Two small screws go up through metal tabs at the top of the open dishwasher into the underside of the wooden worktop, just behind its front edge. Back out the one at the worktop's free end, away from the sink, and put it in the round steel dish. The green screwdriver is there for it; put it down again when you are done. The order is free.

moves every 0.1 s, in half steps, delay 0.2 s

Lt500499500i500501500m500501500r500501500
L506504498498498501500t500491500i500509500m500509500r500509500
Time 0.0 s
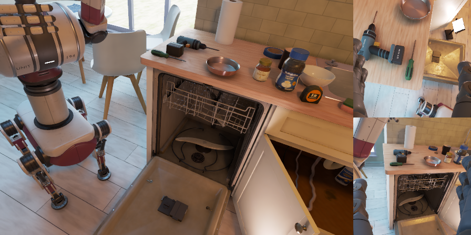C539 R415545396567507574574479435126t500425645i523574647m500574647r477574647e302564335 L484536520564573476467497406126t500576645i523426647m500426647r477426647e439512457

L514510496497496503500t500488500i500512500m500512500r500512500
L529524492492490508500t500489500i500511500m500511500r500511500
L545538488486484512500t500491500i500511500m500511500r500511500
L564552482481476517500t500493500i500511500m500511500r500511500e558538484
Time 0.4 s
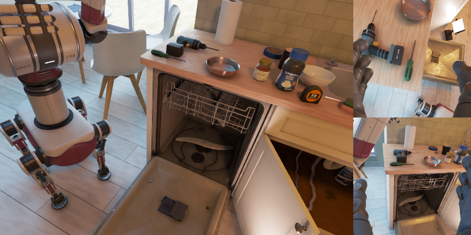C539 R414545396567507574574479435126t500425645i523574647m500574647r477574647e302564335 L487538519563574476471494405110t500565645i523437647m500437647r477437647e442514456

L578564480476470521500t500494500i500511500m500511500r500511500e567546485
L588572478473468524500t500494500i500511500m500511500r500511500e567548489
L590572478473466524500t500493500i500511500m500511500r500511500e542534491
L588572476473466524500t500492499i500511500m500511500r500511500
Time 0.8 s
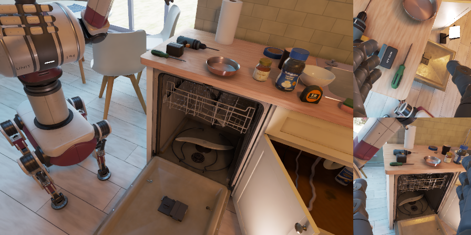C539 R415545396567507574574479435126t500425645i523574647m500574647r477574647e302564335 L500549516557578476489478403092t500559646i523448647m500448647r477448647e451520454

L587570475471466525500t500491499i500511500m500511500r500511500
L590572478471464525500t500490500i500505500m500505500r500505500
L592574477471464525500t500490500i500505500m500505500r500505500e560548508
L590572476472466522500t500490500i500504500m500504500r500504500e556548514
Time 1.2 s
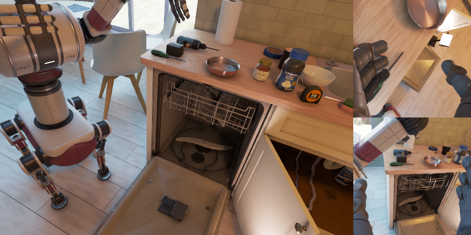C539 R414545396567507574573479435126t500425645i523574647m500574647r477574647e302564335 L519565511548583472518459410072t500551645i523461647m500461647r477461647e461528453

L590572476472466522500t500490500e551544518
L580566480476470521500t500497499
L570558482479474517500t500486497i500509498m500509498r500509498
L552540485486480512500t500496499i500502499m500502499r500502499
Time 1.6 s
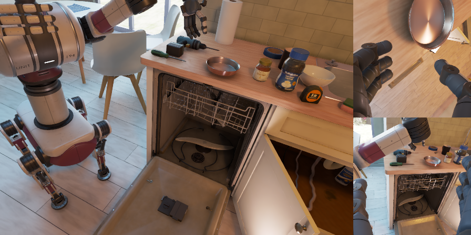C539 R414545396567507574573479435126t500425645i523574647m500574647r477574647e301564335 L537580506540585466547449428057t500540645i523465647m500465647r477465647e473537456

L534524492490488506500t500485498i500507499m500507499r500507499
L517512495494494502500t500502501i500496501m500496501r500496501
hold
hold
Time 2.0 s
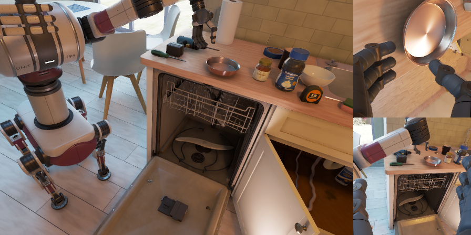C539 R414545396567507574574479435126t500425645i523574647m500574647r477574647e302564335 L547588503537585462560447440042t500530644i523470646m500470646r477470646e479542461

hold
L500500500t500499500i500501500m500501500r500501500
L503504501t500490500i500510500m500510500r500510500
L503510501501500502500t500488500i500512500m500512500r500512500e505512496
L504520500t500488500i500512500m500512500r500512500
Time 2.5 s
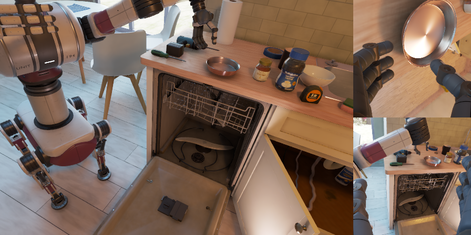C539 R415545396567507574574479435126t500425645i523574647m500574647r477574647e302564335 L547588503537585463560447440051t500535645i523466647m500466647r477466647e479542461

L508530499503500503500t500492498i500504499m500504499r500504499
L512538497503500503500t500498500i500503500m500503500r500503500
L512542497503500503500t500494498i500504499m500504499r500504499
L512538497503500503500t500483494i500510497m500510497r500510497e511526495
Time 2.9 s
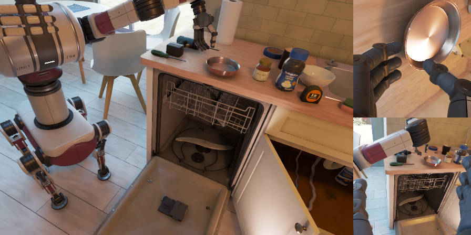C539 R415545396567507574574479435126t500425645i523574647m500574647r477574647e302564335 L548593503536586464561449439026t500523644i523478646m500478646r477478646e481545460

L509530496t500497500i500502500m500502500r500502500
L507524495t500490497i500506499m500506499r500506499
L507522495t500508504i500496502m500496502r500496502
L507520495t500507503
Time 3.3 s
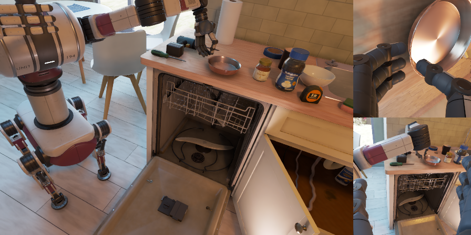C539 R415545396567507574574479435126t500425645i523574647m500574647r477574647e302564335 L551600503534587465562451438011t500513641i523484645m500484645r477484645e482549459

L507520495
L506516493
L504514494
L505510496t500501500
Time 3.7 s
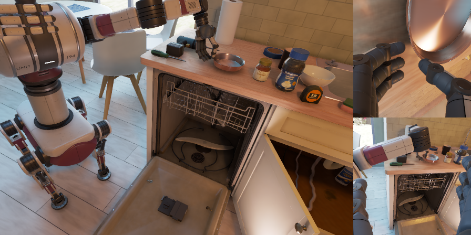C539 R414545396567507574574479435126t500425645i523574647m500574647r477574647e302564335 L552605501535587465562451438021t500520645i523481647m500481647r477481647e483551459

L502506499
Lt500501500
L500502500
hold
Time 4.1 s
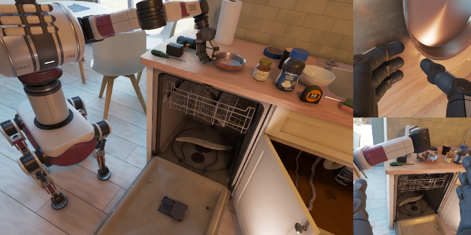C539 R414545396567507574574479435126t500425645i523574647m500574647r477574647e302564335 L553607501535587465562451438022t500521645i523481647m500481647r477481647e483552459

hold
L498494501
L497484503e499502498
L492470506e496490502
L490460513e496484506
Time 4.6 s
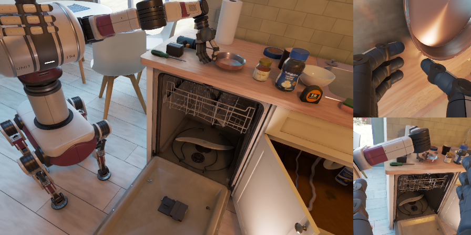C539 R415545396567507574574479435126t500425645i523574647m500574647r477574647e302564335 L553607501535587465562451438023t500521645i523481647m500481647r477481647e483552459

L496456526501494502500e497478514
L505460543501486502500e504480526
L519476555500478500500e515490535
L527496560500476500500e519502535
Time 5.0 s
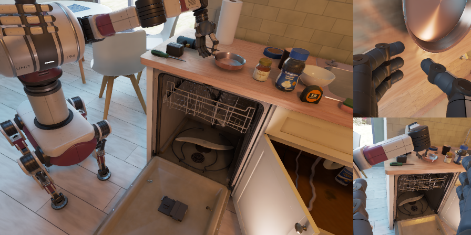C539 R414545396567507574574479436126t500425645i523574647m500574647r477574647e302564335 L551598505535588467564452440023t500521645i523481647m500481647r477481647e483548462

L530514546502480499500e520514526
L528524530502484499500
L522528510
L516528498500496500500
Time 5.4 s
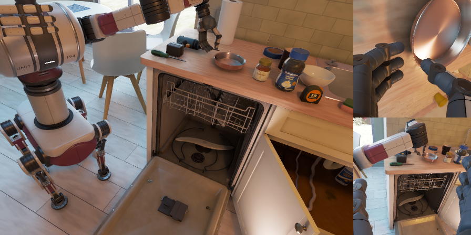C539 R415545396567507574574479435126t500425645i523574647m500574647r477574647e302564335 L556597515539588472571452449023t500521645i523481647m500481647r477481647e486549467

L514526492
L510522494
L508520494
L508518494
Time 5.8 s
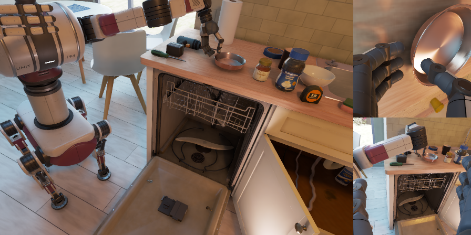C539 R415545396567507574574479435126t500425645i523574647m500574647r477574647e302564335 L560603516540588474574452452023t500521645i523481647m500481647r477481647e488552468

L505512496
L504506498e504510498
hold
L500502500
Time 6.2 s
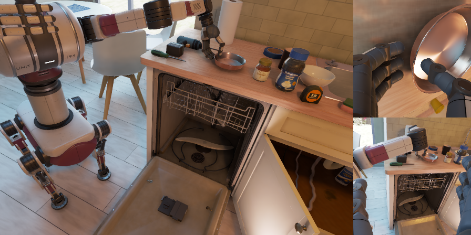C539 R415545396567507574574479435126t500425645i523574647m500574647r477574647e302564335 L562607514540588474574452452023t500521645i523481647m500481647r477481647e489554467

hold
hold
Lt500496500i500505500m500505500r500505500
Lt500495500
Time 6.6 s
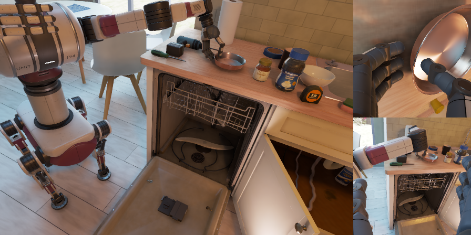C539 R414545396567507574574479435126t500425645i523574647m500574647r477574647e302564335 L562607515540588474574452452023t500521645i523481647m500481647r477481647e489555467

Lt500495500i500505500m500505500r500505500
Lt500495500i500506500m500506500r500506500
Lt500495500i500505500m500505500r500505500
Lt500495500i500506500m500506500r500506500
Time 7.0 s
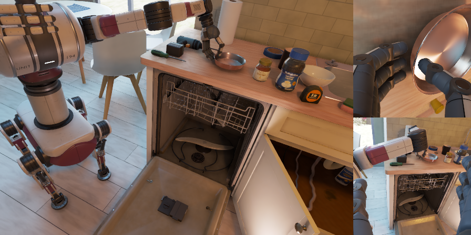C539 R414545396567507574574479435126t500425645i523574647m500574647r477574647e302564335 L562607514540588474574452452014t500517645i523485647m500485647r477485647e489555467

Lt500495500i500506500m500506500r500506500
Lt500495500i500506500m500506500r500506500
Lt500495500i500505500m500505500r500505500
Lt500497499i500502499m500503499r500502499
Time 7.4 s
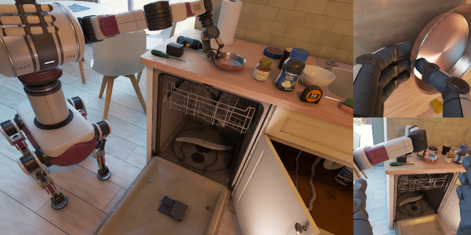C539 R414545396567507574574479435126t500425645i523574647m500574647r477574647e302564335 L562607514540588474574452452001t500512645i523493647m500492647r477493647e489555467

Lt500490495i500505497m500507496r500505497
Lt500483490i500508495m500511494r500508495
Lt500481489i500508496m500512494r500508496
Lt500481490i500507497m500513494r500508496
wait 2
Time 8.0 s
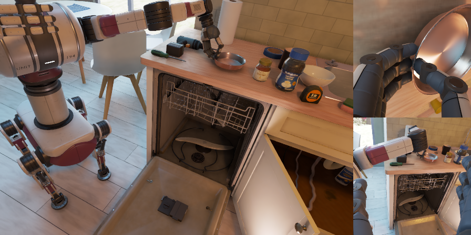C539 R415545396567507574574479435126t500425645i523574647m500574647r477574647e302564335 L562607515540588474574452452000t500509644i523498645m500493647r477497645e489555467

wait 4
L500496500
L500492500
L500482500
L500474500
L500472500
L500472500
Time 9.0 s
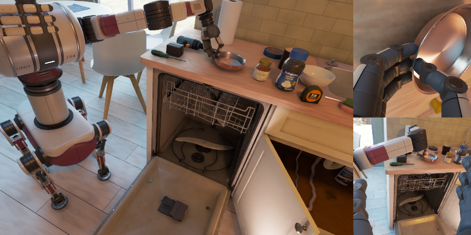C539 R415545396567507574574479435126t500425645i523574647m500574647r477574647e302564335 L562605515540588474574452452000t500509644i523498645m500493647r477497645e488553468

L500478500
L500486500
L500492500
hold
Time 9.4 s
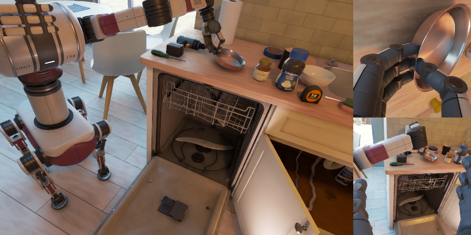C539 R415545396567507574574479435126t500425645i523574647m500574647r477574647e302564335 L562600514540588474574453452000t500509645i523498645m500493647r477497645e488551468

hold
hold
L497498499497500497500t500474484i500511495m500518492r500511495
L497498499495500493500t500472482i500512494m500519491r500512494e498502496
L495496498494500490500r500513494
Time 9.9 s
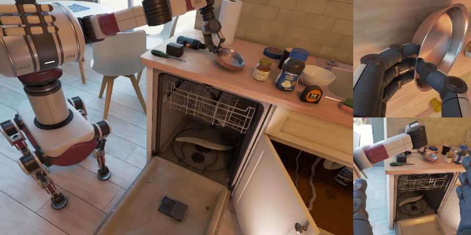C539 R415545396567507574574479435126t500425645i523574647m500574647r477574647e302564335 L562599514540588474574452452000t500509645i523498645m500493647r477497645e487550468

L492494497493500488500
L489494494489500485500
L488492492488500481500
L488492492487500479500
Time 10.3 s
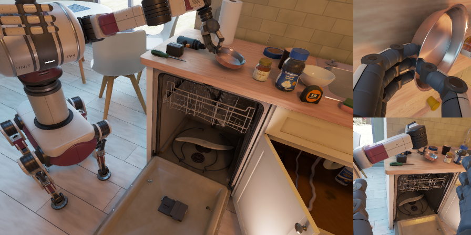C539 R415545396567507574574479436126t500425645i523574647m500574647r477574647e302564335 L561599514546584470570445455000t500509645i523498645m500493646r477497645e486549467

L488492492487500479500
L491494493489500483500
L491494495492500486500e497496497
L495496498494502490500
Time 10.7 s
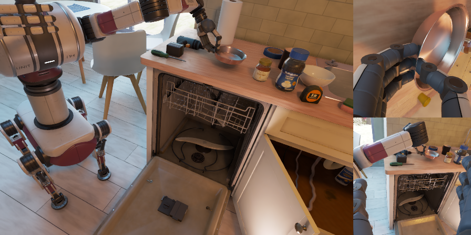C539 R415545396567507574574479436126t500425645i523574647m500574647r477574647e302564335 L559598512557574464562432460000t500509645i523498645m500493646r477497645e484545466

L495498498495502493500
hold
hold
L500498500t500471481
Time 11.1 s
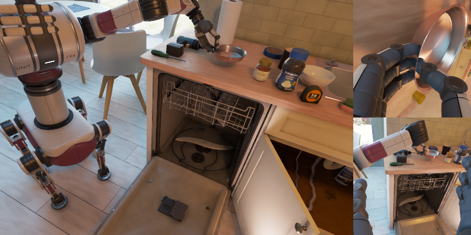C539 R415545396567507574574479435126t500425645i523574647m500574647r477574647e302564335 L558597511561569460558428462000t500509645i523498645m500493646r477497645e484545466

hold
R500500500t500504500i500496500m500496500r500496500
R505504502503500501500t500512500i500488500m500488500r500488500 L494498496
R511510506506500504500 L490498491499504498500
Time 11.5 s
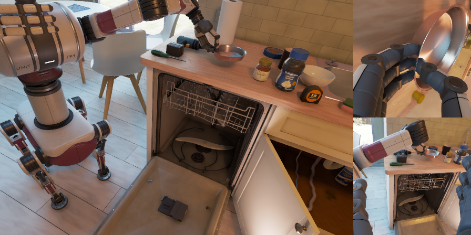C539 R415545396567507574574479435126t500425645i523574647m500574647r477574647e302564335 L558597511561569460558428462000t500509645i523498645m500493646r477497645e484545466

R522518510510502509500t500505501i500500501m500500501r500500501 L482498484499508498500
R533524517514504514500t500513502i500495501m500495501r500495501 L473498477499512498500
R544534523520504518500t500500499i500497499m500497499r500497499 L465498467499518498500e488496481
R552540526524504522500i500498499m500498499r500498499 L455498460500522500500
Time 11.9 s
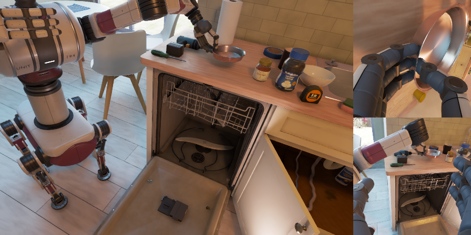C539 R418548398567506574574486434113t500435646i523566648m500566648r477566648e306563334 L555597509559569458556428460000t500509645i523498645m500493646r477497645e482544464

R556542526527506523500t500498498i500500499m500500499r500500499 L448500452500526500500
R556542524527506523500t500512501i500495501m500495501r500495501 L444498448500528500500e479490476
R552540526526506522500t500501500i500499500m500499500r500499500 L441498447500530500500e476484478
R554540525527506523500t500509501i500495500m500495500r500495500 L444500448500530500500e470470484
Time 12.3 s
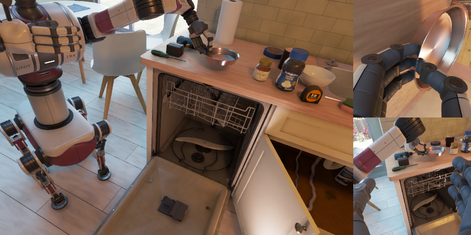C539 R428555403568504573573507431107t500437645i523562647m500562647r477562647e314563332 L547597501553569451550428452000t500509645i523498645m500493646r477497645e479543460

R552540526527506523500t500495499i500502499m500502499r500502499 L444498448500530500500e466466486
R551538524527506523500 L441496447501530502500e468478481
R551538524527506523500 L441498447501530502500e473490477
R551538524527506523500 L444500448500530500500e466478482
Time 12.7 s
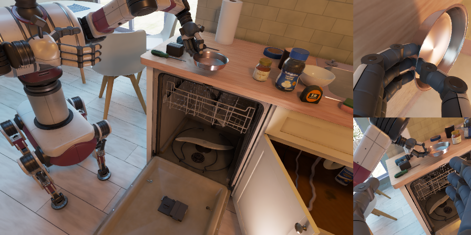C539 R441564409571501570566535433099t500442646i523558647m500558647r477558647e331567330 L533597488540570441538429441000t500509645i523498645m500493646r477497645e471537454

R551540524527506523500 L449500450500528500500e460468488
R548534526526506522500 L450496454498526501500
R548536526526506522500 L459498463499520503500
R551540524527506523500 L471500471501516502500
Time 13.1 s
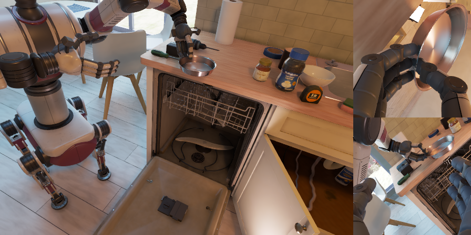C539 R451571413573500568557556439104t500438645i523560647m500560647r477560647e341572330 L523597478528571436527430434000t500509645i523498645m500493646r477497645e466534451

R551538524527506523500 L479498481500512500500
R549536525525506524500 L485496489
R549536525525506524500
R551540524527506523500 L499500498498502501500
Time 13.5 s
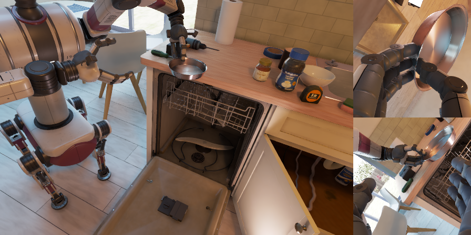C539 R461579418576499565543575450105t500438645i523560647m500560647r477560647e354581332 L516597472520572434519431430000t500509645i523498645m500493646r477497645e461532448

R554540525527506523500
R554538525526506522500
R552538526526506522500
R553540528527506523500
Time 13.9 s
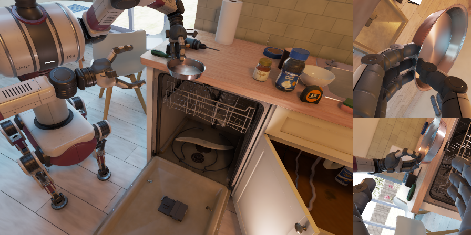C539 R474589424578501562525591467105t500438645i523560647m500560647r477560647e368592338 L515598471519572433518431430000t500509645i523498645m500493646r477497645e460532448

R555540527527506523500
R555538527526506522500
R549536523523504519500
R540530518518504516500
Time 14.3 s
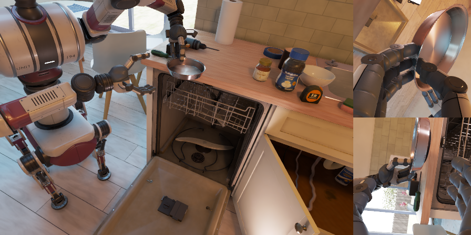C539 R484596429580502560510598483105t500438645i523560647m500560647r477560647e376599344 L515597471519572433518431430000t500509645i523498645m500493646r477497645e460532448

R527520513512504512500
R516512508507502506500
R508506503
hold
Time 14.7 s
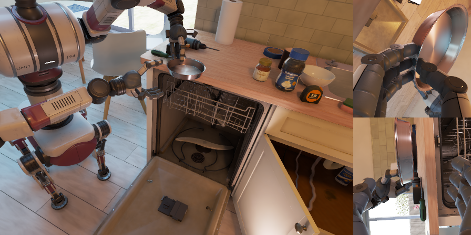C539 R493602434582504558498600497105t500438645i523560647m500560647r477560647e383605351 L515597471519572433518431430000t500509645i523498645m500493646r477497645e460532448

hold
hold
R503500503t500506500i500492500m500492500r500492500
R509500505501500502500i500490500m500490500r500490500
R516500513499500503500i500495500m500495500r500495500
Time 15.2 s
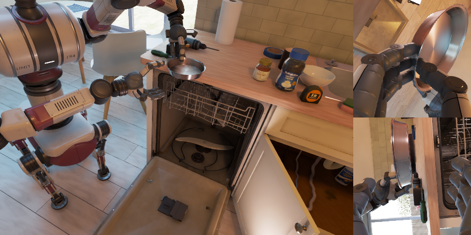C539 R494603434582503558498600498105t500438645i523560647m500560647r477560647e383606352 L515597471519572433518431430000t500509645i523498645m500493646r477497645e460532448

R523500519i500495500m500495500r500495500
R533500523499500503500
R539500527497502503500t500502500
R540500529497502503500t500504500i500499500m500499500r500499500
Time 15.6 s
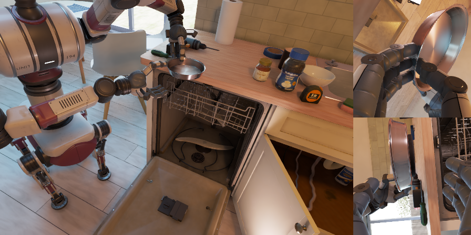C539 R498603437582505558496600497091t500443645i523552647m500552647r477552647e388603356 L515597471519572433518431430000t500509645i523498645m500493646r477497645e460532448

R538502530497500503500t500504500
R534502525499500503500i500498500m500498500r500498500
R530500520499500503500t500509500i500494500m500494500r500494500
R521500513t500502500i500500501m500500501r500500501
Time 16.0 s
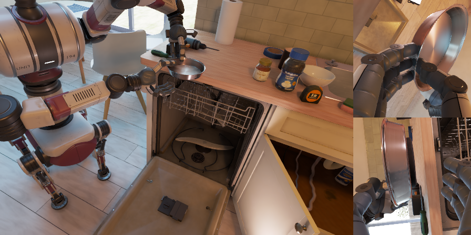C539 R506604443582508557494600496086t500446645i523550647m500550647r477550647e396599363 L515597471519572433518431430000t500509645i523498645m500493646r477497645e460532448

R512500508i500502500m500502500r500502500
Ri500503500m500503500r500503500
hold
hold
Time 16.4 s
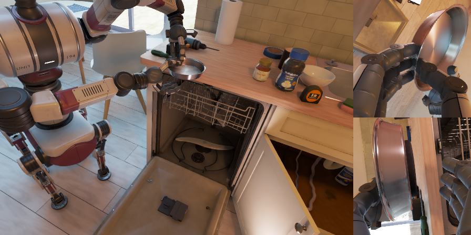C539 R510604445581509557493600495082t500449645i523549647m500549647r477549647e398597366 L515597471519572433518431430000t500509645i523498645m500493646r477497645e460532448

hold
Rt500506500i500495500m500495500r500495500
hold
R502500499
Rt500502500i500495500m500495500r500495500
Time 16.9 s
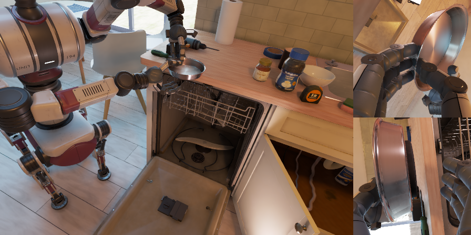C539 R510604445582509557493600495080t500451645i523548647m500548647r477548647e398598366 L515597471519572433518431430000t500509645i523498645m500493646r477497645e460532448

Ri500495500m500495500r500495500
R498498501t500496500i500495500m500495500r500495500
Ri500495500m500495500r500495500
Ri500495500m500495500r500495500
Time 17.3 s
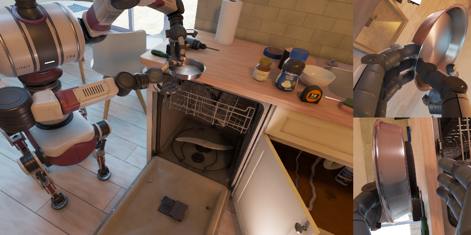C539 R511604445582509557493600495071t500453645i523543647m500543647r477543647e398597366 L515597471519572433518431430000t500509645i523498645m500493646r477497645e460532448

R500500500i500495500m500495500r500495500
Ri500495500m500495500r500495500
Ri500495500m500495500r500495500
Ri500495500m500495500r500495500
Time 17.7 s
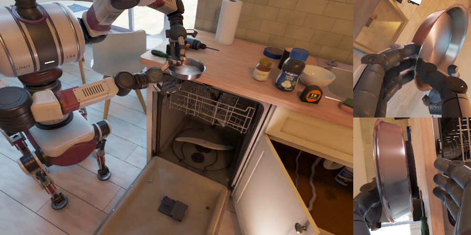C539 R511604445582509557493600495069t500450645i523537647m500537647r477537647e398597366 L515597471519572433518431430000t500509645i523498645m500493646r477497645e460532448

Ri500495500m500495500r500495500
Ri500495500m500495500r500495500
Ri500495500m500495500r500495500
Ri500495500m500495500r500495500
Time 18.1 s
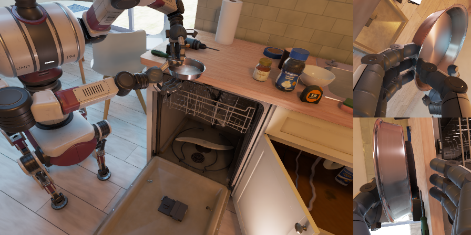C539 R511604445582509557493600495063t500450645i523531647m500531647r477531647e398597366 L515597471519572433518431430000t500509645i523498645m500493646r477497645e460532448

Ri500494500m500494500r500494500
Ri500494500m500494500r500494500
Ri500494500m500494500r500494500
Ri500494500m500494500r500494500
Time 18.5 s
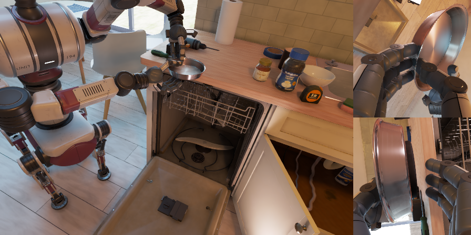C539 R511604445582509557493600495057t500450645i523525647m500525647r477525647e398597366 L515597471519572433518431430000t500509645i523498645m500493646r477497645e460532448

Ri500494500m500494500r500494500
Ri500494500m500494500r500494500
Ri500494500m500494500r500494500
Ri500494500m500494500r500494500
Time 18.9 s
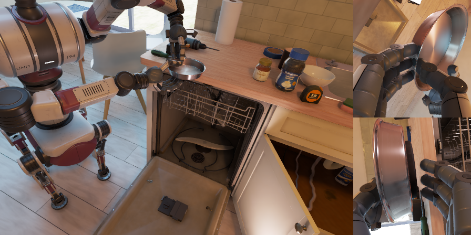C539 R511604445582509557493600495051t500450645i523519647m500519647r477519647e398597366 L515597471519572433518431430000t500509645i523498645m500493646r477497645e460532448

Ri500494500m500494500r500494500 Lt500471480r500512494
Ri500494500m500494500r500494500
Ri500494500m500494500r500494500
Ri500494500m500494500r500499500
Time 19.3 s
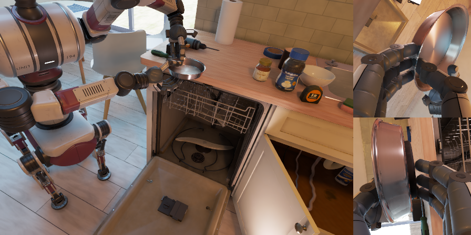C539 R511604445582509557493600495044t500450645i523512647m500512647r477513647e398597366 L515597471519572433518431430000t500509644i523498645m500493646r477497645e460532448

Rt500501499i500497499m500497499r500498499
Rt500505500r500497499
Rt500510500i500498498m500497498r500495498
Rt500514499i500496497m500495497r500493497
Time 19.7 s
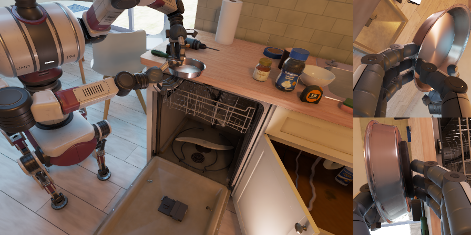C539 R511604445582509557493600495039t500451645i523507647m500508647r477509647e398597366 L515597471519572433518430430000t500509644i523498645m500493646r477497645e460532448

Rt500513499i500496498
Rt500512499i500493499m500493498r500492498
Rt500509499i500493499m500492499r500491498
Rt500508499i500493499m500492499r500490498
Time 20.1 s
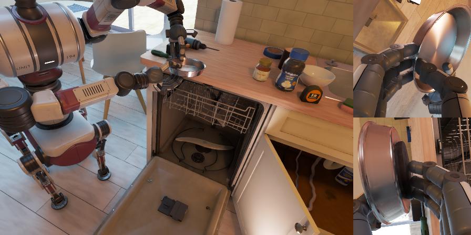C539 R511604445582509557493600495023t500463644i523503644m500504645r477505645e398597366 L515597471518572433518430431000t500509644i523498645m500493646r477497645e460532448

Rt500507499i500493499m500490498r500488497
R500498500500500500500t500507499
Rr500488496
Ri500495498r500488495
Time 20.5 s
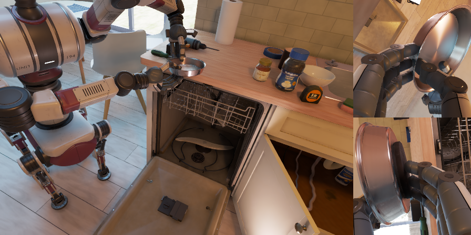C539 R511604445582509557492600495014t500469644i523499645m500501646r477503647e398597366 L515597471519572433518430431000t500509644i523499645m500493646r477497645e460532448

Rm500491496 L500500500498500501500
hold
hold
hold
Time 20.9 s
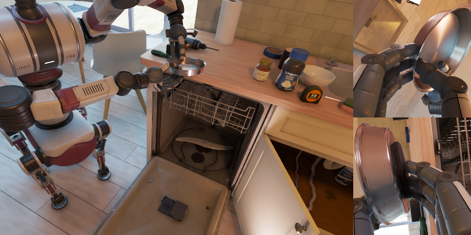C539 R511604445582510557492599494012t500470643i523498645m500500646r477502647e398596366 L515597471519572433518430431000t500509644i523499644m500493646r477497645e460532448

hold
hold
hold
Rt500504500r500488494
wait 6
Rt500504500m500491495r500487493
R498496501
R498494501
hold
hold
L500502500
hold
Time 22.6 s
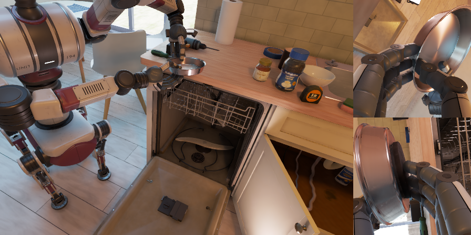C539 R511604445582510557492599494012t500469644i523497645m500500646r477502647e398596366 L515597471519571433518430431000t500509644i523499644m500493646r477497645e460532448

Rt500507499i500495497m500489494r500485492 Lt500472481i500510495m500519490
Rt500516496i500490495m500485491r500481489
R498498501503500501500t500519495i500489494m500483490r500479488
R498498501502500504500
R498498501500498504500t500514496m500483490r500479487
R498498501498498505500i500490494
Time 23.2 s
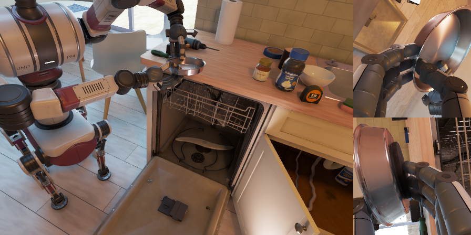C539 R510604445582512556491599493008t500473643i523496645m500499646r477502647e399595366 L515597471519571433518430431000t500509644i523499644m500494646r477497646e460532448

R499498498498500505500
R497498499500500504500
hold
R500500500501500502500
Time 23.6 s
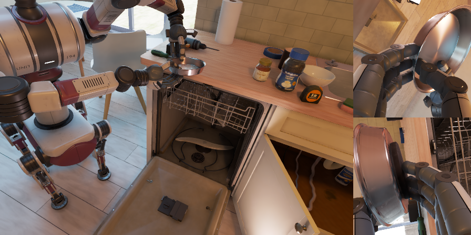C539 R510604445581517556486599490008t500473643i523496644m500498645r477501646e399588365 L515597471518571433518430431000t500509644i523499644m500493646r477497645e461532448

hold
hold
hold
L499502498500500500500t500485492i500505498m500510496r500506497
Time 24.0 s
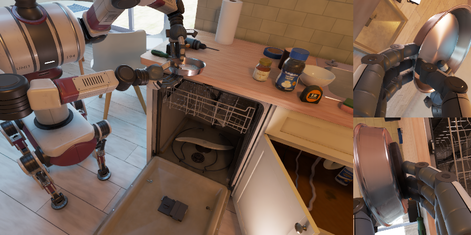C539 R510604445581518556485598490007t500472643i523495644m500498645r477500646e399587365 L515597471518572433518430431000t500509644i523499645m500493646r477497645e461532448

Lt500499500i500501500m500501500r500501500
Lt500501500i500499500m500499500r500498500
Lt500502500i500497500m500497500r500497500
L500500500t500503499i500496500m500496500r500496500
Lt500508500i500488501m500491500r500489501
Lt500519500i500480501m500483500r500481501
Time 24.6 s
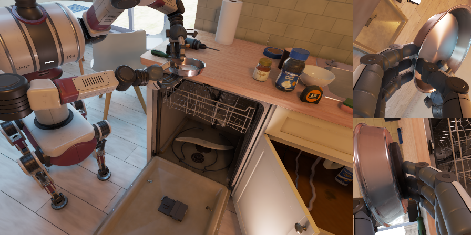C539 R510604445581518556485598490007t500472643i523496644m500498645r477500646e399586365 L515597471518572433518430431004t500512645i523496645m500491647r477495645e461532448

Lt500524500i500473501m500479500r500479501
Lt500518500i500478501m500482500r500479501
Lr500486500
hold
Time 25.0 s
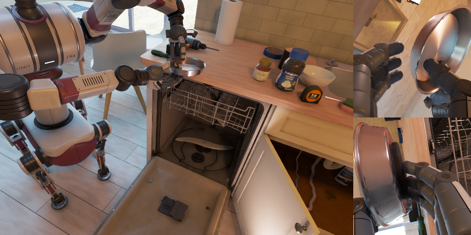C539 R510604445581518556485598490007t500472643i523496644m500497645r477499646e399587365 L515597471518572433518430431042t500532645i523472646m500471647r477474647e461532448

hold
Lm500499500
Rt500515497m500484490
hold
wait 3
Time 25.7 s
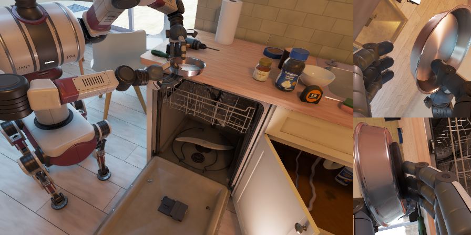C539 R510604445581518556485598490008t500472643i523496644m500497645r477499646e399587365 L515597471518572433518430431052t500536645i523466647m500466647r477466646e461532448

L499494503
L498486505e497498497
L496468512500498500500e492490501
L493448520e487478510
L491442530500488511500e487474516
L492452538500468526500e492482512
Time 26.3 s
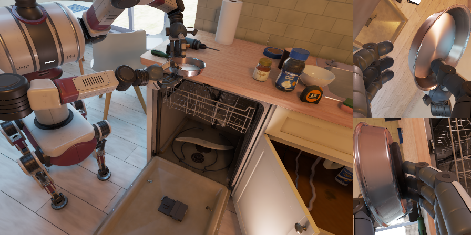C539 R510604445581518556485598490008t500472643i523496644m500497645r477499646e400587365 L514593473519572433519430431052t500536645i523466647m500466647r477466646e459530449

Rm500483489r500481488 L493470540500452537500e497494503
L494484537501446539500e500504496
R497500497 L492494534499444539500e502506495
R493498494 L492496534499442539500e505508496
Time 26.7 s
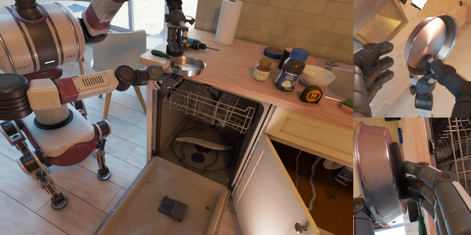C539 R510604445581518556485598490007t500472643i523496644m500497645r477499645e399586365 L513584480521575437543435437052t500536645i523466647m500466647r477466646e458527451

R484496487 L490492539500442537500e507510495
R474500480502500499500 L490492539499440535500e509512496
R464502470 L486492540499440533500e507508497
R452500464502502499500 L482490544500438532500e509512496
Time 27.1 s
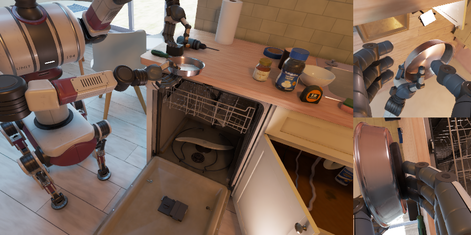C539 R509604444581518556485598490007t500472643i523496644m500497645r477499645e398587364 L511583488523581446580453464052t500536645i523466647m500466647r477466646e459529450

R441502457504502500500 L474488548504438531500
R435504447 L469492545509438531500
R431502444504502500500 L462494544513440531500
R428500446 L456500544515440531500e496510484
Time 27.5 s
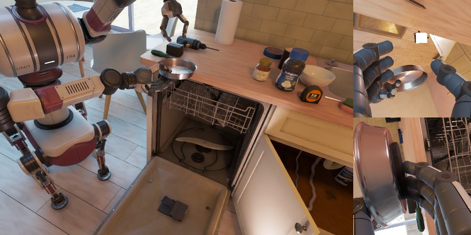C539 R499605437582517555484598492007t500472643i523496644m500497645r477499645e390592354 L507581497525587458596474504052t500536645i523466647m500466647r477466646e461531449

R429504445504502500500 L457508537516440532500e497516482
R429504445 L458510535515440531500
R429506445504500500500 L459510532517438530500
R431502444504502500500 L459508532516438528500
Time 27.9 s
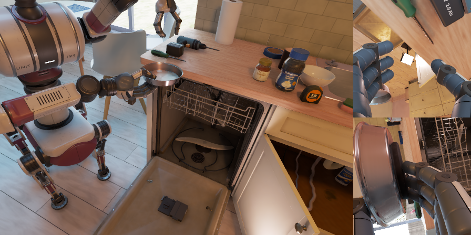C539 R482606423583516554484599495007t500472643i523496644m500497645r477499645e371595340 L498582508518596479587495550052t500536645i523466647m500466647r477466646e461536445

R429502445 L460506530514444524500
R429502445503502501500 L465504525514452518500e525542492
R429504445 L475504517512462512500
R429504443504500500500 L482502510508476510500
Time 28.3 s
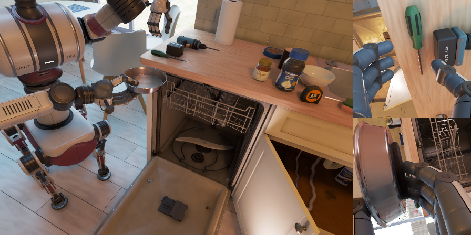C539 R468606412583516553483599497007t500472643i523496644m500497645r477499645e353594333 L489583515505600495559501581052t500536645i523466647m500466647r477466646e466544443

R429500445504500500500 L490500506504488505500
R428502446504502500500 L495500504501496502500
R433502448504502500500t500515497m500482488
R438502450
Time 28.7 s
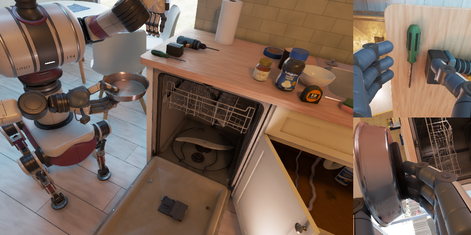C539 R453607400584515552482598500007t500472643i523496644m500497645r477499645e333590329 L486583517500600500545500589052t500536645i523466647m500466647r477466646e468547442

R447502457503500501500 L502500499500500500500
R458502466503502501500
R470500476 L500500500
R480500484
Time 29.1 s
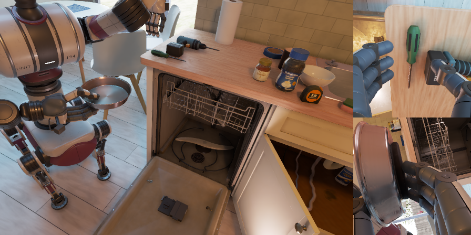C539 R441608391584515552482598502007t500472644i523496644m500497645r477498645e321585329 L486584517500600500545500589052t500536645i523466647m500466647r477466646e468547442

R490500491
hold
hold
hold
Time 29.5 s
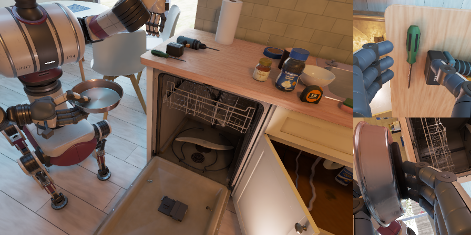C539 R436608387585515551481598503007t500471644i523496644m500497645r477498645e315582329 L486584517500600500545500589052t500536645i523466647m500466647r477466646e468547442

hold
R500498500
R502506499502500499500 L502506499e492492497
R501526497503500501500e505526491 L503522497503500501500e485488489
R501546497503500503500e506548484 L504538494503500503500e487494484
R503552497e505562481 L504548494e495502487
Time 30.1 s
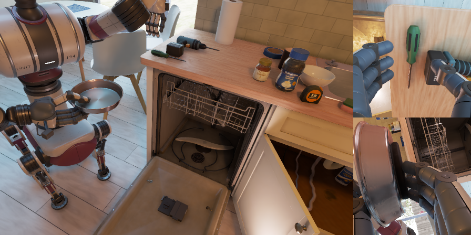C539 R437609387585515551481598503007t500471644i523496644m500497645r477498645e315582329 L486584517500600500545500589052t500536645i523466647m500466647r477466646e467547442

R502540499e503560481 L500544500e500500494
R495524504498500496500e500550485 L494530507e500498500
R495506504498500494500e496530491 L494514507497500497500e493488505
R499494503e497510497 Le490482506
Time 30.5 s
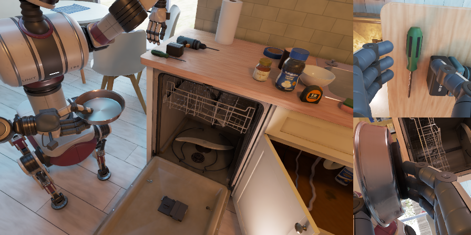C539 R437620387584515551479598504007t500471644i523496644m500497645r477498645e317596325 L486594516499600501545499589052t500536645i523466647m500466647r477466646e466547439

Re498500501
L498500501
hold
hold
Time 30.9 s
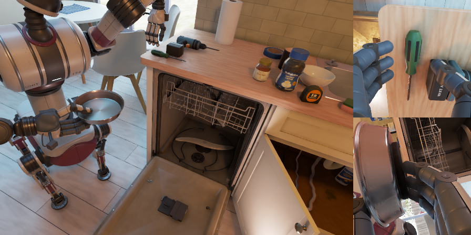C539 R437619388585514551482598503007t500471644i523496644m500497645r477498645e316597325 L486595517500600500545500589052t500536645i523466647m500466647r477466646e464544441

L501502502
L506508500e516518496
L510522498e528532495
L513536499e535546490
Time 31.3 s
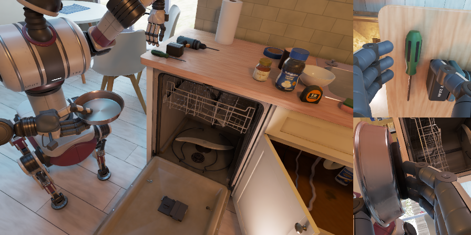C539 R437619387585514551481598503007t500471644i523496644m500497645r477498645e316597325 L486595517500600500545500589052t500536645i523466647m500466647r477466646e464544440

R498498501 L509544501e540554492
L504548500e534550492
L502540499e519532494
L498526501
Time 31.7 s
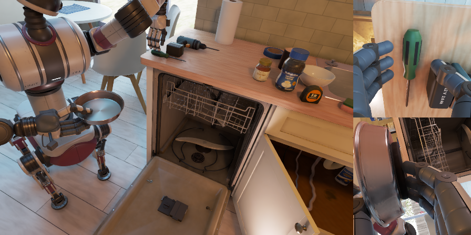C539 R437620387585514551481598503007t500471644i523496644m500497645r477498645e316597325 L488603516500600500545500589052t500536645i523466647m500466647r477466646e473556439

L498514501
hold
hold
hold
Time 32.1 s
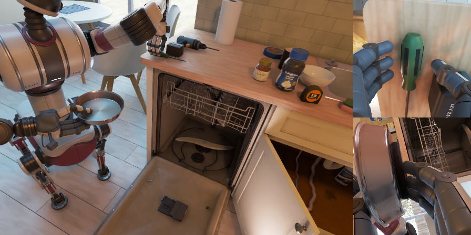C539 R437620387585514551481598503007t500471644i523496644m500497645r477498645e316597325 L488608516500600500545500589052t500536645i523466647m500466647r477466646e474558439

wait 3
L500500500499500498500
L500502500
L500504500
Ri500490494m500482487r500481488 L500506500
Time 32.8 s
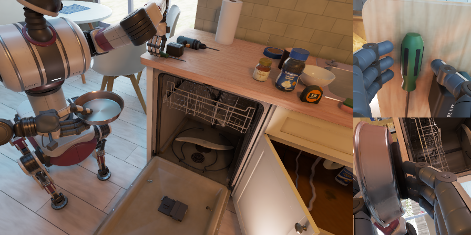C539 R437620387585514551481598503007t500471644i523496644m500497645r477498645e316597325 L488608516500600500545500589052t500536645i523466647m500466647r477466646e474557439

L500508500
L500506500
L500506500
L498506501
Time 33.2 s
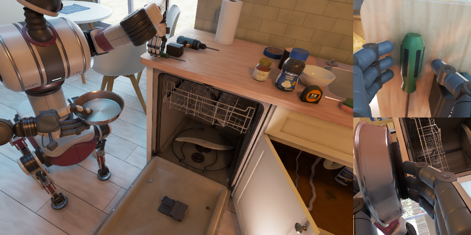C539 R437620387585514551481598503007t500471644i523495644m500496644r477498645e316597325 L488610516500600500545500589052t500536645i523466647m500466647r477466646e474558438

L498506501
L500506500
L500506500
R500500500500500500500 L500500500i500499500
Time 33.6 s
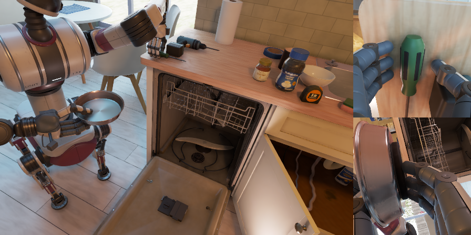C539 R437620387585514551481598503007t500471644i523495644m500496644r477498645e316597325 L488611516500600500545500589052t500536645i523466647m500466647r477466646e474558438

Lm500499500
hold
hold
hold
hold
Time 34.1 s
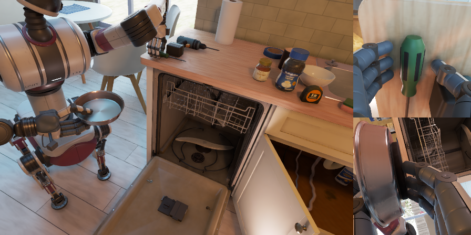C539 R437620387585515551481598503007t500471644i523495644m500496644r477497645e316597325 L488611516500600500545500589052t500536645i523466646m500466646r477466646e474558438

L501496502t500496500i500504500m500504500r500504500
L501492502503500501500t500495500i500505500m500505500r500505500
hold
Li500501500m500502500r500501500
Lt500487497i500507499m500507499r500507499
Lt500495499i500503500m500503500r500503500
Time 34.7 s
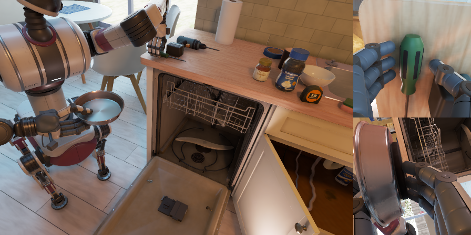C539 R437620387585515551481598503007t500471644i523495644m500496644r477497645e316597325 L488610517500600501545499589045t500532645i523470646m500469647r477470646e474558438

Lt500498500
Lt500498501i500504500m500504500r500504500
Li500504500r500504500
Lt500497501i500504500m500505500r500504500
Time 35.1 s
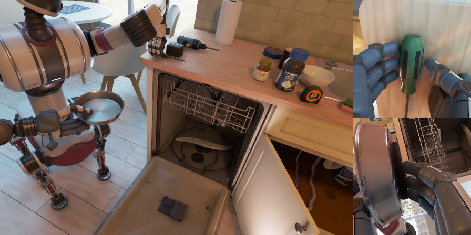C539 R437620387585515551481598503007t500471644i523495644m500496644r477497645e316597325 L488610517500600501545499589035t500526644i523473646m500473646r477473646e474558438

Lt500496500i500504500m500504500r500504500
Lt500496500i500504500m500504500r500504500
Lt500501500i500504500m500499500r500504500
Lt500498500i500501500m500501500r500501500
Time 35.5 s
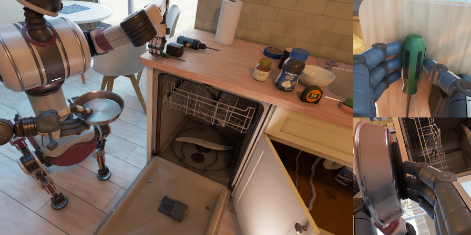C539 R437620387585515551481598503007t500471644i523495644m500496644r477497645e316597325 L488610517500600501545499589029t500525645i523479647m500478647r477478647e474558438

Lt500493498i500502499m500503499r500502499
Lt500488497i500503499m500505499r500503499
Lt500489496r500504498
Lt500489497i500506499m500506499r500506499
Lr500506498
Li500506498m500507498
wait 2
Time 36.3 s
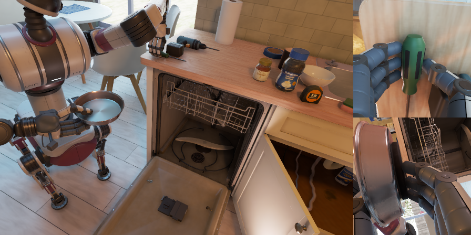C539 R437620387585515551481598503007t500471644i523495644m500496644r477497645e316597325 L488610517500600501545499589026t500522645i523478647m500478647r477478646e474558438

R498500496 L500490500t500483494i500508498m500509498r500509498
R498500490500502500500t500515497m500483488r500483489 L502476499498502501500t500476489i500512496m500512496r500512496
R495502478500504500500 L503456492495506504500m500513496
R493502468500506500500 L508446482492512508500t500476489i500513496r500513496
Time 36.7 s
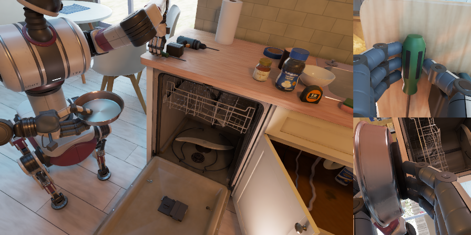C539 R436620386585515551481598503007t500471644i523495644m500496644r477497645e316596325 L488608517500600501545500589025t500522645i523479646m500479646r477479646e474557438

R494506459499508498500 L520460459485528517500
R493508451499510498500t500514497m500483489 L528482438476542525500t500477490m500513496
R491508447500510500500 L529496425474548530500
R489506448500510500500 L523494421474550530500
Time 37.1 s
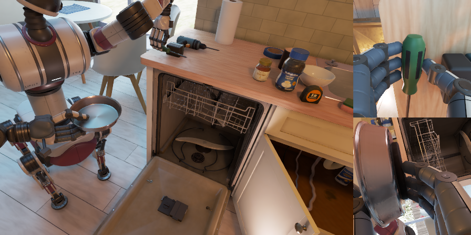C539 R435622378588515546481598504007t500471644i523495644m500496644r477497645e311594326 L492600508487599491560515578024t500521644i523479646m500479646r477479646e471552440

R489506448500510500500 L517492421474552530500
R492508449502510499500 L513492423476554530500
R494506455500510500500 L509492427478554531500
R494506464500508500500 L503492429481554532500e480480498
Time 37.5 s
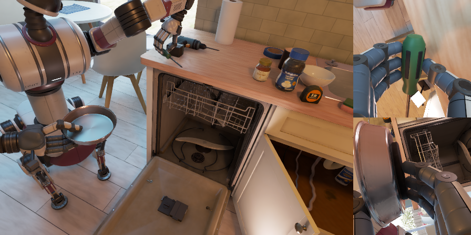C539 R433623368590515540481598505008t500471644i523495644m500496644r477497645e307591327 L495598494464592484576539552024t500521644i523479646m500479646r477479646e470551439

R494502474 L497494436483556531500e470458512
R496500484499502498500 L492496440483556531500e468450518
L494504444484554530500e478460520
L493506451486554530500e486464523
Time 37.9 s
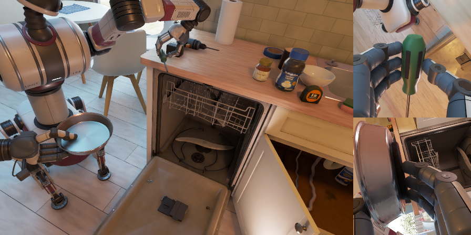C539 R432625361592515536481598506008t500471644i523495644m500496644r477497645e304591328 L494597478436577496576564508024t500521644i523479646m500479646r477479646e464545439

L488512462489556531500e498476522
L488520466490556532500e502486516
L490528470490554534500e510500509
L489530479492552534500e513510501
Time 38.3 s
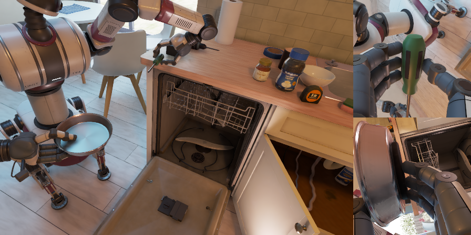C539 R432624361592515536482598506008t500471644i523495644m500496644r477497645e304591328 L492598470424563516559578478024t500521644i523479646m500479646r477479646e462540443

R498498501 L489534485493552535500e517524489
L493540488492552538500
L493544494493550540500
L494548500494548542500
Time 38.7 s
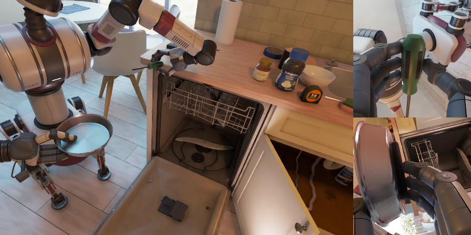C539 R432624361592515536481598506008t500471644i523495644m500496644r477497645e304591328 L490606466422541548519587455024t500521644i523479646m500479646r477479646e465544441

L495550504494548544500
L499554507495546545500
L499556509495546545500
L502558510496544547500e515544483
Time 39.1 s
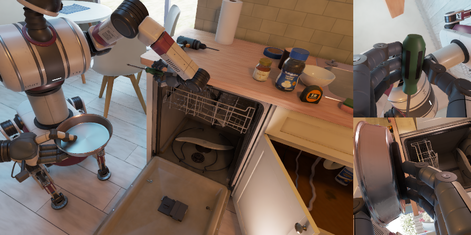C539 R432624361592515536481598506008t500471644i523495644m500496644r477497645e304591328 L489615467432523569480585452024t500521644i523479646m500479646r477479646e467551437

L503560512496542547500
L506562515497542549500
L506564515495540550500
L508570514496540552500
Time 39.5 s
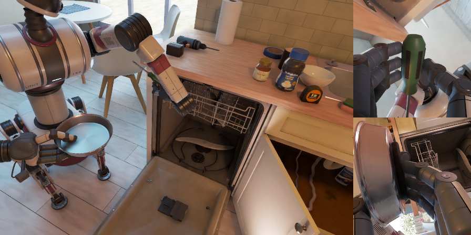C539 R432624361592515536481598506008t500471644i523495644m500496644r477497645e304591328 L491627470452504588438569463024t500521644i523479646m500479646r477479646e470561433

L510576513496540552500e509556485
L511580511496540552500e508556488
L514588507493540551500e504556488
L518596506491542547500e501558487
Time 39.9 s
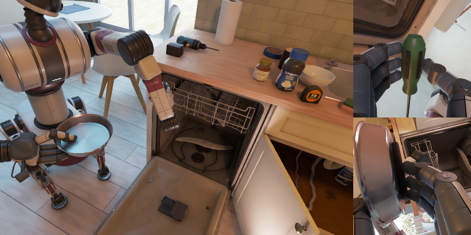C539 R432624361592515536481598506008t500471644i523495644m500496644r477497645e304591328 L494644473484493599407534488024t500521644i523479646m500479646r477479646e472575429

L522602500488540540500e500556489
L527600497484538530500e499550492
L528582504482534518500e495532493
L522558517484532509500e492514492
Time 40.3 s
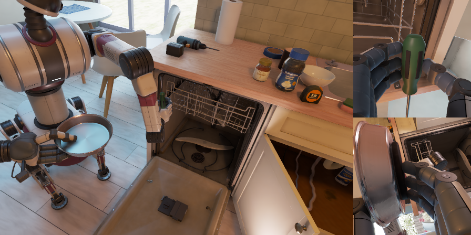C539 R432624361592515536481598506008t500471644i523495644m500496644r477497645e304591328 L499665474515500599401505514024t500521644i523479646m500479646r477479646e473588427

L513526531490528502500
L502504542495524498500
L497492540497520497500
L497492534499516498500
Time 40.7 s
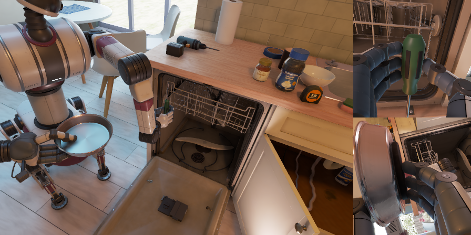C539 R432624361592515536481598506008t500471644i523495644m500496644r477497645e304591328 L503673478532508594405503532024t500521644i523479646m500479646r477479646e471590425

L498494522499512498500
L499496513
L500498506500502500500
hold
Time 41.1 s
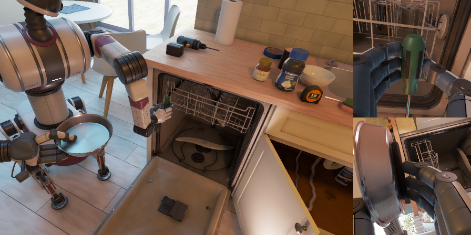C539 R432624361592515536481598506008t500471644i523495644m500496644r477497645e304591328 L502672484543509590410505543024t500521644i523479646m500479646r477479646e468588423

L500500500
hold
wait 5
L499498503503494501500
L499498503503486501500
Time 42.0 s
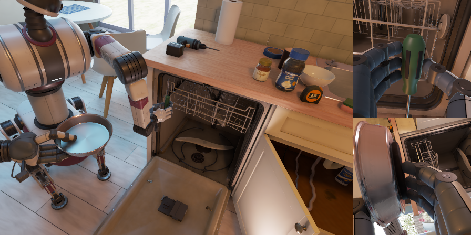C539 R432624361592515536481598506008t500471644i523495644m500496644r477497645e304591328 L502672485543508590410505543024t500521644i523479646m500479646r477479646e468588423

L502498504502472504500
L506496504500460504500e553494543
L508494508500444504500
L508494510500434506500
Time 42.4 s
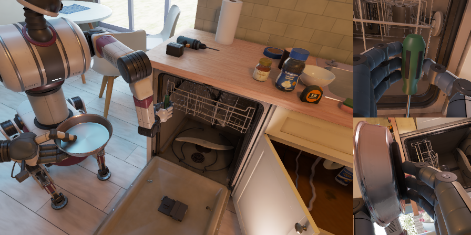C539 R432624361592515536481598506008t500471644i523495644m500496644r477497645e304591328 L502671485525508596403502525024t500521644i523479646m500479646r477479646e475588428

L508494510499428509500e572522574
L509494511499428507500e569528582
L510494513500428506500e561536583
L508494514500430506500
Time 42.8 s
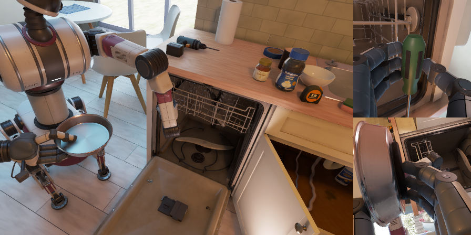C539 R432624361592515536481598506008t500471644i523495644m500496644r477497645e304591328 L503670487481509598402497482024t500521644i523479646m500479646r477479646e486590439

L507496512500438506500
L505494511500450506500
L502496510500466504500
L500498506501478502500
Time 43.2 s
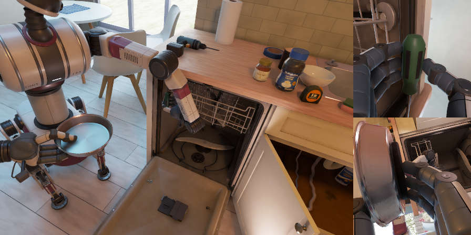C539 R432624361592515536481598506008t500471644i523495644m500496644r477497645e304591328 L504669489435507576424493435024t500521644i523479646m500479646r477479646e498600458

hold
hold
L500500500
hold
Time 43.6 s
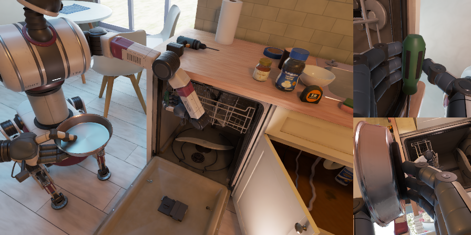C539 R432624361592515536481598506008t500471644i523495644m500496644r477497645e304591328 L504669490428506569431492428024t500521644i523479646m500479646r477479646e499602461

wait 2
L500498500
hold
L502496499
L502496499500498500500
L502496499
L503496501
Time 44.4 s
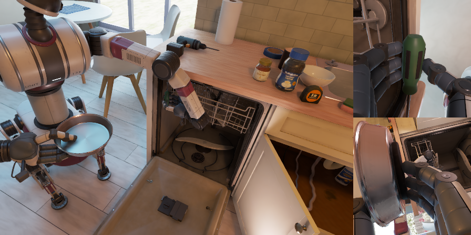C539 R432624361592515536481598506008t500471644i523495644m500496644r477497645e304591328 L504668490428506569431492428024t500521644i523479646m500479646r477479646e499601461

L502494499
L502494499
L502494499
L502494499
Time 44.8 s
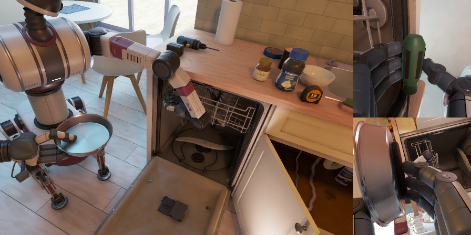C539 R432624361592515536481598506008t500471644i523495644m500496644r477497645e304591328 L504667490427506568431492428024t500521644i523479646m500479646r477479646e499601462

L500494500
L500492500
hold
L500494500
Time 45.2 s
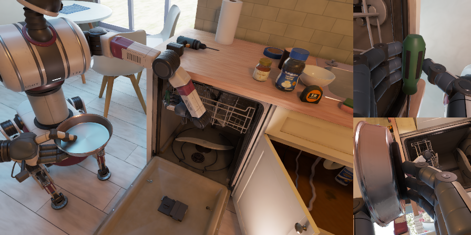C539 R432624361592515536481598506008t500471644i523495644m500496644r477497645e304591328 L505666489427506568431492428024t500521644i523479646m500479646r477479646e499600462

L500494500
L500494500
L498494501
L500494500
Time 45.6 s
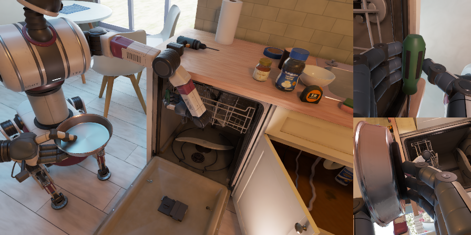C539 R432624361592515536481598506008t500471644i523495644m500496644r477497645e304591328 L505665489427506568431492428024t500521644i523479646m500479646r477479646e499599461

R500500500500500500500 L500500500
hold
hold
hold
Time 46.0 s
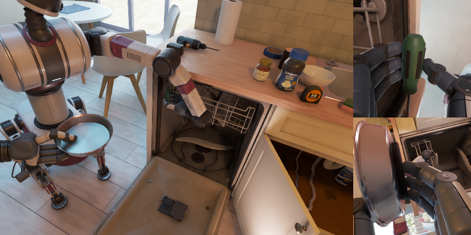C539 R432624361592516536481598506008t500471644i523495644m500496644r477497645e304591328 L505665489427506568431492428024t500521644i523479646m500479646r477479646e499599461

hold
R498498501
hold
L500496500
L498494501
L498494501
L500492500
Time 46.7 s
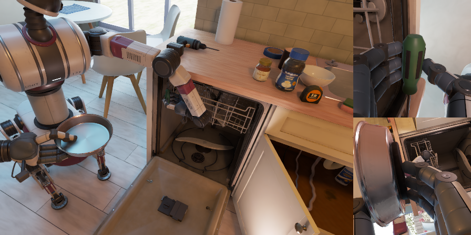C539 R432625361592516536481598506008t500471644i523495644m500496644r477497645e304591328 L505665489427506568431492428024t500521644i523479646m500479646r477479646e499599461

L500492500
L500490500500500500500
hold
L498490501500502500500t500475489
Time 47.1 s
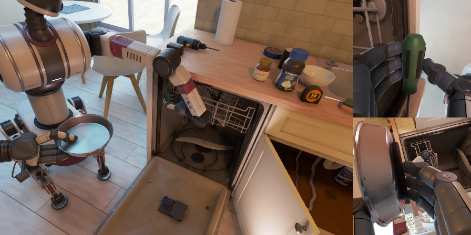C539 R432625361592516536481598506008t500471644i523495644m500496644r477497645e304591328 L505665489427506568431492428024t500521644i523479646m500479646r477479646e499598461

L496490502502508499500
L496490500501516497500
L495490498501530497500
L493490499500542496500
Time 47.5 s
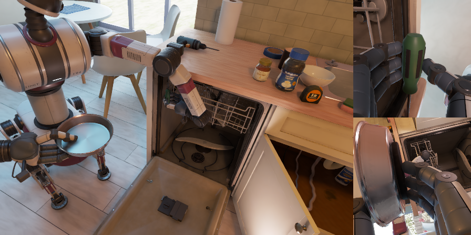C539 R433625361592516536481598506008t500471644i523495644m500496644r477497645e304591328 L505665489429507570430492429024t500521644i523479646m500479646r477479646e499597461

L492490497500550496500
L492490497501552493500
L492496497500552494500t500479491i500513496m500513496r500513496e462460446
L492502497500552496500t500489496i500509498
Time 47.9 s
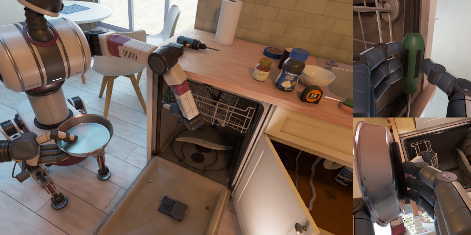C539 R433625361592516536481598506008t500471644i523495644m500496644r477497645e304591328 L504664489451508587413494451021t500518643i523480646m500480646r477480646e494590451

L492504497498552494500t500496500i500504500r500505500
L493500499498552494500t500513508i500494504m500495503r500494504e452472448
L496500500498536496500t500508507i500498503m500499503r500497504
L497502499499516498500t500506506i500499503m500500502r500499503
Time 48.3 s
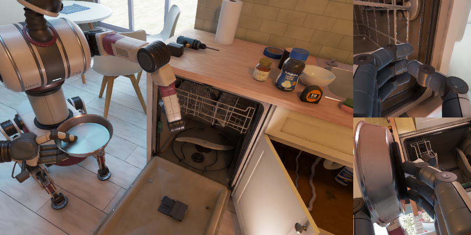C539 R432625361592516536481598506008t500471644i523495644m500496644r477497645e304591328 L503663489492510599400499492000t500502638i523492643m500489644r477492643e483582437

Li500503501m500503501r500503501
Lt500497501i500504500m500505500r500505500
R500500500500500500500 L500500500500500500500t500496500i500505500m500505500r500506500
Li500505500m500505500r500505500
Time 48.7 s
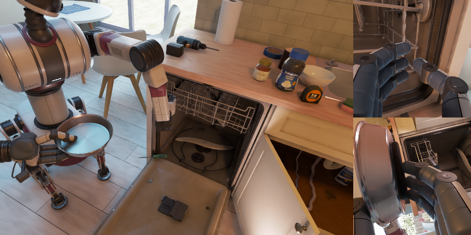C539 R432625361592516536481598506008t500471644i523495644m500496644r477497645e304591328 L503664489504510599400500504003t500510645i523490647m500488647r477490647e481581435

Lm500505500
Lt500492496i500504498m500505498r500505498
Lt500482491i500509496m500510496r500509496
L498504501498500501500t500486493i500505497m500507496r500505497
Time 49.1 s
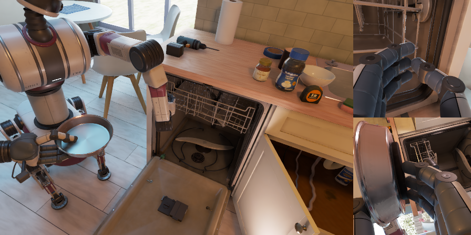C539 R432625361592516536480598506008t500471644i523495644m500496644r477497645e304591328 L503664489504510599400500504000t500507645i523495647m500492647r477495647e481581435

L496512502494498500500t500503498i500491500m500496498r500491500
L494526500487494501500t500523501i500480502m500484499r500477502
L491544499479492502500t500527502i500476503m500482500r500472503
L488564496469490504500t500524502i500479502m500483501r500478502
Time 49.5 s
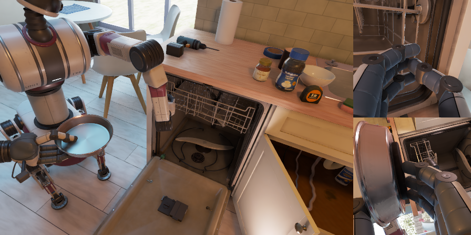C539 R432625361592516536481598506008t500471644i523495644m500496644r477497645e304591328 L503666489503513599400500503000t500504643i523496644m500489646r477497644e482581436

L484582492460486504500i500486501m500491500e532504536
L481592486454484504500e538506545
L482596484451484503500e537510547
L483596479451484501500e533510547
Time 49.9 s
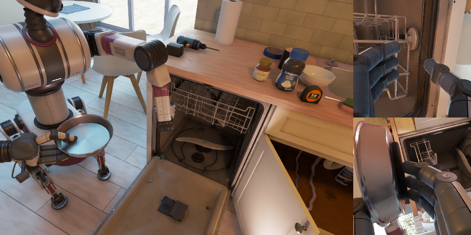C539 R432625361592516536481598506008t500471644i523495644m500496644r477497645e304591328 L500681488494535593400497495040t500529645i523473647m500471647r477472647e488583442

L483596475448486500500e533514547
L484598472448486500500e531516548
L483598470447488498500e529522549
L482596473446490494500
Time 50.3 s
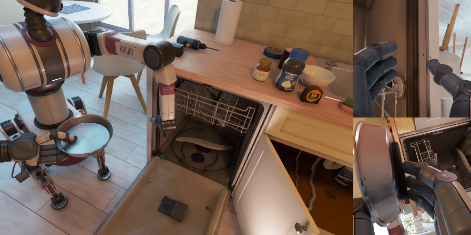C539 R432625361592516536481598506008t500471644i523495644m500496644r477497645e304591328 L496699483485562577401493486042t500531645i523471647m500471647r477471647e493586449

L481596475443492493500
L479598481442494492500
L474596485442498490500
L472584490447498487500
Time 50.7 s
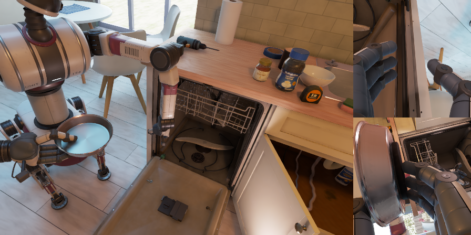C539 R432625361592516536481598506008t500471644i523495644m500496644r477497645e304591328 L492721477482586547402489482042t500531645i523471647m500471647r477471647e498592458

L474566494455498486500
L480546498467500488500e453558424
L488528498478500490500
Ri500489494r500484490 L495514498486500493500
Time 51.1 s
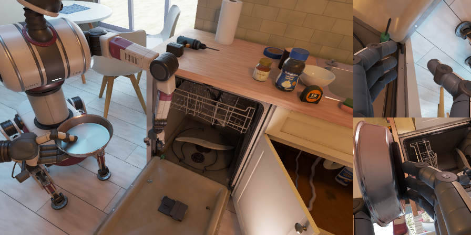C539 R432625361592516536480598506008t500471644i523495644m500496644r477497645e304591328 L487739473489599512402491484042t500531645i523471647m500471647r477471647e496603455

hold
L500502500
hold
L500500500
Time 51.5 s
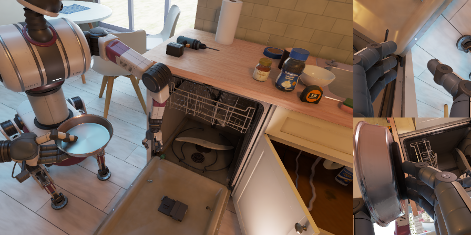C539 R432625361592516536481598506008t500471644i523495644m500496644r477498645e304591328 L486743473494600501401495485042t500531645i523471647m500471647r477471647e490609447

L500502500
L498506501497500497500
L496514502493498494500
L494522500487498490500
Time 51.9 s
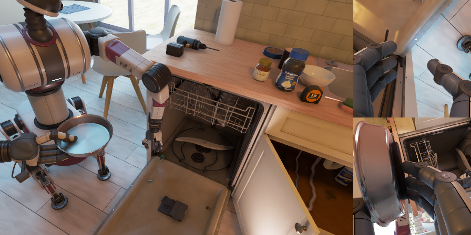C539 R432625361592516536481598506008t500471644i523495644m500496644r477498645e304591328 L486743473494600501401495485042t500531645i523471647m500471647r477471647e490610447

L494530502483498485500
L495536504479498481500
L500538504478496474500
L503538507480494472500
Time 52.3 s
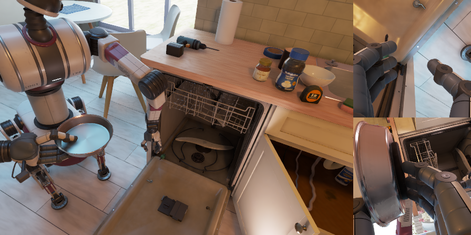C539 R432625361592516536480598506008t500471644i523495644m500496644r477498645e304591328 L485749473503600491401501484042t500531645i523471647m500471647r477471647e487617445

L508536508483494470500
L510536509485494469500
L513534510486492467500
L511532511488492466500
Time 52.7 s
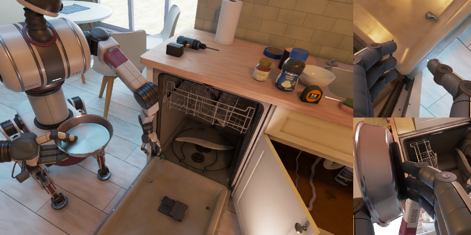C539 R432625361592516536480598506008t500471644i523495644m500496644r477498645e304591328 L486756474523595478404518479042t500531645i523471647m500471647r477471647e481631446

L511528511491492467500e462562518
L508524510491490467500
L504522509491490467500
L499520513493488468500
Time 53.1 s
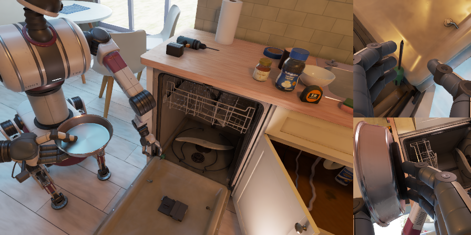C539 R432625361592516536480598506008t500471644i523495644m500496644r477498645e304591328 L489762476545585473412538472042t500531645i523471647m500471647r477471647e475645450

L495516515493488468500
L491512515493488468500
L487508516495488472500
L485504515496490476500
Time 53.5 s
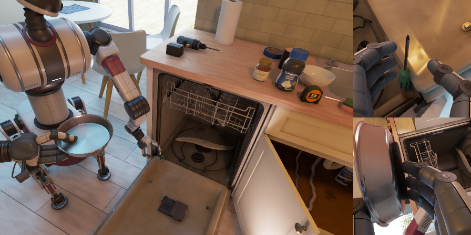C539 R432625361592516536480598506008t500471644i523495644m500496644r477498645e304591328 L489766479568568474428557461042t500531645i523471647m500471647r477471647e465658457

L488502512497492482500
L492500508497494488500
L495500504
L496500502501500497500
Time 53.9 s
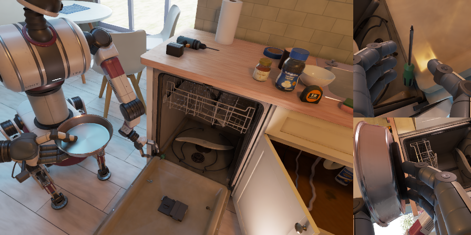C539 R432625361592516536481598506008t500471644i523495644m500496644r477498645e304591328 L487767482578558477438565456042t500531645i523471647m500471647r477471647e461663460

hold
hold
hold
L504502498497500499500t500499500i500501500r500501500
L510506498495502498500t500493498i500504499m500504499r500504499
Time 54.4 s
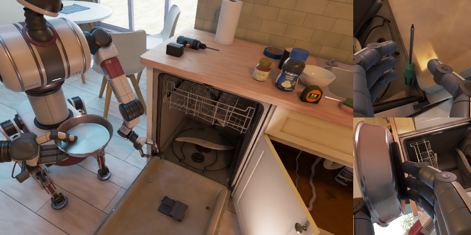C539 R432625361592516536481598506008t500471644i523495644m500496644r477498645e304591328 L487767482579557477440566456042t500531645i523471647m500471647r477471647e459664461

L516510496493506494500t500497500i500504500m500503500r500504500
L521514493491508493500t500494499i500504499m500503500r500504499
L522516495488510492500t500486496i500508498m500508498r500508498
L524514494488510492500t500498500i500502500m500501500r500502500
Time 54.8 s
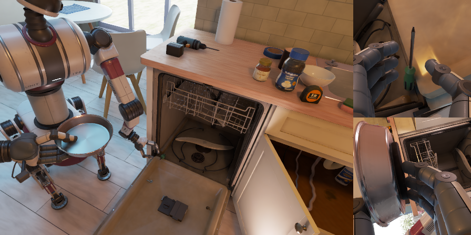C539 R432625361592516536481598506008t500471644i523495644m500496644r477498645e304591328 L489768481580554473440566455036t500527644i523474646m500473646r477474647e459666463

L521514493491510493500t500490498i500506499m500506499r500506499
L519512494491508495500t500506502i500497501m500498501r500497501
L518512497491508495500
L517512495491508493500t500507502
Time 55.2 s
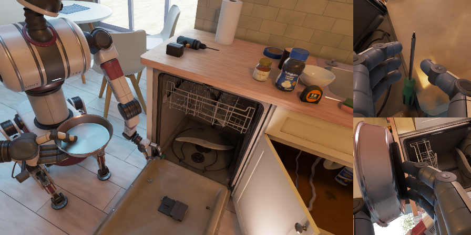C539 R432625361592516536481598506008t500471644i523495644m500496644r477498645e304591328 L494771480580547463441566454024t500520643i523479646m500478646r477479646e455670470

L515510494493506494500
L512508497494504496500
L510506498497504497500
hold
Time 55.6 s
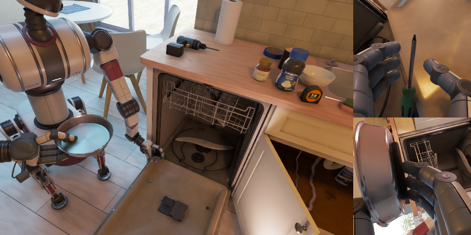C539 R432625361592516536481598506008t500471644i523495644m500496644r477498645e304591328 L497773478580541457441566453032t500526645i523476646m500476646r477476646e452673478

hold
L500500500
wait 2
L503502501495504498500t500495500i500504500m500504500r500504500
L503502501493508494500
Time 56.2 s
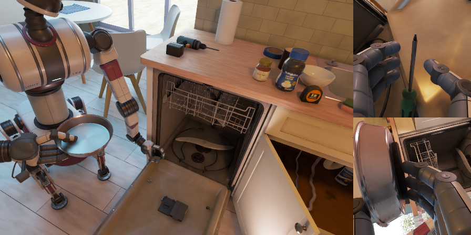C539 R432625361592516536481598506008t500471644i523495644m500496644r477498645e304591328 L498774478580540456441566453032t500526645i523475646m500476646r477476646e450675481

Ri500489493m500484489 L501502502i500504500m500504500r500504500
L500500500497502499500t500495500i500504500m500504500r500504500
Lt500496500i500504500m500504500r500504500
Lt500496500i500504500m500504500r500504500
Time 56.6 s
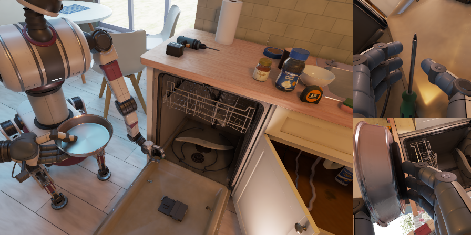C539 R432625361592516536481598506008t500471644i523495644m500496644r477498645e304591328 L499774478579536451441566453024t500522645i523479646m500479646r477479646e448676486

Lt500496500i500504500m500504500r500504500
Lt500496500i500504500m500504500r500504500
Lt500496500i500504500m500504500r500504500
Lt500496500i500504500m500504500r500504500
Lt500496500i500504500m500504500r500504500
Lt500496500i500504500m500504500r500504500
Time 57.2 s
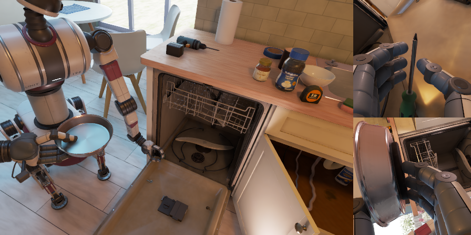C539 R432625361592516536481598506008t500471644i523495644m500496644r477498645e304591328 L499774478579536451441565453008t500513645i523488646m500488646r477488646e447676486

Lt500496500i500504500m500504500r500504500
Lt500496500i500504500m500504500r500505500
Lt500501500i500505500m500505500r500505500
Lt500497499i500501500m500501500r500501500
Lt500490495i500504498m500504498r500504498
L500496500t500482491i500506496m500506496r500506496
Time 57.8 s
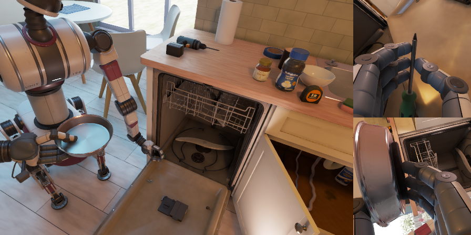C539 R432625361592516536481598506008t500471644i523495644m500496644r477498645e304591328 L499774478579536451441565453003t500512645i523491647m500491647r477491647e447676486

L499490498t500481490i500508496m500508496r500509496
L500484494t500482491m500509496r500509496
L501476491i500509496
L498466490t500484492
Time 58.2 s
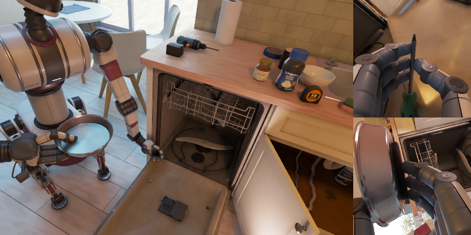C539 R432625361592516536481598506008t500471644i523495644m500496644r477498645e304591328 L499773478579536451441565453000t500509644i523491646m500492646r477492646e450675483

L497462488
L497466488t500490495i500504499
L501472491m500510496
L500480494r500501500
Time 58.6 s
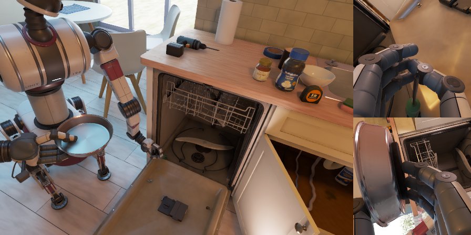C539 R432625361592516536481598506008t500471644i523495644m500496644r477498645e304591328 L498766476579537451441565453000t500502641i523500642m500491646r477500643e456671473

L500486496t500491495i500501500r500501500
L499494498
Lt500491495m500512495r500501500
Lt500496498i500498501m500509497r500498501
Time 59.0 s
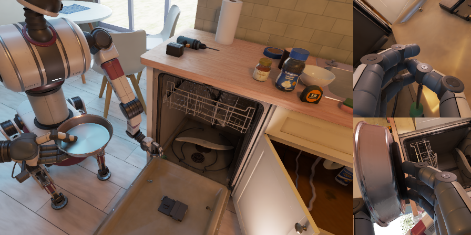C539 R432625361592516536481598506008t500471644i523495644m500496644r477498645e304591328 L498762475579537451441565453000t500501641i523501643m500490647r477501643e458669470

Lt500502501i500495503m500505499r500495503
Lt500506502i500493503m500503499r500493503
Lt500511503i500489503m500497500r500489503
Lt500521503i500480502m500486500r500480502
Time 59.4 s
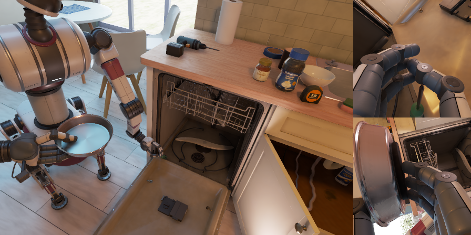C539 R432625361592516536481598506008t500471644i523495644m500496644r477498645e304591328 L498762475579536451441565453000t500502641i523500643m500490647r477500644e458669470

L501502502t500526502i500480501m500479500r500480501
Lt500522501i500480500r500480500
L500500500
Lt500506500
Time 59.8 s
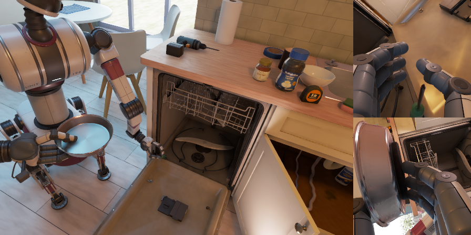C539 R432625361592516536481598506008t500471644i523495644m500496644r477498645e304591328 L498762475579536451441565453029t500523645i523479647m500476647r477480647e458669471

Li500497500m500499500
hold
hold
L501502502
hold
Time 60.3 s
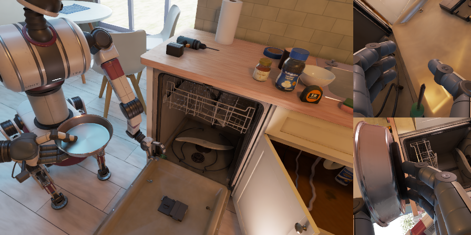C539 R432625361592516536481598506008t500471644i523495644m500496644r477498645e304591328 L498762475579536451441565453045t500532645i523470646m500469647r477470646e458669471

L501502502
hold
L501502502
hold
hold
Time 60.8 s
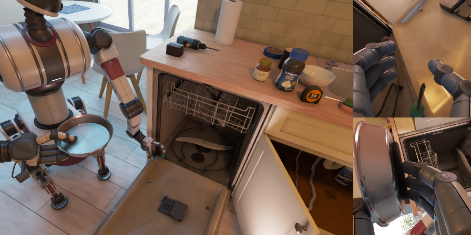C539 R432625361592516536481598506008t500471644i523495644m500496644r477498645e304591328 L498763475579536451441565453045t500532645i523470646m500469647r477470646e458669471

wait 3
Lt500502501i500496501m500498501r500496501
Lt500513504i500481503m500488503r500481503
Lt500525504i500453498m500472503r500453498
Lt500535501i500440487m500463500r500440487
Lt500532497i500448481m500468496r500448481
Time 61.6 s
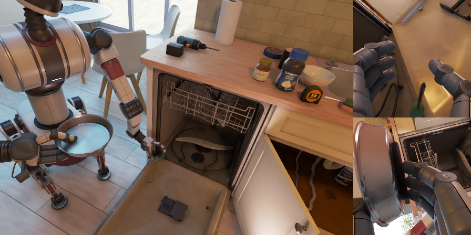C539 R432625361592516536481598506008t500471644i523495644m500496644r477498645e304591328 L498763475579536451441565453050t500535646i523465648m500466648r477465648e458669471

Li500476488m500481496r500474487
Lt500513496i500488492r500487491
Lt500508498i500493494r500494495
Lt500504499
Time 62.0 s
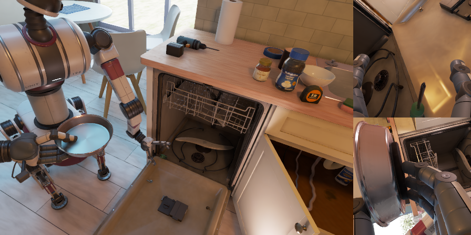C539 R432625361592516536481598506008t500471644i523495644m500496644r477498645e304591328 L498763475579536451441565453124t500570647i523404635m500428647r477403634e458669471

Lt500497500m500504500
L500496500504502500500t500488500m500512500r500499499
L500492500507504501500
L500484496512506502500t500491499m500510499
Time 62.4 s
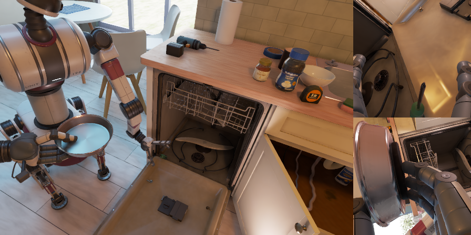C539 R432625361592516536481598506008t500471644i523495644m500496644r477498645e304591328 L498763475579536451441565453126t500574646i523401632m500427647r477398630e458669471

L498480496517508504500t500493499m500510499e516476456
L498474496525510507500t500494499m500511499e520466444
L500470496530512509500t500494500m500512500
L502472495531514511500t500493499m500513500
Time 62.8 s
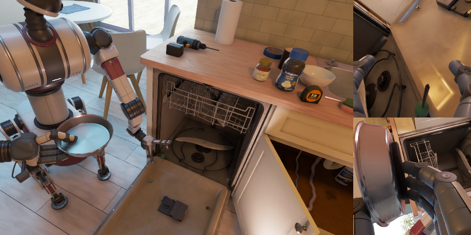C539 R432625361592516536481598506008t500471644i523495644m500496644r477498645e304591328 L498760475577542451438568461102t500562645i523402633m500442647r477399631e460666466

L501480497529516512500t500492500m500513501
L500486496530516514500t500492500m500512500
L501486497530514516500t500492500m500512500
L501488497528514516500t500491500m500511500
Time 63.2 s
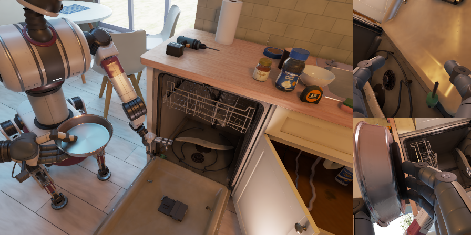C539 R432625361592516536481598506008t500471644i523495644m500496644r477498645e304591328 L498755474566560455428568486078t500554645i523402633m500458647r477399631e465655452

L501490497528514516500t500491500m500505500
L501494497528514516500t500490500m500504500
L501494497528514516500t500491500
L501496497527516519500t500489500m500502500
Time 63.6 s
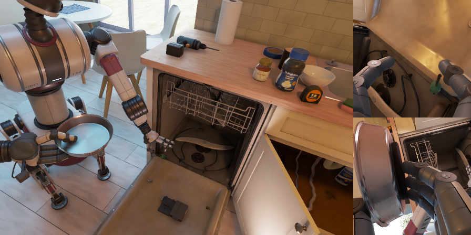C539 R432625361592516536481598506008t500471644i523495644m500496644r477498645e304591328 L498753474556574462421562505060t500546645i523402633m500469647r477399631e467649445

L501496497527516519500t500499500i500496496m500503500e495468467
L500498500527516519500t500493499i500497498m500513497r500501500
L497500499526516520500t500495500i500496496m500501500r500498498
L498502501523516523500r500498498
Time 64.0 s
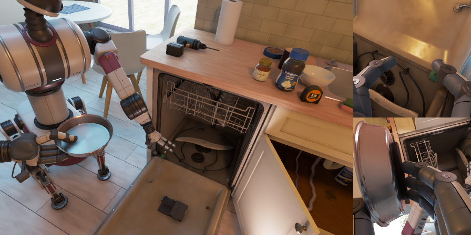C539 R432625361592516536481598506008t500471644i523495644m500496644r477498645e304591328 L497752474540588475416546528048t500537645i523402633m500471647r477399631e466640437

L494506502523518523500t500496500m500494501r500497498
L494508502521518524500t500498500r500496496
L493510503519518525500r500497497
L493514505517518525500
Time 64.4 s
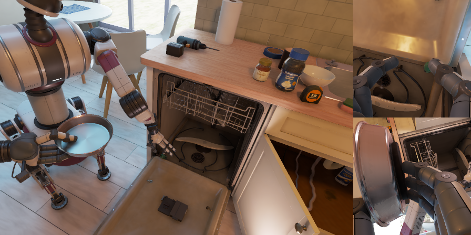C539 R432625361592516536481598506008t500471644i523495644m500496644r477498645e304591328 L496754474522597486415526545042t500532645i523398629m500472646r477400631e468635435

L490518508516518528500e522494517
Ri500488492 L493524509516518528500
L497532514515518526500
L502540521511516521500
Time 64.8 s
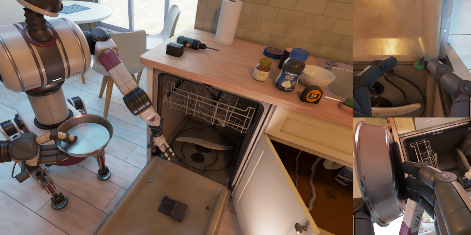C539 R432625361592516536481598506008t500471644i523495644m500496644r477498645e304591328 L494757476502600497418504558042t500531645i523398629m500471646r477397629e473633438

L508544525509512516500
L512544528
L513544527
L512538523
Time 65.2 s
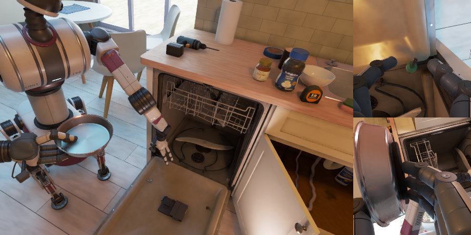C539 R432625361592516536480598506008t500471644i523495644m500496644r477498645e304591328 L494764479489599505425489565042t500531645i523398629m500471646r477397629e475638444

L511532517
L509522511500500500500
L503514507
hold
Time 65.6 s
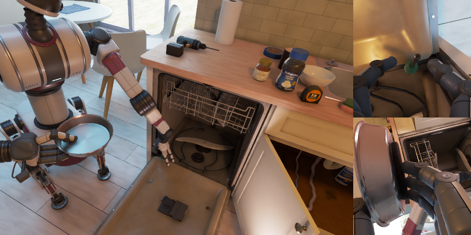C539 R432625361592516536481598506008t500471644i523495644m500496644r477498645e304591328 L497773485488599506425487565042t500531645i523398629m500471646r477397629e475648453

hold
hold
L501502502t500498500m500502500
L503506503t500492498i500502502m500512497r500503503
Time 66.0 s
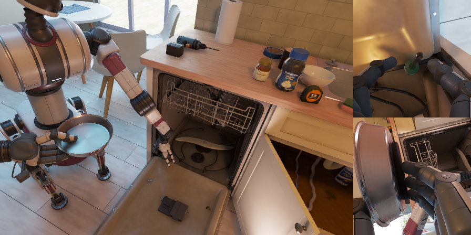C539 R432625361592516536481598506008t500471644i523495644m500496644r477498645e304591328 L498774485488599506425487565042t500531645i523398629m500471646r477397629e475648454

L505510507t500497500i500499500m500503500r500500501
L506512508t500490498i500502502m500513497r500503503
L505514513t500501500i500499499m500498501r500499499
L507516512t500501500m500497501
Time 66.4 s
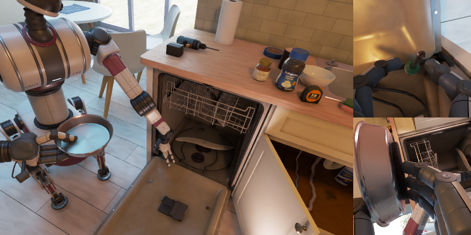C539 R432625361592516536481598506008t500471644i523495644m500496644r477498645e304591328 L498776486488599506425487565032t500527644i523398629m500477645r477398630e475649455

L507516512
L505516511t500501501
L506514510r500498498
L506514508
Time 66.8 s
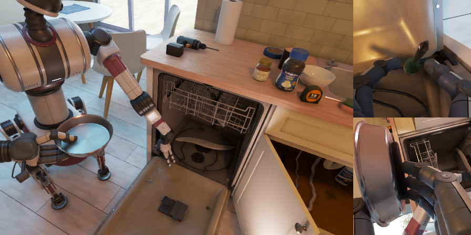C539 R432625361592516536481598506008t500471644i523495644m500496644r477498645e304591328 L500779489488599506425487565033t500527644i523397629m500476646r477399631e474653460

L506514508
L504512509
L506510508
L505510507
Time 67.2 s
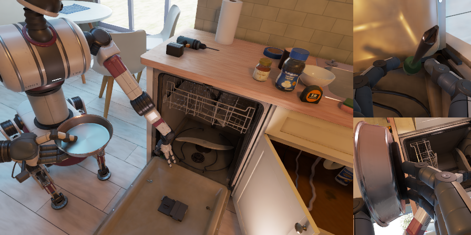C539 R432625361592516536481598506008t500471644i523495644m500496644r477498645e304591328 L501782491488599506425487565033t500527645i523397629m500475646r477399631e473657465

L502508506
hold
L501502502
hold
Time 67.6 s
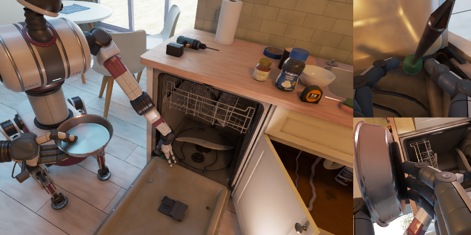C539 R432625361592516536481598506008t500471644i523495644m500496644r477498645e304591328 L502784492488599506425487565033t500527645i523397629m500475646r477399631e472658468

L500500500
hold
Lt500496500m500503500r500498498
L501500502t500495500m500504500
L501498502t500495500m500504500
Lt500495500m500504500
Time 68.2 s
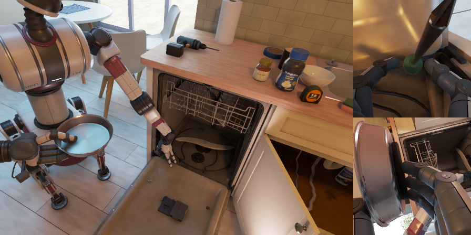C539 R432625361592516536481598506008t500471644i523495644m500496644r477498645e304591328 L502784492488599506425487565033t500526645i523397629m500476646r477399631e472658468

Lt500495500m500504500
L500500500t500499500m500501500
Lt500495498i500502502m500509497r500499499
Lt500490496i500505504m500517494r500502502
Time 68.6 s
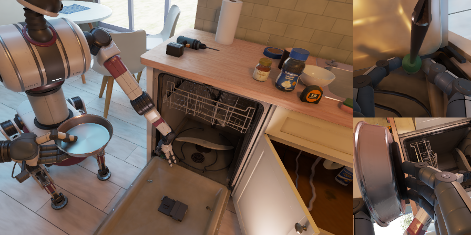C539 R432625361592516536481598506008t500471644i523495644m500496644r477498645e304591328 L502784492488599506425487565025t500521645i523397629m500479647r477400632e472658468

Lt500486494i500506505m500522491r500505504
Lt500487495i500506505m500520492r500507505
Lt500486495i500506505m500521492r500507505
Li500506505r500507505
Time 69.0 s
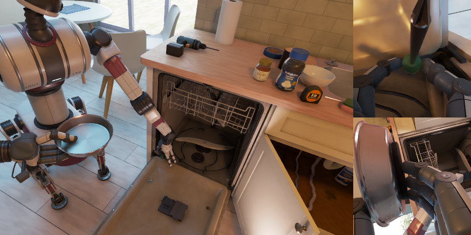C539 R432625361592516536481598506008t500471644i523495644m500496644r477498645e304591328 L502784492488599506425487565022t500520645i523402633m500481646r477404635e472658468

Li500507505r500507504
Li500507504r500506504
Li500507504r500505503
Li500507504r500505503
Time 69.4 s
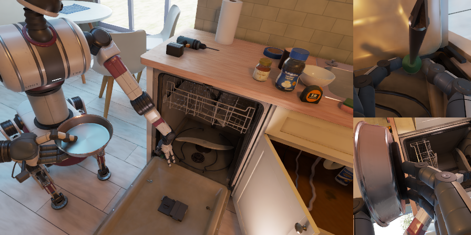C539 R432625361592516536481598506008t500471644i523495644m500496644r477498645e304591328 L502784492488599506425487565021t500520645i523409638m500481646r477412641e472658468

L499498498i500507504r500503501
L498494496i500507504r500502501
L498488494r500502501
L494482492r500503501
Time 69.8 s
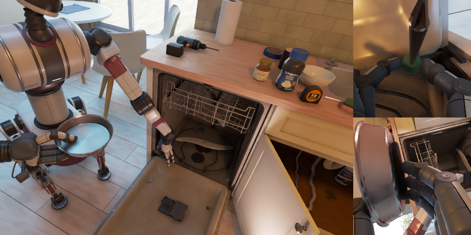C539 R432625361592516536481598506008t500471644i523495644m500496644r477498645e304591328 L502784492488599506425487565021t500520645i523416642m500481646r477417643e472658468

L493476488
L489474485
L489472483r500502501
L488472481
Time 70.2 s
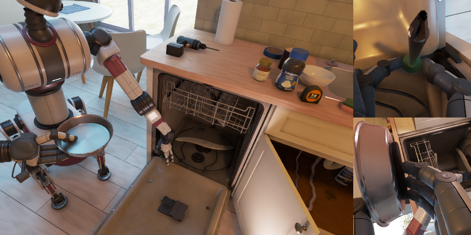C539 R432625361592516536481598506008t500471644i523495644m500496644r477498645e304591328 L501780490488599506425488565021t500520645i523421645m500481646r477420644e474655463

L490474480
L489476479
L487476479
L488476481
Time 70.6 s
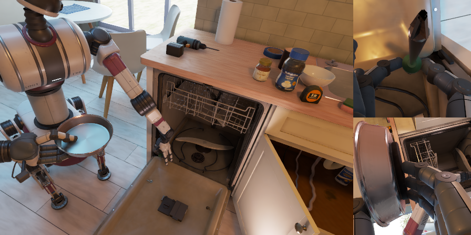C539 R432625361592516536481598506008t500471644i523495644m500496644r477498645e304591328 L498775487489599505425488565021t500520645i523421645m500481646r477422645e475649455

L490478482
L492482486
L494488490
L495494493
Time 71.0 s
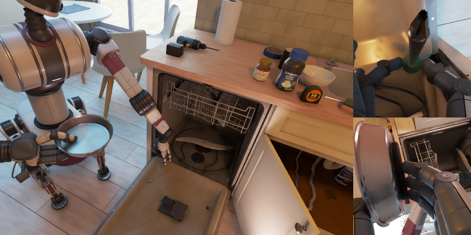C539 R432625361592516536481598506008t500471644i523495644m500496644r477498645e304591328 L496770482489599506425488565021t500520645i523421645m500481646r477422645e475644449

hold
L500498500
hold
hold
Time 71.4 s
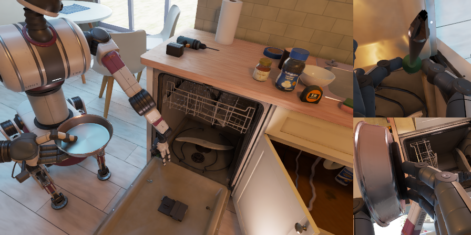C539 R432625361592516536481598506008t500471644i523495644m500496644r477498645e304591328 L495768481488599506425487565021t500520645i523421645m500481646r477422645e475642447

L506498498499498498500
L510496494500496494500
L521494487500490489500
L529492481502486484500
L540488477502482478500
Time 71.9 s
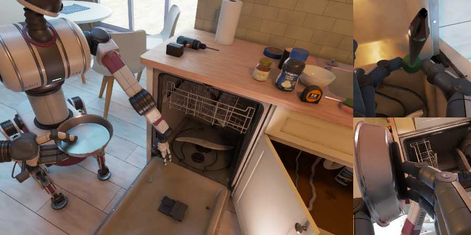C539 R432625361592516536481598506008t500471644i523495644m500496644r477498645e304591328 L497768479492600505423491563021t500520645i523421645m500481646r477422645e475641447

L546482474502478473500
L546478476504476472500
L545476477504474474500
Ri500489493r500483489 L542472482507474475500
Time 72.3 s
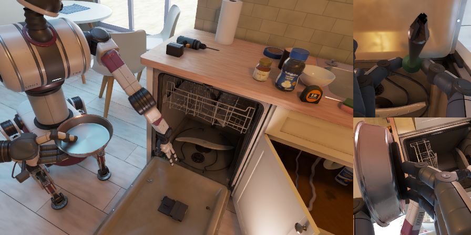C539 R432625361592516536481598506008t500471644i523495644m500496644r477498645e304591328 L507764475509599507414504550021t500520645i523421645m500481646r477422645e475637443

L541468485507474475500
L538464486508472477500
L536460487508472477500
L536456487509470479500
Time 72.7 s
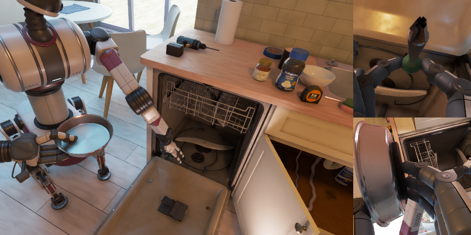C539 R432625361592516536481598506008t500471644i523495644m500496644r477497645e304591328 L515759472522597514408516535021t500520645i523421645m500481646r477422645e473634439

L534452488511470480500
L533448486512470482500
L528444484510470483500
L526436480511470485500
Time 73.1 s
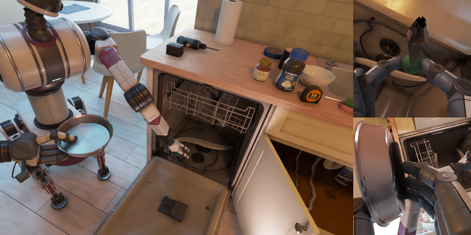C539 R432625361592516536481598506008t500471644i523495644m500496644r477497645e304591328 L523748469532590528406530514021t500520645i523421645m500481646r477422645e474624433

L525430477512468486500
L527420471510468487500
L525414466509468490500e526426504
L523410462510470492500
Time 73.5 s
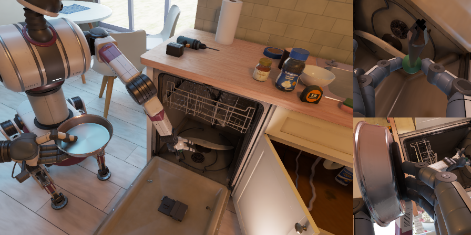C539 R432625361592516536481598506008t500471644i523495644m500496644r477497645e304591328 L528735465534585540408538497021t500520645i523421645m500481646r477422645e476615432

L522408460508472494500
L520406459507476497500
L517406458504478498500
L517408458504480498500
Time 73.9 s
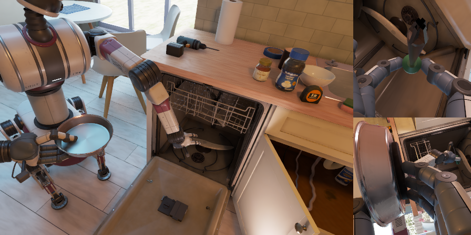C539 R432625361592516536481598506008t500471644i523495644m500496644r477497645e304591328 L533716458529580552412544480021t500520645i523421645m500481646r477422645e480600432

L515406459504482500500
L512406462503484501500e505444513
L513404464501484502500
L510402468501486502500
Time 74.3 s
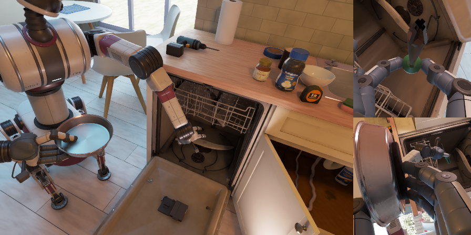C539 R432625361592516536481598506008t500471644i523495644m500496644r477497645e304591328 L536696449522579557416545470021t500520645i523421645m500481646r477422645e481587433

L509402470501488502500
L506400474501488502500
L505400476501488502500
L505398481499490503500
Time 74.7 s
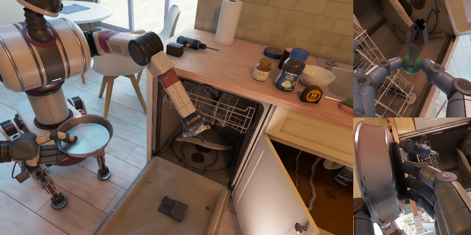C539 R432625361592516536481598506008t500471644i523495644m500496644r477497645e304591328 L538673442515579559419544461021t500520645i523421645m500481646r477422645e480572437

L502398484500490504500
L500398489500488504500e495452524
L498398494500490504500
L496396502497490503500
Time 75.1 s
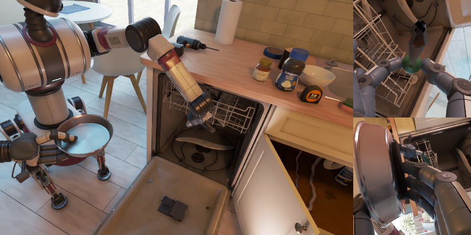C539 R432625361592516536481598506008t500471644i523495644m500496644r477497645e304591328 L538654438509580559421542455021t500520645i523421645m500481646r477422645e478564439

L493396505498488505500
L492398512496488506500
L492400518494488507500
L488400529492488508500
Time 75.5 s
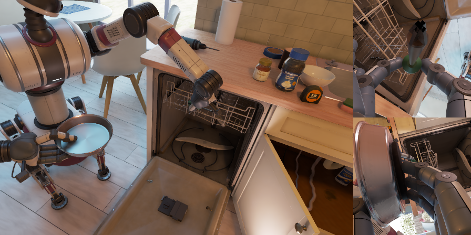C539 R432625361592516536481598506008t500471644i523495644m500496644r477497645e304591328 L537633439502581558424539448021t500520645i523421645m500481646r477422645e476553444

L487406536492486508500e479454528
L486420540490486508500e454470484
L489430541490486506500e445488456
L490434548487486505500e453496459
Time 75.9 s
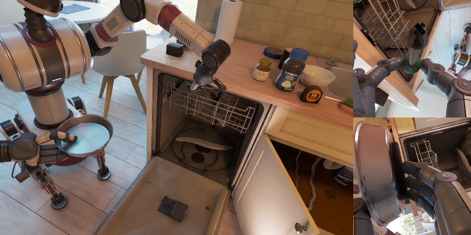C539 R432625361592516536481598506008t500471644i523495644m500496644r477497645e304591328 L535613445492585552428531439021t500520645i523421645m500481646r477422645e473542451

L489436563481484506500e465494478
L490438580476482504500e479492491
L490448591474482500500e489492500
L493460598472482496500e499492509
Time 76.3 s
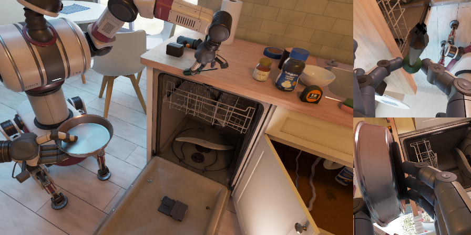C539 R432625361592516536481598506008t500471644i523495644m500496644r477497645e304591328 L532598458483591537435518426021t500520645i523421645m500481646r477422645e462539444

L495472602471480493500e504492516
L495480602473480487500e510492518
L493486598478482483500e510492518
L493488587482486484500e511496515
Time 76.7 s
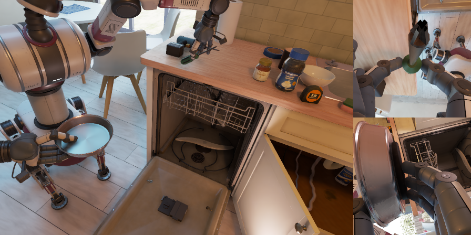C539 R432625361592516536481598506008t500471644i523495644m500496644r477497645e304591328 L530592476484597517445505417021t500520645i523421645m500481646r477422645e463538446

L494492570487488484500e509498511
L496494554490490487500e508500508
L494498544493492488500e510504504
L495506535496496491500e511512495
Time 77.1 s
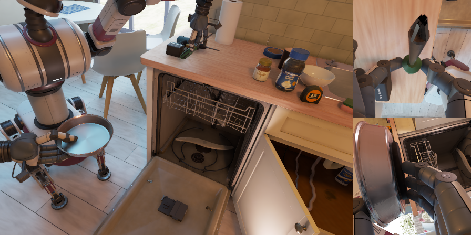C539 R432625361592516536480598506008t500471644i523495644m500496644r477497645e304591328 L530590492495600503454500411021t500520645i523421645m500481646r477422645e464536449

L497516519e513518490
L500518506500498500500e512520488
L501514502500498500500e511518489
L500510500e507514491
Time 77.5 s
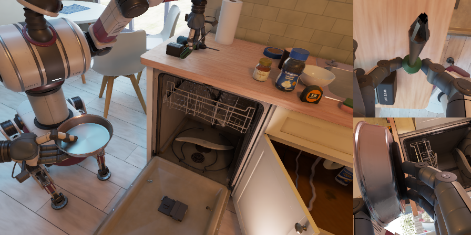C539 R432625361592516536480598506008t500471644i523495644m500496644r477497645e304591328 L529592498500600500457500410021t500520645i523421645m500481646r477422645e467539449

Le503510492
hold
hold
L498502501
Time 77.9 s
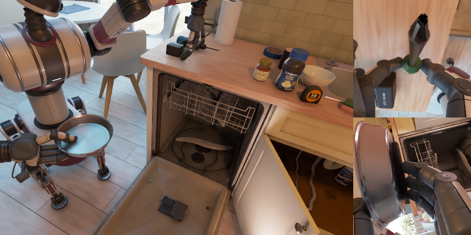C539 R432625361592516536481598506008t500471644i523495644m500496644r477497645e304591328 L529593498500600500457500410021t500520645i523421645m500481646r477422645e468541447

L498504501e508514492
L499510498e511520489
L503516497e510522487
L507518495e511520491
L511520495e518526492
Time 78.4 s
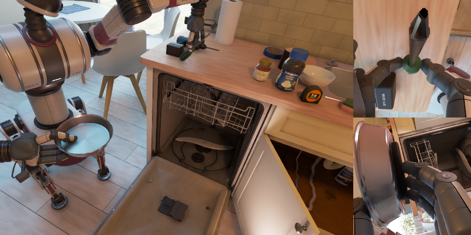C539 R432625361592516536480598506008t500471644i523495644m500496644r477497645e304591328 L529595498500600500457500410021t500520645i523421645m500481646r477422645e470544446

L515522494e518528492
L517522493e517528495
L516520491e514520496
L514518492e509516496
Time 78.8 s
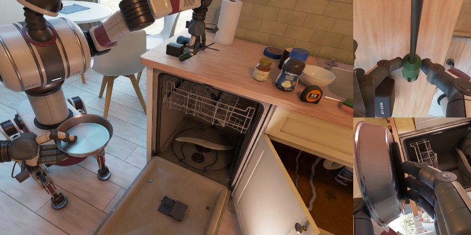C539 R432625361592516536480598506008t500471644i523495644m500496644r477497645e304591328 L532599497499600500457500410021t500520645i523421645m500481646r477422645e474550444

L511518495499502498500
L511518495
L509516496
L507516497
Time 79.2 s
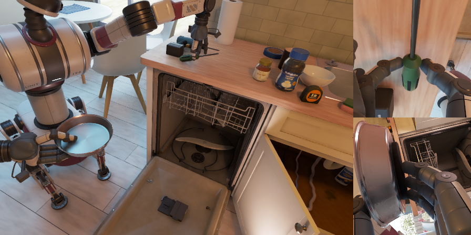C539 R432625361592516536481598506008t500471644i523495644m500496644r477497645e304591328 L534603495500600500457500410021t500520645i523421645m500481646r477422645e475553443

L506516498
L506516498
L506514498
L504512498
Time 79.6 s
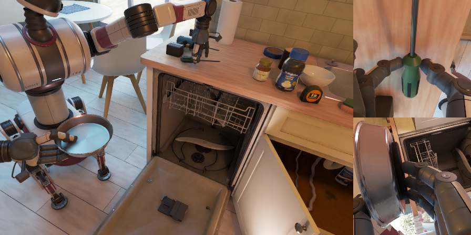C539 R432625361592516536481598506008t500471644i523495644m500496644r477497645e304591328 L536607495500600500456500410021t500520645i523421645m500481646r477422645e476555443

L502508499
L502506499
hold
hold
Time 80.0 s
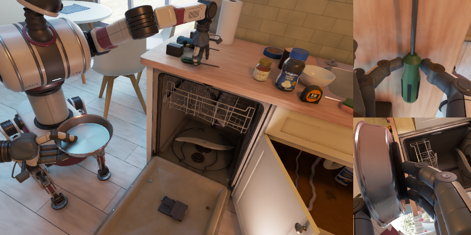C539 R432625361592516536481598506008t500471644i523495644m500496644r477497645e304591328 L537609494500600500456500410021t500520645i523421645m500481646r477422645e476555443

hold
L500502500
L500504500
L500504500
hold
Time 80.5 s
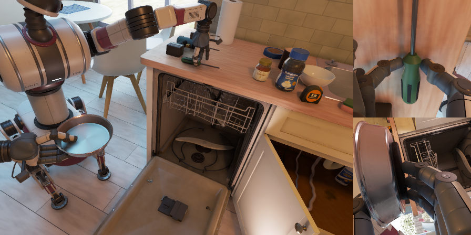C539 R432625361592516536481598506008t500471644i523495644m500496644r477497645e304591328 L537609494500600500456500410021t500520645i523421645m500481646r477422645e477555443

hold
Lt500490497m500516495
Lt500497499m500505498
Lt500501500m500499500
Lt500502500m500498500
Lt500503500m500497500
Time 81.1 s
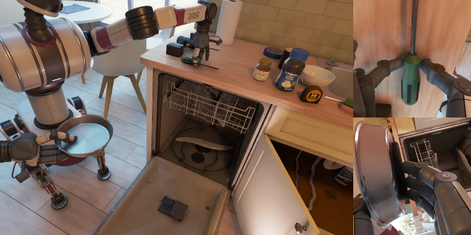C539 R432625361592516536481598506008t500471644i523495644m500496644r477497645e304591328 L537610494500600500456500410022t500521645i523421645m500480646r477422645e477556443

Lt500504500m500496500
Lt500513500i500489494m500488500r500488494
Lt500513500i500486492m500488500r500484491
L498500501i500486492m500491500r500485491
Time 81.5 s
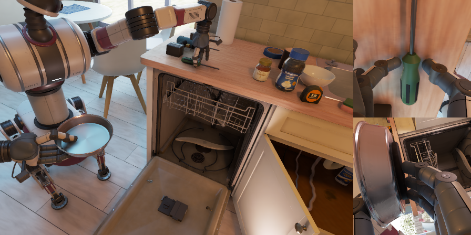C539 R432625361592516536481598506008t500471644i523495644m500496644r477497645e304591328 L537610494500600500456500410030t500524645i523421645m500476646r477422645e477556443

Li500489492r500489492
Li500491493m500499500r500490492
Li500492494r500492493
Li500494495r500494495
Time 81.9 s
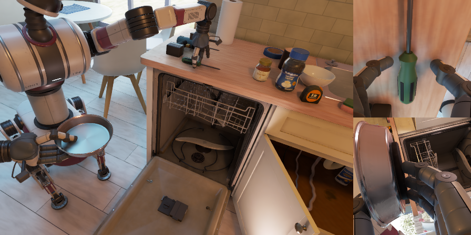C539 R432625361592516536481598506008t500471644i523495644m500496644r477497645e304591328 L537610494500600500456500410051t500535645i523405636m500466647r477405635e476556442

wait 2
Li500498498
hold
L498500501
L493498505
L486494508
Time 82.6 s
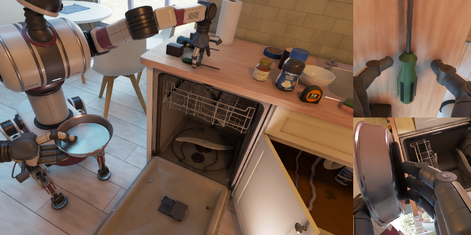C539 R432625361592516536481598506008t500471644i523495644m500496644r477497645e304591328 L537610494500600500456500410052t500536645i523399631m500466647r477397629e476556442

L480490508
L474488511500498500500
L471488514e490492496
L471488514e491496493
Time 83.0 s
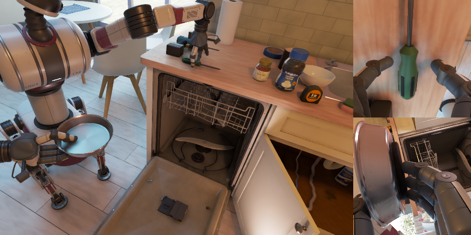C539 R432625361592516536481598506008t500471644i523495644m500496644r477497645e304591328 L534609495500600500456500410052t500536645i523399631m500466647r477397629e475554442

L477490512
L485494506
L492494506
L493496505
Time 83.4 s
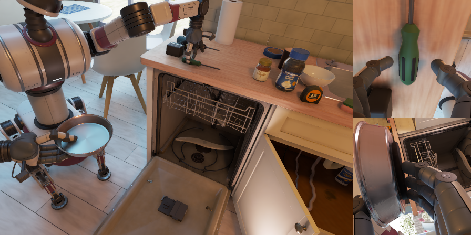C539 R432625361592516536480598506008t500471644i523495644m500496644r477497645e304591328 L529606498500600500457500410052t500536645i523399631m500466647r477397629e473553441

L498500501
hold
hold
hold
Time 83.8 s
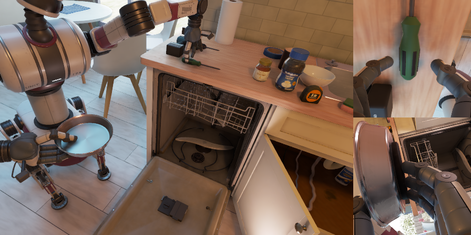C539 R432625361592516536481598506008t500471644i523495644m500496644r477497645e304591328 L527606499500600500457500410052t500536645i523399631m500466647r477397629e473552441

Lt500506502i500501501m500494502r500504504
Lt500519504i500509507m500481503r500513510
Lt500528503i500520513m500473502r500522515
Lt500532499i500520512m500467498r500522513
Li500518509r500518509
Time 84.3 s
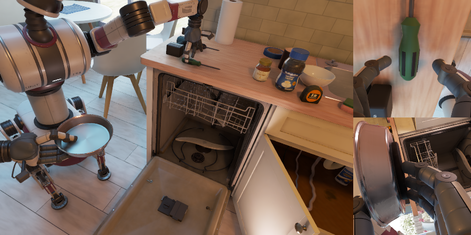C539 R432625361592516536481598506008t500471644i523495644m500496644r477497645e304591328 L527606499500600500457500410073t500545648i523404635m500455649r477404635e473552441

Lt500515497i500511505m500486497
Lt500509498
Lt500505498
Lt500498499i500505500m500504500r500505500
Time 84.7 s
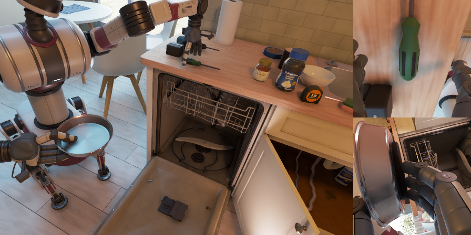C539 R432625361592516536481598506008t500471644i523495644m500496644r477497645e304591328 L527606499500600500457500410125t500571647i523423646m500428647r477424646e473552441

Lt500489499i500512500m500512500r500512500
Li500511500m500512500r500512500
Lt500490500i500511500m500511500r500511500
Lt500493500i500511500m500511500r500511500
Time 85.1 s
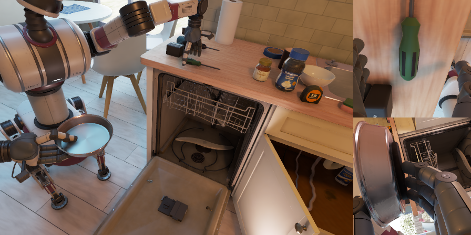C539 R432625361592516536481598506008t500471644i523495644m500496644r477497645e304591328 L527606499500600500457500410115t500568646i523434647m500435647r477434647e473552441

Lt500494500i500511500m500511500r500511500
Lt500494500i500511500m500511500r500511500
Lt500493500i500511500m500511500r500511500
Lt500492500i500511500m500511500r500512500
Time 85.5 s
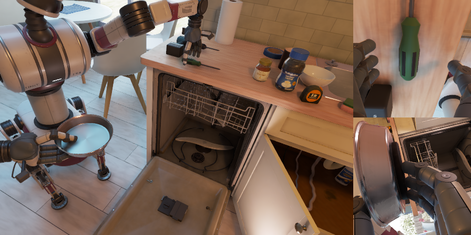C539 R432625361592516536481598506008t500471644i523495644m500496644r477497645e304591328 L527606499500600500457500410096t500560646i523445647m500446647r477446647e473552441

Lt500491499i500511500m500511500r500512500
Lt500491499i500511500m500510500r500510500
Lt500490500i500505500m500505500r500505500
Lt500490500i500505500m500504500r500504500
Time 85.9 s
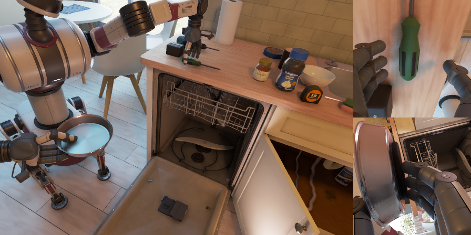C539 R432625361592516536481598506008t500471644i523495644m500496644r477497645e304591328 L527606499500600500457500410076t500553646i523458647m500459647r477459647e473552441

Lt500490500
Lt500495500i500501500m500501500r500501500
Li500503499m500503499r500503499
Lt500497500i500501500m500501500r500501500
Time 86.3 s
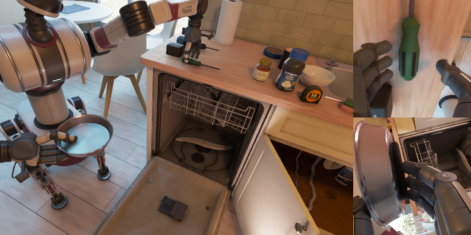C539 R432625361592516536481598506008t500471644i523495644m500496644r477497645e304591328 L527606499500600500457500410060t500542645i523465647m500465647r477465647e473552441

Lt500496500i500502500m500502500r500502500
Lt500490498i500504499m500504499r500504499
Lt500498500i500500499m500501500r500500499
L499502503t500499500i500498500m500498500r500498500
L499504503
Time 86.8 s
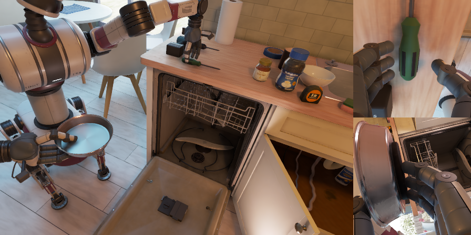C539 R432625361592516536481598506008t500471644i523495644m500496644r477497645e304591328 L527606499500600500457500410049t500535645i523468646m500468646r477468646e473552441

L501504502m500498500
L501504502
L499506503
L499506503500498500500
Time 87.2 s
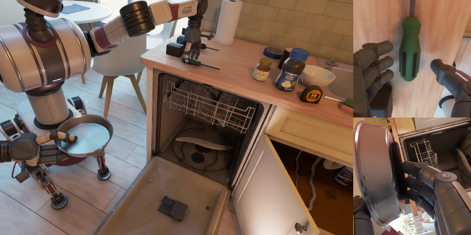C539 R432625361592516536481598506008t500471644i523495644m500496644r477497645e304591328 L527606499500600500457500410052t500536645i523466647m500466647r477466646e473552441

L499506503
L500506504
L500506504
L499504503
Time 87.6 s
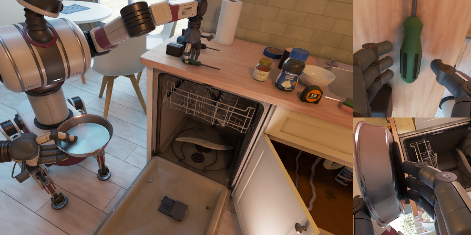C539 R432625361592516536481598506008t500471644i523495644m500496644r477497645e304591328 L527608500500600500458500409052t500536645i523466647m500466647r477466646e473553441

L499504503
hold
hold
L498502501
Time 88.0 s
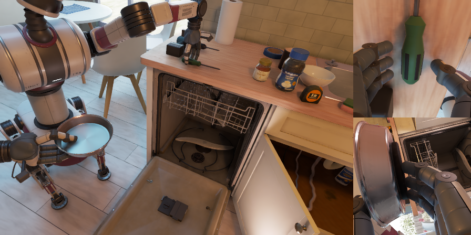C539 R432625361592516536481598506008t500471644i523495644m500496644r477497645e304591328 L527609500500600500458500409052t500536645i523466647m500466647r477466646e474553441

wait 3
L500500500
hold
L500502500
hold
L500504500
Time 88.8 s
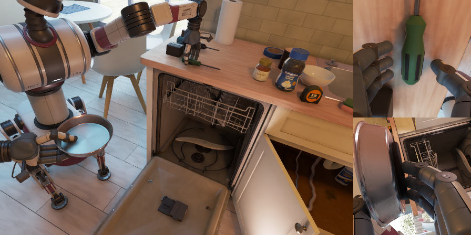C539 R432625361592516536481598506008t500471644i523495644m500496644r477497645e304591328 L527609500500600500458500409052t500536645i523466647m500466647r477466646e474553441

L500504500
L500506500
L500506500
L500506500
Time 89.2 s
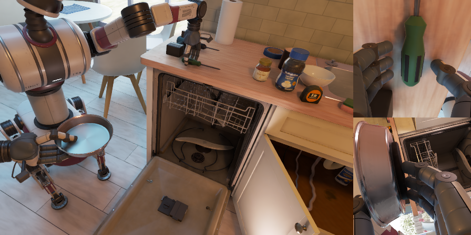C539 R432625361592516536481598506008t500471644i523495644m500496644r477497645e304591328 L527610500500600500458500409052t500536645i523466647m500466647r477466646e474553441

L501504502
L501504502
L500506500
R500500500500500500500 L500500500
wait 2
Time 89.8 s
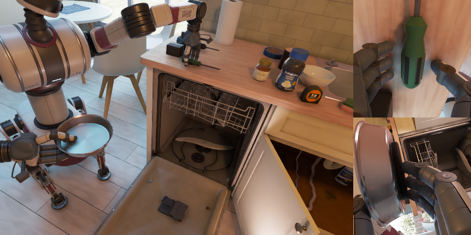C539 R432625361592516536481598506008t500471644i523495644m500496644r477497645e304591328 L527611500500600500458500409052t500536645i523466646m500466646r477466646e474554441

hold
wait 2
L500496500t500495500i500505500m500505500r500505500
L500492500
Lt500495500i500505500
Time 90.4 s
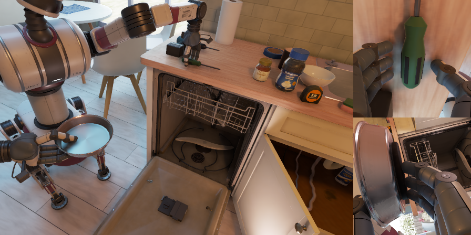C539 R432625361592517536480598506008t500471644i523495644m500496644r477497645e304591328 L527611500500600500458500409052t500536645i523466646m500466646r477466646e474554441

Li500501500m500501500r500501500
Lt500493499i500503500m500503500r500503500
Lt500497499i500501500m500501500r500501500
Lt500497500i500503500m500503500r500503500
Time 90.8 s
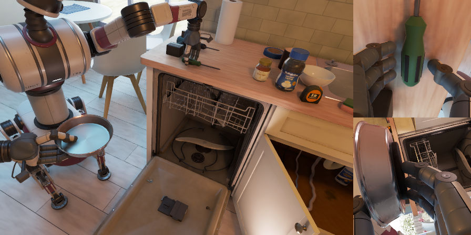C539 R432625361592517536480598506008t500471644i523495644m500496644r477497645e304591328 L527610500500600500458500409043t500531645i523470647m500470646r477470646e474553441

Lt500496500i500505500m500505500r500505500
hold
Lt500496500i500505500m500505500r500505500
Lt500496500i500505500m500505500r500505500
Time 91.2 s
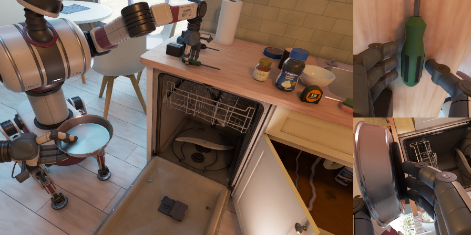C539 R432625361592517536480598506008t500471644i523495644m500496644r477497645e304591328 L527610500500600500458500409033t500526645i523475647m500475646r477475646e474553441

Lt500496500i500505500m500505500r500505500
Lt500501500i500505500m500505500r500505500
Lt500498500i500501500m500501500r500501500
Lt500493498i500502499m500502499r500501499
Lt500488497i500503499m500503499r500502499
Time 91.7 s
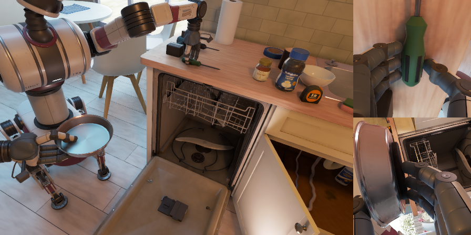C539 R432625361592517536480598506008t500471644i523495644m500496644r477497645e304591328 L527610500500600500458500409028t500525645i523479647m500479647r477479647e474553441

Lt500488496i500504498r500504498
Li500506498m500506498r500506498
hold
hold
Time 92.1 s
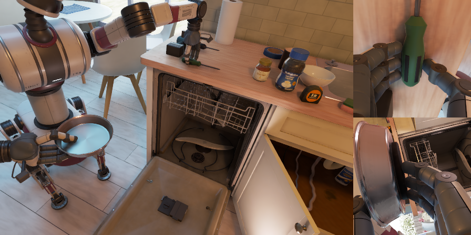C539 R432625361592517536480598506008t500471644i523495644m500496644r477497645e304591328 L527610500500600500458500409026t500522645i523478647m500478647r477478646e474553441

Lr500506499
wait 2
Lt500482493i500510497m500510497r500510497
Lt500472487i500516495m500515495r500515495
Lt500470485i500517494m500517494r500516494
hold
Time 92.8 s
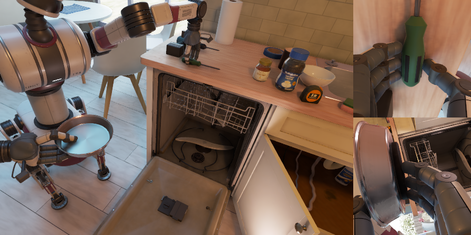C539 R432625361592517536480598506008t500471644i523495644m500496644r477497645e304591328 L527610500500600500458500409026t500522644i523479646m500479646r477479646e474553441

hold
R502502506 L500490500t500471486r500516495
R505508511 L500478500
R507518523501498497500 L497460497501502502500
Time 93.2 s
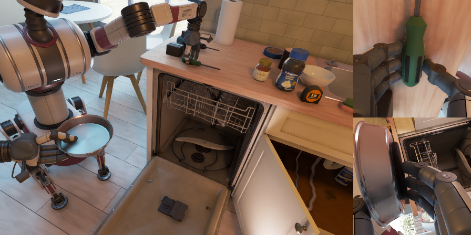C539 R432625361592517536480598506008t500471644i523495644m500496644r477497645e304591328 L527610500500600500458500409024t500521644i523479646m500479646r477479646e474553442

R511530532 L494446490498506505500
R517542545501496497500 L484458472493520514500
R520550554501496497500 L470480454487534525500e492484506
R523554560503494497500 L464494444484542530500e493494499
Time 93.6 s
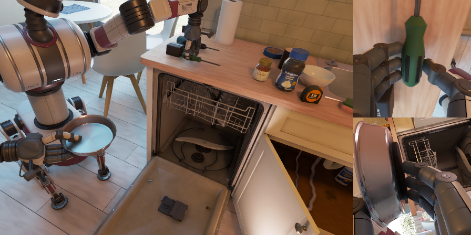C539 R434629366592516537481598506008t500471644i523495644m500496644r477497645e306597327 L527602499498600500456499410024t500521644i523479646m500479646r477479646e472550443

R524556562 L462494444483544531500e494492502
R524556564503496497500 L461494449483544531500e494492502
R524556564503496497500 L460494452483544533500
R524556564503494497500 L464496454483544533500
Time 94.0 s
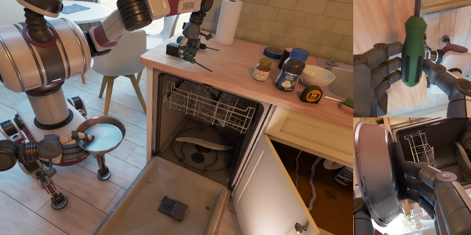C539 R440642380590514541482598506008t500471644i523495644m500496644r477497645e314625330 L518599487475596492433477429024t500521644i523479646m500479646r477480646e470547443

R524558564503494497500 L463498459481544532500
R524558564503496497500 L465502463481544532500
R524558564504496498500 L466504466483544533500
R524556564502496499500 L470508469485544532500e500494506
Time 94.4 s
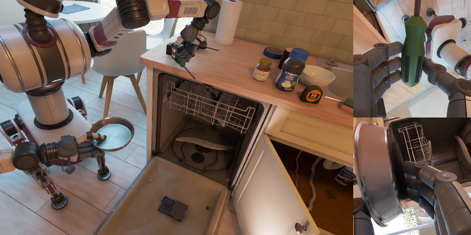C539 R444653391589512544483598507008t500471644i523495644m500496644r477497645e319638335 L511599479454588493423456454024t500521644i523479646m500479646r477480646e469546443

R525556565501494497500 L472512475484542530500e500484515
R523556566503494497500 L474514478484542530500e505482522
R522558564 L477518481484544530500e507486521
R524560564502496499500 L480526482487544531500e510494518
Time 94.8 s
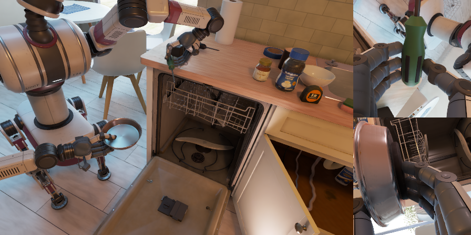C539 R450665405588510547484598508008t500471644i523495644m500496644r477497645e327652344 L504600473434575502426435485024t500521644i523479646m500479646r477480646e468545444

R526556563503494497500 L481528486487544531500e514502514
R524556564503494497500 L484530492485544532500e519510509
R524556564502496499500 L486532493485544532500
R524556564502496499500 L487534495487542531500
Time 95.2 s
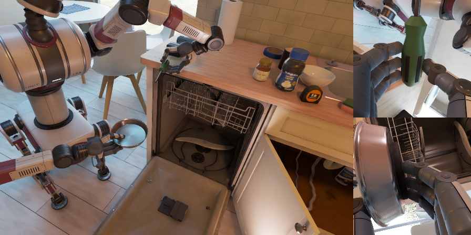C539 R456679420586507551486598510008t500471644i523495644m500496644r477497645e337663355 L498605469420557522446418517024t500521644i523479646m500479646r477480646e471544448

R524558564501496497500 L490538496487542531500
R524558562503494497500 L493540499487542531500
R524556564 L494540500487542531500
R524554562502496499500 L494542500488542533500
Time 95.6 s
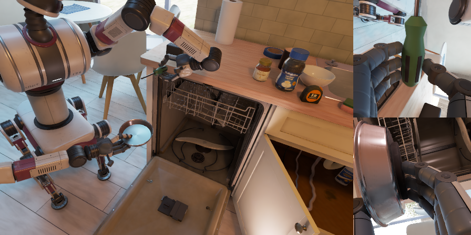C539 R460690432584506554486598511008t500471644i523495644m500496644r477497645e344668363 L496612469419543540471411536024t500521644i523479646m500479646r477480646e474548446

R522552558502496499500 L496544502489542535500
R520544548501496497500 L499548503489542535500
R514534540501496497500 L502548504487542536500
R509522527 L502548504487542536500
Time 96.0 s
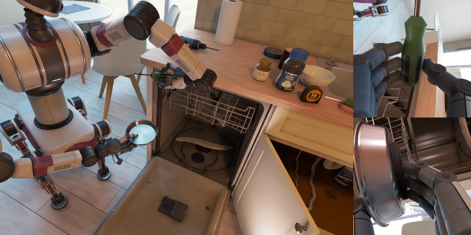C539 R466703446582503557488598512008t500471644i523495644m500496644r477497645e356672375 L495621470427526564511413548024t500521644i523479646m500479646r477480646e477557442

R507514517 L503550503489540535500
R503506507 L505554502491540536500
L507556501489540537500
L507558501489540537500
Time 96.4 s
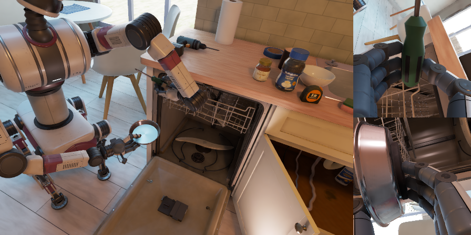C539 R468707452581503558488599512008t500471644i523495644m500496644r477497645e360672379 L496632471444515582548425546024t500521644i523479646m500479646r477480646e478565438

L507558501492540538500
L510562502492540538500
L510566502492540538500
L510568502495540539500
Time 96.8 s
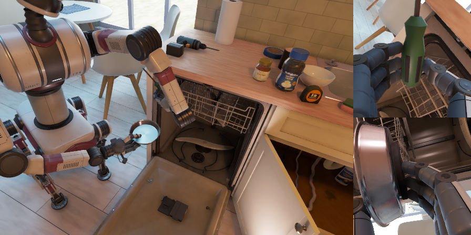C539 R468707452581503558488599512008t500471644i523495644m500496644r477497645e360672379 L498643471464508593575443534024t500521644i523479646m500479646r477480646e479572435

L510570502495540539500
L510574502495538539500
L508576503495538539500
L508572510498538536500
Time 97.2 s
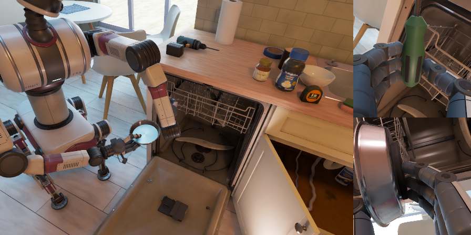C539 R468707452581503558488599512008t500471644i523495644m500496644r477497645e360672379 L501657472490506599594468511024t500521644i523479646m500479646r477480646e478582432

L505562517498538531500
L500532532497528519500
L496504543497518508500
L496490543498512501500
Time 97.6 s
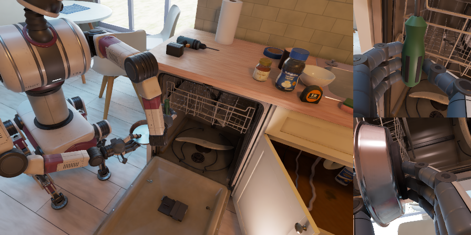C539 R468707452581503558488599512008t500471644i523495644m500496644r477497645e360672379 L503672474516508598599494485024t500521644i523480646m500480646r477480646e476591429

L498490538500510500500
L500492530500508500500
L497492525499506498500
L498494516
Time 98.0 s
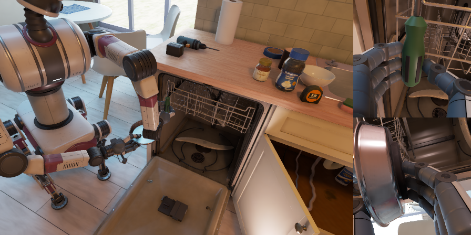C539 R468707452581503558488599512008t500471644i523495644m500496644r477497645e360672379 L503672483527510596596498473024t500521644i523480646m500480646r477480646e476587429

L498496512502502499500
hold
L498498501500500500500
hold
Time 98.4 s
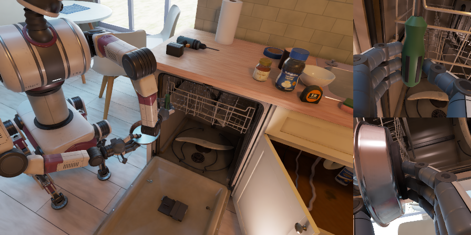C539 R468707452581503558488599512008t500471644i523495644m500496644r477497645e360672379 L503671486529510595596497471024t500521644i523480646m500480646r477480646e475587428

L500500500
hold
hold
R500500500
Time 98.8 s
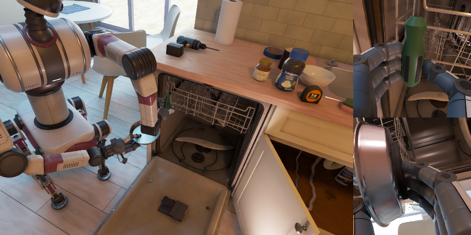C539 R468707452581503558488599512008t500471644i523495644m500496644r477497645e360672379 L503671487529510595596497471024t500521644i523480646m500480646r477480646e475587428

hold
R500500500
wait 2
L500498500500496500500
L502498499501488502500
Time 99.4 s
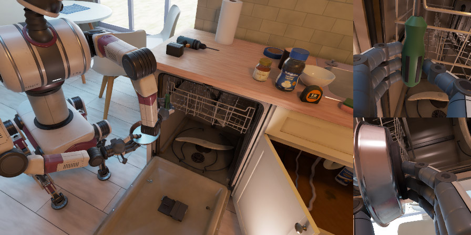C539 R468708452581503558488599512008t500471644i523495644m500496644r477497645e360672379 L503671487529510595596497471024t500521644i523480646m500480646r477480646e475587428

L504498500499476503500
L505498502500466504500
L508496503500452504500
L509496505500442506500
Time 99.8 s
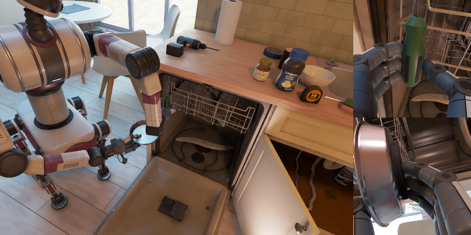C539 R468708452581503558488599512008t500471644i523495644m500496644r477497645e360672379 L503671487514510598599499486024t500521644i523480646m500480646r477480646e480587433

L509496507500436506500
L509496507500436506500
L510496509500436506500
L508498510500438506500
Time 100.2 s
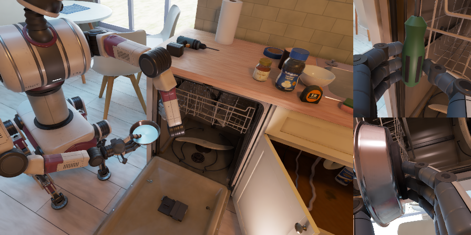C539 R468708452581503558488599512008t500471644i523495644m500496644r477497645e360672379 L504670488469510595595503530024t500521644i523480646m500480646r477480646e491592446

L506498508500448506500
L505498507500458504500
L502498506501472502500
L502498506501482502500
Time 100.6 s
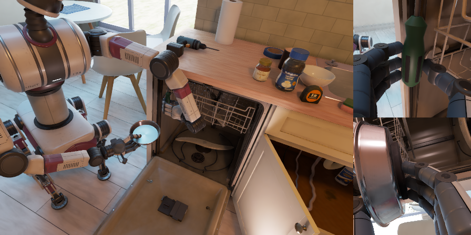C539 R468708452581503558488599512008t500471644i523495644m500496644r477497645e360672379 L505669489438508578578507562024t500521644i523480646m500480646r477480646e497598456

hold
hold
hold
hold
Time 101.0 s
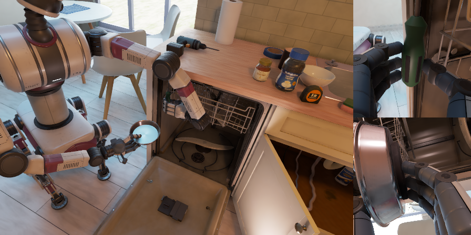C539 R468708452581503558488599512008t500471644i523495644m500496644r477497645e360672379 L505669489429507570571508570024t500521644i523480646m500480646r477480646e499602461

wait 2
L498496501
hold
L499494498
L499494498
L500494500
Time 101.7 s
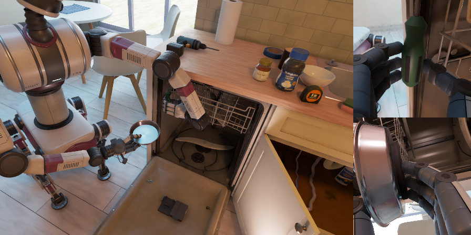C539 R468708452581503558488599512008t500471644i523495644m500496644r477497645e360672379 L505669489429507570571508570024t500521644i523480646m500480646r477480646e499601461

L498494501
L498494501
L500494500
L500494500
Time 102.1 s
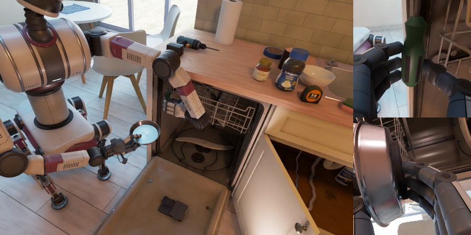C539 R468708452581503558488599512008t500471644i523495644m500496644r477497645e360672379 L505667489429507570571508570024t500521644i523480646m500480646r477480646e499600461

L500494500
L500494500
L500494500
L500494500
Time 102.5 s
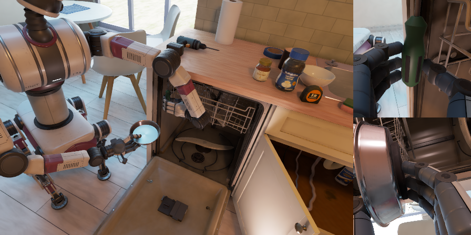C539 R468708452581503558488599512008t500471644i523495644m500496644r477497645e360672379 L505666489429507570571508570024t500521644i523480646m500480646r477480646e500599461

L500494500
L500494500
L498494501
R500500500500500500500 L498500501
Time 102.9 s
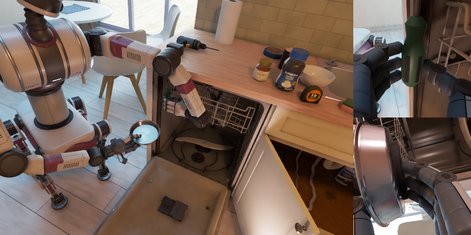C539 R468708452581503558488599512008t500471644i523495644m500496644r477497645e360672379 L505665489429507570571508570024t500521644i523480646m500480646r477480646e500598461

L500500500
Li500516495r500517494
hold
hold
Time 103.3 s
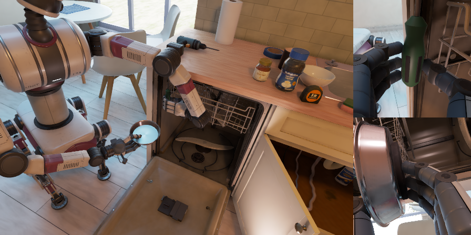C539 R468708452581503558487598512008t500471644i523495644m500496644r477497645e360672379 L505666489429507570571508570024t500521644i523480646m500480646r477480646e500598461

hold
L498496501
L498494501
L501492502
L500490500
L498490501502508499500
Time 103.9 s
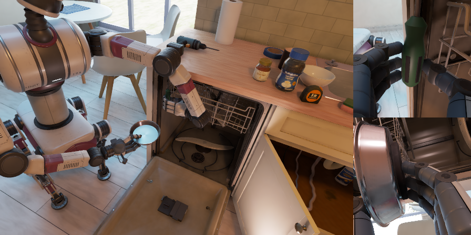C539 R468708452581503558487598512008t500471644i523495644m500496644r477497645e360672379 L505665489429507570571508570024t500521644i523480646m500480646r477480646e500597461

L497490499501518497500
L495490498501528497500r500516495
L495490498501530497500
L496490500501520497500
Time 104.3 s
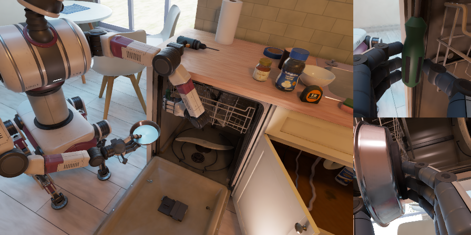C539 R468708452581503558487598512008t500471644i523495644m500496644r477497645e360672379 L505665489434508574575507566024t500521644i523480646m500480646r477480646e499596459

hold
hold
hold
L496492500500516500500
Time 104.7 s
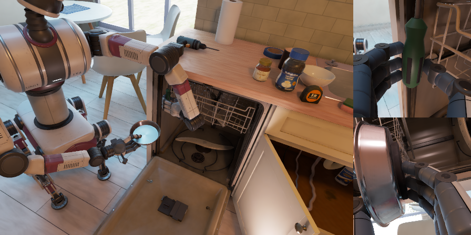C539 R468708452581503558487598512008t500471644i523495644m500496644r477497645e360672379 L505665489445509583584505555022t500521644i523481646m500481646r477481646e497592455

L495492498501528497500
L495492498501524497500
R498498501
hold
hold
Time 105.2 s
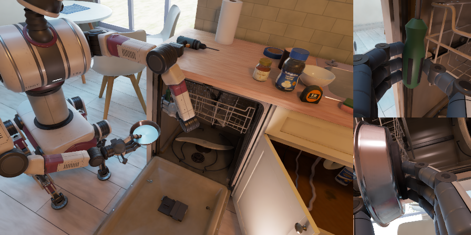C539 R468708452581503558487598512008t500471644i523495644m500496644r477497645e360672379 L504665489457509590590504543022t500521644i523481646m500481645r477482646e494589451

L497494499499516498500
L495494498501530497500
L495492498501524497500
hold
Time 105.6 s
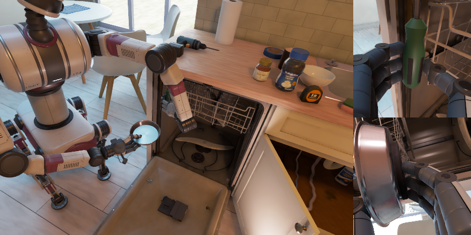C539 R468708452581503558487598512008t500471644i523495644m500496644r477497645e360672379 L504665489464510593593504536022t500521644i523482646m500482645r477482646e493588449

hold
hold
L496494500499516498500
L494494500500530496500
L493494499501524497500
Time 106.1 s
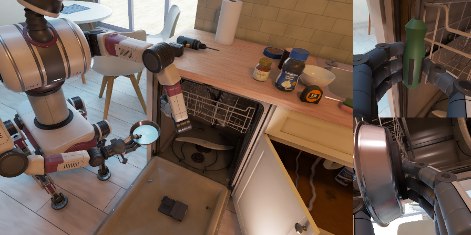C539 R468708452581503558487598512008t500471644i523495644m500496644r477497645e360672379 L504665489470510595595503530021t500521644i523482646m500482645r477482645e491586446

L497494499500510500500t500470485m500512497r500512496
hold
hold
L498492501t500469484m500512496r500512496
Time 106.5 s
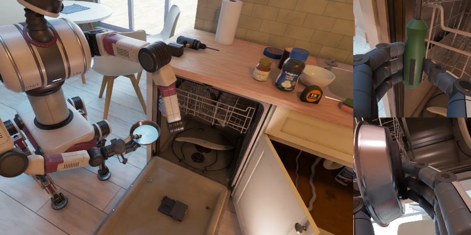C539 R468708452581503558487598512008t500471644i523495644m500496644r477497645e360672379 L504665489483510598599502517021t500522644i523483645m500483645r477483645e488584442

L498490501502504499500t500468483m500513496r500513496
L496490502501516497500i500514496
L496490500501526497500i500515495m500514495r500514495
L496490500499522498500
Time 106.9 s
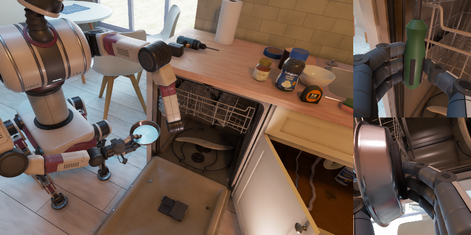C539 R468708452581503558487598512008t500471644i523495644m500496644r477497645e360672379 L504665488485510598599502515021t500522644i523483645m500483645r477483645e488584442

hold
hold
hold
L496492502501516497500
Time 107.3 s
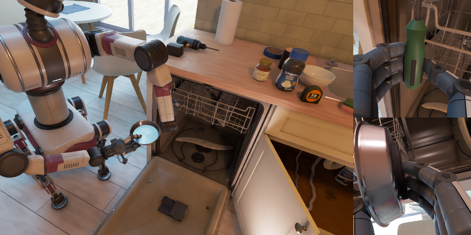C539 R468708452581503558487598512008t500471644i523495644m500496644r477497645e360672379 L504664488496511599600501504020t500522644i523483645m500483644r477484645e485582439

L494492500500530496500
L494490500501526497500
hold
hold
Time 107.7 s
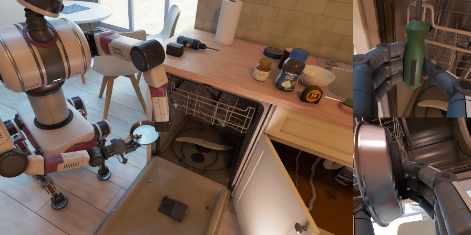C539 R468708452581503558487598512008t500471644i523495644m500496644r477497645e360672379 L503664488509510599600499491020t500522644i523483645m500483644r477484645e481581435

hold
L498492501499504498500
L496492502499506498500
L496490502501512497500
L496492502501516497500
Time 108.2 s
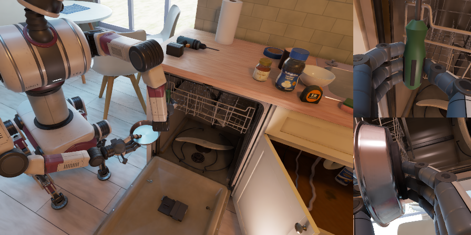C539 R468708452581503558487598512008t500471644i523495644m500496644r477497645e360672379 L503664489510511599599499490020t500522644i523483645m500483644r477484645e480580434

L494492500501522497500
L494490500501526497500
L494490502501528497500
L494492502500528496500
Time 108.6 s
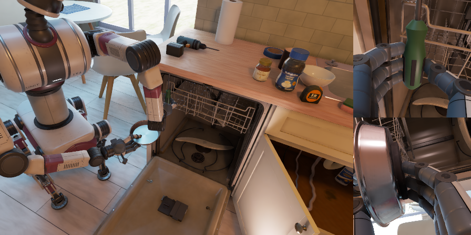C539 R468708452581503558487598512008t500471644i523495644m500496644r477497645e360672379 L503664489522510597598498478020t500522644i523483645m500483644r477484645e476580430

L494490502498524496500
L496490502499520498500
L496492502501514497500
L496492502502510499500
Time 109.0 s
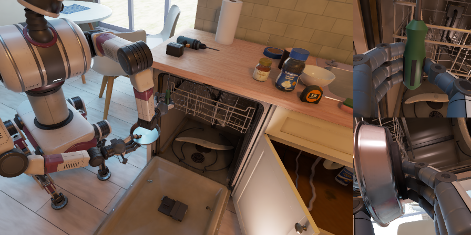C539 R468708452581503558487598512008t500471644i523495644m500496644r477497645e360672379 L503664489537510592593496463020t500522644i523483645m500483644r477484645e471580426

hold
hold
hold
L498490501499504498500
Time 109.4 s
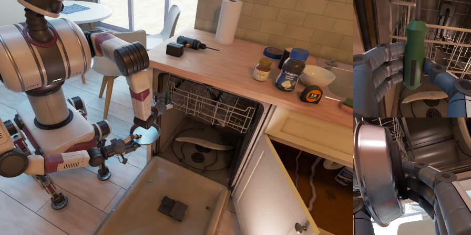C539 R468708452581503558487598512008t500471644i523495644m500496644r477497645e360672379 L503665489543510590590496457020t500522644i523483645m500483644r477484645e469581424

L496490502501508497500e495496498
L496490502501514497500e500496500
L496490502501520497500e503498503
L494492502501526497500e503500503
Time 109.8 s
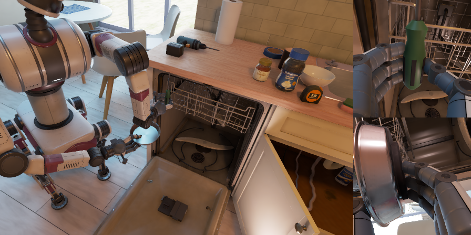C539 R468708452581503558487598512008t500471644i523495644m500496644r477497645e360672379 L503664489547509588588495453020t500522644i523483645m500483644r477484645e469581425

L493492503500532496500e499506498
L493492505500534496500e489514489
L493492505500536496500e488518488
L493492505500536496500e498522494
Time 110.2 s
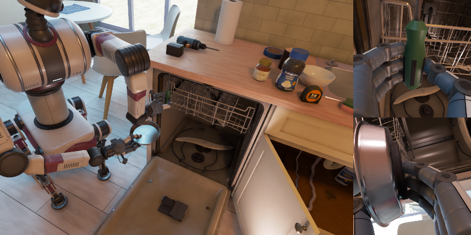C539 R468708452581503558487598512008t500471644i523495644m500496644r477497645e360672379 L502665489561508579579494439020t500522644i523483645m500483644r477484644e470582425

L493492505500536496500e506526500
L496492506500534496500e507532501
L496492506500534496500e498540496
L496492506500534496500e501544497
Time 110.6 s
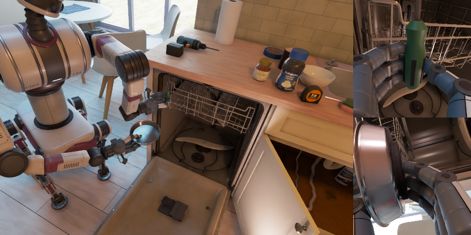C539 R468708452581503558487598512008t500471644i523495644m500496644r477497645e360672379 L502665489580506559560492420020t500522644i523483645m500483644r477484644e470589424

L495492504500534496500e508546503
L496492506501530497500e504542505
L494492507501524497500e496538500
L495492504501516497500
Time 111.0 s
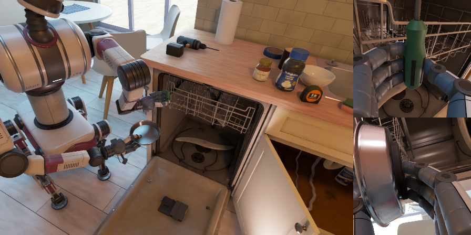C539 R468708452581503558487598512008t500471644i523495644m500496644r477497645e360672379 L502665489591505540540490409020t500522644i523483645m500483644r477484644e471598424

L497492503501510497500
hold
hold
hold
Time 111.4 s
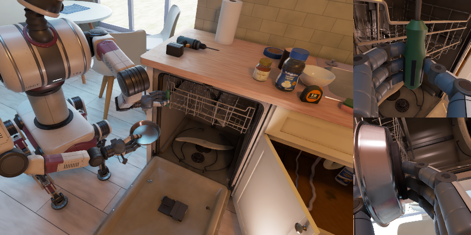C539 R468708452581503558487598512008t500471644i523495644m500496644r477497645e360672379 L502665490594504534534490406020t500522644i523483645m500483644r477484644e470602424

L500498500500494500500
L499504498501484502500
L498510496501478502500
L500516496499478503500
L502512495499476503500
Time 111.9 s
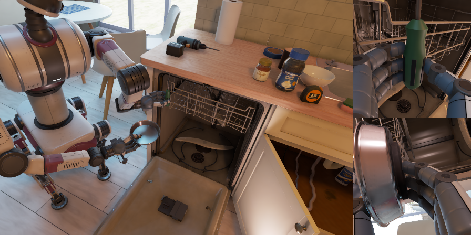C539 R468708452581503558487598512008t500471644i523495644m500496644r477497645e360672379 L502665490592504539540491409020t500522644i523483645m500483644r477484645e470599424

L503504497500472504500e522462517
L505500496500456504500
L506500493499438507500e545438546
L507500491499428507500e554446558
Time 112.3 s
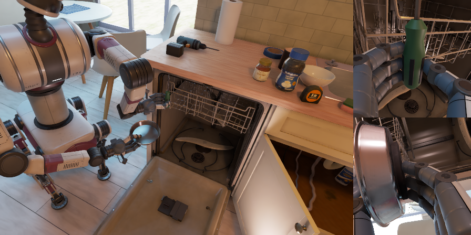C539 R468708452581503558487598512008t500471644i523495644m500496644r477497645e360672379 L502667490581506559559492420021t500521644i523482646m500482645r477483645e475591428

L510500494499426507500e557466563
L511502495499424509500e552486563
L512500497499424509500e552502567
L511498500499424507500e550516568
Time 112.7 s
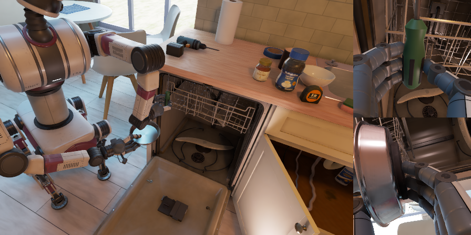C539 R468708452581503558487598512008t500471644i523495644m500496644r477497645e360672379 L502667489547508588588495454021t500521644i523482646m500482645r477483645e484584437

L512502502499424507500e547530565
L512502502501424508500e540538566
L510500504501426508500e531546554
L509500507500426506500e522550543
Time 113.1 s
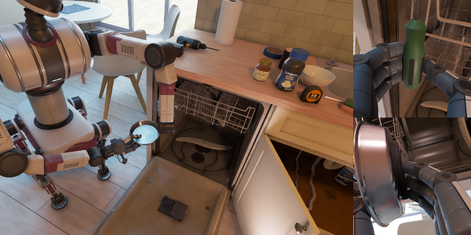C539 R468708452581503558487598512008t500471644i523495644m500496644r477497645e360672379 L503668489492510599600501508021t500521644i523482646m500482645r477483645e494586451

L509500505500432506500t500469484i500516493m500516494r500515494e516552532
L506502504500448504500e512544530
L503500503500466504500
L501498502501482502500
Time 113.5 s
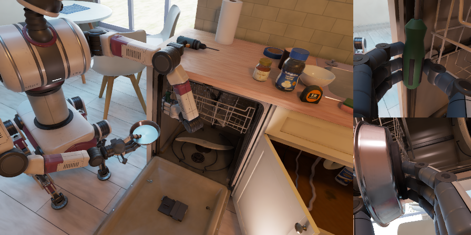C539 R468708452581503558487598512008t500471644i523495644m500496644r477497645e360672379 L505668489438508578578507562021t500521644i523482646m500482645r477483645e500599463

L501500502
hold
hold
L500492500499508498500
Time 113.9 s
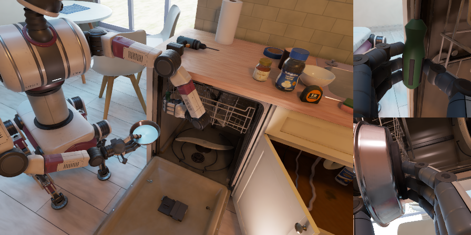C539 R468708452581503558487598512008t500471644i523495644m500496644r477497645e360672379 L505668489429507570570507571021t500521644i523482645m500482645r477483645e501601465

L500484500499512498500
L500482500
L500486500
L500488500t500470485i500516494
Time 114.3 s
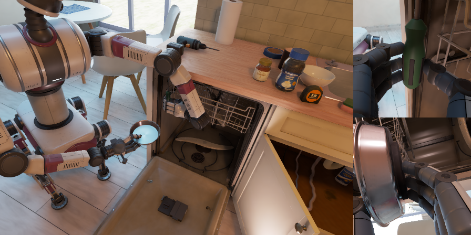C539 R468708452581503558488598512008t500471644i523495644m500496644r477497645e360672379 L505667489432508573573507568021t500521644i523482645m500482645r477483645e501598464

L498488501
L500492500500502500500
L500490500502504499500
L497490499502510499500
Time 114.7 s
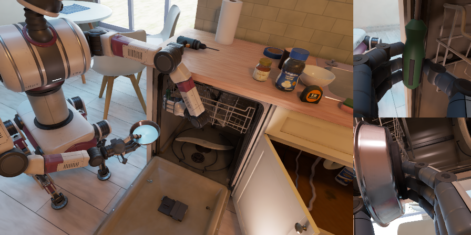C539 R468708452581503558487598512008t500471644i523495644m500496644r477497645e360672379 L505665489433508574574507567021t500521644i523482645m500482645r477483645e501595464

L496492500501520497500
L494492496500536496500t500469484i500515495m500514495r500514495
Ri500488492m500484490 L491492495500550496500
L490492496500560496500
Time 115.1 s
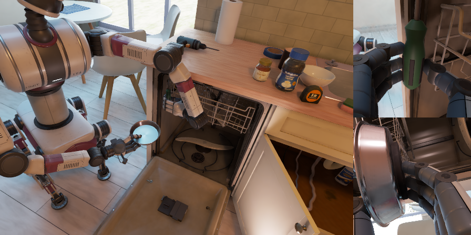C539 R468708452581503558487598512008t500471644i523495644m500496644r477497645e360672379 L505665489439508579579506561021t500521644i523482645m500483645r477483645e500594461

L490492498501562493500
L490492498501562493500
L490492498500562494500
L488492498500564494500
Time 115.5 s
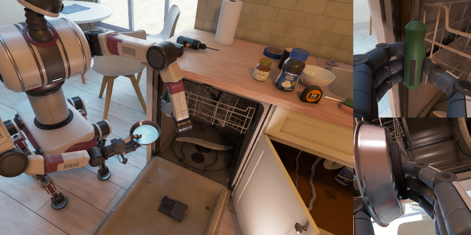C539 R468708452581503558487598512008t500471644i523495644m500496644r477497645e360672379 L504665489479510597598502521020t500522644i523483645m500483645r477483645e491584447

L489492500500564494500
L488492503501564493500e443486441
L488492503501562493500e442496444
L489492505500562494500e440508445
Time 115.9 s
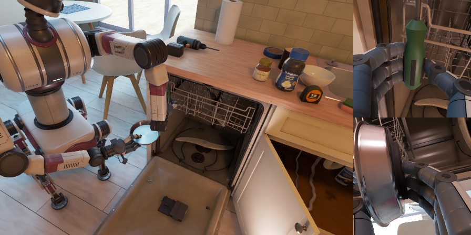C539 R468708452581503558487598512008t500471644i523495644m500496644r477497645e360672379 L503665489525510596597498476020t500522644i523483645m500483645r477484645e480579434

L489492505500562494500e442520448
L490492506501564493500e461536464
L490492508501564493500e486550482
L493492509501562493500e500564494
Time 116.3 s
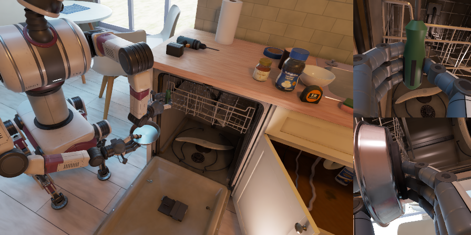C539 R468708452581503558487598512008t500471644i523495644m500496644r477497645e360672379 L503665489560509580580494441020t500522644i523483645m500483645r477484645e471582426

L492492508501558493500e512572504
L494492507500546494500e509566505
L496492506500530496500
L497492503501516497500
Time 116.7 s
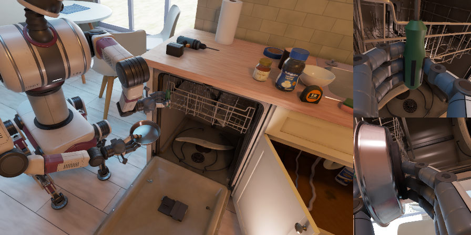C539 R468708452581503558487598512008t500471644i523495644m500496644r477497645e360672379 L502665489590505543543491410020t500522644i523483645m500483644r477484645e471598424

hold
hold
hold
L498498501502492499500
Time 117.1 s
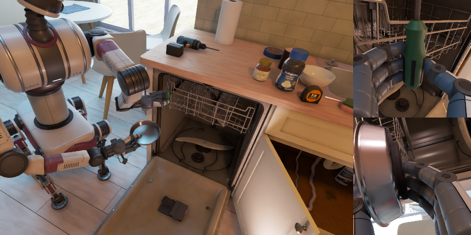C539 R468708452581503558487598512008t500471644i523495644m500496644r477497645e360672379 L502665489594504534535490407020t500522644i523483645m500483644r477484645e470601424

L500506500500482500500
L501512497501478502500
L501516497500478504500
L500512496500474504500e520472516
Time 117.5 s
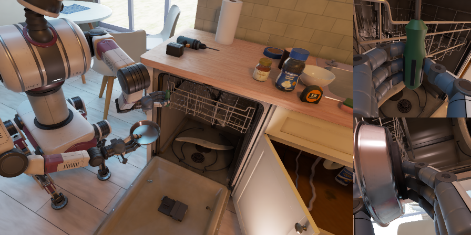C539 R468708452581503558488598512008t500471644i523495644m500496644r477497645e360672379 L502665490590504543543490410021t500521644i523483645m500483645r477483645e471597425

L503504497499466503500e526458522
L507500495500448504500
L508500492499430507500e550440553
L510500492499418509500i500516494m500515494r500515494e561452568
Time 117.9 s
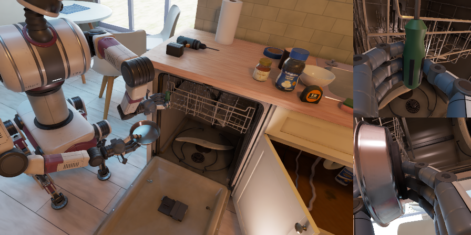C539 R468708452581503558487598512008t500471644i523495644m500496644r477497645e360672379 L502667489581506559559492420021t500521644i523482646m500482645r477483645e474592427

L513500495499416509500e563476573
L514502496499416509500e559498573
L513502499499416509500e554516573
L512500502499416509500e550530572
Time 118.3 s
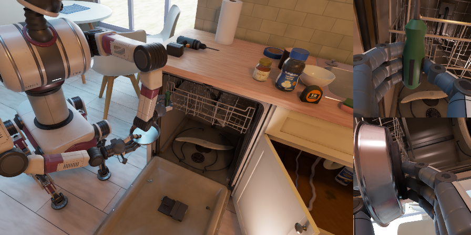C539 R468708452581503558487598512008t500471644i523495644m500496644r477497645e360672379 L503668489537509592593496463021t500521644i523482646m500482645r477483645e486583440

L510500504499416509500e544544568
L511502506501418508500e531552554
L511500506501422508500e522556543
L509502505500438506500e515548531
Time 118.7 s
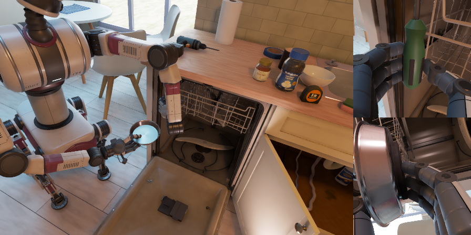C539 R468708452581503558487598512008t500471644i523495644m500496644r477497645e360672379 L504668489468510594595504532021t500521644i523482646m500482645r477483645e498592458

L506500504499458503500e510534524
L501498502500480500500
hold
hold
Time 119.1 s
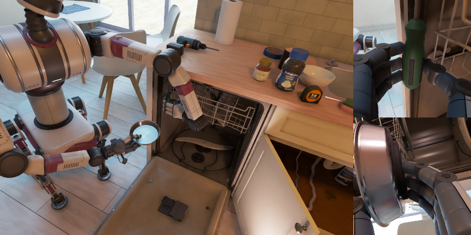C539 R468708451581503558487598512008t500471644i523495644m500496644r477497645e360672379 L505668489433508574574507566021t500521644i523482646m500482645r477483645e500599463

hold
L502492499
L502486499
L502484499
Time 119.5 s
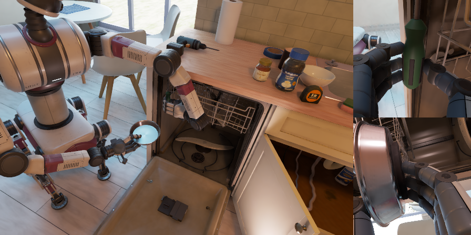C539 R468708452581503558487598512008t500471644i523495644m500496644r477497645e360672379 L505668489433508574574507567021t500521644i523482646m500482645r477483645e500599463

L501486502
L501488502
L500490500
L499490498
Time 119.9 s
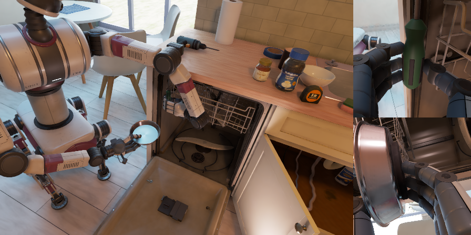C539 R468708452581503558487598512008t500471644i523495644m500496644r477497645e360672379 L505666489433508574574507567021t500521644i523482646m500482645r477483645e500597463

L500492500500502500500
L498492501502510499500
L497492499502520499500
L494492496501536497500t500470485m500516494
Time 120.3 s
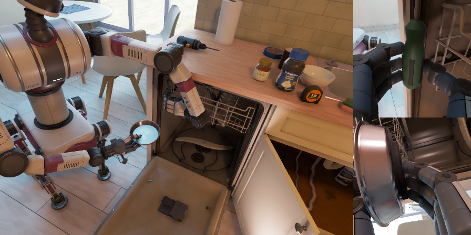C539 R468708452581503558487598512008t500471644i523495644m500496644r477497645e360672379 L505665489433508574575507566021t500521644i523482646m500482645r477483645e500595463

L491492495500550496500
L489492494500560494500
L490492496500562494500t500468483m500514495r500514495
L490492498500562494500
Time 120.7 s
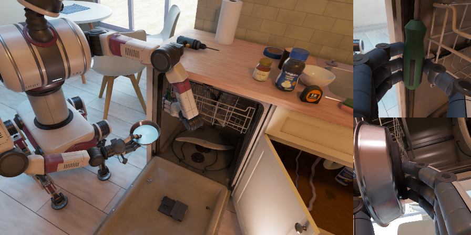C539 R468708452581503558487598512008t500471644i523495644m500496644r477497645e360672379 L505665489453509588588505547020t500521644i523482645m500483645r477483645e497590456

L490492498501562493500e455462443
L488492498501564493500e453470444
L487492501500564494500
L488492503500564494500
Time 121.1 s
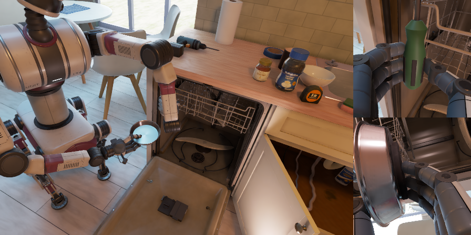C539 R468708452581503558487598512008t500471644i523495644m500496644r477497645e360672379 L504665488502510599600500498020t500522645i523483645m500484644r477484644e486581441

L488492503501562493500
L489494505501562493500
L489494505501564493500e444522450
L488492507501564493500e467534468
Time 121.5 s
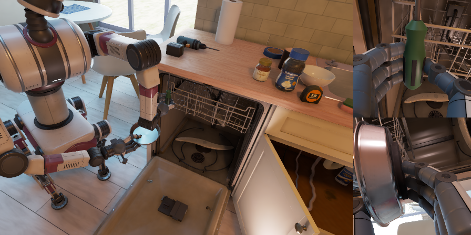C539 R468708452581503558487598512008t500471644i523495644m500496644r477497645e360672379 L503665488545509589589495455020t500522645i523483645m500484644r477484644e473581428

L489492509502562495500e489548485
L490494508501560493500e500562494
L492494508500558494500e510574504
L494494507500546496500e506566504
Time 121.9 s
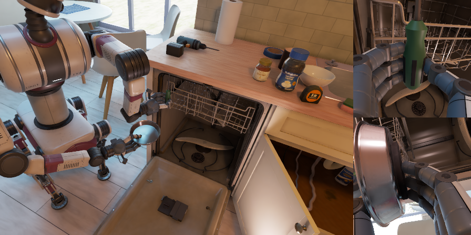C539 R468708452581503558487598512008t500471644i523495644m500496644r477497645e360672379 L502665489580506560561492421020t500522645i523483645m500484644r477484644e470590424

L496494506500532496500e498552501
hold
L497494503501506497500
hold
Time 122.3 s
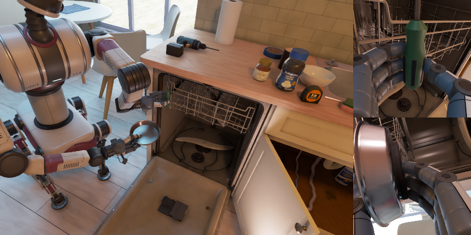C539 R468708451581503558487598512008t500471644i523495644m500496644r477497645e360672379 L501665489593505535535490407020t500522645i523483645m500484644r477484644e470601424

L499492503502502499500
L501494502502500499500
L500498500500492500500
L499504498500484500500
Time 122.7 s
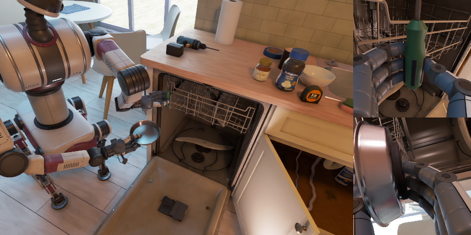C539 R468708452581503558487598512008t500471644i523495644m500496644r477497645e360672379 L501665489594504535535490407020t500522645i523483645m500484644r477484644e470601424

L501510497501480502500
L500514496501478502500
L502510495499474503500
L503504497500466504500e526458522
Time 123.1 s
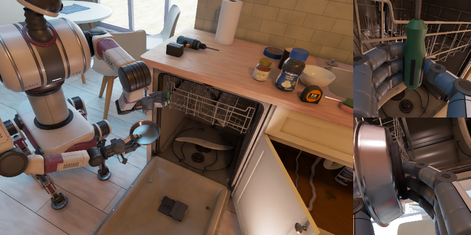C539 R468708452581503558487598512008t500471644i523495644m500496644r477497645e360672379 L502666489588504546547491412020t500521644i523482645m500483645r477483645e472596425

L507500495500448506500
L508500492499428507500t500469484m500515494r500515494e553440554
L510500492499418507500e561452568
L513502495499416509500e560476572
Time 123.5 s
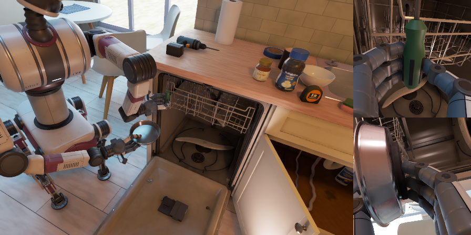C539 R468708452581503558487598512008t500471644i523495644m500496644r477497645e360672379 L502667489574506567567493426020t500521644i523482646m500482645r477483645e476589429

L514502496499416509500e559498573
L513502499499416509500e554514573
L513502501499416509500e550530572
L513500505499416509500e544542568
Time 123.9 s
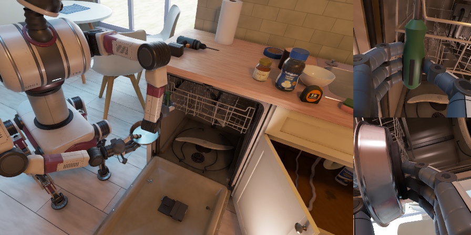C539 R468708452581503558487598512008t500471644i523495644m500496644r477497645e360672379 L503668488514510598599498486020t500521644i523482646m500482645r477483645e492585448

L512500508501418508500e531552554
L511502506501422508500e522556543
L507500506500438506500e513548531
L504502505500458504500e510534524
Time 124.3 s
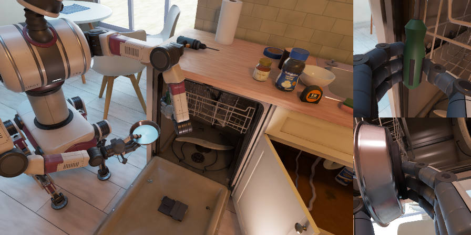C539 R468708452581503558487598512008t500471644i523495644m500496644r477497645e360672379 L505668489455509589589505545020t500521644i523482646m500482645r477483645e499595460

L503500501500480500500
L501500502
hold
Ri500489493m500484489
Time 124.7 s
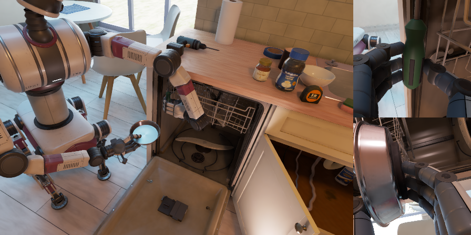C539 R468708452581503558487598512008t500471644i523495644m500496644r477497645e360672379 L505669489433508574574507567020t500521644i523482646m500482645r477483645e500600463

L500498500
L499492498
L498486501
L498484501t500470485m500516494r500516494
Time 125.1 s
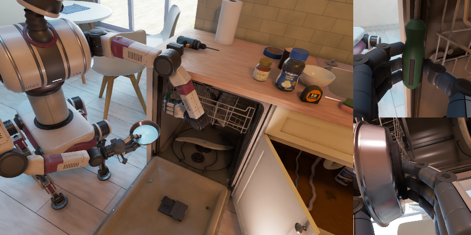C539 R468708452581503558487598512008t500471644i523495644m500496644r477497645e360672379 L505668489433508574574507567020t500521644i523482646m500482645r477483645e500599463

L500488500
L502488499
L500490500
L500492500
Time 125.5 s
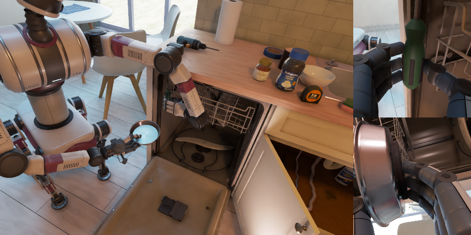C539 R468708452581503558487598512008t500471644i523495644m500496644r477497645e360672379 L505665489433508574574507567020t500521644i523482646m500483645r477483645e501596463

L498492501500502500500
L497492499502514499500
L495492498501528497500
L493492494500548496500
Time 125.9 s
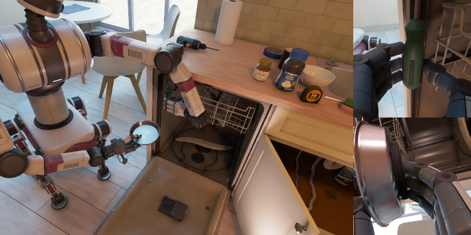C539 R468708452581503558487598512008t500471644i523495644m500496644r477497645e360673378 L505665489434508575575507565020t500521644i523482646m500483645r477483645e501595463

L490492496501566493500
L489492494501576491500
L488492496501580491500t500468483i500515495m500514495r500513495
L487492499501582491500e440456428
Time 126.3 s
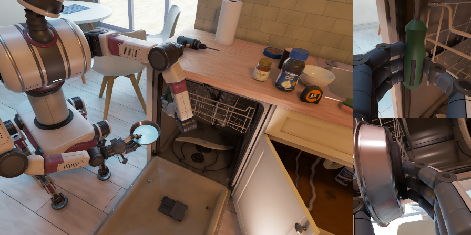C539 R468708452581503558487598512008t500471644i523495644m500496644r477497645e360672378 L504665489474510596597503526020t500522645i523483645m500484644r477484645e493586449

L487492499501582491500
L486492502501580493500
L486492504501580493500
L487492505501580493500e423520430
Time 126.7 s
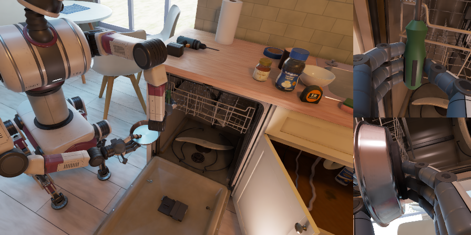C539 R468708452581503558487598512008t500471644i523495644m500496644r477497645e360672379 L503665489532509594595496469020t500522645i523483645m500484644r477484644e480580434

L486492508501580491500e456540458
L488492512501580491500e488564481
L491494510501576491500e499584492
L492494508500560494500e505580502
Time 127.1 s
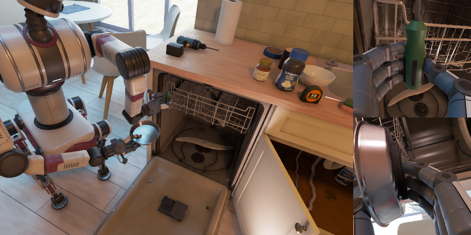C539 R468708452581503558487598512008t500471644i523495644m500496644r477497645e360672379 L502665489578506562562492422020t500522645i523483645m500484644r477485644e470588424

L494492507500540496500e502562504
L496494506501522497500e498536501
hold
hold
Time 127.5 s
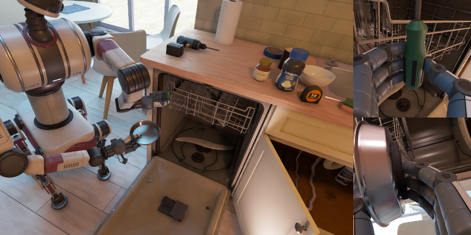C539 R468708452581503558487598512008t500471644i523495644m500496644r477497645e360672379 L502665489594504535535490407020t500522645i523483645m500484644r477485644e470601424

hold
L500498500502492499500
L499504498500482500500
L501510497501478502500
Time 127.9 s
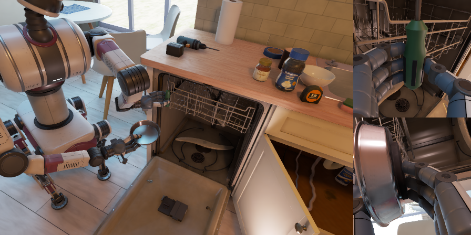C539 R468708452581503558487598512008t500471644i523495644m500496644r477497645e360672379 L502665490593504535536491407020t500522645i523483645m500484644r477484644e470601424

L501514497500478504500
L503512497500474504500e521472515
L503504497500466504500t500469484m500515494r500515494e526460522
L504500494500448504500
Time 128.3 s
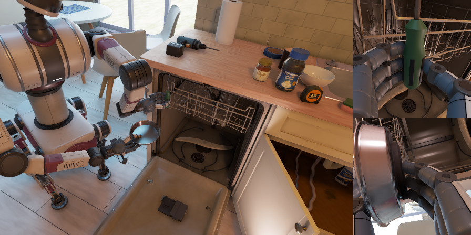C539 R468708452581503558487598512008t500471644i523495644m500496644r477497645e360672379 L502667489586505550551492414020t500521644i523482646m500482645r477483645e472596425

L508498492499430507500e548440552
L510502494499418509500e562454570
L513502495499416509500e563478573
L511502495499416509500e559500573
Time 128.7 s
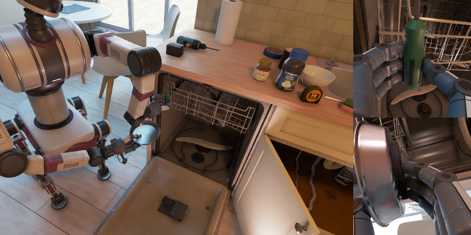C539 R468708452581503558487598512008t500471644i523495644m500496644r477497645e360672379 L503668489551508585586495449020t500521644i523482646m500482645r477483645e483584436

L513500499499416509500i500517493m500516494e554516573
L514500503499416509500e550530572
L513502505501416508500e541542567
L510502504501418508500e531552554
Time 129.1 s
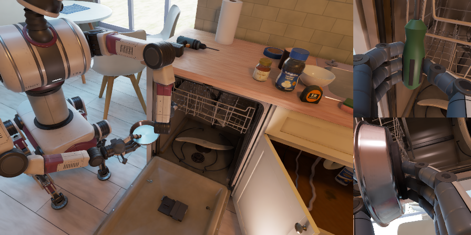C539 R468708452581503558487598512008t500471644i523495644m500496644r477497645e360672379 L504668489491510599600501509020t500521644i523482646m500482645r477483645e494587452

L511500506501422508500e521554545
L509500505500438506500e513548531
L506502504499458503500e510534524
L501500502500480500500t500470485r500516494
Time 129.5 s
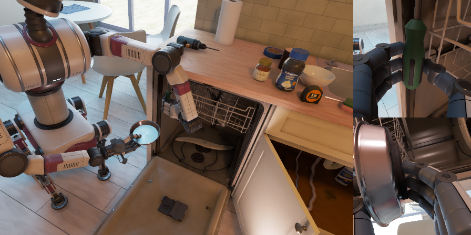C539 R468708452581503558487598512008t500471644i523495644m500496644r477497645e360672379 L505668489440508580580507560020t500521644i523482646m500482645r477483645e500598461

hold
hold
hold
L500492500
L502486499500500500500
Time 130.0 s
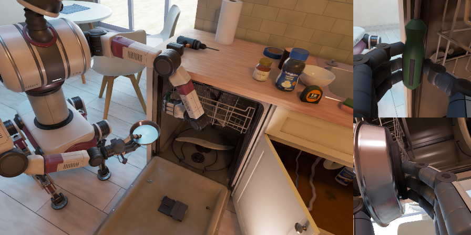C539 R468708452581503558487598512008t500471644i523495644m500496644r477497645e360672379 L505668489433508574574507567020t500521644i523482646m500482645r477483645e500599463

L502484499
L500486500
L500488500
L500490500
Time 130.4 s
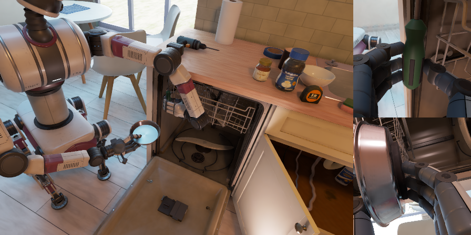C539 R468708452581503558487598512008t500471644i523495644m500496644r477497645e360672379 L505666489433508574574507567020t500521644i523482646m500482645r477483645e500597463

L500492500
L499492498500504500500
L497492499502514499500
L495492498501526497500
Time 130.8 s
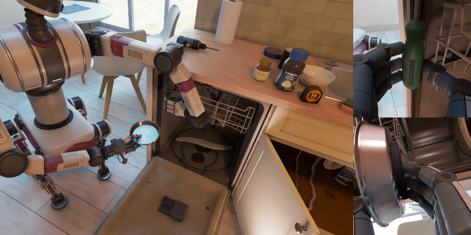C539 R468708452581503558487598512008t500471644i523495644m500496644r477497645e360672379 L505665489433508574574507566020t500521644i523482646m500482645r477483645e500595463

L492492497500548496500
L489492494501566493500
L487492495501576491500
L488492496501580491500t500468483i500514495m500514495r500513495
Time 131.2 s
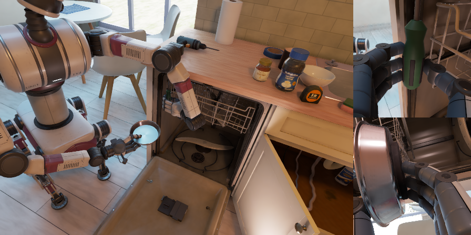C539 R468708452581503558487598512008t500471644i523495644m500496644r477497645e360672379 L505665489449509585586505551020t500521644i523482645m500483645r477483645e498591458

L487492499501582491500
L487492499501582493500e435468427
L486492502501580493500
L484494504501580491500
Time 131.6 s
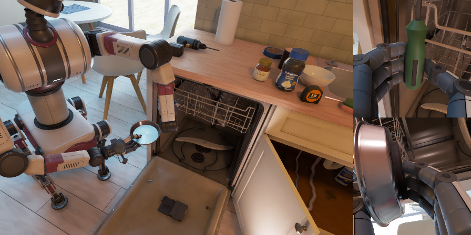C539 R468708452581503558487598512008t500471644i523495644m500496644r477497645e360672379 L504665489503510599600499497020t500522645i523484645m500484644r477485644e487581441

L485494506501580491500e422520428
L486492508501580493500e454540456
L489492511501580493500e486564482
L489494511501576491500e499586492
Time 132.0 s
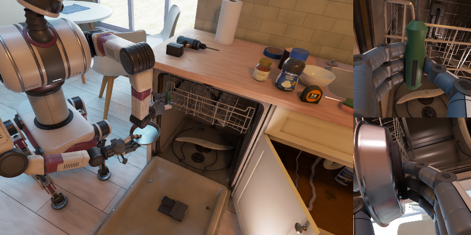C539 R468708452581503558487598512008t500471644i523495644m500496644r477497645e360672379 L502665489563508577578493437020t500522645i523483645m500484644r477485644e470584425

L490494508500560494500e505582502
L494494507500542496500e502564504
hold
L499494503501508497500
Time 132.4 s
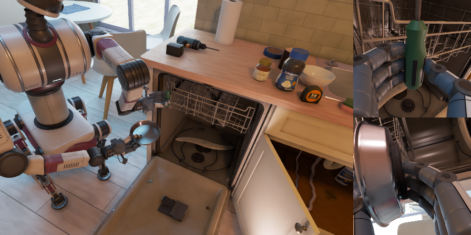C539 R468708452581503558487598512008t500471644i523495644m500496644r477497645e360672379 L502665489590505543543491410020t500522645i523483645m500484644r477485644e470597424

hold
hold
L498498501502492499500
L499504498501482502500
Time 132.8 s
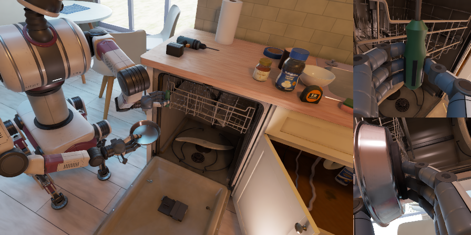C539 R468708452581503558487598512008t500471644i523495644m500496644r477497645e360672379 L502665489594504535535490407020t500522645i523483645m500484644r477485644e470601424

L501510497501478502500
L501514497501478502500
L503510497499474503500
L502504495500466504500t500469484i500516494m500515495r500515495e528458521
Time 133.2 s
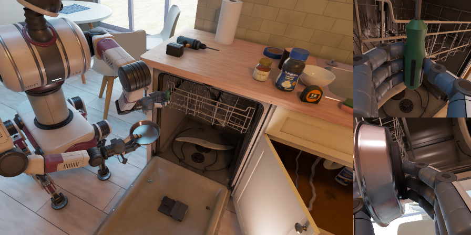C539 R468708452581503558488598512008t500471644i523495644m500496644r477497645e360672379 L501666489589504545545491411020t500521644i523483645m500483645r477483645e471597425

L506500493500448506500
L510502492499430507500e553440554
L512500493499418507500e559452569
L511500495499416509500e560476572
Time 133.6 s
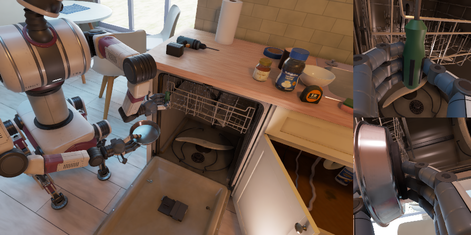C539 R468708452581503558487598512008t500471644i523495644m500496644r477497645e360672379 L502667489569507572572493431020t500521644i523482646m500482645r477483645e480586432

L512502497499416509500e559498573
L513502499499416509500e554518573
L513500501499416509500e550530572
L512500504499416509500e543544567
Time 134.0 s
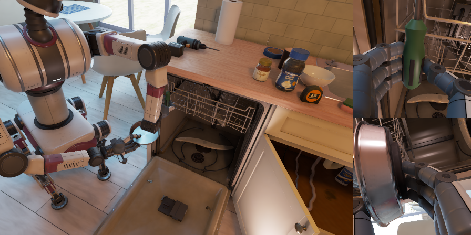C539 R468708452581503558487598512008t500471644i523495644m500496644r477497645e360672379 L503668488515510598599498485020t500521644i523482646m500482645r477483645e492585448

L513502505501418508500e531552554
L512500508501422508500e522556543
L508500508500438506500t500470485m500516494r500516494e513548531
L506502504499458503500e510534524
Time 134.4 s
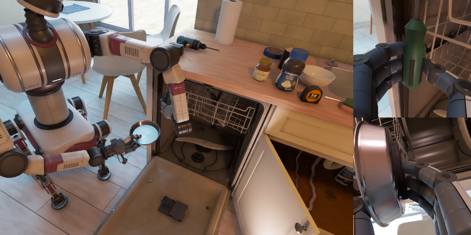C539 R468708452581503558487598512008t500471644i523495644m500496644r477497645e360672379 L504668489455509589589505545020t500521644i523482646m500482645r477483645e499595460

L503500501500480500500
hold
hold
L498492501
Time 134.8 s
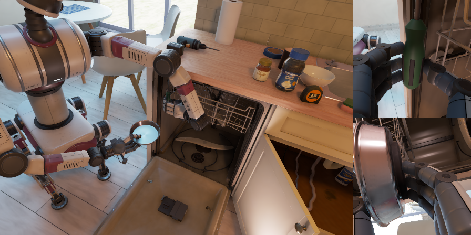C539 R468708452581503558487598512008t500471644i523495644m500496644r477497645e360672379 L505669489433508574574507567020t500521644i523482646m500482645r477483645e500600463

L498486501
L499484498500500500500
L500488500
L500490500
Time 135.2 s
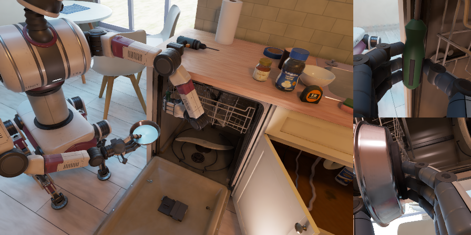C539 R468708452581503558487598512008t500471644i523495644m500496644r477497645e360672379 L505667489433508574574507567020t500521644i523482646m500482645r477483645e500598463

L500490500
L500490500
L500492500500504500500t500471486r500517493
L497492499502514499500
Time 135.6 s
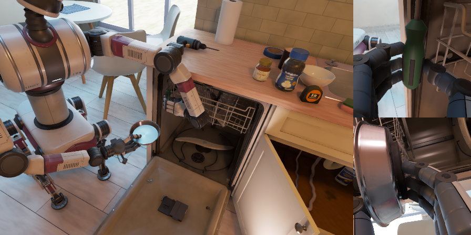C539 R468708452581503558487598512008t500471644i523495644m500496644r477497645e360672379 L505665489433508574574507567020t500521644i523482646m500482645r477483645e501596463

L495492498501526497500
L492492497500548496500
L490492496501566493500
L489492494501578491500
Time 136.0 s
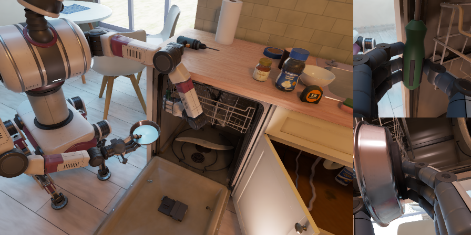C539 R468708452581503558487598512008t500471644i523495644m500496644r477497645e360672379 L505665489444509582583506556020t500521644i523482645m500483645r477483645e498591458

L488492496501580491500t500468483i500514495m500513496r500513496
L487492499501580491500e442458429
L487492499501580491500
L486492502499582492500
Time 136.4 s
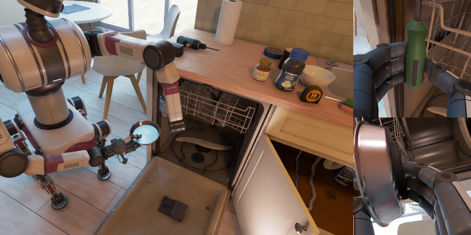C539 R468708452581503558487598512008t500471644i523495644m500496644r477497645e360672379 L504665489488510599599501511020t500523645i523484644m500484644r477485644e490583445

L484492504501582493500
L486494508501580493500e423522430
L489492509501580491500e450544454
L489492509501580491500e482566477
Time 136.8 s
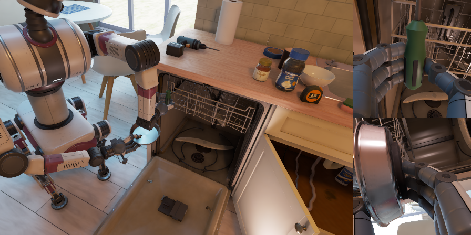C539 R468708452581503558487598512008t500471644i523495644m500496644r477497645e360672379 L503665489552509585586495449020t500523645i523484645m500484644r477485644e471582426

L491494510501576491500e502586495
L492494508501560493500e511580506
L494494507500540496500e505564507
L496494506501520497500
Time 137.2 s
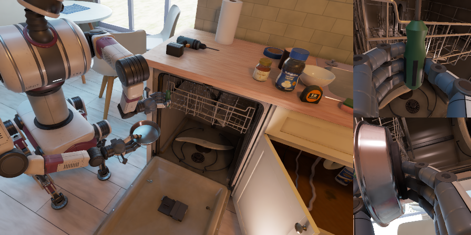C539 R468708451581503558487598512008t500471644i523495644m500496644r477497645e360672379 L502665489589505546546491412020t500523645i523484644m500484644r477485644e470597424

L497492503501508497500
hold
hold
L500500500502492499500
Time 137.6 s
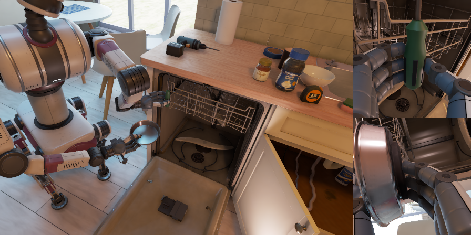C539 R468708452581503558487598512008t500471644i523495644m500496644r477497645e360672379 L501665490594504535535490407020t500523645i523484645m500484644r477485644e470601424

L502506499500484500500
L501512497501478502500
L500516496502478504500
L500510496499474503500t500469484i500516494m500515494r500515494e520470516
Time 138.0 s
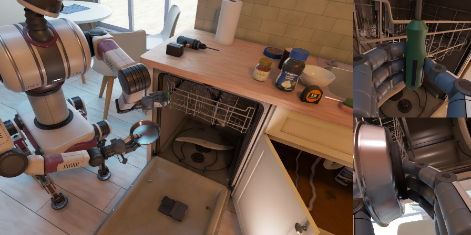C539 R468708452581503558488598512008t500471644i523495644m500496644r477497645e360672379 L502666490590504542543490410020t500522644i523483645m500483645r477483645e472598425

L503504497499466503500e527458523
L507500495500448504500
L508502492499428509500e549440551
L510500492498418510500e561452568
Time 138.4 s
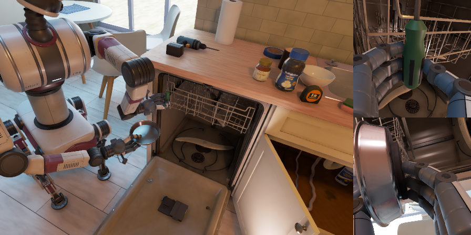C539 R468708452581503558487598512008t500471644i523495644m500496644r477497645e360672379 L502668489581505558559492419020t500521644i523482646m500482645r477483646e475593428

L513500495499416509500e563474573
L514500496499416509500e559498573
L513502499499416509500e554518573
L512502502499416509500e550532572
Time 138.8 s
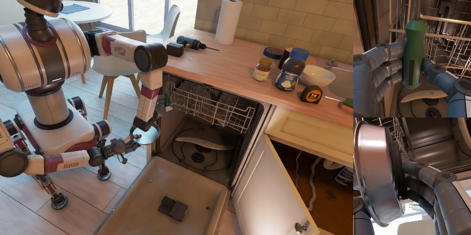C539 R468708452581503558487598512008t500471644i523495644m500496644r477497645e360672379 L503668489537509592593496463020t500521644i523482646m500482645r477483646e486583440

L510500504501416508500t500470485m500516493r500516493e541544567
L513502505501418508500e530552552
L511500506500422506500e522554543
L507502506500438506500e513548531
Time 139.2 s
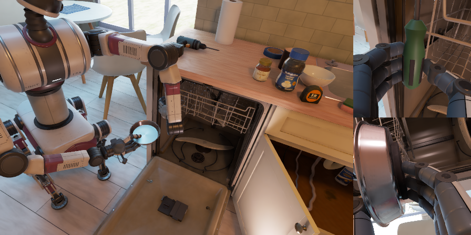C539 R468708452581503558487598512008t500471644i523495644m500496644r477497645e360672379 L504669489476510596597503524020t500521644i523482646m500482645r477483646e497590455

L506500504500458504500e508534525
L503500501501480502500
hold
L498500501
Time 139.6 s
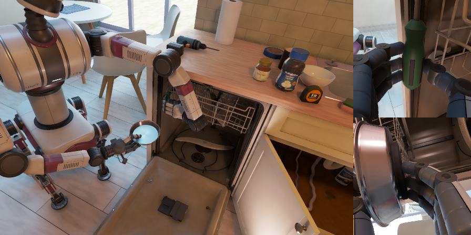C539 R468708452581503558487598512008t500471644i523495644m500496644r477497645e360672379 L505669489435508575576507565020t500521644i523482646m500482645r477483645e500599463

hold
L500498500
L500492500
L499486503t500471486i500517493
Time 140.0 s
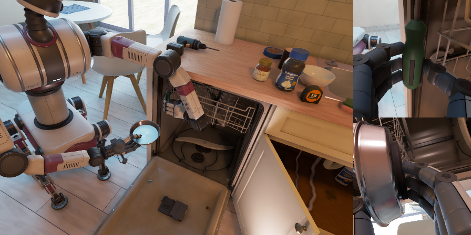C539 R468708452581503558487598512008t500471644i523495644m500496644r477497645e360672379 L505669489433507574574507567020t500521644i523482646m500482645r477483645e500600463

L499484503
L500486500
L500488500
L500488500
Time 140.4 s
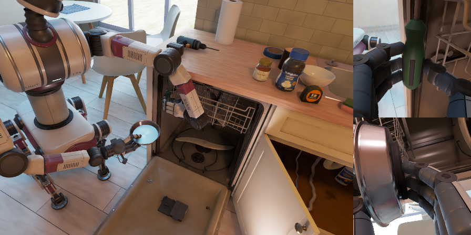C539 R468708452581503558487598512008t500471644i523495644m500496644r477497645e360672379 L505666490433507574574507567020t500521644i523482646m500483645r477483645e500597463

hold
L500492500500502500500
L497492499499514498500
L497492497501528497500
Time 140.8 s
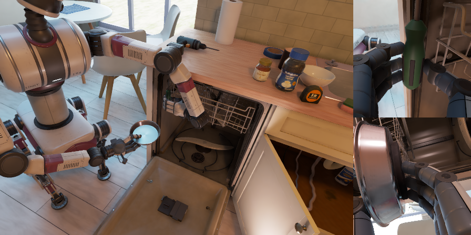C539 R468708452581503558487598512008t500471644i523495644m500496644r477497645e360672379 L505665490433507574574507566020t500521644i523482645m500483645r477483645e501596463

L493492494500548496500
L490492496501566493500
L487492495501576491500
L488492496501580491500t500467483i500514495m500513496r500513496
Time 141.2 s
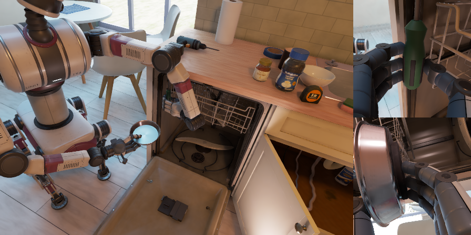C539 R468708452581503558487598512008t500471644i523495644m500496644r477497645e360672379 L505665489449509586586506551020t500521644i523483645m500483645r477484645e498591458

L488492498499580492500e441456427
L487494499499580492500e436468429
L486494502501582491500e427484424
L486494504501582493500e423502424
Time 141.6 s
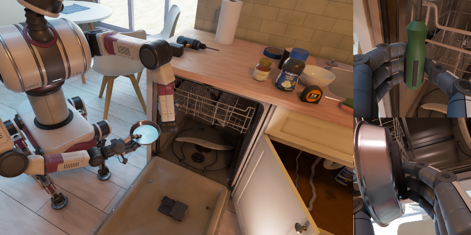C539 R468708452581503558487598512008t500471644i523495644m500496644r477497645e360672379 L504665489510510599600499490020t500523645i523484644m500484644r477485644e484580438

L487494505501580493500e422522428
L488492507501580491500e446542449
L489494509501580491500e479566476
L491494510501576491500e502584495
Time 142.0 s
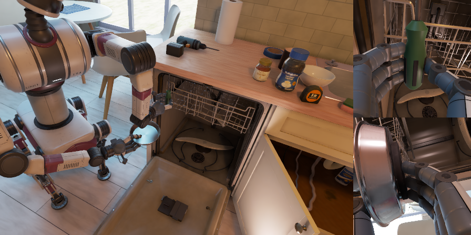C539 R468708452581503558487598512008t500471644i523495644m500496644r477497645e360672379 L503665489563508577578493437020t500523645i523484644m500484644r477485644e470585424

L492494508501560493500e511580506
L494494507502540495500e506564504
L497494503501522497500
hold
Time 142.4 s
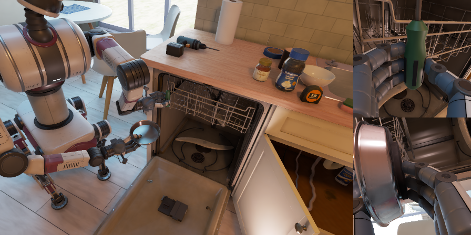C539 R468708452581503558487598512008t500471644i523495644m500496644r477497645e360672379 L502665489590505543543491410020t500523645i523484644m500484644r477485644e470597424

hold
L499494503
L499494503501500497500
L500500500502492499500
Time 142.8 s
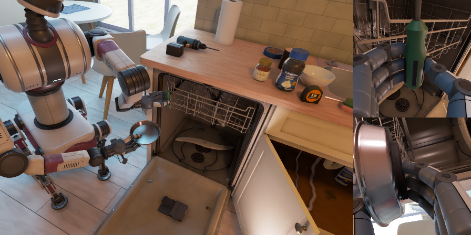C539 R468708452581503558487598512008t500471644i523495644m500496644r477497645e360672379 L502665489594504535535490407020t500523645i523484644m500484644r477485644e470601424

L499506498501484502500
L498510496499478503500
L500514496499478503500
L503510497501474502500t500469484i500516494m500515494r500515494e521470515
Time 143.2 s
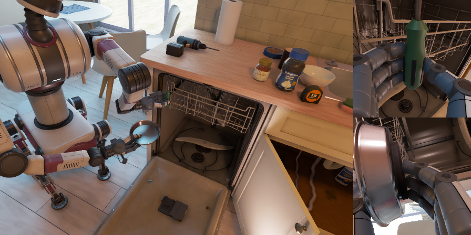C539 R468708452581503558488598512008t500471644i523495644m500496644r477497645e360672379 L502666490590504543543491410020t500521645i523483645m500483645r477484645e471599425

L503504497500466504500e527458523
L506500493500448506500
L508500492499430507500e550440553
L510502494499418509500e561454568
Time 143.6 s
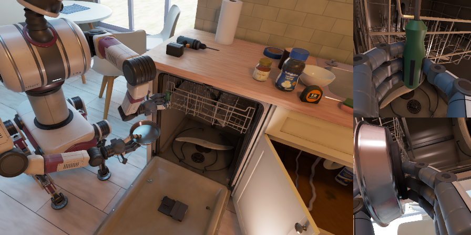C539 R468708452581503558487598512008t500471644i523495644m500496644r477497645e360672379 L502668489574506567567493426020t500521644i523482645m500483645r477483646e477589429

L513502495499416509500e560478572
L514500496499416509500e556498572
L513500501499416509500e554516573
L512502502499416509500e550532572
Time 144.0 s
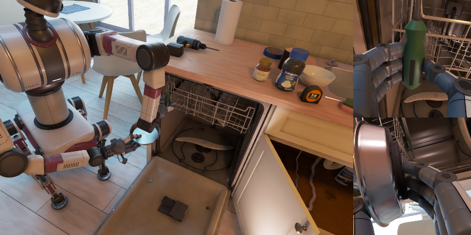C539 R468708452581503558487598512008t500471644i523495644m500496644r477497645e360672379 L503668488522510597597498478020t500521644i523482645m500483645r477483646e489584444

L512502504501416508500e543546567
L511500506501416508500e531552554
L510502509501422508500e522556543
L509502505500440504500e513546531
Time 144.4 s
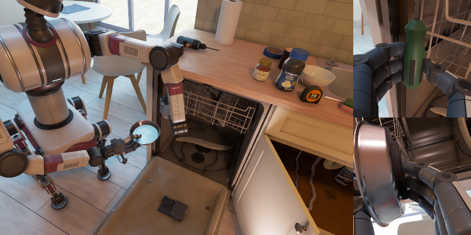C539 R468708452581503558487598512008t500471644i523495644m500496644r477497645e360672379 L504668489468509594595503532020t500521644i523482645m500483645r477483646e497590455

Ri500490494 L506502504499460503500e508534525
L503498501501480502500
Lt500470485m500516494r500516493
L498500501
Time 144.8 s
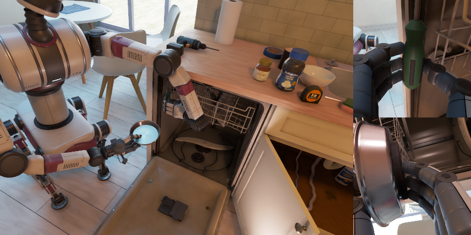C539 R468708452581503558487598512008t500471644i523495644m500496644r477497645e360672379 L505669489434508575575507566020t500521644i523482645m500483645r477483646e500599463

L498500501500500500500
L500498500
L500492500
L498486501
L497484503
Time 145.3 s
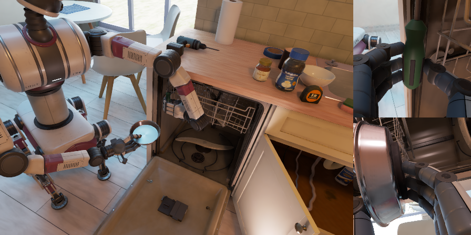C539 R468708452581503558487598512008t500471644i523495644m500496644r477497645e360672379 L505669489433507574574507567020t500521644i523482645m500483645r477483645e500600464

L498486501
L500488500
L500490500
L500492500
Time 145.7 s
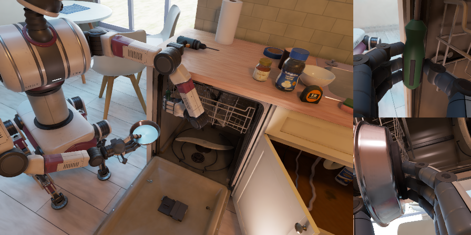C539 R468708452581503558487598512008t500471644i523495644m500496644r477497645e360672379 L505666490433507574574507567020t500521644i523482645m500483645r477483645e501597464

L499492498499504498500
L499492498501514497500
L497492497501526497500
L492492497500548496500
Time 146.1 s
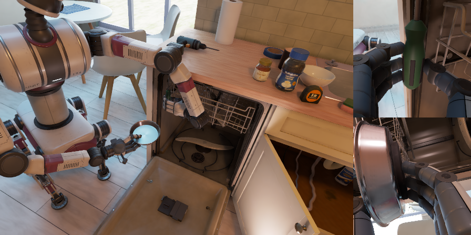C539 R468708452581503558487598512008t500471644i523495644m500496644r477497645e360672379 L505665489435508575576507565020t500521644i523482645m500483645r477483645e500595463

L490492496500566494500
L489492494501576491500
L490492496501580491500t500468483i500514495m500514495r500513495
L488492498501582491500
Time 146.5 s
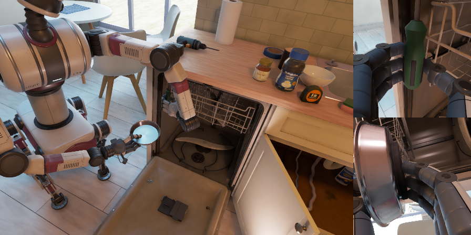C539 R468708452581503558487598512008t500471644i523495644m500496644r477497645e360672379 L504665489467510594594504533020t500522645i523483645m500484645r477484645e493586450

L487494501501582491500e434468426
L486494502501580491500e431484427
L486494504501580493500e426500427
L487492505501580493500e422520428
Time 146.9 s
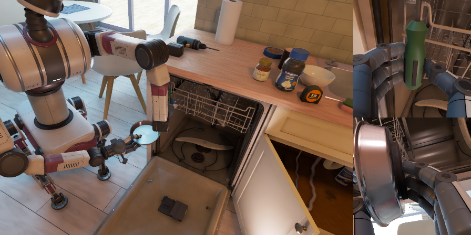C539 R468708452581503558487598512008t500471644i523495644m500496644r477497645e360672379 L504665489525510596597497475020t500522645i523483644m500484644r477484644e480580434

L488492507501580491500e446542449
L489492509501580491500e479564476
L491494510501576493500e503584497
L492494508500560494500e511580506
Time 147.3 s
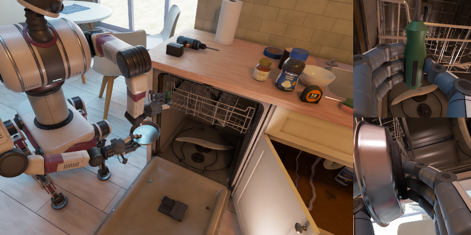C539 R468708452581503558487598512008t500471644i523495644m500496644r477497645e360672379 L503665489568507573573493432020t500522645i523483645m500484644r477484644e470585424

L494494507500540496500e504564505
L497494503500522496500e499536503
hold
hold
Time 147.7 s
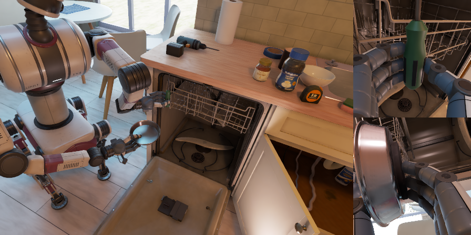C539 R468708452581503558487598512008t500471644i523495644m500496644r477497645e360672379 L502665489593505536536490407020t500522645i523483645m500484644r477484644e471601424

L499494503502502499500
L499494503502500499500
L500498500500492500500
L501504497501484502500
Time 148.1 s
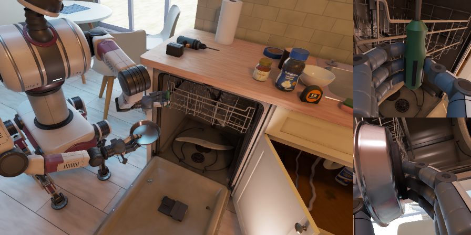C539 R468708452581503558487598512008t500471644i523495644m500496644r477497645e360672379 L502665490594504535535490407020t500522645i523483645m500484644r477484644e471602425

L500510496501480502500
L498514496499478503500
L501512497499474503500
L503504497500466504500t500469484i500516494m500515494r500515494e526458522
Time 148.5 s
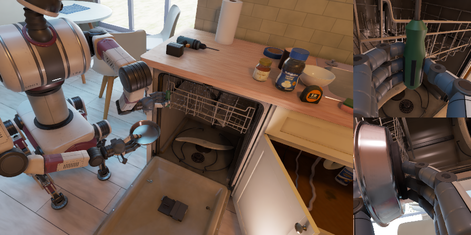C539 R468708452581503558487598512008t500471644i523495644m500496644r477497645e360672379 L502667489589504546546491412020t500521644i523482645m500483645r477483645e473597426

L506500493500448506500
L508500494499428507500e553438554
L510500494499418509500e561454568
L511502495499416509500e560476572
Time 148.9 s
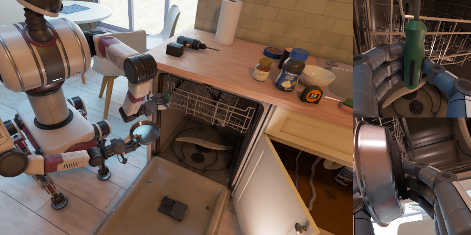C539 R468708452581503558487598512008t500471644i523495644m500496644r477497645e360672379 L502668489570507572572493431020t500521644i523482645m500482645r477483645e480586433

L512500497499416509500e556498572
L513502499499416509500e554516573
R500498500 L512502502499416509500e550532572
L512502504501416508500e541544567
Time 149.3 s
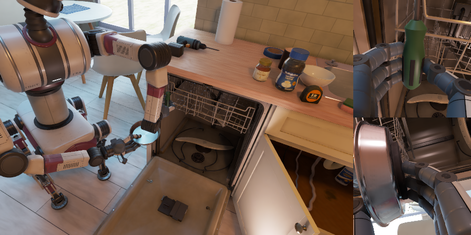C539 R468708452581503558487598512008t500471644i523495644m500496644r477497645e360672379 L503668489522510597597498478020t500521644i523482645m500482645r477483645e489584444

L511500506501418508500e529550553
L509502507501422508500e520554544
L507502506500438506500e513546531
L504500505499458503500e510534524
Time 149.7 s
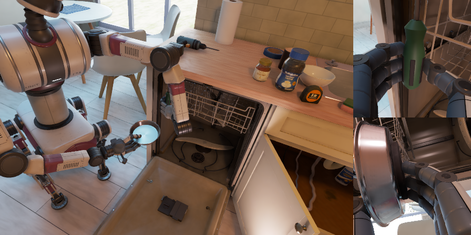C539 R468708452581503558487598512008t500471644i523495644m500496644r477497645e360672379 L504669489455509589589505545020t500521644i523482645m500482645r477483645e499595460

L503498501500480500500t500470485m500516494r500516494
hold
hold
hold
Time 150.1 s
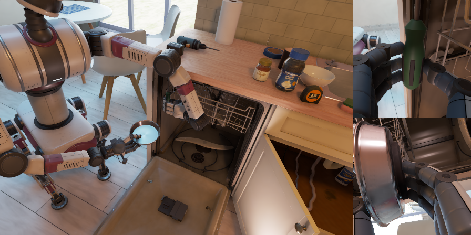C539 R468708452581503558488599512008t500471644i523495644m500496644r477497645e360672379 L505669489433508574574507567020t500521644i523482645m500482645r477483645e500600463

L500492500
L500486500
L500484500
L500486500
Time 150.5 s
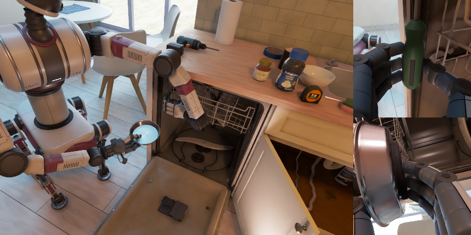C539 R468708452581503558487598512008t500471644i523495644m500496644r477497645e360672379 L505668489433508574574507567020t500521644i523482645m500482645r477483645e500598463

L500490500
L500490500
L500492500
L500492500500502500500
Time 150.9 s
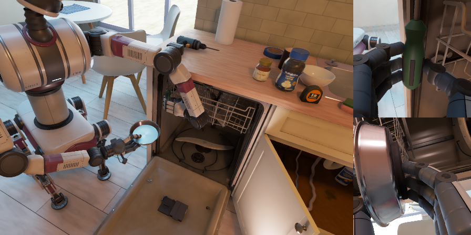C539 R468708452581503558487598512008t500471644i523495644m500496644r477497645e360672379 L505666490433508574574507567020t500521644i523482645m500482645r477483645e500597464

L497492499502514499500
L497492497501528497500
L491492495500548496500
L490492496500566494500
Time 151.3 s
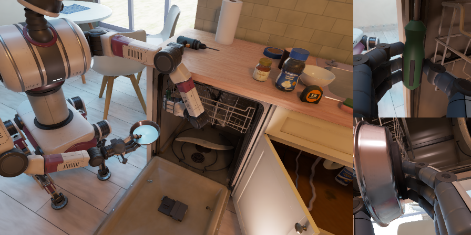C539 R468708452581503558487598512008t500471644i523495644m500496644r477497645e360672379 L505665489438508578579506561020t500521644i523482645m500482645r477483645e499594461

L489492494501576491500
L490492496501580491500t500468483i500515495m500514495r500514495
L487492499501580491500e441456425
L485494500501580491500e438468428
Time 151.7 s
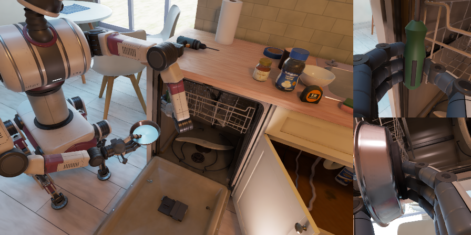C539 R468708452581503558487598512008t500471644i523495644m500496644r477497645e360672379 L504665489481510598598502519020t500522645i523483645m500484644r477484644e490584446

L486494502501582491500e431484427
L486494504501582493500e423500424
L487494505501580493500e422522428
L488492507501580493500e446542449
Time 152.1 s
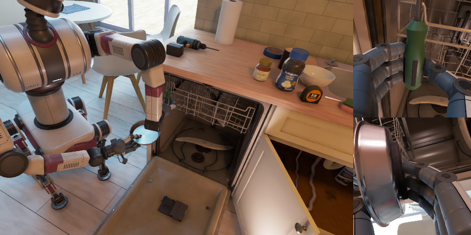C539 R468708451581503558487598512008t500471644i523495644m500496644r477497645e360672379 L503665489532510594595496469020t500522645i523483645m500484644r477484644e480580434

L489492509501580491500e479564476
L491494510501576491500e502584495
L492494508500560494500e511580506
L494494507500540496500e504564505
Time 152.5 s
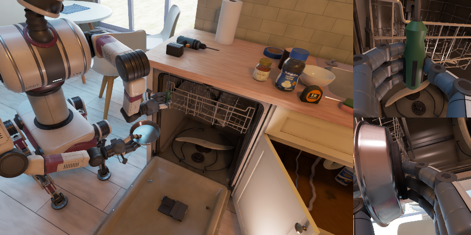C539 R468708452581503558487598512008t500471644i523495644m500496644r477497645e360672378 L502665489578506562562492422020t500522645i523483645m500484644r477484644e470589424

L497494503500522496500e498536501
hold
hold
hold
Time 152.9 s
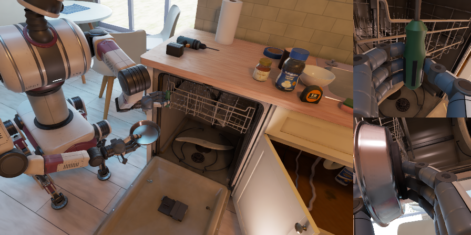C539 R468708451581503558487598512008t500471644i523495644m500496644r477497645e360672378 L502665489594504535535490407020t500522645i523483645m500484644r477484644e470601424

L498500501503492501500
L500504500501482502500
L501510497501478502500
L501514497501478502500
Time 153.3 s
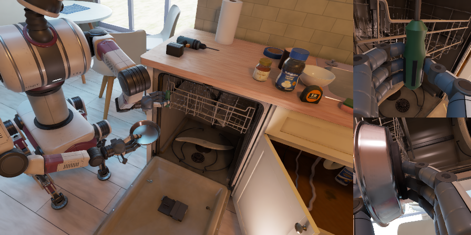C539 R468708452581503558487598512008t500471644i523495644m500496644r477497645e360672379 L502666490592504539539491408020t500522645i523483645m500484644r477484644e471599425

L502512495499474503500
L502504495500466504500e526458522
L504500494500448506500t500470484i500517494m500516494r500516494
L508500494499428507500e553440554
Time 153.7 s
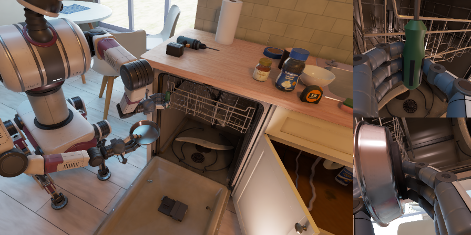C539 R468708452581503558487598512008t500471644i523495644m500496644r477497645e360672379 L502668489583505555556492417020t500520644i523482646m500482645r477483645e475593428

L512500493499418507500e561452568
L513502495499416509500e561476574
L512502497499416509500e557498574
L511502500499416509500e555518575
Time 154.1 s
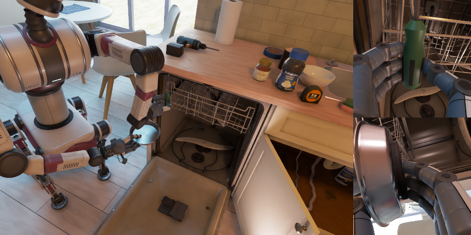C539 R468708452581503558487598512008t500471644i523495644m500496644r477497645e360672379 L503668489544509589590495456020t500520644i523482646m500482645r477483645e486584440

L512502502499416509500
L513500505499416509500
L514500507501418508500e529550553
L512502508501422508500e520556542
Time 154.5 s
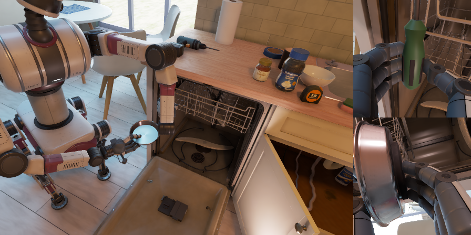C539 R468708452581503558487598512008t500471644i523495644m500496644r477497645e360672379 L504669489491510599600501509020t500520644i523482646m500482645r477483645e495587452

L509502505500438506500e512548530
L504500505499458503500e510532524
L501500502500480500500
Lt500471485i500517493
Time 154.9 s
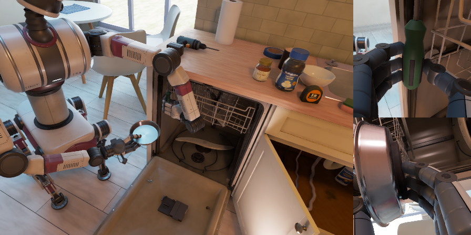C539 R468708452581503558487598512008t500471644i523495644m500496644r477497645e360672379 L505669489437508577578507563020t500520644i523482646m500482645r477483645e500599463

hold
L500498500
hold
hold
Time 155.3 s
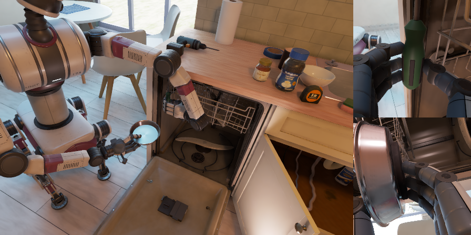C539 R468708452581503558487598512008t500471644i523495644m500496644r477497645e360672379 L505669490433508574574507567020t500521644i523482646m500482645r477483645e500600464

L500492500
L500486500
L500484500
L500488500
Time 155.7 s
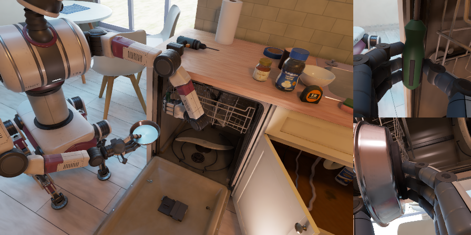C539 R468708452581503558487598512008t500471644i523495644m500496644r477497645e360672379 L505668490433508574574507567020t500521644i523482646m500482645r477483645e500599464

L500490500
L500490500
L499490498
L499492498500502500500
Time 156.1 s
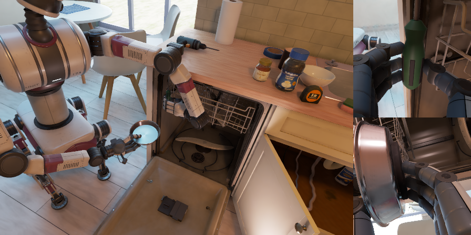C539 R468708452581503558487598512008t500471644i523495644m500496644r477497645e360672379 L505666490433508574574507567020t500521644i523482646m500482645r477483645e501597464

L497492499502514499500
L495492498501528497500
L492492497500548496500
L491492495501566493500t500471486m500517493r500517493
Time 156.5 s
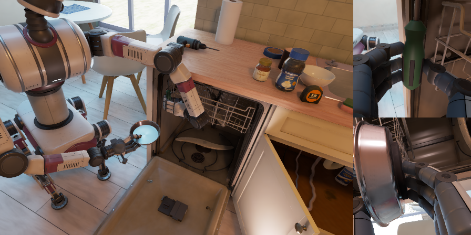C539 R468708452581503558487598512008t500471644i523495644m500496644r477497645e360672378 L505665489438508578579506562020t500521644i523482646m500482645r477483645e499594461

L489492494501576491500t500469484i500515495m500515495r500514495
L488492496501580491500
L487492499501582491500e441458427
L487494499501582493500
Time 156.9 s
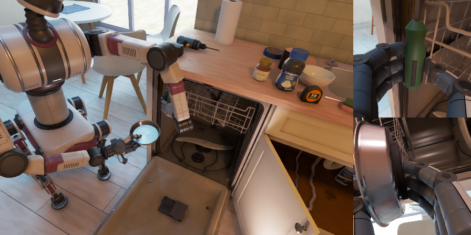C539 R468708452581503558487598512008t500471644i523495644m500496644r477497645e360672379 L504665489481510598598502519020t500522645i523483645m500483644r477484645e490584446

L487494501501580493500
L486494504501580491500e423500424
L487494505501580491500e425520429
L486492508501580493500e447540451
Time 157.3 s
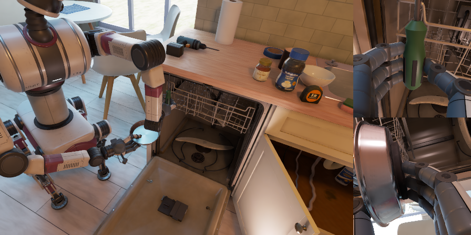C539 R468708452581503558487598512008t500471644i523495644m500496644r477497645e360672379 L503665489538509592592496462020t500522645i523483645m500483644r477484645e476581430

L489492509501580493500e479562476
L491494510501576491500e490584487
L492494508500560494500e498582496
L493494505500540496500e508562508
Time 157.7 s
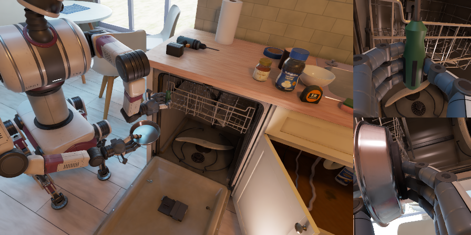C539 R468708452581503558487598512008t500471644i523495644m500496644r477497645e360672379 L502665489578506562562492422020t500522645i523483645m500483644r477484645e470589424

L496494506501522497500e511534511
hold
hold
hold
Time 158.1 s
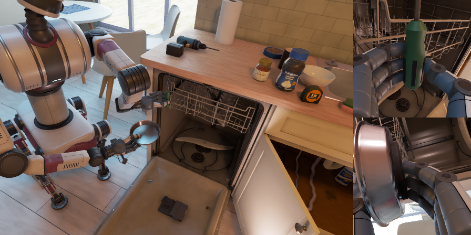C539 R468708451581503558487598512008t500471644i523495644m500496644r477497645e360672378 L502666489594504535535490407020t500522645i523483645m500483644r477484645e470601424

L500498500500492500500
L501504497500482500500
L500510496501478502500
L501514497501478502500
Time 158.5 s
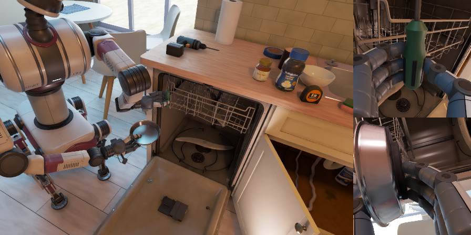C539 R468708452581503558487598512008t500471644i523495644m500496644r477497645e360672379 L502666490593504537537490408020t500522645i523483645m500483645r477484645e471601425

L503512497499474503500i500516494r500515494
L503506497500466504500e526460522
L504500494499448507500
L508500494499430507500e553440554
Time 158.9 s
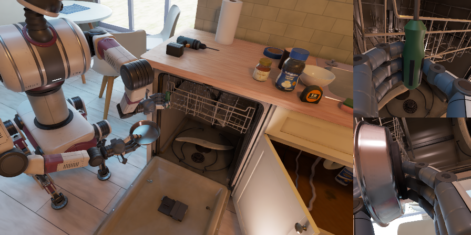C539 R468708452581503558487598512008t500471644i523495644m500496644r477497645e360672379 L502668489583505555556491417020t500520644i523482646m500482646r477482646e475593428

L511500491499418509500e561454568
L513502495499416509500t500470485m500516494e560478572
L512500497499416509500e556498572
L511500500499416509500e554520573
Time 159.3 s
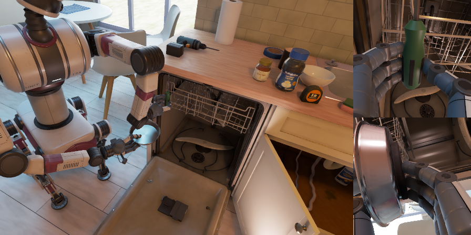C539 R468708452581503558487598512008t500471644i523495644m500496644r477497645e360672379 L503668489551508586586495449020t500520644i523482646m500482646r477482646e484585437

L512502502499416509500
L513502505501416508500
L512502508501418508500e528552551
L512502508501422508500e517556536
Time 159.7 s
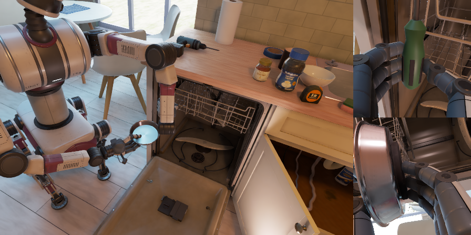C539 R468708452581503558487598512008t500471644i523495644m500496644r477497645e360672379 L504669489483510598599502516020t500520644i523482646m500482646r477482646e497590456

L508500503500438506500e512548530
L503502503500458504500
L502500504500480500500
L501498502
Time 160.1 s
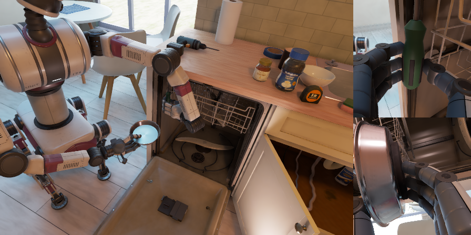C539 R468708452581503558487598512008t500471644i523495644m500496644r477497645e360672379 L505669489437508577578507563020t500520644i523482646m500482646r477482646e500600463

hold
hold
L500492500
L500486500
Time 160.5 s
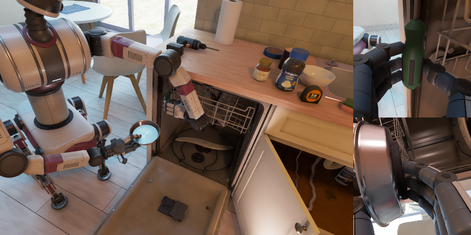C539 R468708452581503558487598512008t500471644i523495644m500496644r477497645e360672379 L505669490433508574574507567020t500520644i523482646m500482646r477482646e501600464

L500484500
L500486500t500471485i500517493m500517493r500516493
L500488500
L500490500
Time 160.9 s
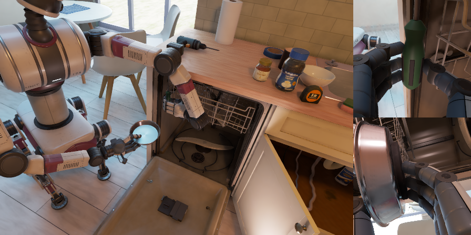C539 R468708452581503558487598512008t500471644i523495644m500496644r477497645e360672379 L505667490433508574574507566020t500520644i523482646m500482646r477482646e501597464

L500492500
L500492500500502500500
L497492499500512500500
L497492497501528497500
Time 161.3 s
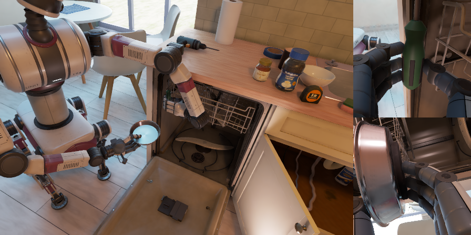C539 R468708452581503558487598512008t500471644i523495644m500496644r477497645e360672379 L505666490433508574574507566020t500521644i523482646m500482645r477483645e501596464

L493492494502550495500
L491492493501566493500
L487492495500576494500
L488492496499580492500t500468483i500515495m500514495r500513495
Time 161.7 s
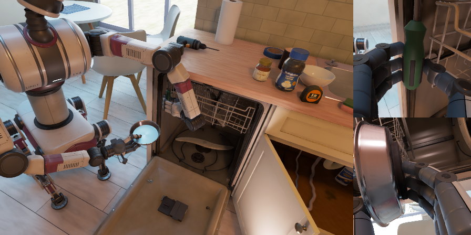C539 R468708452581503558487598512008t500471644i523495644m500496644r477497645e360672379 L505665489455509589589504545020t500521644i523482645m500483645r477483645e496589454

L487492499501582491500
L487494499501580491500e438470428
L486494502501580493500e434482430
L486494504501580493500e426500427
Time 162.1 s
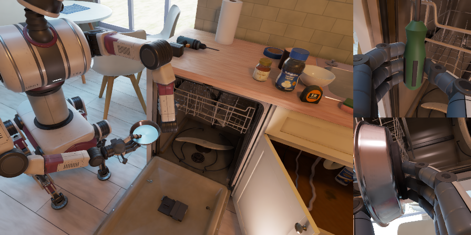C539 R468708452581503558487598512008t500471644i523495644m500496644r477497645e360672379 L504665489503510599600499497020t500522645i523483645m500484644r477484644e487582442

L487494505501582491500e422520426
L486494508501580491500e446540449
L487494510501580493500e479562476
L490494508501576493500e490584487
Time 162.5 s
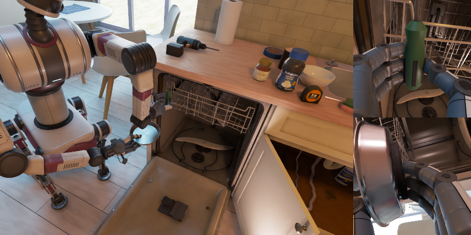C539 R468708451581503558487598512008t500471644i523495644m500496644r477497645e360672378 L503665489558508581582494443020t500522645i523483645m500484644r477484644e473583427

L492494508500560494500e498580496
L494494507500540496500e508562508
L498494505501522497500e510532509
hold
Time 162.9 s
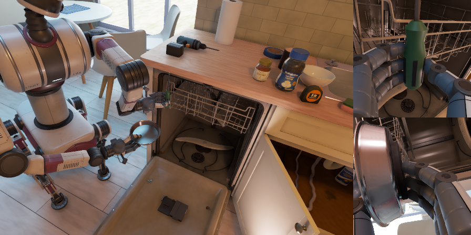C539 R468708451581503558487598512008t500471644i523495644m500496644r477497645e360672378 L502666489592505540540490409020t500522645i523483645m500484644r477484644e470600424

hold
L497500499500492500500
L499506498501482502500
L501510497501478502500
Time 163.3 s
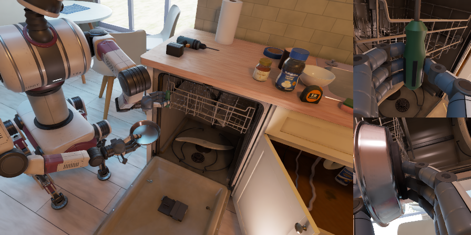C539 R468708452581503558487598512008t500471644i523495644m500496644r477497645e360672379 L502666489593504535536491407020t500522645i523483645m500484644r477484644e471601425

L501514497499478503500
L503510497499474503500e521470515
L503504497500466504500t500470484m500516494r500515494e527458523
L507500495500448506500
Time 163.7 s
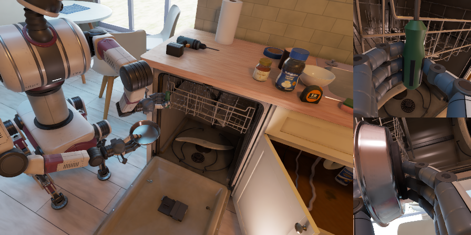C539 R468708452581503558487598512008t500471644i523495644m500496644r477497645e360672379 L502667489587505548548491413020t500521644i523482646m500482645r477483645e473597426

L508500492499430507500e548440552
L511502491499418509500t500470485i500517493e560456566
L513502495499416509500e560478572
L514500496499416509500e557498574
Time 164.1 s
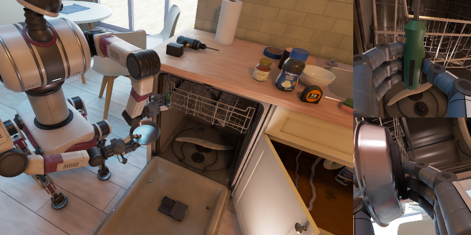C539 R468708452581503558487598512008t500471644i523495644m500496644r477497645e360672379 L502668489558508581581494442020t500520644i523482646m500482645r477483645e484585437

L512500502499416509500e552516574
L512502504499416509500e550534572
L513502505501416508500e541544567
L511500506501416508500e530552550
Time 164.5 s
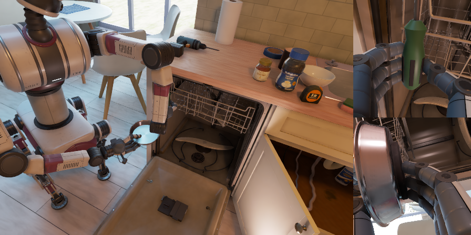C539 R468708452581503558487598512008t500471644i523495644m500496644r477497645e360672379 L504668489507510599600499493020t500520644i523482646m500482645r477483645e492585448

L509502507501422508500e516556534
L509502505500440506500e512548530
L506500504499460503500e512534530
L502500504500478500500
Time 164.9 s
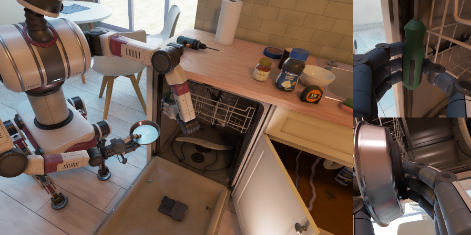C539 R468708452581503558487598512008t500471644i523495644m500496644r477497645e360672379 L505669489444508582583506556020t500520644i523482646m500482645r477483645e500598461

hold
hold
hold
L500492500
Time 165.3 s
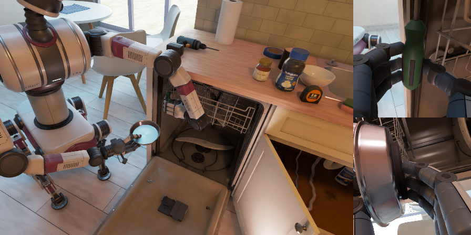C539 R468708452581503558487598512008t500471644i523495644m500496644r477497645e360672379 L505669490433508573574507567020t500520644i523482646m500482645r477483645e501601464

L501486497
L499484498
L500486500t500471486m500517494r500516494
L500488500
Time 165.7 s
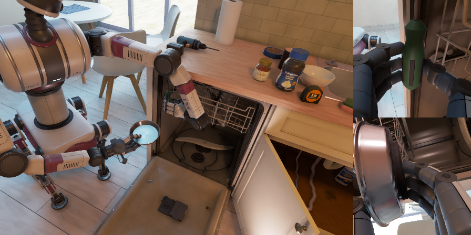C539 R468708452581503558487598512008t500471644i523495644m500496644r477497645e360672379 L505667489433508574574506567020t500520644i523482646m500482645r477483645e501598464

L500490500
L500492500
L500492500500504500500
L497492499500514500500
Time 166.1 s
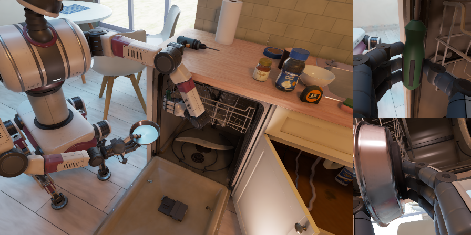C539 R468708452581503558487598512008t500471644i523495644m500496644r477497645e360672379 L505666489433508574574507567020t500520644i523482646m500482645r477483645e501597464

L495492498501528497500
L492492497500548496500
L491492493501566493500
L488492492501576493500
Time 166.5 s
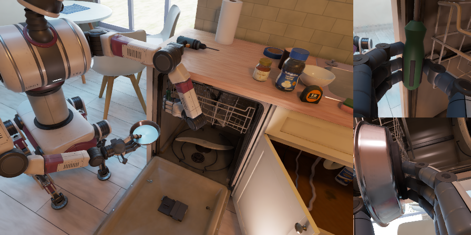C539 R468708452581503558487598512008t500471644i523495644m500496644r477497645e360672379 L505666489449509586586505551020t500521644i523482645m500483645r477483645e498592458

L488492496501580491500t500468483i500515495m500514495r500513495
L487492499499582492500
L485494500499582492500e434468426
L486494502501580493500e434484430
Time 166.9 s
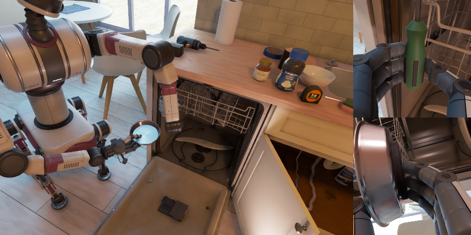C539 R468708452581503558487598512008t500471644i523495644m500496644r477497645e360672379 L504666489503510599600499497020t500522645i523483645m500484644r477485644e487582442

L486494504501580493500e426502427
L485494506501580491500e421522425
L486492508501580491500e438542444
L489492509501580493500e479564476
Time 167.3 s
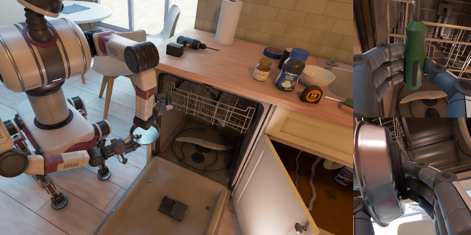C539 R468708452581503558487598512008t500471644i523495644m500496644r477497645e360672379 L503666489558508581582494443020t500522645i523483645m500484644r477485644e473582427

L489494511501576493500e493584488
L490494508500560494500e489584489
L493494505500540496500e493564499
L498494505500522496500e503534503
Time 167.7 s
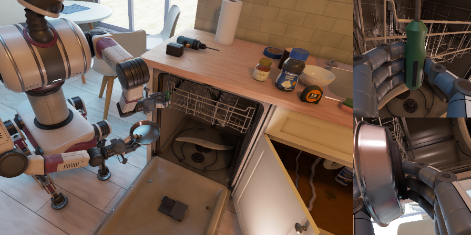C539 R468708451581503558487598512008t500471644i523495644m500496644r477497645e360672378 L502666489590505543543491410020t500522645i523483645m500484644r477485644e468598423

L499494503501508497500
hold
hold
L500500500500492500500
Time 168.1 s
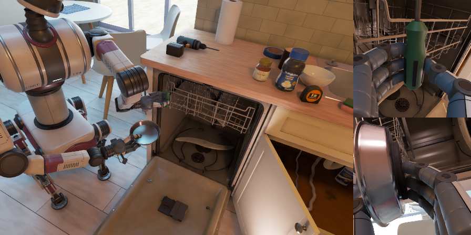C539 R468708452581503558487598512008t500471644i523495644m500496644r477497645e360672379 L501666489594504535535490407020t500522645i523483645m500484644r477485644e469602423

L500506500501484502500
L501510497501480502500
L501514497502478504500
L502510495499472503500t500469484i500516494r500515495e521468515
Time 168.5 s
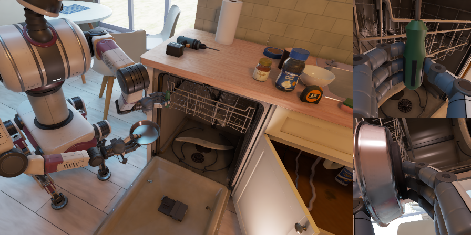C539 R468708452581503558487598512008t500471644i523495644m500496644r477497645e360672379 L502667489590504544544491411020t500521644i523482646m500483645r477483645e470598424

L502504495499466503500e529456523
L507500495500448506500
L510500494499430509500t500470485m500516494r500516494e552438552
L512502493499418509500e562452565
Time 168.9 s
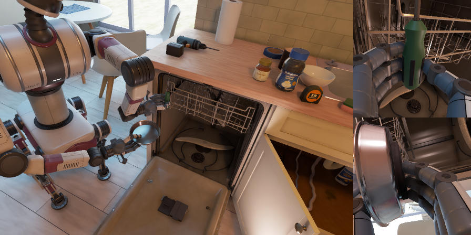C539 R468708452581503558487598512008t500471644i523495644m500496644r477497645e360672379 L502668489574506567567493426020t500521644i523482646m500482645r477483645e476590429

L513502495499416509500e562478572
L512500497499416509500e559498575
L511500500499416509500e557518574
L514502503499416509500e552534574
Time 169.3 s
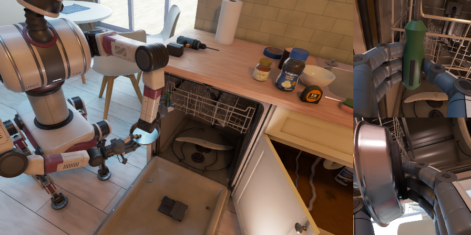C539 R468708452581503558487598512008t500471644i523495644m500496644r477497645e360672379 L503668488530509595595497470020t500521644i523482646m500482645r477483645e486584439

L514502503499416509500e545546572
L511500506501416508500e533552558
L510502509500422506500e525558550
L509504505500440506500
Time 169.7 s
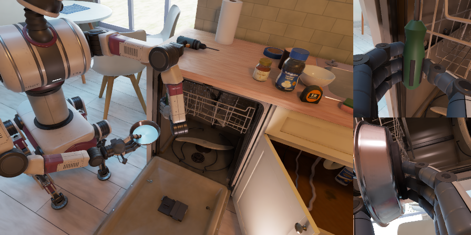C539 R468708452581503558487598512008t500471644i523495644m500496644r477497645e360672379 L504669489468510594595504532020t500521644i523482646m500482645r477483645e496590455

L506500504500460504500
L502498504501480502500
hold
hold
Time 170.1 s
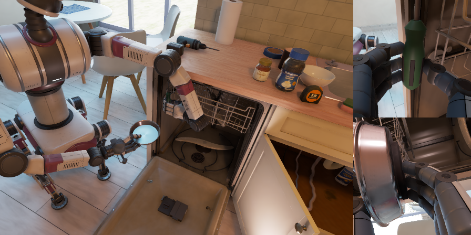C539 R468708452581503558487598512008t500471644i523495644m500496644r477497645e360672379 L505669489433508574574508566020t500521644i523482646m500482645r477483645e501601465

L497492499502500499500
L497486499e498486490
L497484499e496484486
L500486500t500471486i500517493m500517493r500517493e496486486
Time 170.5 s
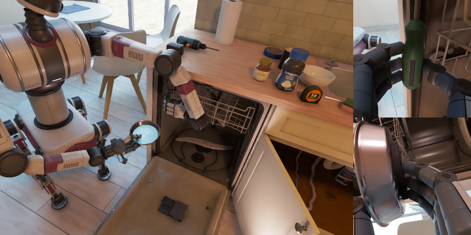C539 R468708452581503558487598512008t500471644i523495644m500496644r477497645e360672379 L505668489433507574574507567020t500521644i523482646m500482645r477483645e501599465

L500490500
L500490500
L500492500
L500492500500504500500
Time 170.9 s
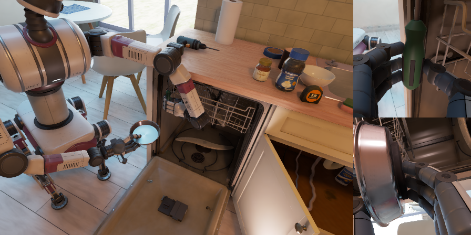C539 R468708452581503558487598512008t500471644i523495644m500496644r477497645e360672379 L505666489433508574574507567020t500521644i523482646m500482645r477483645e500597463

L497492499499514498500
L497492497501528497500
L492492497502548495500
L490492496501566493500
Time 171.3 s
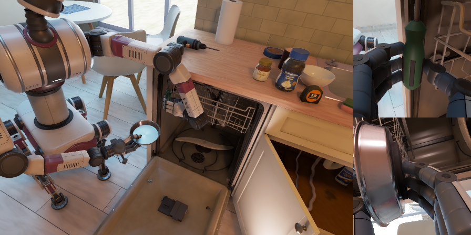C539 R468708452581503558487598512008t500471644i523495644m500496644r477497645e360672378 L505666489438508578579507562020t500521644i523482646m500483645r477483645e500595462

L489492494501576491500
L488492496501580491500t500468483i500514495m500513496r500513496
L486494497499580492500
L487494499500582494500e432468426
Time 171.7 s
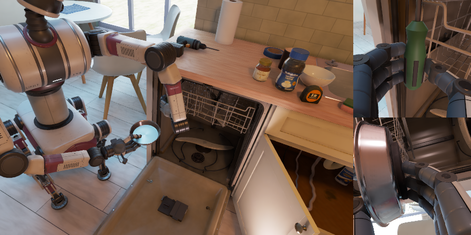C539 R468708452581503558487598512008t500471644i523495644m500496644r477497645e360672378 L504666489481510598598501519020t500523645i523484644m500484644r477485644e493586449

L487494501501582493500e425484425
L486494504501580491500e431502433
L485494506501580491500e436518440
L486494508501580493500e450542454
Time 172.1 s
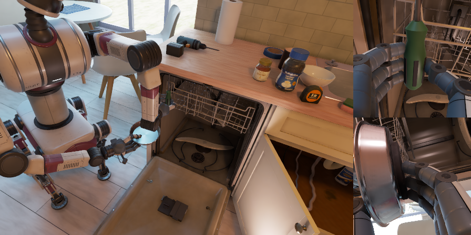C539 R468708452581503558487598512008t500471644i523495644m500496644r477497645e360672379 L503666489545509589589495455020t500523645i523484645m500484644r477485644e476581430

L489492509501580493500e473566472
L491494510501576491500e500584494
L492494508501560493500e503582501
L494494507500540496500
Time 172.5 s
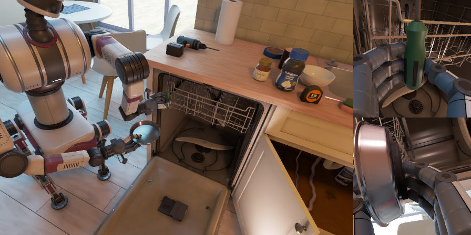C539 R468708452581503558487598512008t500471644i523495644m500496644r477497645e360672378 L502666489586506551551491415020t500523645i523483645m500484644r477485644e470594424

L497494503500522496500
hold
hold
hold
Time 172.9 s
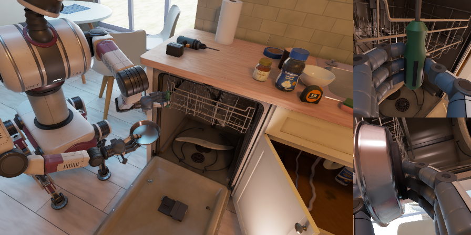C539 R468708452581503558487598512008t500471644i523495644m500496644r477497645e360672379 L502666489594504534535490407020t500523645i523484645m500484644r477485644e469602423

L498500501503492501500
L500506500501482502500
L501510497501478502500
L500514496501478502500
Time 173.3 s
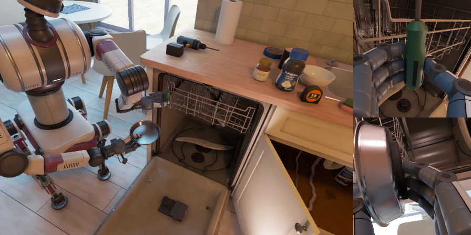C539 R468708452581503558487598512008t500471644i523495644m500496644r477497645e360672379 L502666490592504539539491408020t500522645i523483645m500484644r477485644e469601423

L502510495499474503500t500469484i500516494m500516494r500516494e521470515
L505504496500466504500e529456523
L507500495500448506500
L508500492499430507500e552440552
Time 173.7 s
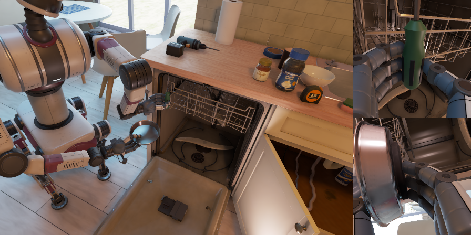C539 R468708452581503558487598512008t500471644i523495644m500496644r477497645e360672379 L502668489581506558559492419020t500520644i523482646m500482646r477483646e474593427

L510502492499418507500e563452567
L513502495499416509500t500470485i500517493r500516493e563476573
L514500496499416509500e562498576
L513500501499416509500
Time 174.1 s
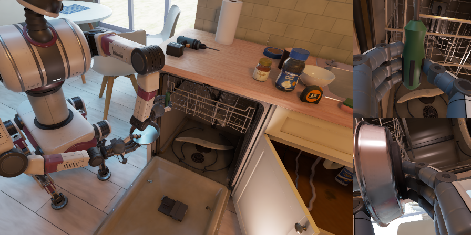C539 R468708452581503558487598512008t500471644i523495644m500496644r477497645e360672379 L503669489544508589590495456020t500520644i523482646m500482646r477483646e482585435

L512502504499416509500
L512502504499416509500
L511502506501416508500e534554560
L512502508501422508500e527558554
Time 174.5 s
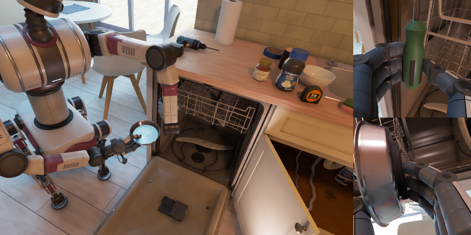C539 R468708452581503558487598512008t500471644i523495644m500496644r477497645e360672378 L504669489476510597597503524020t500520644i523482646m500482646r477483646e496590454

L508500508500440506500e520548548
L504500505500460504500
L501500502501480502500t500471486m500517493r500517493
hold
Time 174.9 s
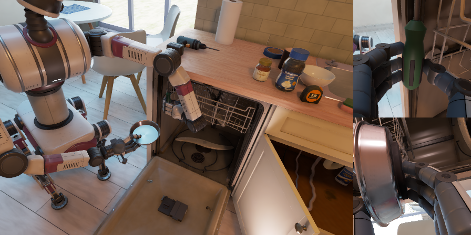C539 R468708452581503558487598512008t500471644i523495644m500496644r477497645e360672378 L505669489435508576576507564020t500520644i523482646m500482646r477483646e501600464

hold
hold
L500492500
L498486501e499484492
L498484501500498500500e495482489
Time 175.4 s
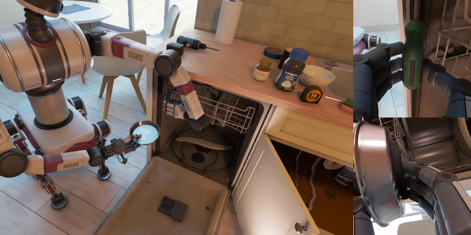C539 R468708452581503558487598512008t500471644i523495644m500496644r477497645e360672379 L505669489433507574574507566020t500521644i523482646m500482646r477483646e501600465

L500486500e495486489
L500488500e497488493
L500490500
L500492500500502500500
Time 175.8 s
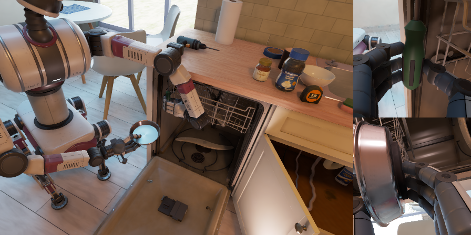C539 R468708452581503558487598512008t500471644i523495644m500496644r477497645e360672379 L505666490433508573574507567020t500521644i523482646m500482646r477483646e500597463

L500492500502504499500
L497492499501514497500
L497492497501528497500
L492492497500548496500t500472487
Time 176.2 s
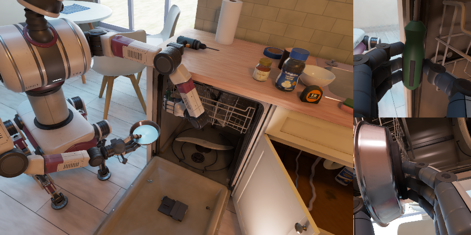C539 R468708452581503558487598512008t500471644i523495644m500496644r477497645e360672378 L505666490434508575575507565020t500521644i523482646m500482645r477483646e500596462

L490492496501566493500
L489492494501576491500
L490492496501580491500t500467482i500514495m500513495r500513495
L488492498499580492500e439456426
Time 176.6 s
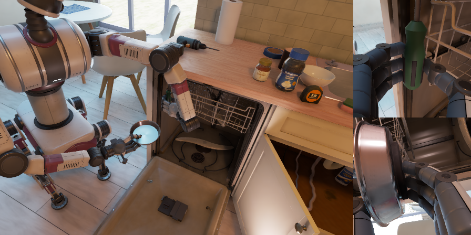C539 R468708452581503558487598512008t500471644i523495644m500496644r477497645e360672379 L504666489461509591592504539020t500522645i523483645m500484645r477484645e495589453

L487492499500580494500e433468428
L486494502501582493500e425484425
L486494504501582491500e430502432
L487494505501580491500e435520438
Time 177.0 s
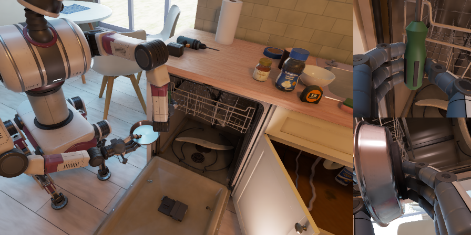C539 R468708452581503558487598512008t500471644i523495644m500496644r477497645e360672379 L504666489517510598599498483020t500523645i523484644m500485644r477485644e483581437

L488492507501580493500e448542452
L488492507501580493500e474564474
L491494510501576491500e500584496
L493494509501560493500e503582501
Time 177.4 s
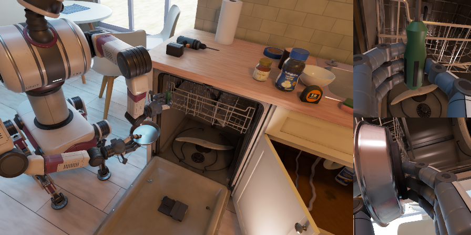C539 R468708451581503558487598512008t500471644i523495644m500496644r477497645e360672378 L503666489574507567568493427020t500523645i523484644m500484644r477485644e469589423

L494494507500540496500e495564498
L495494504501522497500
hold
hold
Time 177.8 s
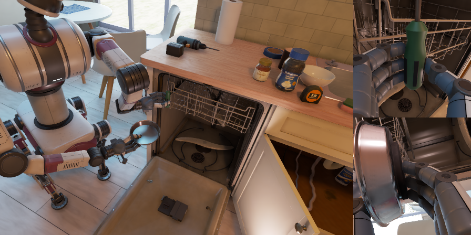C539 R468708452581503558487598512008t500471644i523495644m500496644r477497645e360672378 L502666489593504536536490407020t500523645i523484644m500484644r477485644e469602423

hold
L500500500500492500500
L501504497500482500500
L500510496501478502500
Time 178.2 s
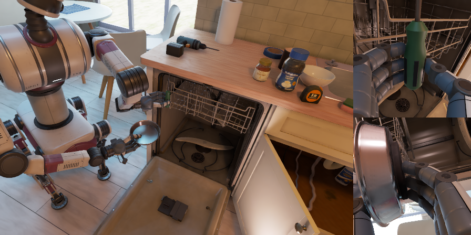C539 R468708452581503558487598512008t500471644i523495644m500496644r477497645e360672378 L502666490594504535535491407020t500523645i523484644m500484644r477485644e469602423

L501514497502478504500
L503512497499474503500t500469484i500516494m500516494r500515494
L503504497499466503500e526458522
L504500494500448504500
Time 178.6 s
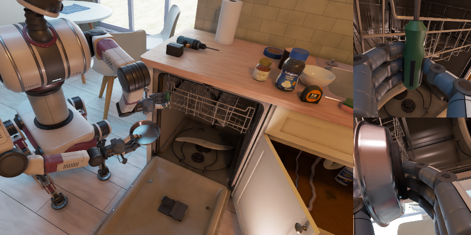C539 R468708452581503558487598512008t500471644i523495644m500496644r477497645e360672379 L502668489587504548549492413020t500520644i523482645m500482645r477483645e471597424

L508500494499430509500t500471485i500517494r500517494e555438555
L512502493498418510500e565452568
L513502495498416510500e562474572
L512500497499416509500e559498573
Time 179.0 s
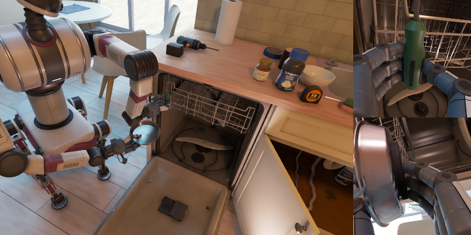C539 R468708452581503558487598512008t500471644i523495644m500496644r477497645e360672379 L502668489564507576577494436020t500520644i523482646m500482645r477482645e479587431

L511500500499416509500e558518576
L512502504499416509500e553534575
L512502504501416508500e546546574
L509502507501416508500e533554558
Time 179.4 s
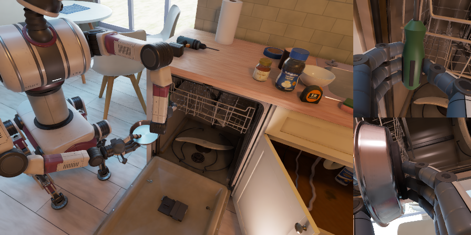C539 R468708452581503558487598512008t500471644i523495644m500496644r477497645e360672379 L504669489507510599600499493020t500520644i523482646m500482645r477483645e491585447

L510502509501422508500e526558552
L509500505500440506500e519548546
L504500505500458504500t500471486i500518493r500517493e514534538
L501500502501480502500
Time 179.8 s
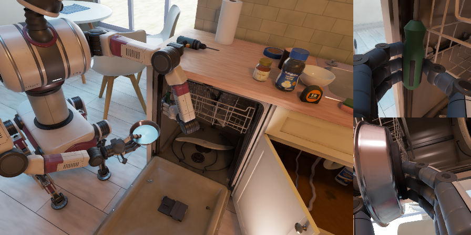C539 R468708452581503558487598512008t500471644i523495644m500496644r477497645e360672379 L505669489444508582583506556020t500520644i523482646m500482645r477483645e500598463

hold
hold
L501498502500500500500
hold
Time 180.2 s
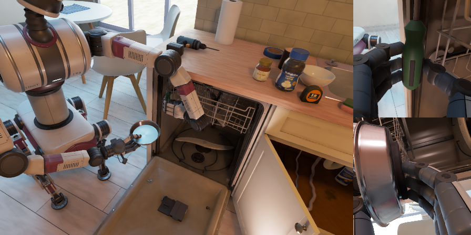C539 R468708452581503558487598512008t500471644i523495644m500496644r477497645e360672379 L505669490433507574574507567020t500520644i523482646m500482645r477483645e501601465

hold
L498494501
L498486501t500472487m500517494e499486492
L500484500e496484486
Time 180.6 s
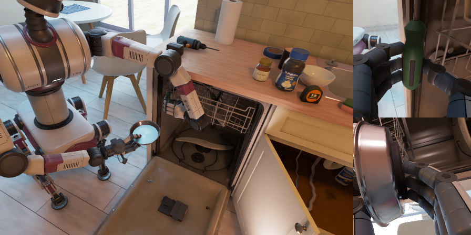C539 R468708452581503558487598512008t500471644i523495644m500496644r477497645e360672379 L505669490433507574574507567020t500520644i523482646m500482645r477483645e501601465

L499486498e495486487
L500488500e497488493
L500490500
L500492500
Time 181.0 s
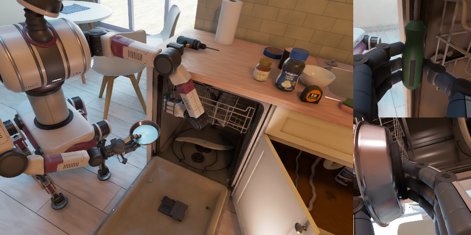C539 R468708452581503558487598512008t500471644i523495644m500496644r477497645e360672379 L505666490433508574574507567020t500521644i523482646m500482645r477483645e500597463

L499492498500504500500
L497492499501514497500
L497492497501528497500
L494492496500548496500
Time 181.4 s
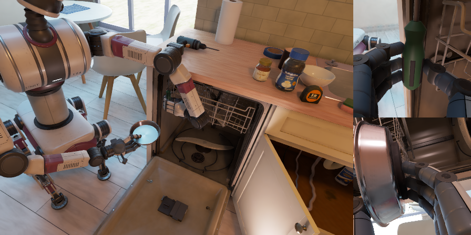C539 R468708452581503558487598512008t500471644i523495644m500496644r477497645e360672379 L505666490434508574575507566020t500521644i523482646m500482645r477483645e500596463

L490492496500566494500
L489492494501576491500
L490492496501580491500t500467482i500514495m500513495r500513495
L488492496501582491500e439456426
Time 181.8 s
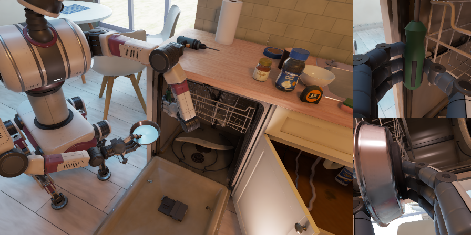C539 R468708452581503558487598512008t500471644i523495644m500496644r477497645e360672379 L504666489467510594594503533020t500522645i523483645m500484645r477485644e493587449

L487492499499580492500
L486494502500580494500
L486494504501580493500e428502430
L487494505501582493500e433522439
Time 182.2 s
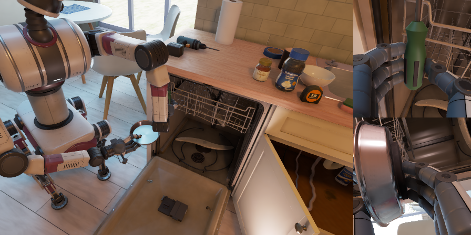C539 R468708452581503558487598512008t500471644i523495644m500496644r477497645e360672379 L504666489524510596597497476020t500523645i523484644m500484644r477485644e479580433

L488494507501582491500e450542452
L488492507501580491500e473564472
L490492508501574493500e500582496
L492494508500560494500e503578501
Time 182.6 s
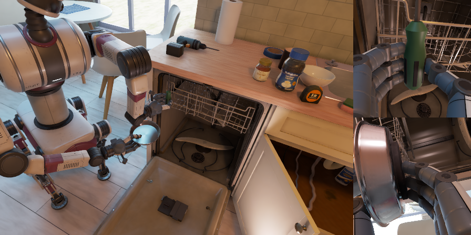C539 R468708452581503558487598512008t500471644i523495644m500496644r477497645e360672379 L503666489569507572573493432020t500523645i523484644m500484644r477485644e470586424

L494494507500542496500e495566498
L497494503501522497500
L499494503
hold
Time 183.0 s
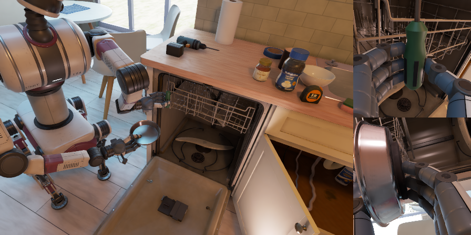C539 R468708451581503558487598512008t500471644i523495644m500496644r477497645e360672378 L502666489593505537537490408020t500523645i523483644m500484644r477485644e469600423

hold
L500500500502492499500
L500506500500482500500
L501510497501478502500
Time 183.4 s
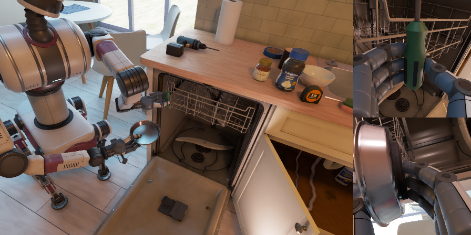C539 R468708452581503558487598512008t500471644i523495644m500496644r477497645e360672378 L502666489593504535536490407020t500523645i523483644m500484644r477485644e469602423

L501514497500478504500
L503510497500474504500t500470484i500516494m500516494r500516494
L502504495500466504500e524458520
L504500494500448504500
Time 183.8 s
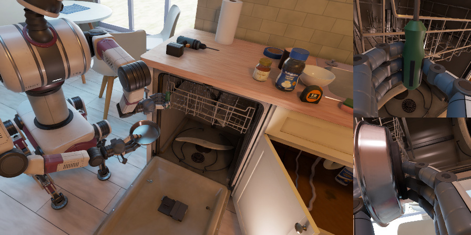C539 R468708452581503558487598512008t500471644i523495644m500496644r477497645e360672379 L502668489586505551551491414020t500520644i523482646m500482645r477482645e471597424

L508502494499430507500e555440555
L510502494499418509500e565454568
L513502495499416509500e565476573
L512500497499416509500t500471486i500517494m500517494e561498574
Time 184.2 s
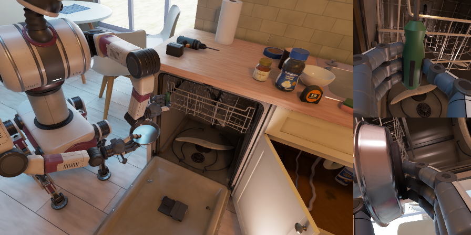C539 R468708452581503558487598512008t500471644i523495644m500496644r477497645e360672379 L503669489551508586586495449020t500520644i523482646m500482645r477482645e482585435

L512500502499416509500e557516574
L512502504499416509500e550532574
L512502504499416509500e546546574
L511502506501416508500e534554560
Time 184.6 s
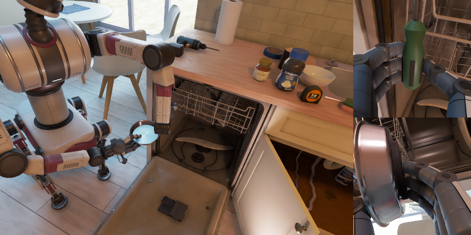C539 R468708452581503558487598512008t500471644i523495644m500496644r477497645e360672378 L504669489499510599600500501020t500520644i523482646m500482645r477482645e491585447

L510502509501422508500e526558552
L507502506500440506500i500518493r500517493e519548546
L504500505500460504500e514534538
L502500504501480502500
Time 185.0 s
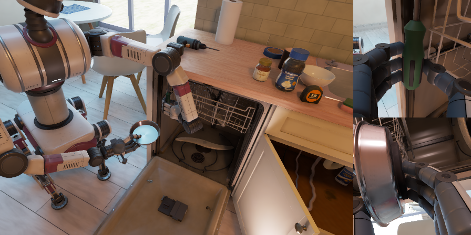C539 R468708452581503558487598512008t500471644i523495644m500496644r477497645e360672379 L505670489444509582583506556020t500520644i523482646m500482645r477482645e499596460

hold
hold
hold
L499492498500500500500
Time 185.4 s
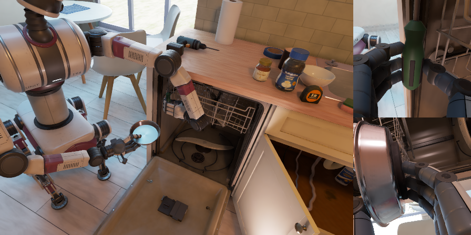C539 R468708452581503558487598512008t500471644i523495644m500496644r477497645e360672379 L505670490433508574574507567020t500520644i523482646m500482645r477482645e501601465

L499486498e496486491
L500484500t500472487m500518493e494484485
L500486500e496488484
L500488500
L502488499
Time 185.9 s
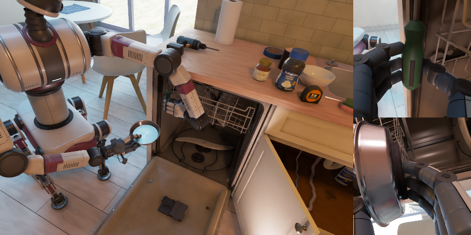C539 R468708452581503558488598512008t500471644i523495644m500496644r477497645e360672379 L505667490433508574574507567020t500520644i523482646m500482645r477482645e501599464

L500492500
L500492500502504499500
L497492499501514497500
L497492497501526497500
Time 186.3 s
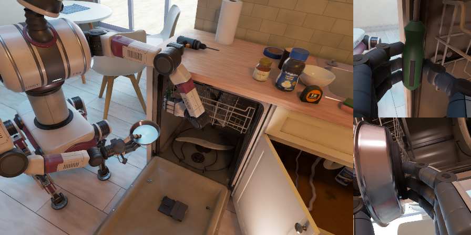C539 R468708452581503558487598512008t500471644i523495644m500496644r477497645e360672379 L505666490433508574574507567020t500521644i523482646m500482645r477483645e500597463

L491492495500548496500
L489492494500568494500
L489492494499578492500
L490492496501580491500t500467483i500514495m500513496r500513496
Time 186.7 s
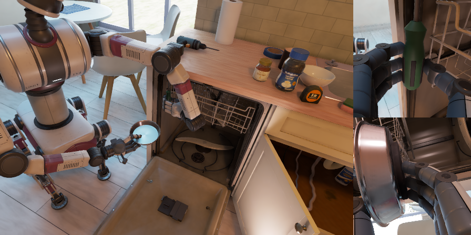C539 R468708452581503558487598512008t500471644i523495644m500496644r477497645e360672378 L505666489449509585586505551020t500521644i523482645m500483645r477483645e498592457

L488494496501580491500
L487494499501580493500e432470426
L486494502501580493500e429484428
L486494504501580493500e432500435
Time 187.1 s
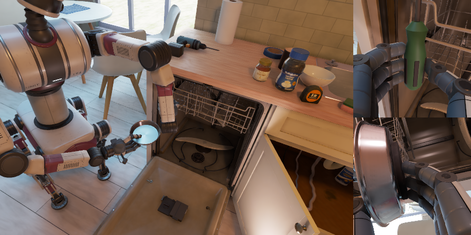C539 R468708452581503558487598512008t500471644i523495644m500496644r477497645e360672379 L504666489503510599600499497020t500523645i523484644m500484644r477485644e486582440

L486494504501580493500e433518439
L486492508501580493500e458540461
L487492510501580491500e485562480
L491494510501576491500e497584493
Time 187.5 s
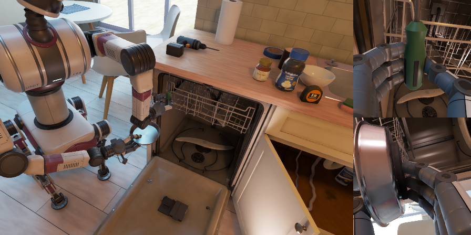C539 R468708452581503558487598512008t500471644i523495644m500496644r477497645e360672379 L503666489563508577578494437020t500523645i523483645m500484644r477485644e470585425

L492494508500560494500e492582492
L493494505500542496500e486564493
L497494503501522497500
hold
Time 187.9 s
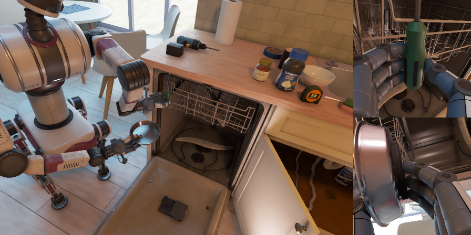C539 R468708452581503558487598512008t500471644i523495644m500496644r477497645e360672378 L502666489592505540540490409020t500523645i523483645m500484644r477485644e469601423

hold
hold
L500500500502492499500
L499504498500484500500
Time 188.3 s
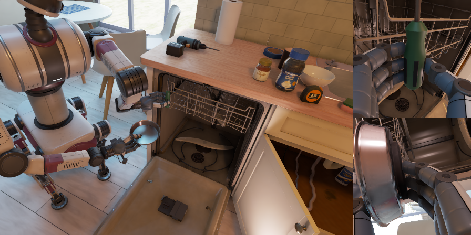C539 R468708452581503558487598512008t500471644i523495644m500496644r477497645e360672379 L502666489594504535535490407020t500523645i523483645m500484644r477485644e469602423

L500510496501480502500
L501514497502478504500
L503510497500472504500t500469484i500516494m500516494r500515494
L503504497499466503500e528456521
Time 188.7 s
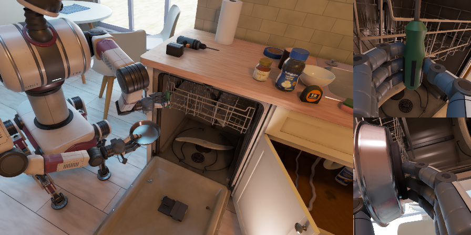C539 R468708452581503558487598512008t500471644i523495644m500496644r477497645e360672379 L502667489589504546546491412020t500521644i523482646m500482646r477483646e470597424

L506500493500448504500
L508502494499428507500e555440553
L512502493499418509500e564452566
L514502496499416509500e565476573
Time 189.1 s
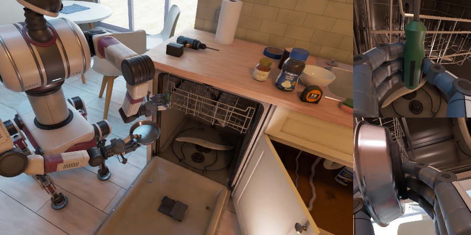C539 R468708452581503558487598512008t500471644i523495644m500496644r477497645e360672379 L502668489569507572572493431020t500521644i523482646m500482646r477483646e478587431

L512500497499416509500t500470484i500517493r500516493e561498574
L511500500499416509500e557516574
L512502504499416509500e552532574
L513502505499416509500e546544574
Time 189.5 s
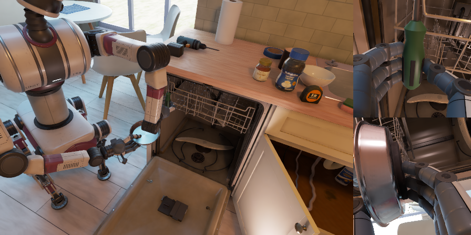C539 R468708452581503558487598512008t500471644i523495644m500496644r477497645e360672379 L504669488514510598599498486020t500520644i523482646m500482646r477483646e491586447

L511502506499418509500e534554560
L509502507501422508500t500471485m500517493r500517493e524558553
L507502506500440506500e519550546
L507500506502458504500e514536538
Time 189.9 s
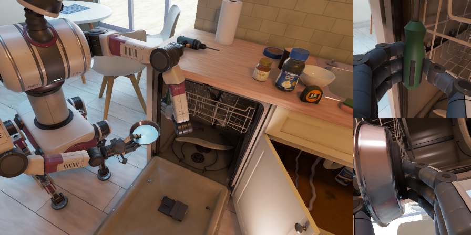C539 R468708452581503558487598512008t500471644i523495644m500496644r477497645e360672379 L505669489455509589589505545020t500520644i523482646m500482646r477483646e499596460

L502498504501480502500
hold
hold
hold
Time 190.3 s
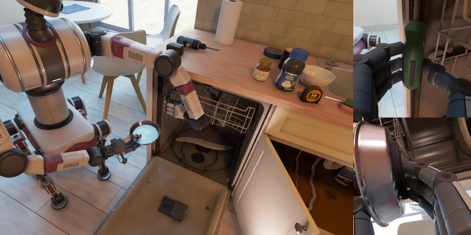C539 R468708452581503558487598512008t500471644i523495644m500496644r477497645e360672379 L505670490433508574574507567020t500520644i523482646m500482646r477483646e501601465

L500492500
L499486498e499486492
L497484499e496484486
L498486501e496488486
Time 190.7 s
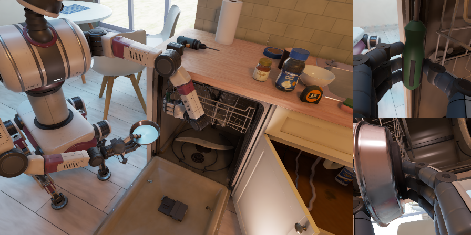C539 R468708452581503558487598512008t500471644i523495644m500496644r477497645e360672379 L505668490433508574574507566020t500520644i523482646m500482646r477483646e501599465

L500488500500498500500e497490493
L500490500t500471486
L500492500502500499500
L500492500502504499500
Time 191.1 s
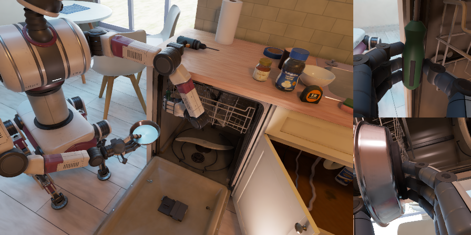C539 R468708452581503558487598512008t500471644i523495644m500496644r477497645e360672379 L505666490433508574574507567020t500520644i523482646m500482646r477483646e500597463

L497492499499514498500
L497492497499528498500
L493492494500548496500
L490492496501566493500t500469483i500515494m500515494r500514494
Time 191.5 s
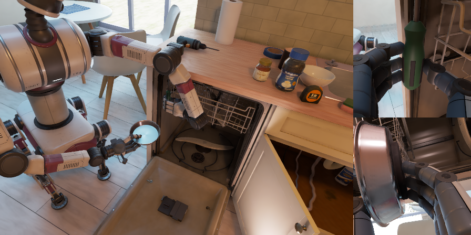C539 R468708452581503558487598512008t500471644i523495644m500496644r477497645e360672379 L505666489438509578578507562020t500521644i523482646m500482646r477483645e500596461

L487492495501576491500
L488492496501580491500
L488492496501582491500e438456424
L487492499501582491500
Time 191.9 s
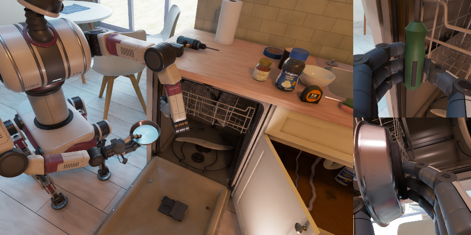C539 R468708452581503558487598512008t500471644i523495644m500496644r477497645e360672379 L504666489481510598598502519020t500521645i523483645m500483645r477483645e493587448

L487492501501580491500
L486492504501580493500e429500434
L485492506501580493500e435520443
L487492510501580493500e458542461
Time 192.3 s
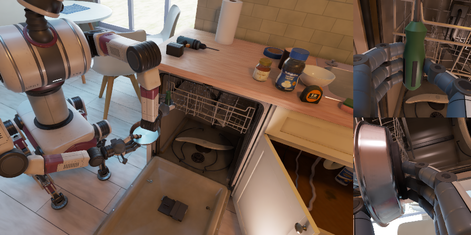C539 R468708452581503558487598512008t500471644i523495644m500496644r477497645e360672378 L503666488538509592592495462020t500521645i523482645m500483645r477484644e478581432

L489492509501580491500e485564480
L491494510501576491500e500584494
L492494508500560494500e493582494
L494494507500540496500e486566493
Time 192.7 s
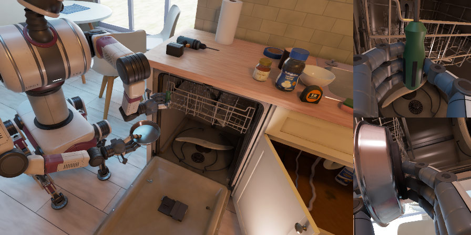C539 R468708452581503558487598512008t500471644i523495644m500496644r477497645e360672378 L502666489582506557557492418020t500521645i523482645m500483645r477484644e470589424

L497492503500522496500e489538494
hold
L499492503
hold
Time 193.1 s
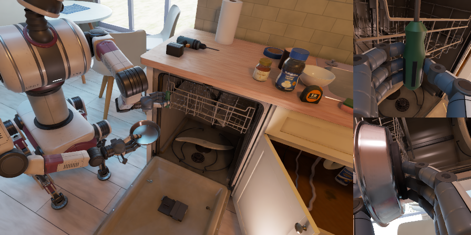C539 R468708452581503558487598512008t500471644i523495644m500496644r477497645e360672378 L502666489594504534535490407020t500521645i523482645m500483645r477484644e468602423

L499494503502500499500
L498500501503492501500
L499506498501484502500
L500512496499480503500
L500516496499478503500
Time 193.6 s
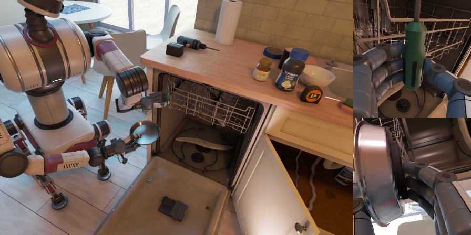C539 R468708452581503558487598512008t500471644i523495644m500496644r477497645e360672378 L502666490592504539539491409020t500521645i523482645m500483645r477483644e469600423

L503510497499474503500
L503504497500466504500e526458522
L506500493500448506500t500470484i500517494m500516494r500516494
L508502492499428507500e555440555
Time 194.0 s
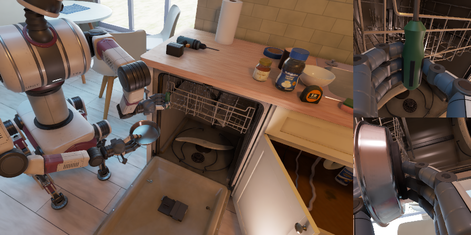C539 R468708452581503558487598512008t500471644i523495644m500496644r477497645e360672379 L502669489585505553553491416020t500520644i523481645m500482645r477482645e471596425

L510502494499418509500e565454568
L512502497499416509500e566476574
L512500497499416509500e561498574
L513500499499416509500e557516574
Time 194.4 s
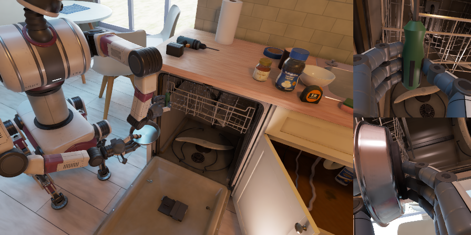C539 R468708452581503558487598512008t500471644i523495644m500496644r477497645e360672379 L503669489551508586586495449020t500520644i523481646m500482645r477482645e482585435

L512502504499416509500t500471485e552532574
L512502504499416509500e546544574
L511502506501418508500e537554567
L509502507501422508500e527558554
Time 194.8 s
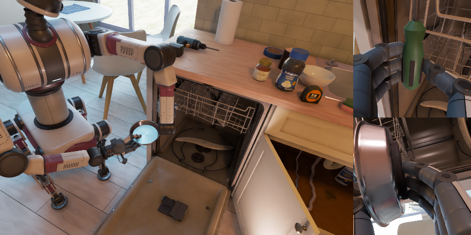C539 R468708452581503558487598512008t500471644i523495644m500496644r477497645e360672379 L504670489483510598599502516020t500520644i523481646m500482645r477482645e496590454

L508502508500438506500e518550542
L506500504500458504500
L502498504501480502500
hold
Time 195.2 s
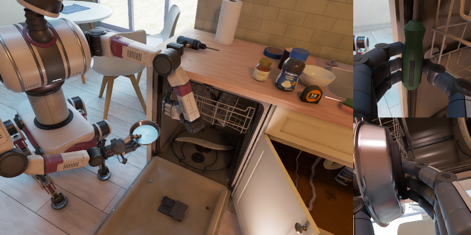C539 R468708452581503558487598512008t500471644i523495644m500496644r477497645e360672379 L505670489437508577578507563020t500520644i523481646m500482645r477482645e501600464

hold
hold
L500492500
L501486497e498486490
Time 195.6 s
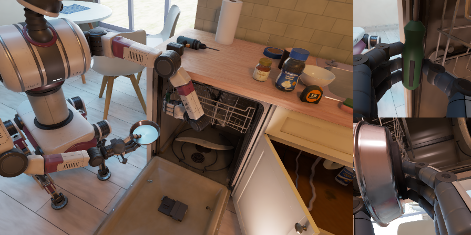C539 R468708452581503558487598512008t500471644i523495644m500496644r477497645e360672379 L505670490433507574574507567020t500520644i523481646m500482645r477482645e501601465

L502484499e496484486
L500486500e497486488
L500488500e498488494
L500488500e498490496
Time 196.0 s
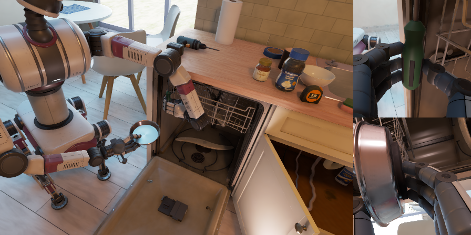C539 R468708452581503558487598512008t500471644i523495644m500496644r477497645e360672379 L505668490433507574574507566020t500520644i523481646m500482645r477482645e501599464

L500492500
L498492501502502499500
L497492499501514497500t500472486i500518493m500517494
L497492497501528497500
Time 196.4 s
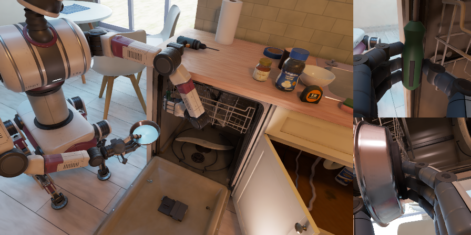C539 R468708452581503558487598512008t500471644i523495644m500496644r477497645e360672379 L505666490434508574575507566020t500520644i523481646m500482645r477482645e500597462

L493492494500548496500
L489492494500566494500
L489492494499576492500
L490492496501580491500t500469483i500515495m500515495r500514495
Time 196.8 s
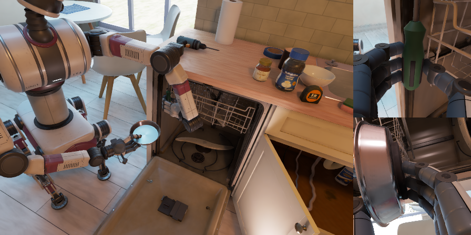C539 R468708452581503558487598512008t500471644i523495644m500496644r477497645e360672378 L505666489455509589589505545020t500520644i523482645m500482645r477482645e498593457

L488494496501582491500e437458422
L486494497501582491500e432470424
L486494502501580493500e426484427
L486494504501580493500e429500434
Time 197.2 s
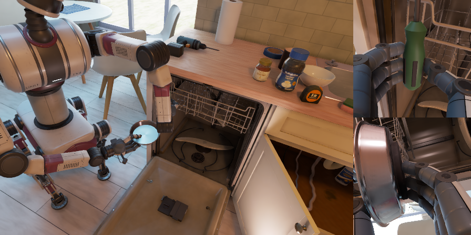C539 R468708452581503558487598512008t500471644i523495644m500496644r477497645e360672379 L504666489511510599599499490020t500521645i523482645m500483645r477484644e486583440

L485494506501580493500e433518439
L486494508501580493500e456540458
L488492507501580491500e483562479
L490494508501576491500e497582493
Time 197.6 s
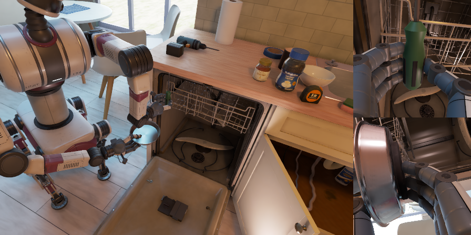C539 R468708452581503558487598512008t500471644i523495644m500496644r477497645e360672379 L503666489563508577578494437020t500521645i523482645m500483645r477484644e472583426

L492494508500560494500e491582493
L494494507500542496500e486566493
L497494503500522496500
L499494503501508497500
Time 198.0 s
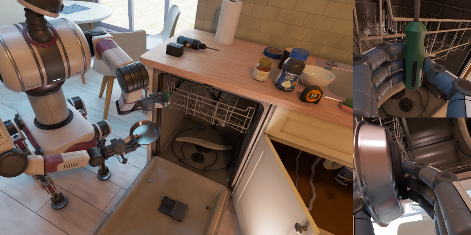C539 R468708452581503558487598512008t500471644i523495644m500496644r477497645e360672378 L502666489593505537538490408020t500521645i523482645m500483645r477484644e468601423

hold
hold
L500500500502492499500
L499506498501482502500
L500510496499478503500
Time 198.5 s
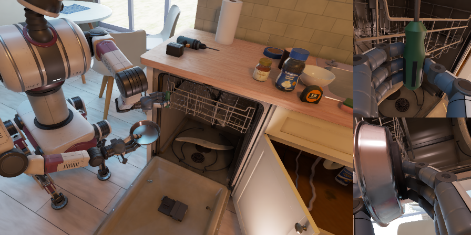C539 R468708452581503558487598512008t500471644i523495644m500496644r477497645e360672379 L502666489594504535535490407020t500521645i523482645m500483645r477484644e468602423

L500514496499478503500
L503510497501474502500t500471485i500517494m500516494r500516494
L503504497500466504500e528458521
L507500495499448507500
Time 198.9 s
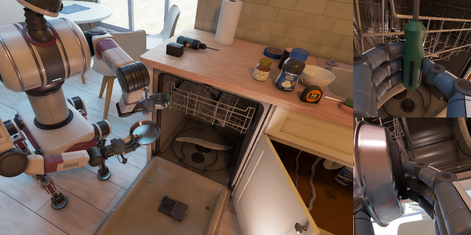C539 R468708452581503558487598512008t500471644i523495644m500496644r477497645e360672379 L502668489586505550551491414020t500519644i523481646m500481646r477482645e471596425

L510500494499430509500e555438553
L512502493499418509500e563454567
L511502495499416509500e565478573
L513502499499416509500e561500574
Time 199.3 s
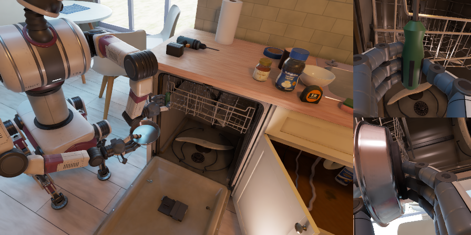C539 R468708452581503558487598512008t500471644i523495644m500496644r477497645e360672379 L503669489558508581582494442020t500520644i523481646m500481646r477482645e482585435

L513500501499416509500e557518574
L512500504499416509500e553532575
L512502504501416508500e549546575
L511502506501418508500t500472486i500518493m500517493r500517493e538556566
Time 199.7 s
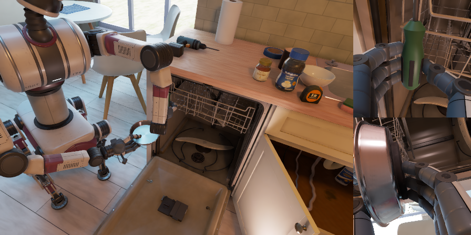C539 R468708452581503558487598512008t500471644i523495644m500496644r477497645e360672379 L504669489499510599600500501020t500520644i523481646m500481646r477482645e494588450

L510502509501422508500e526558552
L508500508500438506500e516548543
L504502505502458504500
L501500502501480502500
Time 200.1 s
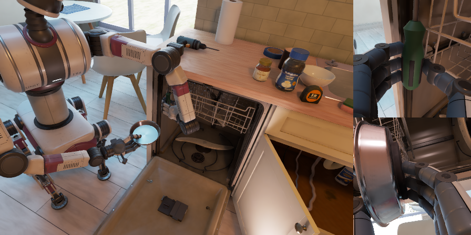C539 R468708452581503558487598512008t500471644i523495644m500496644r477497645e360672378 L505669489449509585586506551020t500520644i523481646m500481646r477482645e499596460

L499498503500494500500
hold
hold
L499494498
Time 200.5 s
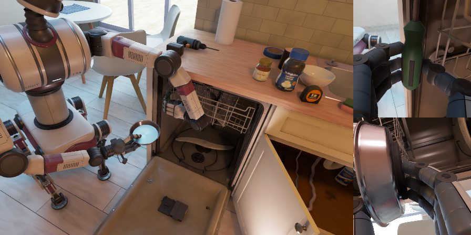C539 R468708452581503558487598512008t500471644i523495644m500496644r477497645e360672379 L505670490433507573574507567020t500520644i523481646m500481646r477482645e501601465

L501488497e497488488
L502484499e496486484
L500486500e495488487
L500488500
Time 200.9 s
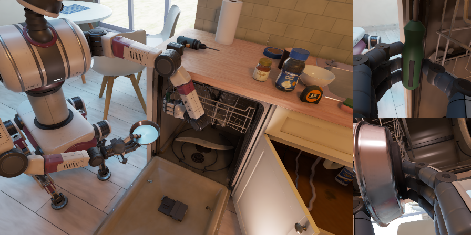C539 R468708452581503558487598512008t500471644i523495644m500496644r477497645e360672379 L505669490433508574574507567020t500520644i523481646m500481646r477482645e501600464

L498490501
L499492498
L499492498500504500500
L497492499501514497500
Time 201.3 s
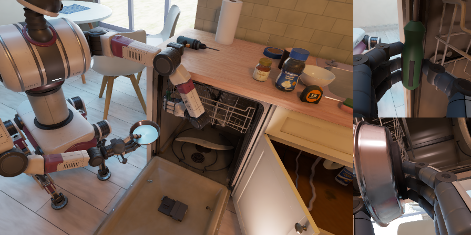C539 R468708452581503558487598512008t500471644i523495644m500496644r477497645e360672379 L505666490433508574574507567020t500520644i523481646m500481646r477482645e500598463

L495492498501528497500
L494492496500548496500t500473487m500518493
L491492495501566493500
L489492494501576491500
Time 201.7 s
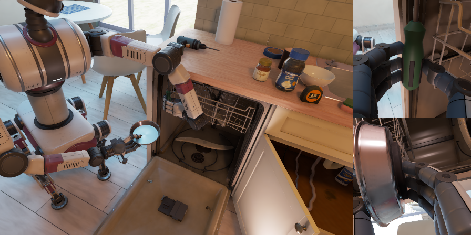C539 R468708452581503558487598512008t500471644i523495644m500496644r477497645e360672379 L505666489441509580581506559020t500520644i523481646m500482646r477482645e499595460

L487492495501580491500t500469483i500515495m500514495r500514496
L488494496501580491500
L487494499501580493500e432468424
L486494502501582493500e429482428
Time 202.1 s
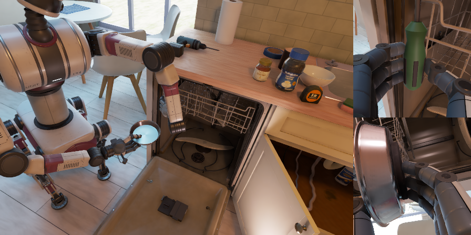C539 R468708452581503558487598512008t500471644i523495644m500496644r477497645e360672379 L504666489488510599599501512020t500522645i523483645m500484644r477484644e489585444

L486494502501582491500e432498435
L484494504501580491500e431520438
L486494508501580493500e454540458
L489494509501580493500e483562479
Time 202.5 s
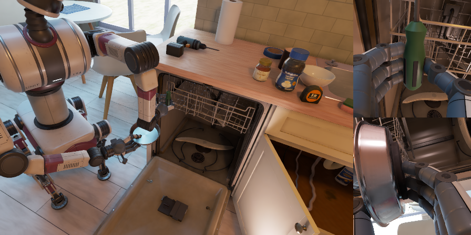C539 R468708452581503558487598512008t500471644i523495644m500496644r477497645e360672379 L503666488551508585586494449020t500522645i523483645m500484644r477484645e472583426

L491494510501576493500e497584493
L492494508501560493500e492582492
L493494505500540494500
L495494504500522496500
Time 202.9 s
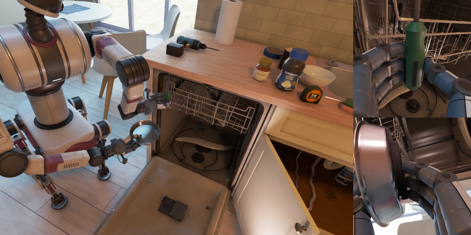C539 R468708452581503558487598512008t500471644i523495644m500496644r477497645e360672378 L502666489588505546547491412020t500522645i523483645m500483644r477484645e469598423

hold
hold
hold
L500500500500492500500
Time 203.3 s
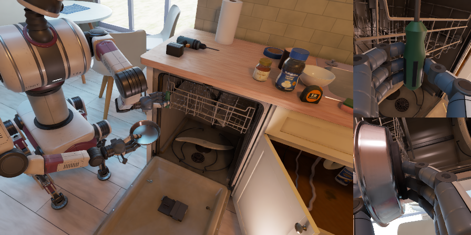C539 R468708452581503558487598512008t500471644i523495644m500496644r477497645e360672379 L502666489594504535535490407020t500522645i523483645m500483644r477484645e467603422

L501506497501482502500
L500510496501478502500
L501514497502478504500
L503510497499474503500t500470485i500517494m500517494r500516494e521470515
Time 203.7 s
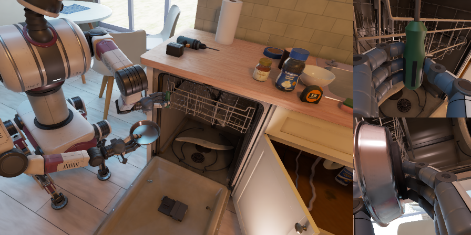C539 R468708452581503558488598512008t500471644i523495644m500496644r477497645e360672379 L502666489591504541541490409020t500521644i523482645m500483645r477483645e469600423

L503504497499466503500e528458521
L507500495500448504500t500471485i500518493r500517493
L510502494499430509500e554440551
L512502493498418510500e565452568
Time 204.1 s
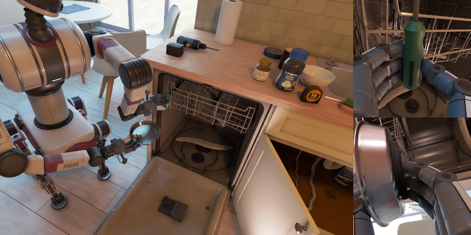C539 R468708452581503558487598512008t500471644i523495644m500496644r477497645e360672379 L502669489581505558559492420020t500520644i523481646m500481646r477482646e473594426

L511500495499416509500e566476574
L512500497499416509500e561498574
L513502501499416509500e559518575
L514502503499416509500e555534575
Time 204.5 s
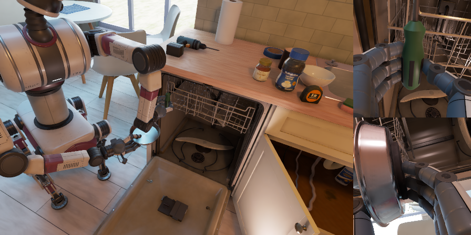C539 R468708452581503558487598512008t500471644i523495644m500496644r477497645e360672379 L503669488537509592593496463020t500520644i523481646m500481646r477482646e485584438

L513502505499416509500t500472486m500518493e549546575
L511500506501418508500e537554567
L510502509501422508500e526560552
L508502508500438506500e518550542
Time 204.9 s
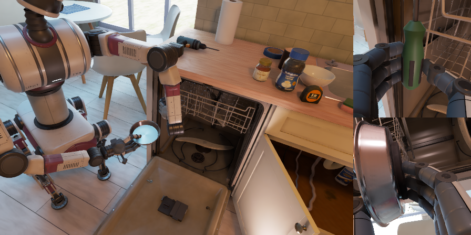C539 R468708452581503558487598512008t500471644i523495644m500496644r477497645e360672379 L505670489468510594595503531020t500520644i523481646m500481646r477482646e498593458

L504502505502458504500
L502498504501480502500
hold
hold
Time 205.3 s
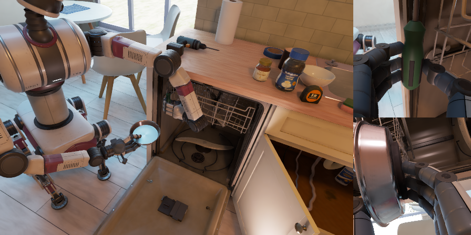C539 R468708452581503558487598512008t500471644i523495644m500496644r477497645e360672378 L505670489435508575576507565020t500520644i523481646m500481646r477482646e501601464

Lt500472487r500518492
hold
L500494500
L498486501e498486490
L498484501e496484486
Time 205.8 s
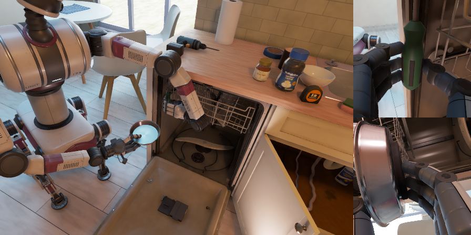C539 R468708452581503558487598512008t500471644i523495644m500496644r477497645e360672379 L505670490433507574574507567020t500520644i523481646m500482646r477482646e501601465

L499486498e496488486
L500488500
L500490500
L499492498
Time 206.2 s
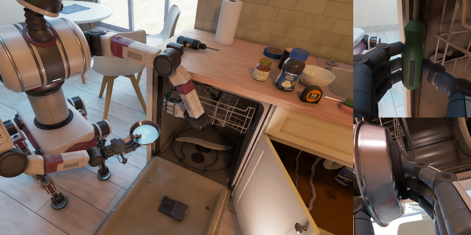C539 R468708452581503558487598512008t500471644i523495644m500496644r477497645e360672379 L505667490433508574574507567020t500520644i523481646m500482646r477482646e500598463

L499492498502502499500
L497492499501514497500
L496492500501528497500
L493492494500548496500
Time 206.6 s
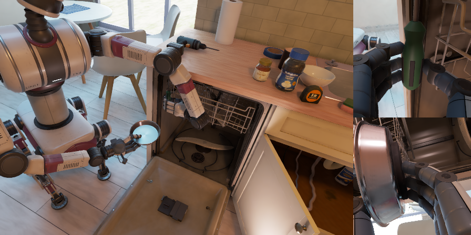C539 R468708452581503558487598512008t500471644i523495644m500496644r477497645e360672378 L505666490434508575575507565020t500520644i523481646m500482646r477482646e500596461

L491492493501566493500t500469483i500516494m500515494r500514494
L489492494501576491500
L490494496501580491500
L488494496499580492500
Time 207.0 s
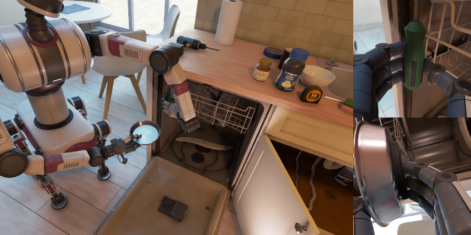C539 R468708452581503558487598512008t500471644i523495644m500496644r477497645e360672378 L505666489467509594595503533020t500521645i523482645m500483645r477483645e493587448

L487492499500580494500e430468425
L486494502501582493500e426484427
L486494504501582491500e432500435
L486494504501580491500e431520438
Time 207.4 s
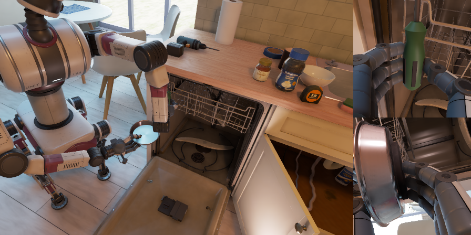C539 R468708452581503558487598512008t500471644i523495644m500496644r477497645e360672379 L504666489517510598599498483020t500521645i523482645m500483645r477484645e482582436

L488492507501580493500e454540458
L488492507501580493500e483562479
L491494510501576491500e500582494
L492494508500560494500e491580495
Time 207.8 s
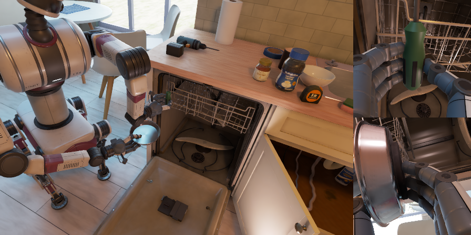C539 R468708452581503558487598512008t500471644i523495644m500496644r477497645e360672378 L503666489574507567568493427020t500521645i523482645m500483645r477484644e469589424

L494494507500542496500e484564494
L497494503501522497500e489538494
hold
hold
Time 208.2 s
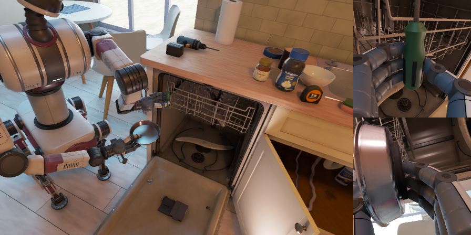C539 R468708452581503558487598512008t500471644i523495644m500496644r477497645e360672379 L502666489593504535536490407020t500521645i523482645m500483645r477484644e468602422

hold
L498500501502492499500
L499506498501482502500
L501510497499478503500
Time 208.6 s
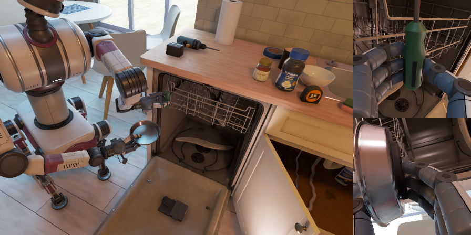C539 R468708452581503558487598512008t500471644i523495644m500496644r477497645e360672378 L502666489594504535535490407020t500521645i523482645m500483645r477484644e468603422

L503514497500478504500
L503510497502474504500
L502504495500466504500t500470484m500516494r500516494e526460522
L507502495500448504500
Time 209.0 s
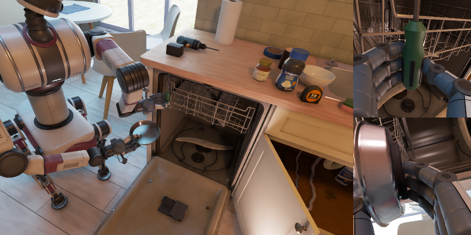C539 R468708452581503558487598512008t500471644i523495644m500496644r477497645e360672379 L502668489587505548549491413020t500520644i523481646m500482645r477482645e470598424

L510502494499430507500e555440555
L510502494499418509500e565452568
L512500497499416509500e566474574
L513502499499416509500e563498573
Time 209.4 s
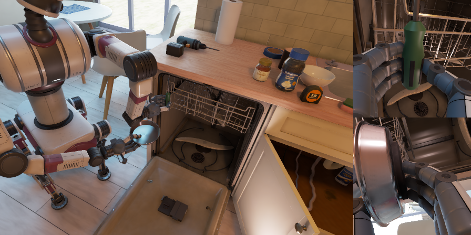C539 R468708452581503558487598512008t500471644i523495644m500496644r477497645e360672379 L503669489564507577577493436020t500520644i523481646m500482645r477482645e478587431

L513500501499416509500t500471485i500517493e559516575
L512502504499416509500e553532575
L513500505499416509500e547544576
L510502509501416508500e538556566
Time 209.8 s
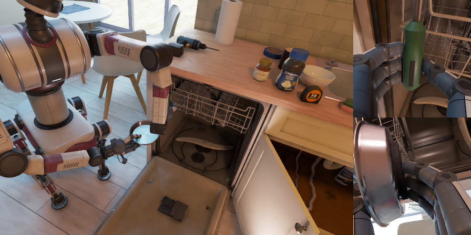C539 R468708452581503558487598512008t500471644i523495644m500496644r477497645e360672379 L504670489507510599600499493020t500520644i523481646m500482645r477482645e491586446

L510502509501422508500e527560554
L507502506500440506500e518550542
L504498505500460504500
L500500504501480502500
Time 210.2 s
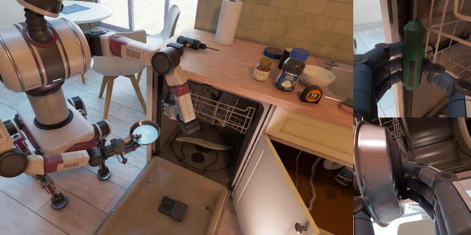C539 R468708452581503558487598512008t500471644i523495644m500496644r477497645e360672379 L505670490448509585586506551020t500520644i523481646m500482645r477482645e499597460

hold
L500498500502500499500
hold
L500500500
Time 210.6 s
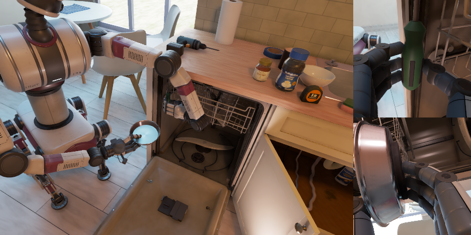C539 R468708452581503558487598512008t500471644i523495644m500496644r477497645e360672379 L505670490433508574574507567020t500520644i523481646m500482645r477482645e501601465

hold
L499492498
L499486498
L499484498
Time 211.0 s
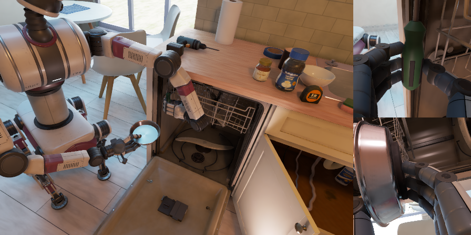C539 R468708452581503558487598512008t500471644i523495644m500496644r477497645e360672379 L505670490433507574574507567020t500520644i523481646m500482645r477482645e501601465

L500488500e499488492
L500490500e496490486
L499490498t500472486m500517494r500517494e495490487
L500490500e497490493
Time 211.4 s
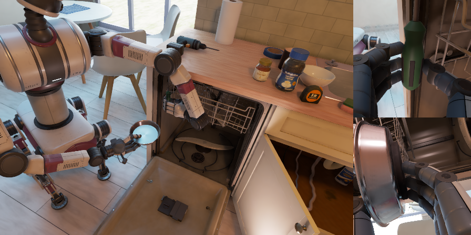C539 R468708452581503558487598512008t500471644i523495644m500496644r477497645e360672379 L505667490433507574574507567020t500520644i523481646m500482645r477482645e501598463

L500492500500502500500
L497492499500514500500
L497492497501528497500
L494492496502548495500
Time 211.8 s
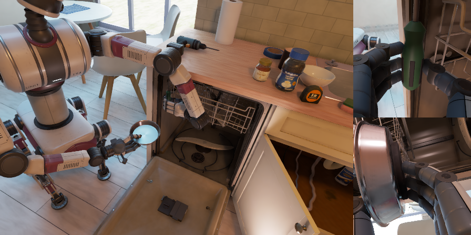C539 R468708452581503558487598512008t500471644i523495644m500496644r477497645e360672378 L505666490434508575575507565020t500520644i523481646m500482645r477482645e500596461

L491492493501566493500t500470484i500516494m500515495r500515495
L488492492499576492500
L488492496499580492500
L487494499501582491500
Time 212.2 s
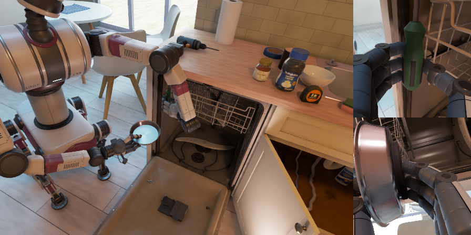C539 R468708452581503558487598512008t500471644i523495644m500496644r477497645e360672378 L505666489461509591592504539020t500520644i523482646m500482645r477483645e495590452

L486494497501582491500e428470422
L485492500501580493500e426484427
L486494504501580493500e430500436
L485494506501580491500e429522439
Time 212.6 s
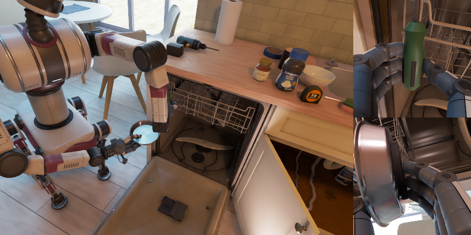C539 R468708452581503558487598512008t500471644i523495644m500496644r477497645e360672378 L504666489518510598598498482020t500520644i523482645m500482645r477483645e482582436

L486492508501580491500e454542458
L489494509503580492500e492564486
L491494510501576493500e500584494
L490494508500560494500e486582488
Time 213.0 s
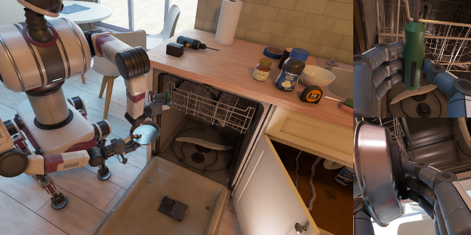C539 R468708452581503558487598512008t500471644i523495644m500496644r477497645e360672379 L503666489568508573573493432020t500521644i523482645m500482645r477483645e469586424

L493494505500542494500e480568489
L497494503500522496500
hold
hold
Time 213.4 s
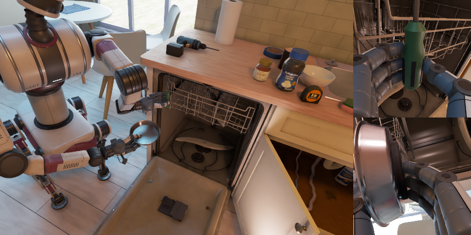C539 R468708451581503558487598512008t500471644i523495644m500496644r477497645e360672378 L502666489593504536536490407020t500521644i523482645m500482645r477483645e467603422

hold
L500500500500492500500
L501504497501482502500
L500510496501478502500
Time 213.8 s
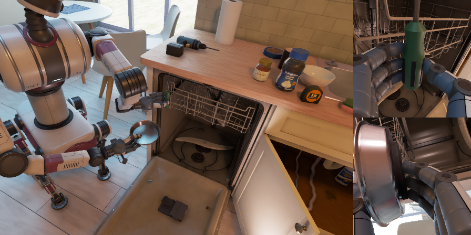C539 R468708452581503558487598512008t500471644i523495644m500496644r477497645e360672379 L502667489593504535536490407020t500521644i523482645m500482645r477483645e467602422

L501514497501478502500
L503510497499474503500
L504504494499468503500i500517494m500516494r500516494e528458521
L504502494500448506500
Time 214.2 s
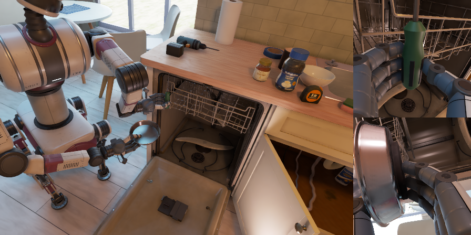C539 R468708452581503558487598512008t500471644i523495644m500496644r477497645e360672379 L502668489586505550551491414020t500520644i523481646m500481646r477482646e470596424

L508502494499428509500e556438552
L512500493499418509500e566452566
L514500496499416509500e568476574
L513500499499416509500e565498577
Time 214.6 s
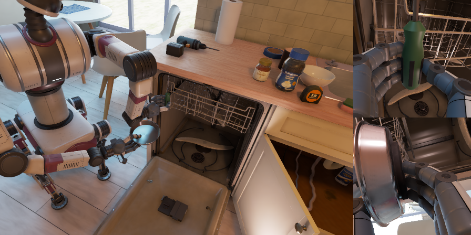C539 R468708452581503558487598512008t500471644i523495644m500496644r477497645e360672379 L502669489564507577577494437020t500520644i523481646m500481646r477482646e477587430

L513500501499416509500
L512502504499416509500
L512502504501416508500
L511502506501418508500
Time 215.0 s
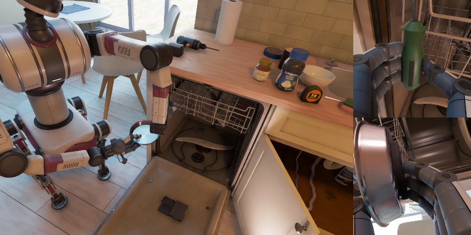C539 R468708452581503558487598512008t500471644i523495644m500496644r477497645e360672378 L504669489507510599600500493020t500520643i523481646m500481646r477482646e491586446

L510502509500422506500e528558558
L508502508500438504500e518550544
L504500505500458504500t500471485r500516493
L502500504501480502500
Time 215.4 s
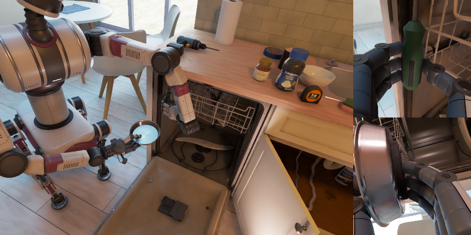C539 R468708452581503558487598512008t500471644i523495644m500496644r477497645e360672378 L505670489449509585586505551020t500519643i523481646m500481646r477482646e499597460

hold
hold
L500492500
L500486500500500500500
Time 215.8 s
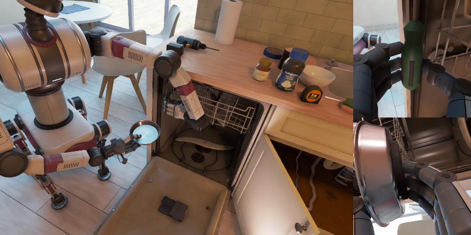C539 R468708452581503558487598512008t500471644i523495644m500496644r477497645e360672379 L505670490433508574574507567020t500520643i523481646m500481646r477482646e501601465

L500484500
L498488501e499488492
L500490500e496490486
L499490498e496492486
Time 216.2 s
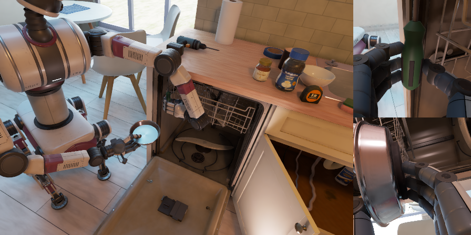C539 R468708452581503558488598512008t500471644i523495644m500496644r477497645e360672379 L505668490433508574574507567020t500520643i523481646m500481646r477482646e501599465

L500490500e496492491
L500492500500504500500e497492493
L497492499502514499500
L495492498501528497500
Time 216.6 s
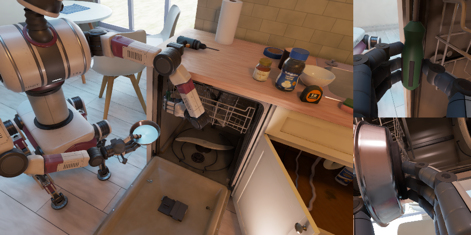C539 R468708452581503558487598512008t500471644i523495644m500496644r477497645e360672379 L505667490433508574574507567020t500520643i523481646m500481646r477482646e500597462

L494492496500548496500
L491492493501566493500
L489492494501576491500
L488492496501580491500
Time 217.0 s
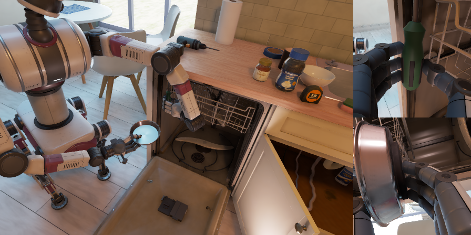C539 R468708452581503558487598512008t500471644i523495644m500496644r477497645e360672379 L505666489449509586586506551020t500520644i523481646m500481646r477482645e497593456

L488492496501582491500t500469483i500516494r500514495
L486492497499582492500e430468425
L486492502500580494500e428482430
L486494504501580493500e432500435
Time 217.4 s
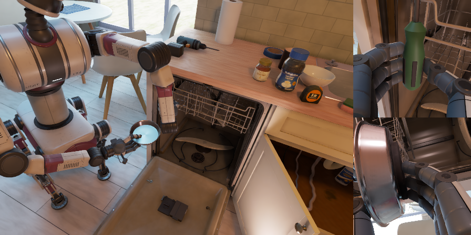C539 R468708452581503558487598512008t500471644i523495644m500496644r477497645e360672379 L504666489511510599599498490020t500521644i523482645m500483645r477483645e482582436

L487494505501580491500e437522442
L488492507501580491500e454540458
L488492507501580493500e488562486
L489494509501576493500e494584492
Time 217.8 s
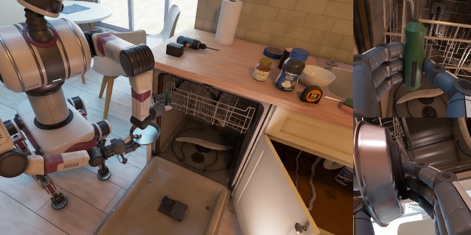C539 R468708452581503558487598512008t500471644i523495644m500496644r477497645e360672378 L503666489557508582582494443020t500521644i523482645m500483645r477483645e472583426

L490494508500560494500e488582492
L493494505500542496500e493566499
L498494505501522497500e502536506
hold
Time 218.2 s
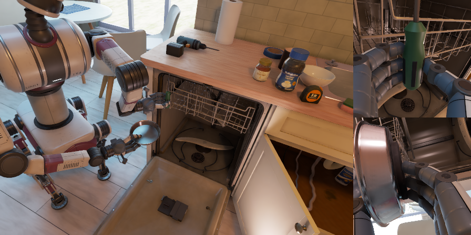C539 R468708452581503558487598512008t500471644i523495644m500496644r477497645e360672378 L502666489590505543543490410020t500521644i523482645m500483645r477483645e468598423

hold
hold
L499500498502492499500
L499504498500482500500
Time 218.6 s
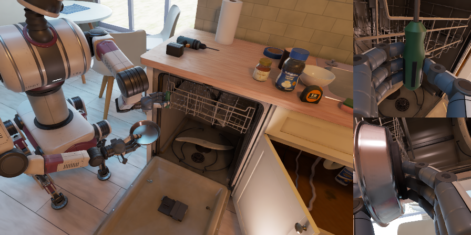C539 R468708452581503558487598512008t500471644i523495644m500496644r477497645e360672379 L502667489594504535535490407020t500521644i523482645m500483645r477483645e469602423

L501510497501478502500
L501514497500478504500
L501512497500474504500e521472515
L503504497500466504500e526460522
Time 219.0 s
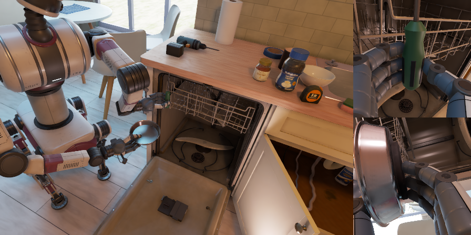C539 R468708452581503558487598512008t500471644i523495644m500496644r477497645e360672379 L502668489588504547547491412020t500520644i523481646m500482645r477482645e471598425

L507500495500448504500t500471485r500516494
L510500492499430507500e552440552
L512502493499418509500e565454568
L514502496499416509500e566478574
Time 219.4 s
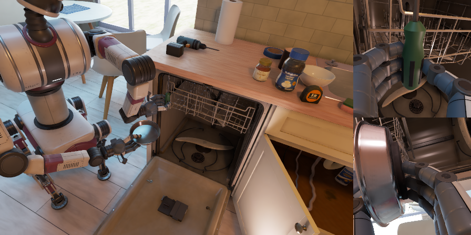C539 R468708452581503558487598512008t500471644i523495644m500496644r477497645e360672379 L502669489569507572572493431020t500520644i523481646m500482646r477482645e479587432

L513500499499416509500e559500573
L512500502499416509500e555516575
L512502504499416509500e552536574
L512504504499416509500e546546574
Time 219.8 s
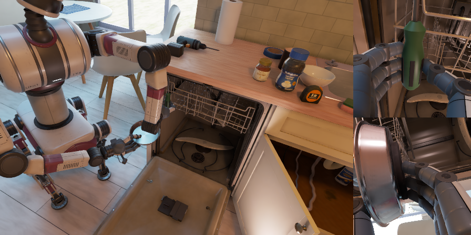C539 R468708451581503558487598512008t500471644i523495644m500496644r477497645e360672379 L504669489522510597597497478020t500520644i523481646m500482646r477482645e489585443

L511502506501418508500e533554558
L510500509501422508500e523558551
L507502506500438506500
L504500505500458504500
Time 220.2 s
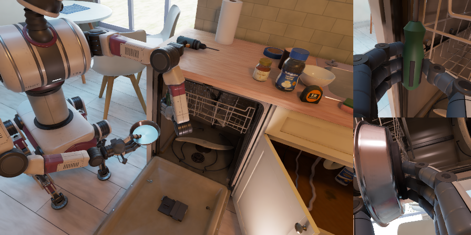C539 R468708452581503558487598512008t500471644i523495644m500496644r477497645e360672379 L505670489455509589589505545020t500520644i523481646m500482646r477482645e499597460

L502498504501480502500
hold
hold
hold
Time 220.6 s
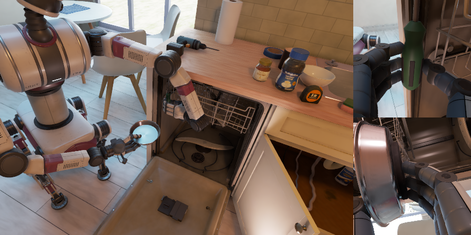C539 R468708452581503558487598512008t500471644i523495644m500496644r477497645e360672379 L505670490433508574574507567020t500520644i523481646m500482646r477482645e501602466

L497492499
L497486499e498484490
L499484498e496484486
L500488500t500471486m500517494r500517494e496488486
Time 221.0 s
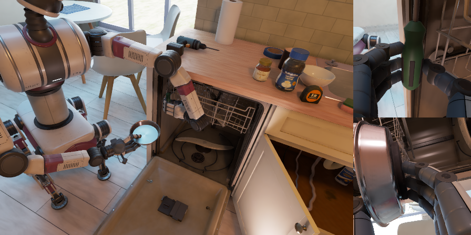C539 R468708452581503558487598512008t500471644i523495644m500496644r477497645e360672379 L505669490433507574574507567020t500520644i523481646m500482646r477482645e501600465

L500490500
L500488500
L500490500
L498492501502502499500
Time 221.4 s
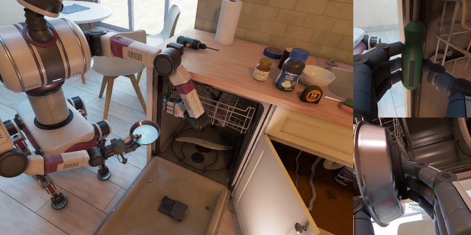C539 R468708452581503558487598512008t500471644i523495644m500496644r477497645e360672379 L505667490433508574574507566020t500520644i523481646m500482646r477482646e500598463

L497492499501514497500
L497492497501528497500
L493492494500548496500
L491492495501566493500
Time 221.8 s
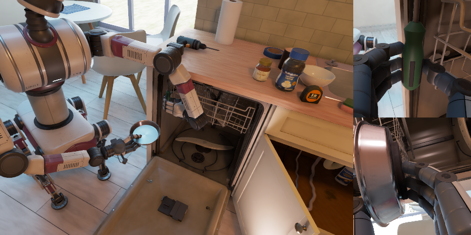C539 R468708452581503558487598512008t500471644i523495644m500496644r477497645e360672378 L505667489441508580581506559020t500520644i523481646m500482646r477482646e499595460

L489492494501576491500
L488492496501580491500t500469484m500515495r500514495
L488492496501580491500
L488492498501580493500e432470424
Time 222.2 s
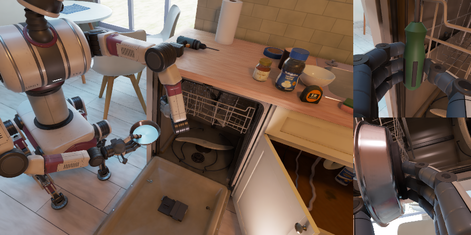C539 R468708452581503558487598512008t500471644i523495644m500496644r477497645e360672378 L504667489488510599599501512021t500522645i523483645m500483645r477484645e490585445

L487494501501582493500e428484426
L486494504501582493500e431500433
L484494504501580493500e431520438
L487492505501580493500e445540451
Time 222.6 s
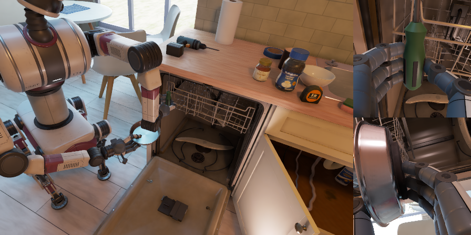C539 R468708452581503558487598512008t500471644i523495644m500496644r477497645e360672379 L504667489539509592592496462021t500522645i523483645m500483645r477484645e479581433

L488492507501580491500e474564474
L491494510501576491500e503584497
L493494509500560494500e503580501
L494494507500540496500e492564497
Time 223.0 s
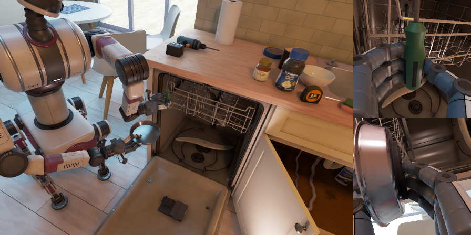C539 R468708452581503558487598512008t500471644i523495644m500496644r477497645e360672379 L503667489582506557557491418021t500522645i523483645m500483645r477484645e469590423

L496494502501522497500e492536497
hold
L499494503
hold
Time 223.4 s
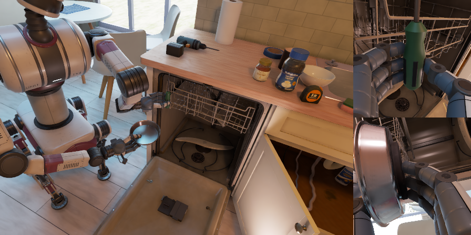C539 R468708452581503558487598512008t500471644i523495644m500496644r477497645e360672378 L502667489594505535535490407021t500522645i523483645m500483645r477484645e469602423

L498494501502500499500
L499498498502492499500
L499504498500484500500
L501510497501480502500
L501514497502478504500
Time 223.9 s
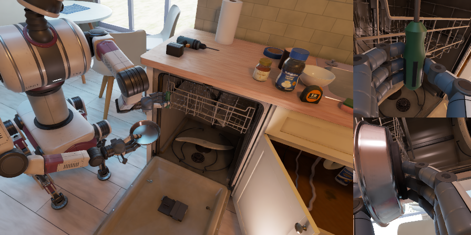C539 R468708452581503558487598512008t500471644i523495644m500496644r477497645e360672378 L502667489593504537538491408021t500522645i523483645m500483645r477484645e469602423

L503510497500472504500m500515494r500515494
L503504497499466503500e526458522
L505500496500448504500
L508502494499430507500e555442553
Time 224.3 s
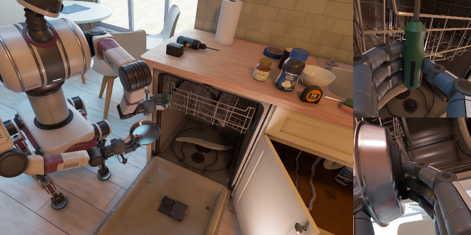C539 R468708452581503558487598512008t500471644i523495644m500496644r477497645e360672379 L502669489585505553553492416020t500520644i523482646m500482646r477483646e472596425

L512502493499418509500e565454568
L513502495499416509500e565476573
L512500497499416509500e559496573
L511500500499416509500e554516573
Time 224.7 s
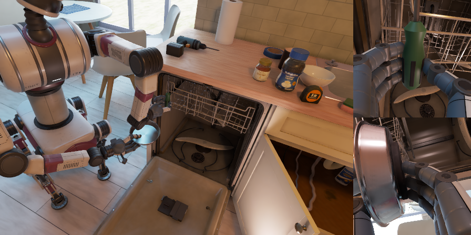C539 R468708452581503558487598512008t500471644i523495644m500496644r477497645e360672379 L503669489544508589590495456020t500520644i523482646m500482646r477483646e486585439

L512502504499416509500e550532574
L513502505499416509500
L511502506501418508500e534552560
L509502507501422508500e526558552
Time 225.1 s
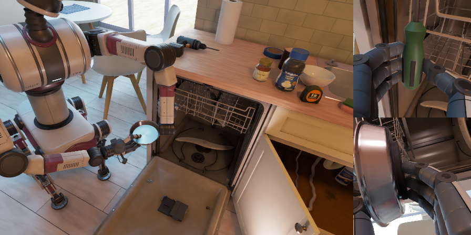C539 R468708452581503558487598512008t500471644i523495644m500496644r477497645e360672379 L504670489491510599600501509020t500520644i523482646m500482646r477483646e494588451

L507502506500438506500e519550546
L505500507499458503500e514534538
L502498504501480502500
hold
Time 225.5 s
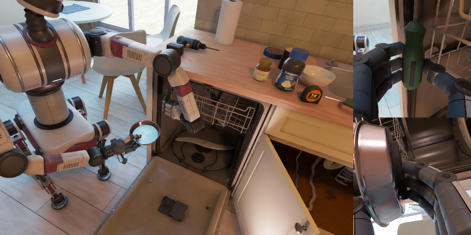C539 R468708452581503558487598512008t500471644i523495644m500496644r477497645e360672378 L505670489440508580580507560020t500520644i523482646m500482646r477483646e500599463

hold
Lt500470485i500517494m500516494r500516493
hold
L498492501
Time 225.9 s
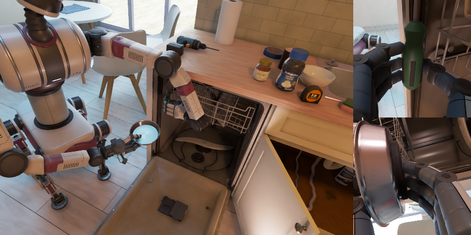C539 R468708452581503558487598512008t500471644i523495644m500496644r477497645e360672379 L505670490433507574574507567020t500520644i523482646m500482646r477483646e501602465

L498486501e499484492
L498484501e497482488
L500486500e497486488
L500488500e498488494
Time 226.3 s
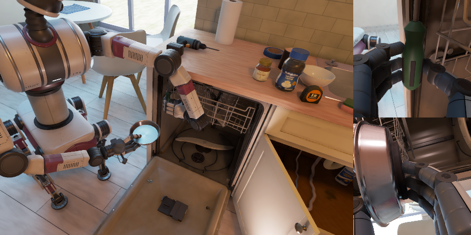C539 R468708452581503558488598512008t500471644i523495644m500496644r477497645e360672379 L505668490433507574574507566020t500520644i523482646m500482646r477483645e501599464

L500490500e499490498
L500492500
L500492500502502499500
L497492499501514497500
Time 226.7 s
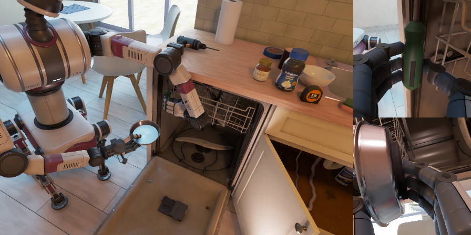C539 R468708452581503558487598512008t500471644i523495644m500496644r477497645e360672379 L505667490433507574574507567020t500520644i523482646m500482646r477483645e500598463

L495492498501528497500
L493492494500548496500
L491492495500566494500t500469483i500516494m500515494r500514494
L489492494499576492500
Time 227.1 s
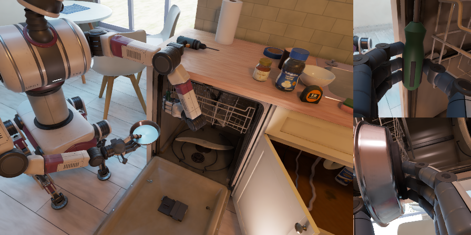C539 R468708452581503558487598512008t500471644i523495644m500496644r477497645e360672378 L505667490444508583583506556020t500520644i523482646m500482646r477483645e499595460

L490492496501580491500
L490492496501582491500
L488492498499582492500e432468424
L486492502499580492500e429482428
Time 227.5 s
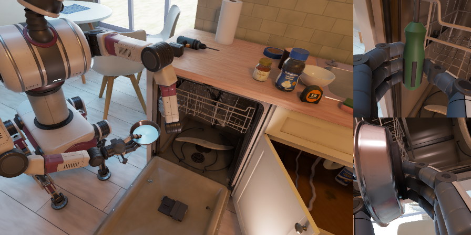C539 R468708452581503558487598512008t500471644i523495644m500496644r477497645e360672378 L504667489503510599600499497020t500521644i523482645m500482645r477483645e486583440

L486492504501580493500e432500435
L486492504501580493500e434522441
L488492507501580493500e448542452
L489492509501580491500e473564472
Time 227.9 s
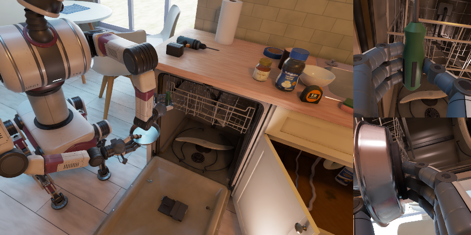C539 R468708451581503558487598512008t500471644i523495644m500496644r477497645e360672378 L503667489557508581582494443020t500521644i523482645m500482645r477483645e473583427

L490492508501576491500e500582496
L492492508500560494500e501578502
L494494507500540496500e493562499
L495492504501522497500
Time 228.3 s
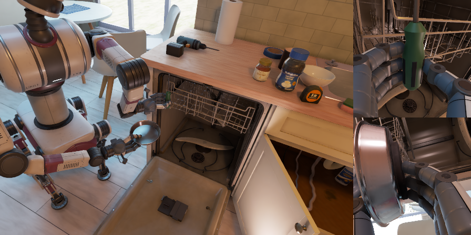C539 R468708452581503558487598512008t500471644i523495644m500496644r477497645e360672378 L502667489588505546547491412020t500521644i523482645m500482645r477483645e470594424

hold
L499492503
hold
L501494502502500499500
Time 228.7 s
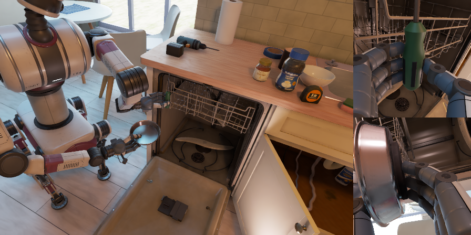C539 R468708452581503558487598512008t500471644i523495644m500496644r477497645e360672379 L502667489594504535535490407020t500521644i523482645m500482645r477483645e469603423

L500500500502492499500
L499506498500484500500
L499512498499480503500
L501516497500478504500
L503512497500472504500
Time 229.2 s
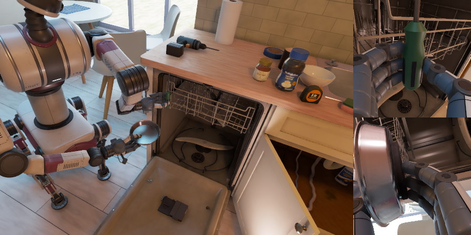C539 R468708452581503558488598512008t500471644i523495644m500496644r477497645e360672379 L502667489590504543543490410020t500520644i523482646m500482645r477482645e470599424

L502504495500466504500t500470485r500516495e528456521
L507500495500448506500
L508500494499430507500e555440553
L510500494499418507500e563454567
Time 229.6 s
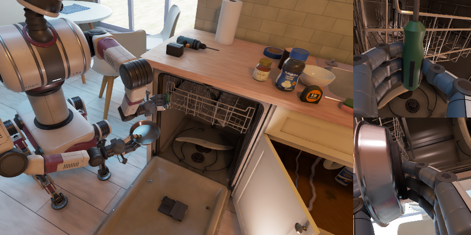C539 R468708452581503558487598512008t500471644i523495644m500496644r477497645e360672379 L502669489578506562562492422020t500520644i523481646m500481646r477482645e476591428

L511502495499416509500e563478573
L513502499499416509500e561498574
L512502502499416509500e557516574
L512502504499416509500e550532574
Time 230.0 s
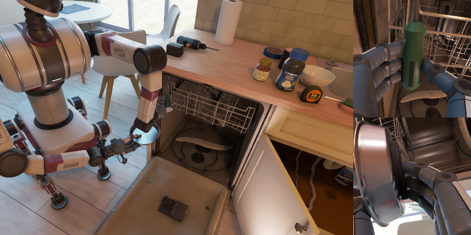C539 R468708452581503558487598512008t500471644i523495644m500496644r477497645e360672379 L503670489530509595595497470020t500520644i523481646m500481646r477482646e489585443

L512500504499416509500e544544575
L509500507501418508500e533552558
L509502507501422508500e525558550
L507502506500438506500
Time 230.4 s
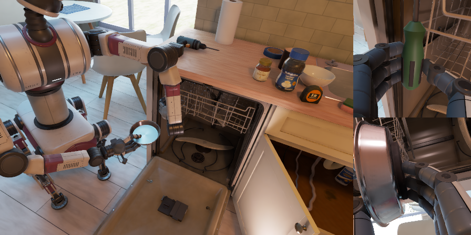C539 R468708452581503558488599512008t500471644i523495644m500496644r477497645e360672379 L504670489476510596597502524020t500520644i523481646m500481646r477482646e496591455

L505500507500458504500
L502500504501480502500t500471485i500517493m500517493r500517493
L500500500
hold
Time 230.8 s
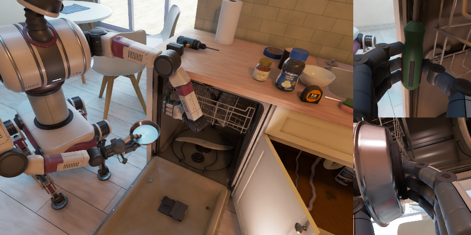C539 R468708452581503558487598512008t500471644i523495644m500496644r477497645e360672378 L505670490435508575576507565020t500520644i523481646m500481646r477482646e501601465

hold
L500492500
L498486501e498484490
L500484500e496482486
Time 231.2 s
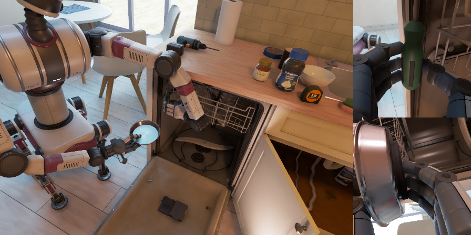C539 R468708452581503558487598512008t500471644i523495644m500496644r477497645e360672379 L505670490433507574574507567020t500520644i523481646m500481646r477482646e501601466

L500486500e495486487
L500488500
L500488500
L500492500
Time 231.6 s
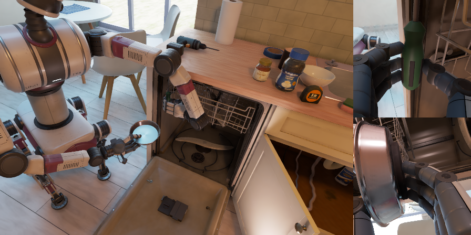C539 R468708451581503558487598512008t500471644i523495644m500496644r477497645e360672379 L505668490433508574574507567020t500520644i523481646m500481646r477482646e500598463

L500492500500504500500
L497492499501514497500
L497492497501526497500
L493492494500548496500t500472486m500517494
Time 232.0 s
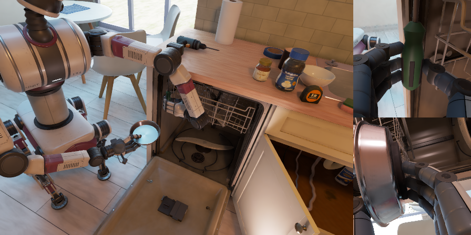C539 R468708452581503558487598512008t500471644i523495644m500496644r477497645e360672379 L505667490434508575575507566020t500520644i523481646m500481646r477482646e500597463

L491492495500566494500
L489492494501576491500
L490492496501580491500t500469484i500516495m500515495r500514495
L488492496501582493500
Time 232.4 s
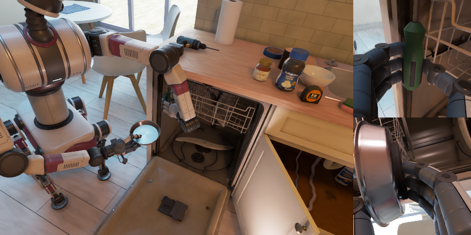C539 R468708452581503558487598512008t500471644i523495644m500496644r477497645e360672379 L505667489467510594594503533020t500521644i523482645m500482645r477483645e493587449

L486494497501582493500e434470424
L487494501499580492500
L488492503499580492500e432498435
L486492504501580493500e432520440
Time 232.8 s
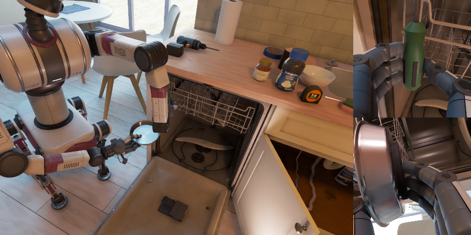C539 R468708452581503558487598512008t500471644i523495644m500496644r477497645e360672378 L504667489525509596597497475020t500521645i523482645m500483645r477483645e479582433

L488494507501580493500e448544452
L489494509501580493500e473564472
L490494508501576491500e500584496
L492494508500560494500e501578502
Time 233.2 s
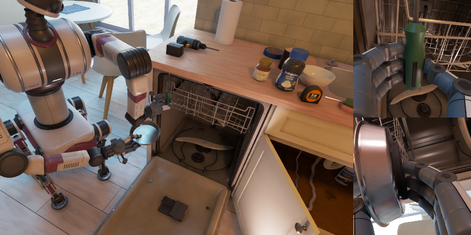C539 R468708452581503558488598512008t500471644i523495644m500496644r477497645e360672378 L503667489568507573573493432020t500521645i523482645m500483645r477483645e470586424

L494494507500542496500e493562499
L497494503501522497500
hold
hold
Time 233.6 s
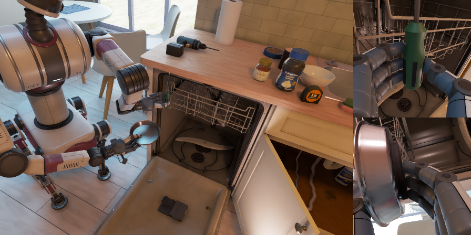C539 R468708451581503558487598512008t500471644i523495644m500496644r477497645e360672379 L502667489593504536536490407020t500521645i523482645m500483645r477483645e469603423

hold
L498500501502492499500
L499504498501484502500
L501510497501480502500
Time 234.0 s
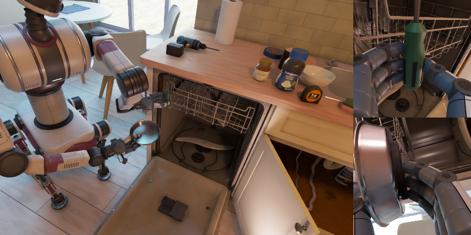C539 R468708452581503558487598512008t500471644i523495644m500496644r477497645e360672379 L502667489593504536536490407020t500521645i523482645m500483645r477483645e469603423

L501514497499478503500
L501512497500472504500t500470484i500517494m500516494r500516494
L503504497500466504500e528456521
L507500495500448506500
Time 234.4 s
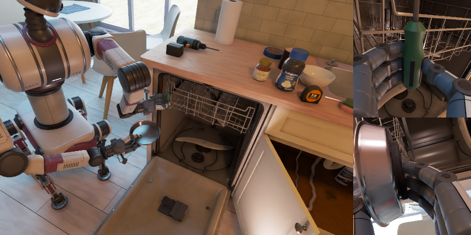C539 R468708452581503558487598512008t500471644i523495644m500496644r477497645e360672379 L502669489585505553553491416020t500520644i523481646m500482646r477482646e472596425

L510500494499430507500e555440553
L510500494499418509500e564452566
L512502497499416509500e565476573
L512502497499416509500e561498574
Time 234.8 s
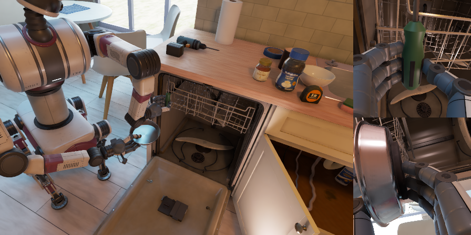C539 R468708452581503558487598512008t500471644i523495644m500496644r477497645e360672379 L503669489551508585586495449020t500520644i523481646m500482646r477482646e482586435

L511500500499416509500
L512502504499416509500
L513502505501416508500
L509502507501416508500e534554562
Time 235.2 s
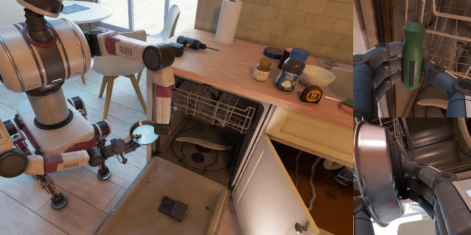C539 R468708452581503558487598512008t500471644i523495644m500496644r477497645e360672378 L504670489499510599600500501020t500520644i523481646m500482646r477482646e492586447

L508502508501422508500e526558558
L507500506500440506500e519550551
L505500507500458504500t500471485i500518493m500517493e512536538
L502500504501478502500e506518519
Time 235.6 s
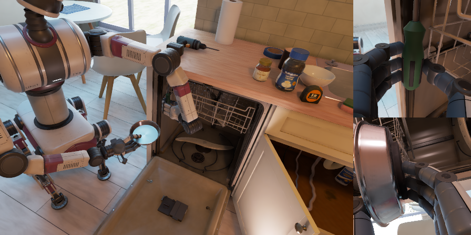C539 R468708452581503558487598512008t500471644i523495644m500496644r477497645e360672378 L505670490440508580580507559020t500520644i523481646m500482646r477482646e500599463

hold
hold
hold
L500492500
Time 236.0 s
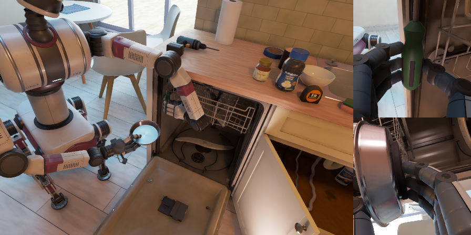C539 R468708452581503558487598512008t500471644i523495644m500496644r477497645e360672379 L505671490433507573574507567020t500520644i523481646m500482646r477482646e501602465

L499488498e496486491
L499484498e496484486
L500486500e495486489
L500490500e498488494
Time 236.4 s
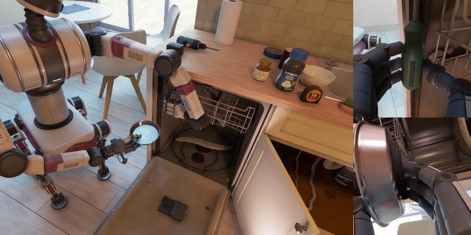C539 R468708452581503558488598512008t500471644i523495644m500496644r477497645e360672378 L505669490433507574574507567020t500520644i523481646m500482646r477482646e501600465

L500490500e499490498
L500492500t500472486r500517493
L500492500500504500500
L497492499501514497500
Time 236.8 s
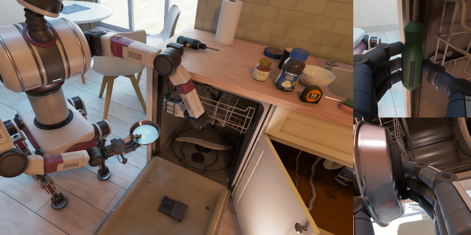C539 R468708452581503558487598512008t500471644i523495644m500496644r477497645e360672379 L505667490433508574574507567020t500520644i523481646m500482646r477482646e500598463

L497492497501528497500
L493492494500548496500
L491494495500566494500
L489492494501576491500
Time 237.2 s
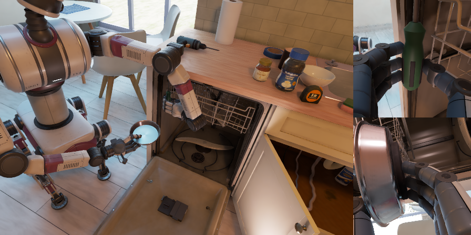C539 R468708452581503558487598512008t500471644i523495644m500496644r477497645e360672378 L505667490449509586586505551020t500520644i523481646m500482646r477482645e498593457

L487492495501580491500
L488494496499580492500t500468483i500515495m500514496r500513496
L488494498499580492500e432468424
L487494501501582493500e425484425
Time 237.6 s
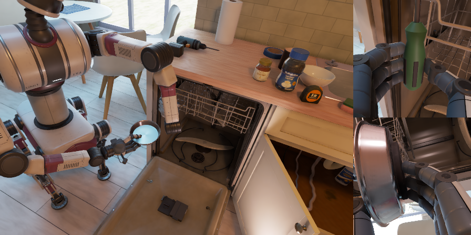C539 R468708452581503558487598512008t500471644i523495644m500496644r477497645e360672379 L504667489503510599600499497021t500522645i523483645m500483644r477484644e486583440

L486494502501582493500e431502433
L484494504501580493500e433520439
L488494507501580493500e458540461
L490494506501580491500e483562481
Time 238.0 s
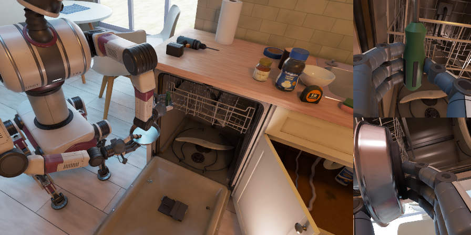C539 R468708452581503558487598512008t500471644i523495644m500496644r477497645e360672379 L503667489551509585586495449021t500522645i523482645m500483645r477484645e476582429

L491494510501576491500e498584494
L492494508501560493500e492582492
L493494505500542496500e486564493
L497494503501522497500e489536494
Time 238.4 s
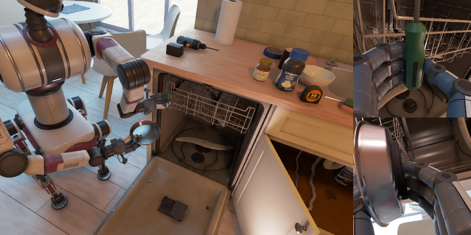C539 R468708452581503558487598512008t500471644i523495644m500496644r477497645e360672379 L502667489588505547547491412021t500522645i523482645m500483645r477484645e470595424

hold
hold
L498494501
hold
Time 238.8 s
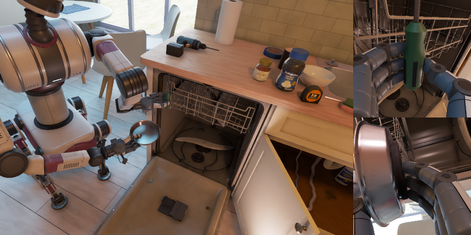C539 R468708452581503558487598512008t500471644i523495644m500496644r477497645e360672378 L502667489594504535535490407021t500522645i523482645m500483645r477484645e468603423

L500500500500492500500
L499506498501484502500
L501510497502480504500
L501514497502478504500m500515494r500515494
L503510497499472503500
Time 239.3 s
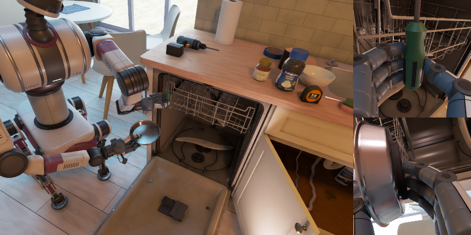C539 R468708452581503558488598512008t500471644i523495644m500496644r477497645e360672378 L502667489590504542543491410020t500520644i523482646m500482646r477483646e470599424

L502504495499466503500t500471485i500517493m500517493r500517493e528458521
L507500495500448504500
L508502494499428509500e555440555
L510502494499418509500e563452567
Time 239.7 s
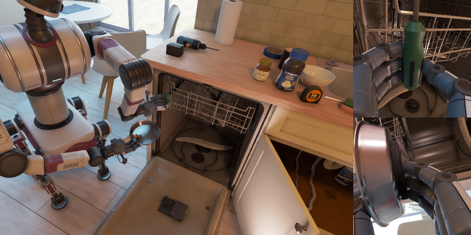C539 R468708452581503558487598512008t500471644i523495644m500496644r477497645e360672379 L502669489578506562562492422020t500520644i523481646m500482646r477482646e475591428

L512502497499416509500e565476573
L513502499499416509500e561498574
L513500499499416509500e557516574
L512500504499416509500e550530574
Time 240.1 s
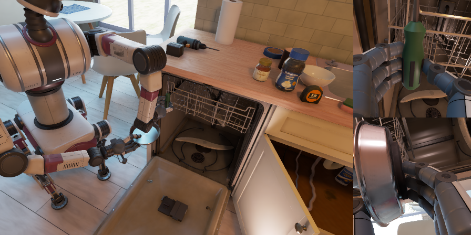C539 R468708452581503558487598512008t500471644i523495644m500496644r477497645e360672379 L503670489530509595595497470020t500520644i523481646m500482646r477482646e489586443

L511502506499416509500e546546574
L511502506501418508500e537554567
L510502509501422508500e525558555
L508502508500438506500e518550542
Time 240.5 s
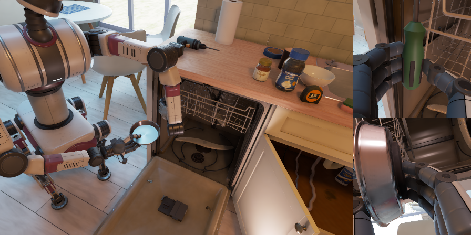C539 R468708452581503558487598512008t500471644i523495644m500496644r477497645e360672379 L504670489476510596597503524020t500520644i523481646m500482646r477482646e496591454

L506500504501458502500
L501498502501480502500
hold
L500500500
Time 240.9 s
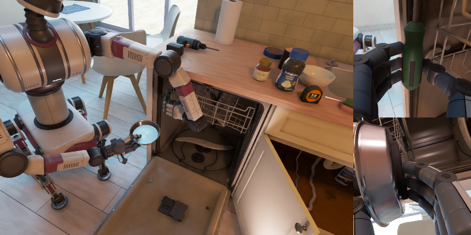C539 R468708452581503558487598512008t500471644i523495644m500496644r477497645e360672378 L505671490435508575576507565020t500520644i523481646m500482646r477482646e501601464

hold
Lt500472486i500518493
L498498501
L498492501
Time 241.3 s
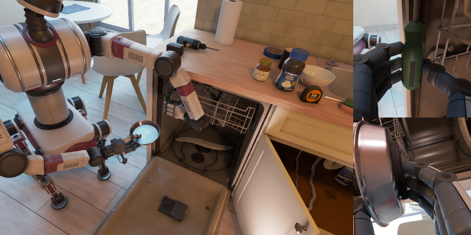C539 R468708452581503558487598512008t500471644i523495644m500496644r477497645e360672378 L505671490433507574574507567020t500520644i523481646m500482646r477482646e501602465

L498486501e497484493
L500486500e495484489
L500488500e495486489
L500490500e497488493
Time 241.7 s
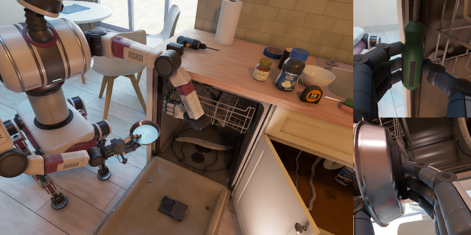C539 R468708452581503558488598512008t500471644i523495644m500496644r477497645e360672379 L505669490433508574574507567020t500520644i523481646m500482646r477482646e501600464

L500488500
L500490500
L498492501502504499500
L497492499501514497500
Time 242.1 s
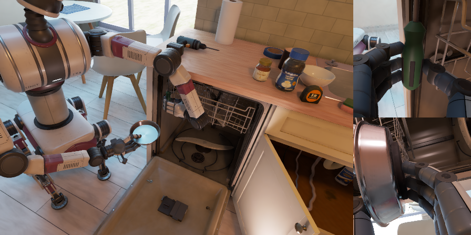C539 R468708452581503558487598512008t500471644i523495644m500496644r477497645e360672379 L505667490433508574574507567020t500520644i523481646m500482646r477482646e500598463

L497492497501526497500
L493492494500548496500t500472487r500518492
L491492495500566494500
L491492493499576492500
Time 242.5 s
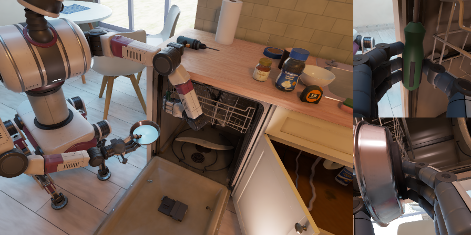C539 R468708452581503558487598512008t500471644i523495644m500496644r477497645e360672378 L505667490444508582583505556020t500520644i523481646m500482646r477482646e498593457

L490494496501580491500t500468483i500515495m500514495r500513495
L488494496501582491500
L487494499501582493500e432470424
L487494501500580494500e429484428
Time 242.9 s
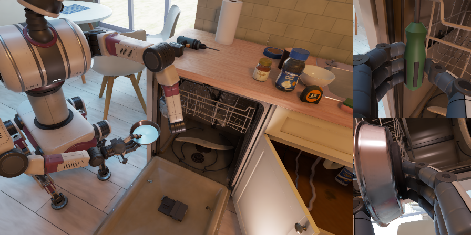C539 R468708452581503558488598512008t500471644i523495644m500496644r477497645e360672379 L504667489496510599600500504021t500522645i523483645m500484644r477485644e486584440

L488494503499580492500e432498435
L486494504501580491500e431520438
L487494505501580493500e458540461
L488494507501580493500e484562483
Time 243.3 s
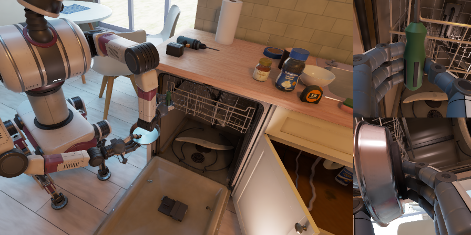C539 R468708452581503558487598512008t500471644i523495644m500496644r477497645e360672378 L504667489545509589589495455021t500522645i523483645m500484644r477485644e476582429

L492494508501576491500e498582494
L492494508500560494500e491582493
L494494507500542496500e486564493
L497494503501522497500
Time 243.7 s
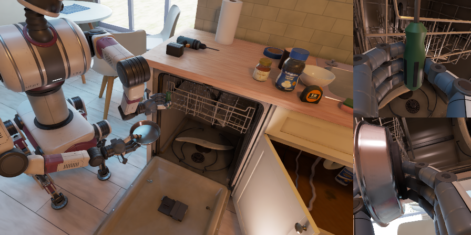C539 R468708452581503558487598512008t500471644i523495644m500496644r477497645e360672379 L503667489586505551552491415021t500522645i523483645m500484644r477485644e470595424

hold
hold
L499494503502502499500
L499494503502500499500
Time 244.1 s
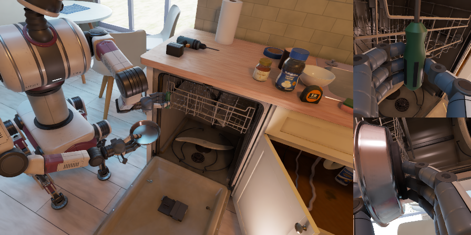C539 R468708452581503558487598512008t500471644i523495644m500496644r477497645e360672379 L502667489594504535535490407021t500522645i523483645m500484644r477484644e468603423

L500500500500492500500
L501506497501484502500
L500510496502480504500
L500514496500478504500
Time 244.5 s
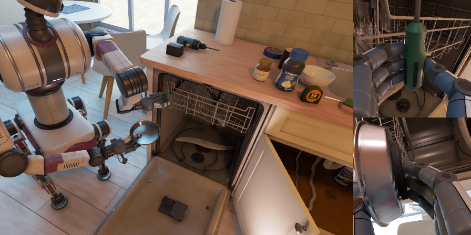C539 R468708452581503558487598512008t500471644i523495644m500496644r477497645e360672379 L502667489593504538538490408021t500522645i523483645m500484644r477484644e469602423

L503510497499474503500t500470484i500517493m500516494r500516494
L504504498499466503500e528460521
L505500496500448504500
L508500494499428509500e556438552
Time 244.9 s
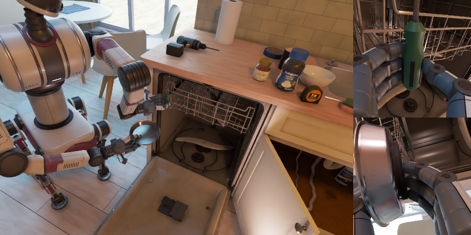C539 R468708452581503558487598512008t500471644i523495644m500496644r477497645e360672379 L502669489583505555556492417020t500520644i523481646m500482646r477482645e473594426

L510502494499418509500e565452568
L514502496499416509500e566476574
L513500499499416509500t500471485m500517493e561498574
L512502502499416509500e557518574
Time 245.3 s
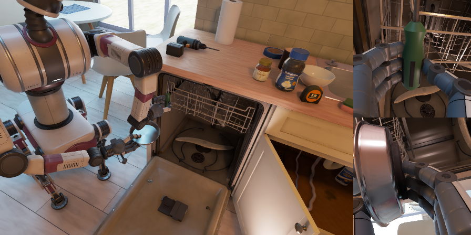C539 R468708452581503558487598512008t500471644i523495644m500496644r477497645e360672379 L503670489551508586586495449020t500520644i523481646m500482646r477482645e482586435

L512502502499416509500e552532574
L511500506499416509500e547544576
L509502507501418508500e537554567
L510502509501422508500e525558555
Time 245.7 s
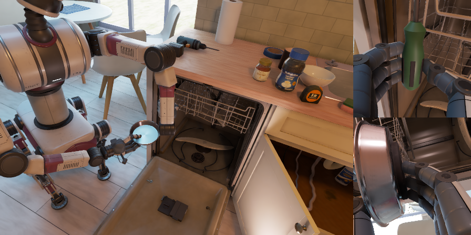C539 R468708452581503558487598512008t500471644i523495644m500496644r477497645e360672379 L504670489483510598599502517020t500520644i523481646m500482646r477482645e496591454

L507502506500438506500e518550542
L504500505500458504500
L502500504501480502500t500472486i500518493r500517493
hold
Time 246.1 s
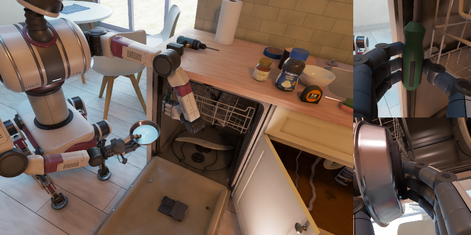C539 R468708452581503558487598512008t500471644i523495644m500496644r477497645e360672379 L505671490440508579580507560020t500520644i523481646m500482646r477482645e500600463

hold
hold
L499492498
L498486496
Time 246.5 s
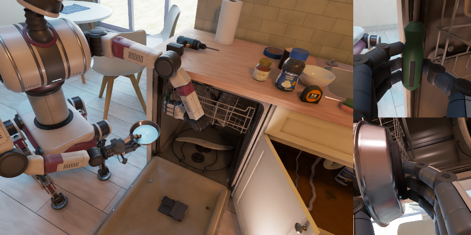C539 R468708452581503558487598512008t500471644i523495644m500496644r477497645e360672378 L505671490433507574574507567020t500520644i523481646m500482646r477482645e501602465

L499484498
L500488500e496488491
L500490500e495490487
L499490498e495490487
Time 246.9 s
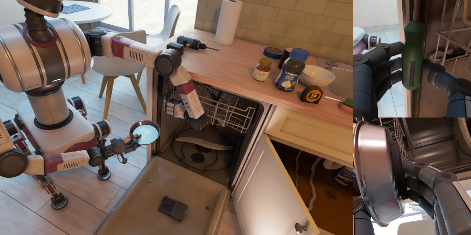C539 R468708452581503558487598512008t500471644i523495644m500496644r477497645e360672378 L505668490433507574574507567020t500520644i523481646m500482646r477482645e501599465

L500492500e497492493
L500494500502504499500
L497494499501514497500t500472487i500518492m500518492
L497494497500526496500
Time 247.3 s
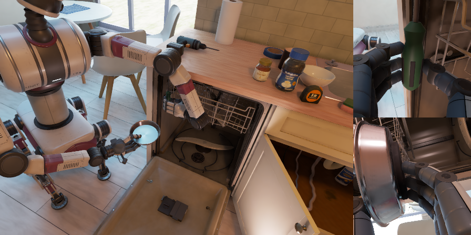C539 R468708452581503558487598512008t500471644i523495644m500496644r477497645e360672379 L505667490433508574574507566020t500520644i523481646m500482646r477482645e500598463

L494494496500548496500
L491494495500566494500
L488494492500576494500
L489494494501580491500t500470485i500516494m500515494
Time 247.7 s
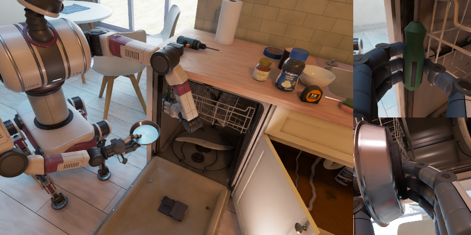C539 R468708452581503558487598512008t500471644i523495644m500496644r477497645e360672378 L505667490455509589589504545020t500521645i523482645m500483645r477484645e498593457

L490496496501582491500
L488496498499580492500t500468484i500514496m500513496r500513496e432470424
L487496501500580494500e430484430
L486496504501580493500e433502437
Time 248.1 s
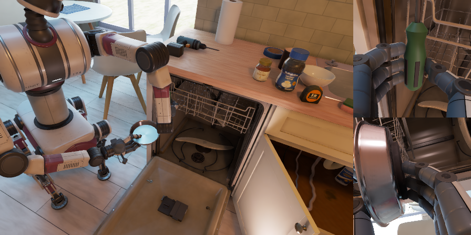C539 R468708452581503558488598512008t500471644i523495644m500496644r477497645e360672379 L504667489517510598598498483021t500523646i523484644m500484644r477485644e482582436

L487496505501582493500e431524438
L490496506501580493500e456542458
L490494506501580493500e483564481
L492496508499576492500e498582494
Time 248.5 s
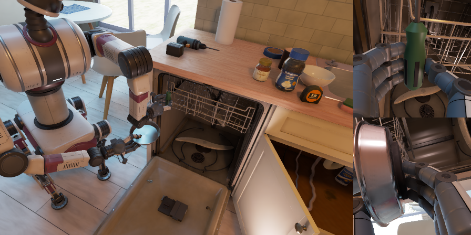C539 R468708452581503558487598512008t500471644i523495644m500496644r477497645e360672379 L503667489563508577577494437021t500523645i523483645m500484644r477485644e472584426

L492496508500560494500e489582494
L495496504500540496500e484566494
L496496502501522497500
hold
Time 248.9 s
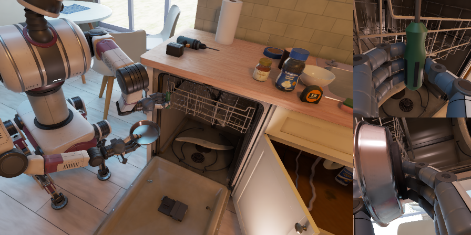C539 R468708451581503558487598512008t500471644i523495644m500496644r477497645e360672378 L502667489592504540540491409021t500523645i523483645m500484644r477485644e469599423

hold
hold
L500500500500492500500
L501506497501482502500
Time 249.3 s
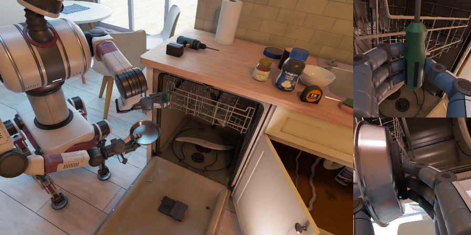C539 R468708452581503558487598512008t500471644i523495644m500496644r477497645e360672378 L502667489594504535535490407021t500523645i523483645m500484644r477485644e468604422

L503510497501478502500
L503514497499478503500i500516494m500515494r500515494
L503508497500474504500
L503502497500466504500e526456522
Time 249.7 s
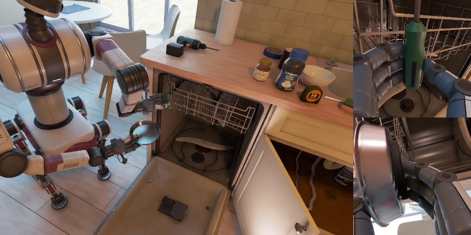C539 R468708452581503558487598512008t500471644i523495644m500496644r477497645e360672378 L502669489587505548549491413020t500521645i523482646m500483645r477483645e470599424

L505500496500448506500
L508502494500430506500e557442554
L510502494499418509500e567456567
L512502497499416509500e568476574
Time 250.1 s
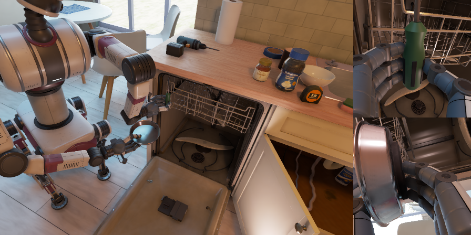C539 R468708452581503558488598512008t500471644i523495644m500496644r477497645e360672379 L503669489570507572572493431020t500521645i523482646m500483645r477483645e475591428

L513500499499416509500t500471486i500517493m500516494r500516493e561498574
L513500501499416509500e558516576
L512502504499416509500e553534575
L510504504501416508500
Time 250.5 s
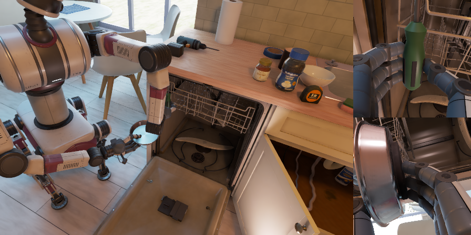C539 R468708452581503558488598512008t500471644i523495644m500496644r477497645e360672378 L504670489507510599600499493020t500521645i523482646m500483645r477483645e491586446

L511502506501416508500
L510502509501422508500e526558556
L508502508500440506500e517548541
L504500505500460504500e511534532
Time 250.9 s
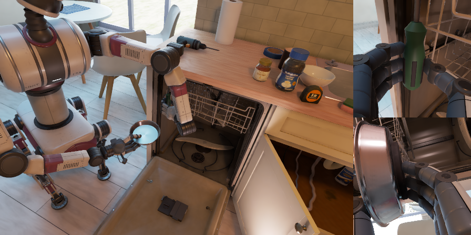C539 R468708452581503558487598512008t500471644i523495644m500496644r477497645e360672378 L505671490448509585586506551020t500521645i523482646m500483645r477483645e499597461

L502498504501478502500
hold
hold
hold
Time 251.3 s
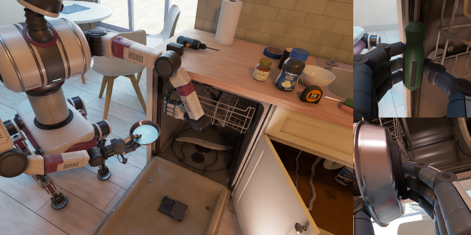C539 R468708452581503558487598512008t500471644i523495644m500496644r477497645e360672378 L505670490432507573574507567020t500521645i523482646m500483645r477483645e501602465

L499494498
L497486499
L497484499
L500486500e496484491
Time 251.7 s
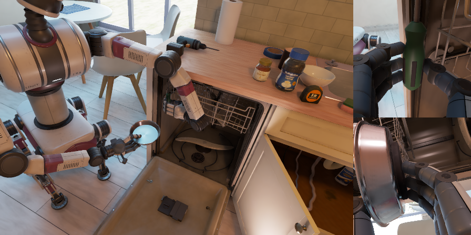C539 R468708452581503558487598512008t500471644i523495644m500496644r477497645e360672379 L505669490433507574574507567020t500521645i523482646m500483645r477483645e501601465

L500490500e494488485
L499490498e494490485
L500492500
L500492500500504500500
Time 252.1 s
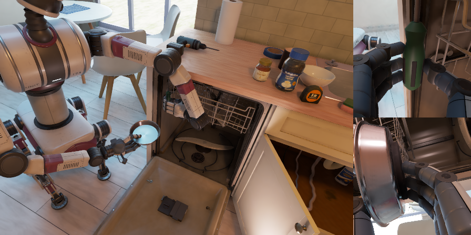C539 R468708452581503558487598512008t500471644i523495644m500496644r477497645e360672379 L505667490433507574574507567020t500521645i523482645m500483645r477483645e501599464

L499492498501512497500t500471487m500516493r500517492
L497492497501526497500
L494492496500546496500
L491492495500562494500
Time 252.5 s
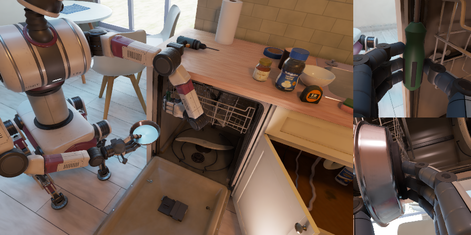C539 R468708452581503558487598512008t500471644i523495644m500496644r477497645e360672379 L505667490440508580580506560020t500522645i523483645m500483645r477484645e499596460

L490492496501572491500
L490492496501576491500t500466481i500514495m500513496r500512496
L488492496501578493500
L488492498500578494500
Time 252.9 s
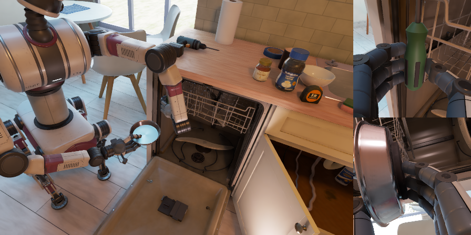C539 R468708452581503558487598512008t500471644i523495644m500496644r477497645e360672379 L504667489485510598599501515021t500524646i523484644m500485643r477486643e490586445

L487494501500576494500e431478429
L486492504501576493500e438494439
L486494504501578493500e434514441
L489492505501578493500e445528451
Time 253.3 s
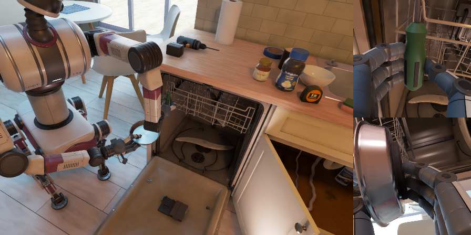C539 R468708452581503558487598512008t500471644i523495644m500496644r477497645e360672379 L504667489533510594595497468021t500523645i523483644m500484644r477485644e480582433

L488492507501576491500e474548474
L491494510501570491500e500564494
L492494508500556496500e501560497
L493494505501538497500e491548493
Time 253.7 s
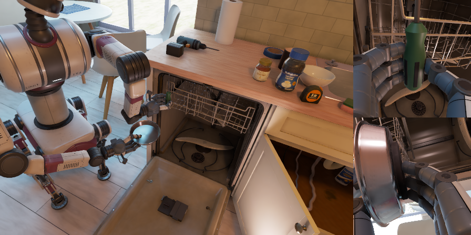C539 R468708452581503558487598512008t500471644i523495644m500496644r477497645e360672378 L503667489577506563564492423021t500523645i523483644m500484644r477485644e470588424

L496494502501520497500
hold
hold
hold
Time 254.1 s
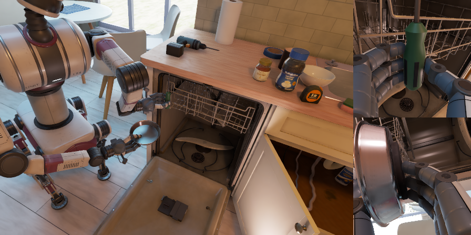C539 R468708452581503558487598512008t500471644i523495644m500496644r477497645e360672379 L502667489590505544545491411021t500522645i523483645m500484644r477485644e469598423

L500500500502492499500
L500504500501484502500
L501510497501478502500
L501514497499478503500t500469483m500515495r500514495
L503512497500474504500t500471485i500517494m500517494r500517494
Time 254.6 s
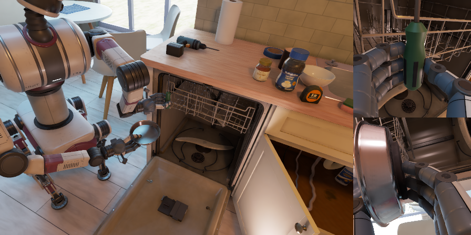C539 R468708452581503558488598512008t500471644i523495644m500496644r477497645e360672379 L502667489586505550550491414020t500521645i523482645m500483645r477484645e470596424

L503504497500470504500e529468523
L505500496500452504500
L509500496500434506500e552458552
L511502495499422509500t500472486i500519493m500518493r500518493e563468569
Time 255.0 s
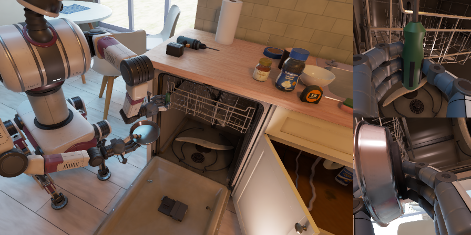C539 R468708452581503558487598512008t500471644i523495644m500496644r477497645e360672379 L503669489575507566566492425020t500520644i523481646m500481646r477482646e474591427

L512502497499420509500e563488573
L513502499499420509500e558506571
L511500500499420507500e553520569
L510502504499420507500e549534571
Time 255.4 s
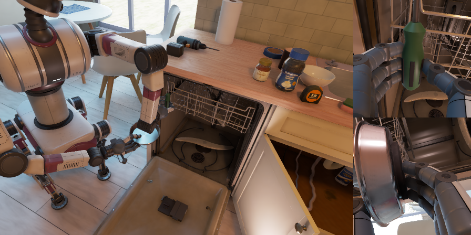C539 R468708452581503558487598512008t500471644i523495644m500496644r477497645e360672379 L504670489531509595595497469020t500520644i523481646m500481646r477482646e486585440

L511502506501420508500e543546573
L509500507501422508500e535554563
L509502507501426508500e523556549
L507502506500444504500
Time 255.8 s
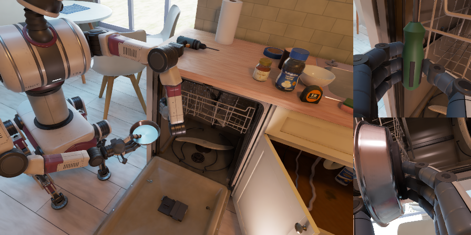C539 R468708452581503558487598512008t500471644i523495644m500496644r477497645e360672379 L504670489472510596596503527020t500520644i523481646m500481646r477482646e497592455

L504500505499462503500
L501498502501482502500t500473487i500519492m500518492r500518492
hold
hold
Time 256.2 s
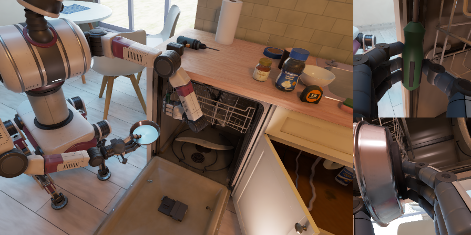C539 R468708452581503558487598512008t500471644i523495644m500496644r477497645e360672378 L505671490433508574574507566020t500520644i523481646m500481646r477482646e501602465

hold
L501492502
Ri500491495m500483489r500482488 L501486502
L500484500
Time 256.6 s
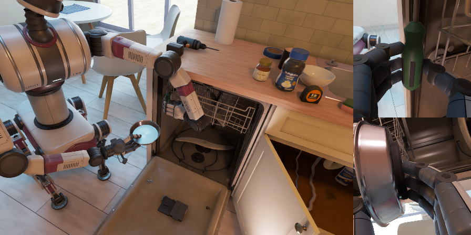C539 R468708452581503558487598512008t500471644i523495644m500496644r477497645e360672378 L505670490433507574574507567020t500520644i523481646m500482646r477482645e501601465

L498486501
L500488500
L500490500e496492491
L500492500e494494485
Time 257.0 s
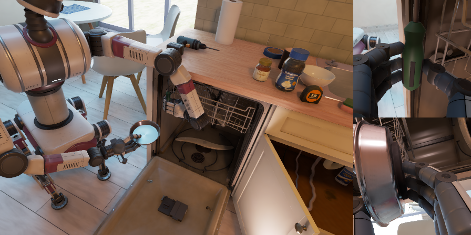C539 R468708452581503558487598512007t500471644i523495644m500496644r477497645e360672378 L505667490433508574574507566020t500520644i523481646m500482646r477482645e501598465

L497492499500502500500e493492483
L497492499501514497500
L497492497501530497500t500473488m500518492r500518492
L493492494500552496500
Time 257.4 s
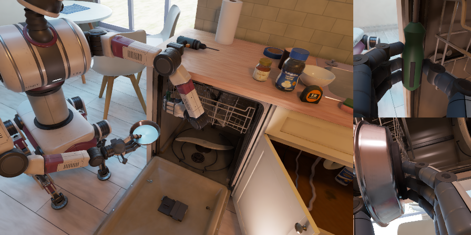C539 R468708452581503558487598512007t500471644i523495644m500496644r477497645e360672379 L505667490434508575575507565020t500520644i523481646m500482645r477482645e500598463

L491492495501570493500
L489492494501580491500
L490492496499582492500t500467482i500514495m500513496r500512496
L488492496499584492500
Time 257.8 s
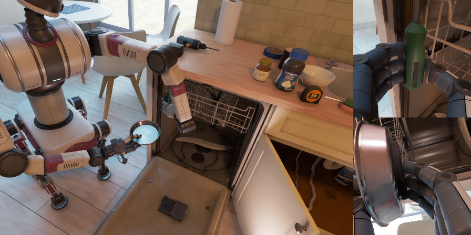C539 R468708452581503558487598512007t500471644i523495644m500496644r477497645e360672379 L505667489477509597597502523021t500523646i523484644m500484644r477485643e492588447

L487492499501584491500e426472420
L486492502501584493500e430488430
L486494504501584493500e429508434
L487492505501584493500e432530442
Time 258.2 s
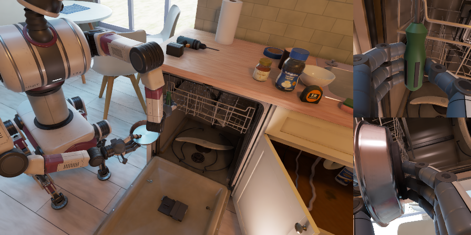C539 R468708452581503558487598512007t500471644i523495644m500496644r477497645e360672379 L504667489529510595596496471021t500523645i523483644m500484644r477485644e481582435

L487492505501580493500e465546467
L490494506500562494500e497548493
L493494505500542496500e511540506
L497494503501522497500e509524505
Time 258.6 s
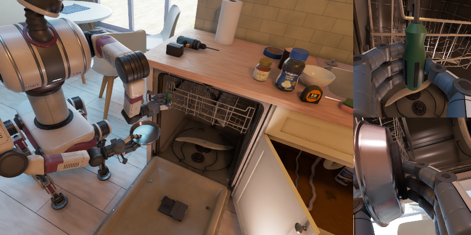C539 R468708452581503558487598512007t500471644i523495644m500496644r477497645e360672378 L503667489579507561561492421021t500523645i523483644m500484644r477485644e470590424

hold
hold
L498492501
L498494501
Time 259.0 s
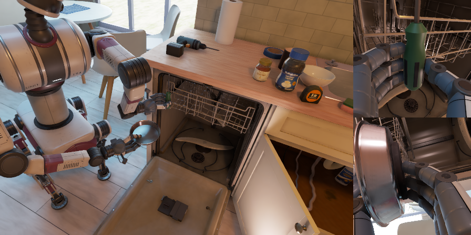C539 R468708452581503558487598512007t500471644i523495644m500496644r477497645e360672378 L503667489584506554554491416021t500523645i523483644m500484644r477485644e471594425

L500500500500494500500
L500504500501484502500
L501510497501478502500
L501514497502478504500
L501512497500476504500t500470484i500517494m500516494r500516494e523486519
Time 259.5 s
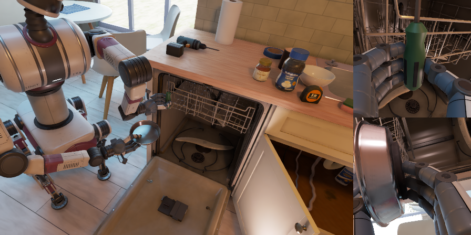C539 R468708452581503558488598512007t500471644i523495644m500496644r477497645e360672379 L503667489579506561561492421020t500521644i523482645m500483645r477483645e473591426

L503504497499472503500e528478525
L506500498500456504500t500471486i500518493m500518493r500517493
L507500497500438506500
L510502498499428507500e557482563
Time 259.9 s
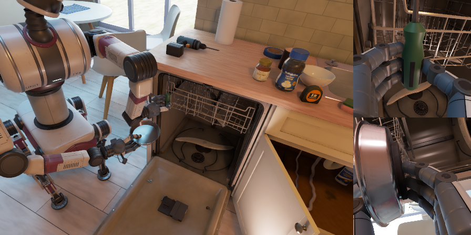C539 R468708452581503558487598512007t500471644i523495644m500496644r477497645e360672379 L503669489568507573573493432020t500520644i523481646m500482646r477482645e477589429

L512502497499424507500e560498570
L513502501499424507500e555512570
L512502502499424509500e550526568
L510502504499424509500e546538568
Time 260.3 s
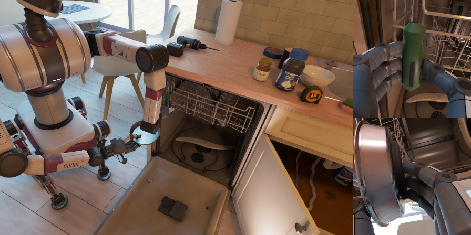C539 R468708452581503558487598512007t500471644i523495644m500496644r477497645e360672379 L504670489525510596597497475020t500520644i523481646m500482646r477482645e487585441

L509502505500426506500e541546567
L508500508500426506500e530550557
L508502508500430506500t500472487r500518493e521552545
L507500506500448504500
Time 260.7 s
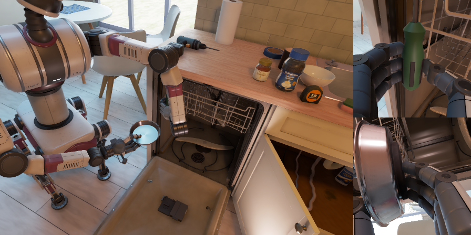C539 R468708452581503558487598512007t500471644i523495644m500496644r477497645e360672379 L505671489463510592593504537020t500520644i523481646m500482646r477482645e499595459

L503500503500466504500
Ri500490494r500483489 L501500502501484502500
hold
hold
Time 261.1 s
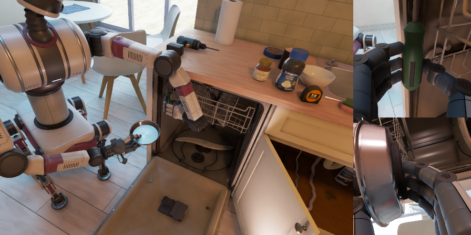C539 R468708452581503558487598512007t500471644i523495644m500496644r477497645e360672378 L505671490433508574574507566020t500520644i523481646m500482646r477482645e501602465

L500498500500500500500
hold
L502492499
L500486500
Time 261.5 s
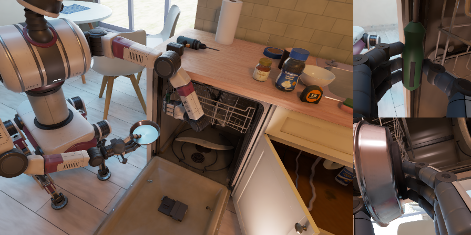C539 R468708452581503558487598512007t500471644i523495644m500496644r477497645e360672378 L505671490433507574574507567020t500520644i523481646m500482646r477482645e501602465

L500484500
L500486500
L500488500
L500490500e496490491
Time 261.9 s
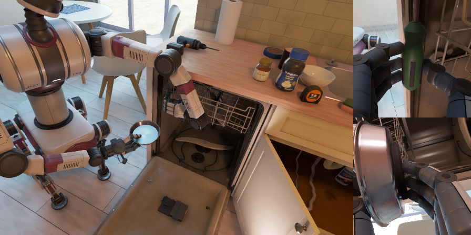C539 R468708452581503558487598512007t500471644i523495644m500496644r477497645e360672378 L505668490433508574574507567020t500520644i523481646m500482646r477482645e501599465

L500492500t500473487i500519492m500518492r500518492e494494485
L499492498e495494487
Le497496493
hold
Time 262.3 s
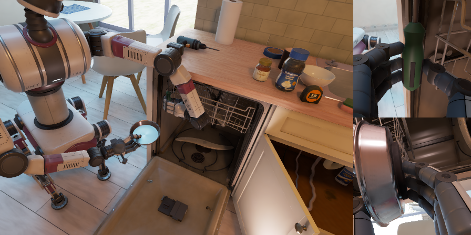C539 R468708452581503558487598512007t500471644i523495644m500496644r477497645e360672378 L505667490433508574574507567020t500520644i523481646m500482645r477483645e501598464

L498492501
hold
hold
Re491506510 Lt500469484i500516495m500515495r500514495
Re484512518
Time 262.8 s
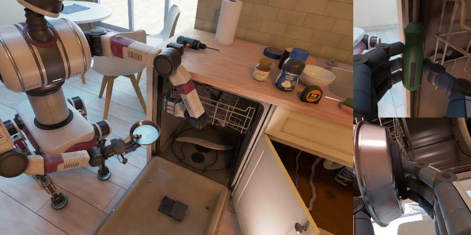C539 R468708452581503558487598512007t500471644i523495644m500496644r477497645e360672378 L505667490433508574574507567020t500520644i523481646m500482645r477483645e500598463

Re481514521
Re481514523
Re481512523
Re484512524
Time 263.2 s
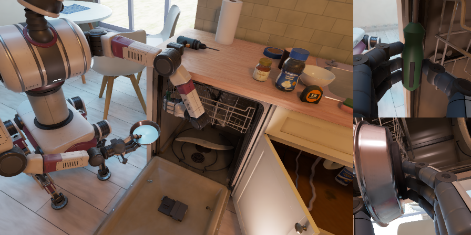C539 R468708452581503558487598512007t500471644i523495644m500496644r477497645e357674381 L505667490433508574574507567020t500520644i523481646m500481646r477482646e500598463

Re484510524
Re484510524
R496492502
R494484502498502501500
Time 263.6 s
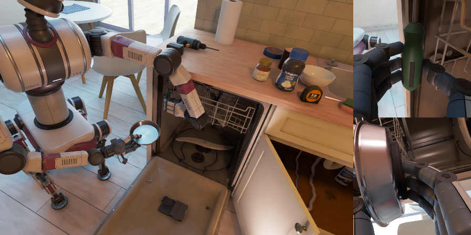C539 R468708452581503558487598512007t500471644i523495644m500496644r477497645e353677387 L505667490433508574574507567020t500520644i523481646m500481646r477482646e500598463

R491468504494504502500
R488450507492506501500
R485432511488510503500
R481422512487510505500
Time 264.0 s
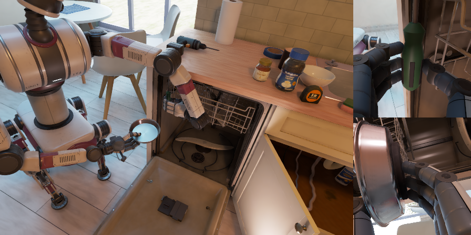C539 R467703452582506556486599509007t500471644i523495644m500496644r477497645e351677385 L505667490433508574574507567020t500520644i523481646m500481646r477482646e500598463

R479416513485510506500e502486464
R481414512485512506500e516484465
R484412513486512504500
R485412515489510505500
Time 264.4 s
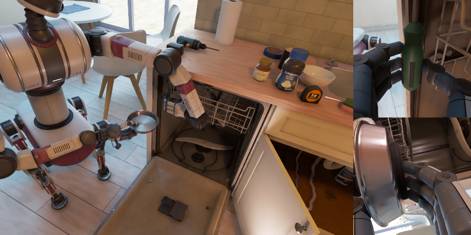C539 R464688454586516549482598500008t500471644i523495644m500496644r477497645e349675379 L505667490433508574574507567020t500520644i523481646m500481646r477482646e500598463

R489412515489508505500
R493414514490508502500
R498414516492506501500
R502414516494504502500
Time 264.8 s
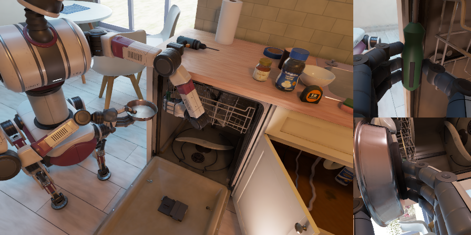C539 R461668457589524539477597492008t500471644i523495644m500496644r477497645e358671376 L505667490433508574574507567020t500520644i523481646m500481646r477482646e500598463

R510416520
R518420523
R524430527
R526444530
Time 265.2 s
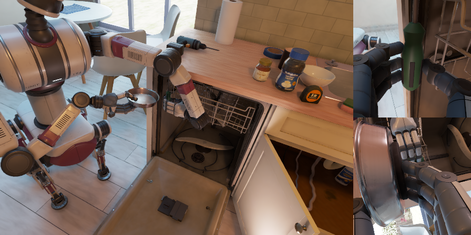C539 R463651461589527537475596490008t500471644i523495644m500496644r477497645e371667379 L505667490433508574574507567020t500520644i523481646m500481646r477482646e500598463

R524462531
R520478528
R516488524
R513492521
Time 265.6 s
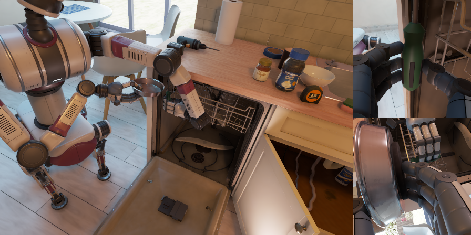C539 R469643468589527537475596490008t500471644i523495644m500496644r477497645e381664385 L505667490433508574574507567020t500520644i523481646m500481646r477482646e500598463

R512496519499500498500
R512496519
R511496517e507502521
R509496516
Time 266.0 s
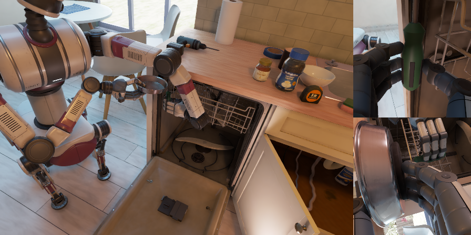C539 R472642471589527537475596490008t500471644i523495644m500496644r477497645e384663388 L505667490433508574574507567020t500520644i523481646m500481646r477482646e500598463

R506498510
R503496507
R500496504
hold
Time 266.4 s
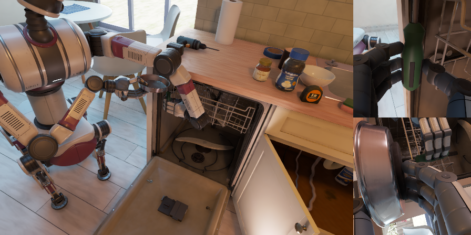C539 R474642474589527537475596490008t500471644i523495644m500496644r477497645e385663392 L505667490433508574574507567020t500520644i523481646m500481646r477482646e500598463

hold
hold
hold
hold
R496496500
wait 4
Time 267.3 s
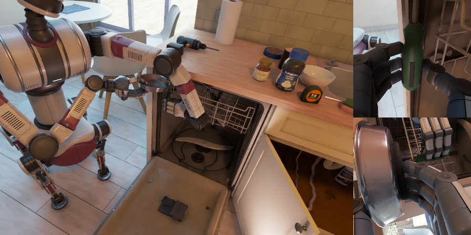C539 R474642474589527537475596490008t500471644i523495644m500496644r477497645e386663392 L505667490433508574574507567020t500520644i523481646m500481646r477482646e500598463

hold
R498496501
R501496502
hold
R501498502
hold
R501496502t500514497i500489493m500484489
R501496502
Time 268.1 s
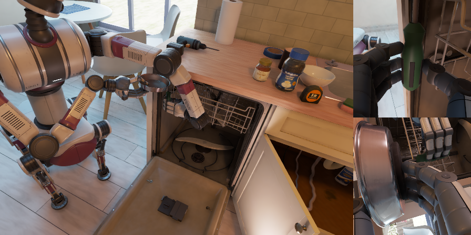C539 R474642475589527537475596490008t500471644i523495644m500496644r477497645e386663392 L505667490433508574574507567020t500520644i523481646m500481646r477482646e500598463

R501496502
R499498503
R499498503
R502498504
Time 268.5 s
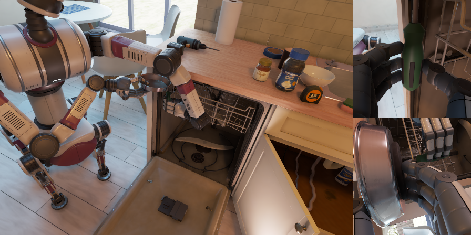C539 R475642475589527537475596490008t500471644i523495644m500496644r477497645e386663393 L505667490433508574574507567020t500520644i523481646m500481646r477482646e500598463

hold
R501496502
R501496502
R502496504
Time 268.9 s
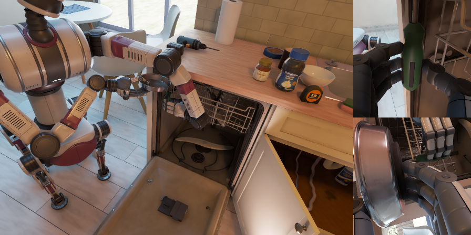C539 R476642476589527537475596490008t500471644i523495644m500496644r477497645e387662393 L505667490433508574574507567020t500520644i523481646m500481646r477482646e500598463

hold
R499496503
R501498502
hold
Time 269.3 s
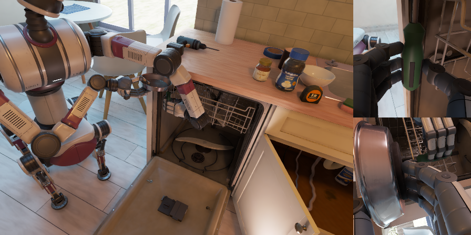C539 R476642476589527537475596490008t500471644i523495644m500496644r477497645e387662394 L505667490433508574574507567020t500520644i523481646m500481646r477482646e500598463

R498498501 L498498501
hold
hold
hold
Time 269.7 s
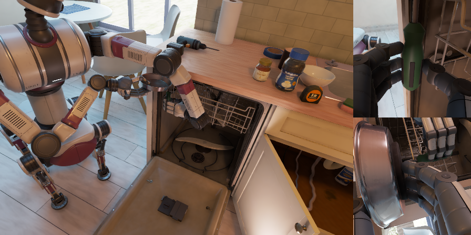C539 R476642476589526537476596490008t500471644i523495644m500496644r477497645e387662394 L505667490433507574574507567020t500520644i523481646m500481646r477482646e500598463

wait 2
R497496499 L499494498
R497496497501500497500 L499492498499502498500
L500492500501506497500
R497496499 L501494502503512497500
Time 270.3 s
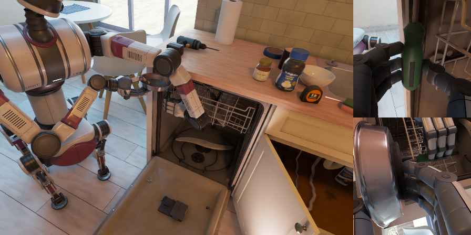C539 R476642476589526537476597490008t500471644i523495644m500496644r477497645e387662394 L505667490433508574574507566020t500520644i523481646m500481646r477482646e500598462

L500494506505520496500
L501494508508528492500
R500496500 L503494507510532492500
L503494507510532494500
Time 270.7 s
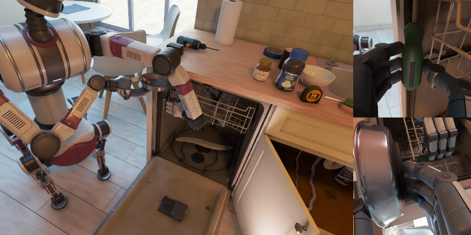C539 R476642476589526537476597490008t500471644i523495644m500496644r477497645e387662394 L506667491441507581581504558020t500520644i523481646m500481646r477482646e499597460

R499496503 L501494508508534494500
L501494508508534494500
R498498501 L501494508511534495500
L501494508511534495500
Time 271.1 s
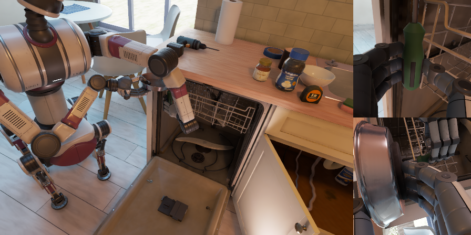C539 R476641476589526537476597490008t500471644i523495644m500496644r477497645e387662394 L507667493465504593593495536020t500520644i523481646m500482646r477482646e495594451

R498498501 L501494508511536495500
L501494508509536496500
R499498503 L498494505510536498500
L497494503506534500500
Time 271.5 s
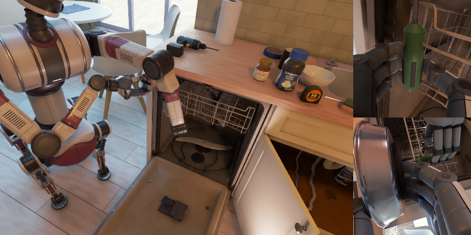C539 R476642477589526537476597490008t500471644i523495644m500496644r477497645e387662394 L508667495488496599599490512020t500520644i523481646m500482646r477482645e490594444

L496494502504526500500
R498496501 L496494500503518501500
hold
L497494499500506500500
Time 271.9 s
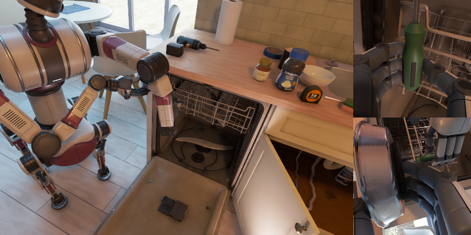C539 R476642477589526537476597490008t500471644i523495644m500496644r477497645e387662394 L508667496505493600599490495020t500520644i523481646m500482646r477482645e486594439

hold
hold
L498492501503508501500
L496492500503516501500
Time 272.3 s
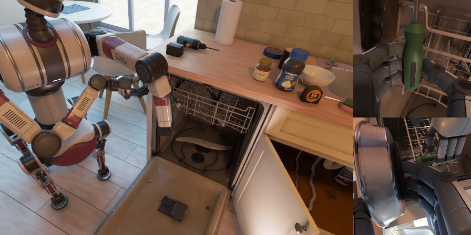C539 R477641477589526537476597490008t500471644i523495644m500496644r477497645e387662394 L508667496507493599599490492020t500520644i523481646m500482646r477482645e485594438

L496492500503522501500
L495492498503524501500
L496492500503518501500
hold
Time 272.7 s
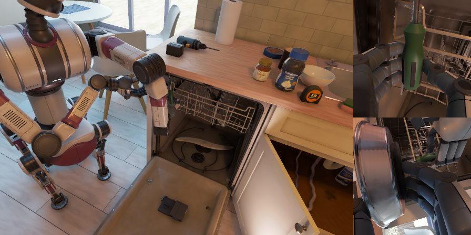C539 R477642477589526537476597490008t500471644i523495644m500496644r477497645e387662394 L508667496520491598597491479020t500520644i523481646m500482646r477482645e482594434

hold
hold
L497492499501508502500
L496492500501516502500
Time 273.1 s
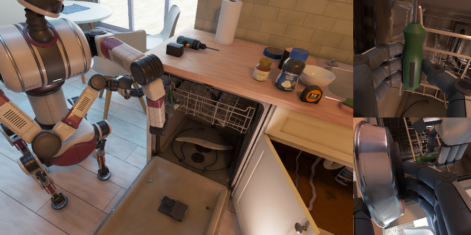C539 R477642477589526537476597490008t500471644i523495644m500496644r477497645e388662394 L508667496523491597597492476020t500520644i523481646m500481646r477482646e481594433

L496492500503520501500e486496486
L496492500503518501500
hold
L497492499500504500500
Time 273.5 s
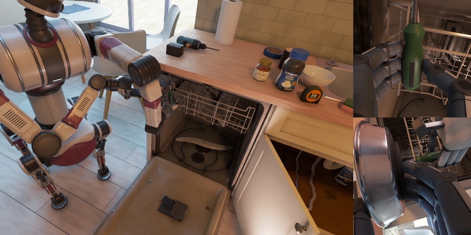C539 R477642477589526537476597490008t500471644i523495644m500496644r477497645e388662394 L508667496534490594594493465020t500520644i523481646m500481646r477482646e479594431

hold
hold
hold
L500492500501500497500
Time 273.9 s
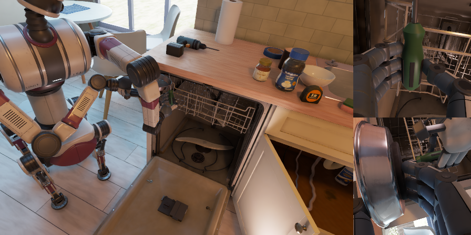C539 R477642477589526537476597490008t500471644i523495644m500496644r477497645e387662394 L508667495537490592592493462020t500520644i523481646m500481646r477482646e478594430

R500498500 L502494499500500496500
L504494498500500496500
R500496500 L506494498498500496500
L506496500498500494500
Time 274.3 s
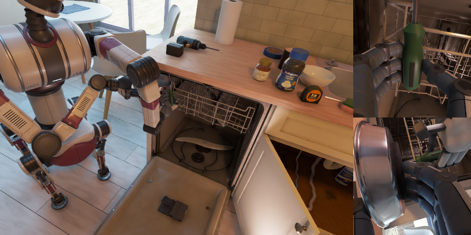C539 R477642477589526537476597490008t500471644i523495644m500496644r477497645e388662395 L509667495537489592592491462020t500520644i523481646m500481646r477482646e478595430

L504496498
R500498500 L502496499501500497500
hold
hold
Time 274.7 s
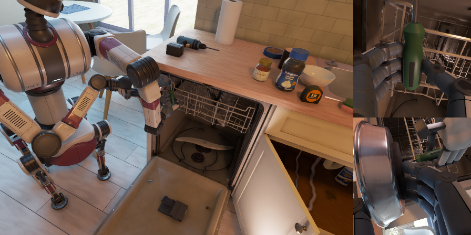C539 R477641477589526537476597490008t500471644i523495644m500496644r477497645e388662395 L510667495536489593592488462020t500519644i523481646m500481646r477482646e478595430

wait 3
R500498500
hold
hold
L502496499499500498500
R503498501 L504496498498500496500
L508496499498500494500
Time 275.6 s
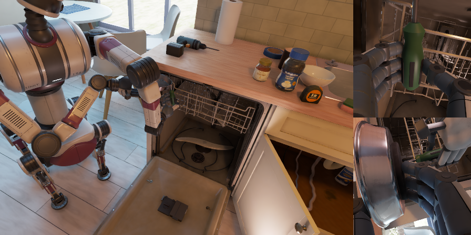C539 R477642477589526537476597490008t500471644i523495644m500496644r477497645e388662394 L510667495536488592592487462020t500519644i523481646m500481646r477482646e478596430

L511496500499500492500
R502496499 L513494499498502490500
L514494496498502490500
R503498501e507494497 L514494496498500490500
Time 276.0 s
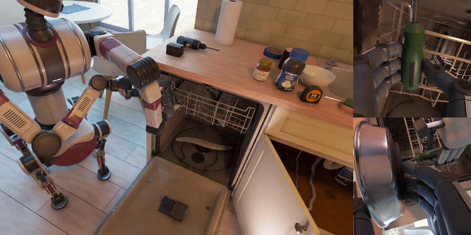C539 R477642477589526537476597490008t500471644i523495644m500496644r477497645e388662394 L512667495536487593591482463020t500519644i523481646m500481646r477482646e478596430

R503498501e511490491 L513494499498500490500
Re512486488 L509496501500500494500
R503498501e512486488 L506496500500500496500
Re508490494
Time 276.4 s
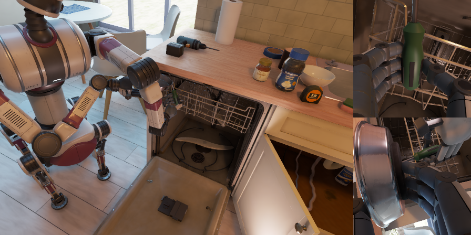C539 R478642477589526537476597490008t500471644i523495644m500496644r477497645e389661393 L515666495535486593589476462020t500519644i523481646m500481646r477482646e479597431

hold
hold
R500498500
hold
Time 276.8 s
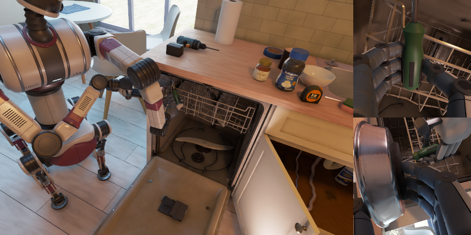C539 R478642477589526537476597490008t500471644i523495644m500496644r477497645e390659392 L516666494535485593589474462020t500519644i523480646m500481646r477482646e479597431

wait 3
R497498499
R497500499 L497500499
hold
R500500500 L500500500
R500500500 L500500500
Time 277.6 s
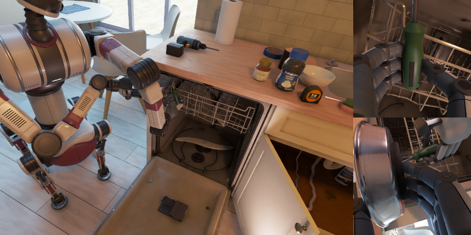C539 R478642477589526537476597490008t500471644i523495644m500496644r477497645e390659391 L515666494535485593589474462020t500519644i523481646m500481646r477482646e479597431

hold
hold
L500500500
hold
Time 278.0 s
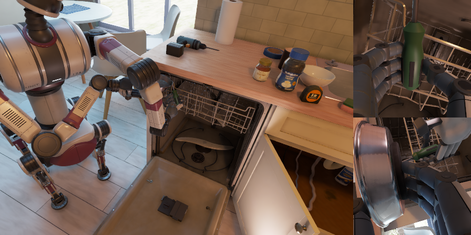C539 R478642477589526537476597490008t500471644i523495644m500496644r477497645e390659391 L515666494535485593589474462020t500519644i523481646m500481646r477482646e479597431

hold
hold
hold
hold
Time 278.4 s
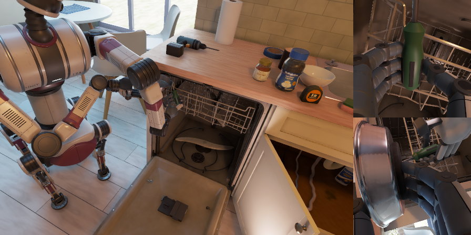C539 R478642477589526537476597490008t500471644i523495644m500496644r477497645e390659391 L515666494535485593589474462020t500519644i523481646m500481646r477482646e479597431

hold
L500500500
R500500500 L500502500
hold
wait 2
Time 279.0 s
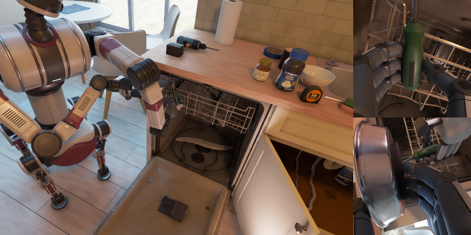C539 R478642477589526537476597490008t500471644i523495644m500496644r477497645e390659391 L515667494535485593589474462020t500519644i523481646m500481646r477482646e479598431

hold
R501500502 L501500502
hold
hold
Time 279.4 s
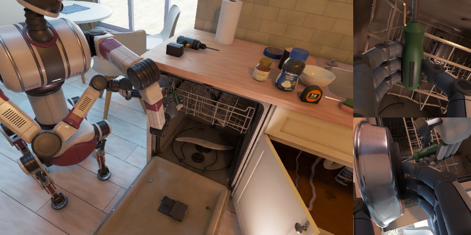C539 R478642477589526537476597490008t500471644i523495644m500496644r477497645e390659391 L515667494535485593589474462020t500519644i523481646m500481646r477482646e479598431

L502500499
R500500500
hold
L500500500
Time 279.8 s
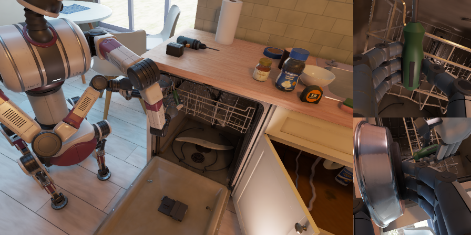C539 R478642477589526537476597490008t500471644i523495644m500496644r477497645e390659392 L516667494535485593589474462020t500519644i523481646m500481646r477482646e479598431

R500500500
hold
L500500500
R500498500
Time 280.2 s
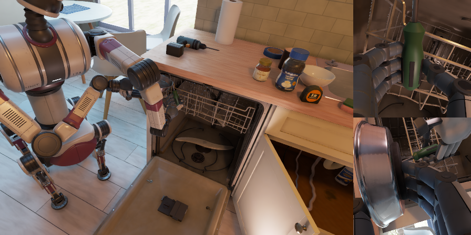C539 R478643477589526537476597490008t500471644i523495644m500496644r477497645e390659392 L516667494535485593589474462020t500519644i523481646m500481646r477482646e479598431

hold
hold
hold
hold
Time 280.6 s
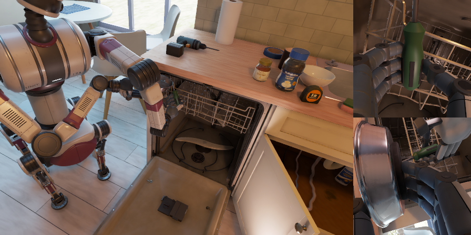C539 R478643477589526537476597490008t500471644i523495644m500496644r477497645e390659392 L516667494535485593589474462020t500519644i523481646m500481646r477482646e479598431

R499498498 L502498499501500497500
R498498496 L504498498500500496500
R498498494 L503498497500500496500
R498498494 L503498497502500495500
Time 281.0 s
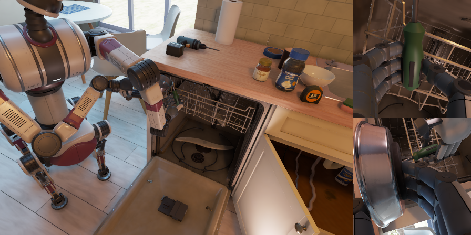C539 R478643476589526537476597490008t500471644i523495644m500496644r477497645e390659391 L516667494535485593589473462020t500519644i523481646m500481646r477482646e479599431

R498498494 L505498496503500492500
R497498493 L507498497503500492500
R496498491 L507496495503500492500
R496500491 L507496495502500490500
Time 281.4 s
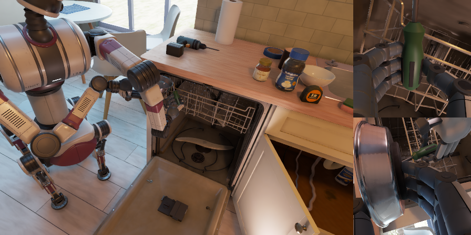C539 R478643475589526537476597490008t500471644i523495644m500496644r477497645e389659390 L517667494534482592587470462020t500519644i523481646m500481646r477482646e478601431

R496500491 L507496495502500490500
R495500489 L508496494504500490500
R495498489 L508494492504500490500
R495498489 L508494492504500488500
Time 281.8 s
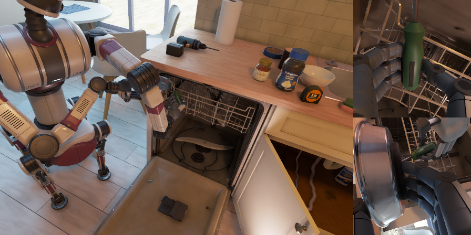C539 R477643473589526537476597490008t500471644i523495644m500496644r477497645e389660389 L519666493532478592585465462020t500519644i523481646m500481646r477482646e478602431

R497498488 L508492494504500488500
R496500486 L510492494505500487500
R495500487 L510492492505500487500
R495498489 L508492492504500488500
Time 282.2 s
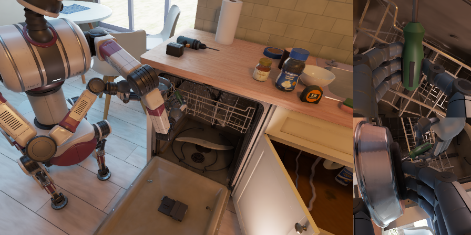C539 R476643471589526537476597490008t500471644i523495644m500496644r477497645e388660387 L520664491530472591582459461020t500519644i523481646m500481646r477482646e478605431

R495498489 L508492492504500488500
R495500489 L506492493504500490500t500471485i500518493m500516494
R495500489 L506492493504500490500
R496498491 L507492495504500488500
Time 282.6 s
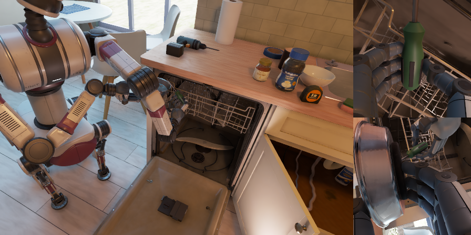C539 R475643468589526537476597490008t500471644i523495644m500496644r477497645e387660384 L522663489527467590578453459020t500519644i523481646m500481646r477482646e478607431

R496498491 L508492494504500488500
R496500491 L507492495504500490500
R496500491 L504492494503500492500
R497498493 L504494494503500492500
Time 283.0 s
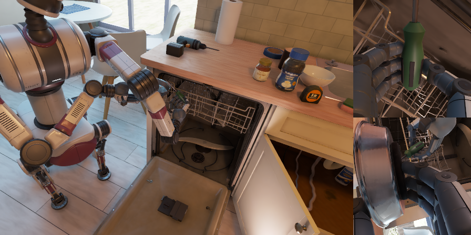C539 R474643466589526537476597490008t500471644i523495644m500496644r477497645e385660382 L524661488524462589574447458020t500519644i523481646m500481646r477482646e478610432

R499498492 L504494494501500493500
R500498494i500489493r500484490 L503494497502500495500
R498498494 L503494497502500495500
L502496499
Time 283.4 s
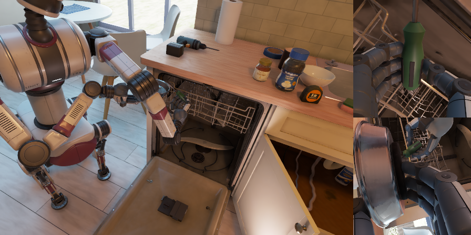C539 R474643465589526537476597490008t500471644i523495644m500496644r477497645e385660380 L524660487522460589571444457020t500519644i523481646m500481646r477482646e478611432

L502498499501500497500
R499498498
L500498500
hold
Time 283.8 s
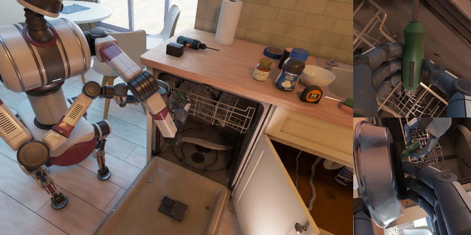C539 R474643464589526537476597490008t500471644i523495644m500496644r477497645e384660380 L525659487521458588570443457020t500519644i523481646m500481646r477482646e478612432

hold
hold
L506500493
L515498485
L532496472497498499500e499514503
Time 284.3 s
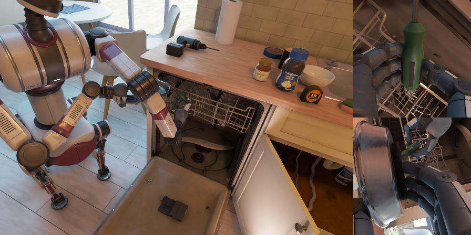C539 R474643464589526537476597490008t500471644i523495644m500496644r477497645e384660380 L525659486521458588570443457020t500519644i523481646m500481646r477482646e478612432

L542490456495496498500e498512501
R498500501 L531464444480490493500e501468493
R500500500 L511436437465484489500
R497498499501500497500 L494414438454480484500
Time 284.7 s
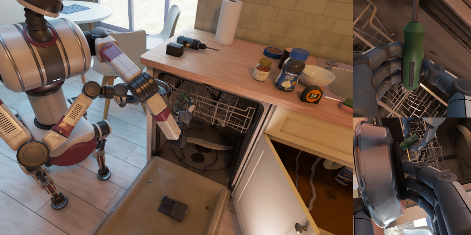C539 R474643464589526537476597490008t500471644i523495644m500496644r477497645e384660380 L531658481519460590570442459020t500519644i523481646m500481646r477482646e478614433

R499504498503500497500 L483412444453476485500
R501506497504498494500 L478408448451476486500
R499504498504498494500 L473404455453474485500
R498504496504498494500 L466400464454472482500
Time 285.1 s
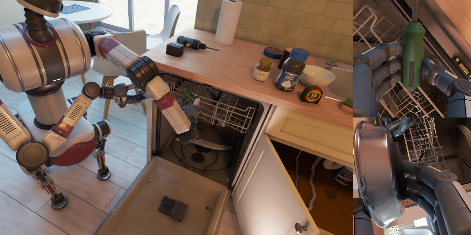C539 R474644464590524537478597491008t500471644i523495644m500496644r477497645e383661379 L530641467501491600567426493020t500519644i523481646m500481646r477482646e477586430

R501506497504498494500 L464402476456470484500e477380527
R500506496506498493500 L461404490460466482500e470392528
R498506496506498493500 L458408504464460480500e468406528
R499506498504498494500 L460418519470456480500e470422526
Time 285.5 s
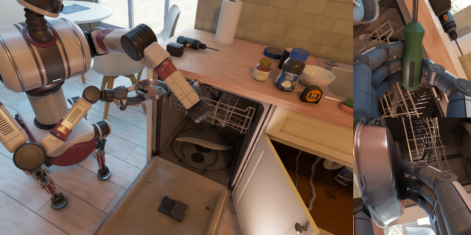C539 R474645463590519540482598493008t500471644i523495644m500496644r477497645e380662378 L522621460483525595555422531020t500519644i523481646m500481646r477482646e472560435

R499504498504498494500 L461426531475452482500e470440521
R501504497 L466438542480450482500e475454519
R501502497503500497500 L468446548482448484500e481464517
R500500500503500497500 L470454552487448484500e488476512
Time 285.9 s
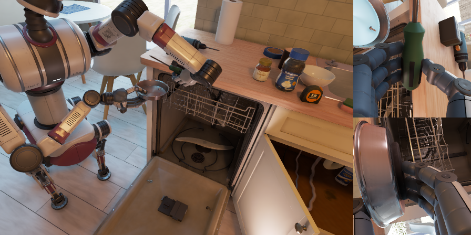C539 R474647463590515541485599497008t500471644i523495644m500496644r477497645e377665378 L514605464460548578529426561020t500519644i523481646m500481646r477482646e466546440

L470462552491448484500e493484509
R501502497501500497500 L475470549493448483500e499492507
L476470551496446484500e505498507
L476474551496446484500e510506502
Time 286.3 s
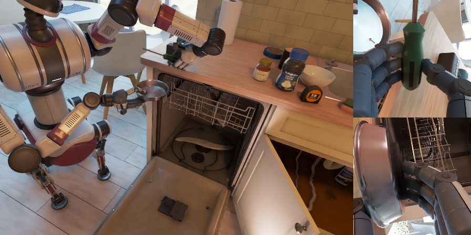C539 R474647462590513542487599498008t500471644i523495644m500496644r477497645e376665378 L507597474441561553495431572020t500519644i523481646m500481646r477482646e464542442

L477478549498448486500e513510501
L478480546502448484500e512502508
L477480544502446484500e514490522
L479482543504448483500e513496516
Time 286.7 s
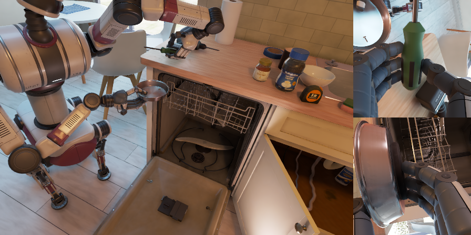C539 R474647462590512542487599498008t500471644i523495644m500496644r477497645e376665378 L503592483434569530463436567020t500519644i523481646m500481646r477482646e465543443

L482484540506448484500e515504511
L482486536508448484500e511496515
L482486536508448482500e504490516
L482486534509450481500
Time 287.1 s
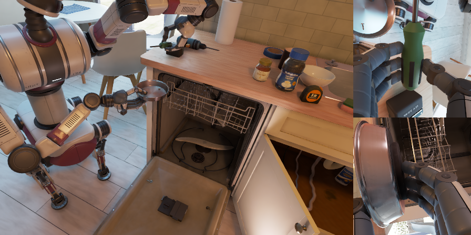C539 R474647462590513542487599498008t500471644i523495644m500496644r477497645e376665378 L498589492437577503430441541020t500519644i523481646m500481646r477482646e468542447

L483488531512450482500
L486490528514450481500
L486490528514450481500e496496502
L485492526516452480500e497504493
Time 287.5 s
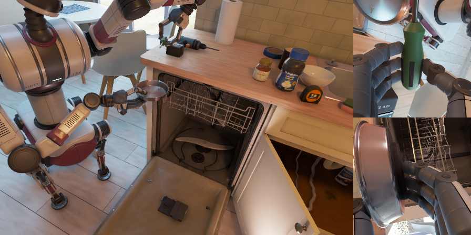C539 R474647462590512542487599498008t500471644i523495644m500496644r477497645e375665378 L495586498448585489415450512020t500519644i523481646m500481646r477482646e468540449

L488496522516452480500e495506487
L489498520518452482500e495510483
L487502521518452482500e495514478
L488508518518452482500e499520477
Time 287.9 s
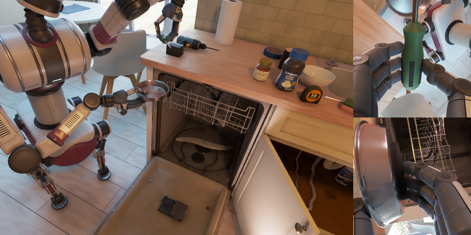C539 R474647462590512542487599498008t500471644i523495644m500496644r477497645e376665378 L492585504469594483411465470020t500519644i523481646m500481646r477482646e467540447

L490512517519450483500
L488518518520450485500
L488526518520450485500
L488532518518450486500e514544470
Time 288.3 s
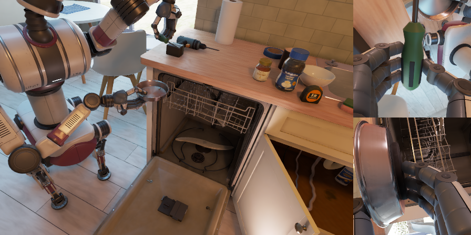C539 R474647462590513542487599498008t500471644i523495644m500496644r477497645e376665378 L491587507485598487422480440020t500519644i523481646m500481646r477482646e467544443

L487538516517452489500e516548476
L492544512512466493500e516544480
L494546507507484497500e512534486
L498542501502494499500e511528491
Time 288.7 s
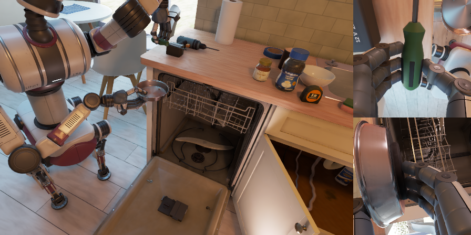C539 R474647462590513542487599498008t500471644i523495644m500496644r477497645e376665378 L488594511498600497448497415020t500519644i523481646m500481646r477482646e469552438

R500498500 L499534498e508520494
L498526501e505512496
L498524501
L502522499
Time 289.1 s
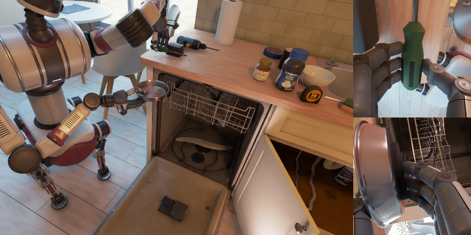C539 R474647462590512542487599498008t500471644i523495644m500496644r477497645e376665378 L488603512500600500455500411020t500519644i523481646m500481646r477482646e471559435

L500520500
L498518501
L500514500
L500510500
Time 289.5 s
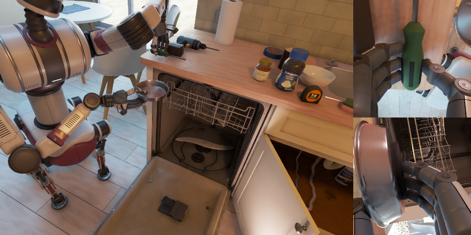C539 R474647462590512542487599498008t500471644i523495644m500496644r477497645e376665378 L488607512500600500455500411020t500519644i523481646m500481646r477482646e472560435

L500506500
hold
hold
R504496498 L500502500t500478490i500514495m500513496r500512496
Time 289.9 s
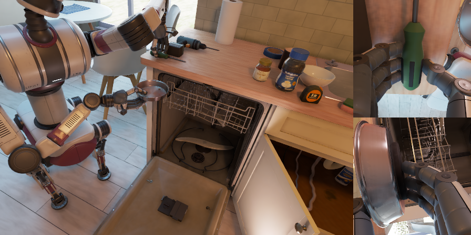C539 R474647462590512542487599498008t500471644i523495644m500496644r477497645e376665378 L488610512500600500455500411020t500519644i523481646m500481646r477482646e472561435

R507494497500498500500 Lt500492498i500505499m500504499r500504499
R512488493 Lt500501500i500499500m500499500r500499500
R520484490 Lt500502500i500498500m500498500r500498500
R529476486502498499500 Lt500503500i500497500m500497500r500497500
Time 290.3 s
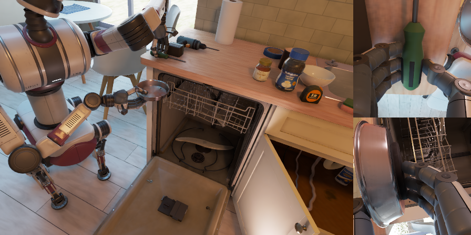C539 R475646462590513542487599497008t500471644i523495644m500496644r477497645e377664378 L488610512500600500455500411022t500520644i523480647m500481646r477481646e472561435

R534472482502496499500 Lt500504500i500496500m500496500r500496500
R537468480499496498500 L500494500t500507500i500494500m500494500r500493500
R541466479499496498500 L498482501t500506501
R541464479 L498462501
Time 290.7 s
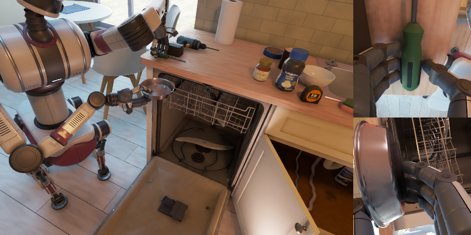C539 R482641458589513544487599497008t500471644i523495644m500496644r477497645e383657373 L488610512500600500455500411031t500525644i523475647m500476646r477476646e472561435

R540466477500496500500 L501446497e492480506
R541466479500496500500 L508434488496494500500m500499500e493478509
R541466479502496499500 L519432477489488500500t500501500e495474515
R541468479502496499500 L531452465481484501500
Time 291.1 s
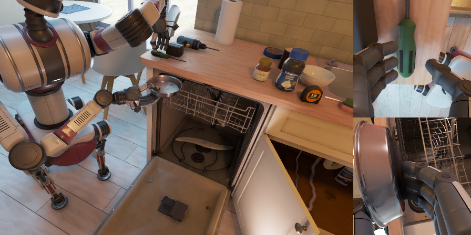C539 R491634454587513547487599497008t500471644i523495644m500496644r477497645e390647368 L488599511500600499457499410038t500528645i523472647m500473646r477472646e470557436

R540468477 L540478455476478504500e498480512
R541468479499496498500 L544496449474476504500e494478511
R541466479 L543502447473476503500e496482510
R540466477500496500500 L543502447472476501500e491478510
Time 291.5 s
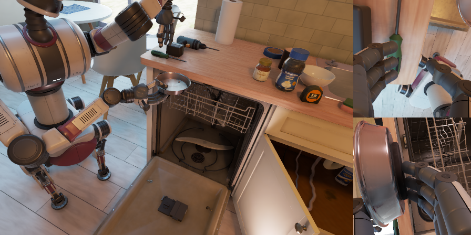C539 R500627449586513549487599497008t500471644i523495644m500496644r477497645e396637365 L496593502499599484470484406039t500529645i523472647m500472646r477472646e470552438

R541468479500496500500 L544504449472476501500e491478510
R541464479 L541502448473474503500e487470516
R539464479500498500500 L541502448473474503500e491476515
R538468478500496500500 L541502448472476501500
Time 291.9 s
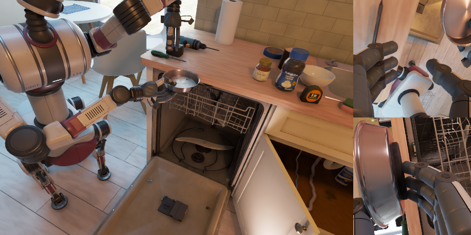C539 R508621445585513551487599496008t500471644i523495644m500496644r477497645e400628362 L504594492501594467485468407039t500529645i523472647m500472646r477472646e469549440

R535472481 L542504450472476501500
R532476482501498497500 L544506449473474503500e495486509
R523478488 L542504450475476502500e491482510
R513484490500498500500 L535502455477478501500
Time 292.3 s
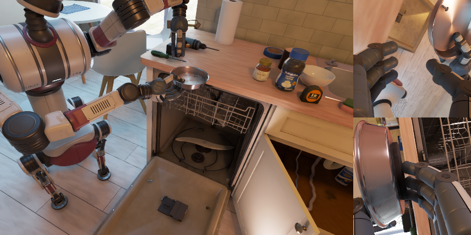C539 R517614441584513553488599496008t500471644i523495644m500496644r477497645e405612361 L515594479507585448505448415039t500529645i523472647m500472646r477472646e467545442

R508492494 L530504462481482501500
L522504474487488501500
R502498499 L511500485493492499500
L504498494
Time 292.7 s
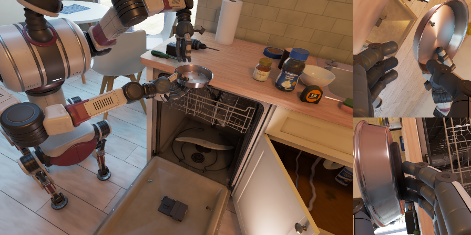C539 R519613440583513554487599496008t500471644i523495644m500496644r477497645e406607361 L521595471513578439516437424039t500529645i523472647m500472646r477472646e467544443

hold
hold
hold
L500502500498500501500t500496500i500505500m500504500r500503500
L501506497t500495500m500505500r500510500
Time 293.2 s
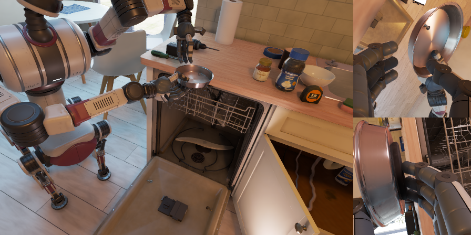C539 R519612440583513554487599496008t500471644i523495644m500496644r477497645e406607362 L522595470515577437517436425039t500529645i523472647m500472646r477472646e466544442

L502512495497500499500i500505500
L502516490497500499500t500495500i500505500m500505500r500504500
L504520488495500498500t500495500i500505500m500505500r500503500e507512495
L503522486493500499500t500495500i500505500m500505500e507516491
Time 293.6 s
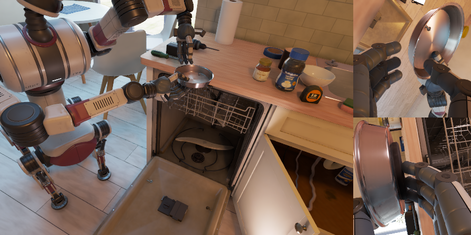C539 R519612440583513554487599496008t500471644i523495644m500496644r477497645e406607362 L522597469515575436517434427029t500525645i523478647m500477646r477481646e467545442

L503522486493500499500t500496499i500502499m500502500r500503500e506512493
L502518488t500487495i500507498m500506498r500508498
L502512495497500499500t500496499i500503500m500502500r500502500
L502508495t500490497i500506499m500506499r500504499
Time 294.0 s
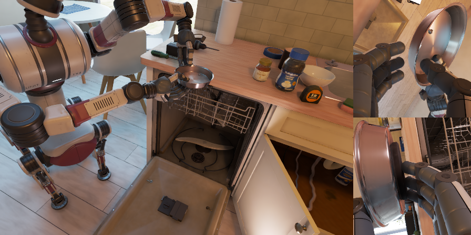C539 R519612439583513554487599496008t500471644i523495644m500496644r477497645e406607361 L523601466516572433516431429021t500520644i523482646m500481646r477482646e468547441

L501504497t500505503i500497501m500498501r500496501
Lt500506503
Lt500508503i500496501
Lt500504501
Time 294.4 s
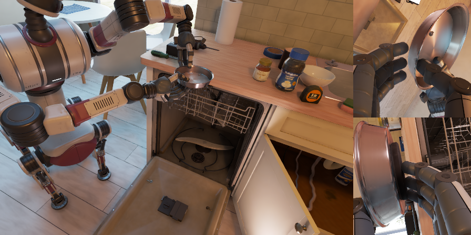C539 R519612439583513554487599496008t500471644i523495644m500496644r477497645e406606362 L523602465516572432516430430015t500517644i523484646m500484646r477484646e468548441

Lt500495500i500504500m500504500r500504500
L500500500i500505500
Li500505500m500505500
Lt500494500i500505500m500505500r500504500
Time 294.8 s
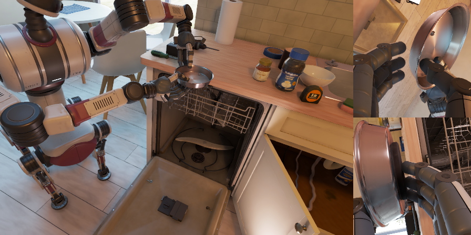C539 R519612439583513554487599496008t500471644i523495644m500496644r477497645e406606362 L523602465516572432516431430014t500517645i523485647m500485646r477485646e468548441

Lt500494500i500505500m500505500r500504500
Lt500499500i500505500m500505500r500504500
Li500505500m500505500r500504500
Li500505500m500505500r500504500
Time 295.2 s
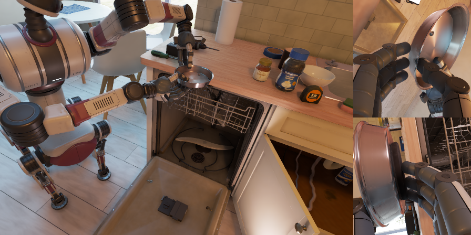C539 R519612440583513554487599496008t500471644i523495644m500496644r477497645e406606362 L523602465516572432516431430005t500513646i523490647m500489647r477488646e468548441

Li500504500m500505500r500504500
Lr500505500
Lt500491497i500503499m500503499r500502499
Lt500479490i500509495m500509495r500507496
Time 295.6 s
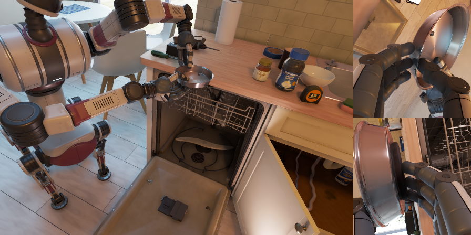C539 R519612439583513554487599496008t500471644i523495644m500496644r477497645e406606362 L523602465516572432516431430002t500514646i523495647m500494647r477493646e468548441

Lt500469481i500514492m500515492r500513493
Lt500469480i500514492m500518490r500513493
R499498498 Lm500520489
Lt500470481m500520490
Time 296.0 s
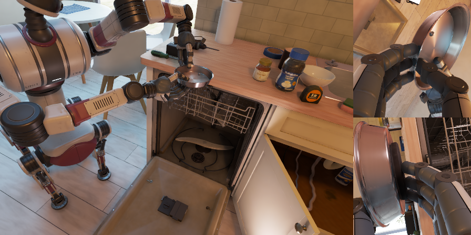C539 R519612440583513554487599495008t500470644i523495644m500496644r477497645e406606362 L523602465516572432516431430000t500510644i523499645m500494647r477498644e468548441

hold
Li500513493
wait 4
Rt500481501i500514506m500514506r500514506
Rt500485502
hold
R498500501502500499500t500489501i500511503m500511503r500510502
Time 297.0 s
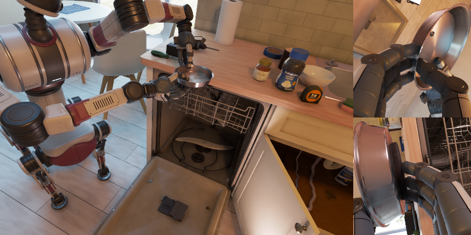C539 R519612440583513554487599495016t500466645i523499646m500499646r477501647e406606362 L523602465516572433516431429000t500510644i523499645m500494646r477498644e468548441

Rt500491501i500506500m500506500r500506500
Rt500492501i500506499m500506499r500506499
Rt500493501i500504499
Rt500493500i500502498m500501498r500501498
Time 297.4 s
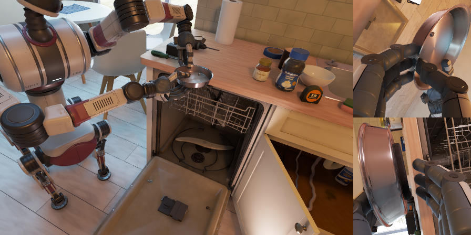C539 R519612439583512554488599496042t500452646i523511649m500512650r477513650e406607362 L523602465516572433516431429000t500510644i523499645m500494647r477497644e468548441

Rt500493500i500500498m500499498r500499498 Lm500521489r500512494
Rt500493500r500498497
Rt500494500r500498498
R500500500t500494500r500499499
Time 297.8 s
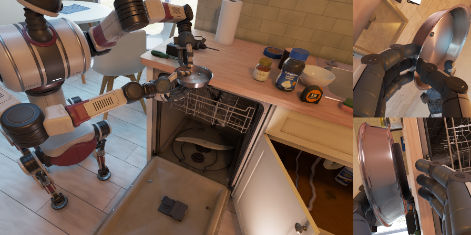C539 R519612439583512554488599496050t500446647i523513647m500514648r477515648e406607362 L523602465516572433516431429000t500510644i523499645m500494647r477497644e468548441

Rt500494500
Rt500494500
R500502500t500494500
Rt500494499
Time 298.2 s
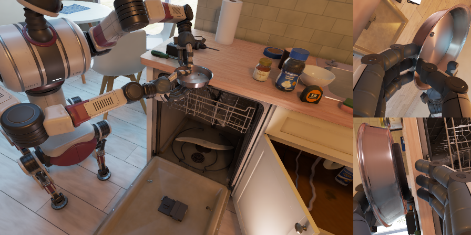C539 R519612439583512554488599496058t500438647i523513647m500513647r477513646e406607362 L523602465516572433516431429000t500510644i523499645m500494647r477497644e468548441

Rt500493499
Rt500493498
Rt500493498
Rt500493498
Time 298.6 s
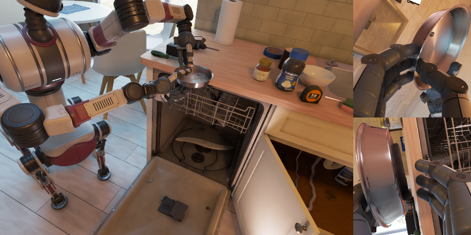C539 R519612439583512554488599496063t500432646i523513647m500513647r477513646e406608362 L523602465516572433516431429000t500510644i523499645m500494647r477497644e468548441

R497500499t500494498 L501498502
R492500497t500494498 L504498505497498499500t500471482i500513494m500522488
R483500490t500494497 L510496513497496499500
R471500482t500494497 L517494519498494501500
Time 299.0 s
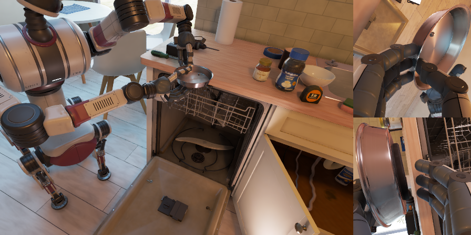C539 R518612439583512554488599496072t500423644i523513647m500513647r477513646e405608361 L524602465516572433516431429000t500510644i523499645m500494647r477497644e468548441

R459498474t500494497 L527492528498490501500
R449498467 L534492536497486499500e525498529
R442500466500500500500t500496498 L540492544497482499500e528500532
R439504467500504500500t500497498 L545490551500478500500e531504533
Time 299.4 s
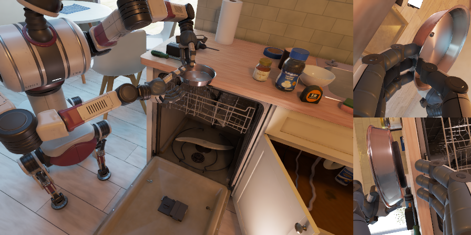C539 R512612435583512554488599496079t500416641i523513647m500513647r477513646e399611354 L528601470519572434521431431000t500510644i523499645m500494646r477497644e472547445

R436502470500506500500t500498499 L547490556500476500500
R433504474500508500500 L544492558498474501500
R433506474500510500500 L540496555497472499500
R433504474500510500500 L537496552498472501500e520502526
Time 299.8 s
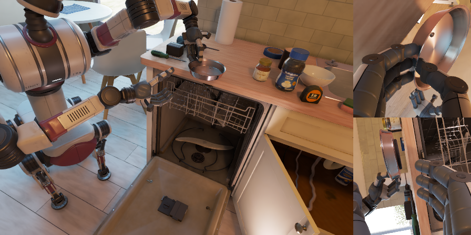C539 R500613429585512551488599496082t500413639i523513647m500513647r477513646e391617347 L536600480527573437530431434000t500510644i523499645m500494646r477497644e477548450

R434504476500510500500 L533496549498472501500e520508522
R434506478500510500500 L532498550498472501500e518506523
R440506480500510500500 L532498550498474501500e516504524
R447502483499508498500 L533496549498474501500e514502522
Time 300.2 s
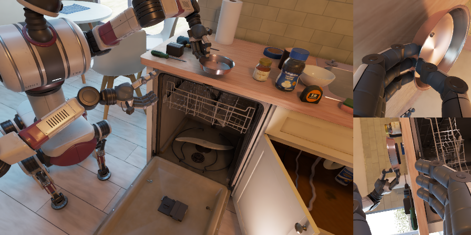C539 R486614423588513545487599497083t500413639i523513647m500513647r477513646e380625342 L545600491538573443543431442000t500510644i523499645m500494646r477497644e481548457

R460502488500506500500 L531500548496474502500e515506520
R476504490 L529504544498474501500
R488500496 L524508538497480499500
R495500498 L517514525499486498500
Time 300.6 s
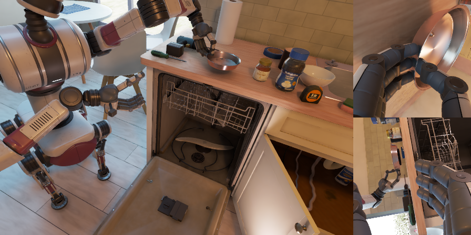C539 R475615419591513539487599498083t500413639i523513647m500513647r477513646e371631339 L553600502548573452556432453000t500510644i523499645m500494646r477497644e486550462

L510518513499492498500
L502518504
L498516501
L498512501
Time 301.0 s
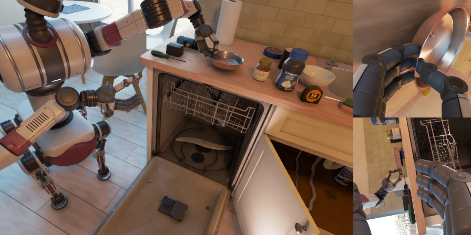C539 R474615418591513539487599498083t500413639i523513647m500513647r477513646e370631339 L556603507552573456560432458000t500510644i523499645m500494646r477497644e487551464

L500510500
L500506500
L500504500
L500502500
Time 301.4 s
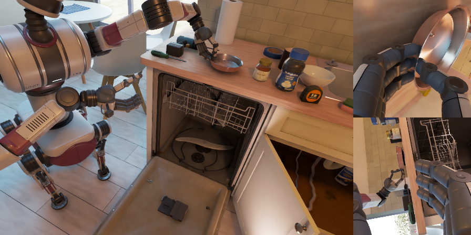C539 R474615418591513539487599498083t500413639i523513647m500513647r477513646e370631339 L556606507552573456560432458000t500510644i523499645m500494646r477497644e488552464

hold
hold
hold
L498500501t500485493i500506497m500512495r500507497
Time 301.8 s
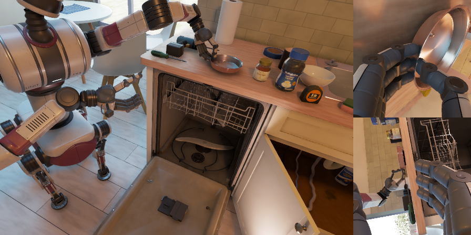C539 R474615418591513539487599498083t500413639i523513647m500513647r477513646e370631339 L556607507552573456560432458000t500510644i523499645m500494646r477497644e488552464

Lt500499500i500501500m500501500r500501500e503504497
Lt500501500i500498500m500499500r500498500
Lt500502500i500497500m500497500r500497500
Lt500503499i500496500m500496499r500496500
Lt500508499i500488500m500491499r500491500
L500500500t500518499i500481501m500483500r500482502
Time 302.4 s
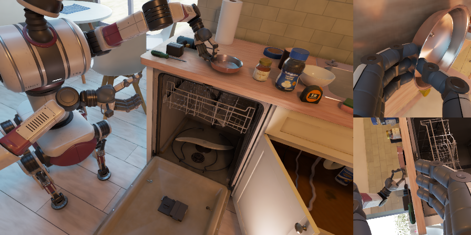C539 R473615418591513539487599498083t500413639i523513647m500513647r477513646e370631339 L556607507553573456560431459003t500513645i523497645m500491647r477495645e488553464

Lt500520500i500476501m500480500r500478502
Lt500514500i500481501r500482501
hold
Lt500503500r500495500
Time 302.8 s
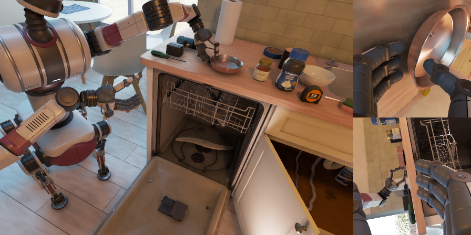C539 R473615418591513539487599498083t500413639i523513647m500513647r477513646e370631339 L556607507553573456560431459039t500530645i523475646m500473646r477474646e488553464

Li500495500
Li500495501m500497501
Li500494501r500499500
Lm500496501
L500502500i500494501
L498500501i500493501
L496496502m500496500
L493488505i500493501
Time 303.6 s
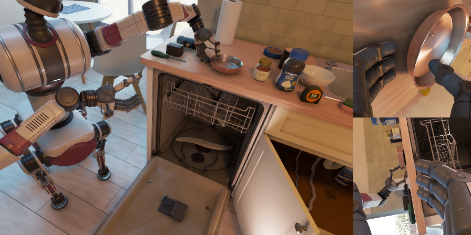C539 R473615418591513539487599498083t500413639i523513647m500513647r477513646e370631339 L556607507553573456560431458044t500533645i523471646m500470646r477469646e488553464

L490478508i500494501m500498500
L486464512i500499500m500501500
L482456514501498502500i500503500m500502500e492484506
L476450514502500504500
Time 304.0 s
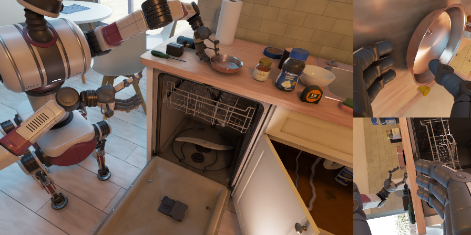C539 R474615418591513539487599498082t500413639i523513647m500513647r477513646e370631339 L555604508553573456560431459048t500533645i523465647m500467647r477469646e488551464

L471450508504500505500
L467450505504500505500i500502499
L464452502505500507500
R500502500500502500500 L468460500506500508500i500501500e486490488
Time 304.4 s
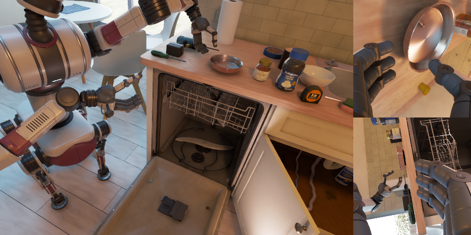C539 R474615418591513539487599498082t500413639i523513647m500513647r477513646e370631339 L550594511551574457561433458046t500533645i523467647m500468647r477469646e485547465

L471466499505500507500
R500500500 L480476500504500505500
L487484501502502504500
L494492500
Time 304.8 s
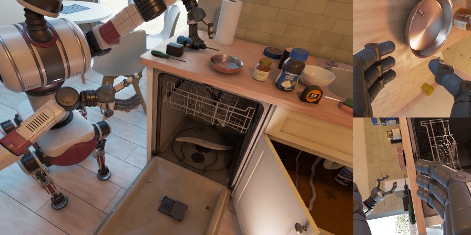C539 R473615418591512539487599498082t500413639i523513647m500513647r477513646e370632339 L543586511548578460565438456046t500533645i523469647m500469647r477469646e481544462

hold
hold
hold
L500500500
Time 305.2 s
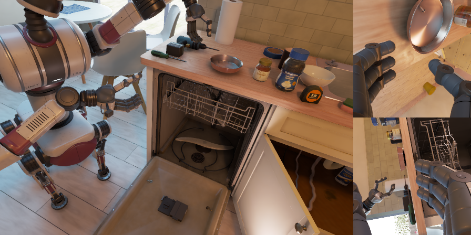C539 R473615418591513539487599498082t500413639i523513647m500513647r477513646e370632339 L541584511546579461565439455046t500533645i523469647m500469647r477469646e480542462

hold
hold
hold
hold
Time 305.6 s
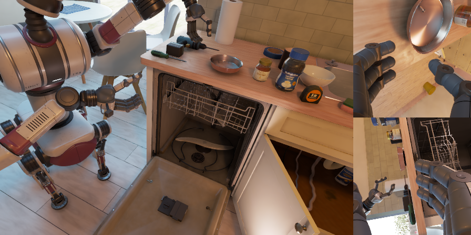C539 R473615418591513538487599498082t500413639i523513647m500513647r477513646e370632339 L541583511546579460565439455046t500533645i523469647m500469647r477469646e480542463

hold
hold
hold
hold
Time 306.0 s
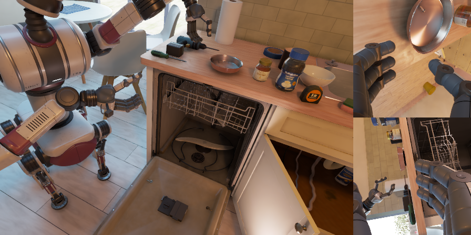C539 R473615418591513538487599498082t500413639i523513647m500513647r477513646e370632339 L541583511546579460565439455046t500533645i523469647m500469647r477469646e480542463

done
